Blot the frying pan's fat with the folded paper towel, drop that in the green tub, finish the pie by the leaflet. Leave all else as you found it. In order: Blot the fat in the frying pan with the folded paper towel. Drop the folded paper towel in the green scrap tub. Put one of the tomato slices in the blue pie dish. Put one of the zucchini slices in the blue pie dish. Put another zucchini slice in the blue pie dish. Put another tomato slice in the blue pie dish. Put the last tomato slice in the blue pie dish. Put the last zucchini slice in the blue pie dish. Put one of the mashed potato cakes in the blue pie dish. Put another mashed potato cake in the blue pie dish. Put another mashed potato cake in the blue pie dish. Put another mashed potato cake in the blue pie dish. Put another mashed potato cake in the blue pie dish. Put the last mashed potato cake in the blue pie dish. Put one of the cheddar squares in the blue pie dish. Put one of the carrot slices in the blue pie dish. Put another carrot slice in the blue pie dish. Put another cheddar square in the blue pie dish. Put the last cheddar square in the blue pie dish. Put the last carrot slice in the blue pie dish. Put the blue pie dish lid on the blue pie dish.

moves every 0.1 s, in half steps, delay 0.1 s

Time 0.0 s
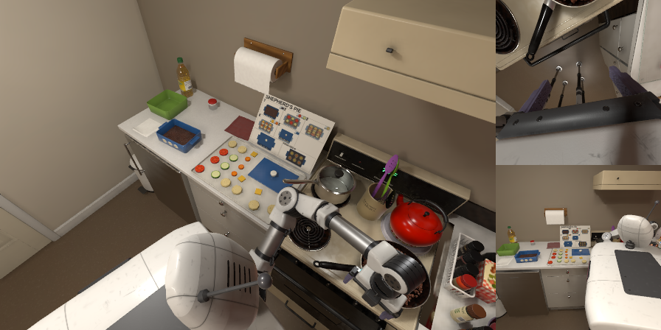C550 R582699286500600500564500423110e535677355

hold
R500496500
R500482500e500484500
R500466500e500466500
R500454498e500456498
R500450500e501456496
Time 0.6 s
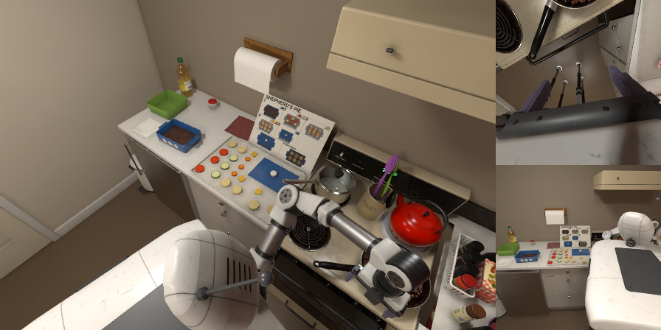C550 R582692286500600500564500423110e535671355

R500456500e500458498
R500460500e500460500
R500462500e500460500
R500462500e500460500
R500462500e500460502
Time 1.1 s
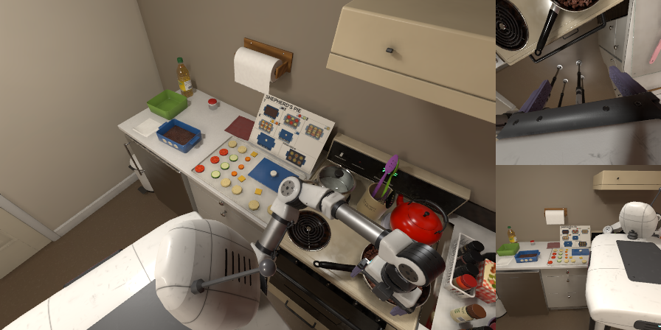C550 R582680286500600500564500423110e535659354

R500468500e499462504
R500482500e499474504
hold
hold
hold
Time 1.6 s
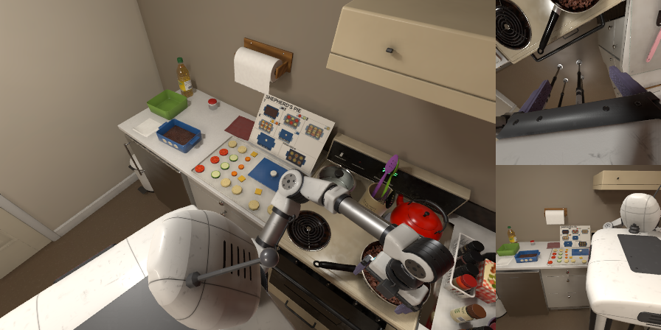C550 R582676286500600500564500423110e535654355

hold
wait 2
B500503501
B500506501
B501509501
B501511502
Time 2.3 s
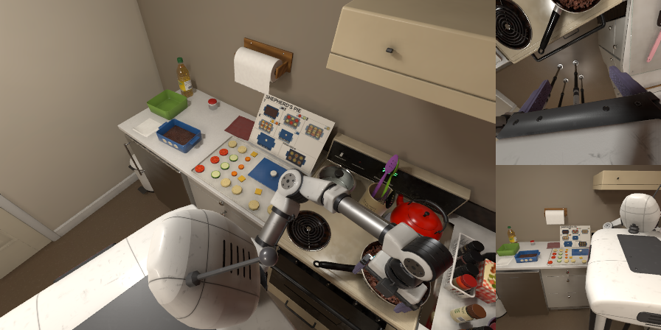C550 R581676287500600500564500423110e534654357

B501514503
B501517503
B501519504
B501521504
B501524505
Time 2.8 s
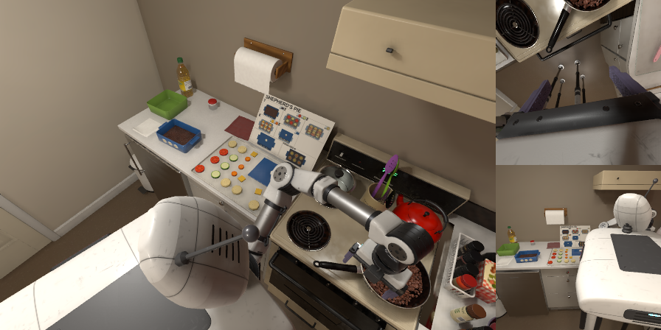C550 R575676296500600500565500424110e527654366

B501527505
B502529505
B502530506
R500500500 B502532506
B502535507
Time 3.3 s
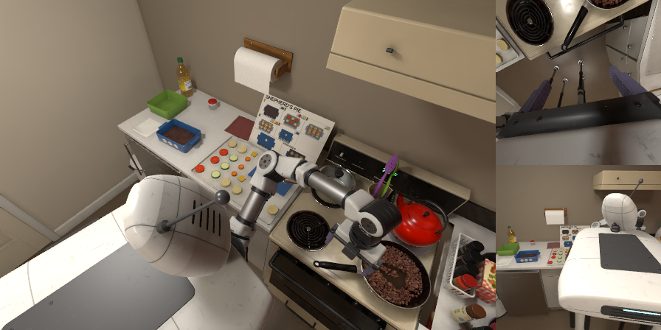C550 R565676311500600500566500425110e514654380

B502537507
B502538507
B502539507
B502541508
B502542508
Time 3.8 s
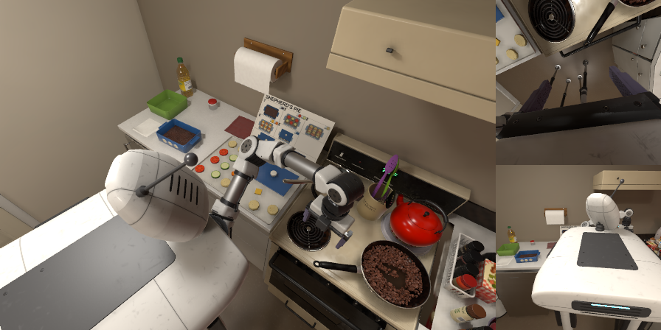C550 R552676328500600500568500427110e502654395

B502543508
B502543509
B503544509
B503545509
B502546508
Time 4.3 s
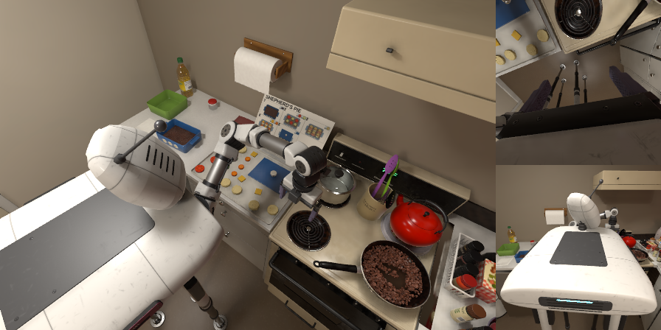C550 R535676351500600500571500429110e483654415

B502546508
B502545509
B503545509
B503545509
B502544508
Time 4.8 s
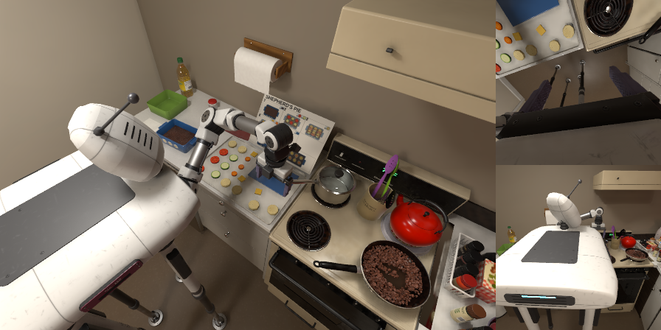C550 R515676376500600500573500432110e458654441

B502543508
B502543508
B502542508
B502540508
B502539508
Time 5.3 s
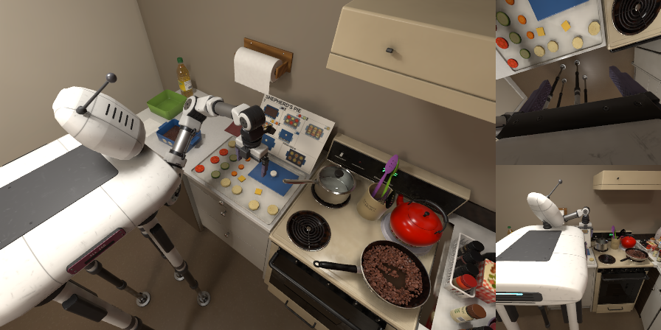C550 R498676395500600500575500434110e442654456

B502538507
B502536507
B502534507
B502532506
B502530505
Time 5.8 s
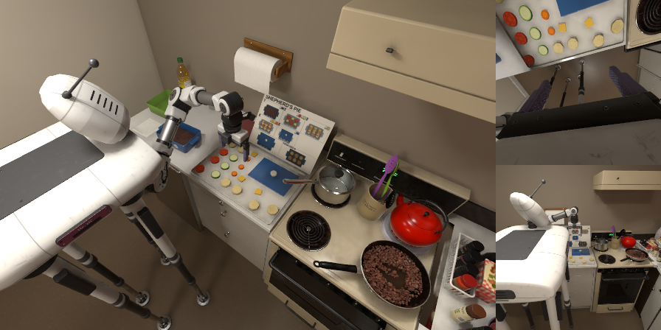C550 R481676414500600500577500436110e421654474

B502528505
B502526505
B501524505
B501521504
B501518504
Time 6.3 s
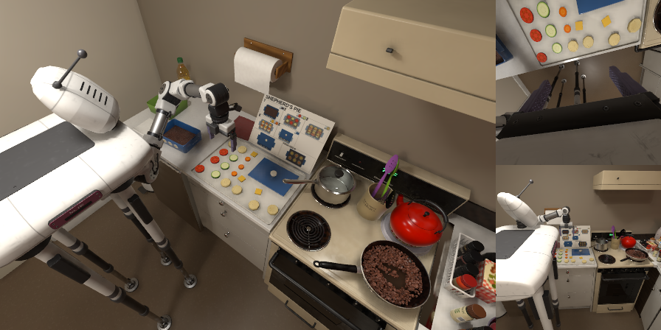C550 R470676425500600500578500437110e410654483

B501516503
B501514502
B501511502
B500507502
B500505501
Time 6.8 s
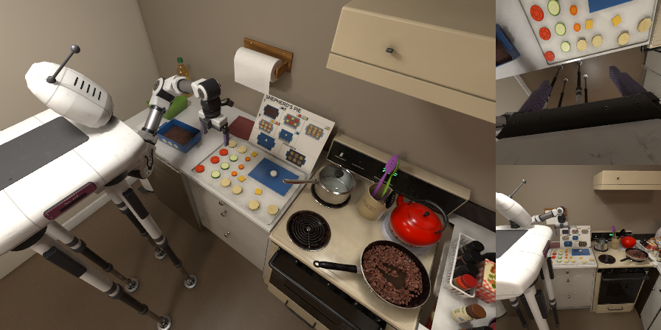C550 R463676432500600500579500438110e403654490

hold
hold
hold
hold
hold
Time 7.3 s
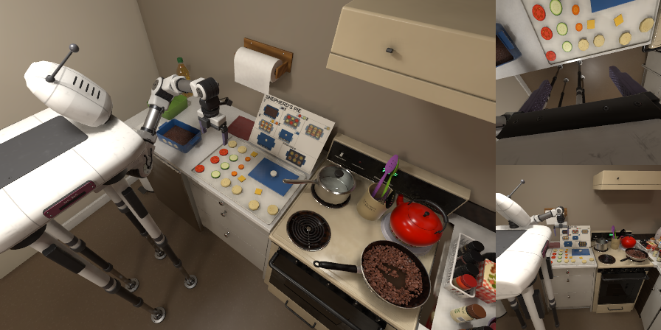C550 R462676433500600500579500438110e402654490

R484504515500492500460
R469510530500482500500
R454516543500474500500
R443518553500470500500
R438520560500466500500
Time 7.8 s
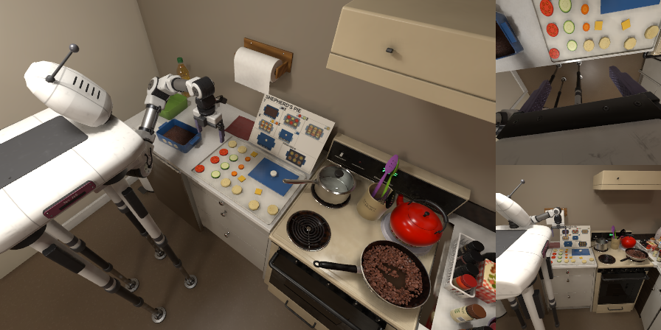C550 R456678438501600500586500448110e394655494

R435520564500464502500
R437522566500462502500
R440522569500462500500e406524510
R445522572500464500500e407524504
R445522574500464502500e411522497
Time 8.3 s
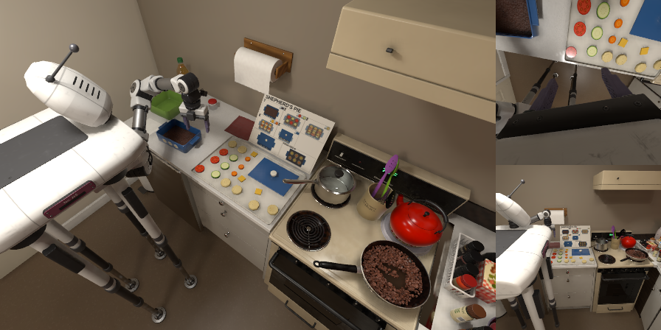C550 R438684458501600500599499484070e363664500

R444522572502462502500e398504480
R440520569502462500500e398502472
R433520563500464500500e404512471
R430520558500464500500e399502456
R427520554500462500500e403502448
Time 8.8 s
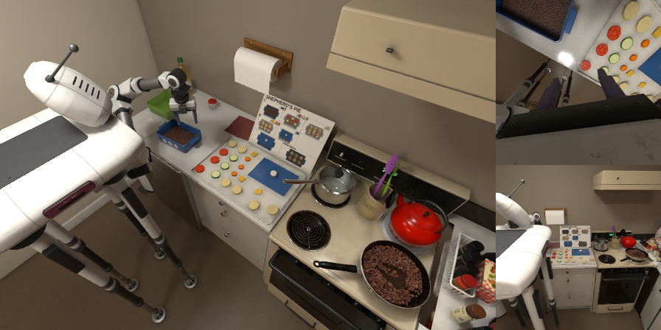C550 R423690475500600500599500515070e341667495

R422520549500462500500e413514450
R423522551500462502500e417500439
R427522556502464502500e427498439
R430522558502464500500e441512452
R432522561500462500500e451522463
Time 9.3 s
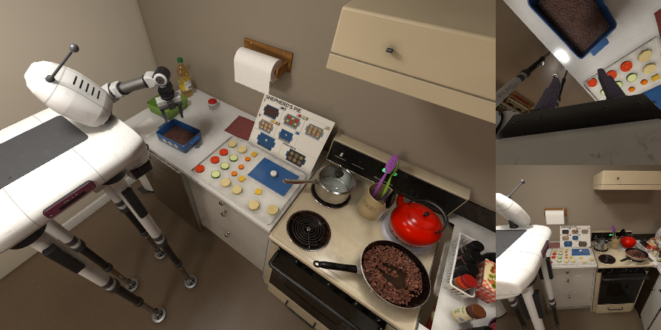C550 R401696492500600500586500552070e314669478

R433522563500462500500e461514463
R435522562500464500500e464490449
R433522561500464500500e470484450
R433522563502462502500
R433522565502462502500
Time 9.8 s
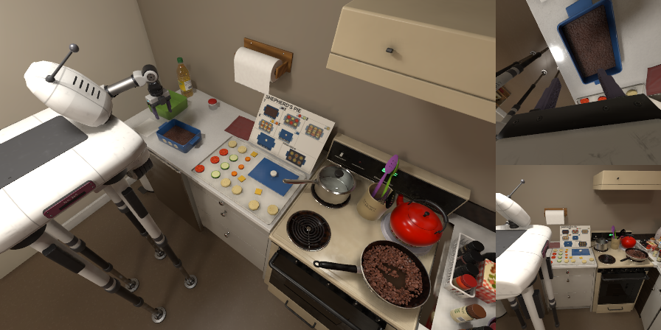C550 R384702507501600500565500576070e306669468

R435522564502462500500
R435522562500464500500
R433522563500464500500
R433524563502462500500
R435526562502462500500
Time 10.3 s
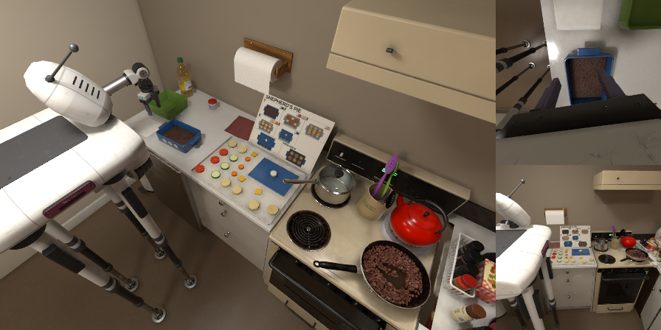C550 R364709527500600500530500595070e302673464

R438532560500464502500
R438538560500464502500
R440544559502462500500
R443550555502464500500
R445556554502470500500
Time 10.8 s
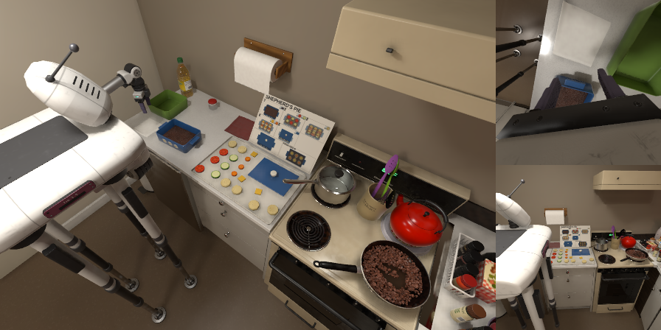C550 R347719543500600500495500600070e302678467

R448562552500478500500
R453564547500488500500
R460560542
R468550534
R476538525
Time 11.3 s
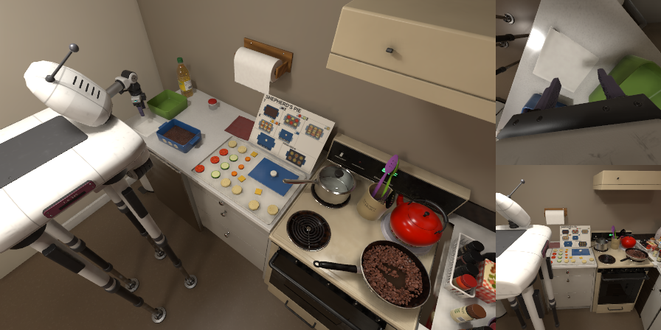C550 R333735556501600499481501598070e303686472

R487520514
hold
R500500500
hold
R502502498
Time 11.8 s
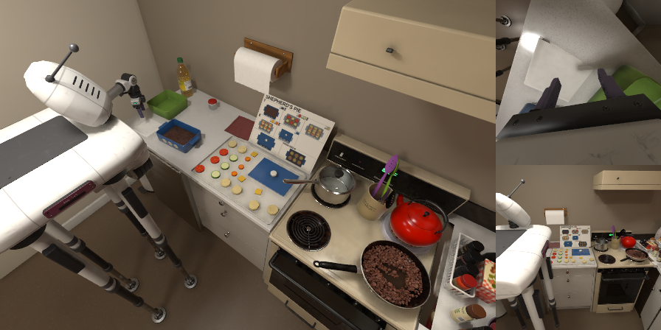C550 R331739559500600500481500598070e303688473

R508512490
R515526479
R520538472500502500500
R523544470500504500500
R517546477
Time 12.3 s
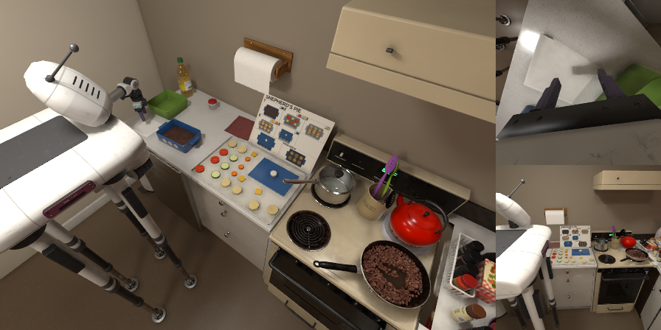C550 R335745554500600500482500598070e300691469

R512544484
R506534493
R501522496
R500512500
hold
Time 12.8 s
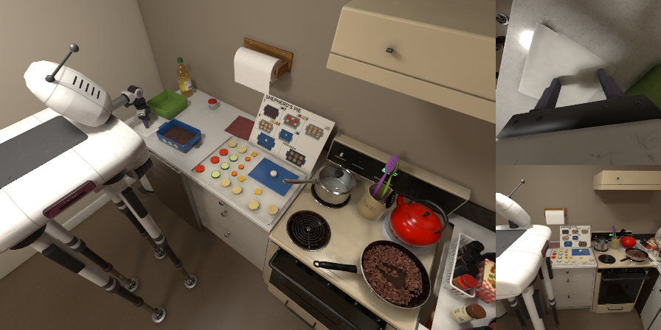C550 R336754551500600500483500599070e299694468

hold
R500500500
hold
R500502500
R500506500
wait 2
R500504500500500500490
R500504500500500500490
R500504500500500500490
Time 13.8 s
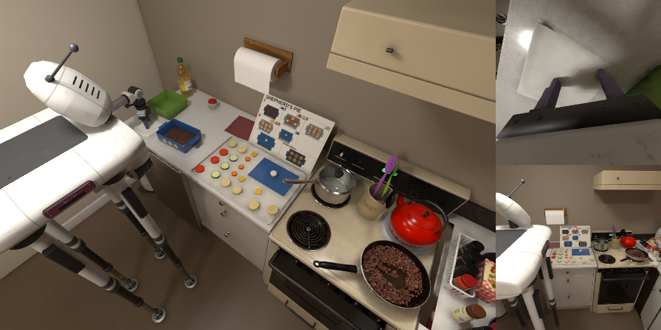C550 R336754551500600500483500599070e299695468

hold
R500504500500500500490
R500504500498500500490
R500504500498500500490
R500504500500500500490
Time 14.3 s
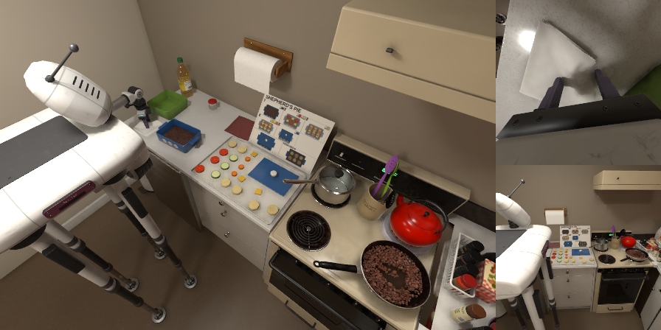C550 R337754551500600500483500599058e299695468

R500504500500500500490
R500504500500500500490
R500504500500500500490
R500504500500500500494
hold
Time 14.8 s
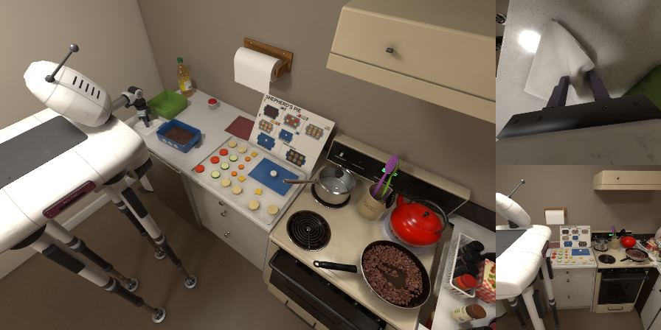C550 R337754551500600501483500599040e299695468

hold
R500504500498500500490
R500504500498500500490
R500506500500500500490
R500506500500500500490
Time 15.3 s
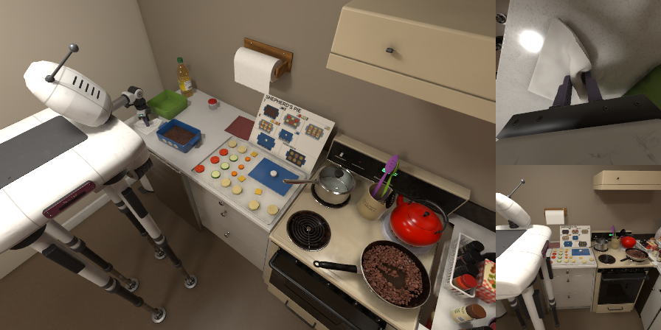C550 R337754551500600500483500599025e299695468

R500504498500500500492
R500504498500500500492
hold
R500504500500500500495
hold
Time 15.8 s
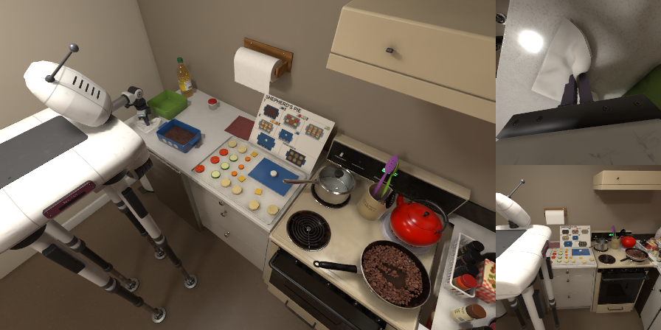C550 R337754551500600501483500599006e299695468

hold
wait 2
R500486500
R500464500
R498442500
R498426500
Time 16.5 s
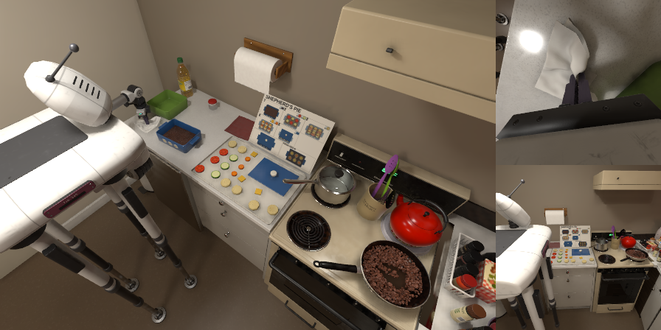C550 R337749551500600501483500599003e299691468

R500410502
R502400500
R502394498500502500500
R510396494500506498500
R525402487503512497500
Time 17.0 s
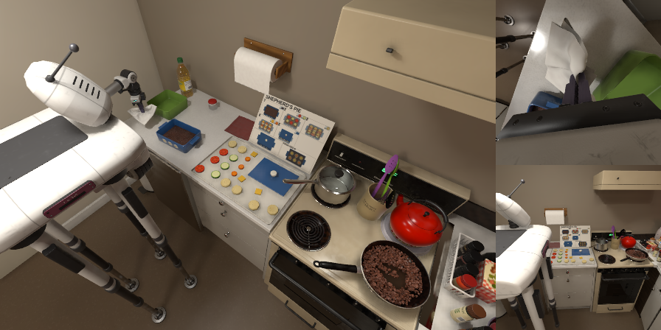C550 R337723551501600501484499599003e302678467

R542410478507518495500
R559426466510520494500
R575446455508520492500
R585468449508520492500
R592486446508522492500
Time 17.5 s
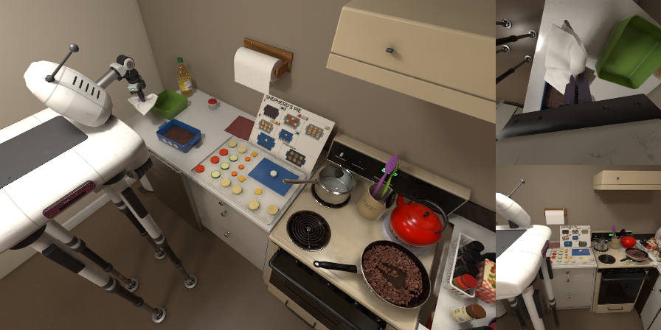C550 R352703542507600507501492600003e302671463

R594494445508522492500
R594498445508522492500
R592500444508520492500
R594498445506520491500e505498507
R594498445506522491500
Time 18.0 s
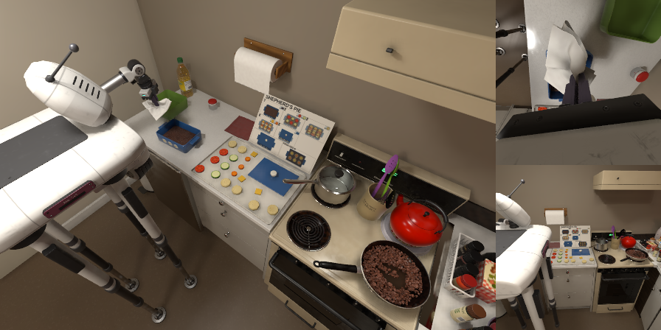C550 R377701526515598513520484597003e302672464

R594498445508522492500
R594498445508522492500
R594498445508522492500
R594498445508522492500
R592496442508520492500
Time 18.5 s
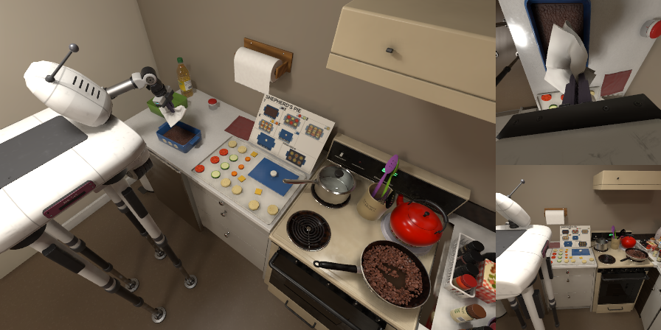C550 R400701512524596516536476590003e306671469

R592496442508520492500e536480530
R594498445510522492500e543484538
R594498445510522492500e555506559
R594496445508522492500e562508563
R592496442508522492500e567494551
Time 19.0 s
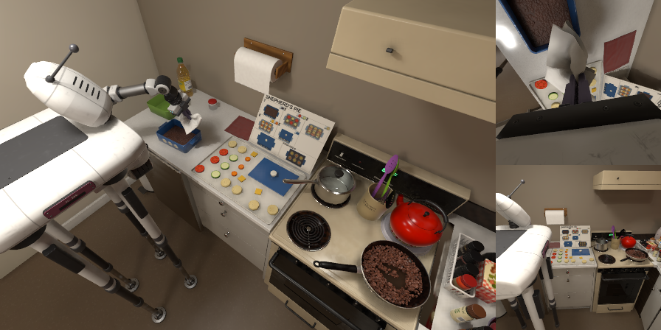C550 R428700495535592518552465578003e321668484

R592498442508522492500e578502556
R592498442508522492500e585502553
R592498444508520492500e593504551
R592496442510520492500e600506546
R594496443510522492500e607512544
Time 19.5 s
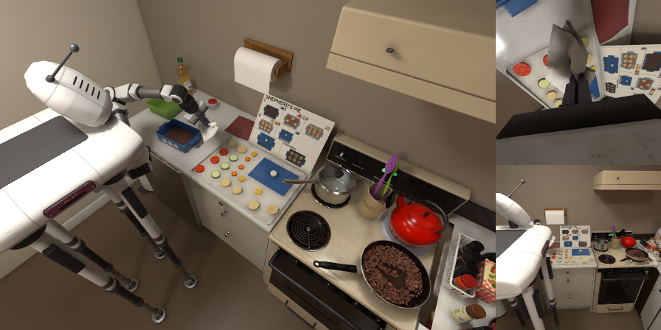C550 R451699481544588518562456565003e340667495

R594496443508522492500e611512534
R592498442508522492500e604500521
R590498442510520492500e605504515
R590496442510520492500e610512510
R592498442508522492500e602506500
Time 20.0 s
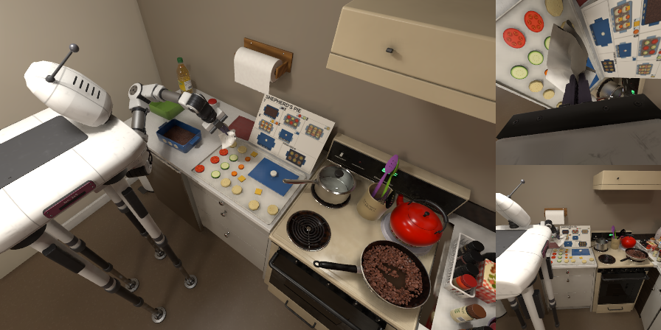C550 R479698463554583515570446546003e376669503

R592498442508522492500e595492488
R592496442510522492500e599506487
R590496442510522492500e606524484
R592498442508520492500e597518478
R592498442508520492500e586504470
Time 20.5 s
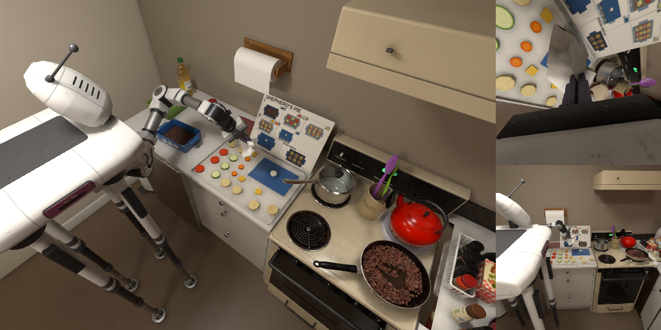C550 R502697448561578510574439528003e399671501

R590496442510522492500
R592496442510522492500
R592496444508522492500
R590496446508520492500
R580498450508516493500
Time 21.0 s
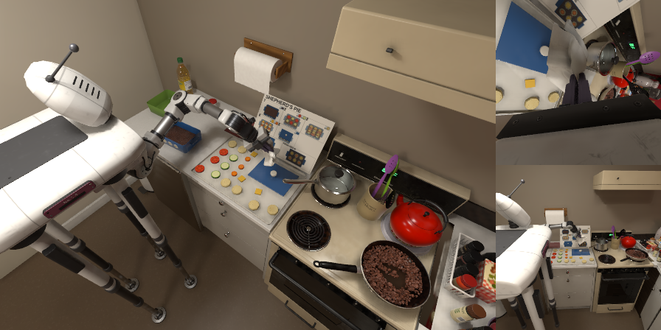C550 R529697430568573502573432507003e425672488

R571498456505512495500
R559498466503506497500
R544498477
R523498489
hold
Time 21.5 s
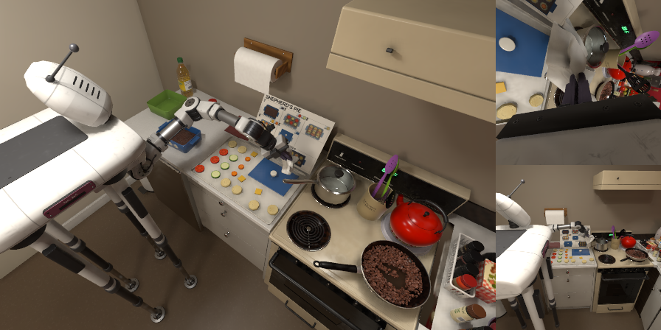C550 R545696419570571499571430500003e436672478

hold
hold
hold
hold
B500498500
B499495500
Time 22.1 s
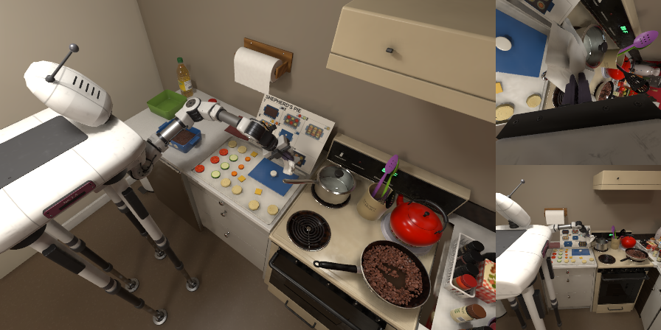C550 R545696419570571500571430500003e436672478

R502500500 B499492500
B498489500
B497486500
B497483500
R500500498 B497479500
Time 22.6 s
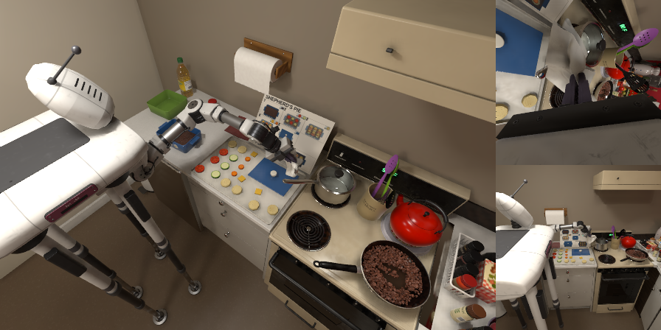C550 R549696415570571499571430500003e441672473

B496476500
B495474500
B495472500
B495469500
B495467500
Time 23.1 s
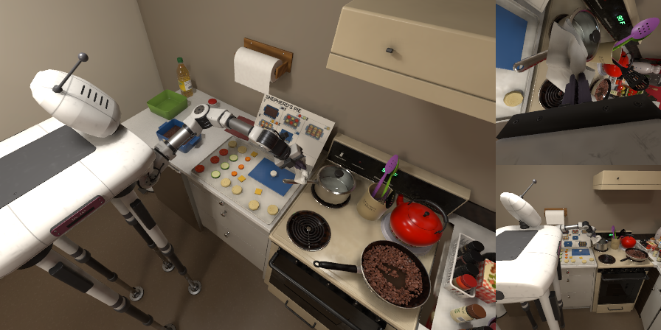C550 R558696406570571500571430500003e449672464

B494465499
B493463499
B493461500
B493459500
B493458500
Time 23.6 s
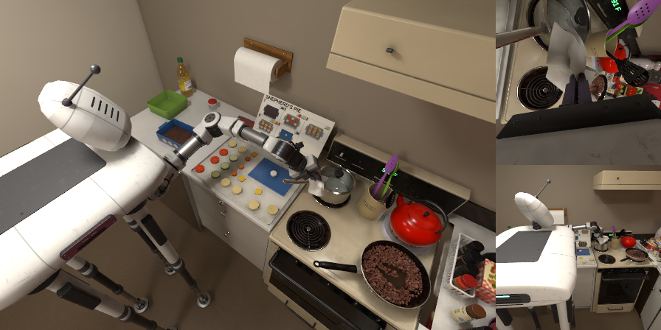C550 R573696389570571499571430500003e466672446

B493457500
B493457500
B493456500
B492455500
B492455500
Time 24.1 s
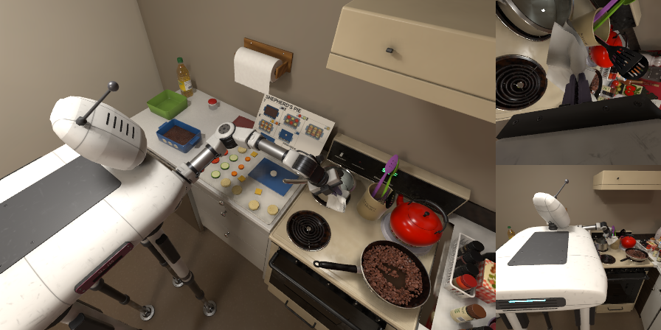C550 R589696372570571499571430500003e482672428

B492455500
B493456500
B493456500
B493457499
B493458499
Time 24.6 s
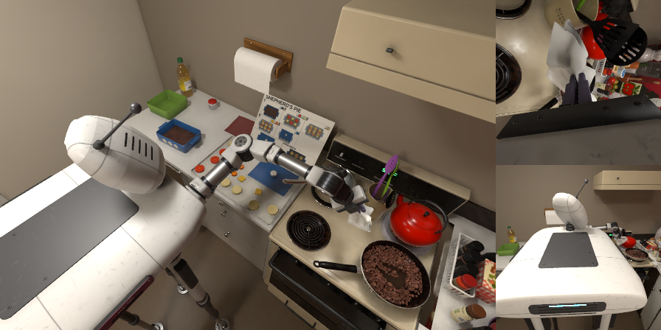C550 R606696353570571499571430500003e499672410

B493460500
B493461500
B493463500
B494464500
B495466500
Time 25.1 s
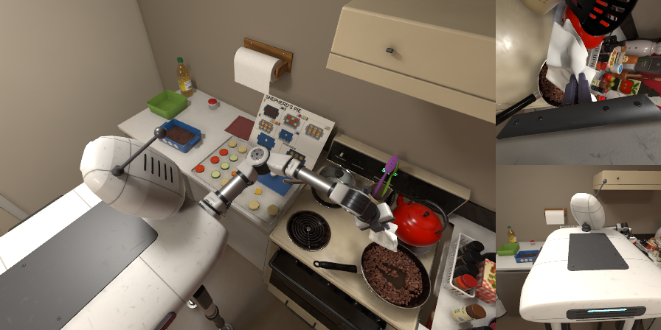C550 R620696338570571499571430500003e511672397

B495469500
B495472500
B495474500
B496477500
B497479500
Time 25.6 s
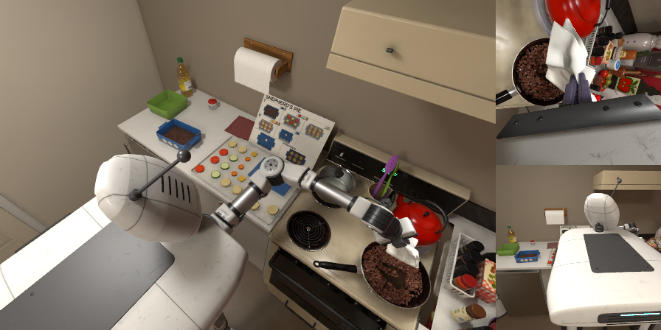C550 R632696325570571499571430500003e524672383

B497482500
B497486500
B498489500
B499492500
B499495500
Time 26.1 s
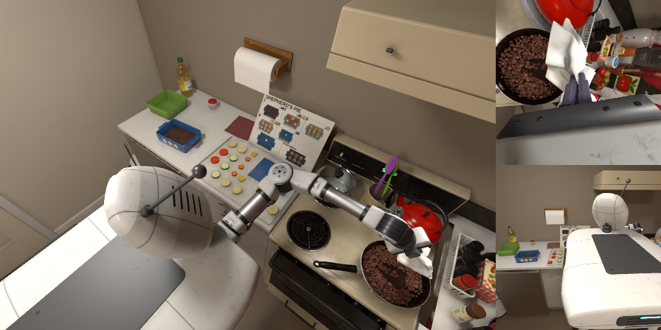C550 R637696319570571499571430500003e528672378

hold
hold
hold
hold
hold
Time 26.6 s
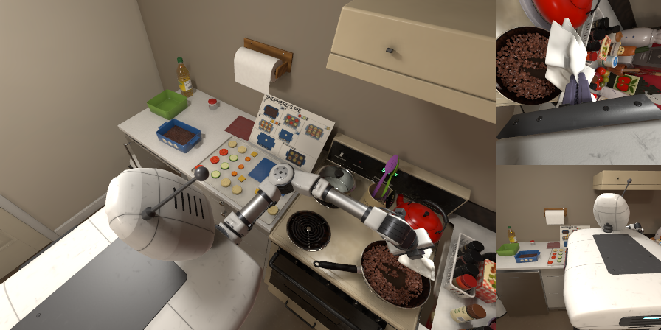C550 R638696318570571499571430500003e529672377

hold
hold
hold
R506516493
R511534486
R519550480
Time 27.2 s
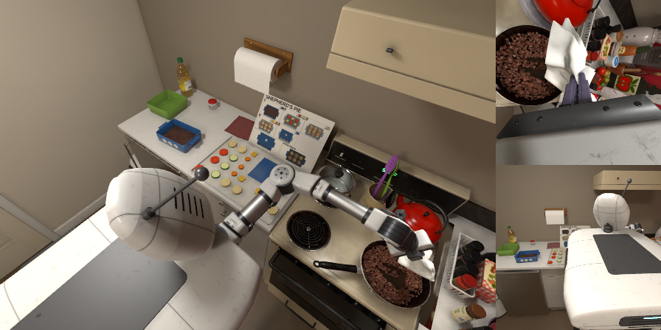C550 R639700317570571499571430500003e531674376

R524560476
R524572475500502500500
R522578476
R516574481
R508564490
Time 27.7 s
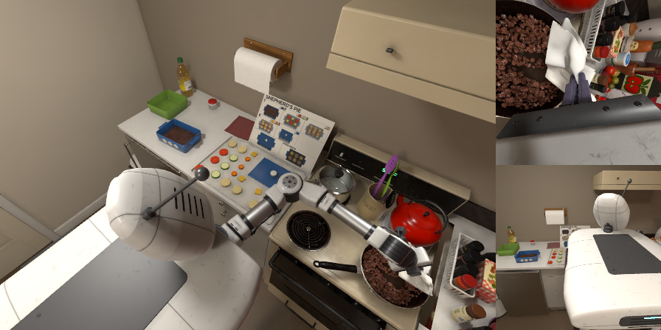C550 R645717311570571499571430499003e536681373

R503550495
R500538498
R498530498
R500526500
R500524502
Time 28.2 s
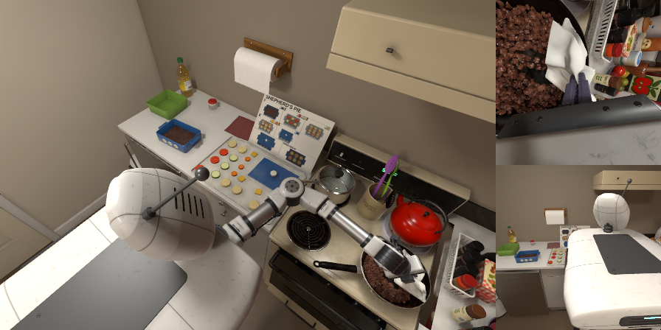C550 R646729310570571499571430499003e538687372

R500522502
R500522500
R500522500
R500518500
R500516500
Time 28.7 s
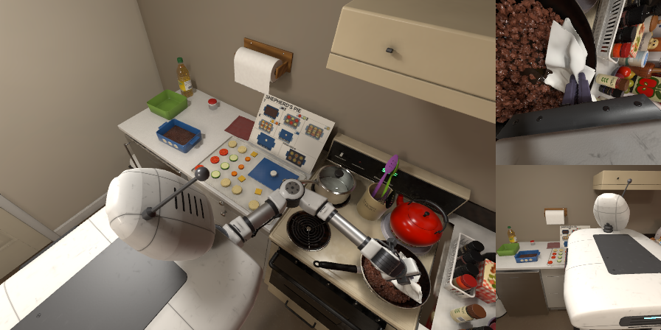C550 R646735310570571499571430499003e538690373

R498514500
R498512500
R500508500
R500506500
hold
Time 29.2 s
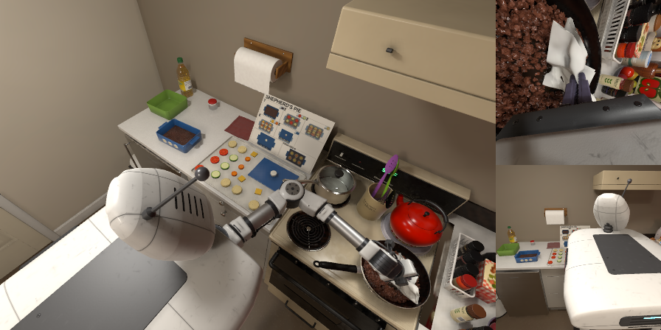C550 R646738310570571499571430499003e538692373

hold
hold
hold
hold
hold
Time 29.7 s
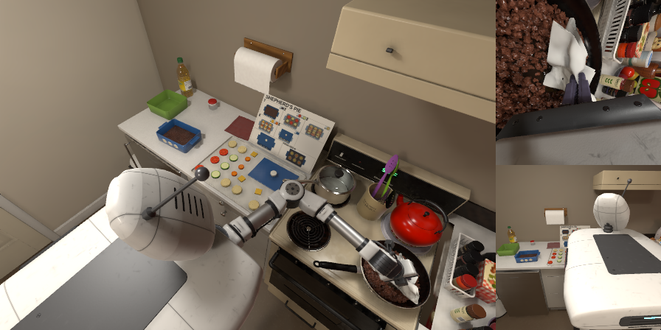C550 R646738310570571499571430499003e538692373

hold
hold
R500502500
hold
hold
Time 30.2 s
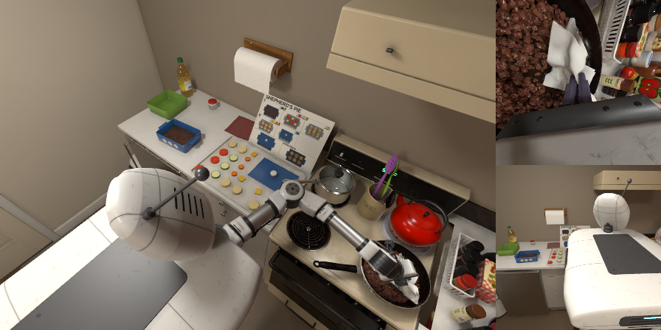C550 R646738310570571499571430499003e538692373

hold
hold
hold
hold
hold
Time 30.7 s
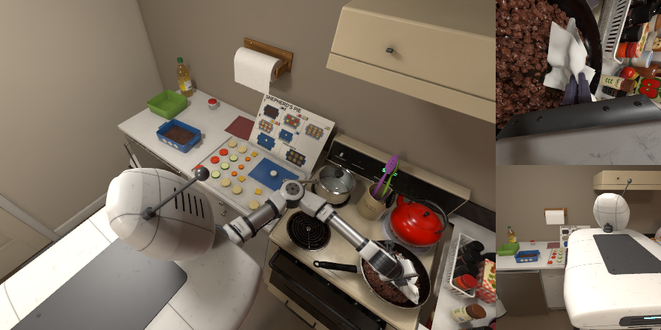C550 R646738310570571499571430499003e538692373

hold
hold
R500502500
hold
hold
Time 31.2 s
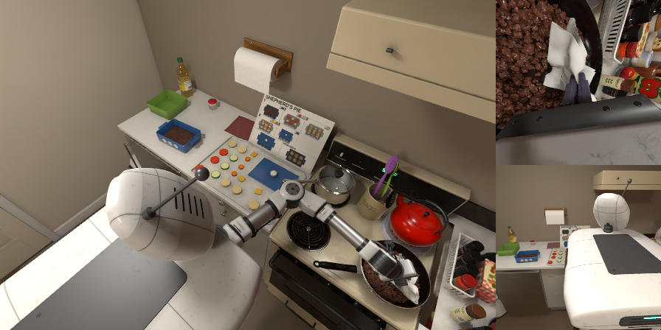C550 R646739310570571499571430499003e538692373

hold
hold
hold
hold
hold
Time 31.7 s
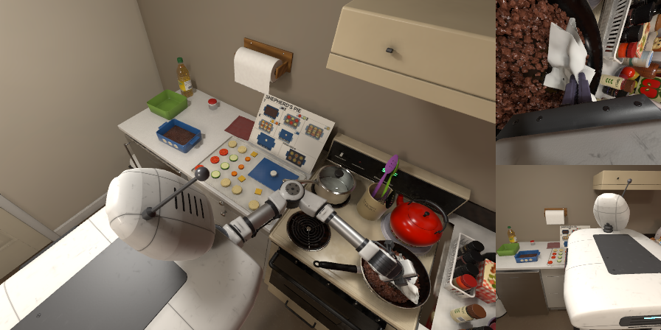C550 R646739310570571499571430499003e538692373

hold
R500502500
hold
hold
hold
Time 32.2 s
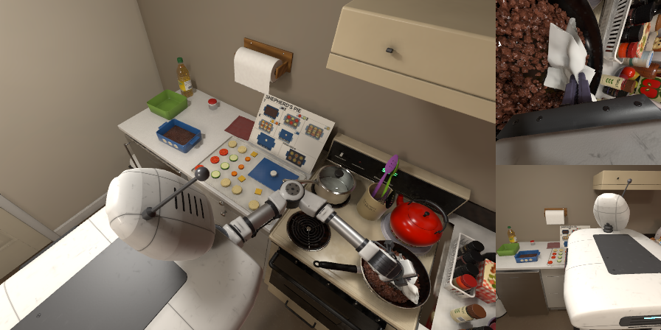C550 R646739310570571499571430499003e538692373

hold
hold
hold
hold
hold
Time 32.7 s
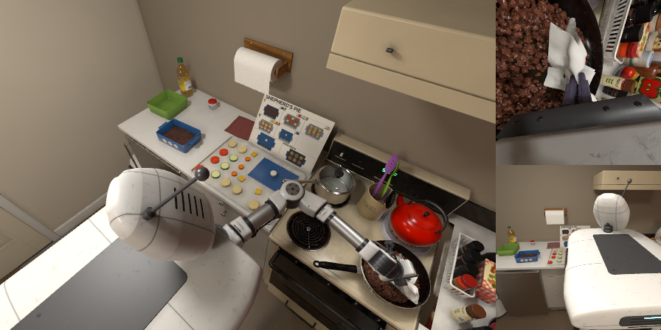C550 R646739310570571499571430499003e538692373

hold
R500502500
hold
hold
hold
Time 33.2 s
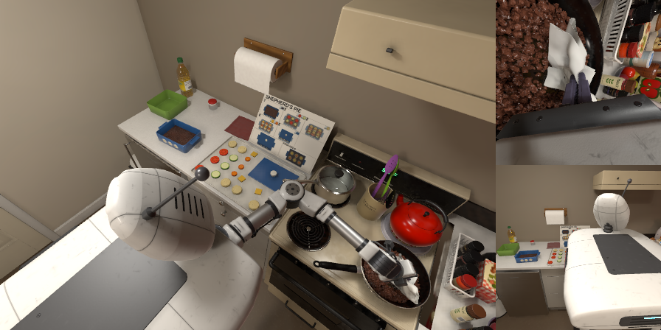C550 R646739310570571499571430499003e538692373

hold
hold
hold
hold
hold
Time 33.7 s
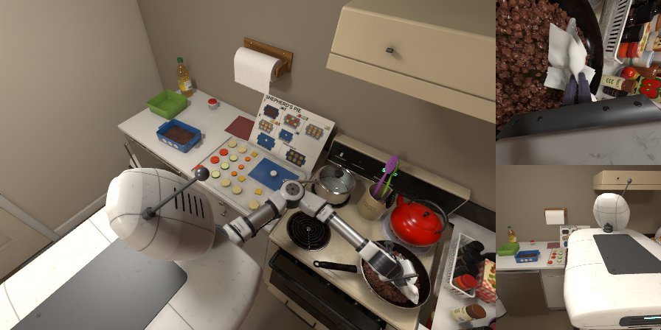C550 R646739310570571499571430499003e538692373

hold
R500502500
hold
hold
hold
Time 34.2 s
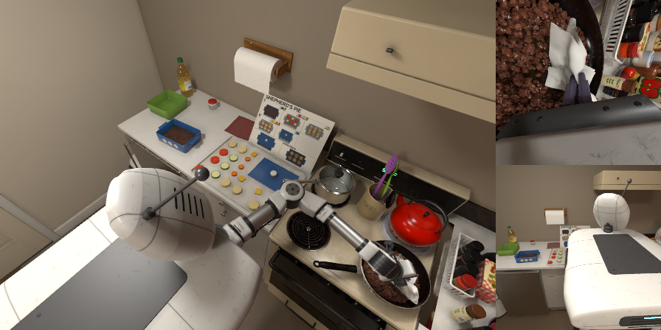C550 R646739310570571499571430499003e538692373

hold
hold
hold
hold
hold
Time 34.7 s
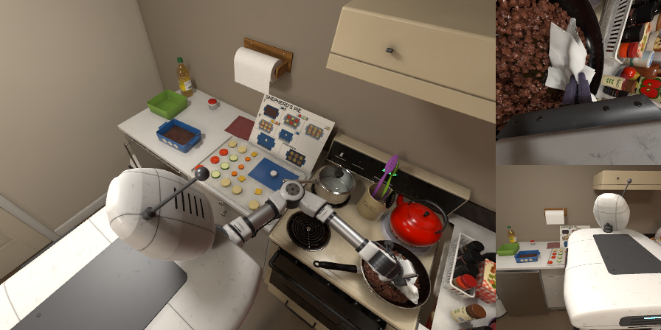C550 R646739310570571499571430499003e538692373

hold
R500502500
hold
hold
hold
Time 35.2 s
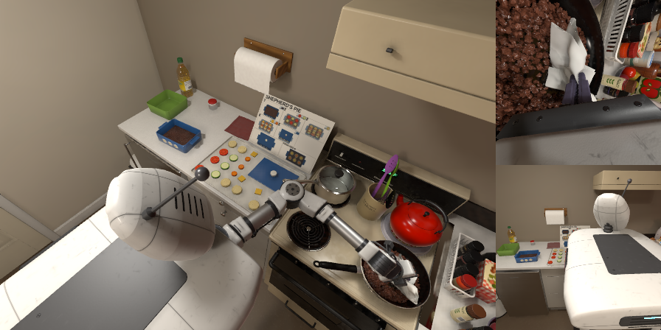C550 R646740310570571499571430499003e538693373

hold
hold
hold
hold
hold
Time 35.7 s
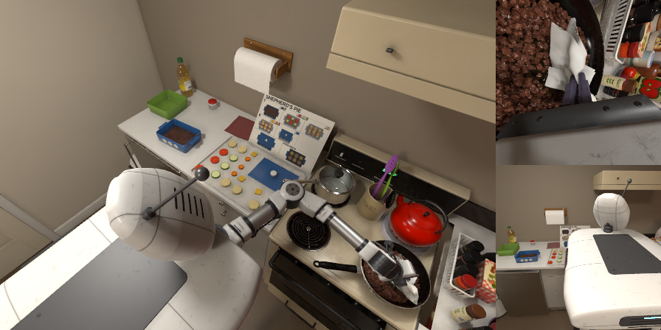C550 R646740310570571499571430499003e538693373

R502500500
hold
hold
hold
hold
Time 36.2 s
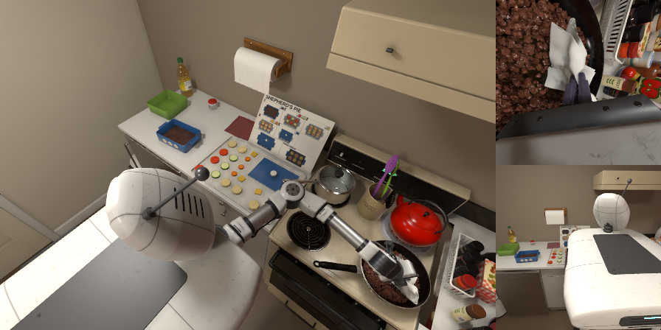C550 R646740310570571499571430499003e539693373

hold
R500502500
hold
hold
hold
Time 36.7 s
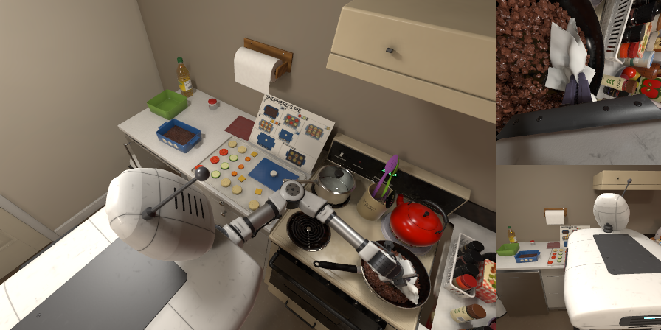C550 R646740310570571499571430499003e539693373

hold
hold
hold
hold
hold
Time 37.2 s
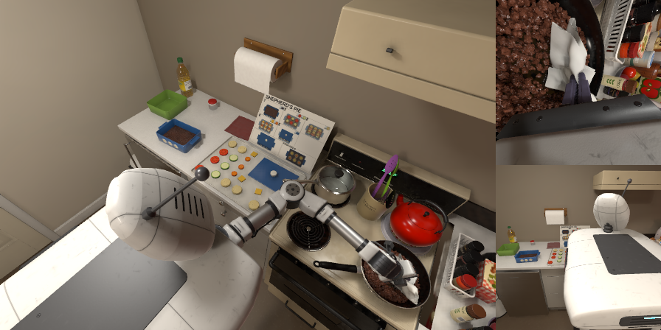C550 R646740310570571499571430499003e539693373

hold
hold
R500494500
R500486500
R500476500
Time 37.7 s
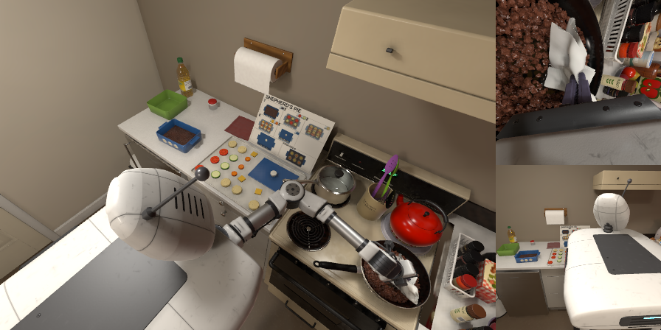C550 R646738310570571499571430499003e538692373

R500470500
R500466500
R500462500
R500458500
R500454500
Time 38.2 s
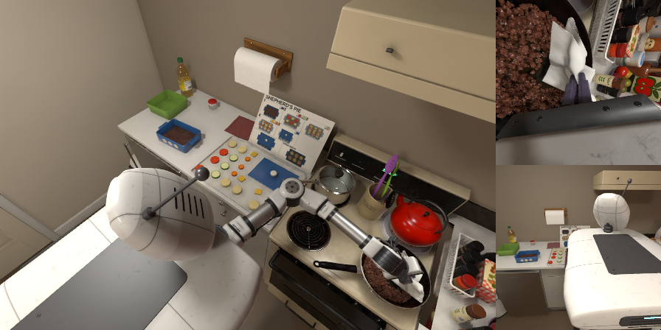C550 R646729310570571499571430499003e538687372

R500442498
R501432496
R500430492
R500436490
R501446488
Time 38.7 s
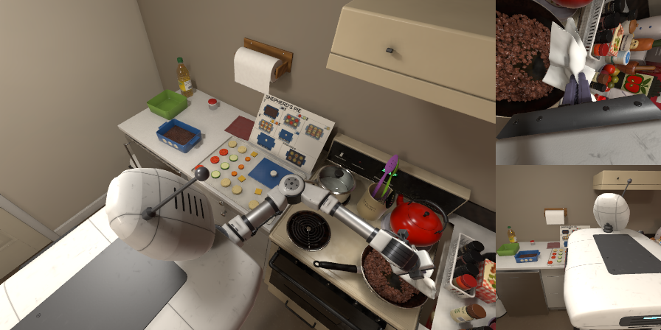C550 R646711308570571499571430499003e537679370

R500458490
R501476494
hold
hold
R500500500
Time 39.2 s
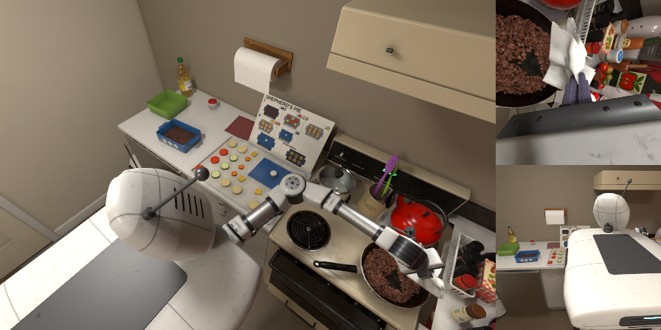C550 R646706307570571499571430499003e538676368

hold
hold
hold
hold
hold
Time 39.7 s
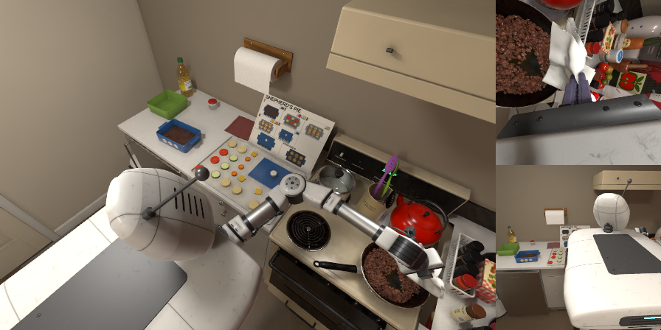C550 R646706307570571499571430499003e538676368

hold
hold
hold
hold
R496516507
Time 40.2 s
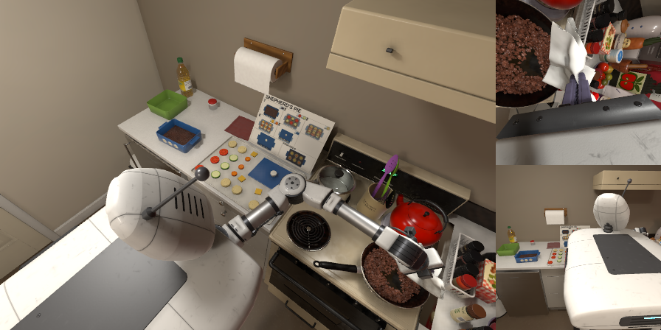C550 R646706307570571499571430499003e538676368

R495534513
R494550519
R492558519
R493560515
R494560507
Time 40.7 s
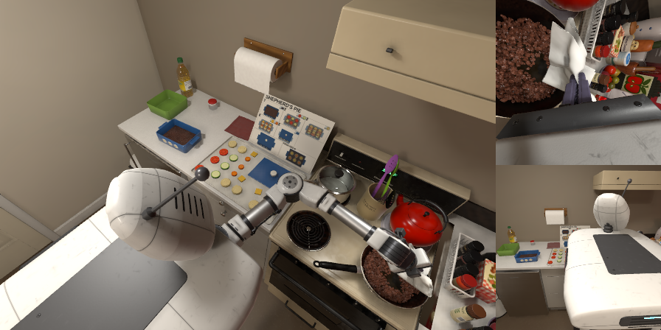C550 R644719311570571499571430499003e536682373

R497548505
R500538502
R500528500
R500526500
R500524500
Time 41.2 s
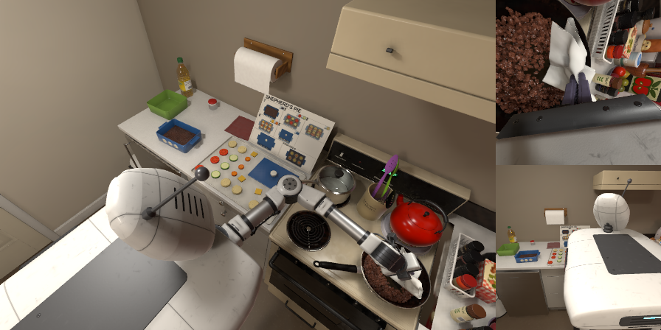C550 R644729312570571499571430499003e536687375

R500524500
R500522500
R500520500
R498518500
R498516500
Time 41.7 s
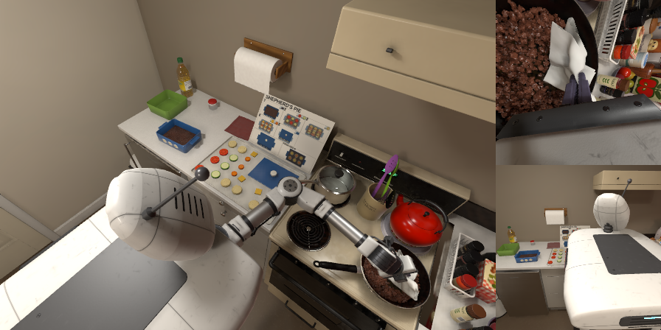C550 R644735312570571499571430499003e536690375

R500514500
R500512500
R500508500
R500504500
R500502500
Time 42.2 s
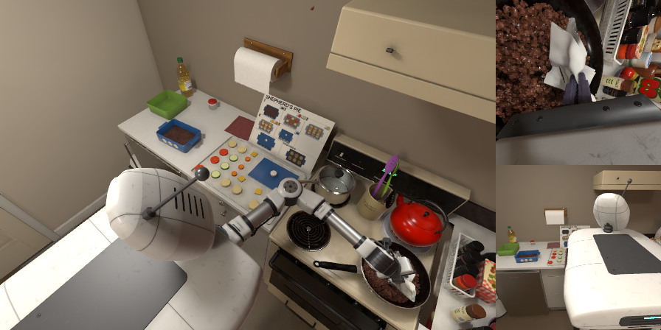C550 R644738312570571499571430499003e537691375

R500502500
R500502500
hold
hold
R500502500
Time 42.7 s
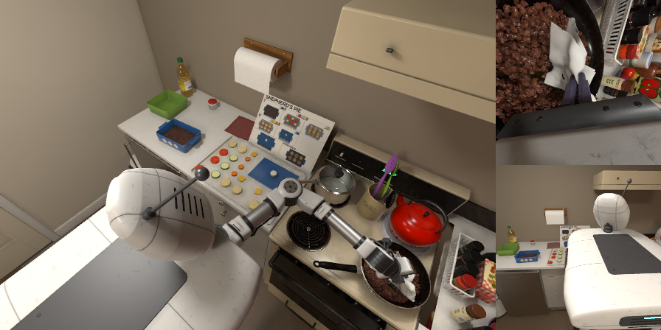C550 R644738312570571499571430499003e537691375

hold
hold
hold
hold
R500502500
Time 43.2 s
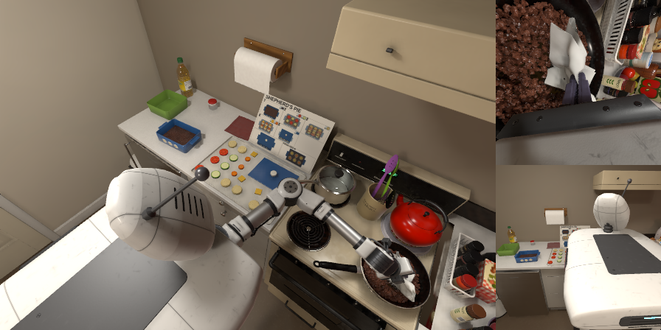C550 R644738312570571499571430499003e537691375

hold
hold
hold
hold
R500502500
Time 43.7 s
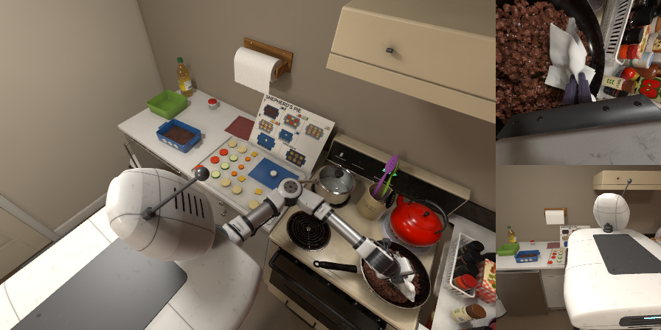C550 R644739312570571499571430499003e537692375

hold
hold
hold
hold
R500502500
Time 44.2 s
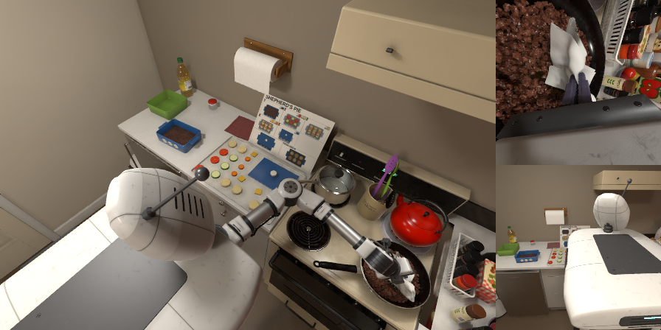C550 R644739312570571499571430499003e537692375

hold
hold
hold
hold
R500502500
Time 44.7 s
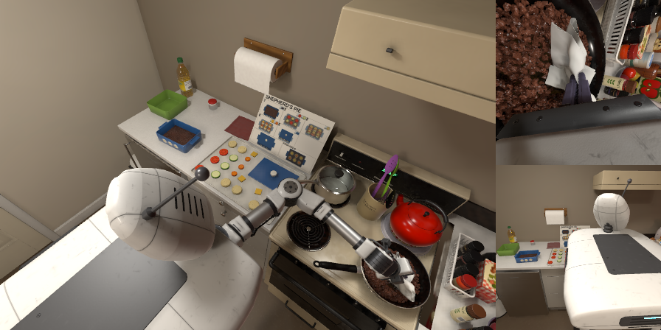C550 R644739312570571499571430499003e537692375

hold
hold
hold
hold
R500502500
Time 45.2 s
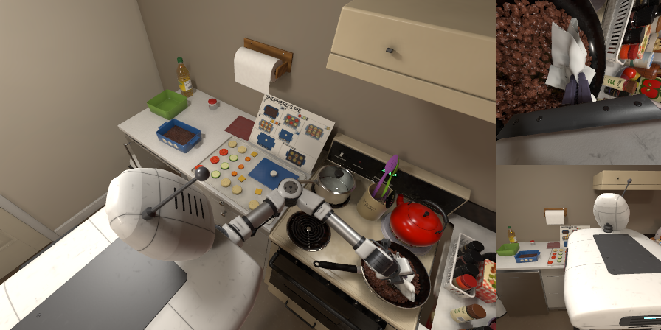C550 R644739312570571499571430499003e537692375

hold
hold
hold
R500502500
hold
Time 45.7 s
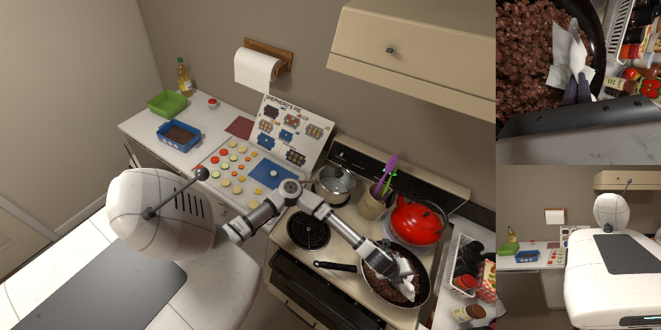C550 R644740312570571499571430499003e537692375

hold
hold
R500492500
R500484500
R500476500
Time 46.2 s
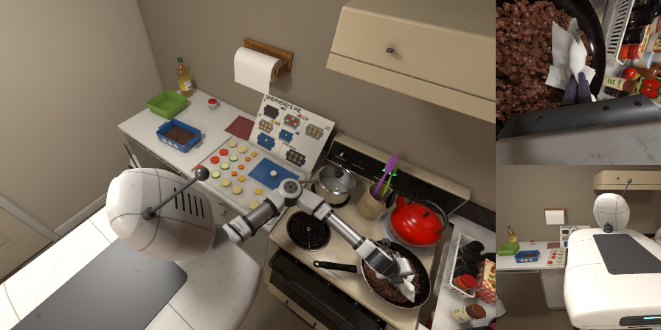C550 R644738312570571499571430499003e537691375

R500472500
R500466500
R500462500
R500456500
R502454500
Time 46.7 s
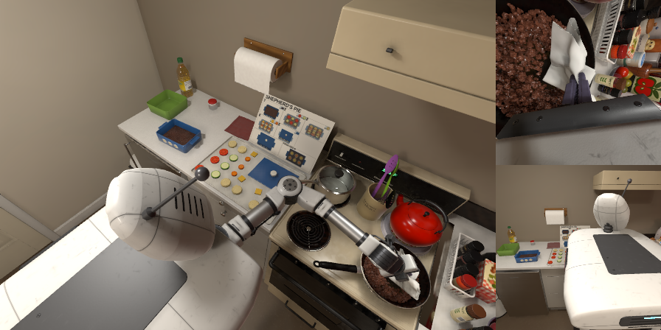C550 R643730312570571499571430499003e536688375

R500460502501500513500
R495472503503500525500
R494478501501500531500
R491482502501500535500
R491482504501500535500
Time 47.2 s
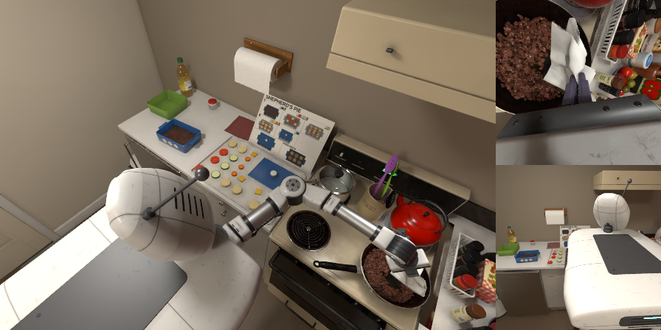C550 R643721312556583500583444499003e538681370

R490480506501500535500
R489482506501500535500
R488482508501500535500
R488482510501500535500
R487482512501500535500
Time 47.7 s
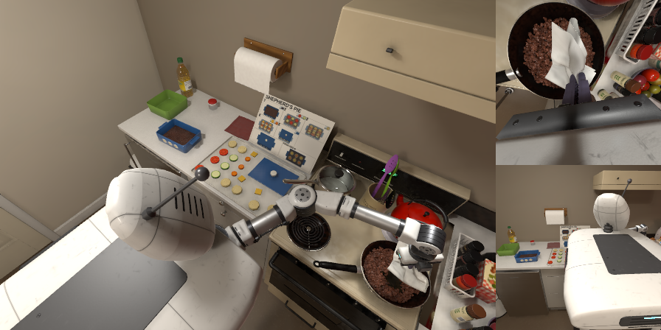C550 R640716314526597499597474499003e545678357

R487482512503500535500
R488482510503500533500
R493488505502500521500
R498496502
hold
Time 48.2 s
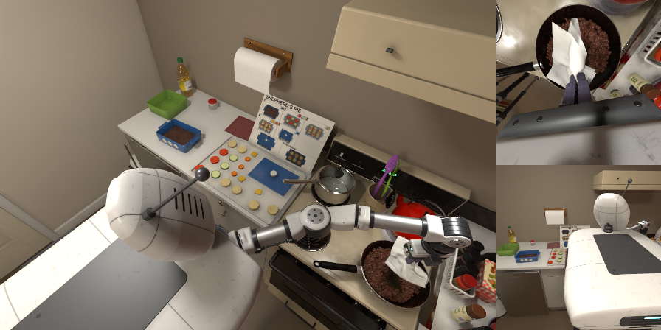C550 R637712316500600500600500499003e552677337

R500500502500500500500
R500500500
hold
hold
hold
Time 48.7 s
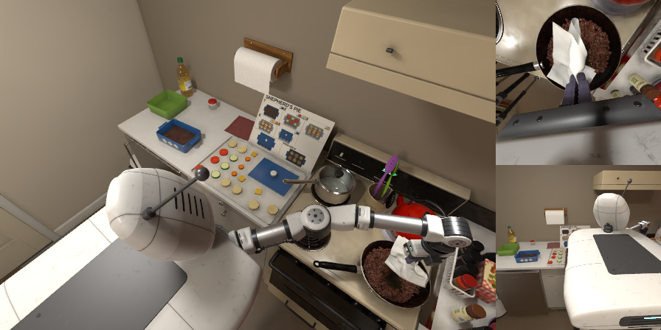C550 R637712316500600500600500499003e552677337

hold
hold
hold
hold
hold
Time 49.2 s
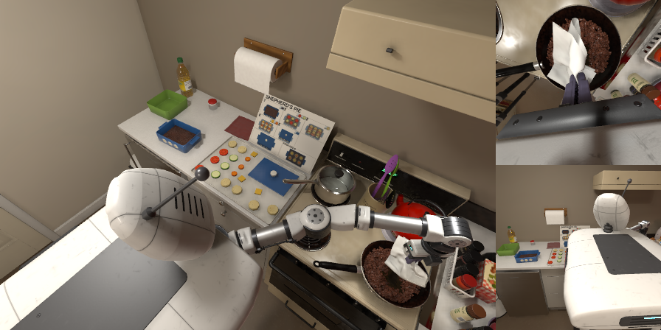C550 R637712316500600500600500499003e552677337

hold
hold
hold
hold
hold
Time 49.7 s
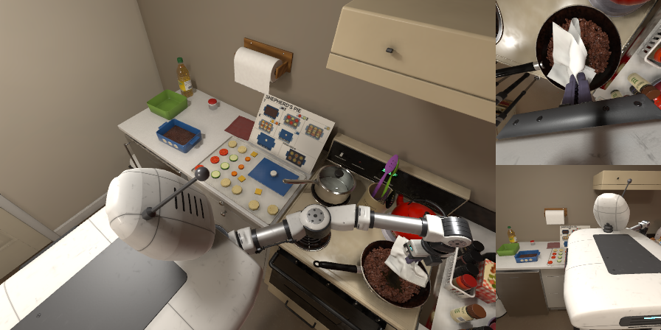C550 R637712316500600500600500499003e552677337

hold
hold
hold
hold
hold
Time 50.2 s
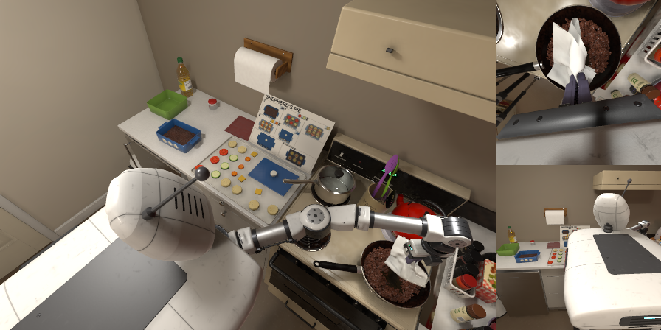C550 R637712316500600500600500499003e552677337

hold
hold
hold
R498480502500496502500
R492460507500490502500
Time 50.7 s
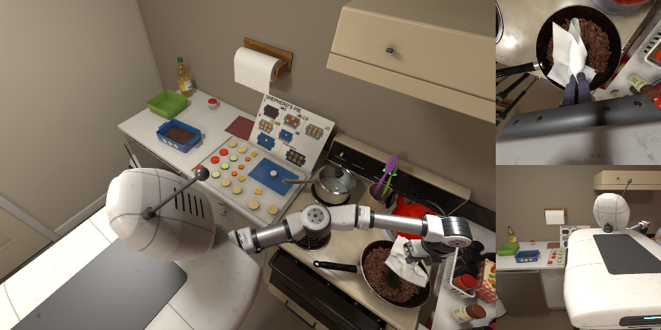C550 R637710316500600500600500500003e552676336

R476452524500484500500
R458458544500482500500
R439468563500478500500
R427478572500476502500
R422486577500474502500
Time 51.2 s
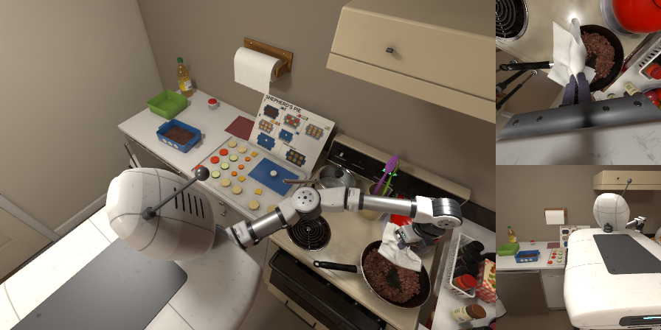C550 R624700329501600501598499518003e542670356

R422492577498474502500
R422496577498474502500
R421500579500474502500
R422500577500474502500
R422500577500474502500
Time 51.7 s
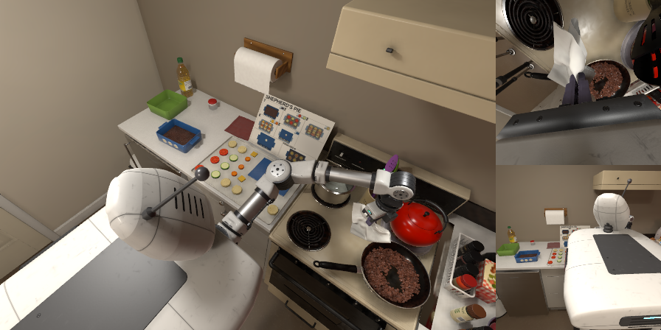C550 R603699350501600500591499541003e522667381

R422500577500474502500
R424500578500474502500
R424500578500474502500
R422500577500474502500
R421500579500472502500e414510539
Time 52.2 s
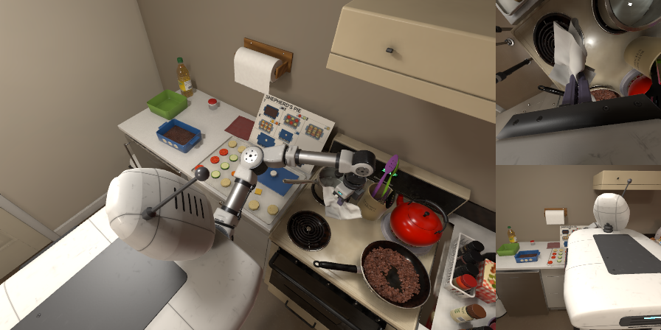C550 R582699371500600501578500562003e499667395

R422500577498472500500
R424502578500474500500
R424502578500474502500
R424502576500474502500
R422504575500474500500
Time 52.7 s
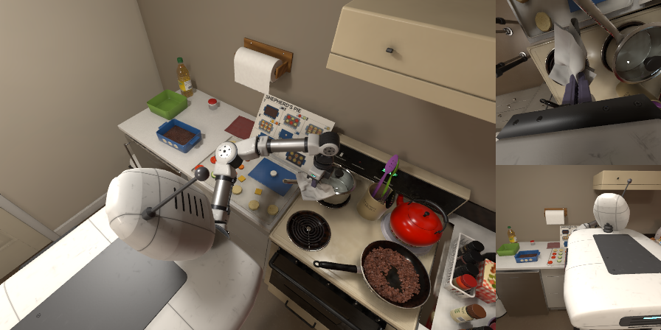C550 R561700393500600500560500580003e475669402

R422506577500474500500
R424506578500474502500
R424506576500474502500
R424508576502474500500
R424510578502474500500
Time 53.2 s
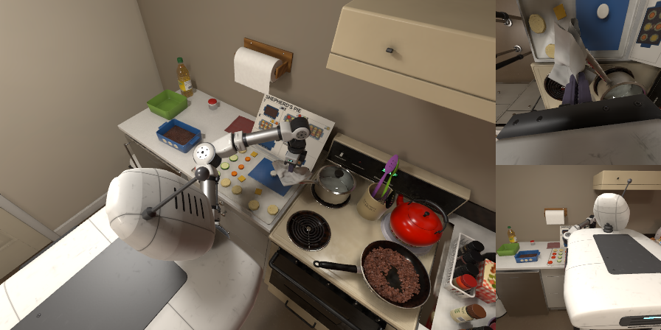C550 R542701412500600500541500591003e458671403

R422510577500474502500
R424510576500474502500e443486481
R424510576500474500500e445480478
R422510575502474500500
R424512576502474500500
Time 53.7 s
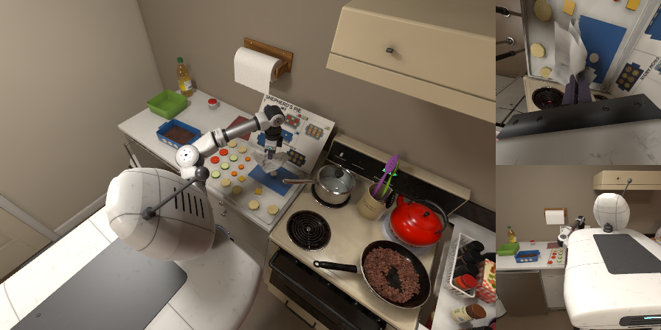C550 R519704435500600500516500599003e440671399

R424512578500474500500
R424512576500474500500
R422512575502474500500
R424512576502474500500
R424512576500474502500
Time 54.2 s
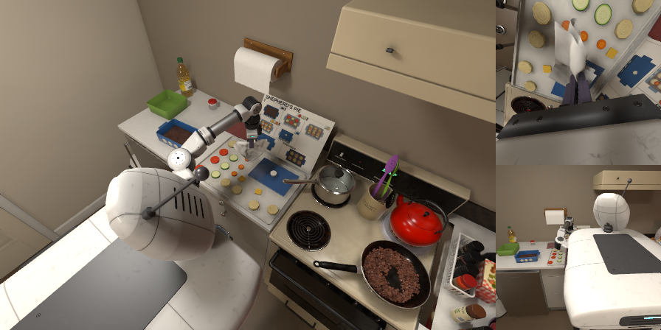C550 R498708456500600500491500600003e434674397

R424512576500476502500
R424512576502484500500
R426510576502492500500
R432510569
R442510561
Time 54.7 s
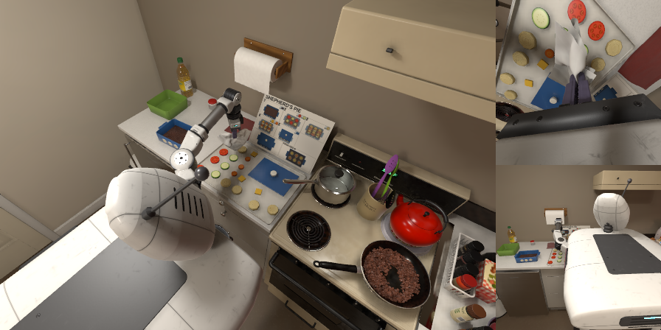C550 R478711476500600499478501598003e437676399

R453508549
R466506536
R481502520
hold
hold
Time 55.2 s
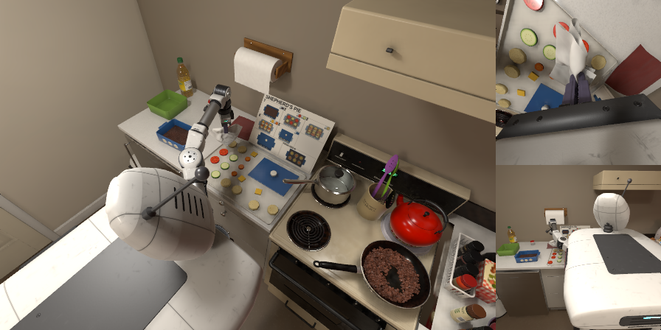C550 R470712485500600500478500598003e443677402

hold
R502500500500498500500
hold
hold
hold
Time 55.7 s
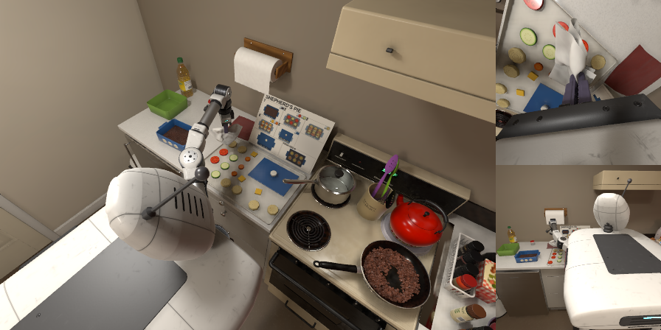C550 R470712485499600500478500598003e443677402

B500502500
B501506500
B501509500
B501511500
B502514500
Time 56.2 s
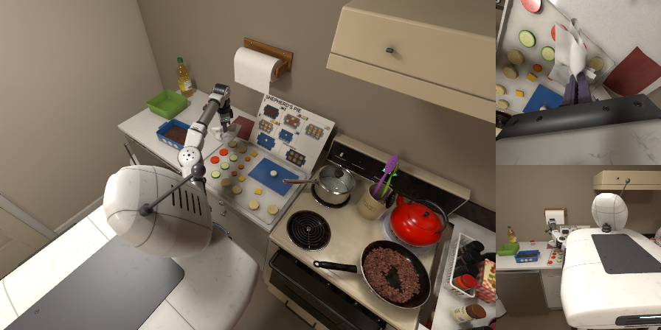C550 R468712487499600500478500598003e441677403

B502517500
B502520500
B503522500
B503525500
B503527500
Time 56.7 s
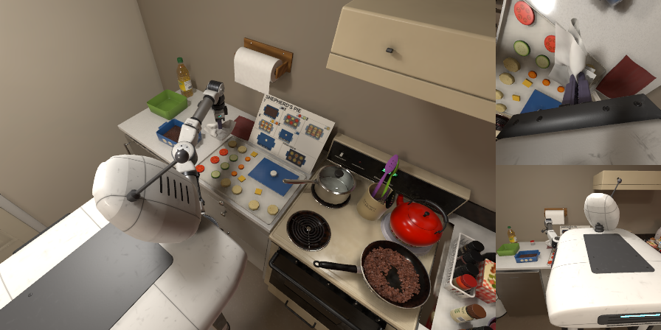C550 R461712494500600500478500598003e434677410

B504530500
B504532500
B504534500
B504535500
B504537500
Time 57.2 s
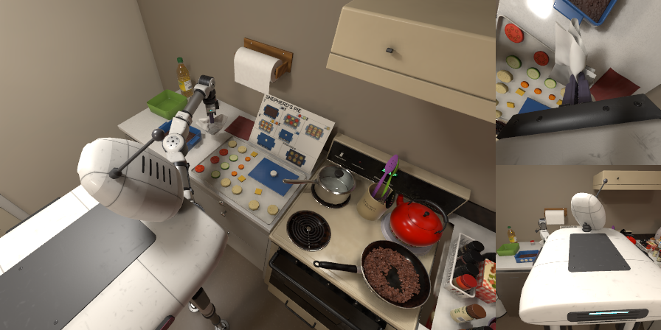C550 R448712506499600500478500598003e422677422

B505539500
B505541500
B505542500
B505542499
B505543499
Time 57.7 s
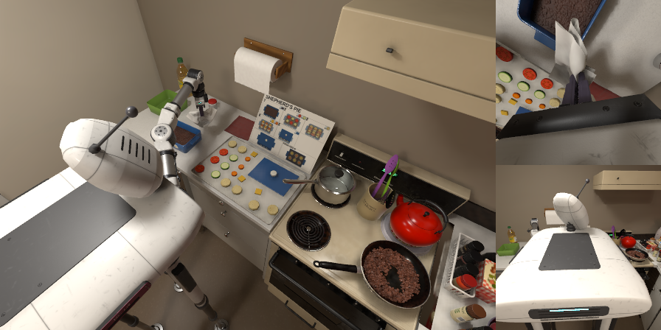C550 R431712524500600500478500598003e404677441

B505544500
B505545500
B506545500
B506545500
B505545500
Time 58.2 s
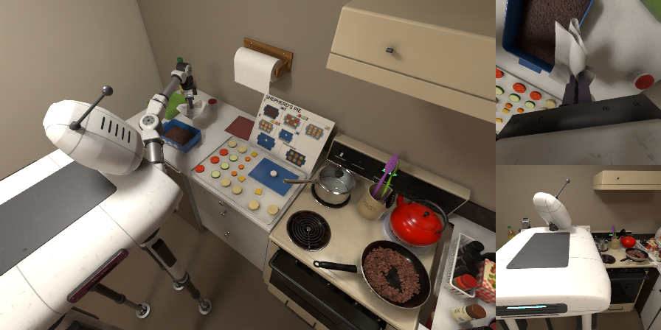C550 R414712541500600500478500598003e386677458

B505545500
B505545500
B505544500
B505543500
B505541500
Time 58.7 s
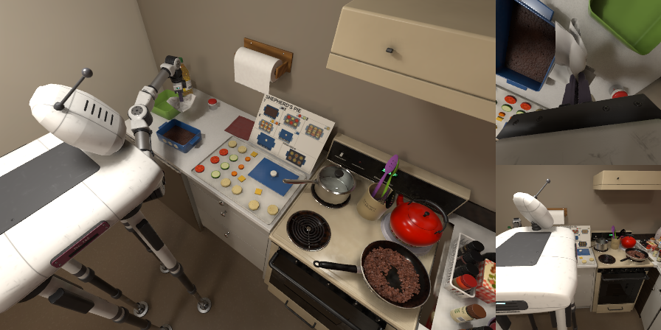C550 R398712557500600500478500598003e372677472

B505540500
B505539500
B505538500
B504536500
B504534500
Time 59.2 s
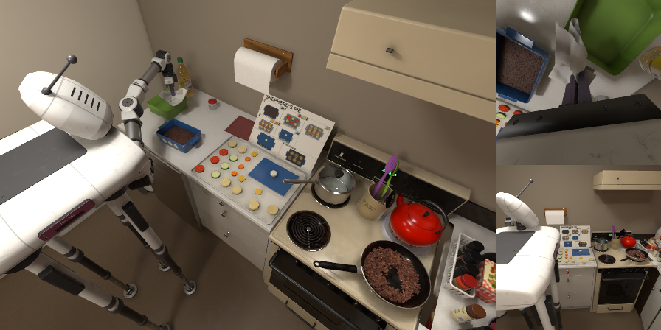C550 R381712573500600500478500598003e354677490

B504532500
B504529500
B503527500
B503525500
B503523499
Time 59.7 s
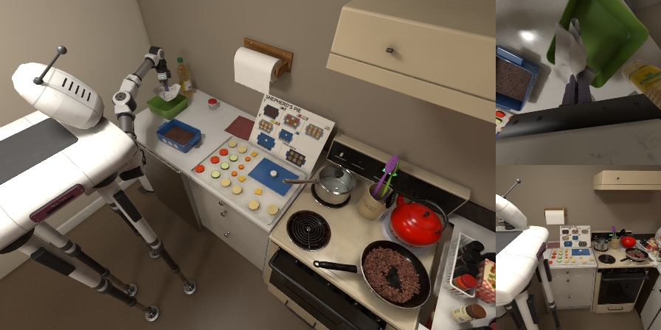C550 R370712584500600500478500598003e342677501

B502520500
B502517500
B502514500
B501511500
B501509500
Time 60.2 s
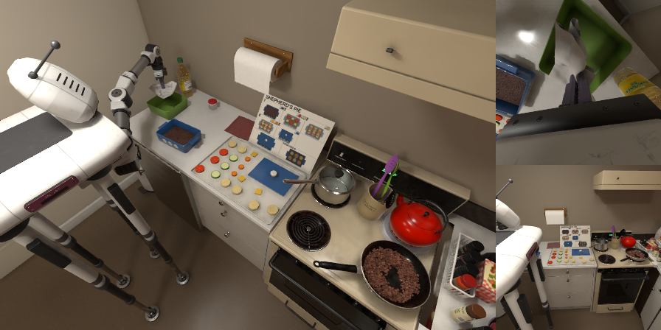C550 R364712591500600500478500598003e336677508

B501506500
hold
hold
hold
hold
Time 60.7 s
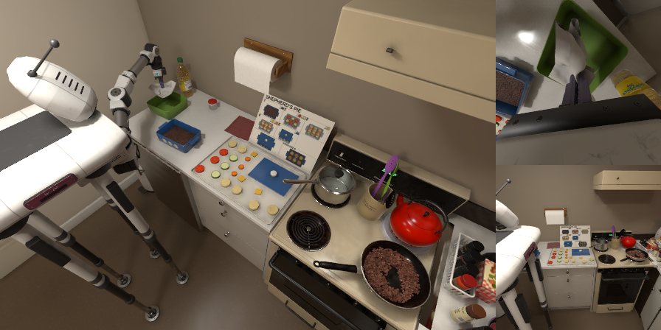C550 R363712592499600500478500598003e335677509

hold
hold
hold
hold
hold
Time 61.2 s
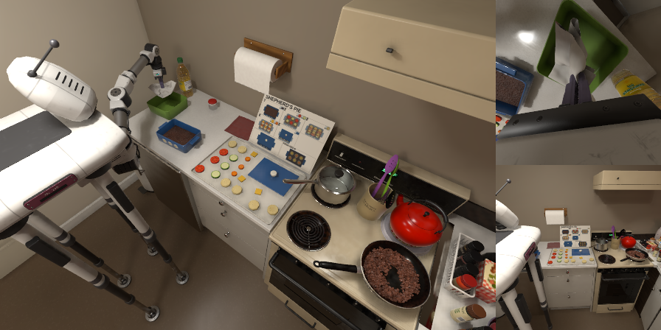C550 R363712592500600500478500598003e335677509

hold
hold
hold
hold
hold
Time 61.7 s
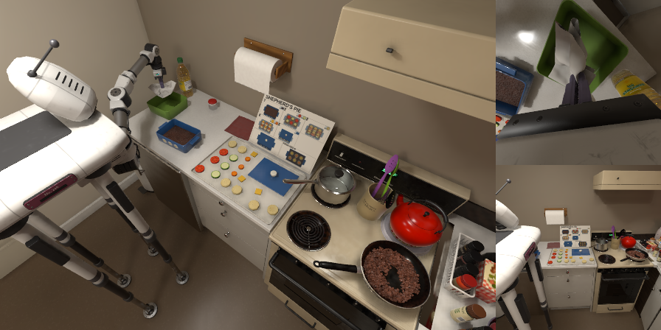C550 R362712592500600500478500598003e335677509

hold
hold
hold
hold
hold
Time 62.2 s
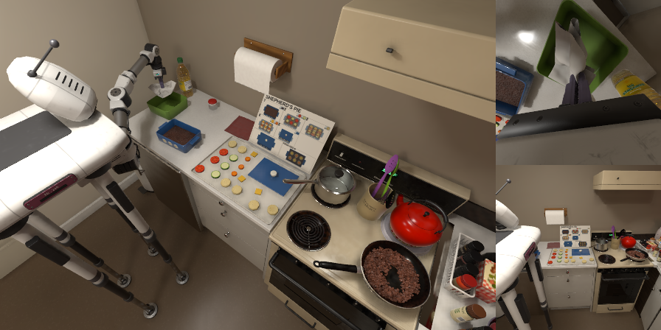C550 R363712592500600500478500598003e335677509

hold
hold
hold
hold
hold
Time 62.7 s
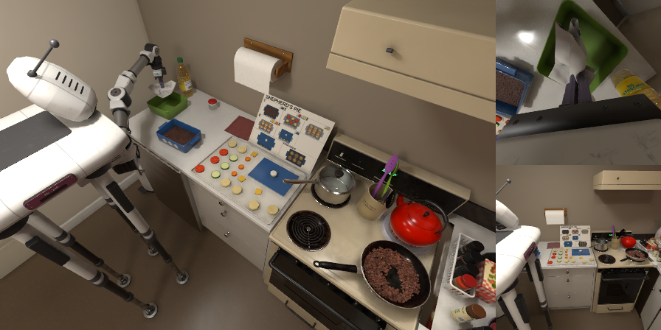C550 R363712592500600500478500598003e335677509

hold
hold
hold
hold
hold
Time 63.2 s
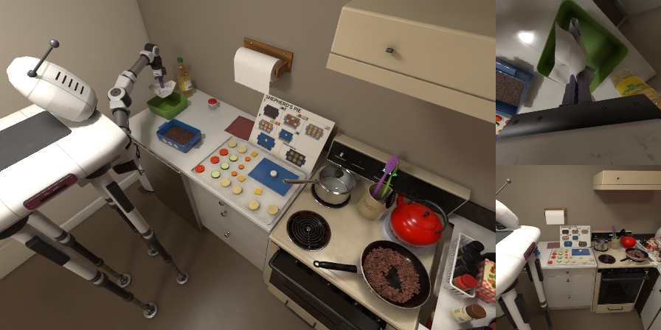C550 R363712592500600500478500598003e335677509

hold
hold
hold
hold
hold
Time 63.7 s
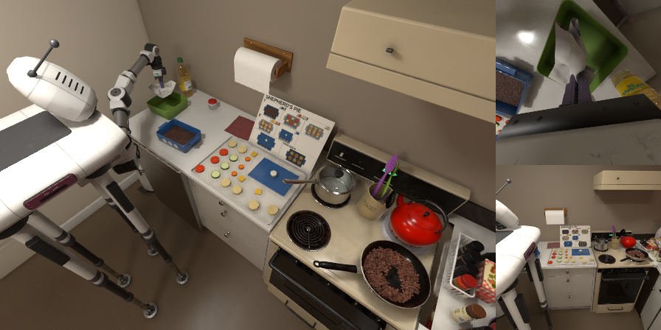C550 R363712592500600500478500598003e335677509

hold
hold
hold
hold
hold
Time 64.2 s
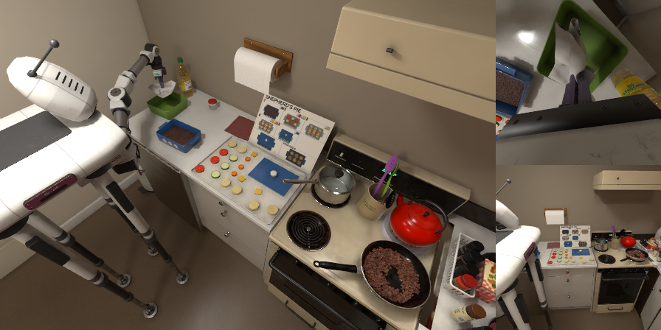C550 R363712592500600500478500598003e335677509

hold
hold
hold
hold
hold
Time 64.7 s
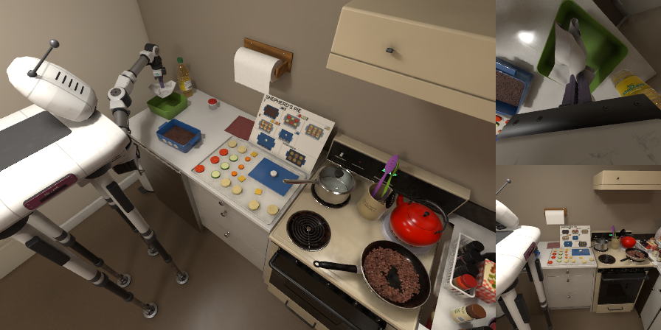C550 R363712592500600500478500598003e335677509

hold
hold
hold
hold
hold
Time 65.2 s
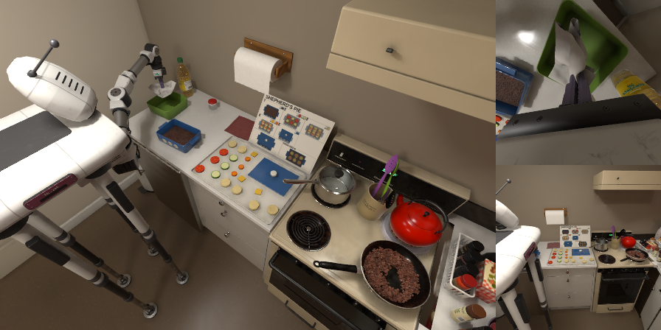C550 R362712592500600500478500598003e335677509

hold
hold
hold
hold
hold
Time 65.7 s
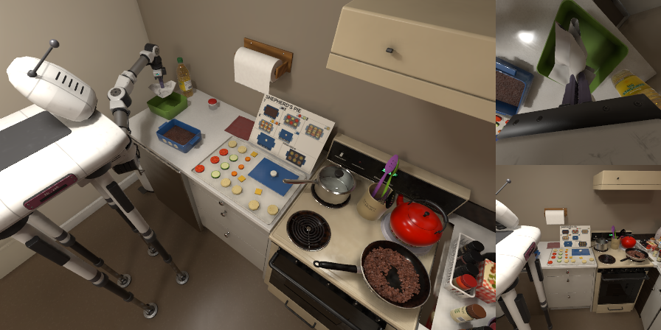C550 R362712592500600500478500598003e335677509

hold
hold
hold
hold
hold
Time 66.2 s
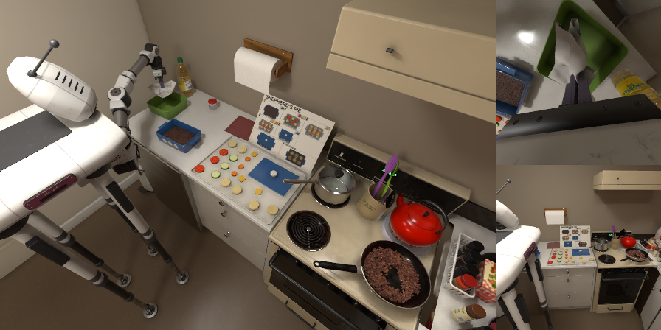C550 R363712592500600500478500598003e335677509

hold
hold
hold
hold
hold
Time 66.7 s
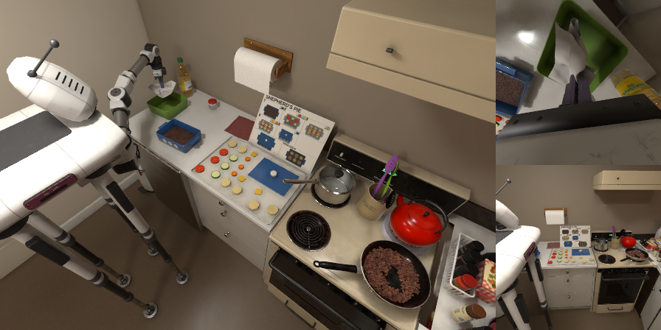C550 R363712592500600500478500598003e335677509

hold
hold
hold
hold
hold
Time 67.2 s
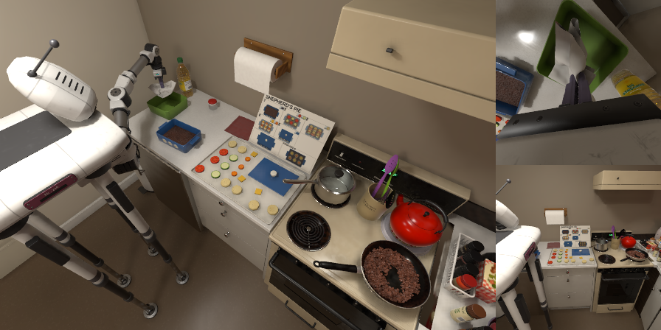C550 R363712592500600500478500598003e335677509

hold
hold
hold
hold
hold
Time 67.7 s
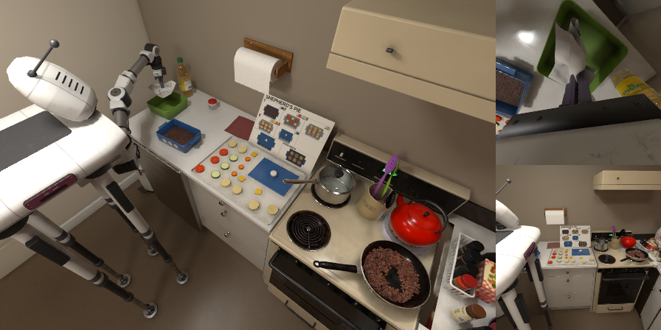C550 R363712592500600500478500598003e335677509

hold
hold
hold
hold
hold
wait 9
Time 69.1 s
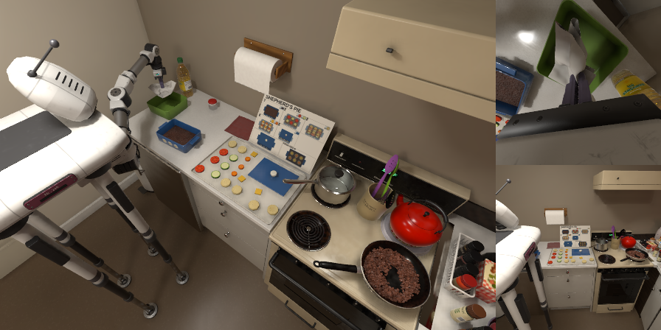C550 R363712592500600500478500598003e335677509

hold
hold
hold
hold
hold
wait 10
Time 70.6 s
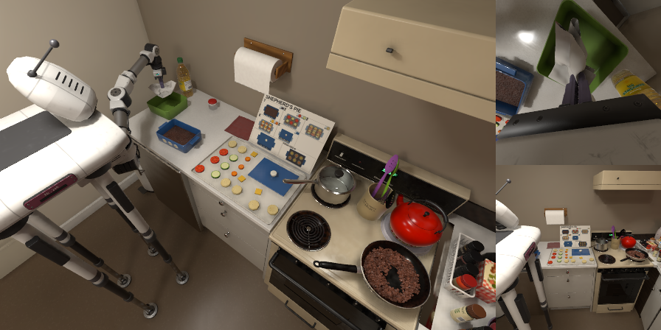C550 R363712592500600500478500598003e335677509

hold
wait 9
R500516502
R497534503
R494550507
R494558507
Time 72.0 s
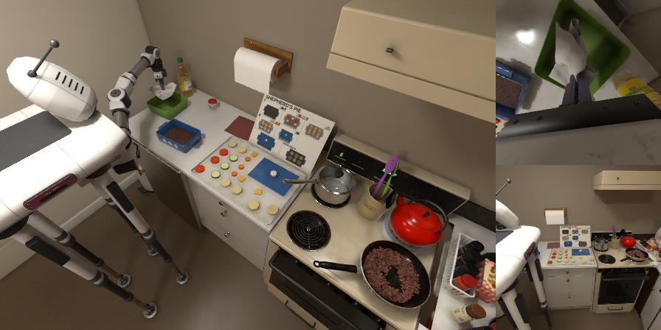C550 R362717592499600500478500598003e334679509

R494568507
R495572505
R497568503
R500558502
R500544500
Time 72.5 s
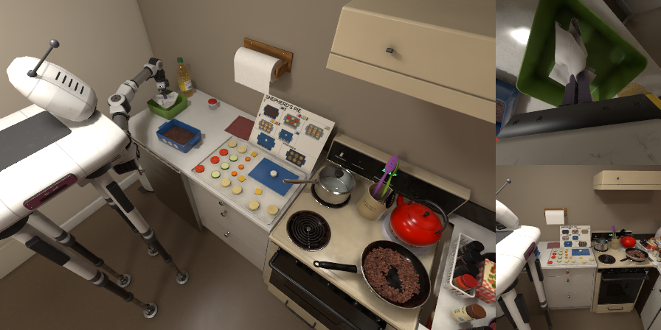C550 R361736594500600500478500598003e330689510

R498534500500500500540
R500518500500500500540
R500506500500500500540
R500500500500500500540
R500498500500500500539
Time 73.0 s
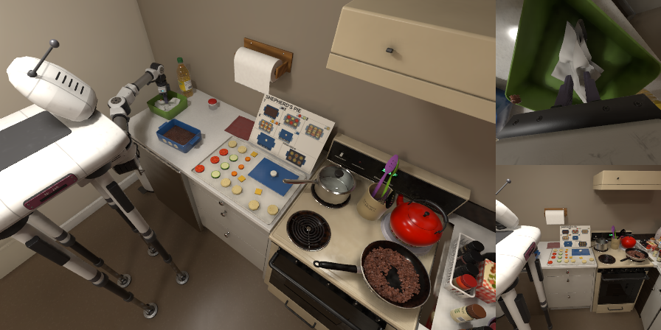C550 R361741594499600500478500598028e329691510

hold
hold
hold
hold
hold
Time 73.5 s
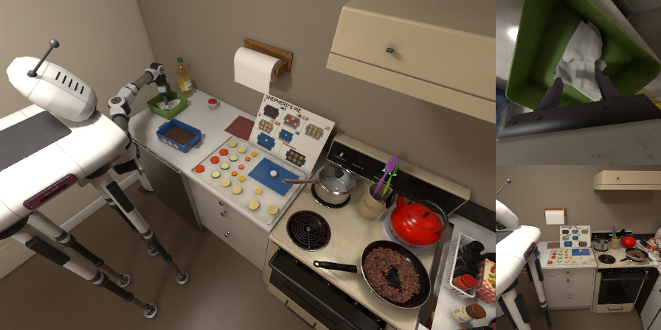C550 R361741594499600500478500598060e329691510

hold
hold
R500484500
R500466500
R502448498
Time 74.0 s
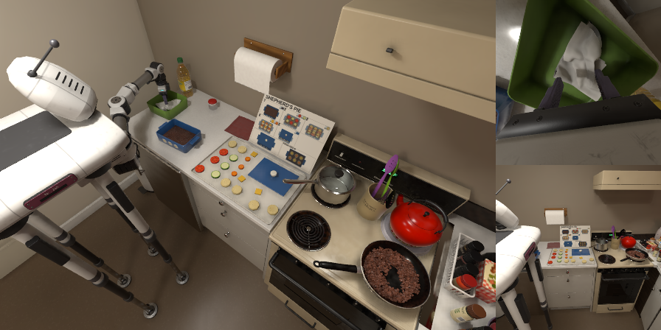C550 R361738594499600500478500598060e329691510

R503438497
R508428492
R518424481
R534432464
R545448452
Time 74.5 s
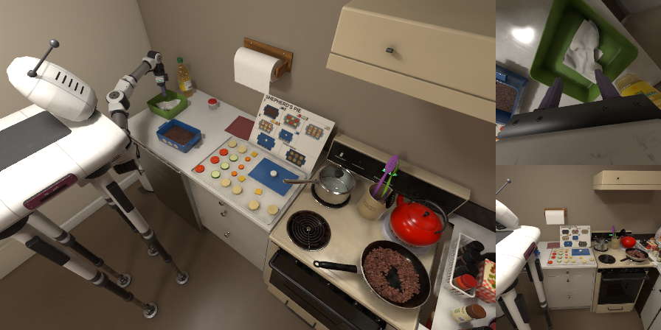C550 R364720591499600500478500598060e331682509

R546466451
R543480454
R537486461
R529488471
R516494485
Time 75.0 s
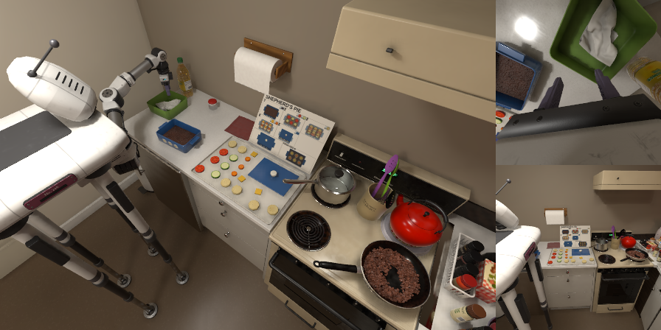C550 R376712578499600500478499598060e326676505

hold
hold
R500500500
hold
hold
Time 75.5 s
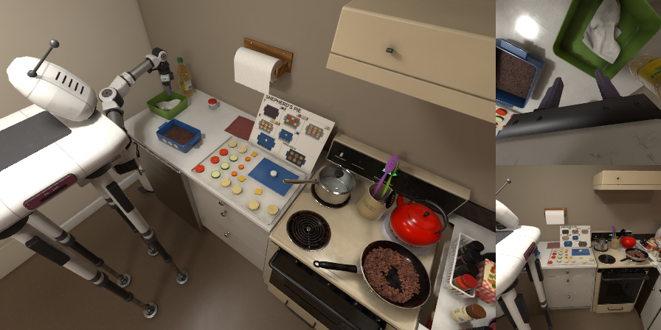C550 R377712577499600500478500598060e326676505

hold
hold
hold
hold
hold
R509504479500502500500
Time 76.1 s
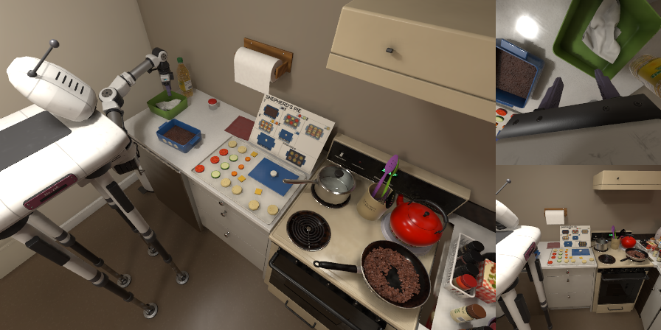C550 R377712577499600500478500598060e326676505

R520508457500504500500
R530510439500506500500
R537512426500508498500
R541514415500508498500
R545516405498508500500
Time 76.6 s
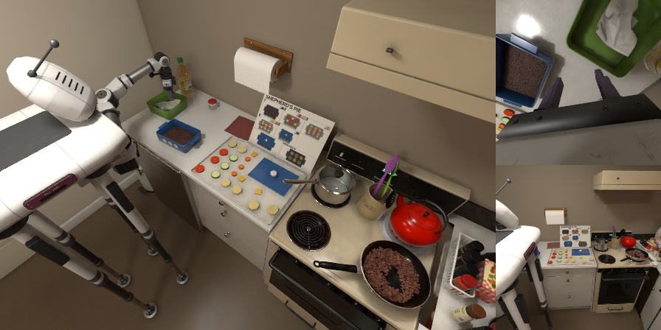C550 R384715563500600501483499599060e318676501

R546516402498510500500
R548516402498510500500
R548516402498510500500
R548516402498510500500
R548516402500510500500
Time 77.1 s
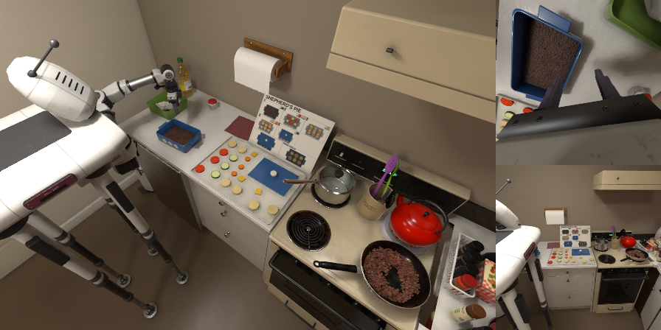C550 R396719536500600500493500600060e314676499

R548516402498510500500
R548518402498510500500
R548518402498510500500
R548516402498510500500
R548516402500510500500
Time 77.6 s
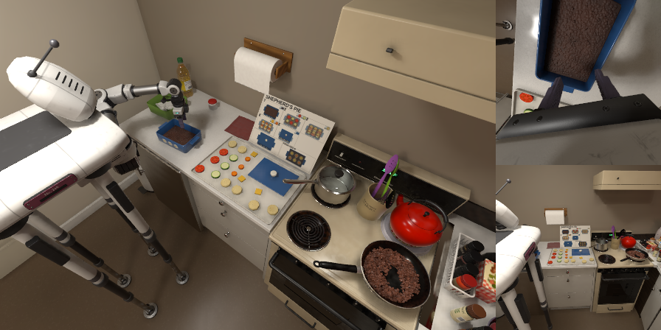C550 R409724509499600500502500600060e320674502

R546516402500510500500
R548516402498510500500
R547516404498510500500
R547518404498510498500e571494520
R546520403498510498500e582500520
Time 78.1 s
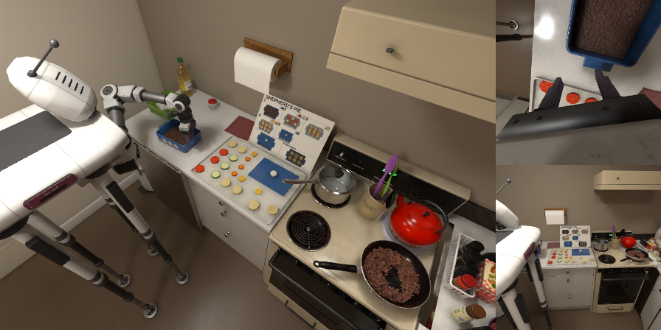C550 R420728485499600500510500599060e333671506

R545522405500510500500e596522527
R541526413500510500500e597526523
R537532424498508500500
R529530441498506500500
R520524455500506500500
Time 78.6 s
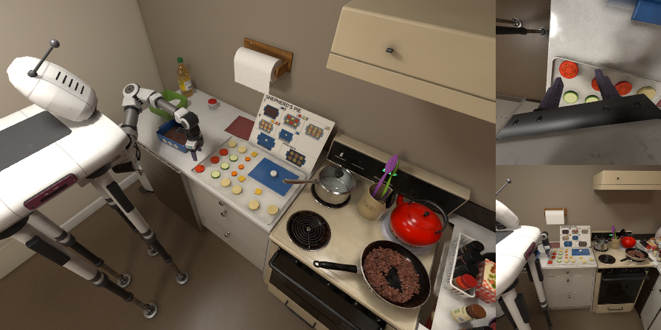C550 R433736459500600500520500598060e361674511

R511512476
R504504493
hold
hold
R498520498
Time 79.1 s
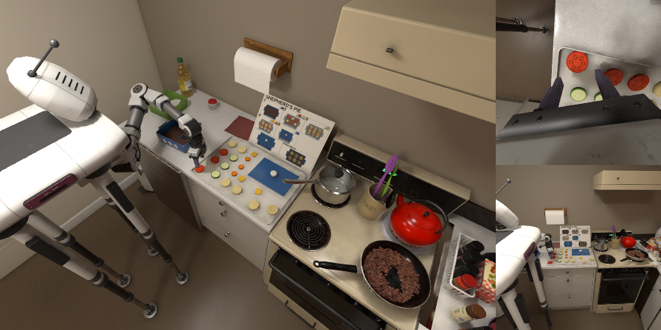C550 R435739454500600500522500598060e364674511

R497540495
R499550496
R499552496
R498544498
R500532500498500498489
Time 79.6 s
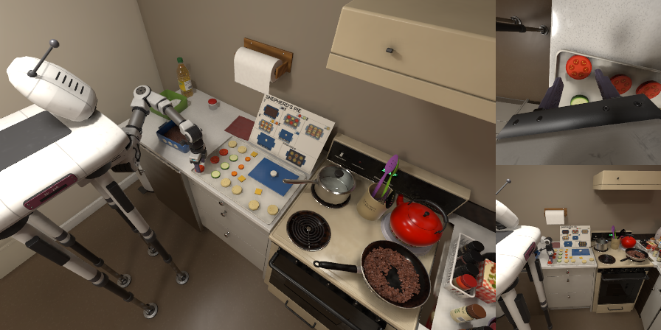C550 R434750453499600500522500598060e367679512

R500518500
R500508500500500500500
hold
hold
hold
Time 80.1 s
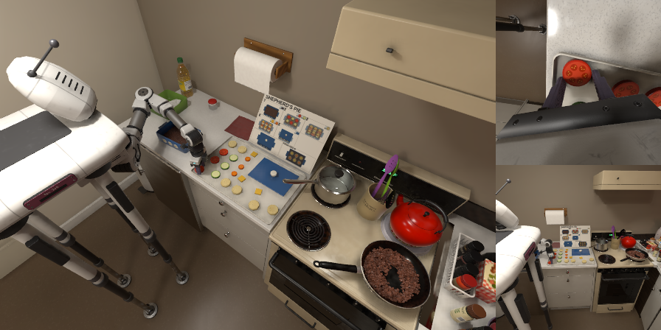C550 R434753453500600500522500598050e367680513

hold
hold
hold
hold
R500480500
R500456500
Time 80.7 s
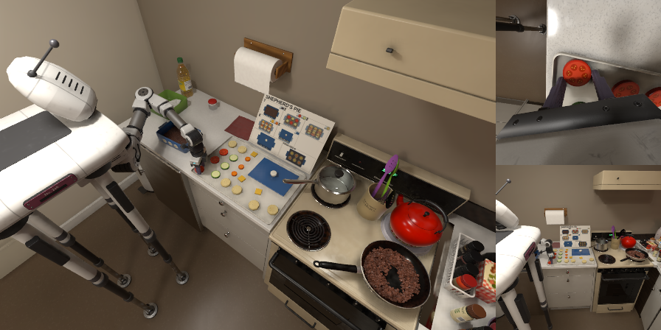C550 R434753453500600500522500598049e367679512

R499436504500508500500
R494426511500518500500
R481424529500526500500
R469430550500530500500e430504501
R456452570500532500500
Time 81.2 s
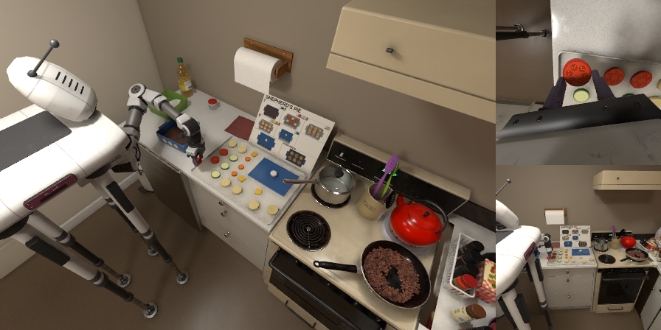C550 R432737456500600500533500594049e360674511

R447476583500534500500
R442492586500534502500
R442500588500534502500
R442504588502534500500
R442504588502532500500e412512471
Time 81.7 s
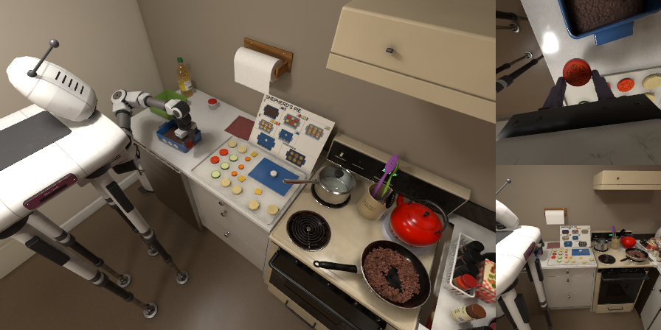C550 R419729478500600499561500579049e334684510

R444504588500532500500e419504466
R444502588500534500500e428498464
R442502588502534500500e436494464
R442502588502532500500e449508471
R444502588500532500500e455498470
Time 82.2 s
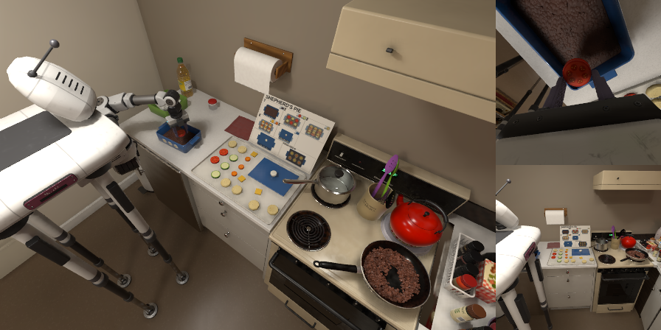C550 R401730504500600500584500554049e310687500

R444504586500532500500e464484470
R449502577502530500500
R457502566502528500500
R466502554502522500500
R475502542502516500500
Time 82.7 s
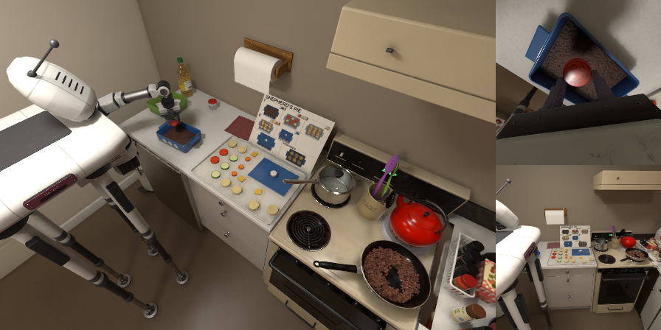C550 R388731525500600499596500529049e303688495

R485500523
hold
hold
hold
hold
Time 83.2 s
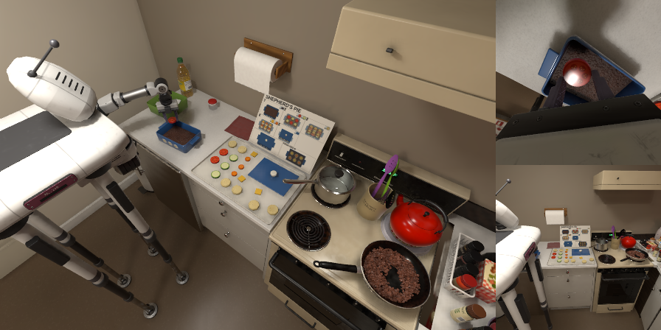C550 R385731530500600500597500524049e303688495

R500516500
R500536500
R500550498
R500558498
R500556500
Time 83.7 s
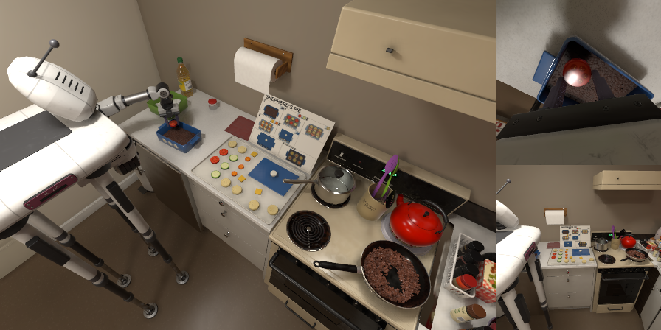C550 R385741529500600500597500524049e302693495

R500548500
R500536500
R500524498500500500507
R500512500
hold
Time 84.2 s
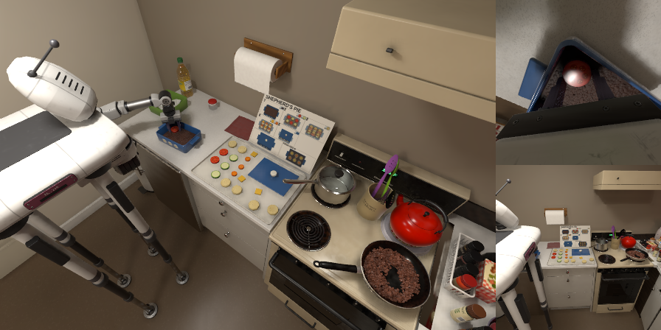C550 R385749529500600500597500524050e301697495

hold
hold
hold
R500476500
R500452500
R500430500
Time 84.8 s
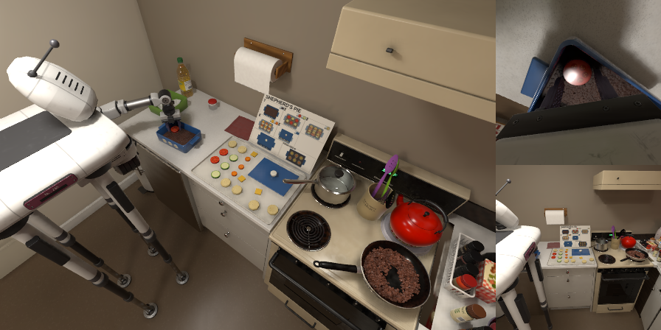C550 R385745529500600500597500524056e302695495

R505420495500500500505
R527424479
R550436460e532444513
R568466443e544438516
R578492433e549454521
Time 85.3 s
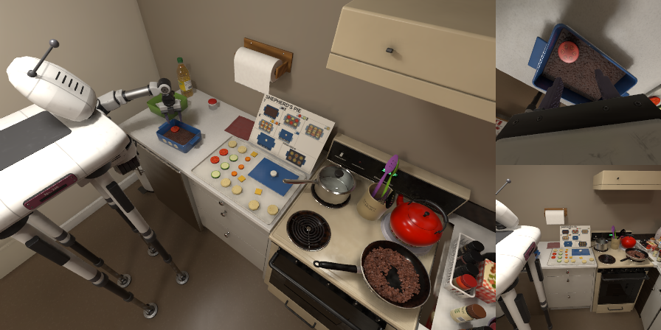C550 R395727521500600501597500524061e308681497

R583506428e559474529
R585506428
R585506428e575498539
R583506430e582504538
R583506430498502500500e585494531
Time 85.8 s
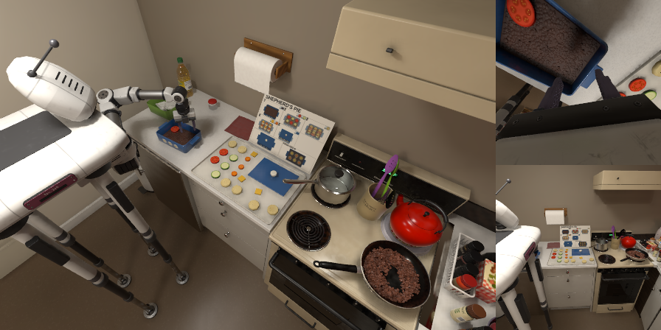C550 R418729502500600501597500524061e327677506

R583506430
R583506430
R583506430
R585506430
R583506430
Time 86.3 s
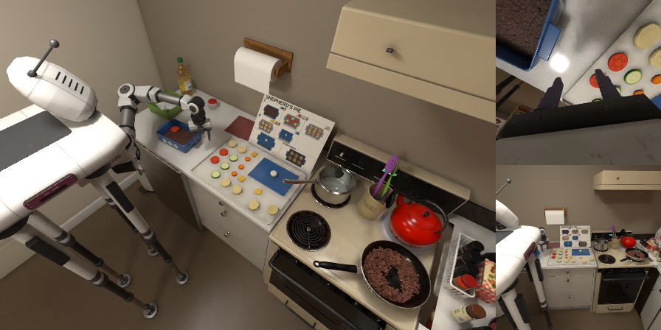C550 R438730484499600500597501523061e349674511

R583510428
R581514430
R573520436
R565526447
R552528458
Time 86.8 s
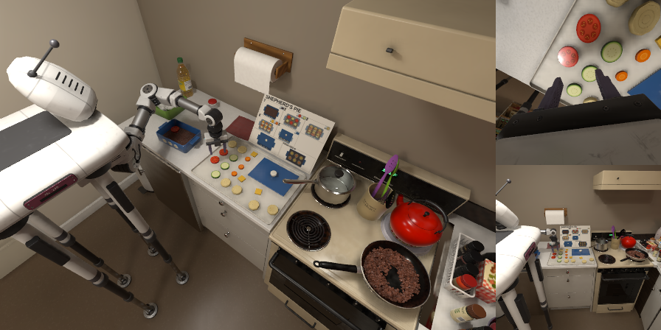C550 R460734465500600500597501523061e377672509

R538524467
R520514482
hold
hold
hold
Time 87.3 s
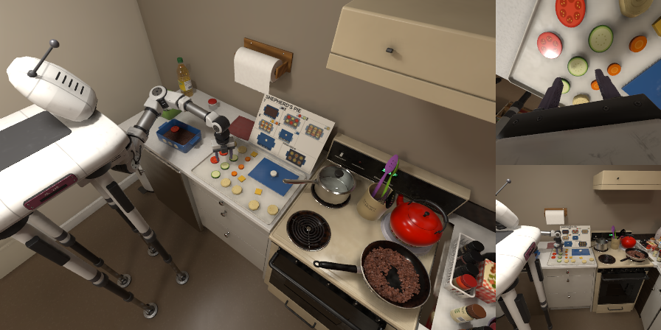C550 R466738460500600500597500524061e388674506

R500520500
R500542498
R498552498
R500552500
R498544500
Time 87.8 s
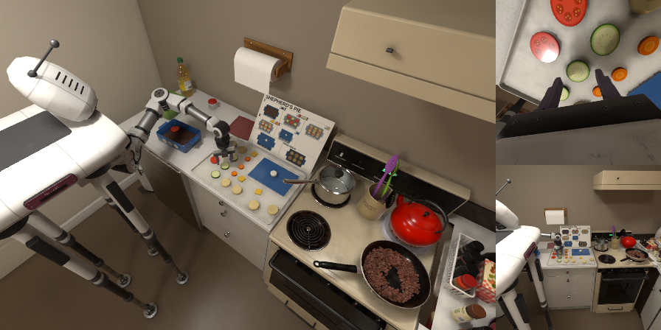C550 R466749460500600500597500523061e390679507

R498532498500500500497
R500518500
R500508500500500500496
hold
R500500500500500500497
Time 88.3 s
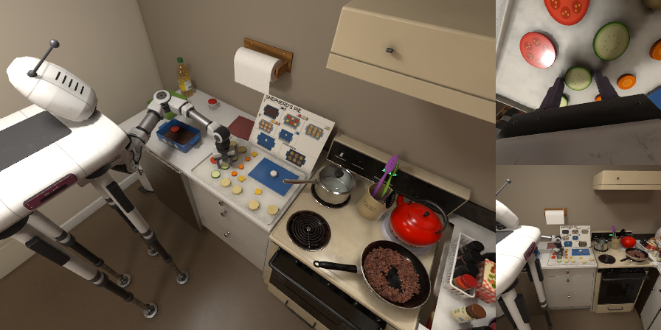C550 R466754459500600500597500523057e390681508

hold
R500500500500500500497
hold
R500500500500500500497
hold
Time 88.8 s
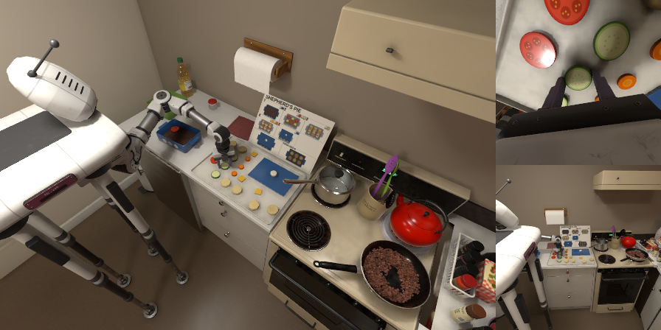C550 R466754459500600500597500523049e390681508

hold
hold
R500478500
R500452500
R495432503
R488422510
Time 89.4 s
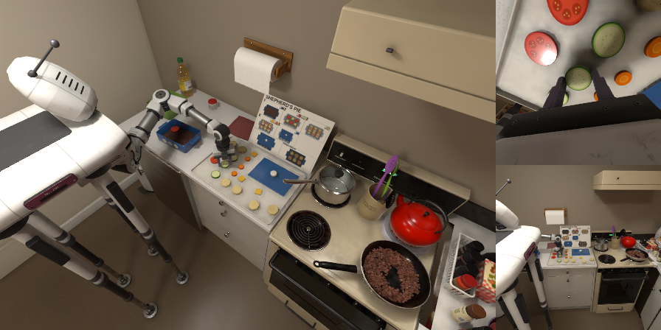C550 R466747459500600500597500523049e389677507

R467422521
R445430535e433486514
R426454547e417516525
R414480555e403524524
R410496558
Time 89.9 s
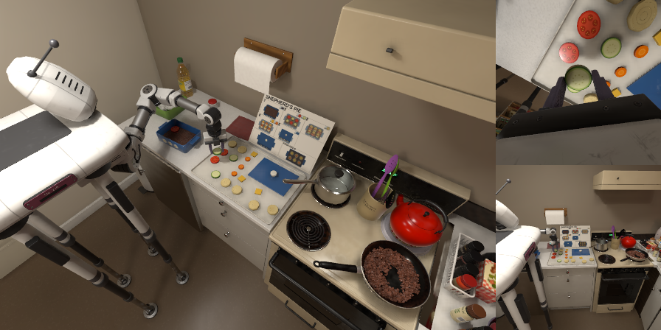C550 R453730468500600500597500523049e369675511

R408500558
R408502558
R408502558e384500487
R408502558e386502479
R408502556e391512474
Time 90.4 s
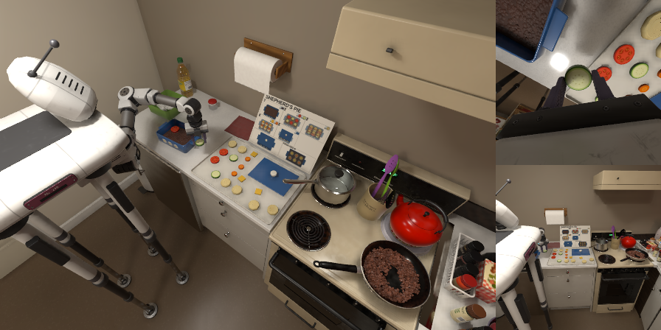C550 R427730484500600500597500523049e337678510

R408502556e394526471
R410502558e401524464
R410502558
R408502558
R408502558
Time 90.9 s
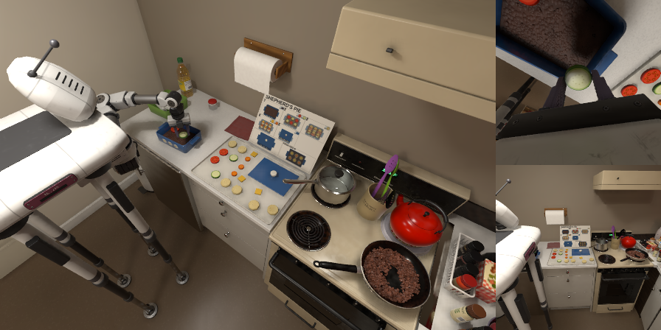C550 R405730499500600500597500523049e315683502

R410502556e424508445
R419502552e436500447
R429500546
R443500537
R457500528e473494472
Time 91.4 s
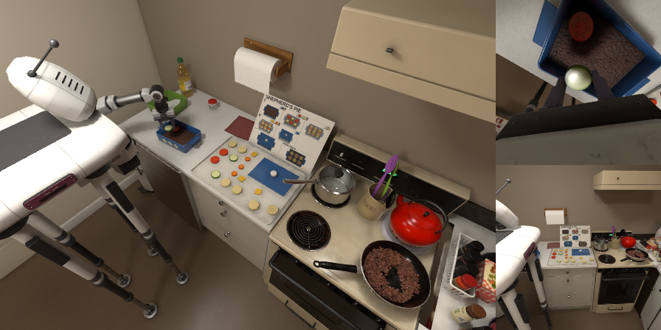C550 R380731514500600499597500523049e294688487

R474502515e484486480
hold
hold
hold
hold
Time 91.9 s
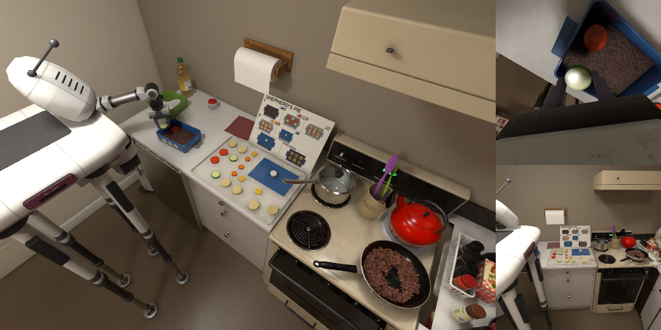C550 R376731517500600500597500523049e292686484

R499516504500504500500
R497534505500506500500
R497550505
R500556502
R500554500500502498500
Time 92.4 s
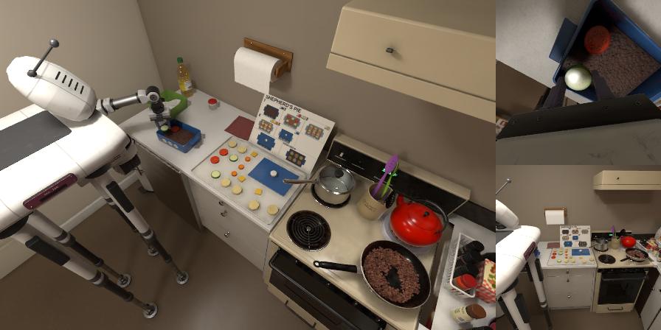C550 R375739518500600500598501521049e292692485

R500548500
R500536500
R500524500500500500505
R500526498
R502526498498500498500
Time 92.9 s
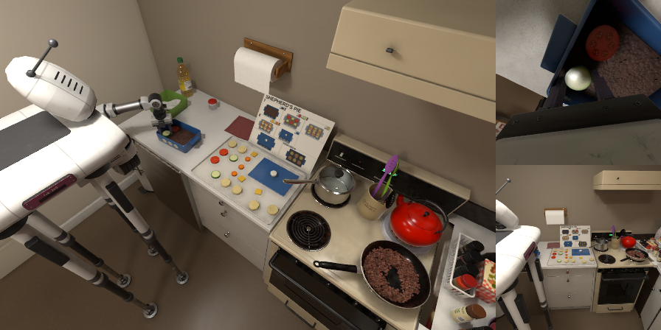C550 R375746518498600501598501520048e292694485

hold
R502524498
hold
hold
hold
R498502498
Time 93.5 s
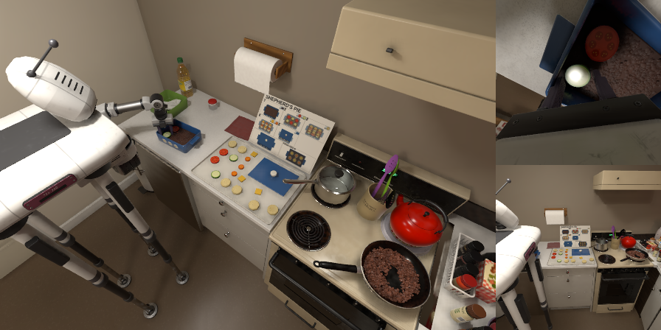C550 R375747518496600501598503520053e293693486

R498480498
R500448498
R507424497499498496507
R529422490
R554436479500500498500
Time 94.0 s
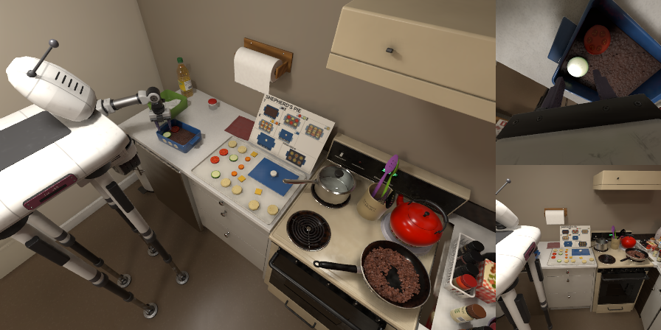C550 R378733517500600500598500521054e294687486

R574464469
R590490462
R596502462
R597506460
R595506459
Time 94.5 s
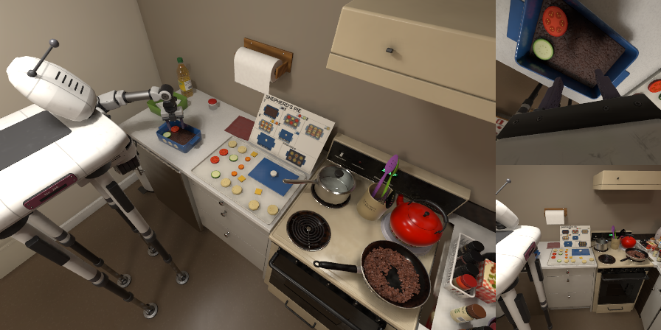C550 R399728508500600500598500521061e307681496

R595506459
R596506462
R596508462500500500500
R595506459
R594506461
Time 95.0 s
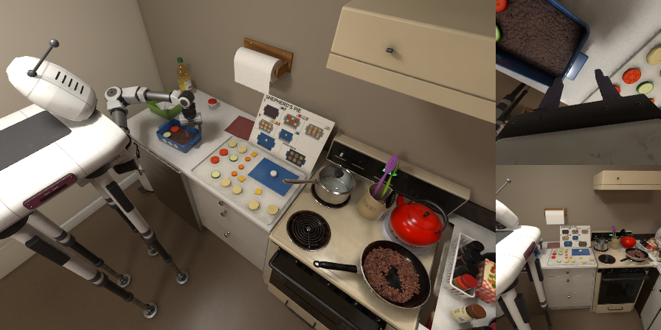C550 R428730496499600500598501521061e338676509

R594506461
R595506459
R595506459
R594506461
R594510461
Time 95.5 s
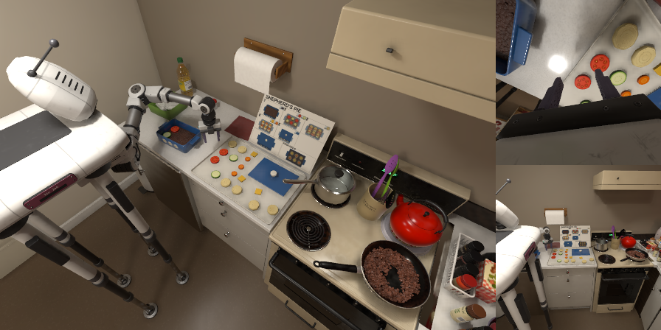C550 R454732485499600500598500521061e367674511

R592514461
R583522465
R572526471
R556526477
R543524483
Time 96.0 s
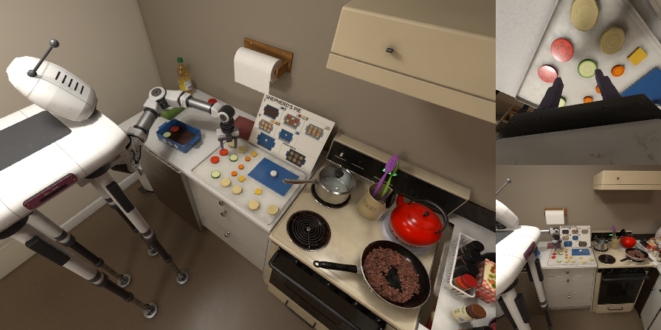C550 R475737476500600500598500521061e390677507

R524514491
hold
hold
R498500500
R500504500
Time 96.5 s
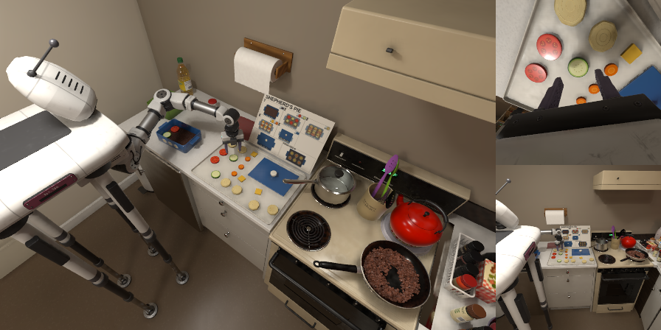C550 R478739475500600500598500520061e393678506

R500520500
R500540500
R500550500
R500552500
R500544500
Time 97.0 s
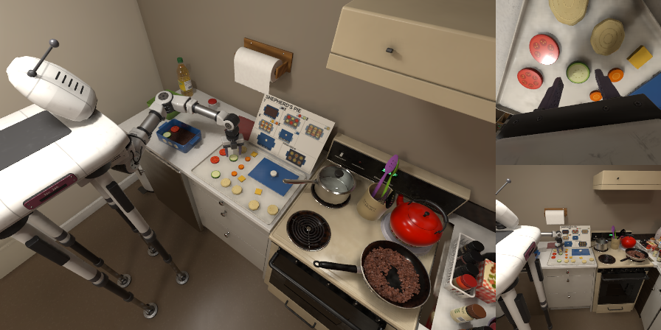C550 R478749475500600500598500520061e393683507

R500532500500500500497
R500518500500500500496
R500508500
hold
R500502500500500500497
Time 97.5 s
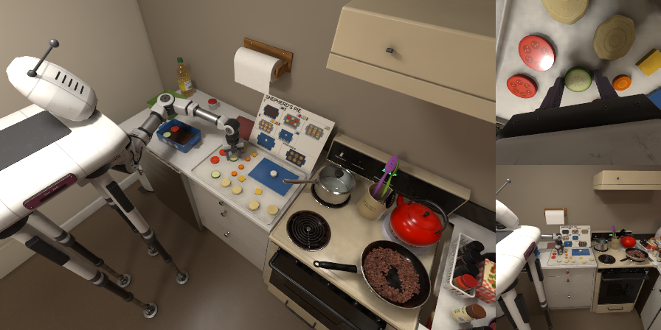C550 R478754475500600500598500521057e394686507

hold
R500500500500500500497
hold
R500500500500500500497
hold
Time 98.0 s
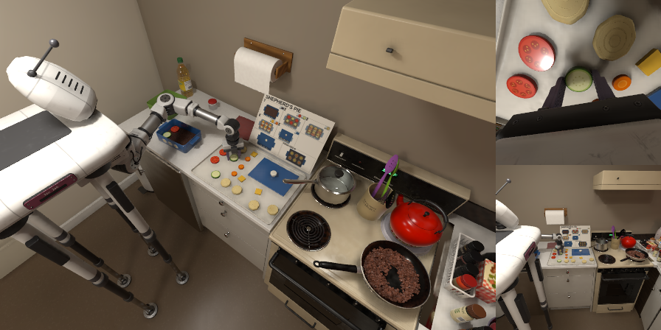C550 R478754475500600500598500521049e394686507

hold
hold
R500480500
R500456500
R497434503
R490424508
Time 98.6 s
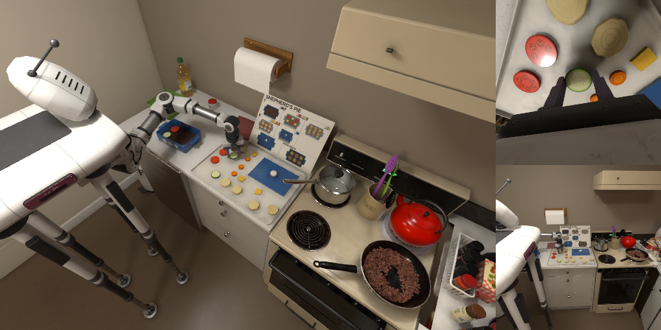C550 R478746475500600500598500520048e393681507

R469422520
R448428532
R429452544
R415478551
R410494554
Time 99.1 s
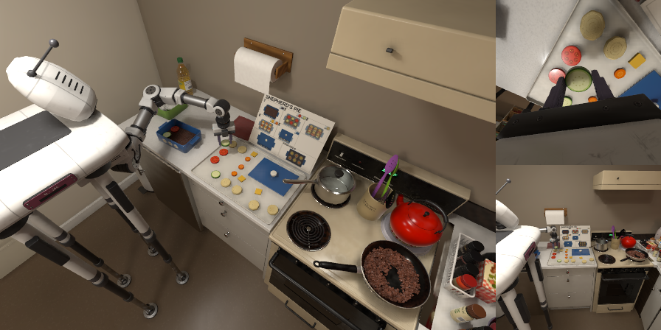C550 R462730484501600500598499520048e375674510

R410500554
R410502554
R410502554500498502500
R410502556
R410502556
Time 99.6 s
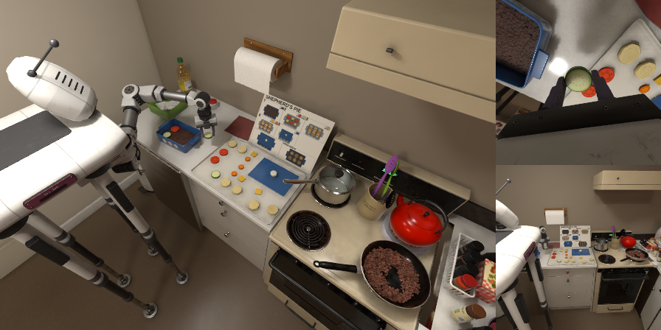C550 R438731500500600500598500521048e347676511

R408502554e406506482
R408502554e409506476
R410500554
R413500553
R420502548
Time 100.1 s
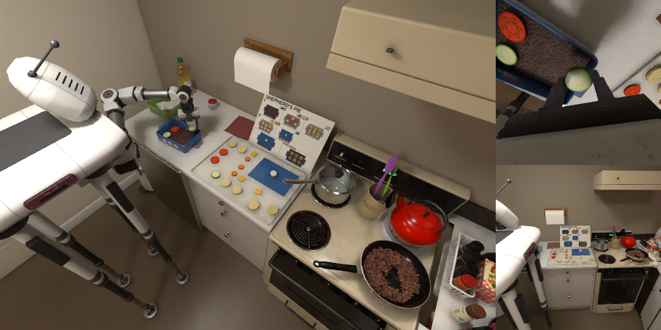C550 R413731515500600500598500521048e323679505

R429502542
R443502535500498500500
R458502526
R476500515
hold
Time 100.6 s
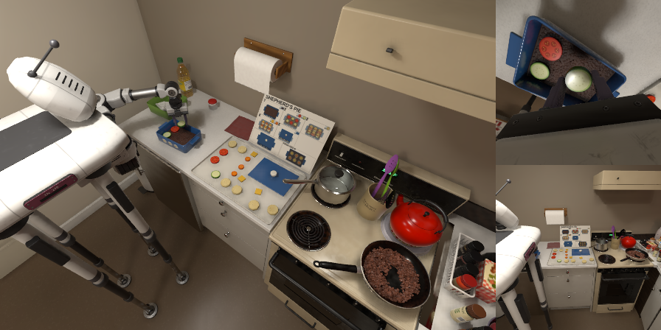C550 R400732523500600500598500522048e312681500

hold
hold
hold
R500518500
R500536498
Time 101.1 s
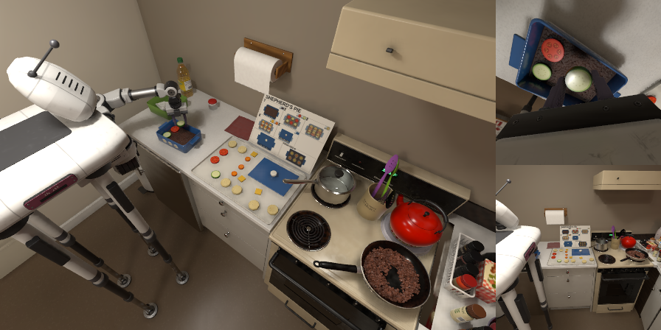C550 R399733523500600500598500522048e312682500

R500548498
R500554498
R500554498
R500548498
R500534498
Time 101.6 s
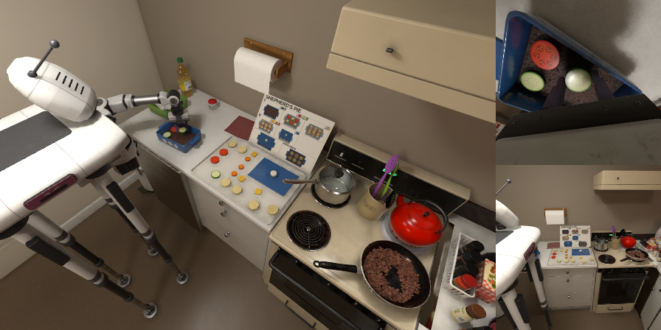C550 R399747523500600500597500522048e311688501

R500522500500500500506
R500512500
hold
hold
hold
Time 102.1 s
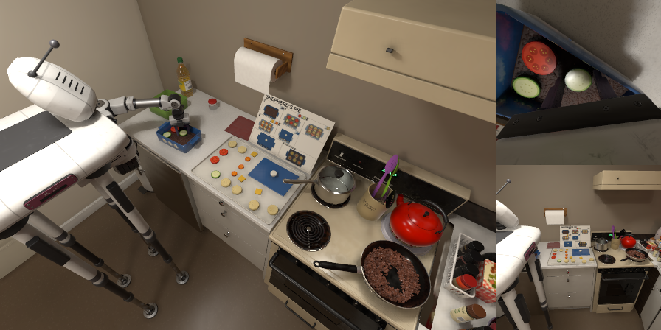C550 R399750523500600500598500522054e311690501

hold
R500480502
R500458502
R498438500
R503428497500500500514
R518424485
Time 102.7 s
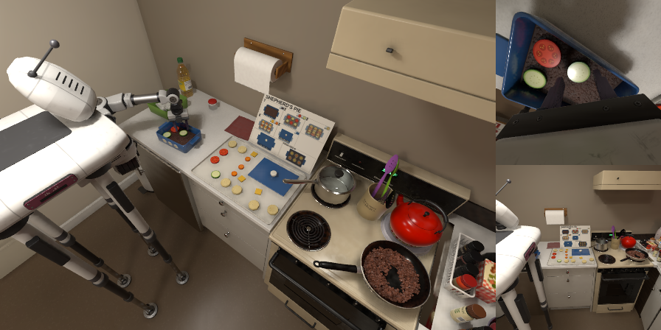C550 R399737522500600500597500522054e311684500

R533430468500498500500
R552458450500496500500
R565490434500494500500
R573506430498492500500
R573508430498492500500
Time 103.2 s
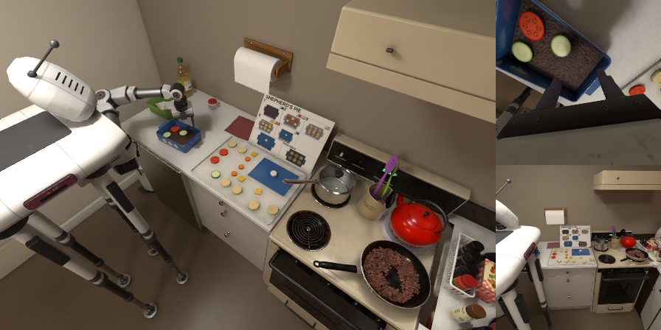C550 R412728510500600500597500526068e320677503

R573508430500494500500
R571508429500494500500
R573508430500494500500
R572510432500494500500
R572514432498494500500e591504516
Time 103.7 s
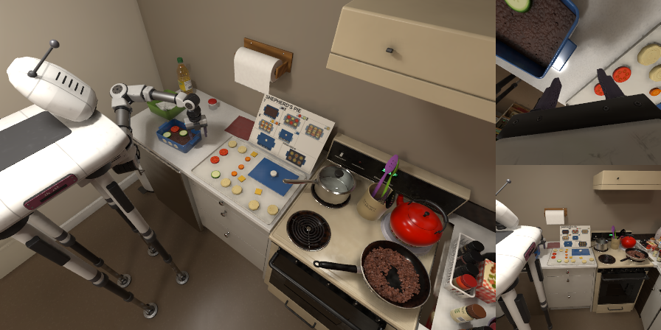C550 R434731489499600500595500532068e346671509

R570518433498492500500e590524518
R562524440500494498500e584522510
R552526448500496498500
R542524458500496500500
R531522470500496500500
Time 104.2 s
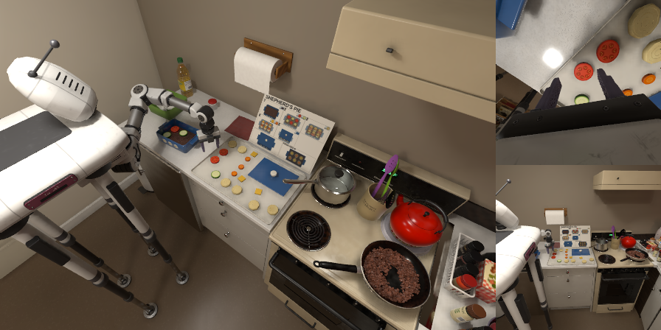C550 R448736474500600500593500537068e364675511

R518512483
R505504495
hold
hold
R500520498
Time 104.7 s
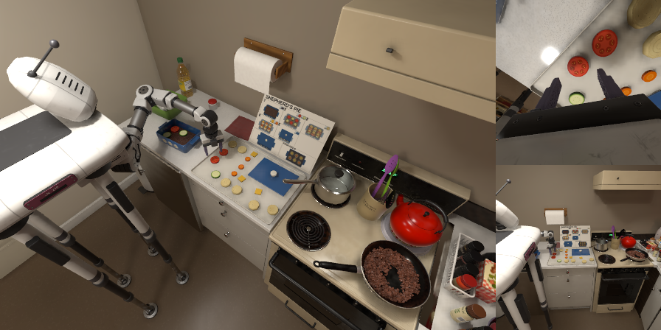C550 R452739471500600500592500539068e370676511

R501540496
R503552497
R501552496
R500544498
R500532500500500498480
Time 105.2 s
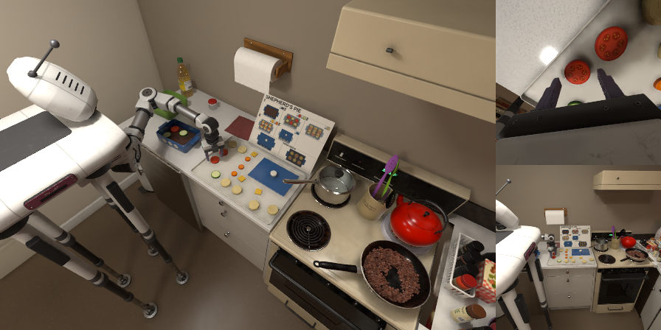C550 R452751470500600500592500538068e372681512

R500518500
R500508500500500500500
hold
hold
hold
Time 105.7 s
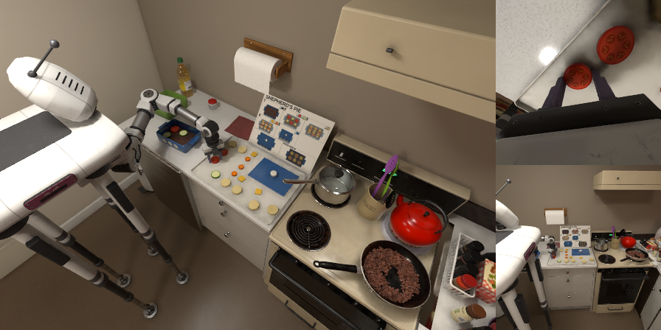C550 R452754470500600500592500538050e372682513

hold
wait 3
R500478500
R498454502
R495432505500502500500
R488420508500504500500
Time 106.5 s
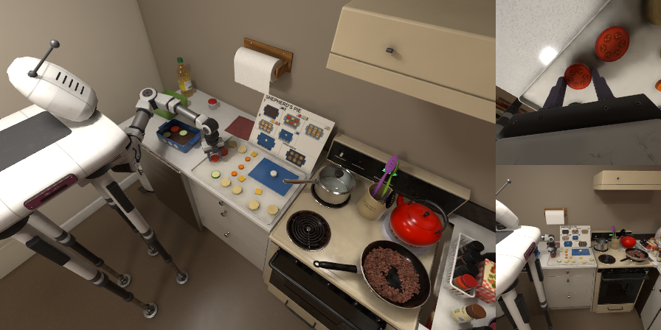C550 R452747471500600500592500538048e371678512

R467422521500506500500
R441432534500506500500
R422456547500506500500
R412482555500506500500
R408498556500506502500
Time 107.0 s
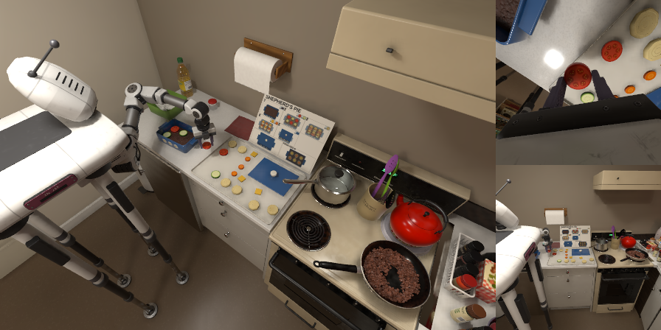C550 R438730479501600500594499533048e349674511

R406502555500506502500
R406502557500506502500
R408502558500506500500
R408502556500506500500
R410502556500506502500
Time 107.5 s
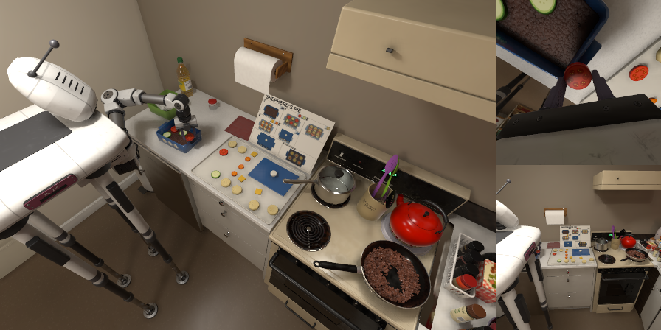C550 R415730493501600500596499528048e325680506

R415504551500506502500
R425502545500506500500
R441502536
R457502528502502502500
R476500515502502502500
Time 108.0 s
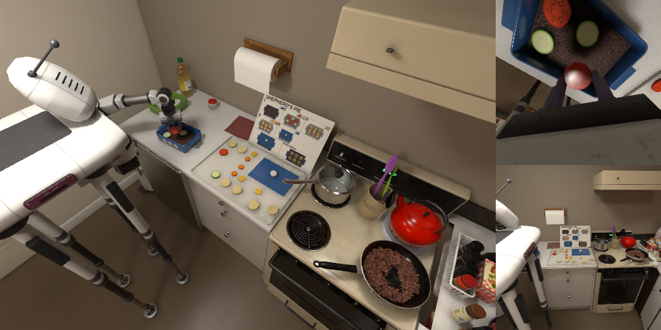C550 R392731507501600500597499523048e302687494

hold
R500500500
hold
hold
hold
R502516500
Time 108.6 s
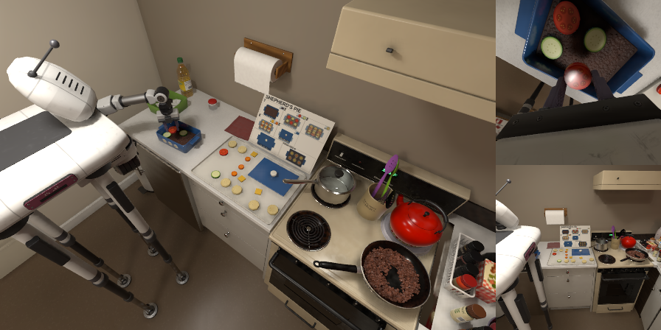C550 R390731508500600500598500522048e302687494

R504536501
R504550501
R502558500
R500556500
R500548500
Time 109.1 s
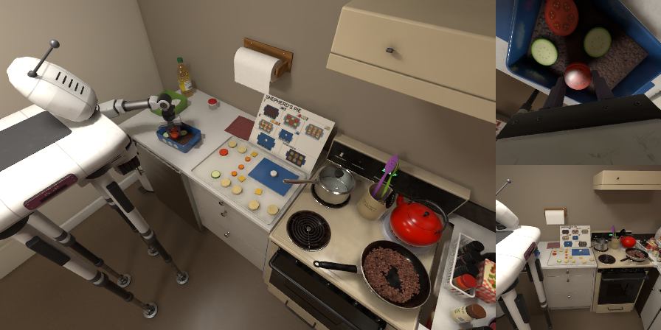C550 R391743509500600500597500522048e302692494

R500536500
R500524498500500500507
R500510498
R500502500
hold
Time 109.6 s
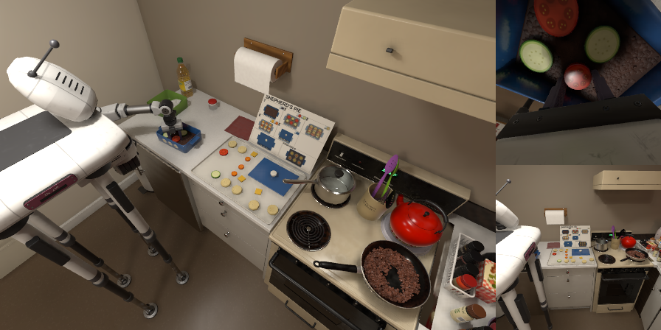C550 R391750509500600500597500522055e301696495

hold
hold
R500480500
R500456500
R500438500
R504426499500500500512
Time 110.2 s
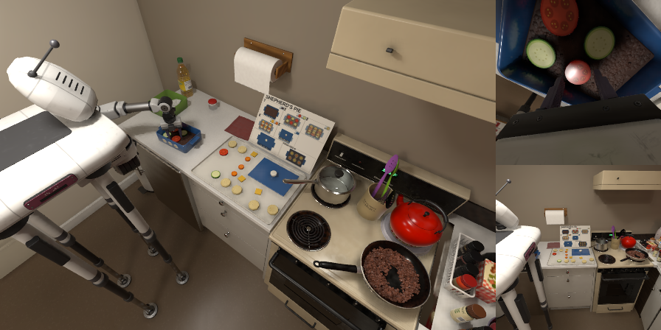C550 R391741509500600500597500522055e302692494

R524424493
R548432486500498500500
R574462479500494500500
R592490473500492500500
R599506470498494500500
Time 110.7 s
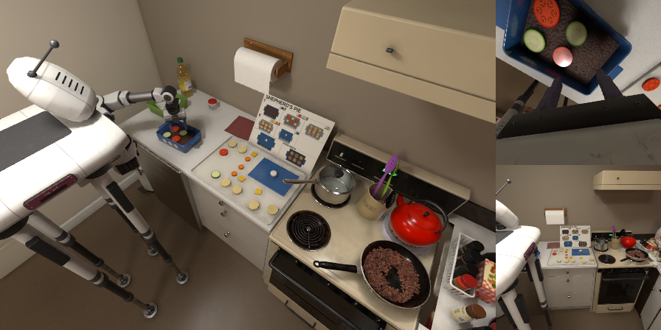C550 R403728505500600500597500525067e311683500

R599510470500494500500
R599510470500492500500
R599508468500494500500
R599508470500494498500
R597510470500494498500
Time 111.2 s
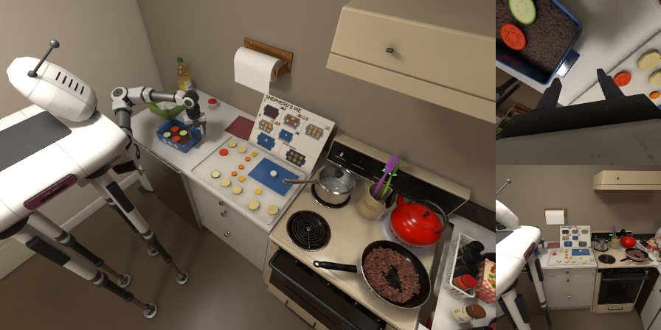C550 R431730496499600500595501531067e339678510

R597512470500494498500
R594516471500494500500
R586524474500494500500
R575528477500494498500
R559526482500496498500
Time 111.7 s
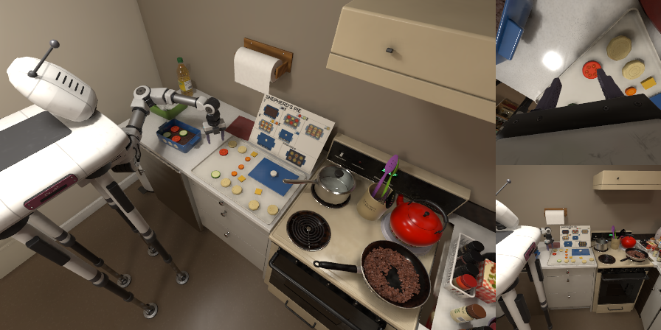C550 R456735488499600500593501537067e366678512

R544522487500496498500
R524514493
hold
hold
hold
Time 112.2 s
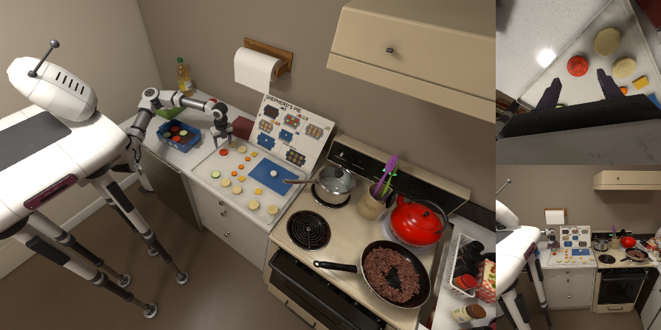C550 R463739486500600500592500539067e376680511

R500520500
R500540500
R500552500
R498554498
R498544498
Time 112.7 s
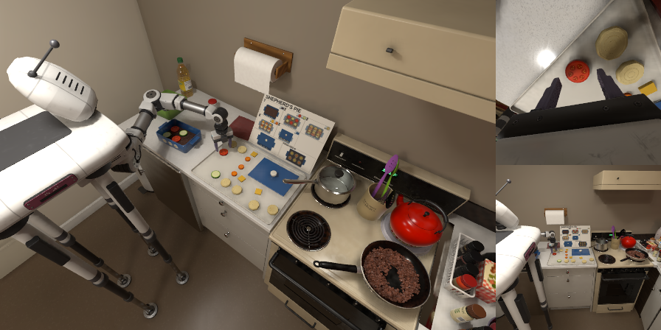C550 R463749486500600500592500539067e376685512

R500530500500500500481
R500518500
R500508500
R500502500
hold
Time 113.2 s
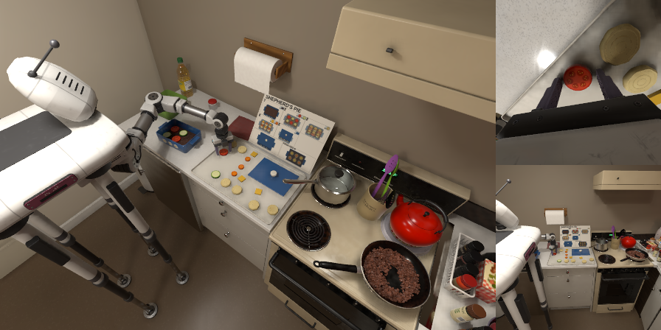C550 R463753486500600500592500539051e377687513

hold
R500500500500500500490
hold
R500500500500500500504
hold
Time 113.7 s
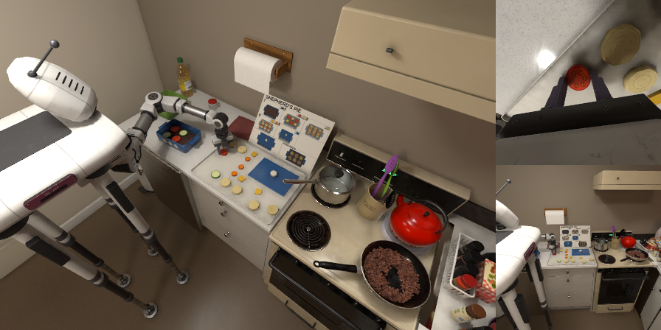C550 R463753486500600500592500539043e377687513

hold
hold
hold
hold
hold
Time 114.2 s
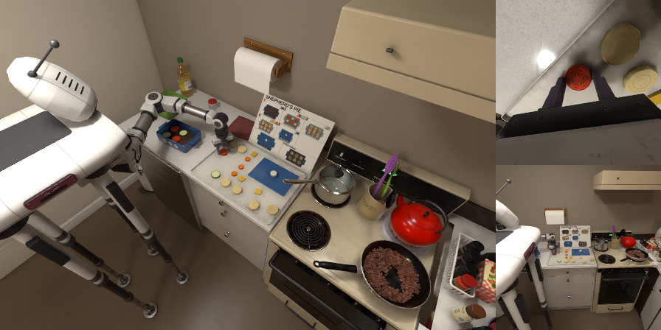C550 R463753486500600500592500539050e377687513

R500480500
R500456502
R495436503500502500500
R489424506500504500500
R469422518500506500500
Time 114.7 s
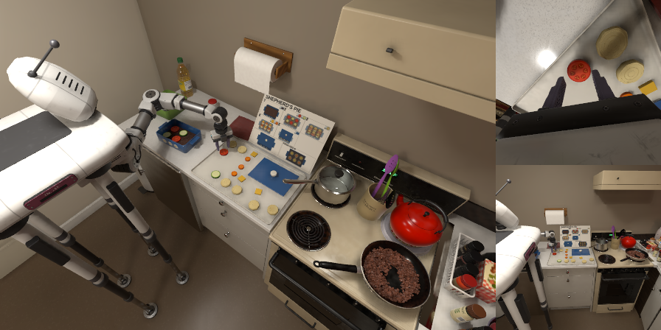C550 R462741486500600500593500537050e374681512

R449430530500508500500
R428454540500508500500
R414478547500508502500
R409494552500508502500
R409502552500508500500
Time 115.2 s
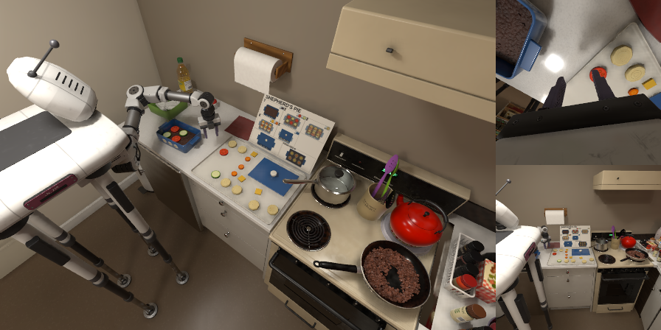C550 R442730498500600500595500530050e353677512

R409504552500508500500
R409502550500508502500
R419502544500506502500
R430504540500506500500
R442502532500506500500
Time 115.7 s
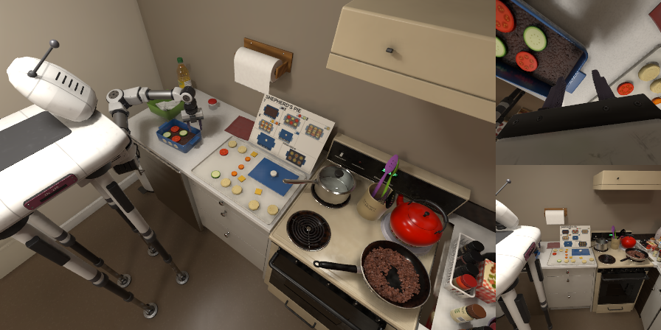C550 R421730510500600500597500524050e333680509

R456502523
R477502513
hold
hold
hold
hold
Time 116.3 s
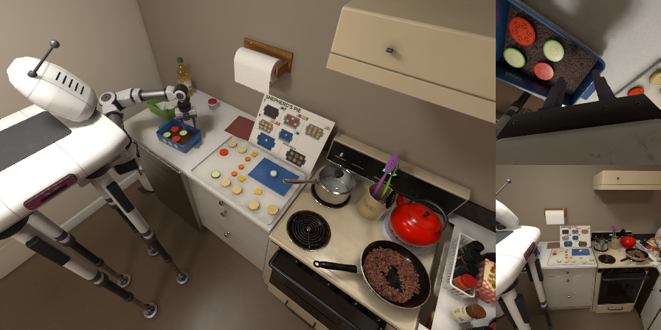C550 R414731514500600500597500522050e323683506

R517500489500500500518
R535500479500498500500
R551500472500494500500
R563502467500494500500
R574502459500494500500
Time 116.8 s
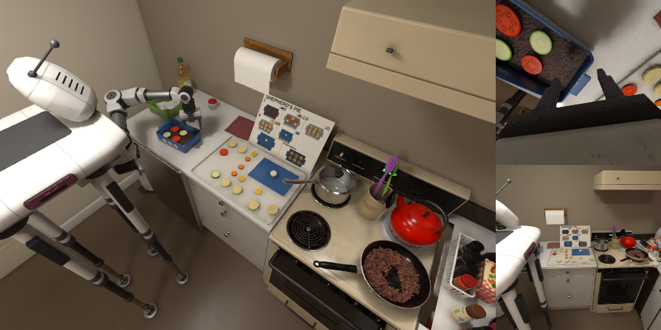C550 R424731508500600500597500525068e333681509

R582502454500492500500
R584502453500490500500
R584504453500492500500
R584508453500492500500
R582514454500492500500
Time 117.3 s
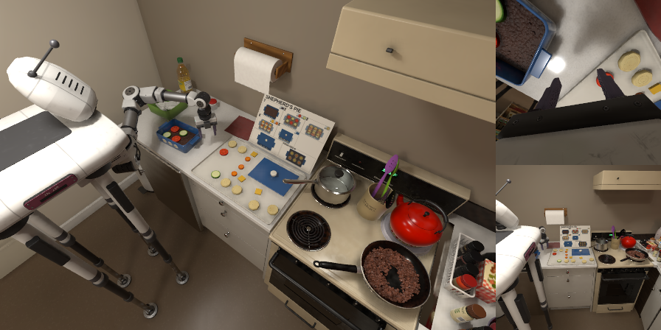C550 R447732495499600500594501533068e358678512

R574520459500492498500
R563524465500494498500
R549524472500496500500
R537520479500496500500
R521512488
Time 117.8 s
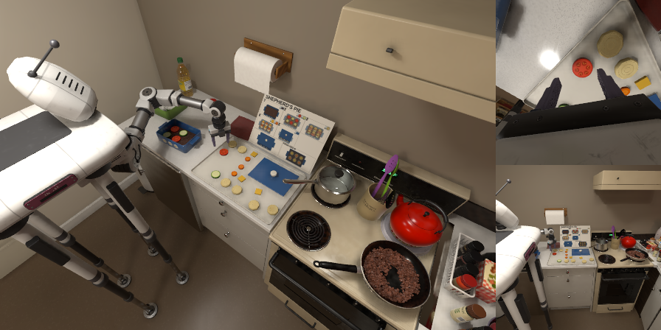C550 R462738486499600500592501538068e375679511

hold
hold
hold
R500520500
R500542500
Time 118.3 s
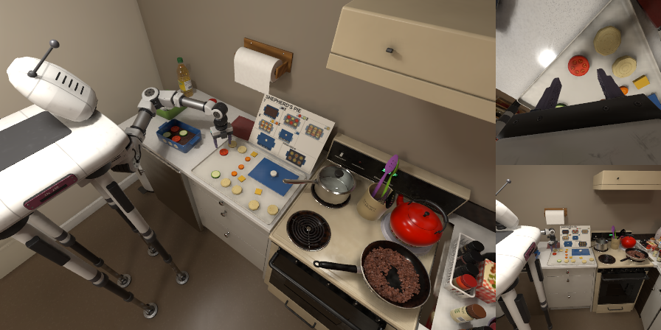C550 R463740486500600500592500538068e376680511

R500554500
R502552500
R500544500
R500532500500500498480
R500518500
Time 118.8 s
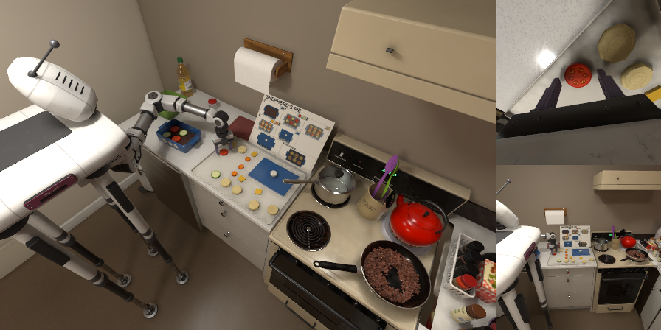C550 R463752486500600500592500538068e377685512

R500508500
hold
hold
hold
hold
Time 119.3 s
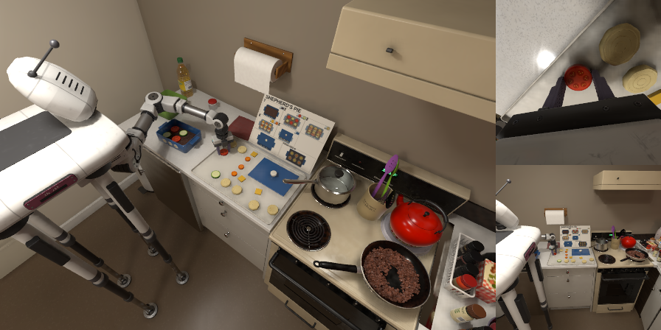C550 R463754486500600500592500538049e377687513

hold
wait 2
R500478500
R500454500
R495436503500502500500
R488426508500504502500
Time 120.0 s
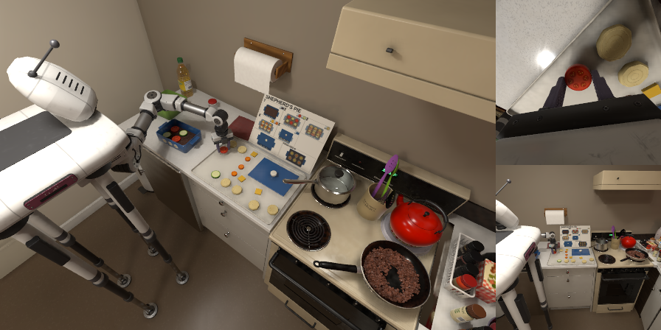C550 R463747486500600500592500538048e376684512

R469422518500506502500
R447428529500508500500
R426454539500508500500
R414480547500508500500
R409496550500508500500
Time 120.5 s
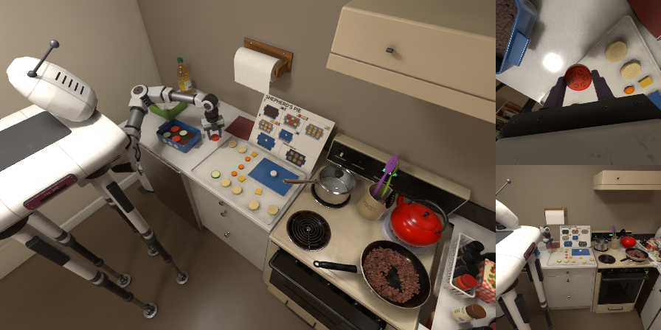C550 R450730493500600500595500532048e364676512

R409500552500508500500
R409502552500506502500
R411502550500506502500
R418504546500508502500
R428502540500506500500
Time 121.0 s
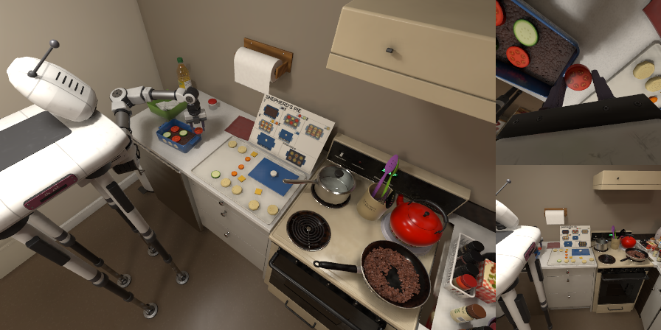C550 R425730507500600500597500525048e337679510

R442502532500504500500
R456502523500504502500
R477500513
R493500505
hold
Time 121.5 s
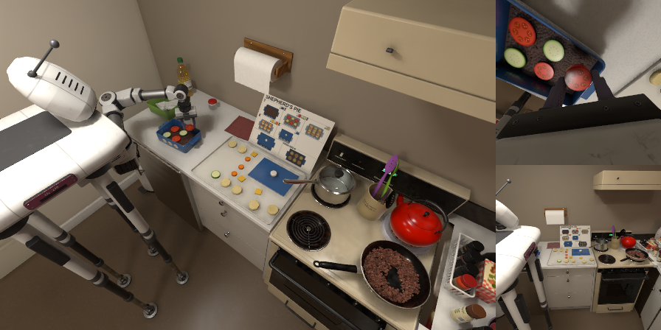C550 R414731514500600500598500522048e324682506

hold
R498516500
R494534499
R494550501
R498558502
R500556500
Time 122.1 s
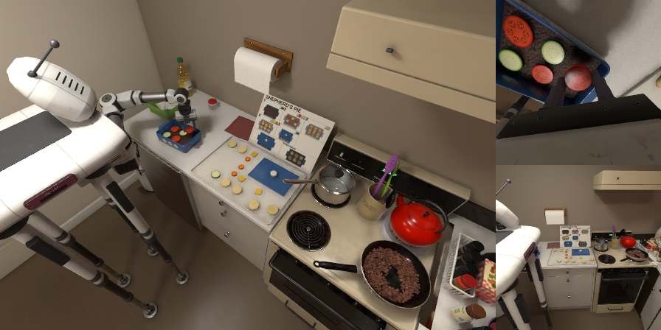C550 R413738514500600500598500522048e322685506

R500548498
R500536500
R500524500500500498508
R500512500
hold
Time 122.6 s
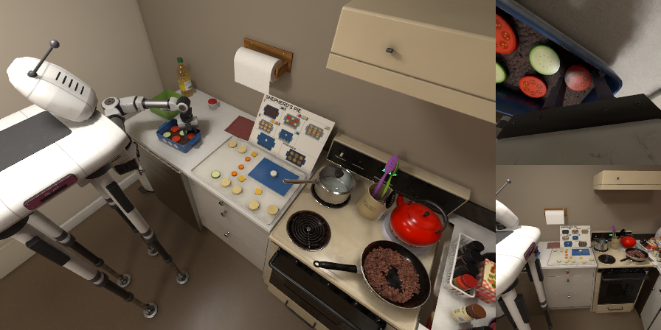C550 R413749514500600500598500522048e322691507

hold
hold
hold
R500478500
R500454500
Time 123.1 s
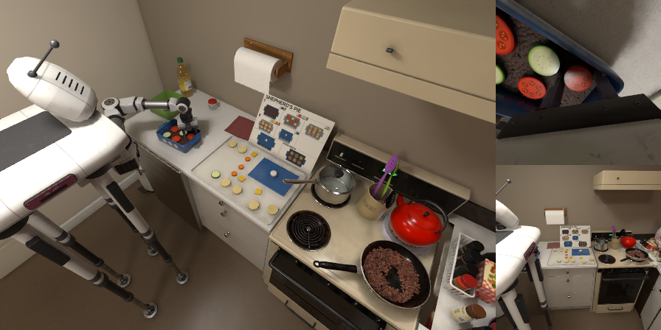C550 R413748514500600500598500522056e322690507

R500432500
R503422495500500500505
R516424473
R532436448
R547466426
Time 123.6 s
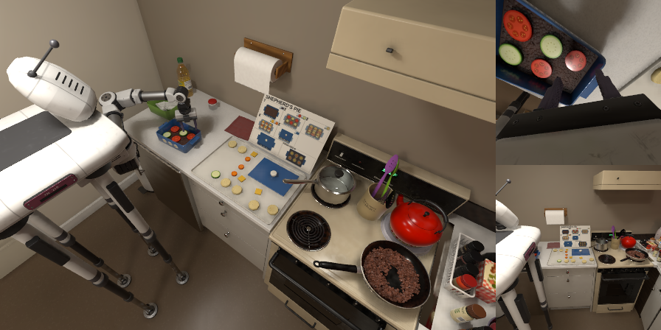C550 R416729508501600500598499522061e325680506

R556494414
R556506410
R556508410
R557508408
R557508408
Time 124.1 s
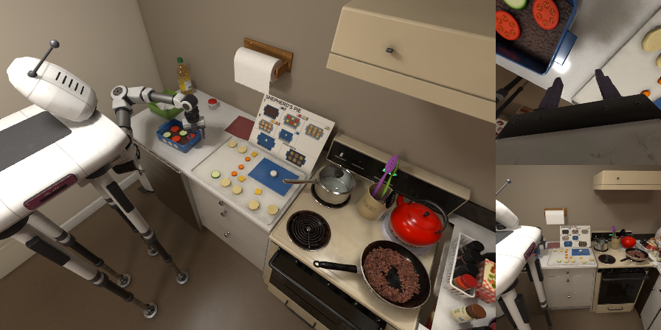C550 R431729484500600500598500522061e344675510

R557508408
R557510408500500500500
R556512410
R556514412e603510496
R550522419e601534497
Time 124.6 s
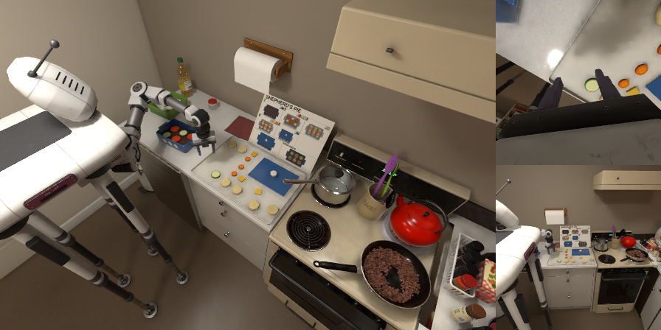C550 R447732458500600501598500522061e372672510

R544528430e588528490
R535528444
R525524458
R513514478
hold
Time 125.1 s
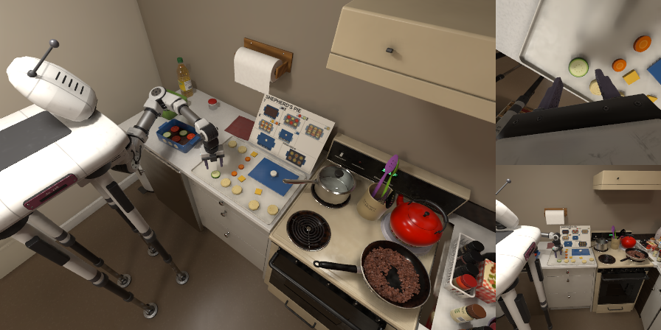C550 R455739445500600500598500522061e388676507

hold
R500498500
hold
hold
R500520500
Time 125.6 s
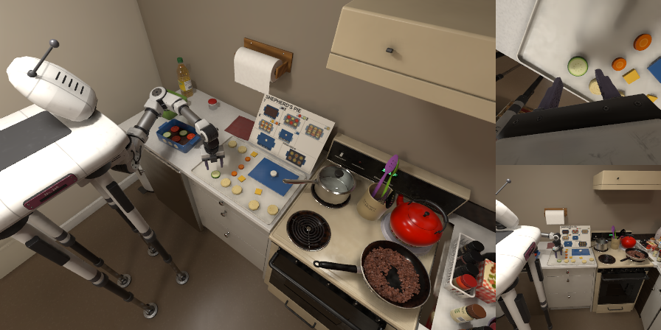C550 R455739445500600500598500522061e388676507

R498542500
R498552500
R498552500
R498544500
R500532500500500500497
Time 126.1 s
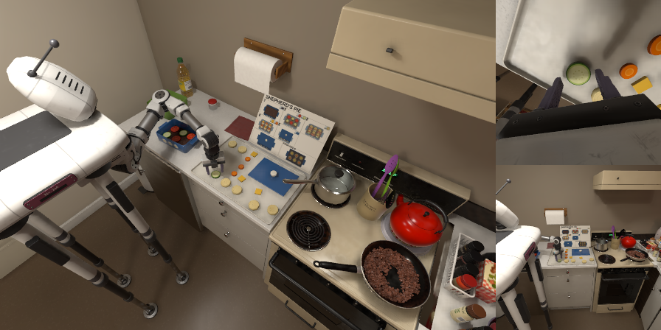C550 R454751445500600500598500522061e390682508

R500518500500500500496
R500508500
hold
hold
R500500500
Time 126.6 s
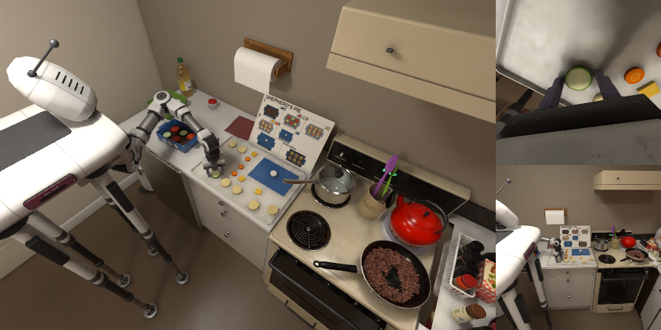C550 R455754445500600500598500522057e390683508

R500500500500500500497
hold
R500500500500500500497
hold
R500500500500500500497
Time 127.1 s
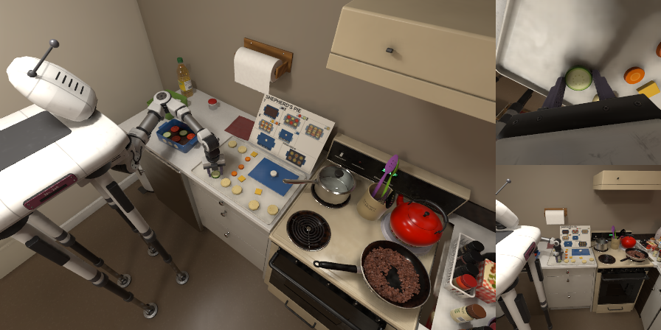C550 R455754445500600500598500522051e390683508

hold
hold
R500480500
R500458500
R498440502
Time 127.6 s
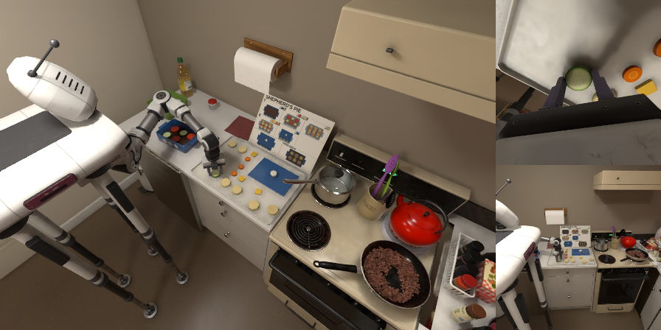C550 R455751445500600500598500522049e390682508

R494430507
R481424522
R465428539
R449448554
R439472565
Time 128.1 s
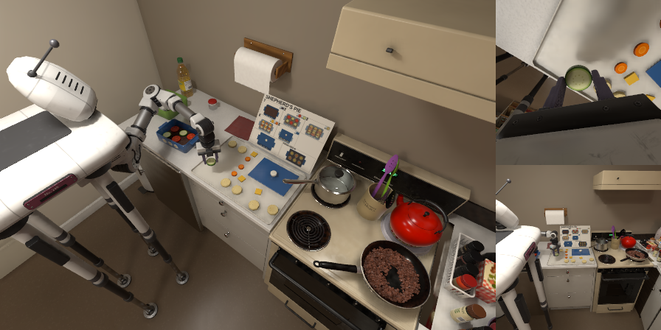C550 R449732451501600500598499522049e381674509

R434490570
R433500573
R433502573
R433502573
R431502573
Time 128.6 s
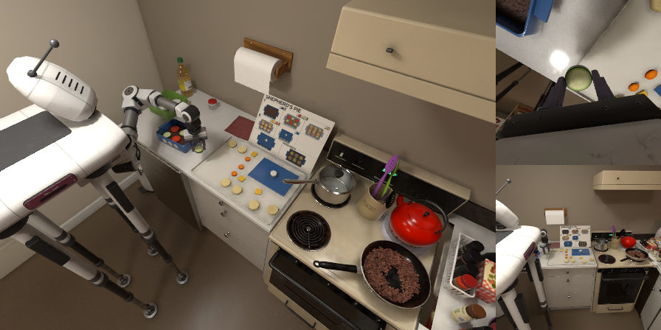C550 R431730471501600500598499522049e353677512

R431502573
R433502571
R436502570
R441502565
R449502556
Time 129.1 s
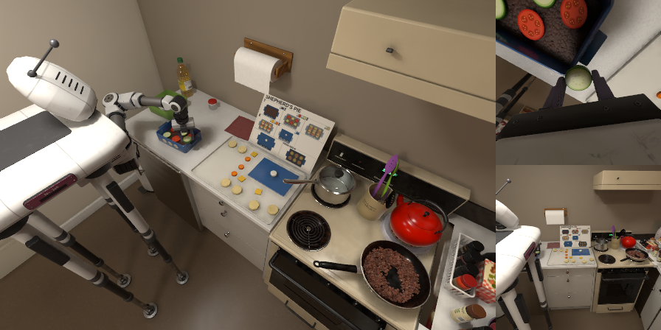C550 R411731492500600500598500522049e322686506

R460502544
R468502532e465496480
R482500519e483486486
hold
hold
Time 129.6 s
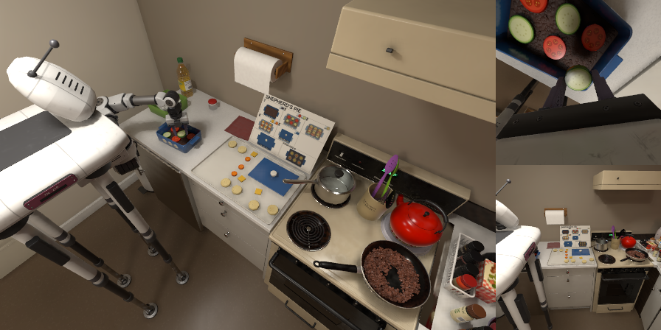C550 R404731500500600500598500522049e314686502

hold
R499516504
R496536509
R496550507
R497558503
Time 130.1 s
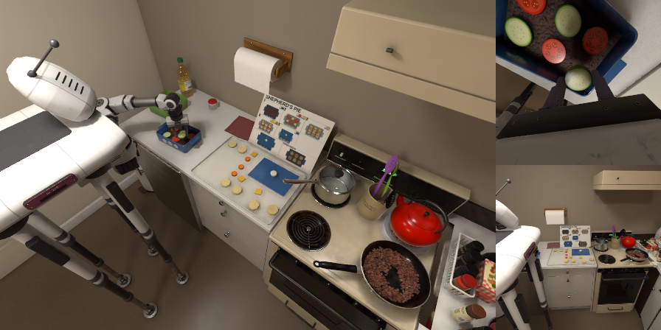C550 R404736501500600500598500522049e314688502

R500556500
R500548500
R500536500
R500524500500500500505
R500512498
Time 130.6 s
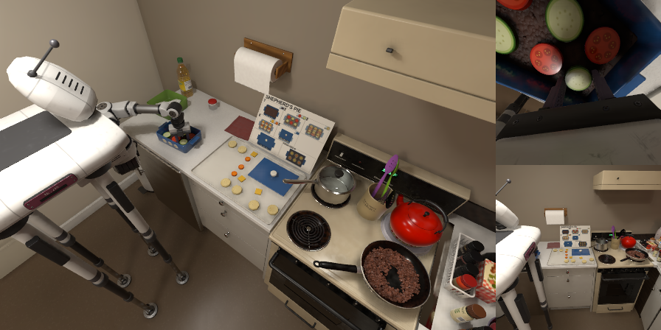C550 R403749501500600500598500522049e313696503

R500504500
R500502500
hold
hold
R500478500
R500452500
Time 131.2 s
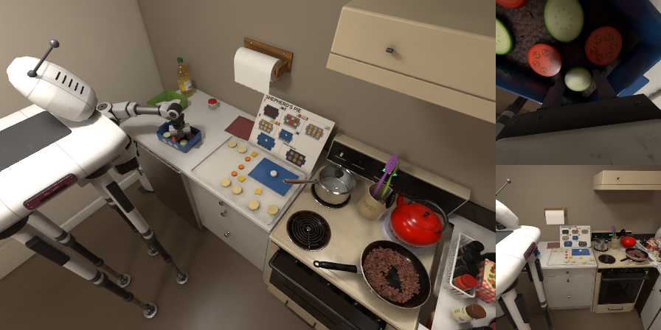C550 R404750501500600500598500522054e313696503

R500432500
R504422501500502500507
R520426500500510500500
R538440502500520500500
R553466501500530500500
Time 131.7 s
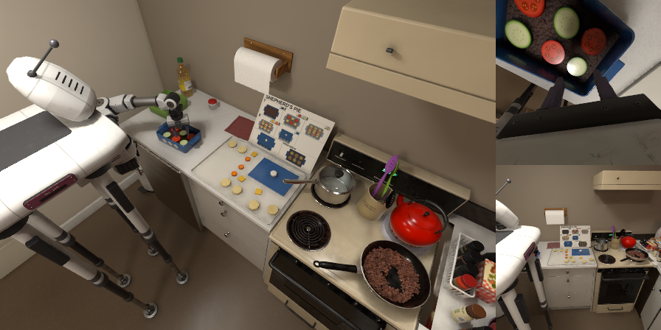C550 R406731501500600500599500517061e318686504

R561488501500536500500
R565502502500536500500
R565506502500536500500
R565506502500538500500
R565506502500538500500
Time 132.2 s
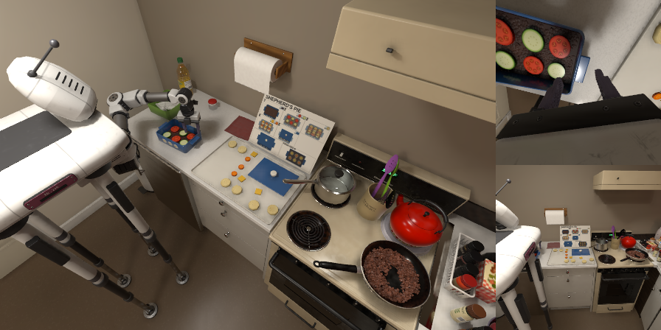C550 R422728501500600500599500487061e333685510

R565506502500536500500
R565506502500536500500
R563506501500536498500
R563506501500538498500
R565506502500538498500
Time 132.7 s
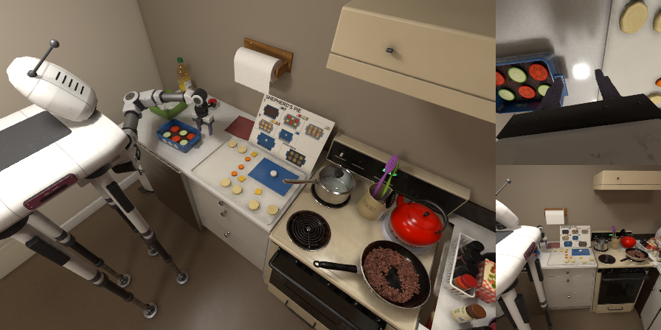C550 R441730502500600500587500450061e355688515

R565506502500536500500
R565506502500536500500
R565508502500536498500
R563512501502536498500
R561516501502538498500
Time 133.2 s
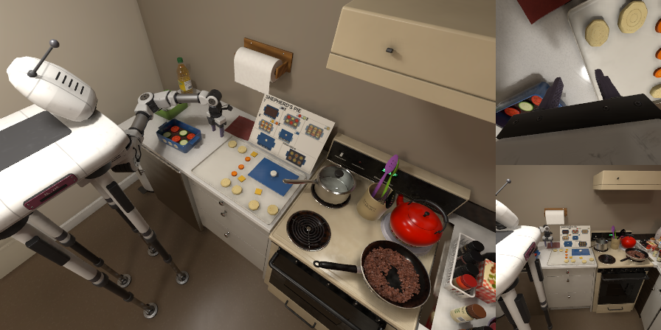C550 R459732502500600500564500423061e372689514

R561520501500538500500
R559522503500536500500
R553524501500532498500
R545524502500528498500
R526514502500518500500
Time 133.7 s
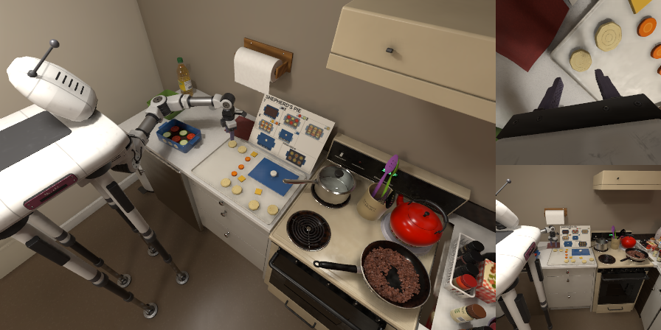C550 R474737502500600500538500407061e384692512

hold
R500500500
hold
R500504500
R500520498
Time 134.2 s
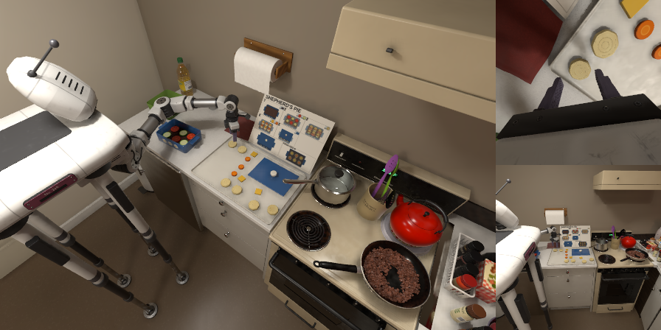C550 R477739503500600500530500405061e388693511

R500538498
R500550498
R502552498
R502544498
R500532498500500498487
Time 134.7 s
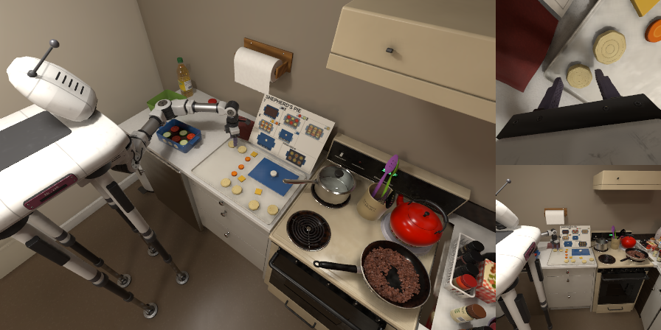C550 R477749502500600500530500405061e387698511

R500518500
R500508502
R500502500
hold
hold
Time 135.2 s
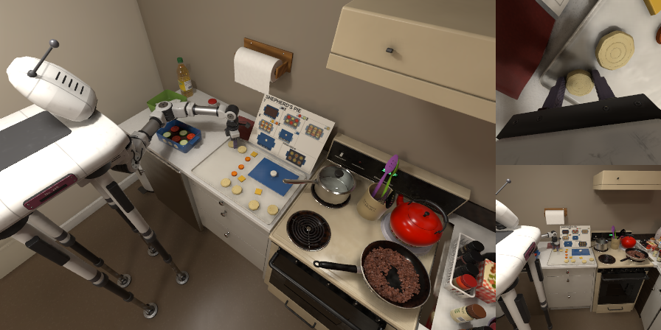C550 R477753502500600500530500405049e387700511

hold
hold
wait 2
R500480500
R500458500500498500500
R498438502500490500500
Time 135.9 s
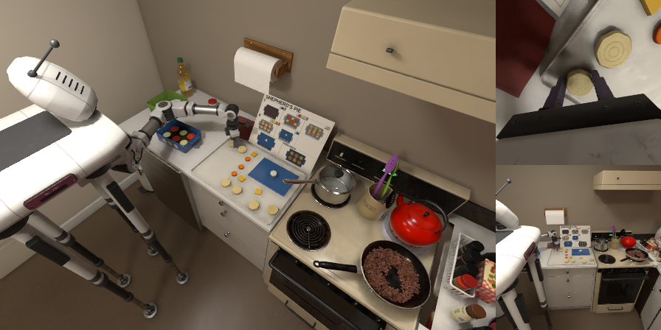C550 R477749502500600500531500405048e387698511

R491428502500480500500
R473424511500470500500
R455430517500466500500
R436450523500466502500
R423472526500464502500e430490513
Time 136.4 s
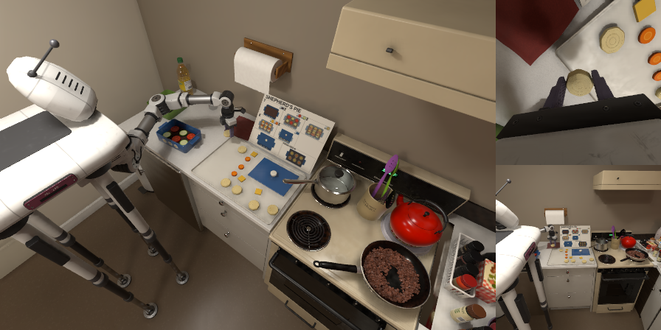C550 R468731505500600500555500416048e379688513

R416488529500464500500e418484511
R416496529500466500500e407470504
R414500528500466500500e410480501
R416502529498464500500e415492498
R416502529498464502500e417496494
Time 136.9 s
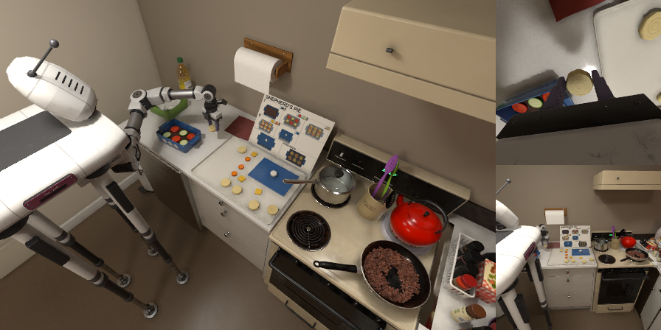C550 R447730513501600501577500437048e359684514

R414500530500466502500e418498490
R414500528500466500500
R414502528500464500500
R416502529500464502500
R416502529500466502500
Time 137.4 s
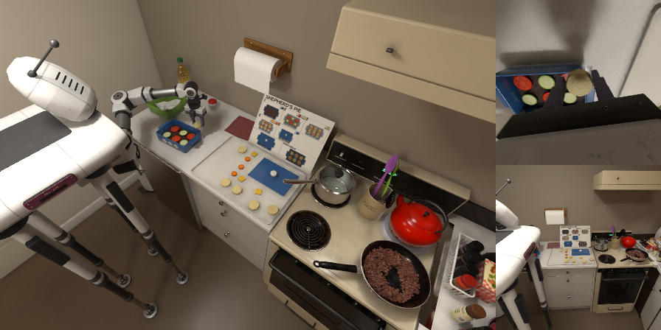C550 R421730522500600500595500469048e332684510

R416500531500466500500
R414500530500466500500
R414500528500464500500
R416502527500466500500
R420502528500468502500
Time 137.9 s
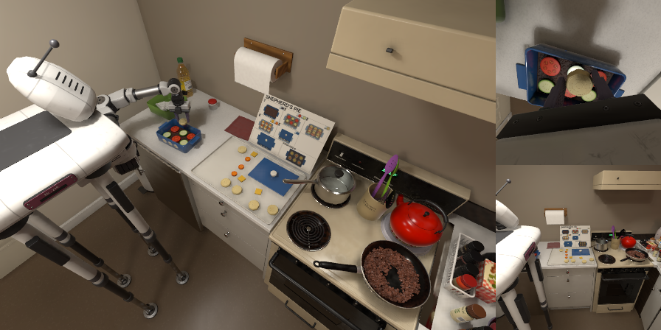C550 R398731530501600501600499502048e312685501

R427502525500470502500
R440500520500474500500
R456500515500482500500
R476500509500490500500
hold
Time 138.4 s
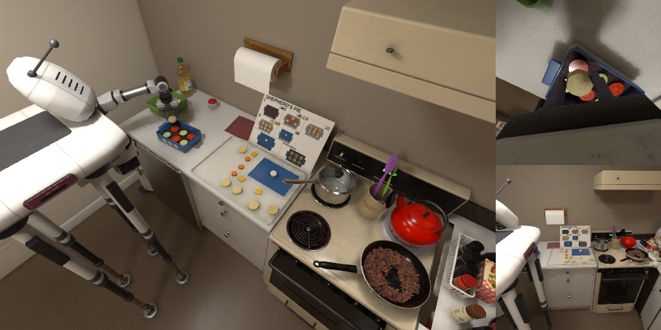C550 R384731535501600500598499522048e303685494

hold
R500500500
R500502498
R504512491
R508526483
R507540485
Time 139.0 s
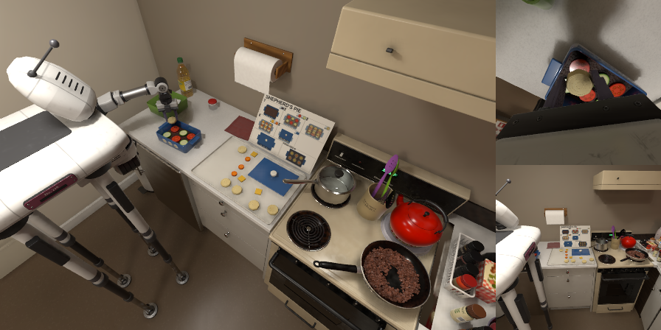C550 R384733533500600500598500522048e303686494

R504552491
R503552495
R502544498
R500532498
R500522500500500500508
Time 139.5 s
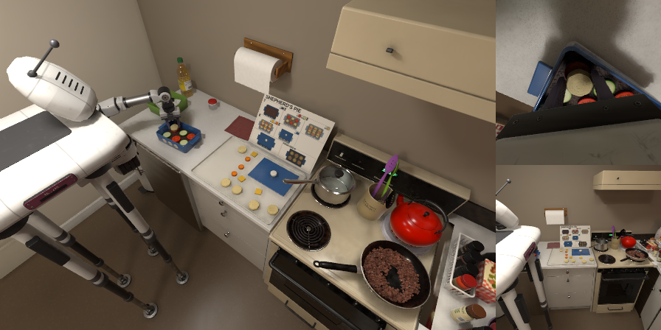C550 R385746531500600500598500522048e302692495

R500512500
hold
hold
hold
hold
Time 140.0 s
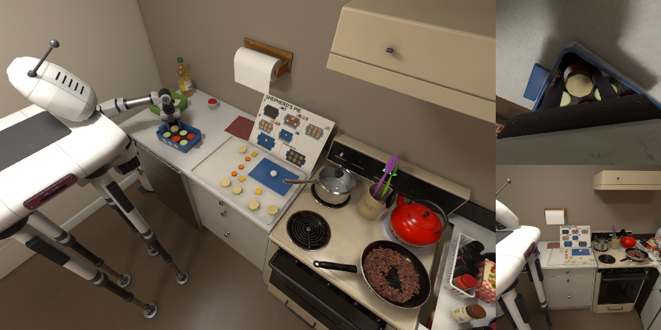C550 R385748531500600500597500522056e302693495

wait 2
R500480500
R500456500
R500436500
R509426498500502500512
R534432487500508502500
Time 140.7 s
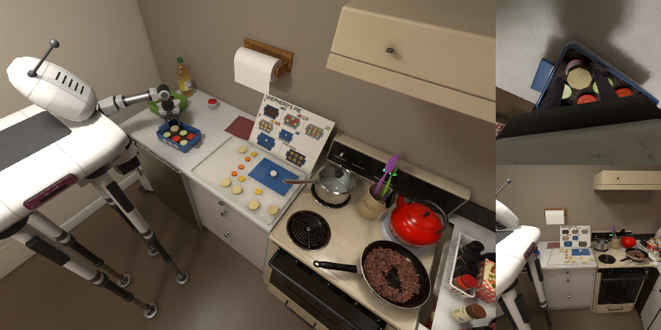C550 R385737531500600500598500522056e303687494

R560446476500514502500
R583472469500518500500
R594494465498522500500
R596504464498524500500
R596506462500522500500
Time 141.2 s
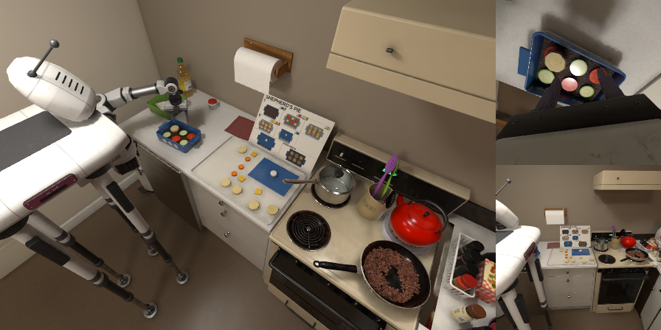C550 R405728524500600500600500506068e320682504

R596506462500522498500
R596506464500522498500
R596506464500522500500
R596506462500524500500
R596506462500524498500
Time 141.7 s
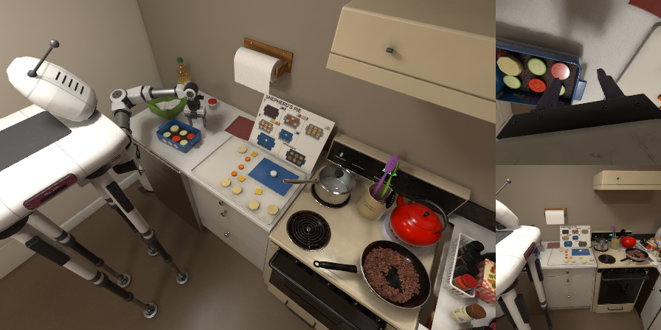C550 R429729514500600500599500487068e339681511

R596506462500522498500
R596506462500522500500
R596506464500524500500
R596506464500524498500
R596506464500522498500
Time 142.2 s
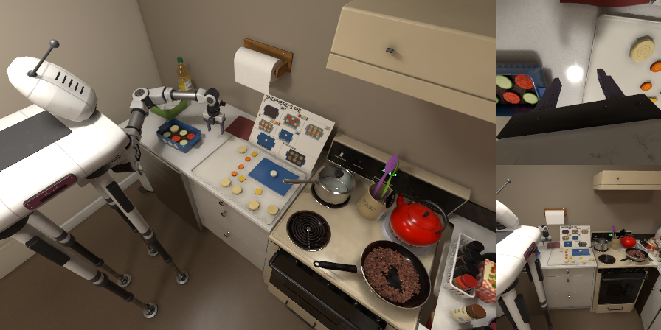C550 R458731503499600500593500463068e371682513

R594510463500522500500
R592514463500522500500
R585522467500520498500
R573526473500518498500
R556526477500516498500
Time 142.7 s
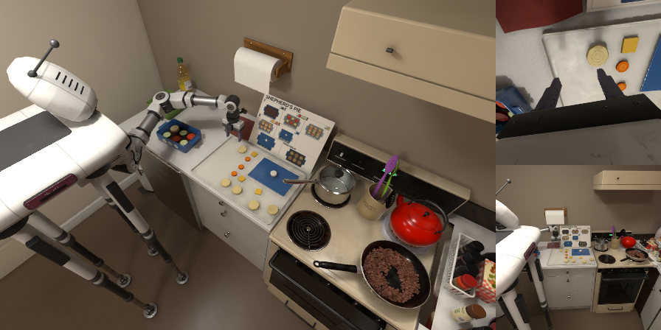C550 R481734494499600500585500447068e391684508

R543524483500512498500
R524514493
hold
hold
hold
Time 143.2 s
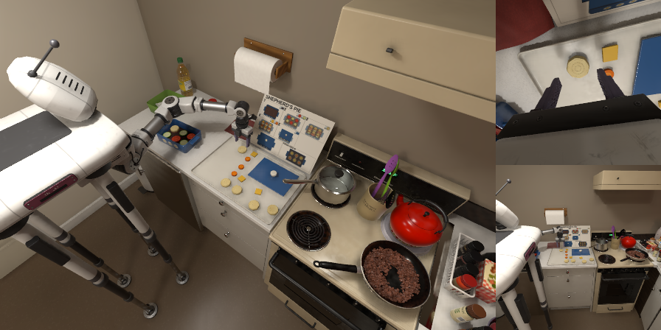C550 R490739490500600500580500440068e401687504

R500520500
R502540500
R502552502
R502552502
R500544500
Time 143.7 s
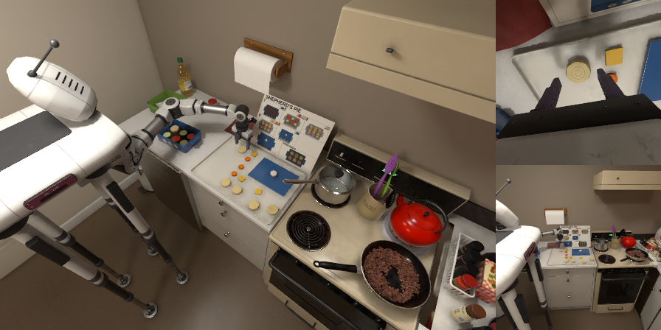C550 R490746490500600500580500440068e401691505

R500532500502500500480
R500518500
R500508500
R500504500
hold
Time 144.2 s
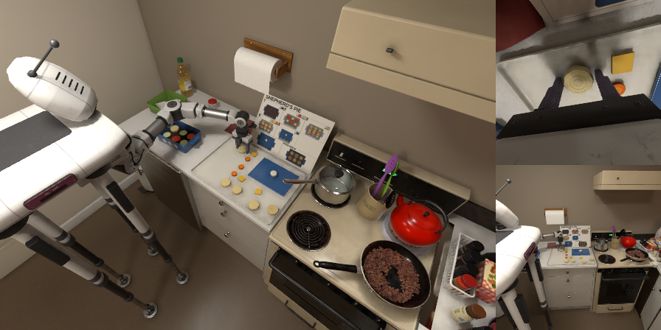C550 R490754490500600500580500440052e401694505

hold
hold
hold
hold
hold
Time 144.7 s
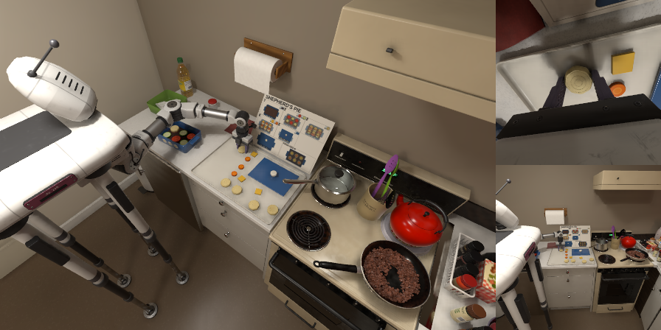C550 R490754490500600500580500440049e401694505

R500478500
R500454500
R496432501500494500500
R487422503500488500500
R463420510500484500500
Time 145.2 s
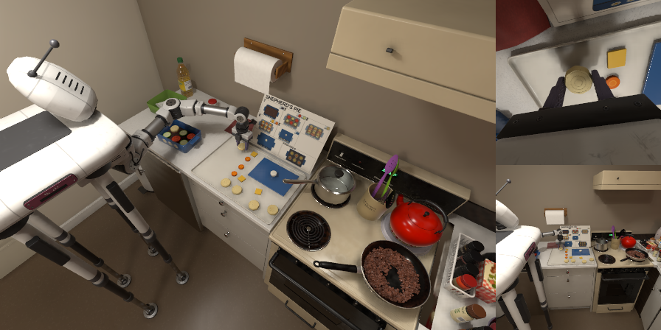C550 R490743490500600500582500442048e400687505

R437428515500480500500
R416454521498478500500
R403478524498480500500
R396494525500480502500
R394500524500478502500
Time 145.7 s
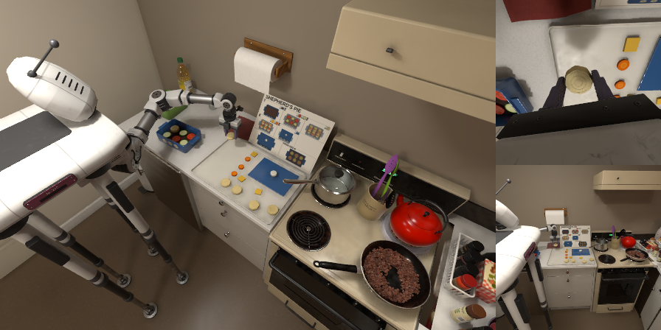C550 R469730496501600500591500458049e377681511

R394502524500478500500
R394502524500478500500
R394500524498480502500
R394502524498480502500
R394502524500478502500
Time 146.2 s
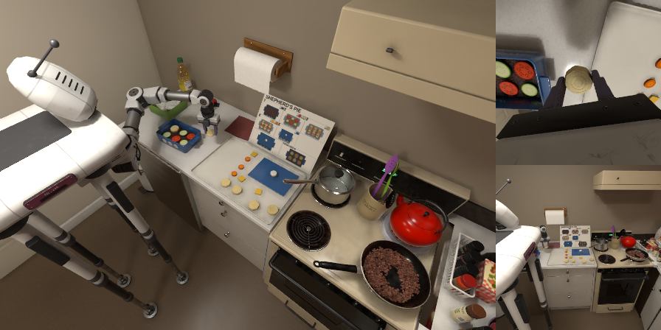C550 R443730502500600500597500476049e353680513

R394502524500478502500
R396502525500480500500
R396502527500480500500
R394502526500478502500
R394500524500478502500
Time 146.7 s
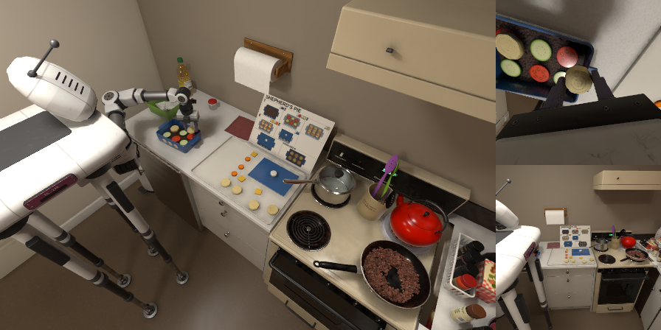C550 R415731509501600501600499495049e324682506

R397500523500478500500
R399502523500480500500
R407502523500482502500
R418500519500484502500
R433500516500486500500
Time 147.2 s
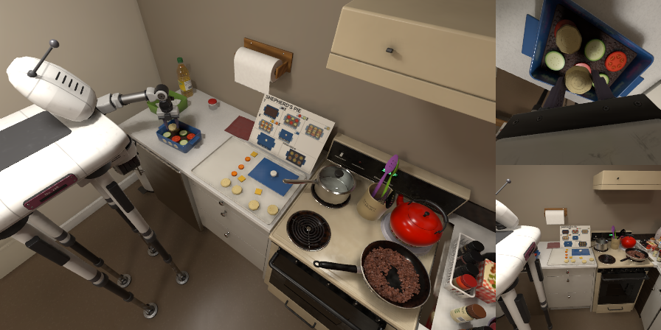C550 R387731515500600500599500515049e300685491

R450500512500490500500
R472500506500494502500
hold
hold
hold
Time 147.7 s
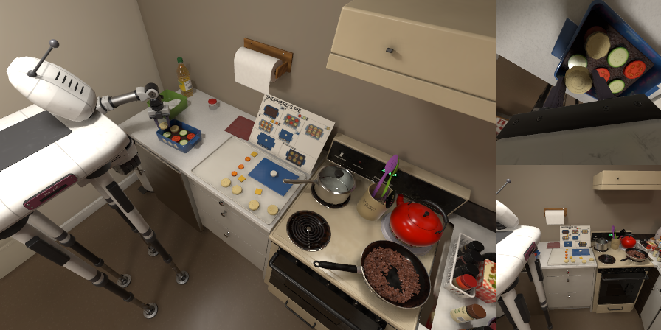C550 R376731518500600500597500523049e292687484

R502516500
R503532503
R504544501
R502552500
R502550498
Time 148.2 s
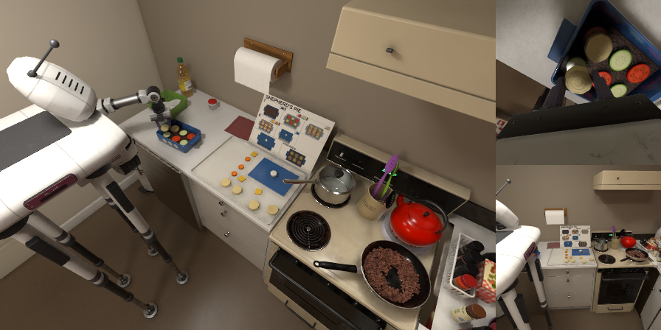C550 R376737518499600500597500523049e292689485

R500542500
R500530500
R500520500500500498508
R500510500
R500504500500500500500
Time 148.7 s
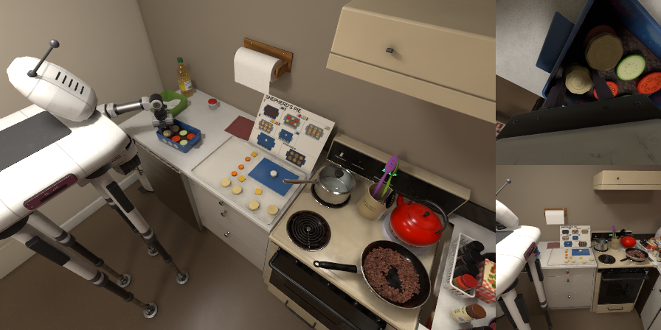C550 R376748518500600500597500523049e292695485

hold
hold
hold
hold
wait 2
R500480500
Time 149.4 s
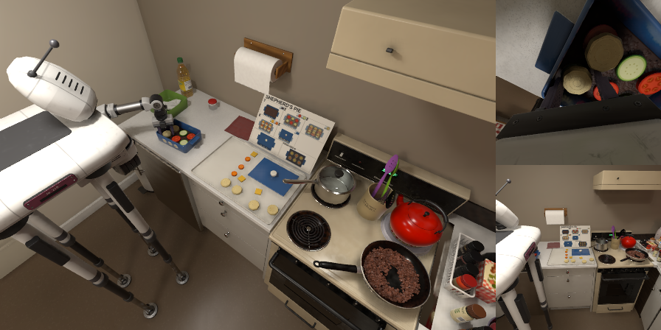C550 R376748518500600500597500523056e292695485

R500458500
R500436498
R508426493500500500512
R528430473
R551446452
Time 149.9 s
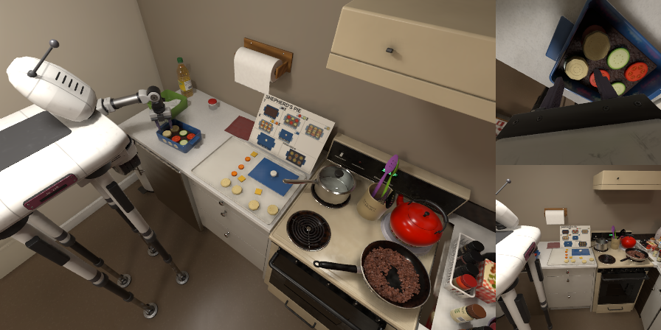C550 R379731515500600500597500523057e294686486

R567472439
R574494432
R577506429
R577506427
R577506427
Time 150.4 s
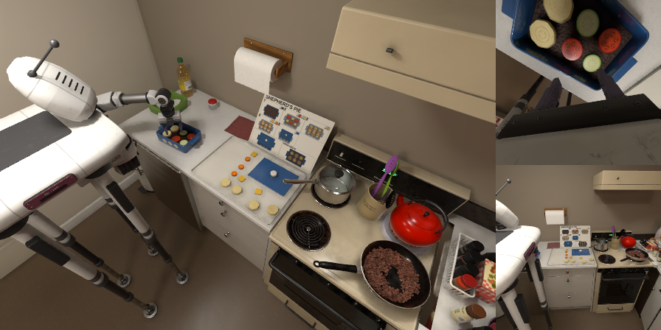C550 R399729497500600501597500523069e308678496

R577504429
R577504429
R575506428e594466531
R575506428e603488535
R577504427e613510537
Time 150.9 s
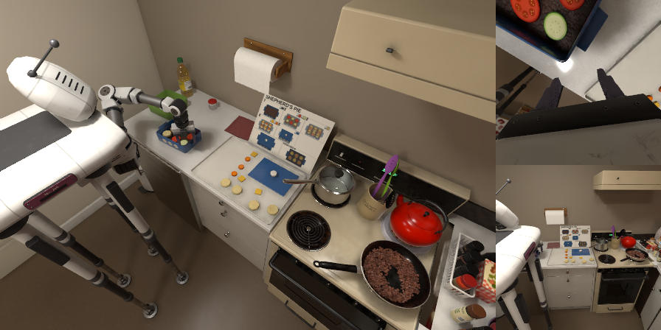C550 R420730477500600501597500523069e334671507

R577506429e617504525
R577506429e616492513
R577504429e623512510
R577504429e622516502
R577506429
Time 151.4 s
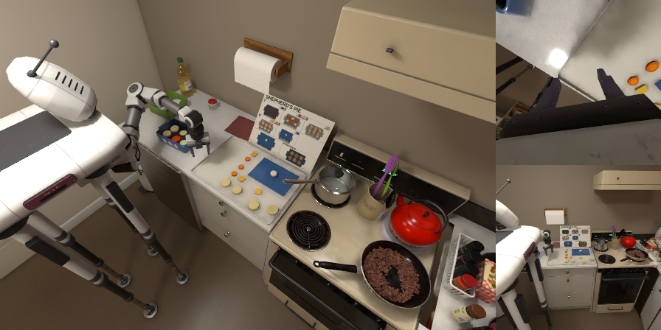C550 R441731457500600500597500523069e368673511

R577506429
R575508428
R575512430
R567520437
R557526445
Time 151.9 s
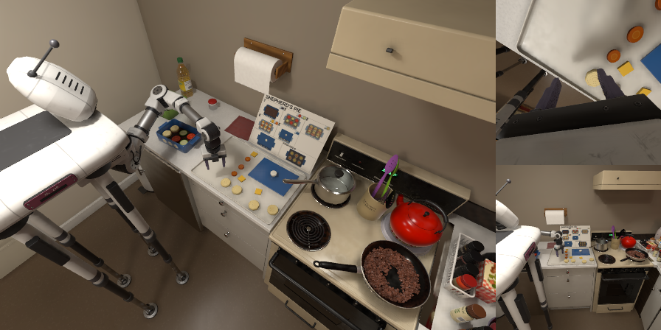C550 R461735438500600500597500523069e397672502

R546526457
R535524469
R518514483500500500500
R505504495
hold
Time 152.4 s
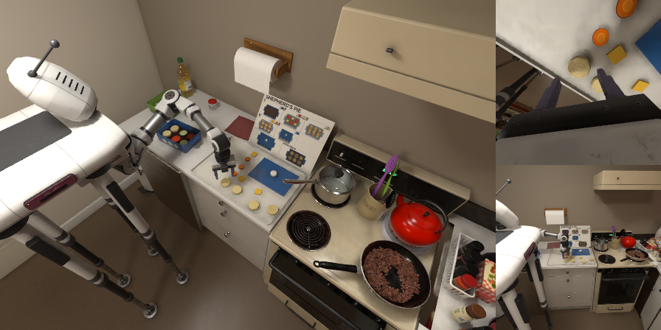C550 R468739430500600500597500523069e407674497

hold
R502520498
R505540497
R503552497
R502552498
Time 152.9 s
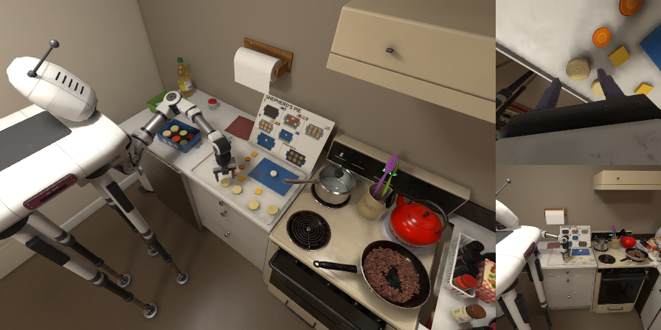C550 R469747430500600500597500523069e409677497

R502544498
R500532500500500500480
R500518500
R500508500
hold
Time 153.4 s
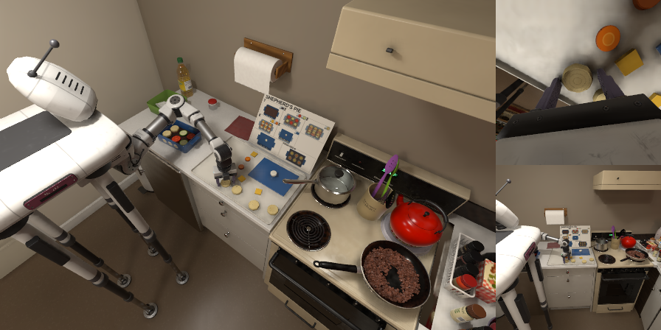C550 R469754430500600500597500523057e410681497

hold
hold
hold
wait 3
R498480500
R498456500
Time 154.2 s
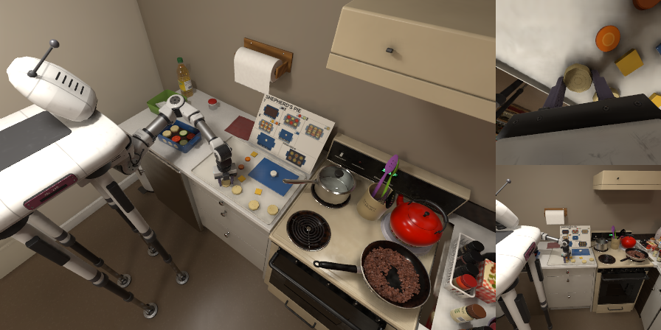C550 R469754430500600500597500523049e410680497

R497434503
R493422513
R479420530
R463428549e439492534
R448454569e426522547
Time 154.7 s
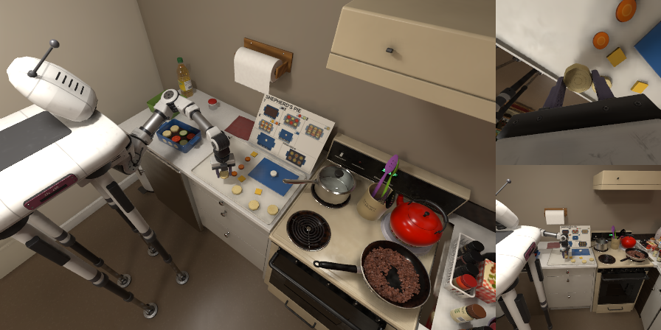C550 R467737433500600500597500523049e404672498

R440480579e414526549
R437496584e400518544
R435500584
R435502584
R434502586500502500500e390502517
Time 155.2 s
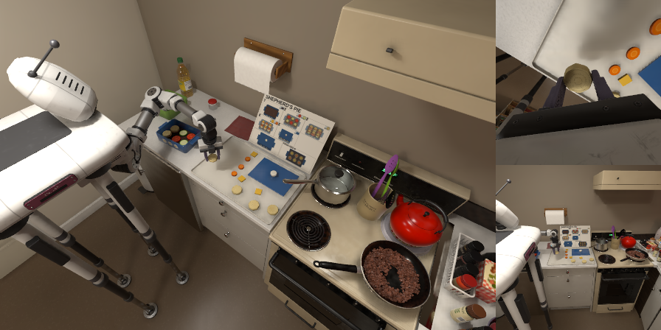C550 R449730456500600500597500523049e373678511

R437502584e389502511
R437500584
R437502584
R437502584
R435502584
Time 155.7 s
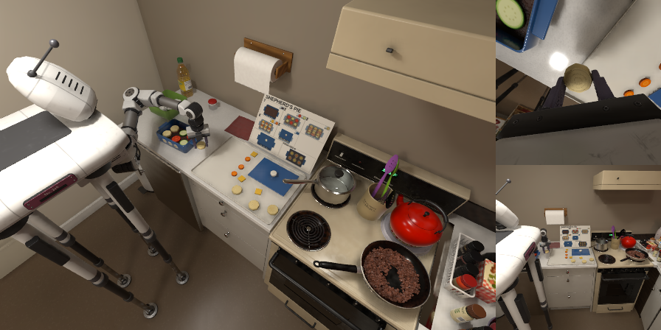C550 R432731480501600500598499522049e344682512

R435500584
R437502584
R436502586
R437502584
R437502583
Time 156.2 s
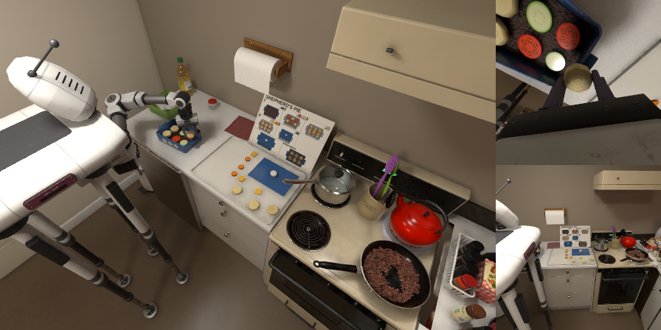C550 R416731501501600500598499522049e326687508

R443502576e452498475
R449500567e460492477
R458500552
R469502540
R485500523
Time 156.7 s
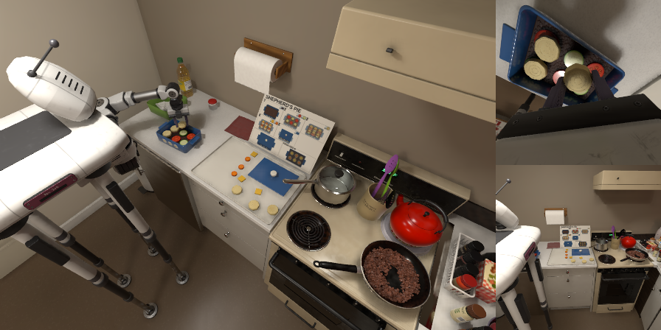C550 R401732520500600500598500522049e313688502

hold
R500500500
hold
R500502500
R500514498
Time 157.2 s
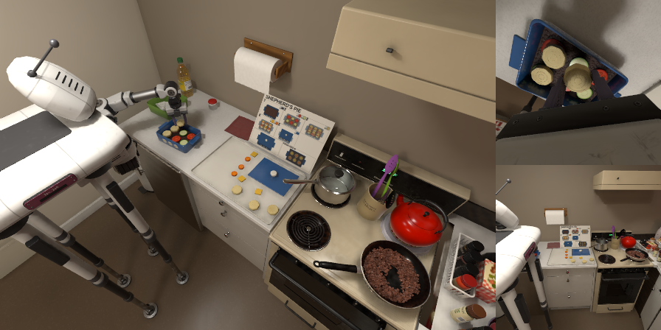C550 R399732523500600500598500522049e312689501

R499528496
R499540496
R500546498
R500544500
R500540500
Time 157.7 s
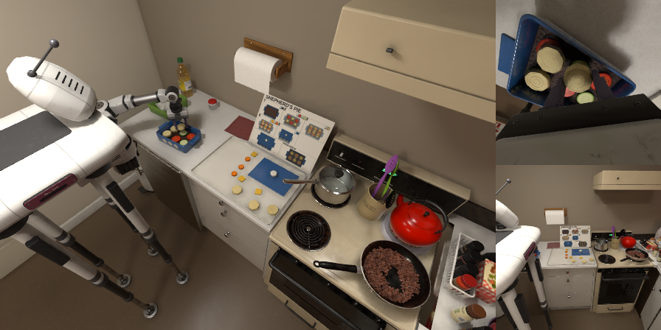C550 R399740523500600500598500522049e311693501

R500530500
R500520498500500500508
hold
R500502500
hold
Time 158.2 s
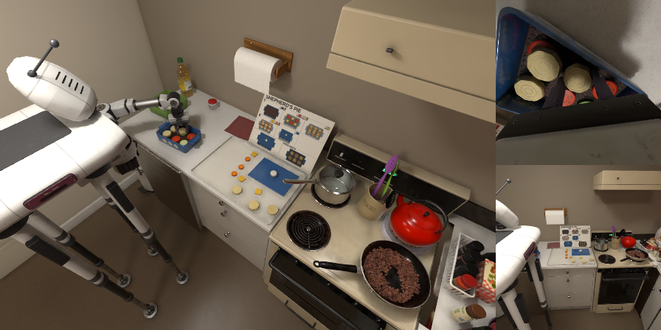C550 R399747523500600500598500522049e311696502

hold
hold
hold
hold
R500478500
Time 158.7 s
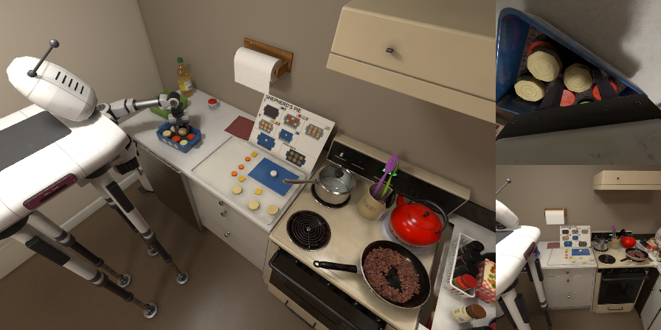C550 R399747523500600500598500522057e311696502

R502452500
R503430497
R508422490500500500512
R528434465
R550452441
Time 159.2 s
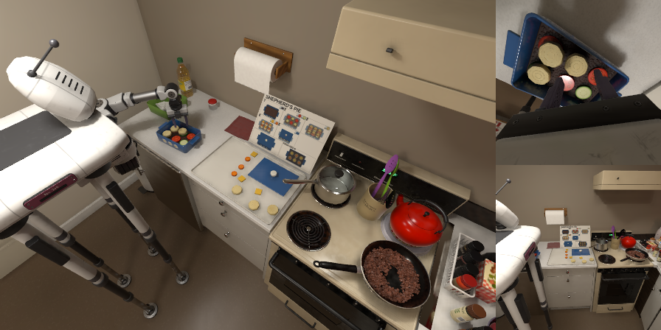C550 R401731521500600501597500522057e312689502

R564478424
R569496417
R570504415
R570506415
R570506415
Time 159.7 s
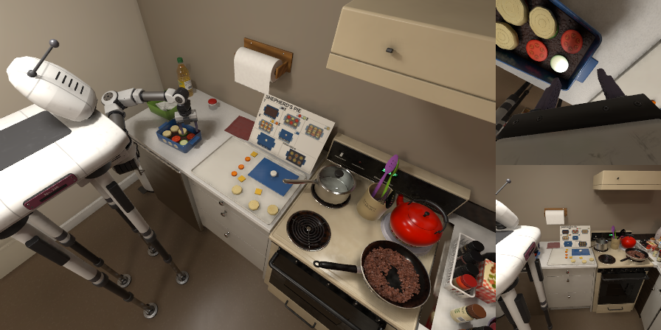C550 R420728497500600501597500522069e331681509

R570504415
R570504415
R570504415
R570504415
R569504417
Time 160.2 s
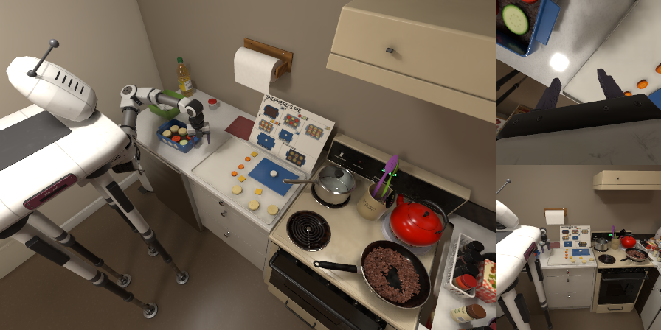C550 R439729473500600501597500522069e357675512

R570504415
R570506415
R570506415
R570504415
R570504415
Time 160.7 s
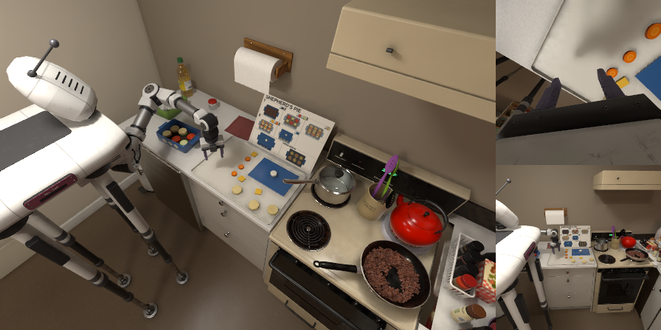C550 R458730450500600500597500522069e387671506

R570506415e609528462
R569508417e605536457
R569512419
R561520425500500500500
R553526434
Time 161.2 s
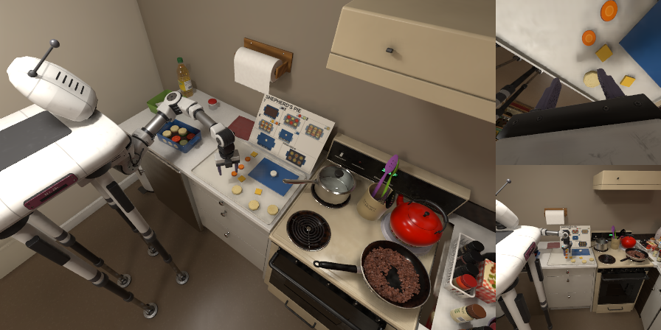C550 R475733429500600500597500522069e409675496

R544528448
R533524462
R517514479
hold
hold
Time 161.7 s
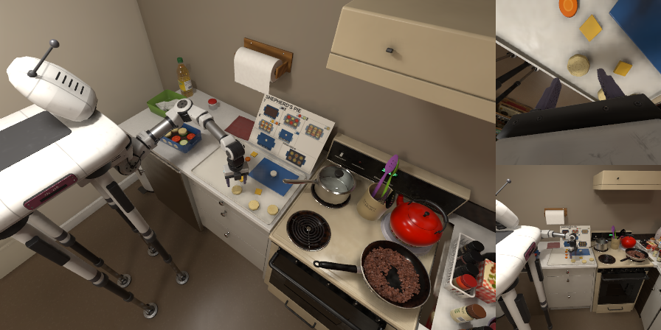C550 R484738418500600500597500522069e423679485

hold
R502520500
R502542500
R500552502
R500552502
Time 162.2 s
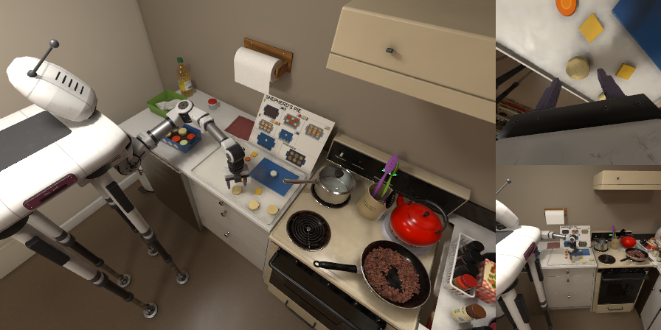C550 R484746419500600500597500522069e423682486

R500544500
R498532500500500500479
R500518500
R500508500
R500502500
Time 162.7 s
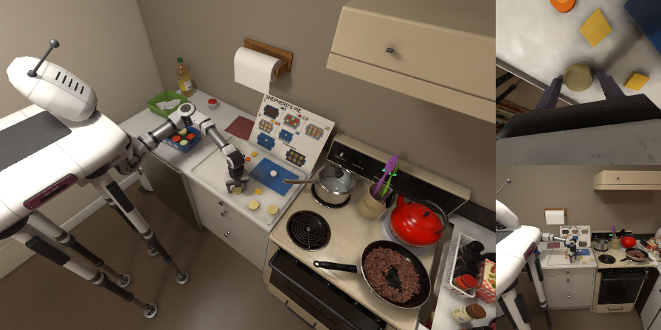C550 R484753419500600500597500522063e424685486

hold
hold
R500500500500500500490
hold
R500500500500500500504
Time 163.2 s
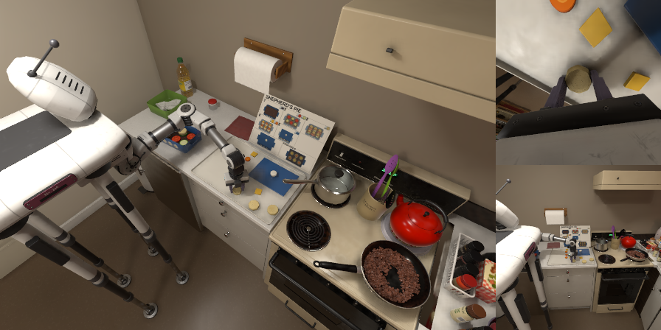C550 R484753419500600500597500522044e424686486

hold
hold
hold
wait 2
R500478500
R500454502
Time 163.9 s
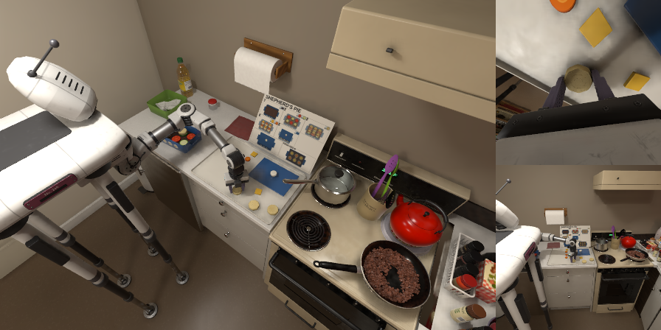C550 R484753419500600500597500522050e424685486

R497434503
R490422510
R474420527
R453430545
R438454560
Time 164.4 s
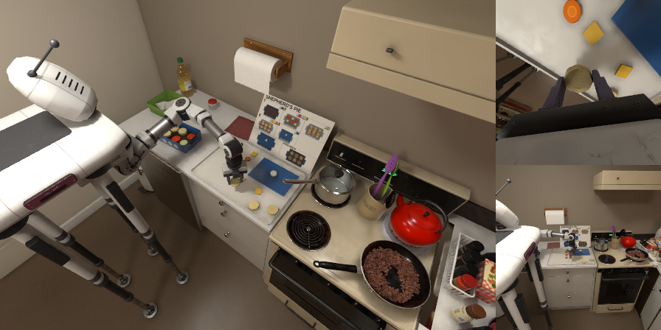C550 R480734423500600500597500522050e415675491

R427478570
R423494573
R422500575
R422502575
R422502575
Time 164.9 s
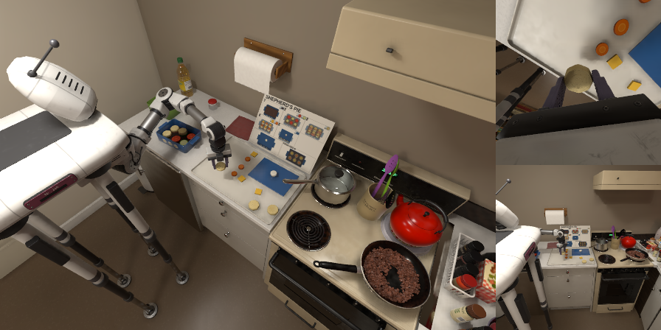C550 R462729440501600500597499522050e396674503

R422502575
R423502573
R421502573
R420502575
R422502575
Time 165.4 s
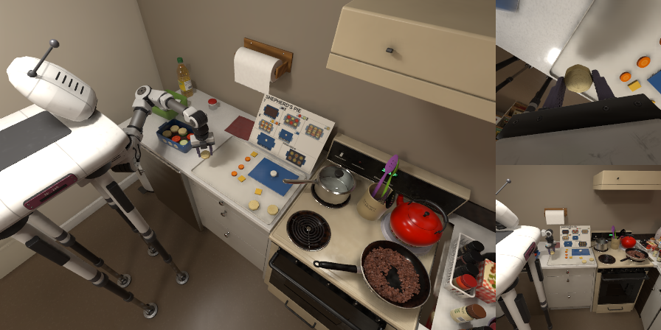C550 R438730463500600500597500522050e359679513

R423502573
R423502573500500500500
R423502573
R422502575
R424500576e396502461
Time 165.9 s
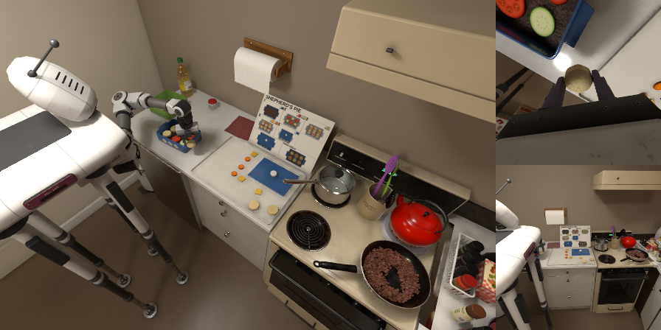C550 R417730483501600500597499522050e328687509

R423500573e402494454
R423500571e414504455
R430502567e427488451
R440502559e442478455
R451500547
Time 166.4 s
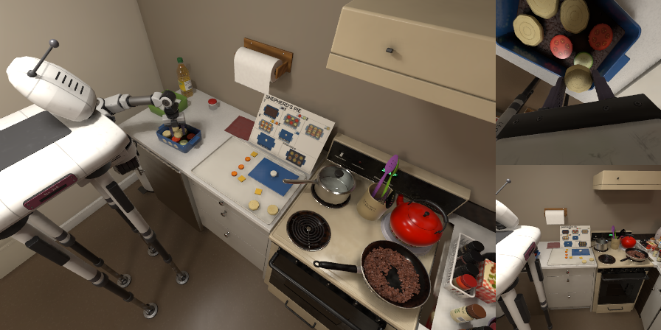C550 R399731501501600500598499522050e308686499

R464500535
R479502520
hold
hold
hold
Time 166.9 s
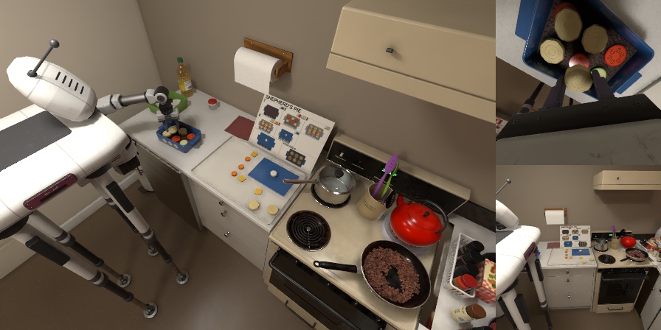C550 R390731509500600500597500522050e302686493

hold
R502514500
R502530500
R500544500
R500550500
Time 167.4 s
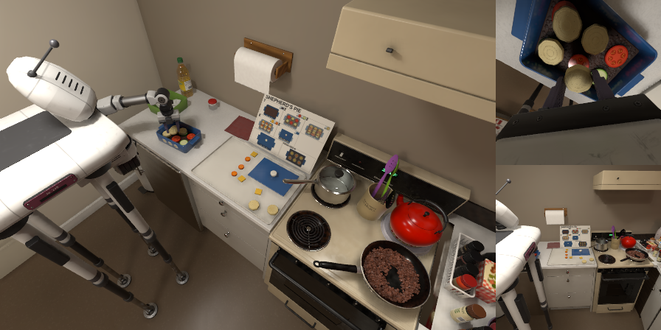C550 R391735509500600500598500522050e301689494

R502548500
R502540500
R500530500
R500520500500502500507
R500510500
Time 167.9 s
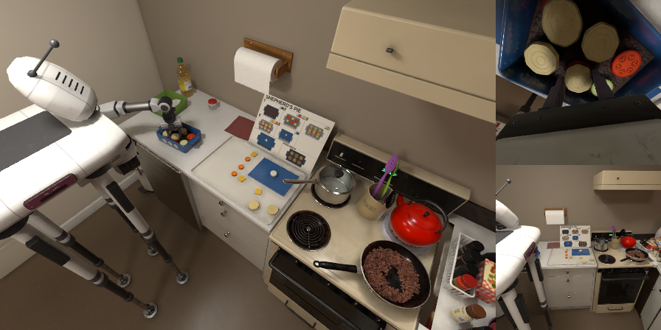C550 R391746509500600500598500522050e301694494

R500502500500500500500
hold
hold
hold
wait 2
R500480500
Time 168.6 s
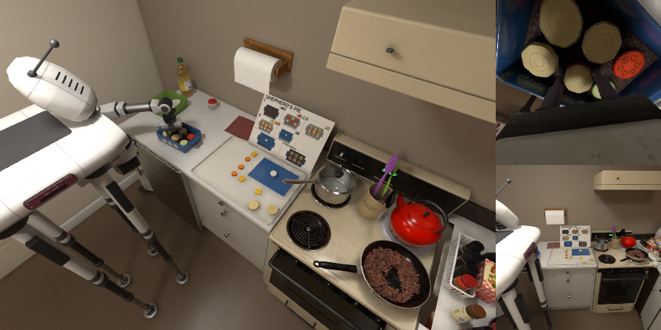C550 R391747509500600500598500522057e301694494

R500456500
R500436500
R507428495500500500512
R528432475500504500500
R549446453500508500500
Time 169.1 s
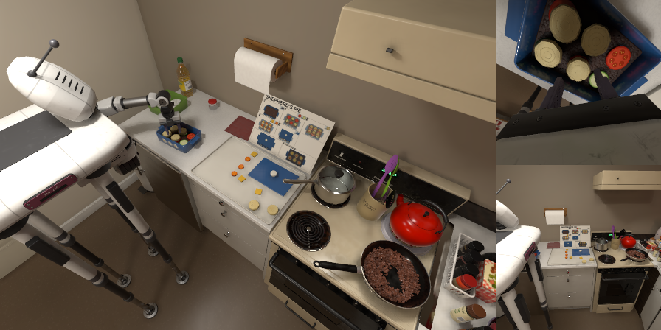C550 R391734509500600500598500522057e302687494

R563470438500510500500
R571494429500510500500
R575504426498510500500
R575504428498512500500
R575504428500512500500
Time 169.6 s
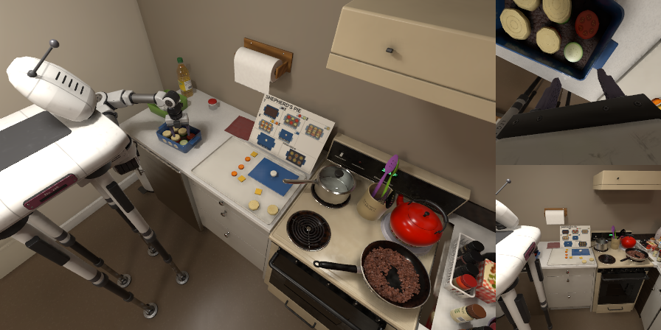C550 R410727490500600500599500512069e323678505

R575504426500512500500
R575504426498512500500
R575504428498510498500
R573504428500510498500
R573502428500512500500
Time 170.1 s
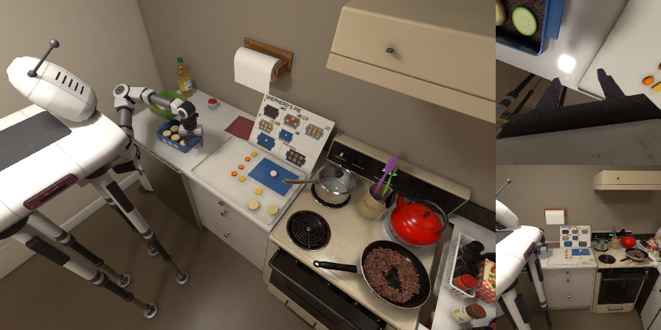C550 R431728470500600500600500501069e353672510

R575502428500512500500e618510503
R575504428500512498500e619520497
R575506428498512500500
R575504426498512500500
R575504426500512498500
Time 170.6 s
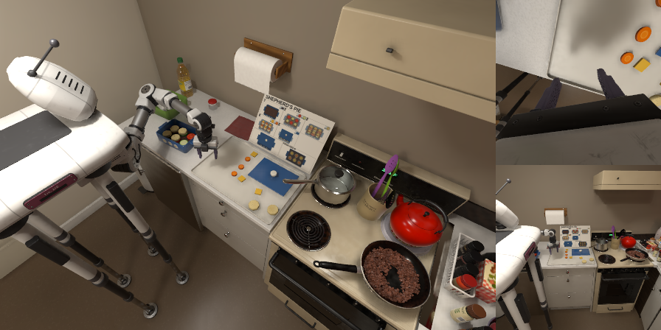C550 R451729450499600500599501490069e385673507

R575504428500510498500
R573504428500510500500
R573504428500512500500
R575504428500512498500
R575504428498512498500
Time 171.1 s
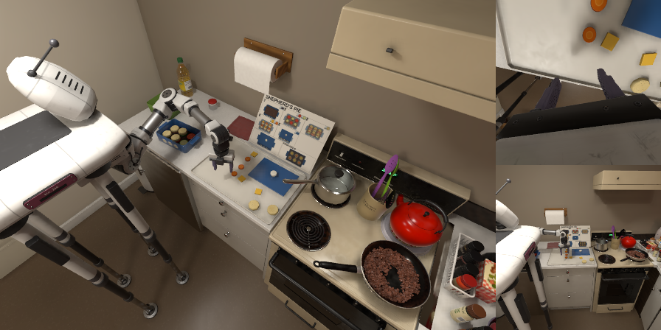C550 R471731430499600500598501479069e411673493

R575504428498512498500
R575504428500512498500
R573508428500512500500
R573512430500512500500
R567520439500510498500
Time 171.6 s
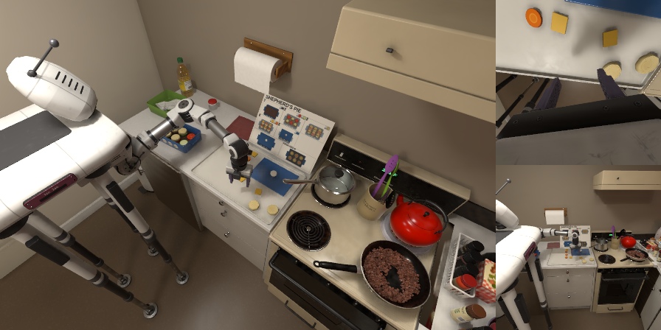C550 R490732411499600500595501470069e428676478

R557526447498508498500
R544528458498508498500
R533524468500506498500
R520514484
hold
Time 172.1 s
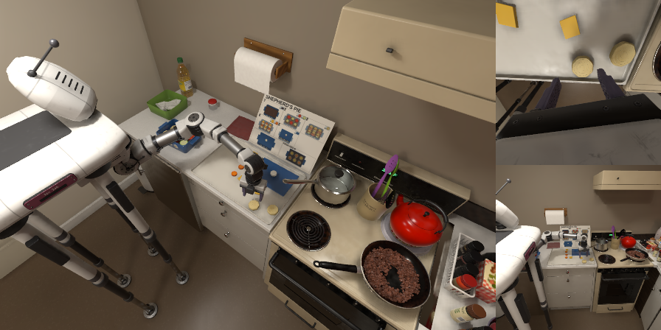C550 R504738397500600500593501462069e440681461

hold
hold
R500520498
R503542497
R503554497
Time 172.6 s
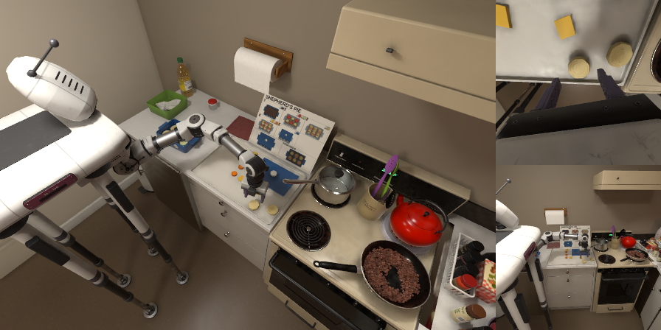C550 R505740397500600500593500462069e440682461

R502554498
R500542500
R500532500500500500479
R500518500
R500508500
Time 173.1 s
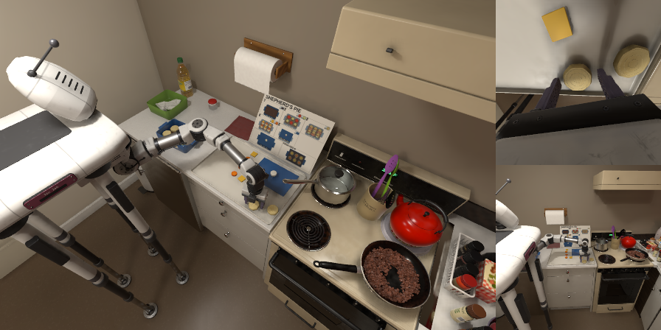C550 R505752396500600500593500462069e441688461

hold
hold
hold
R500500500500500500490
hold
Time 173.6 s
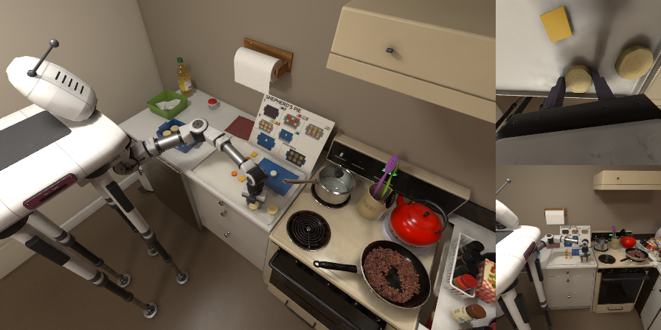C550 R505753396500600500593500462048e441689461

R500500500500500500504
hold
hold
hold
hold
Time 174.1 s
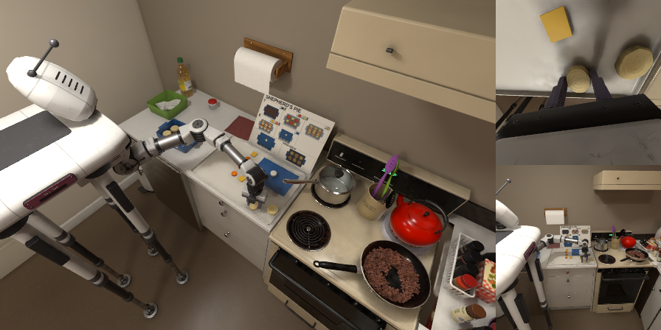C550 R505753396500600500593500462050e441689461

hold
hold
R500480500
R500456500
R497434503500498500500
R492424510500494500500
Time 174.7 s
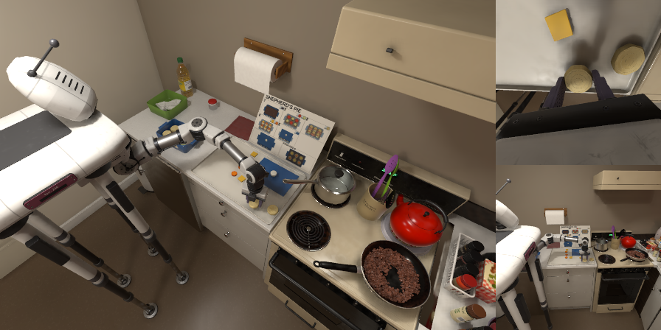C550 R505745397500600500593500463050e441685461

R480422528500490500500
R465428548500490500500
R449450565500488500500
R441476575500488502500
R437494583500488502500
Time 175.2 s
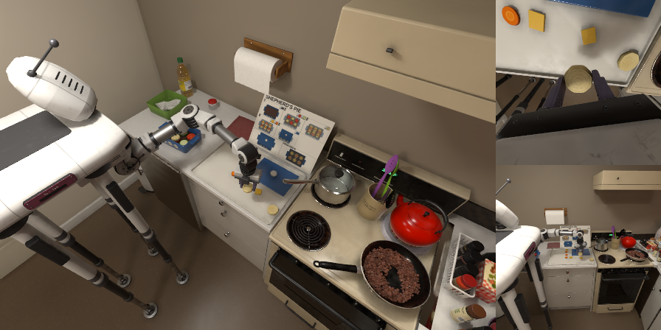C550 R494729411500600500596500472050e430675475

R435500582500488500500
R435500582500490500500
R435500582500490502500
R435502584500488502500
R435502584500488502500
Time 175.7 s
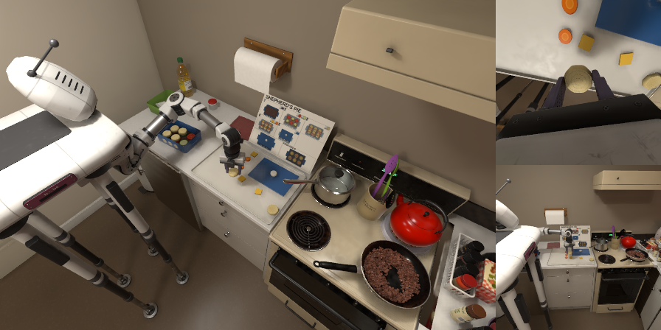C550 R478729431501600500598499482049e414673491

R435502582500488502500
R435502582500488502500
R435502582500488500500
R435502582500488500500
R435502582500490502500
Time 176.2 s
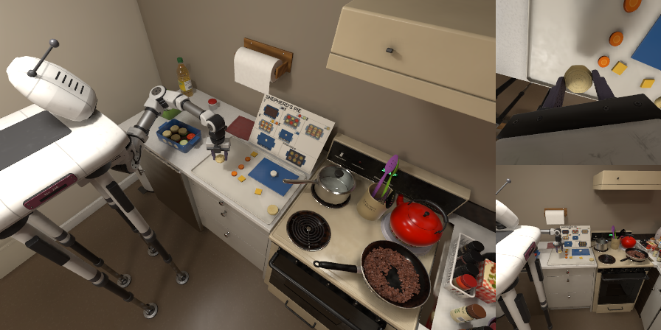C550 R461730454501600500600499493050e389674506

R435500582500490502500
R435500582502488500500
R435502582502488500500
R435502582500488502500
R437500583500488502500
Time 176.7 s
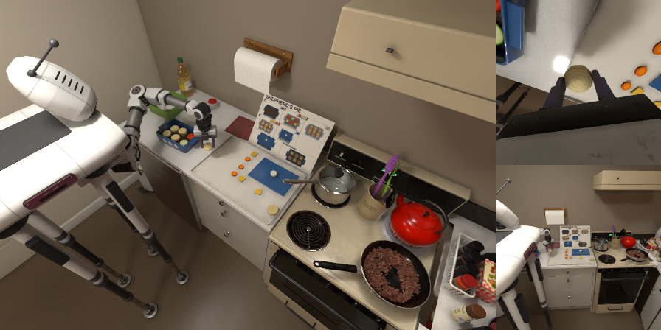C550 R441730479500600500600500505049e357677512

R435500582500488500500
R435502582500488500500
R435502582500490500500
R437502581502490500500
R443500574502490502500
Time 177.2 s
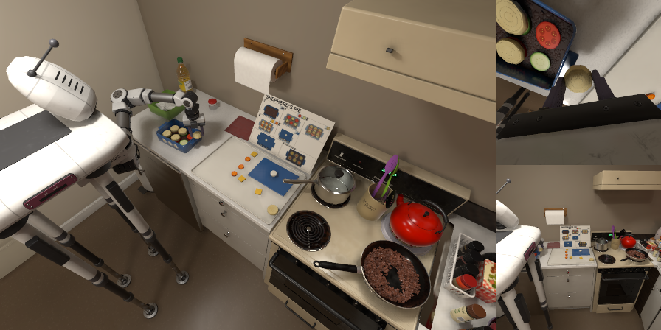C550 R424731501501600500599499515049e333682510

R450500563500490502500
R460500553500492500500
R469502540502494500500
R483502521
hold
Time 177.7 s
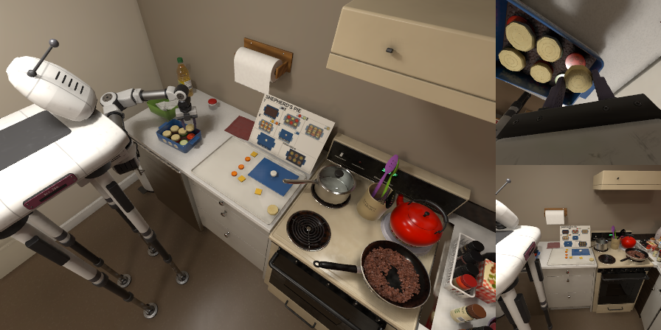C550 R414731514500600500598500522049e324683506

hold
hold
hold
R498514500
R494530499
R494542499
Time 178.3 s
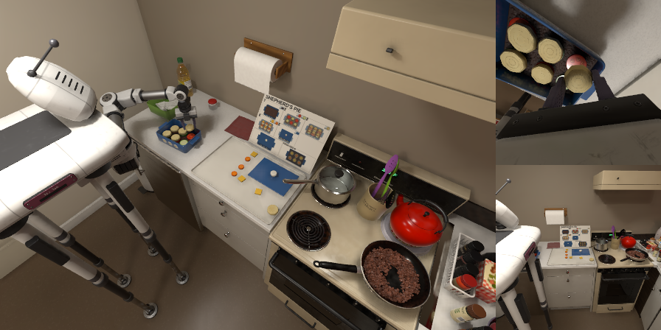C550 R413733514500600500598500522049e323685507

R498548500
R500548498
R500542500
R500530500
R500520500500500500507
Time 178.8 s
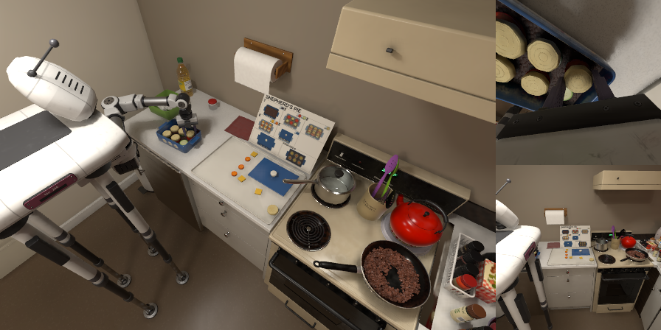C550 R413744514500600500598500522050e322690507

R500510500
hold
hold
hold
hold
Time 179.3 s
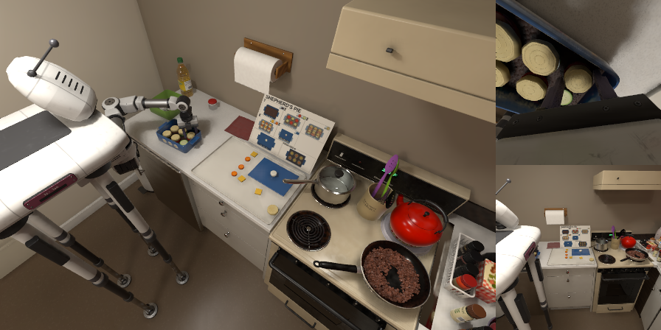C550 R413747514500600500598500522056e322691507

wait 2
R500476500
R500452500
R502432498
R508424492500500500512
R529432469500496500500
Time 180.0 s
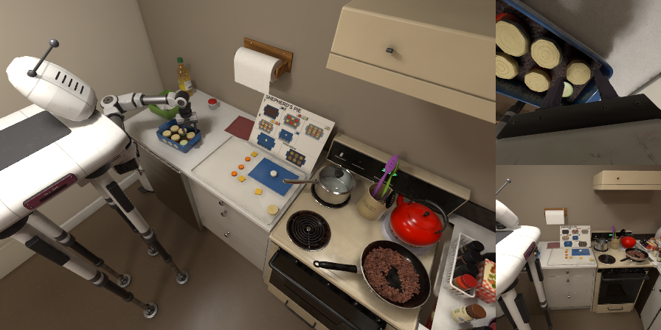C550 R413736513500600500598500522057e323684507

R553450444498492500500
R567476429500492500500
R572494424500492500500
R574504422500490500500
R575504420498490500500
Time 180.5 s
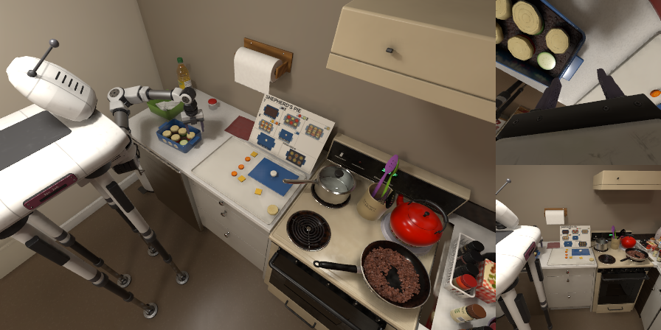C550 R429727496500600500596500528069e342676510

R575504420500490500500
R575504420500490500500
R575504420500490500500
R575502420498490498500
R574502422498492498500e603512490
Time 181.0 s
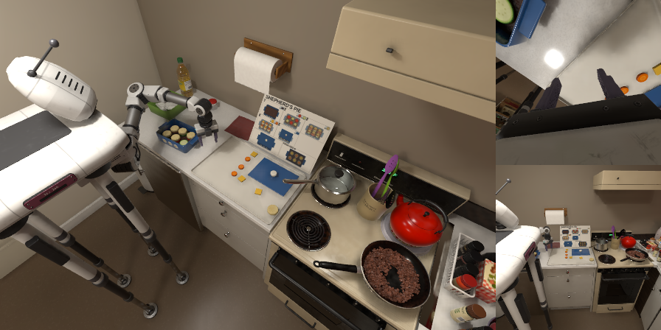C550 R447728476499600500593500537069e364672511

R574504422500492500500e605518486
R575506420500490500500
R575504420500490498500
R573502420500490498500
R574504422500490500500
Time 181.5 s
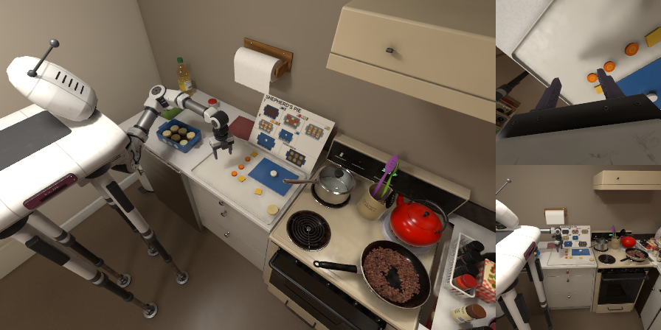C550 R470729452500600500589500546069e397672502

R574504422500492500500
R574504422500492498500
R575504420500490498500
R575504420500490498500
R574504422500490498500
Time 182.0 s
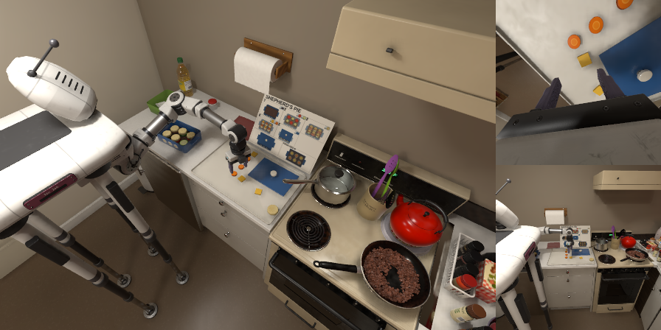C550 R490730430499600500584500554069e421673484

R574504422498490498500
R574504422498490500500
R574504422500492500500
R575508420500492498500
R574512424500490498500
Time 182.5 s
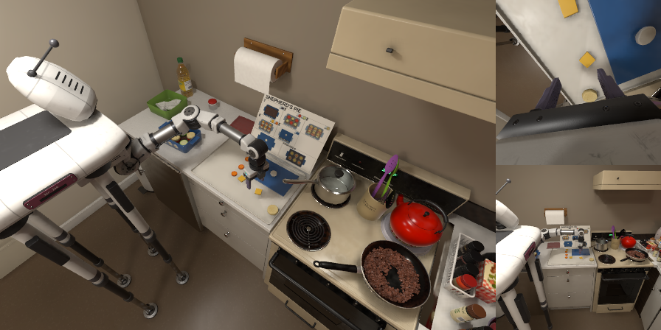C550 R510731408499600500579501561069e439677459

R566520430500490498500
R558528439500492498500
R547528453500494498500
R536526467500496498500
R520514484
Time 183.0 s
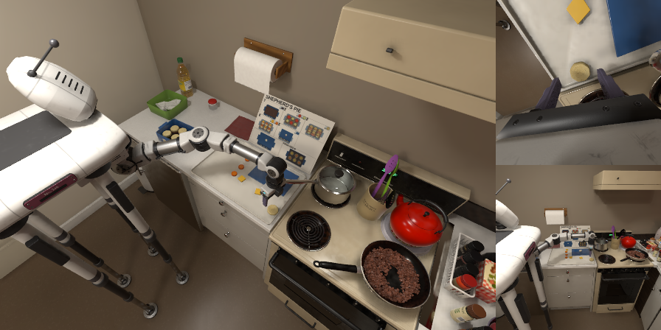C550 R525736392499600500574501567069e447683438

R507506495
R502500502
hold
hold
hold
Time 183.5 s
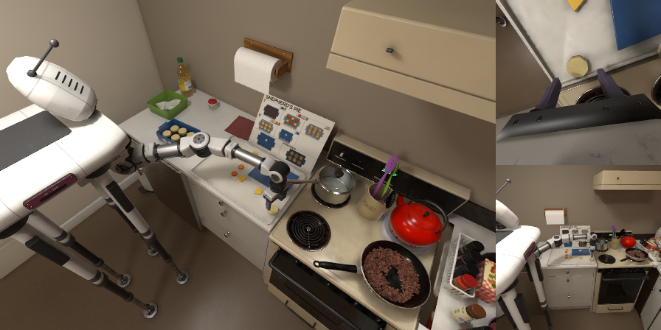C550 R527738390500600500574500568069e448685433

R500520500
R498542500
R498554500
R498554500
R498544500
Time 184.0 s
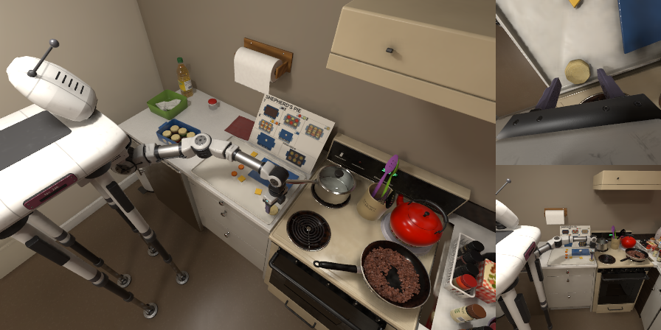C550 R527748390500600500574500568069e448690435

R498532500500500500480
R500518500
R500508500
R500504500
hold
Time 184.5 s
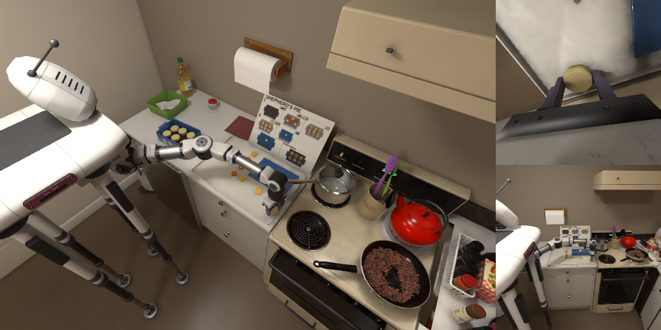C550 R527753390500600500574500568051e449692435

hold
hold
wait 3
R500480500
R500456502
R497432503500502500500
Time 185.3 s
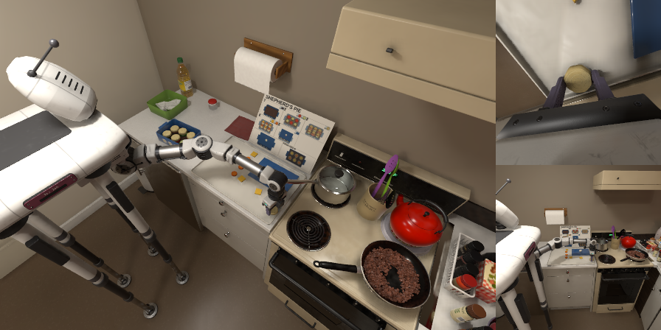C550 R527750390500600500574500568049e448690435

R490420508500506500500
R472420525500508500500
R454428543500508500500
R436452558500508502500
R424478565500510502500
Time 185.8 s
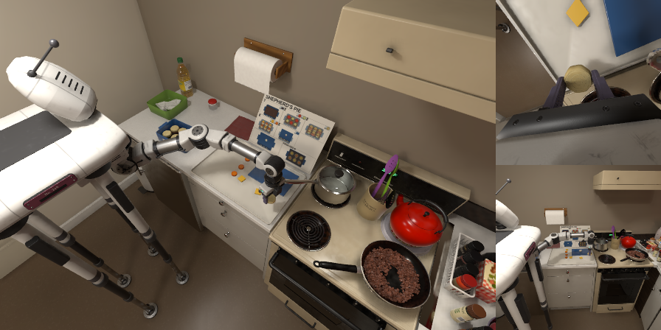C550 R521732395501600500577499564049e445680445

R421494571500510502500
R419498570500508502500
R417500572500508502500
R419502570498510502500
R419502570498510502500
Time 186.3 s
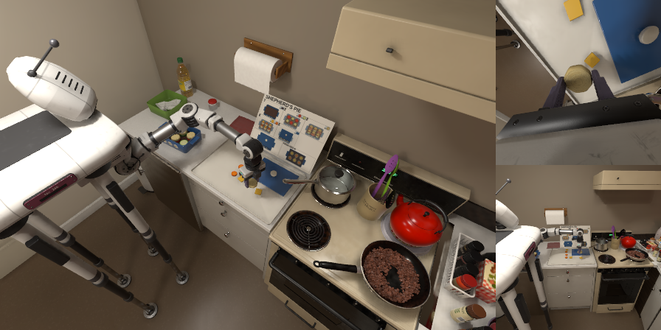C550 R500729414501600500582499557049e431674473

R419500572500510502500
R419500572500510502500
R419502570500508502500
R419502570500508500500
R419502570500510500500
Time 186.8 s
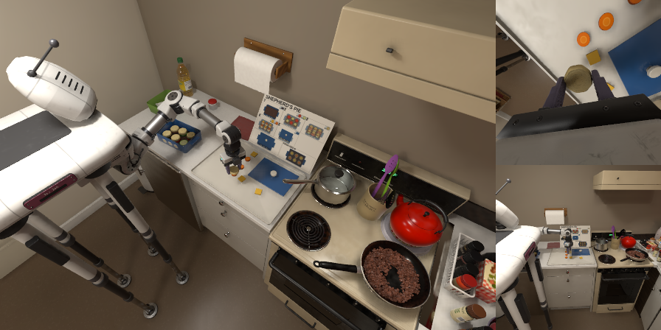C550 R478730434500600500587500549049e410672494

R419502572500510502500
R419500572500510502500
R419500570500510502500
R419502570500508502500
R419502570500508500500
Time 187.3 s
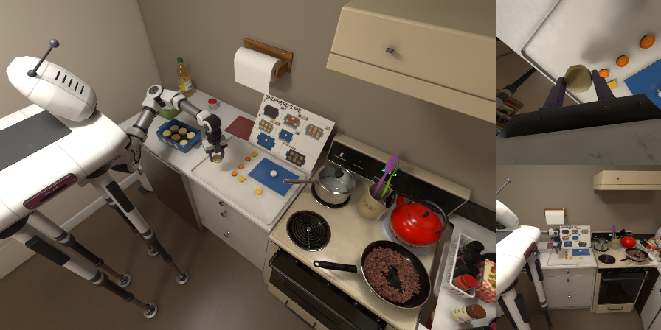C550 R454730455500600500592500540049e377674510

R419502572500510500500
R419500572500510502500
R421500571500508502500
R421502571500508500500
R421502571500510500500
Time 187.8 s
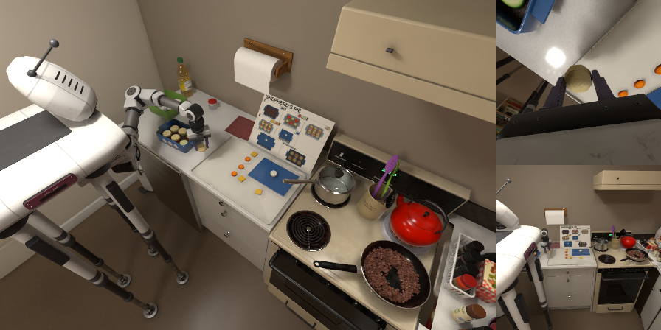C550 R432730475500600499595500532049e346681512

R419500570502510502500
R422500569502508502500
R429502562500508500500
R437502556500508500500
R449500546e443494471
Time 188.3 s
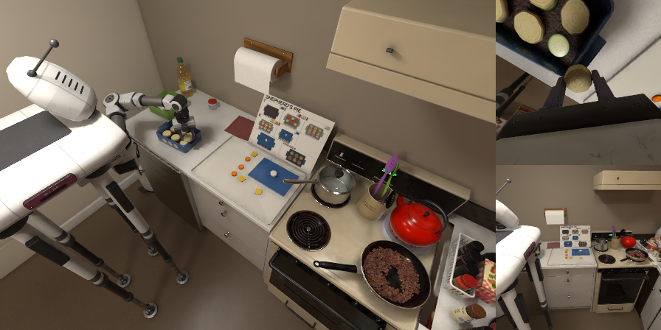C550 R411731493501600499597499524049e321688506

R462500535500504502500e455474472
R480500518e475478482
Re493490494
hold
hold
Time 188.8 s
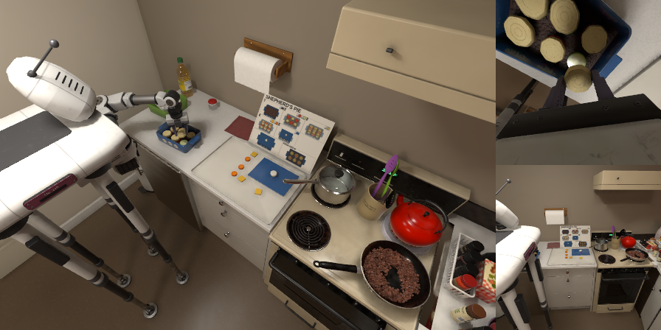C550 R405731500500600499598500521049e315684502

hold
R500500500
R500508502
R499522504
R497538503
R497548503
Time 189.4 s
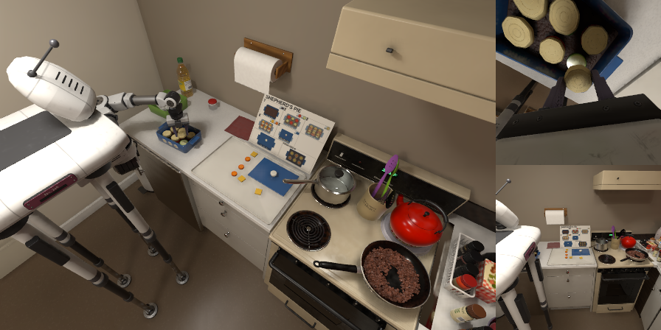C550 R405734500500600499598500522049e314686502

R500550502
R500544500502500498500
R500536500
R500526500500500500500
R500514500500500500508
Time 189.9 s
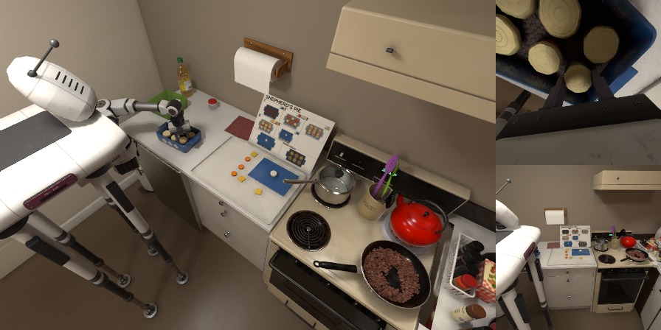C550 R404745500500600500598500522049e313691503

R500506500500500500500
hold
R500500500
hold
hold
hold
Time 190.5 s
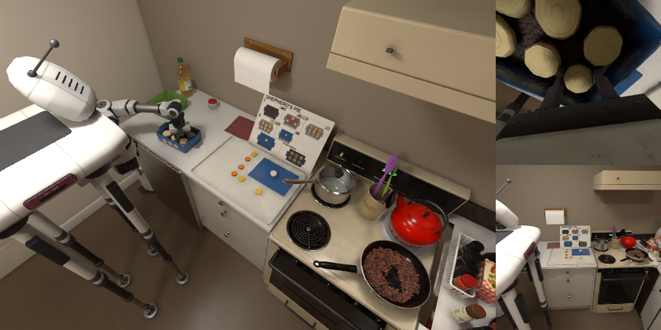C550 R404747500500600500598500522057e313692503

R500478500
R500454500
R502434498
R511426498500502500486
R540434494500508500500
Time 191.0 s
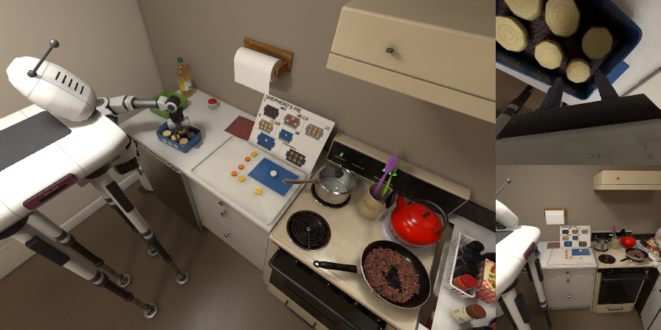C550 R405736500500600500598500521057e314688502

R570450489500516500500
R592476483500522502500
R602496481500524500500
R604506482500524498500
R604508482500524498500
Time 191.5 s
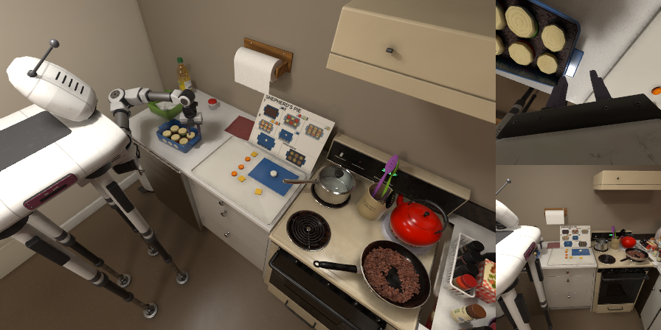C550 R427728496500600500600500504043e335680510

R604508482500526500500
R604506482500526500500
R604508482500524498500
R604508484500524498500
R604508484500526498500
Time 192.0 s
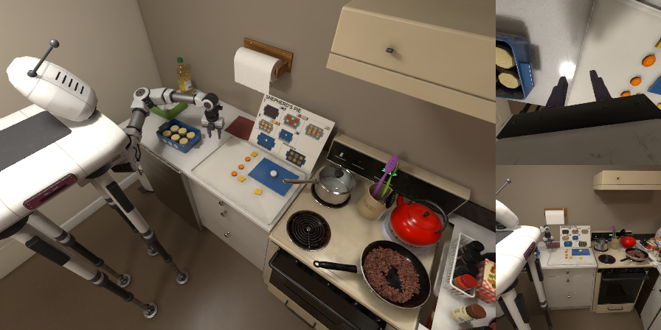C550 R458729491500600500598500478043e371681513

R604506482500526498500
R604508482500524500500
R604508482500524500500
R604512484502526498500
R601516485502524498500
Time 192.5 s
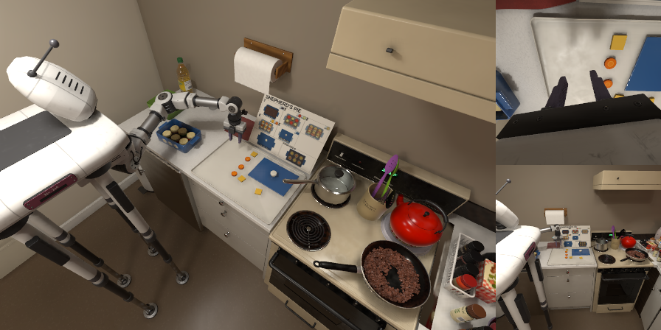C550 R487731485499600500590501456043e399683505

R591522485500522498500
R581528487500520498500
R563530491500516498500
R546524494500512498500
R525514499500508498500
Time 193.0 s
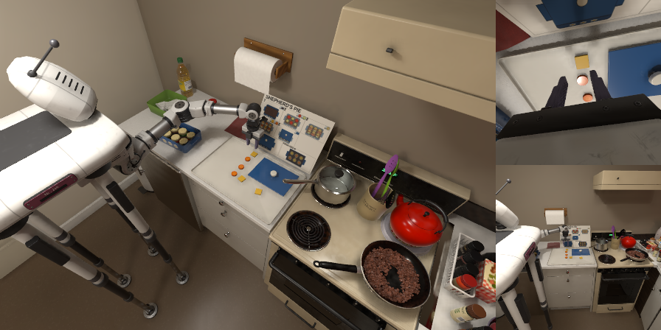C550 R506738481500600500581500441043e417688493

hold
R500502502
hold
R500504500
R502520500500502500500
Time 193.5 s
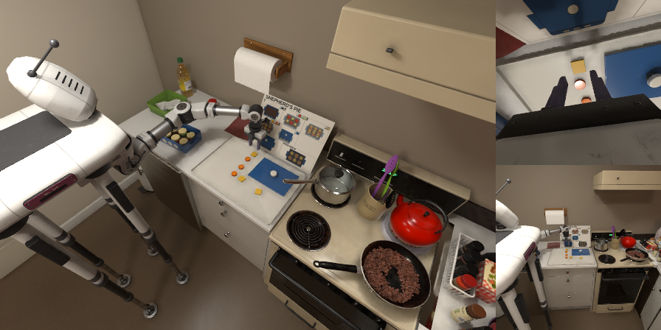C550 R507738482500600500580500440043e418688493

R502540500
R500552500500502500500
R500552500502502500500
R500544500500502500500
R500532500500502500497
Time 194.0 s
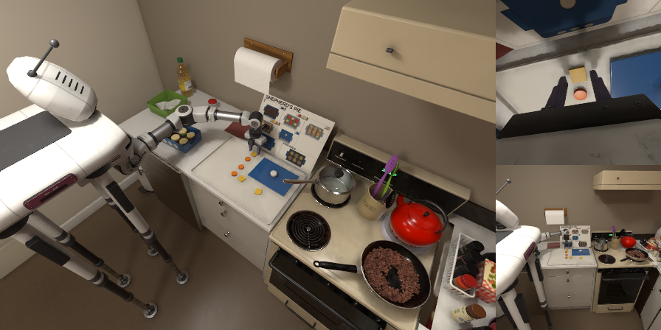C550 R508750482500600500579500438043e418693494

R500518502500500500496
R502508500
hold
R500500500500500500497
hold
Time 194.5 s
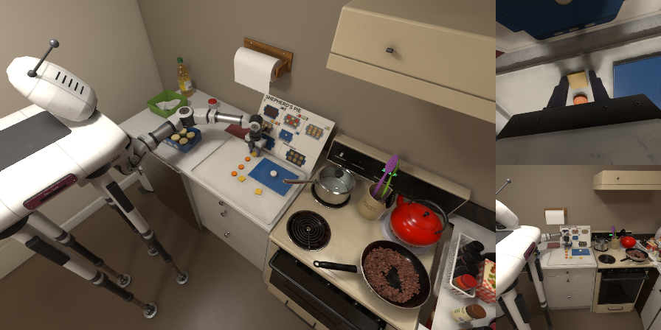C550 R508754482500600500579500438036e418696494

R500500500500500500497
R500500500
R500500500500500500497
hold
hold
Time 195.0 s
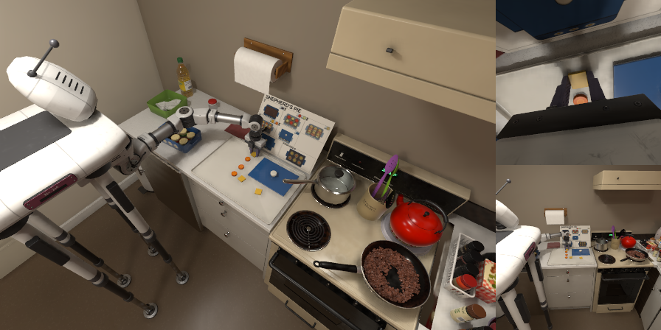C550 R508753482500600500579500438031e418696494

hold
R500478500
R498452502
R495430503
R487420505500498500500
R464420515
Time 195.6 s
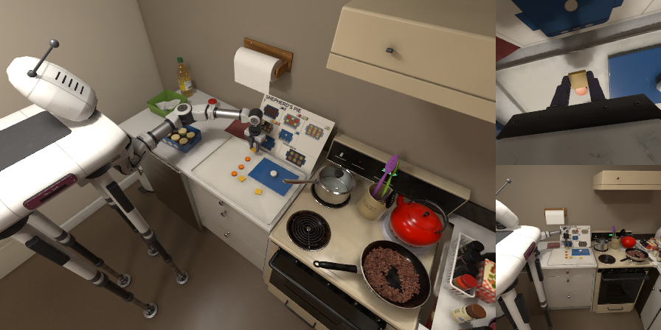C550 R506740482500600500579500439031e417689494

R437430525500498500500
R415456535500498500500
R404480538
R399496541500498502500
R399500541
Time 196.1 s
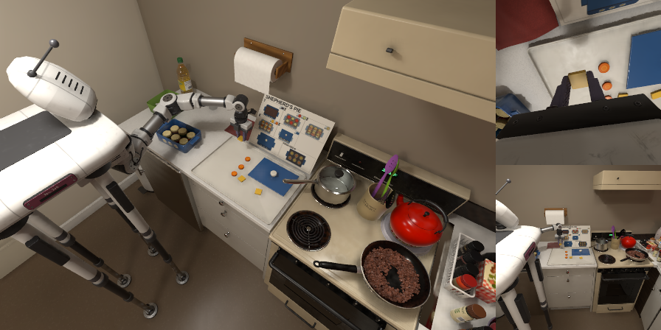C550 R484729492500600501580500440031e395683506

R399502541498498500500
R397502539498496500500
R397502541
R399502541500498502500
R399504541
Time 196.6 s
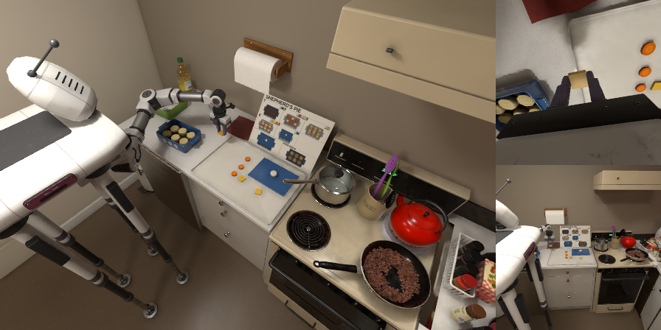C550 R456730503501600501581500442031e366683514

R397502541500498502500
R397500539
R399502540498498500500
R399502541498496500500
R399502541
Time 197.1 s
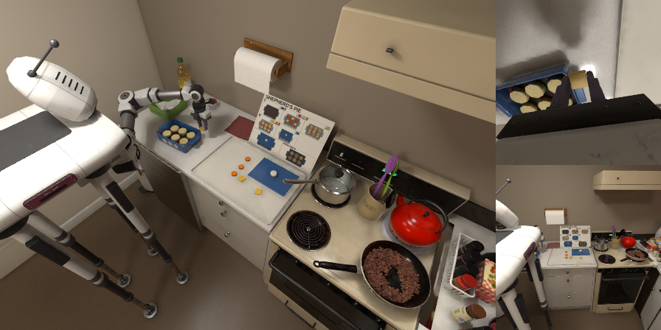C550 R428730514501600500583499444031e338686512

R399502541500498502500
R399502541e410494464
R399500541500498500500e415482457
R402500538500498500500e420492456
R408502535
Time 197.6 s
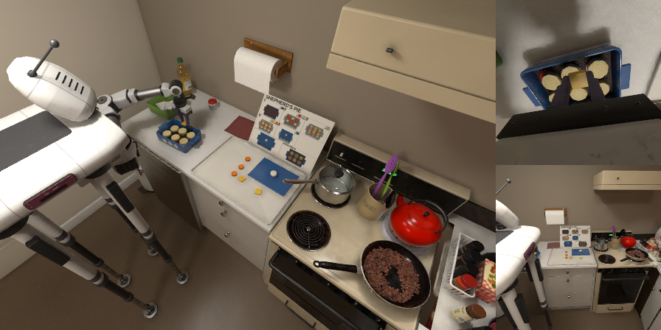C550 R403730525501600500584499445031e318685504

R419502534500498502500
R435500527
R453500518502498500500
R475500511
R491500504
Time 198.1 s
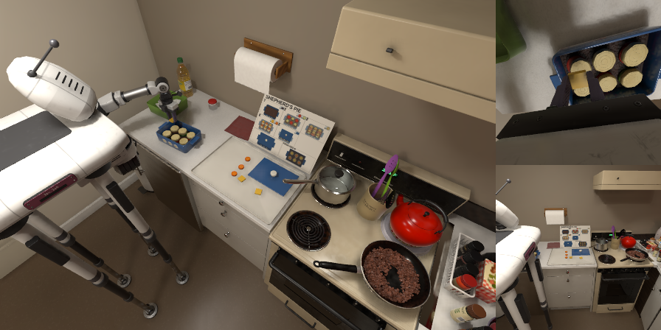C550 R385731532501600500584500446031e303687495

hold
hold
R502518500
R503536503
R502548502
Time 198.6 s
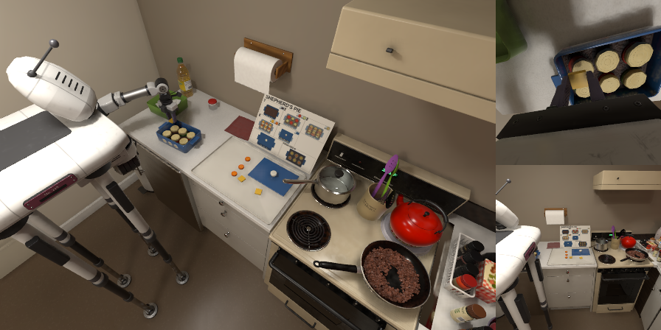C550 R385735532500600501584500447031e303689495

R500548500
R500538500
R500526500500500500509
R500514500
hold
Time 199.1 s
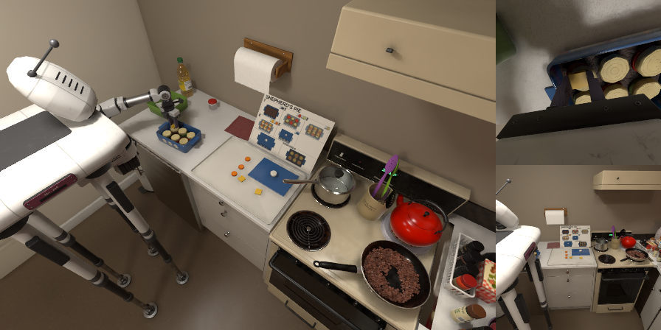C550 R385743532500600500584500446031e303694495

R500502500
hold
hold
hold
R500480500
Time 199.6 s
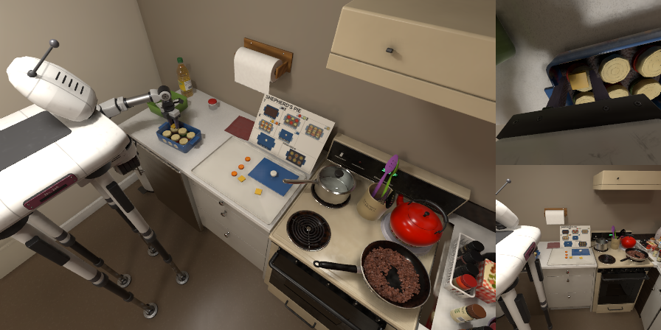C550 R385744532500600500584500446040e302694495

R502456500500500500503
R507438495
R516434485500498500500
R539448463500492500500
R563470444500486500500
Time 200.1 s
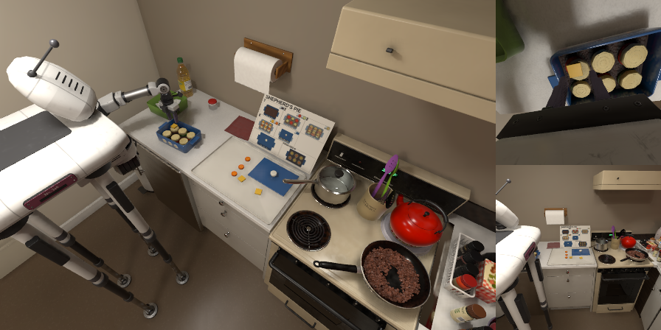C550 R389729528500600501586500449043e305686496

R574488434498484500500
R576500433498484500500
R576504431500484500500
R576506431500484500500
R576506431500484500500
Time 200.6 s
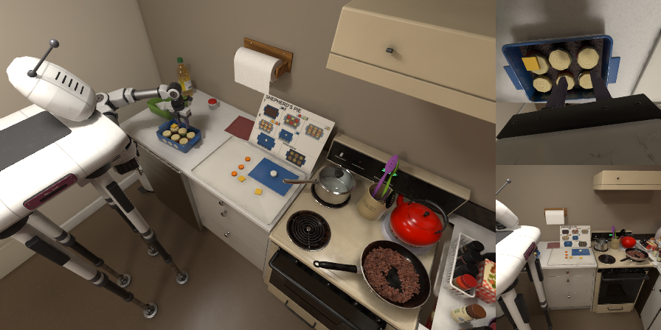C550 R410728510500600501593500463043e320680504

R576506431498484500500
R576504431498484500500e577472521
R576504431500484500500
R576504433500484500500
R576504431498484498500
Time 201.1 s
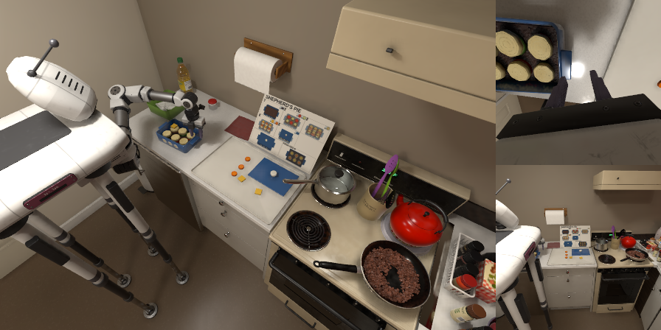C550 R429730492499600500597501476043e337674509

R576504431500484498500
R576504431500484500500e602512510
R576504431500484500500e601520508
R576506433498484500500
R576504433500484498500
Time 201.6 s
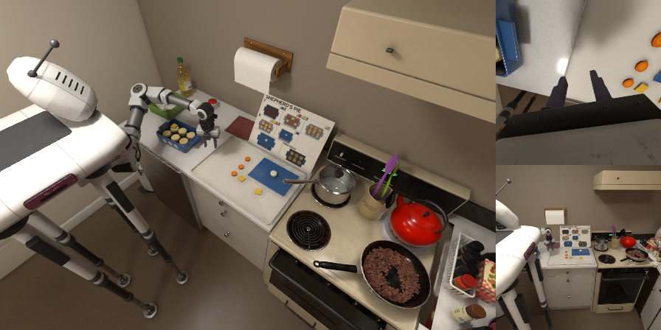C550 R452731472499600500600501493043e370673510

R575506430500486498500
R575510430500486500500
R574514434500484500500
R568520441500484498500
R558526449500488498500
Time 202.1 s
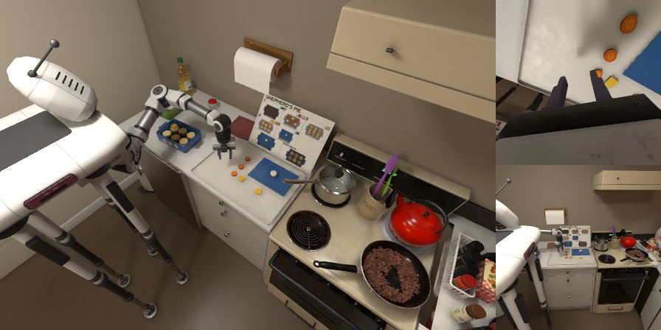C550 R470734455499600500600501506043e391672504

R544526458500490498500
R533522468500492500500
R518512483
R505504495
R500500500498500498500
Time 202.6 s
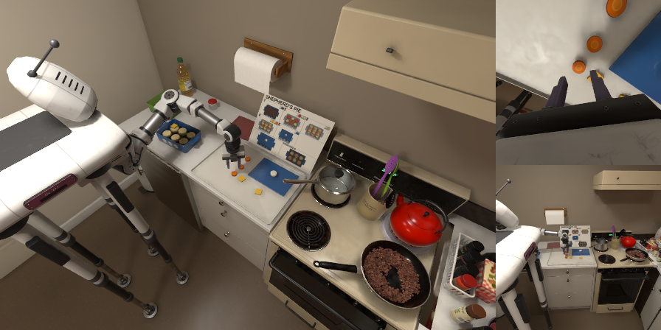C550 R479739446499600500599501513043e405674498

hold
hold
R500520500
R500542500
R500552500
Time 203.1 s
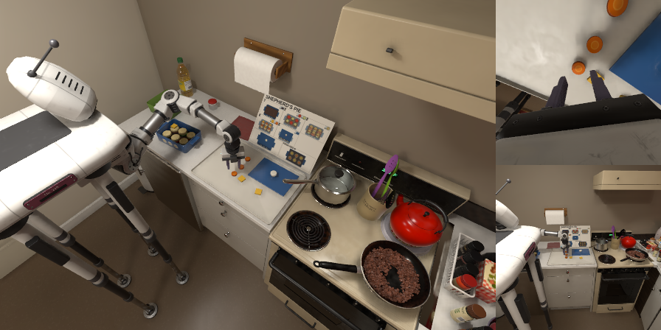C550 R479742446500600500599500513043e405675498

R502552500
R500544500
R500532500500500500497
R500518500
R502508500
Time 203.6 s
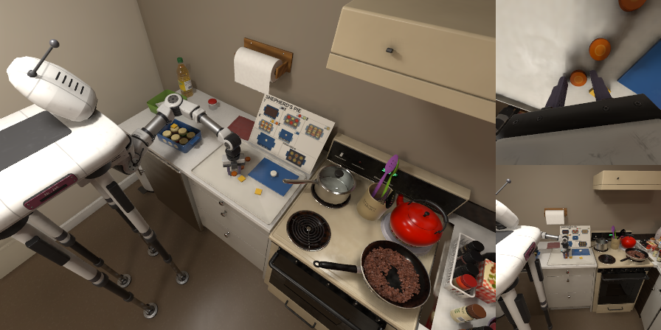C550 R479754446500600500599500513043e407681499

hold
R500500500500500500497
hold
R500500500500500500497
hold
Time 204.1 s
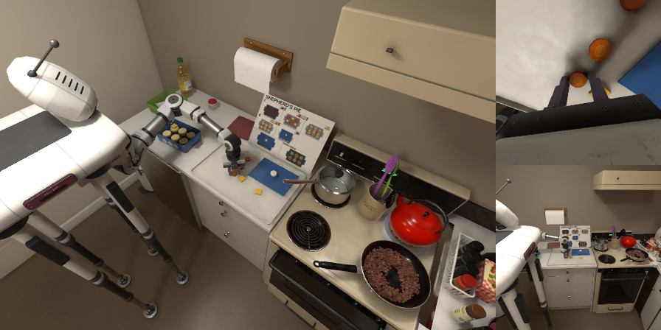C550 R480754446500600500599500513034e407681499

R500500500500500500497
hold
hold
hold
R500480500
R500456500500500500497
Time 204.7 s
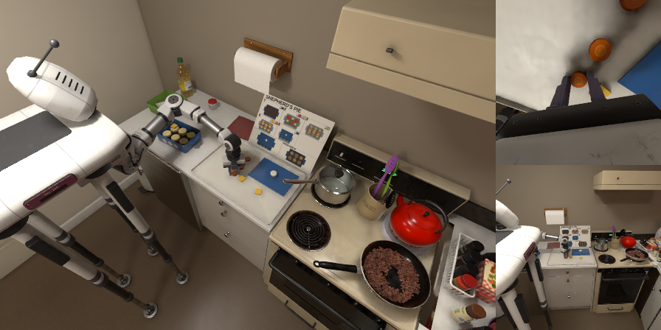C550 R480752446500600500599500513031e407680499

R497434503500500500496
R488424508500498500509
R471422520500498500497
R452430535500498500496e445490527
R431452546500498500509e428508538
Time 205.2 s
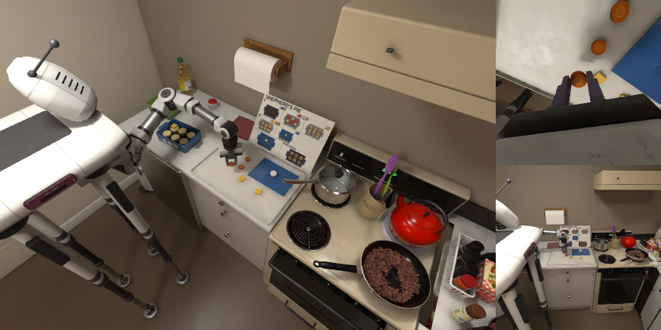C550 R473733450501600500599499515030e398673502

R418478556500498502509
R414494559500498502500
R414500559
R414502559500498502500
R414502559
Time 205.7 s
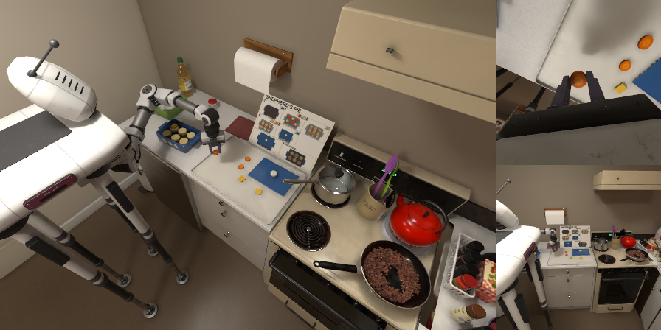C550 R453730465501600500599500516030e377674510

R414502559502498500500
R414500559
R414500559500498502500
R414502559e389504484
R414502559500498500500e389506476
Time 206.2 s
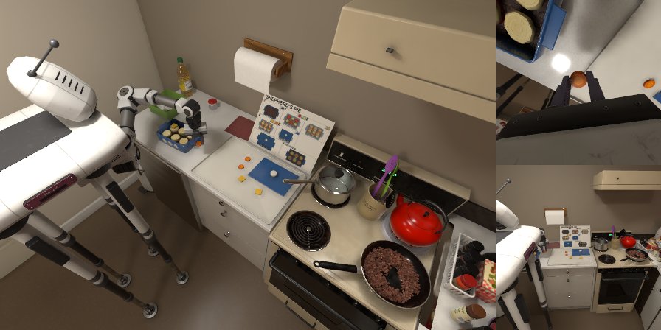C550 R429730481500600500598500518030e347678511

R414500559500496500500e394514471
R414502559
R414502559
R414502559500498502500
R414502559
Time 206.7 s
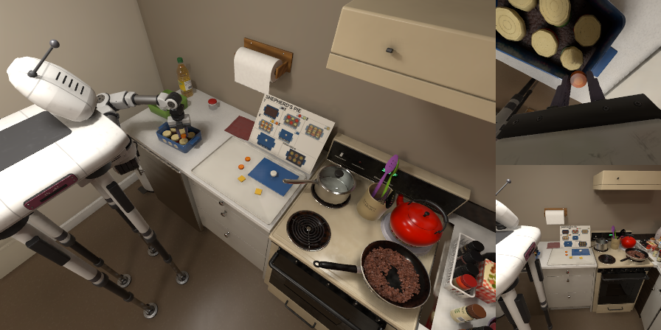C550 R405731497500600500598500520030e317682503

R414502559502498500500
R416500557502498500500
R423500553e445504453
R433502545500498500500e454494455
R447502536
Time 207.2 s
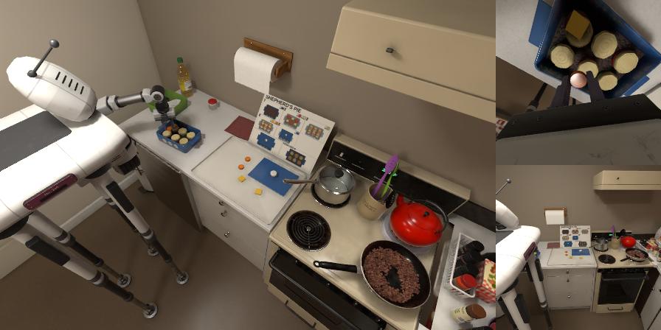C550 R381731514501600500598499521030e295687488

R459500528
R478500516500498502500
R492500507
hold
hold
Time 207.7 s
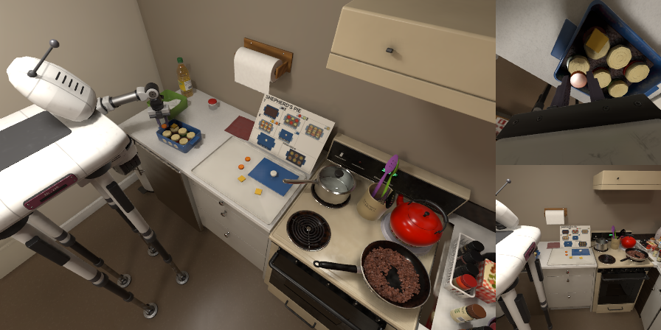C550 R376731518500600500597500523030e293688485

R500518498
R500536500
R500546500
R500546500
R500536500
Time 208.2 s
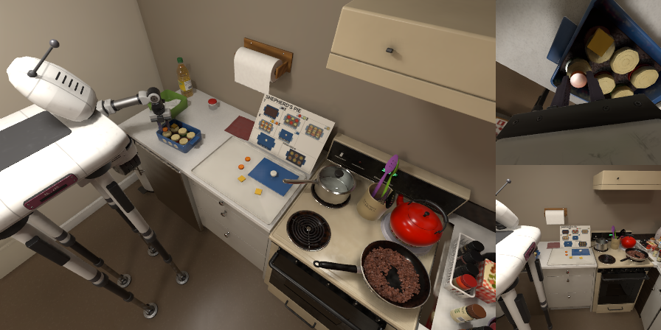C550 R376740518500600500597500523030e292692485

R500524500502500500510
R498512500
R500504500
hold
hold
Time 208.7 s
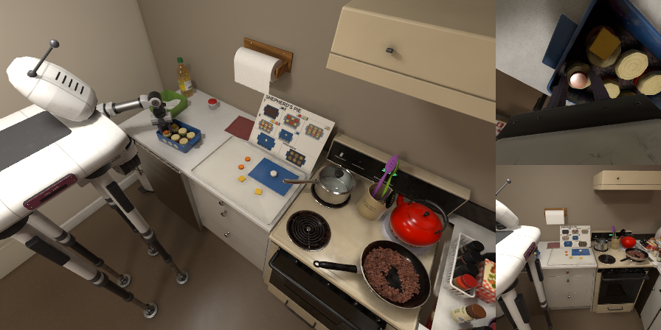C550 R376744518500600500597500523040e292694485

hold
R500478500
R500456500500500500503
R507440495
R521434490
R548448476
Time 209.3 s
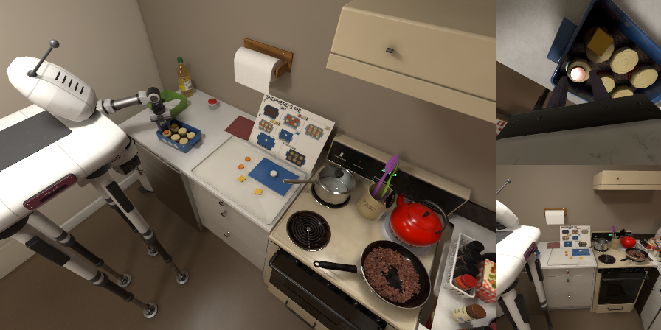C550 R377733517500600501597500523040e294687486

R574470461
R588490454
R590500452
R590504452
R592506452
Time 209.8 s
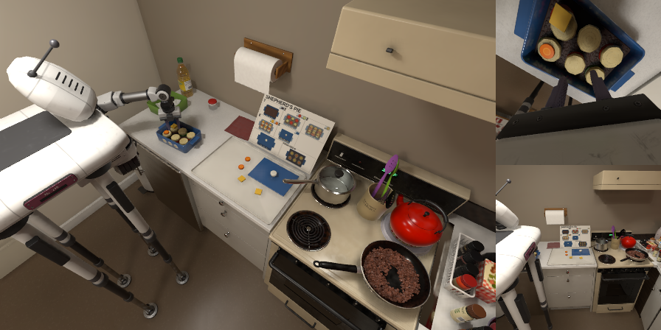C550 R398728506499600500597501523043e311680498

R592506452
R592504452
R590504452
R590506452
R590506452
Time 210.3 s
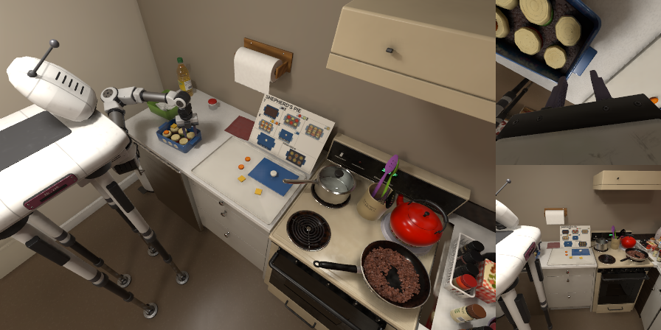C550 R421729494499600500597500523043e331676507

R592504452
R592504452
R590504452
R590506452
R590506452
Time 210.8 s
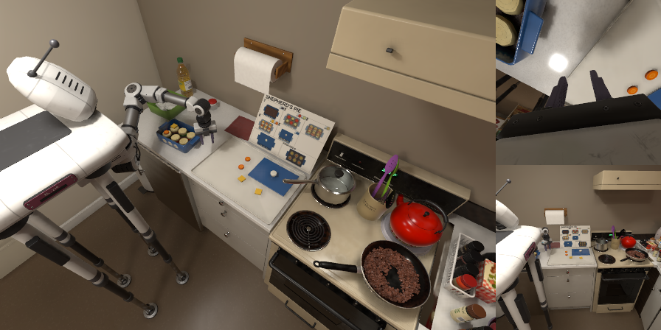C550 R448731479499600500597501523043e366673511

R592504452
R592506452
R590510452
R588514454
R578520460
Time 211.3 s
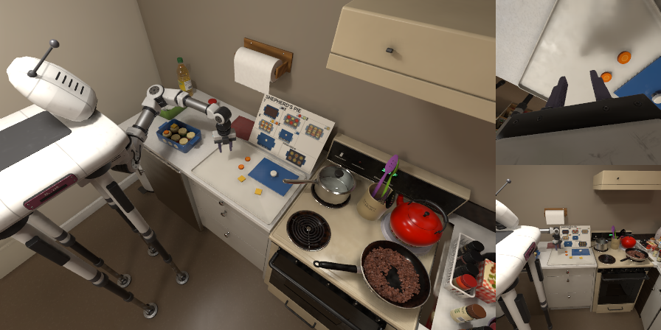C550 R473733466500600500597500523043e394674504

R567526465
R553528473
R542524478
R523512489
hold
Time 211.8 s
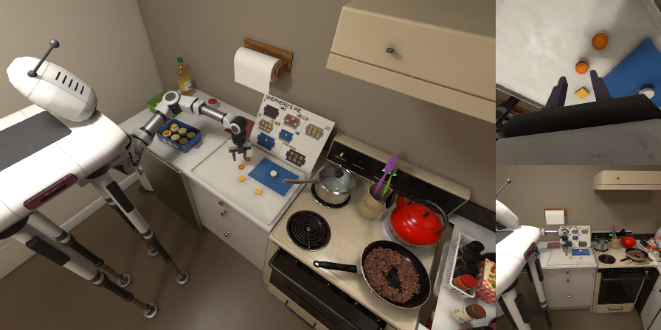C550 R488739458500600500597500523043e406677498

R500500502
hold
R500504500
R500520500
R500540500
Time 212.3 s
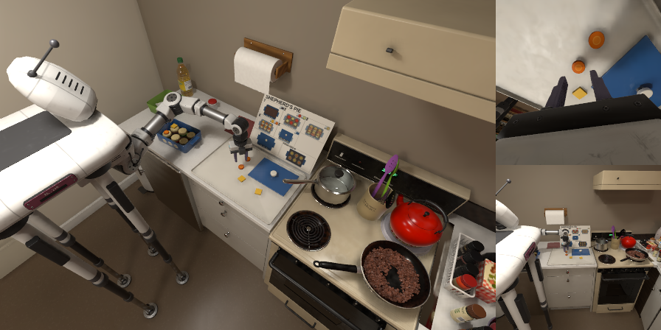C550 R489739458500600500597500523043e407678498

R502550500
R502552500
R500544502
R500532500500502500497
R500518500
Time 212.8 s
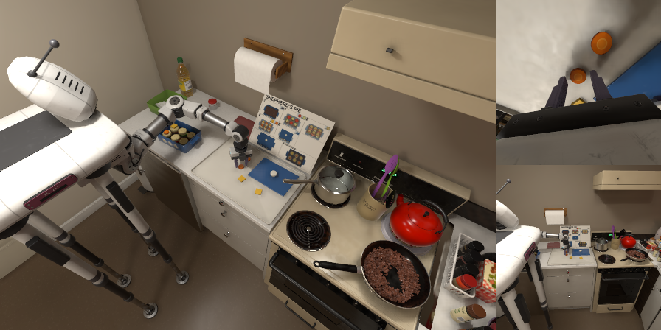C550 R489752458500600500597500523043e408684499

R500508500500500500500
R500502500500500500496
hold
R500500500500500500497
hold
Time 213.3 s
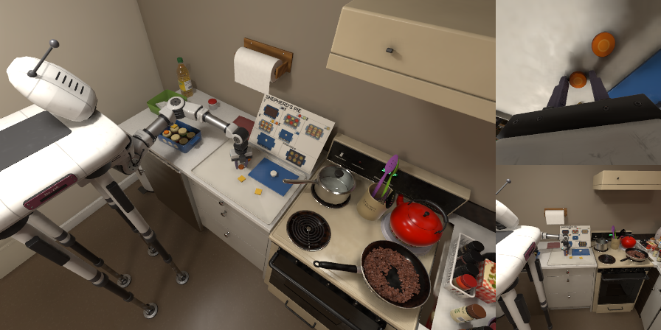C550 R489754458500600500598500522039e409685499

R500500500500500500497
hold
R500500500500500500497
hold
hold
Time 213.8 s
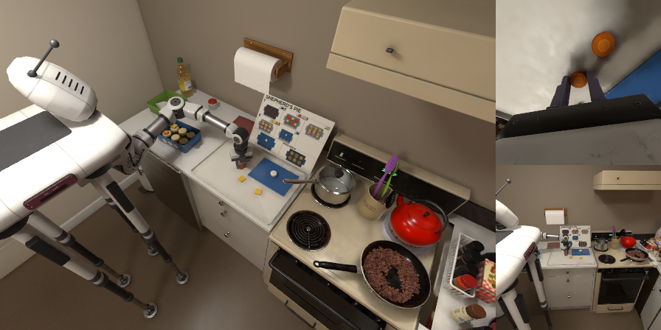C550 R489754458500600500598500522031e408685499

R500480500
R500456500
R497436503
R490428508
R473424519
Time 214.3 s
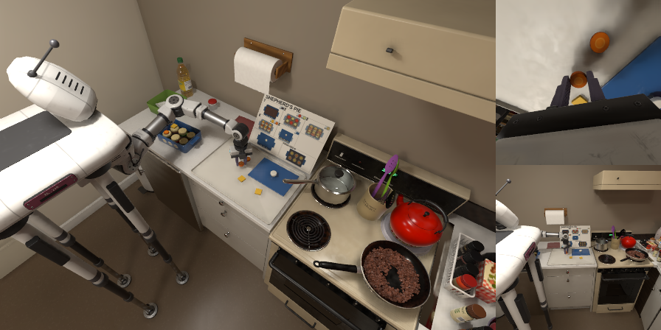C550 R488744459500600500598500522031e406679499

R456428531
R437450546
R425474555
R417490560e407484531
R417498560
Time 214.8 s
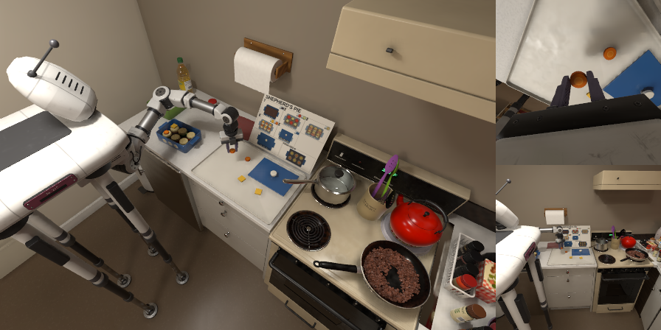C550 R473730470500600500598500522031e386672506

R417502560
R417502560
R415502559
R415502559
R417500560
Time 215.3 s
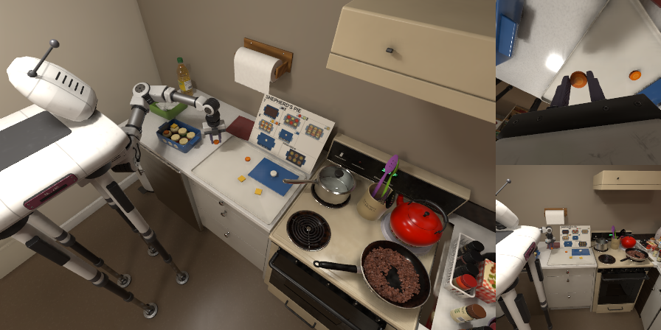C550 R450730486500600500598500522031e359673511

R417502560
R417502560
R417502560
R417502560
R417500560
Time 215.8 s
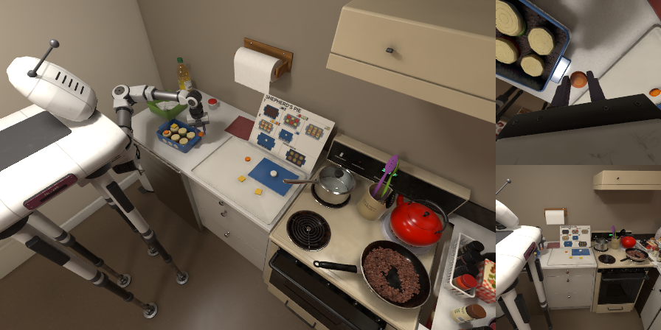C550 R427731503500600500598500522031e334676508

R417500560
R418502558500498500500
R427502554
R437502546
R449500536
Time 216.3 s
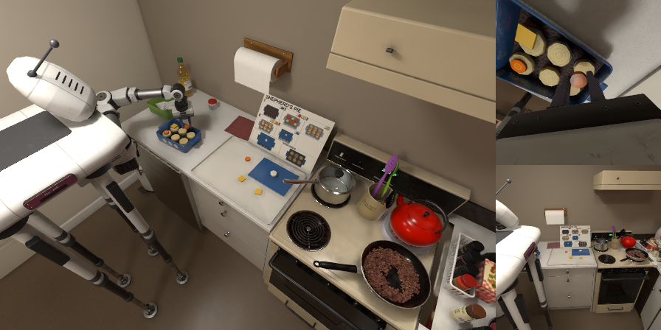C550 R408731517500600500597500523031e318680503

R461500528
R478500516
hold
hold
hold
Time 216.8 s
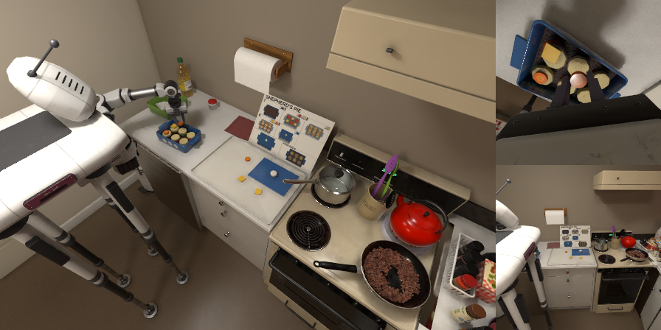C550 R399731524500600500597500523031e312681499

hold
hold
R502518498
R503536495
R503544495
R500544498
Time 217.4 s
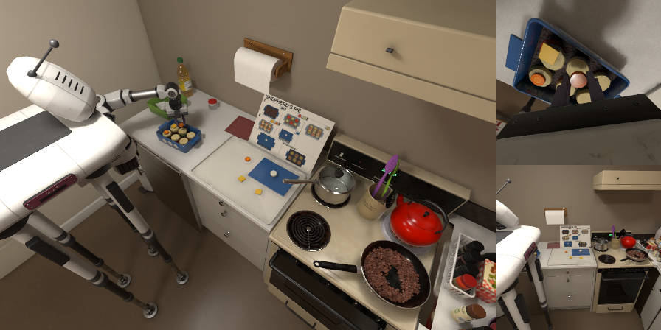C550 R399736523500600500597500523031e312684500

R500536498
R500524500500500500509
R500512500
hold
hold
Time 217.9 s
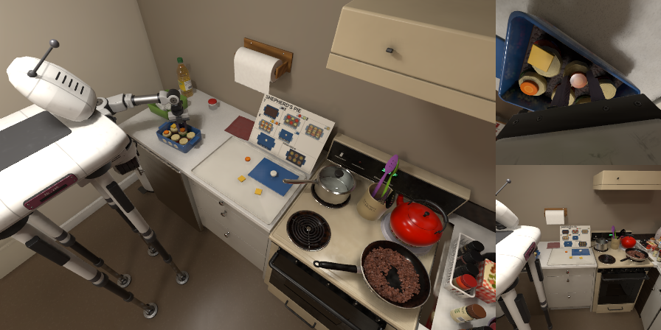C550 R399743523500600500597500523031e311687501

hold
hold
hold
hold
R500478500
R502454498500500500503
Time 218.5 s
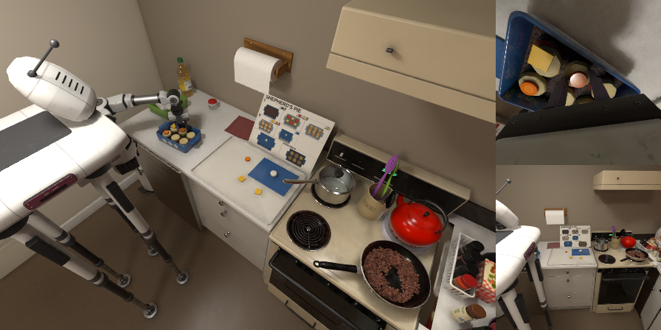C550 R399743523500600500597500523040e311687501

R510436492
R521430480500498500500
R544450458500494500500
R567476439500488500500
R579494429500486500500
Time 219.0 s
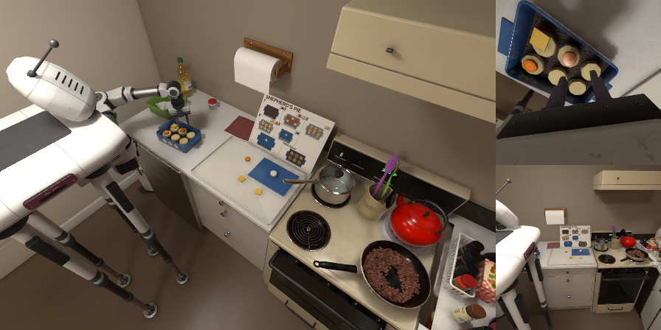C550 R407728516500600500597500526043e316679501

R579502427500486500500
R577504427500488500500
R578506425498488500500
R580506425498486500500
R579506427500486500500e595506523
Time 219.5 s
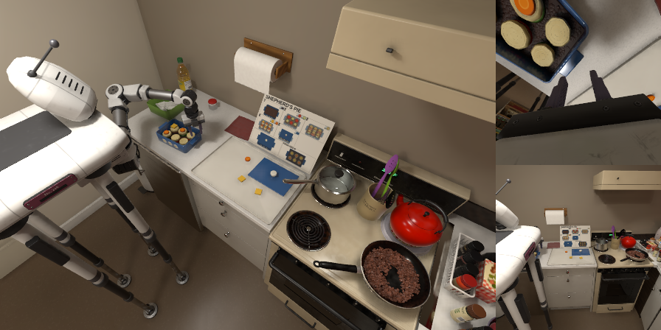C550 R428729496500600500592500538043e336672507

R579504427500488500500e602512518
R580506425500488500500
R580506425500486498500
R580504425500486498500e603506496
R579504427498488500500e606522494
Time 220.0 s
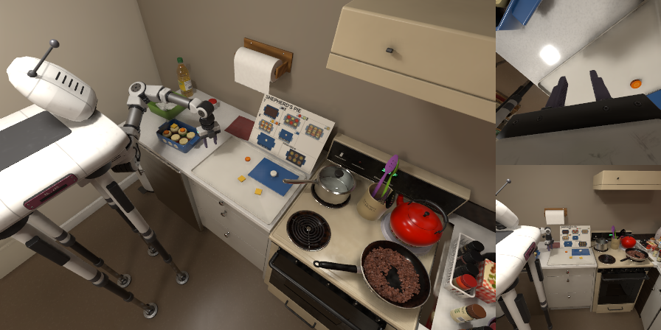C550 R452730473500600501586500551043e369672510

R579506427498488500500e606516484
R579506427500486498500
R578506425500486498500
R577508427500488498500
R577514429500488500500
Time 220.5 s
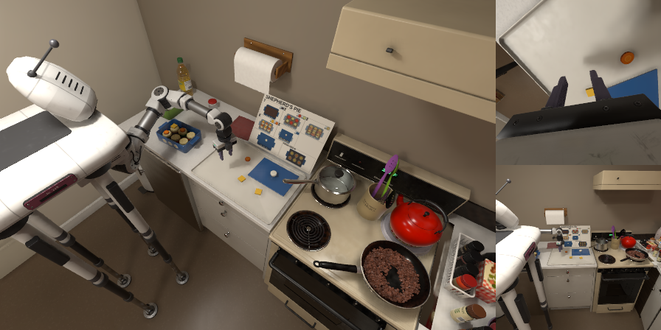C550 R471731455500600500580500560043e392673504

R572520434500488500500
R562526442500490498500
R549528455500492498500
R535524469500494498500
R518514483
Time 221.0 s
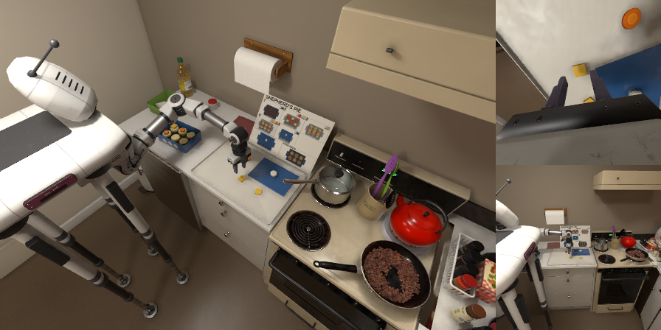C550 R488738439499600500573500568043e414675493

R505504495
hold
hold
R500520500500498500500
R500542498
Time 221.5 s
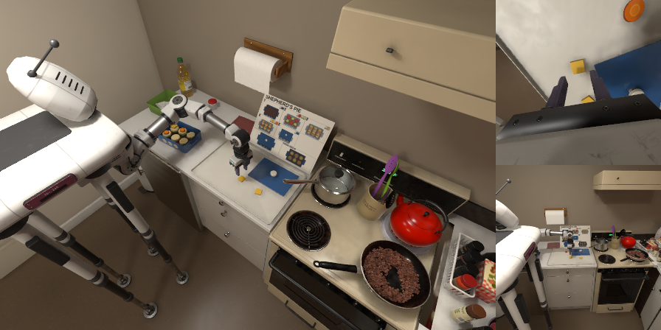C550 R490740438500600500573500569043e416677491

R500552498
R498552498
R498544500
R498532498500500500497
R500518500500500500496
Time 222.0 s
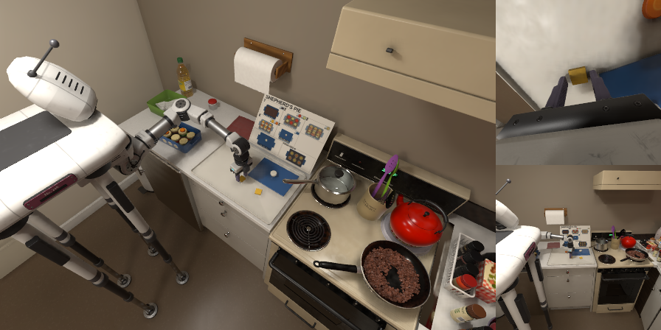C550 R489753437500600500572500569043e418683492

R502508500
hold
R500500500500500500497
hold
R500500500500500500497
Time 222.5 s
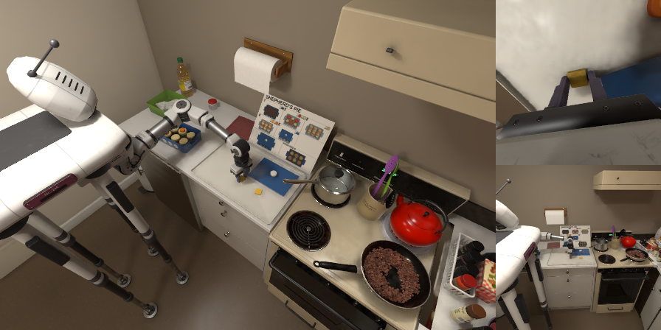C550 R490754437500600500572500569036e418683492

hold
R500500500500500500497
hold
hold
hold
R500478500
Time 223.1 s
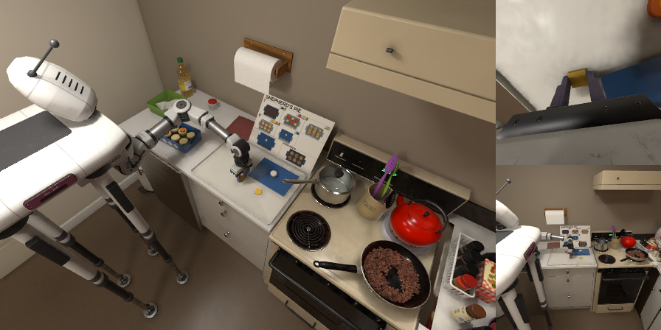C550 R490754437500600500572500569031e418683492

R500454500500498500500
R498434502500488500500
R490426506500478500500
R476424517500470500500
R459432530500466500500
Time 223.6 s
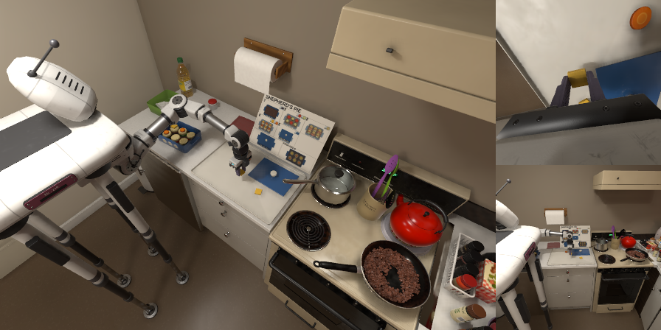C550 R488739438500600500564500577031e416677491

R442454541500464500500e442496541
R430474548500464502500e432510549
R427490554500464502500
R425498553500464500500
R425500553500464500500
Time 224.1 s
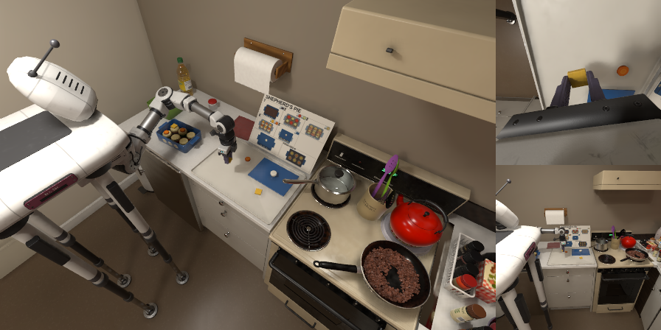C550 R471730451500600500534500594031e398672501

R425500553500464502500e411498532
R425502553500464502500e415526535
R425502553500464502500e414530530
R425502553500464500500
R425500553500464500500
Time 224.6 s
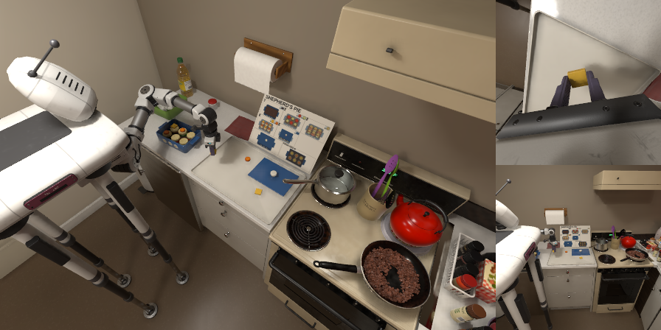C550 R450730465500600500500500600031e374675510

R425500553500464502500
R425502553500464502500
R425502553500464502500
R425500553500464502500
R425500553502464500500
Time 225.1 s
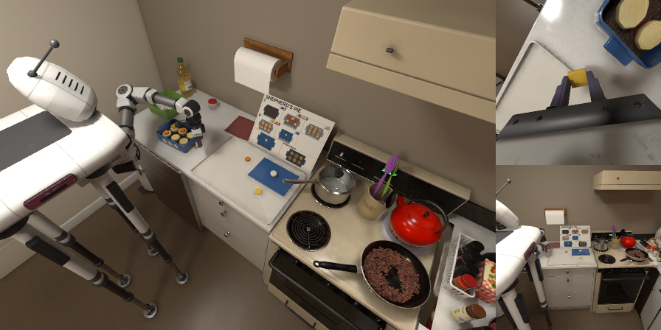C550 R428730482500600499463501593031e341675510

R425502551502464500500
R425502553500464502500e412512473
R425502553500464502500
R427502554500464500500
R427500552500464500500
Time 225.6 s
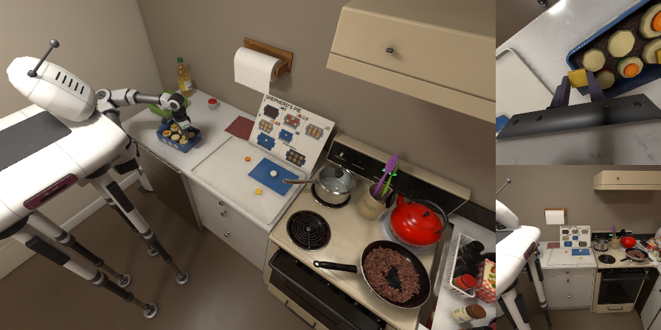C550 R407731496500600500434500575031e316677501

R430500550500466500500
R435500545500468502500
R447500538500474502500
R459502528502482500500
R476502515502490500500
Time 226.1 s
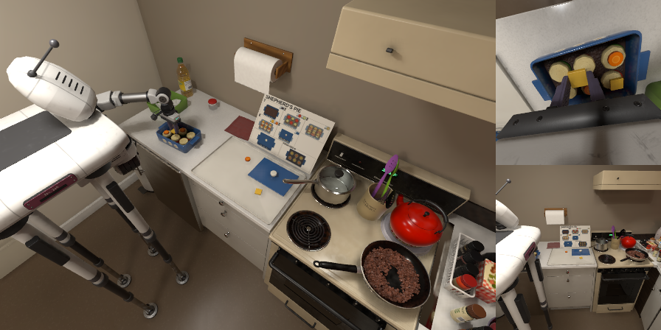C550 R392731507500600500417500556031e304678492

R492500507
hold
hold
R500518500
R500536500
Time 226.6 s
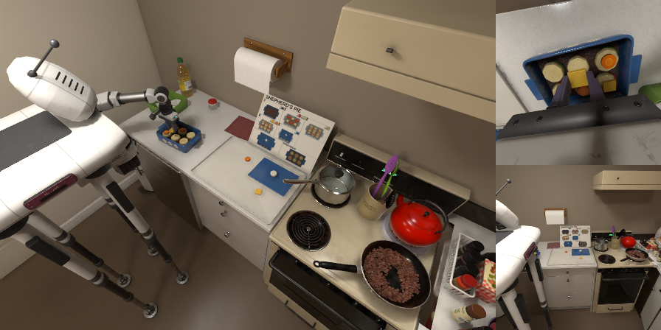C550 R390732509500600500415500553031e301679491

R500546500
R502546500
R500536500
R500524500500500500509
R500512500
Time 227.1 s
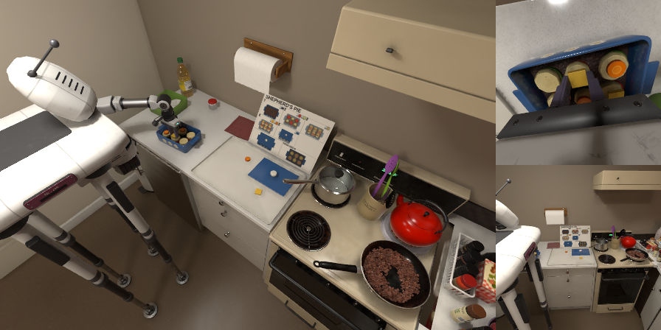C550 R390743509500600500415500553031e301683492

hold
R500500500
hold
hold
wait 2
R500480500
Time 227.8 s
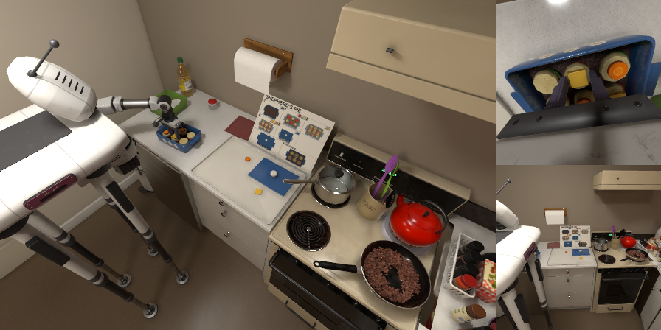C550 R390743509500600500416500553040e301683492

R500456500500500500503
R507438495
R519432486
R544448467500498500500
R568470449500496500500e558472533
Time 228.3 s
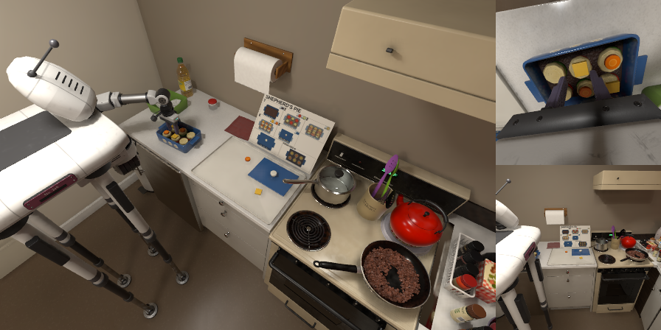C550 R393730506500600500415500553043e305675493

R580490442500494500500
R583500438498494500500
R583504436498496500500e590492546
R583504436500496500500e598510550
R583506438500494500500e600504540
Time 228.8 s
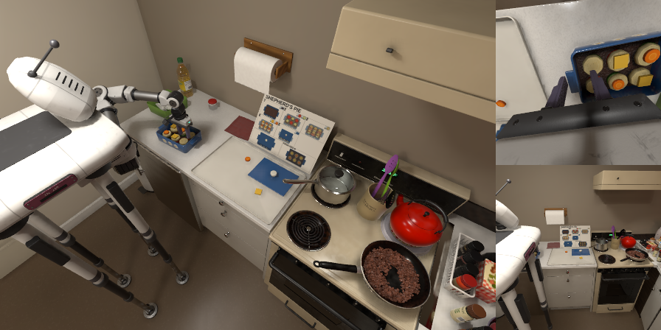C550 R415728490500600500413500549043e329671505

R583506438e605506533
R583504438500496498500e611514528
R583504438500494498500e609504517
R583504438e610490503
R583502436500496500500e613492496
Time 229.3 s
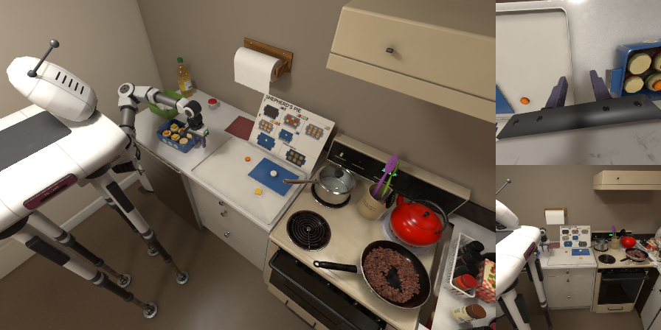C550 R438729473500600500411500545043e359671510

R583504436500494500500e615520498
R583504438e610522491
R583506438498496500500e605506478
R583504438500494498500e599496468
R583504438500494498500
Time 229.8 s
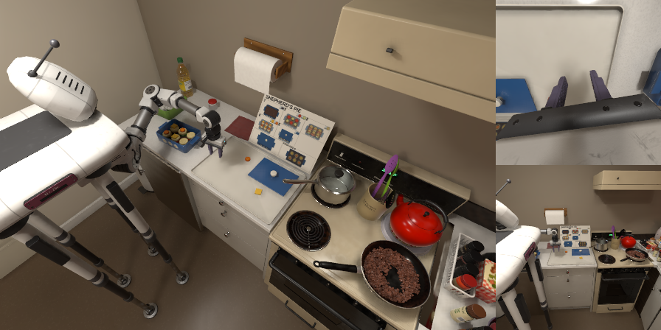C550 R459730457499600500409499541043e384674508

R583504438
R583504438500496500500
R583504438500494498500
R583504438500494498500
R583506438500496498500
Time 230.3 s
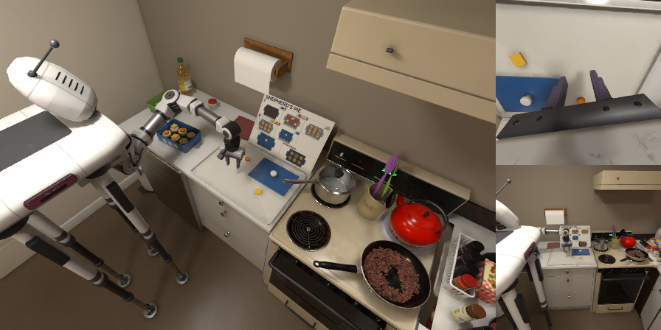C550 R484731438499600500407499536043e414674491

R583508438500496498500
R581512440500496498500
R573520446500496500500
R563528454500496500500
R550528466
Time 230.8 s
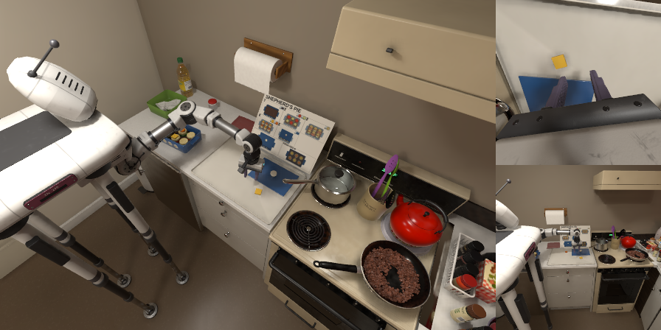C550 R505735421499600500405499532043e433678472

R536524475500498498500
R521512488
R507504497
hold
hold
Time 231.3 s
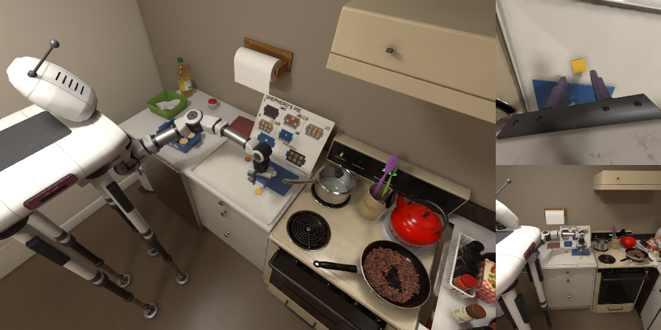C550 R511739417499600500405499531043e436681467

R500520498
R499542496
R497554495
R498552498
R500542500
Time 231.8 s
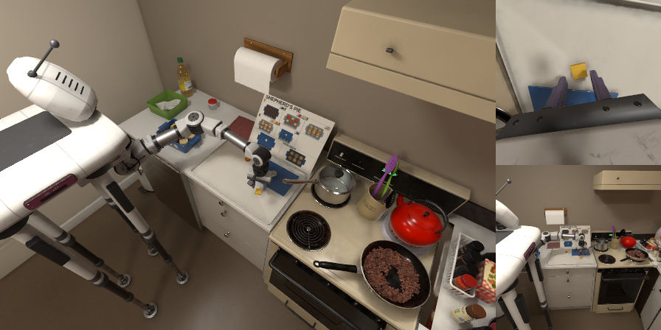C550 R511746416500600500405499531043e437684468

R500530500498500500497
R500518500
R500510500
hold
R500500500500500500497
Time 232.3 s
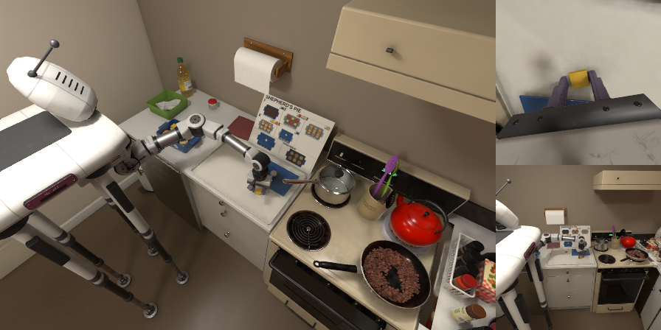C550 R511754416500600499405500531040e437688469

hold
R500500500500500500497
hold
R500500500500500500497
hold
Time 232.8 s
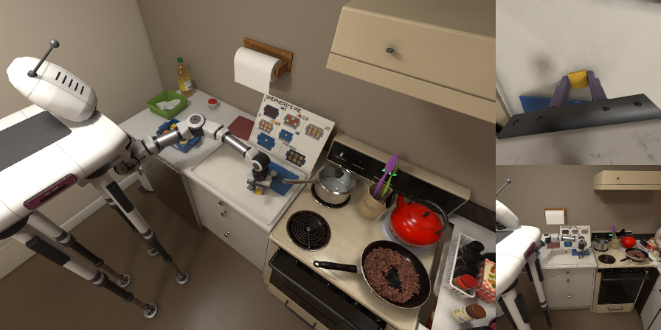C550 R511754416500600499405500531032e437688468

hold
hold
R500478500
R500454500
R497434503
R490424508500502500500
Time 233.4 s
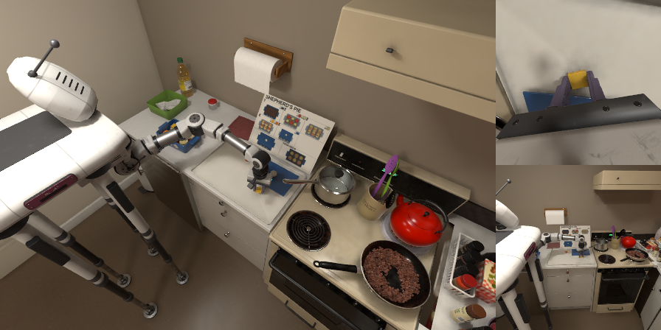C550 R511747416500600499405500531032e436683468

R474422525502504500500
R458428542500504500500e462466545
R442452559500504500500
R429478571500506500500
R427492574500506500500
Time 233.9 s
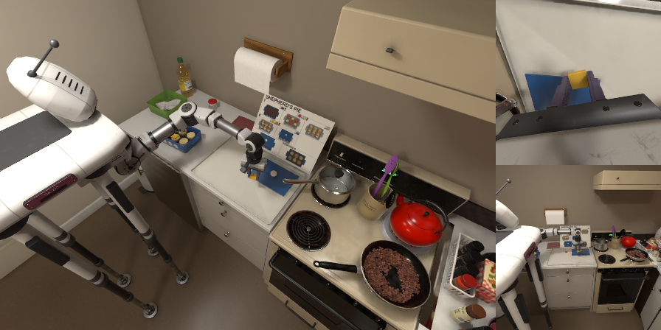C550 R500730427500600500406500535032e424675482

R425498574500504502500
R425502574500504502500
R424502576500506502500
R424502576500506502500
R424502576500504502500
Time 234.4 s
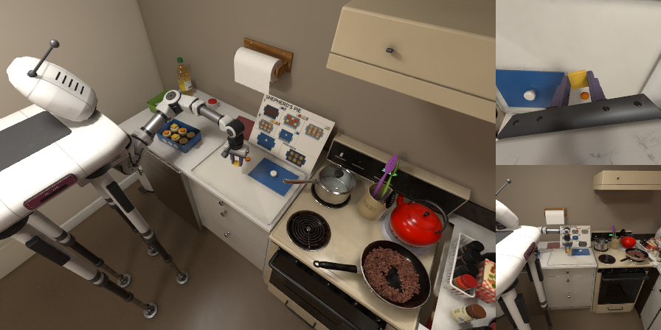C550 R482730445501600500408500539032e407673497

R425502574500504502500e410510548
R427502574500504500500
R427502574500506500500
R425502574500506502500
R425500574500504502500
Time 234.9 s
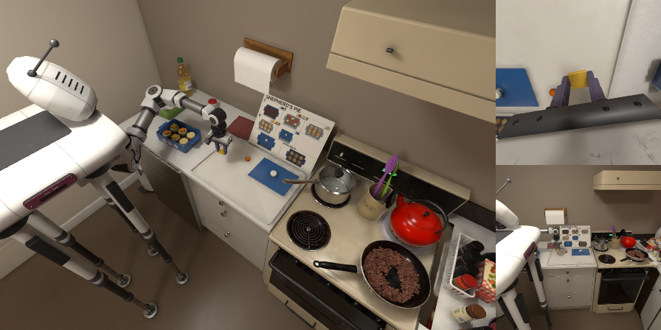C550 R459730468501600500410501544032e376675510

R425500574500504500500
R425502574500504500500e404518510
R427502574500506502500e405522506
R426502576e410520499
R425502574500504500500
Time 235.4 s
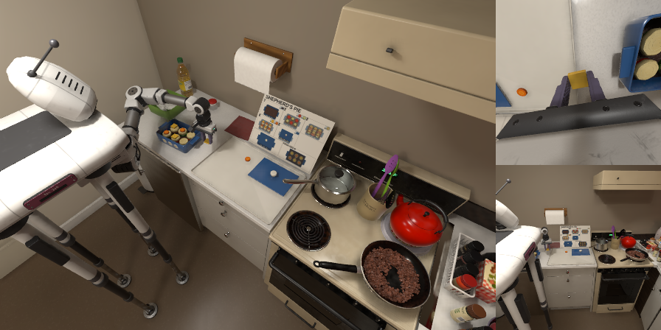C550 R441731486500600500412501547032e354679513

R425500574500506500500
R427500572
R435502566502504500500
R443502557502504500500
R453500547
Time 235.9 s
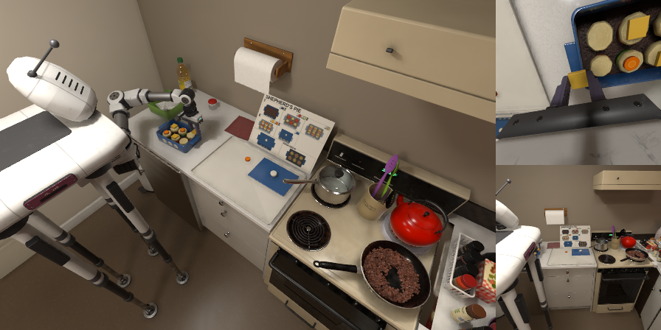C550 R421731506501600500414501551032e331683509

R464500535500502502500
R482500519
hold
R500500500
hold
R500504500
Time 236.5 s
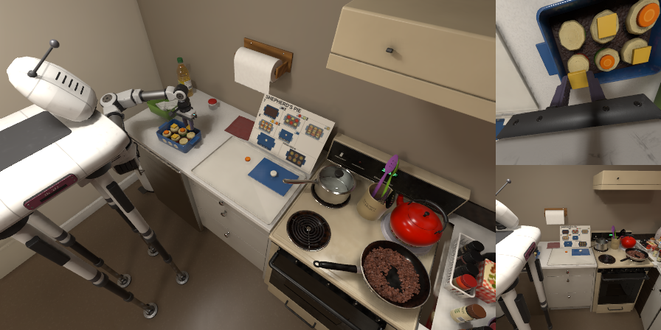C550 R413731514500600500415500552032e324685507

R502518500
R502534498
R500544498
R500546498
R500538500e497526503
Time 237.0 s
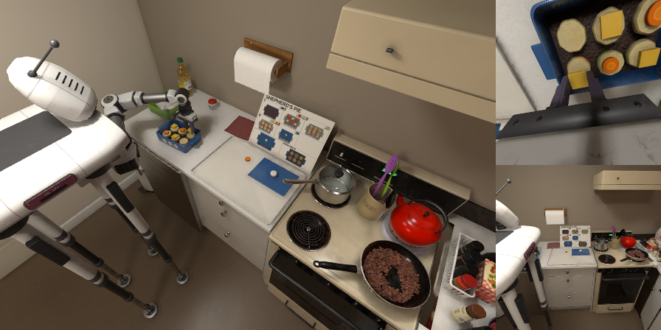C550 R413739514500600500415500552032e323689507

R500524500500500500508
R500512500
hold
hold
hold
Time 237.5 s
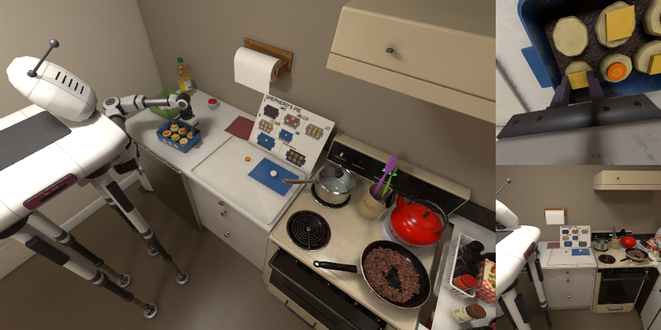C550 R414743514500600500415500552032e323691508

R500500500
hold
hold
R500480500
R502456500500500500503
R509438496
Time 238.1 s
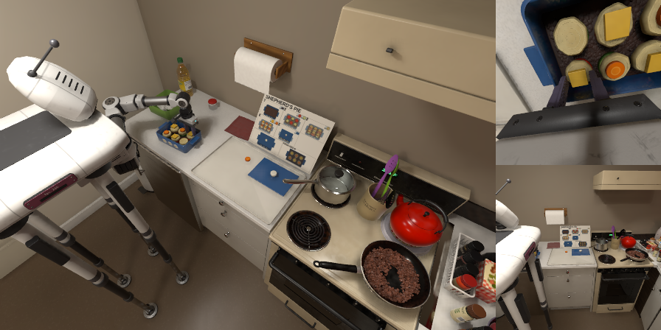C550 R414739514500600500415500552040e324689507

R521434490500496500500
R548450478500486500500
R575472465500478500500
R591492456500474500500
R594502455500472500500
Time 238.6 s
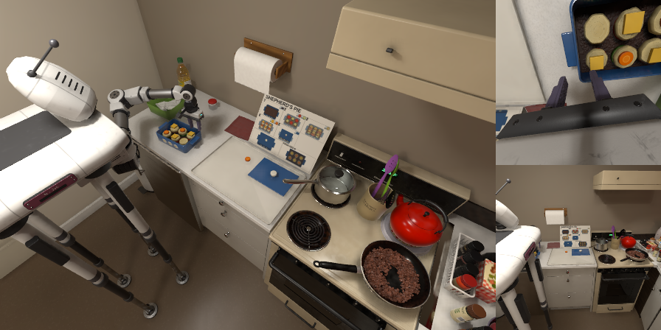C550 R429728506500600500408500539043e339680511

R594506455500472500500
R593508457500472498500e594494508
R593508457500474500500
R593508457500474500500
R594506455500472498500
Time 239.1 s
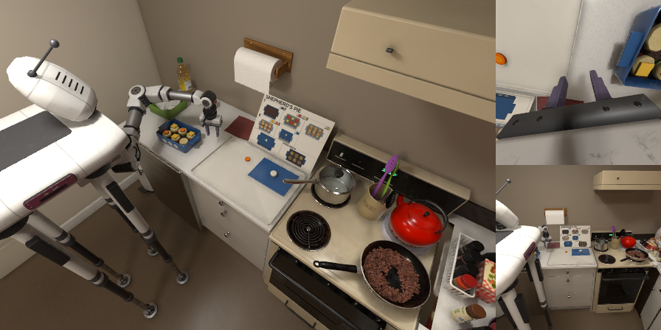C550 R455730494499600500401499514043e366676512

R592506454500472498500
R591506456500474500500
R593508457502474500500
R593512457502472498500
R589516456500474498500
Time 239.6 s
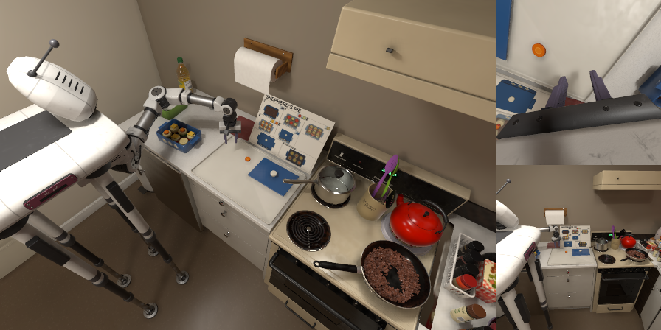C550 R480732482499600500401499488043e393675505

R580522460500476498500
R571526466500478500500
R555526475500482500500
R541524480500486498500
R523514491
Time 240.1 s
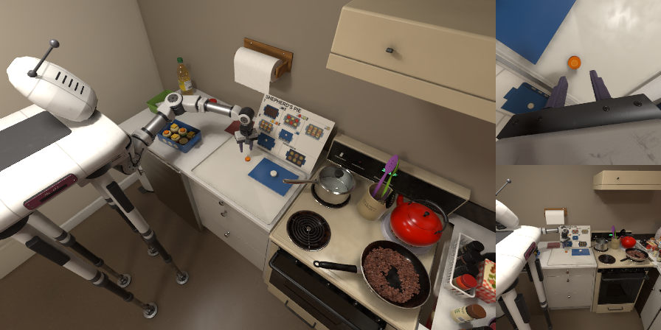C550 R498738473500600500405500469043e410679496

R507504497
hold
hold
R498520498
R499540496
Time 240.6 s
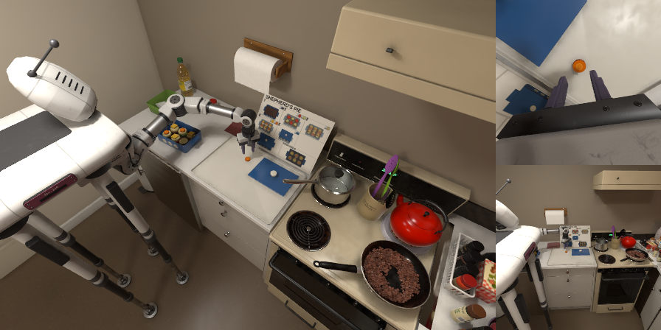C550 R498740472500600500405500469043e411680496

R499552496
R499554496
R500544498e503528505
R500532500500500500497
R500518500500500500496
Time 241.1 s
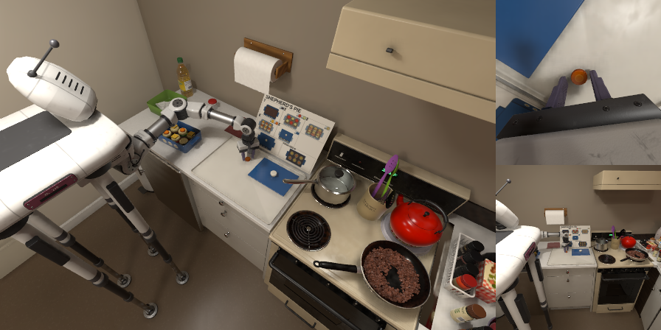C550 R498753472500600500405500469043e411686498

R498508500
R500502500500500500497
hold
R500500500500500500497
hold
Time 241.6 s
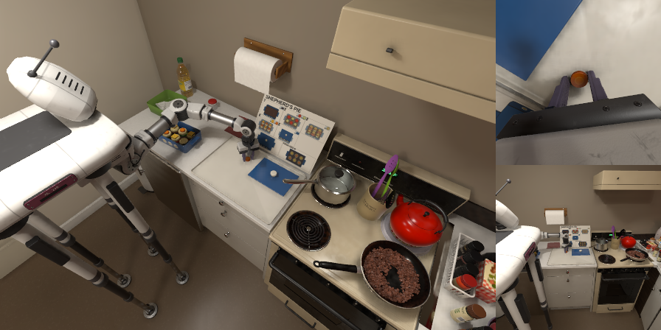C550 R498754472500600500405500469033e411687498

R500500500500500500497
hold
hold
hold
hold
R500478500
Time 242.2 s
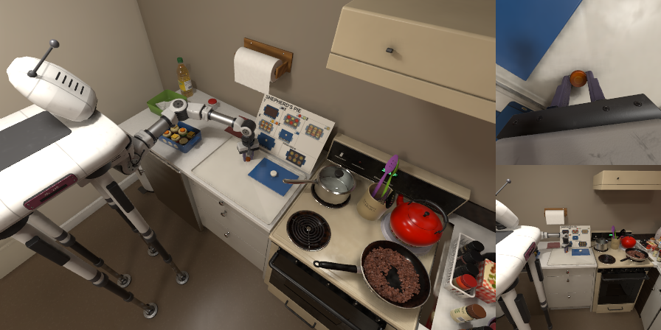C550 R498754472500600500405500469030e411687498

R498452500
R493430503
R485420505500502500500
R461420512
R435430519500502500500
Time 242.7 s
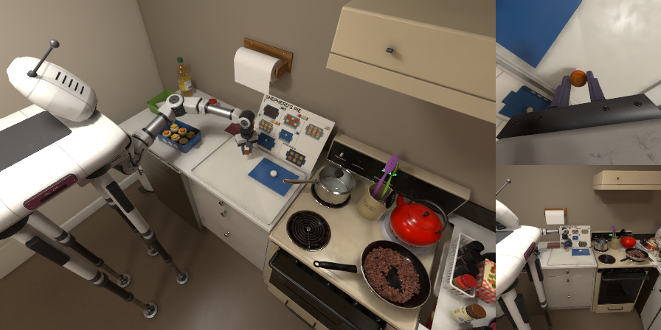C550 R494736473500600500405500470030e406677498

R412456526500502500500
R399482529
R395496530500504502500
R393500530e397498533
R393502530
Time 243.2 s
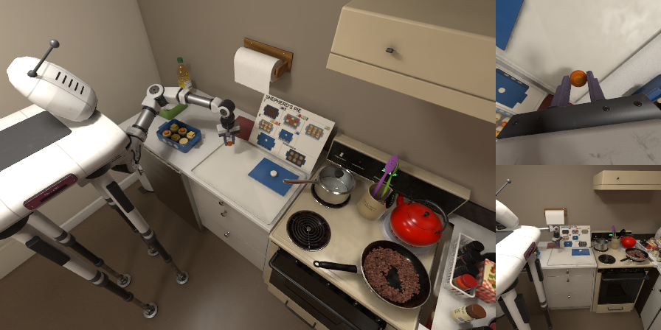C550 R470730480500600501404501472030e386672506

R393504532498502502500
R393502530498504500500
R393502530
R393502530500502502500e388510498
R393502532500504502500e389518492
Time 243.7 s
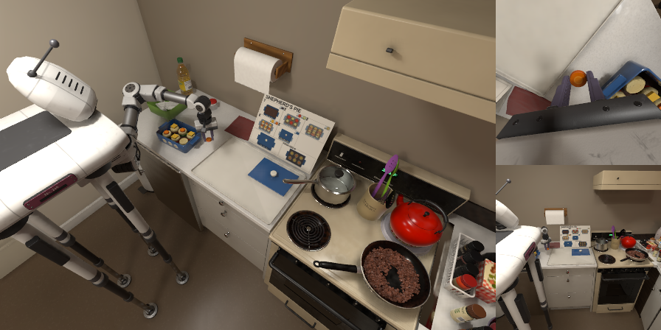C550 R441730488501600500404501474030e356672511

R393504532
R395504530500502502500
R404502526500502502500
R415502524
R432502520500502500500
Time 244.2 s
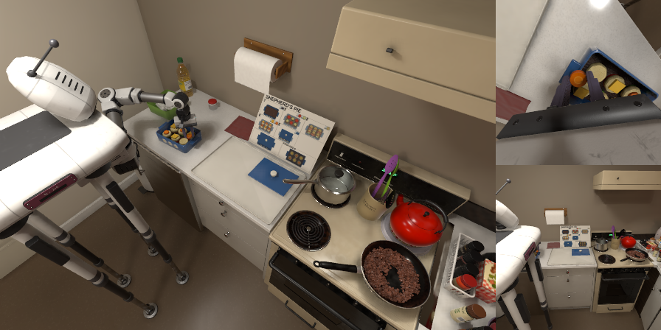C550 R411731497500600500403500476030e321677503

R450500514
R472500508
hold
hold
hold
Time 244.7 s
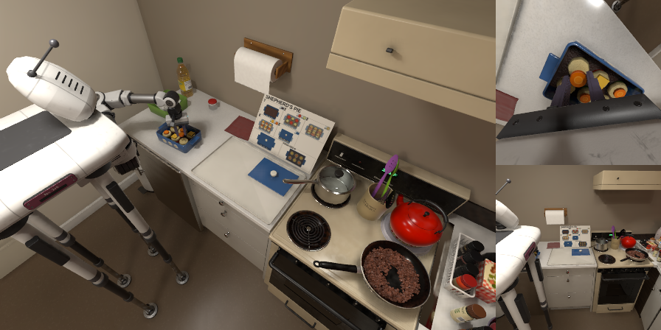C550 R405731499500600500403500477030e314678500

R496518501
R493536503
R495544503
R498544502e499528506
R500538500
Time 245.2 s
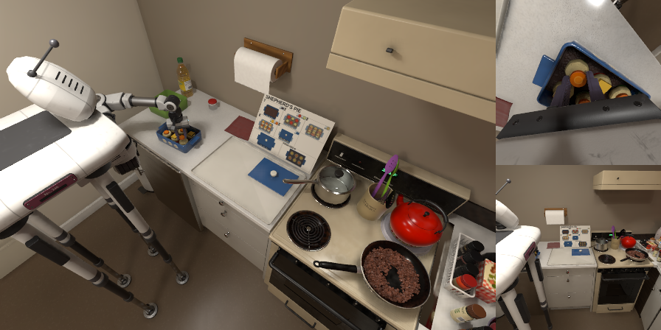C550 R403740500500600500403500477030e313683500

R500526500500500500510
R500514500
hold
hold
hold
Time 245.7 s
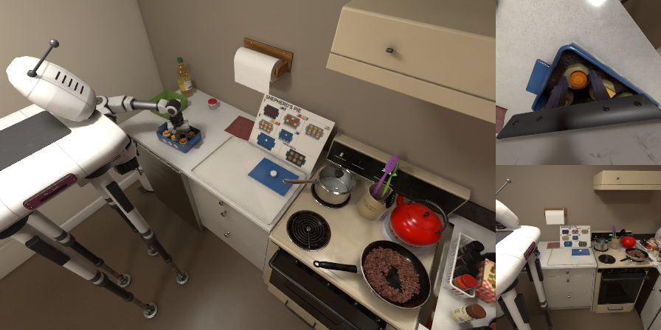C550 R403743500500600500403500477040e313685501

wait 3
R500478500
R502456500500500500522
R509440498
R520434492500504500500
R548448478500510500500
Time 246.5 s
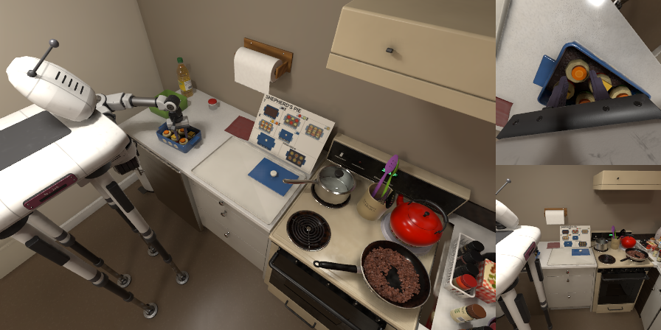C550 R405733499500600500403500477040e315679501

R577470466500516502500
R592490461500518502500
R595500459500518500500
R593504459498518498500e605498527
R593506459500520498500e608502521
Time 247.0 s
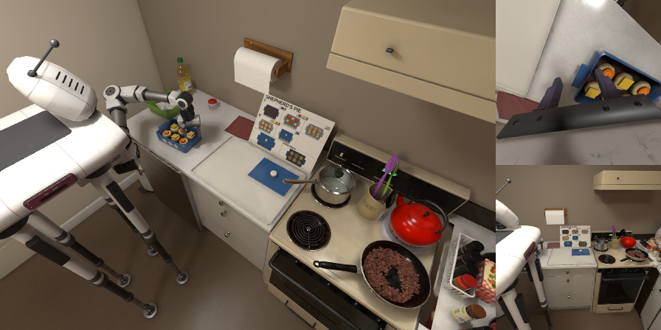C550 R427728489499600500400499492062e341673509

R595506459500520500500
R595504459500518500500
R595504457500518498500
R595504457500518498500
R595504459500520498500
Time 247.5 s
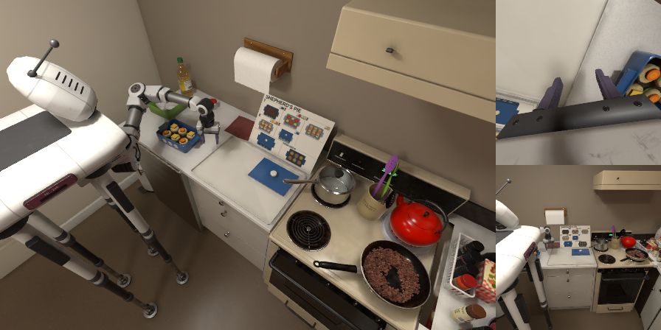C550 R450729479499600500400499509062e365673511

R593504459500520498500
R593506459500518500500
R595506459500518500500e599518470
R595506459500518498500
R595506459500520498500
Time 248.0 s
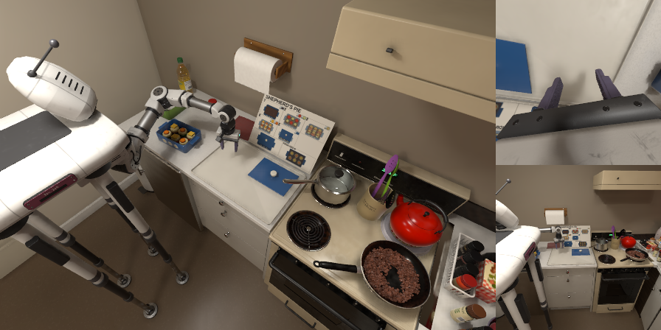C550 R479730466499600500404499528062e399676502

R594504461500520498500
R594504461500518498500
R594506461500518500500
R595506459500518500500
R595506459500518498500
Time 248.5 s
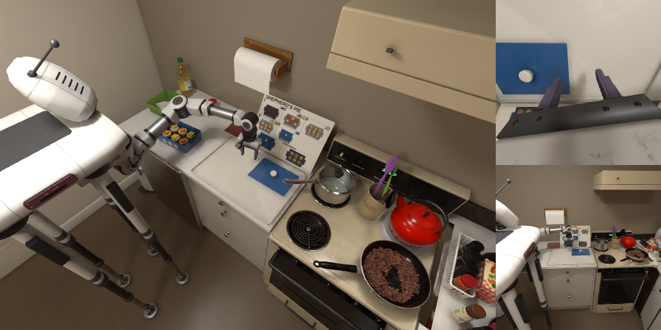C550 R505731455499600500411499545062e423680485

R592504461500520498500
R585506465500518498500
R576506469500514498500
R562506477500512498500
R547506482500510498500
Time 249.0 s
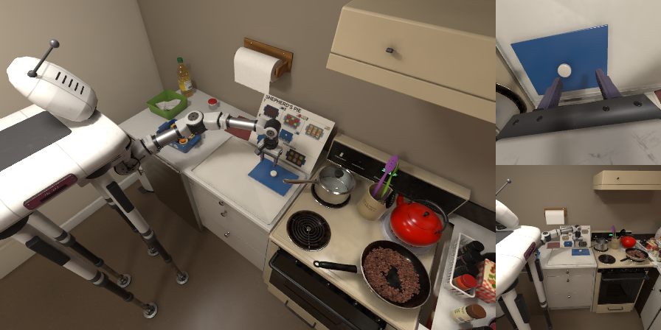C550 R527732444499600500419499558062e441685460

R526502491
hold
hold
hold
R500518498
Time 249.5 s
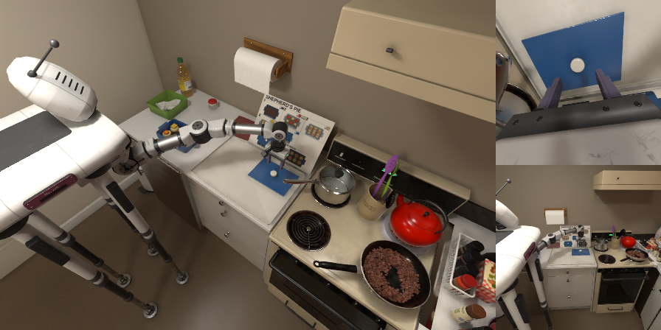C550 R532733442500600500421500561062e443686455

R499536494
R497548493
R499552496
R500552498
R498546498
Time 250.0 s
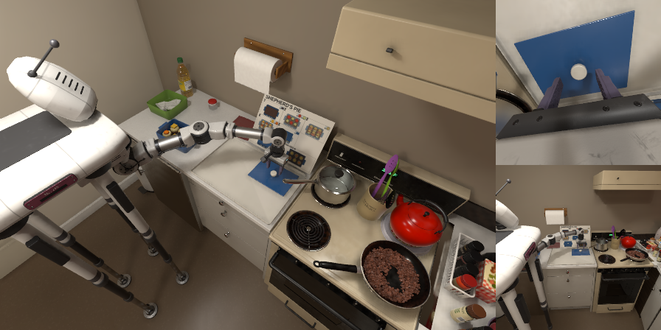C550 R532744441500600500421500561062e443691458

R498534500
R500526500
hold
hold
R500500500500500500460
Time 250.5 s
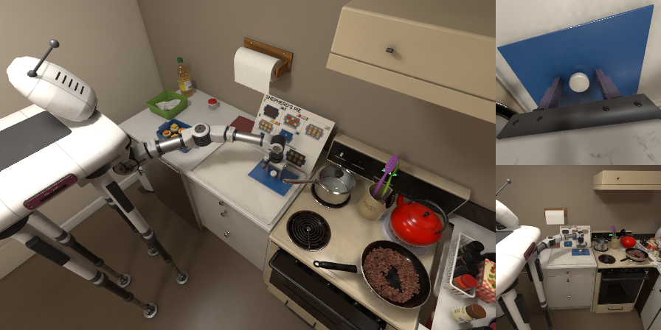C550 R532751441500600500421500561062e443694459

R500500500500500500460
R500500500500500500460
hold
R500500500500500500460
R500500500500500500464
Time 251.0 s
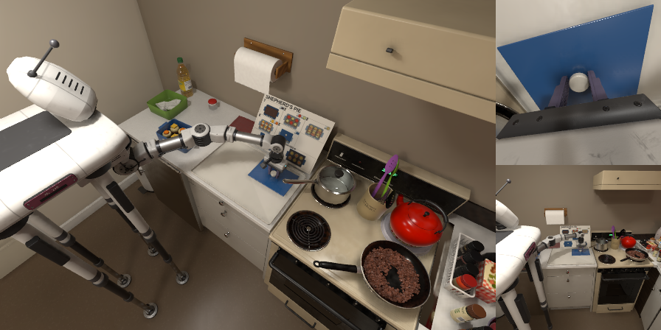C550 R532751441500600500421500561033e443694459

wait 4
R500482500
R498462502
R484446509
R466442517
R442454532
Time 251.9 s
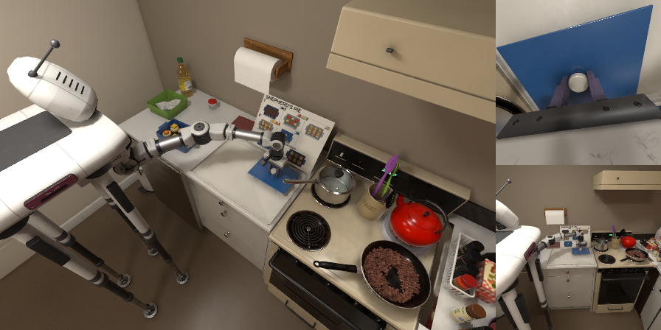C550 R531745442500600500421500561033e442690460

R423468543
R409476550
R405478551
R403476551
R403478551500498502500
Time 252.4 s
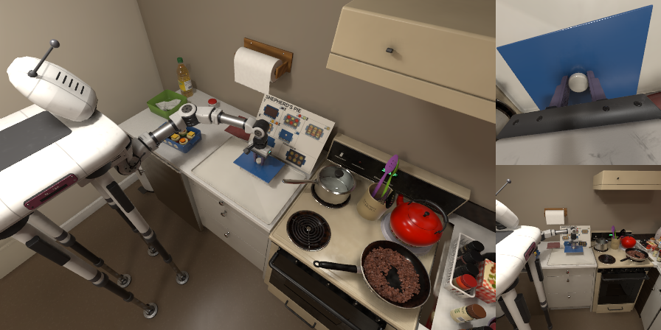C550 R510737453500600500421500561033e425683485

R403478553500496500500
R405478553e409492562
R405476551498498502500e407492553
R403478551498498502500e404486545
R403478551500496502500e399486540
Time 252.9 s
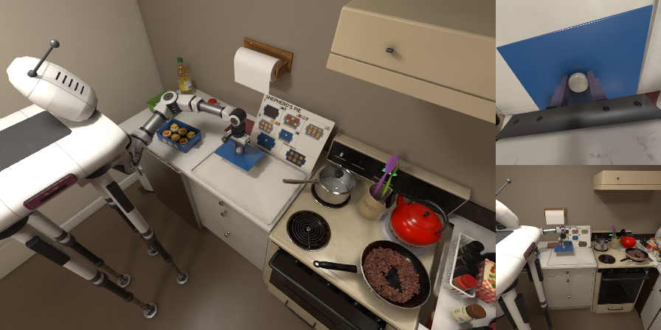C550 R481731469500600500419500559033e394677505

R403478553
R403482553500498500500
R405488553500498500500
R405492553
R403496553500496500500
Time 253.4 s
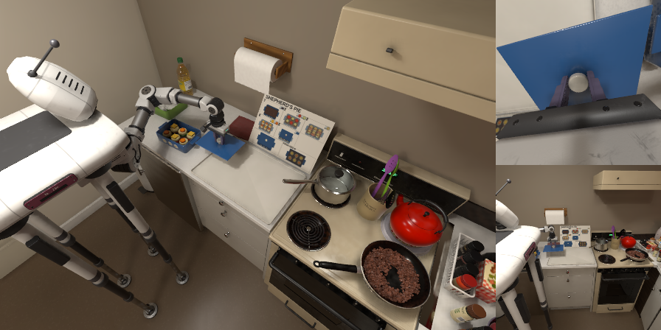C550 R455727483500600500418500558033e366676512

R403496551
R403496553e394518497
R403496553498498502500
R403498553498496502500
R403498553500496500500
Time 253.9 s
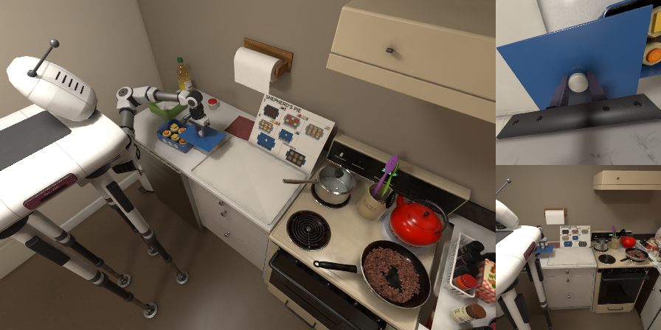C550 R428727497500600500417500555033e336680510

R403498551
R405496551500498500500
R407498549
R417506543500498502500
R433514535
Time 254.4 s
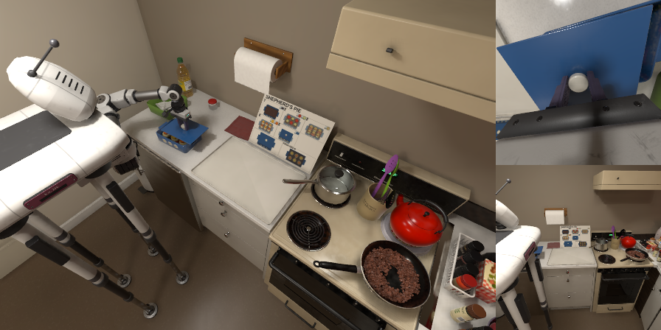C550 R405728510501600500416501554033e315684502

R458528522500498500500e465530482
R481540510
R495534503
R500522500
R500510498
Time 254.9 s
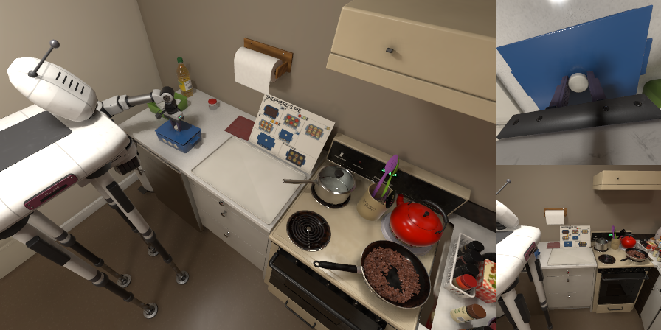C550 R395736516500600499415500553033e306691498

hold
hold
R501504504
R503506507
R499506504
R497506503
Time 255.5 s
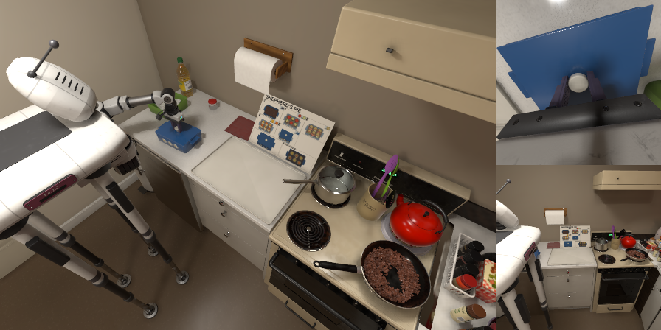C550 R395737516500600500415500553033e307691498

R496506499
R497506495
R501506494
R505506495
R506506499
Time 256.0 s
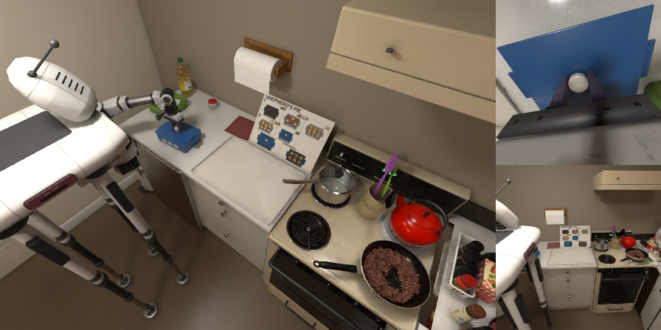C550 R395737515500600500415500553033e306691498

R505506503
hold
R499506504
R498506502
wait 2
R498508502500500500537
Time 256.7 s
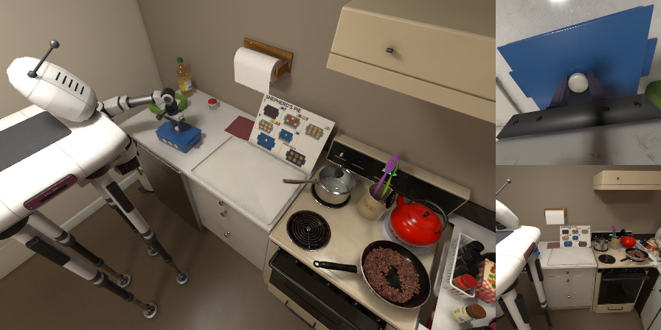C550 R395737515500600500415500553033e307691498

hold
hold
hold
hold
hold
R497494503
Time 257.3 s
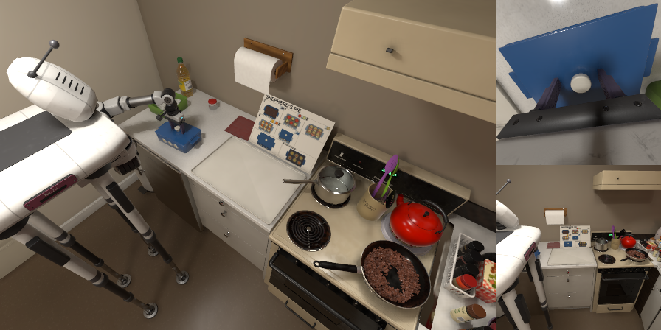C550 R395738515500600500415500553069e307691498

R497476503
R500452500500500500540
R500434498e502444490
R494426489e496426479
R488422471
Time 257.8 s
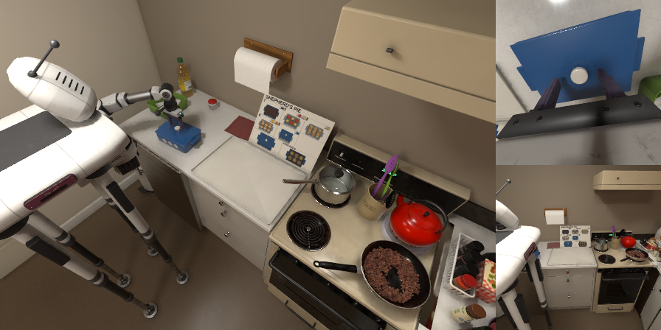C550 R395726515500600500415500553070e307680496

R482430453
R477450444
R477468446
R482478453
R486486468
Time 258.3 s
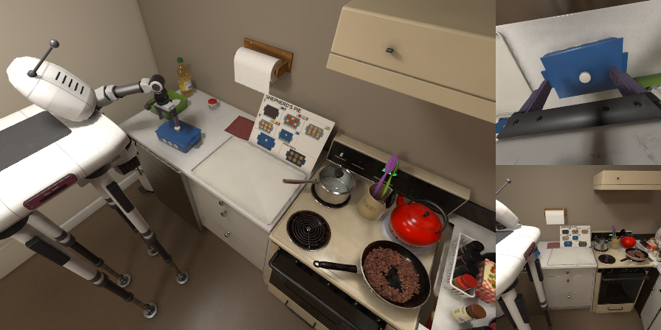C550 R390712504500600500415500553110e302674490

hold
R498500498
hold
hold
hold
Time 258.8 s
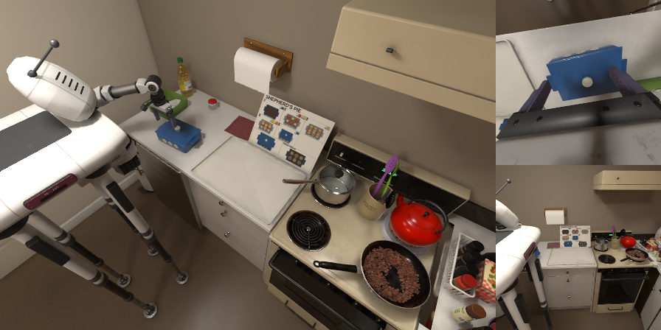C550 R388711499500600500415500553110e301673488

hold
hold
hold
hold
hold
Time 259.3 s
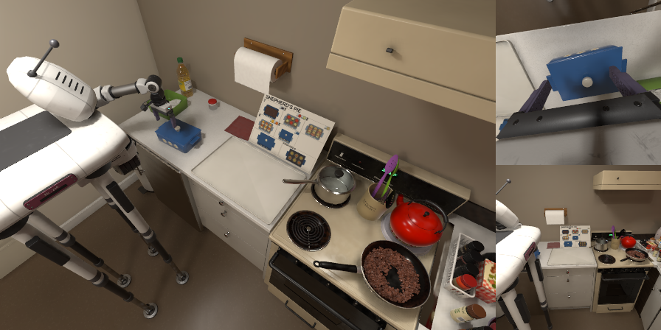C550 R388711499500600500415500553110e301673488

done
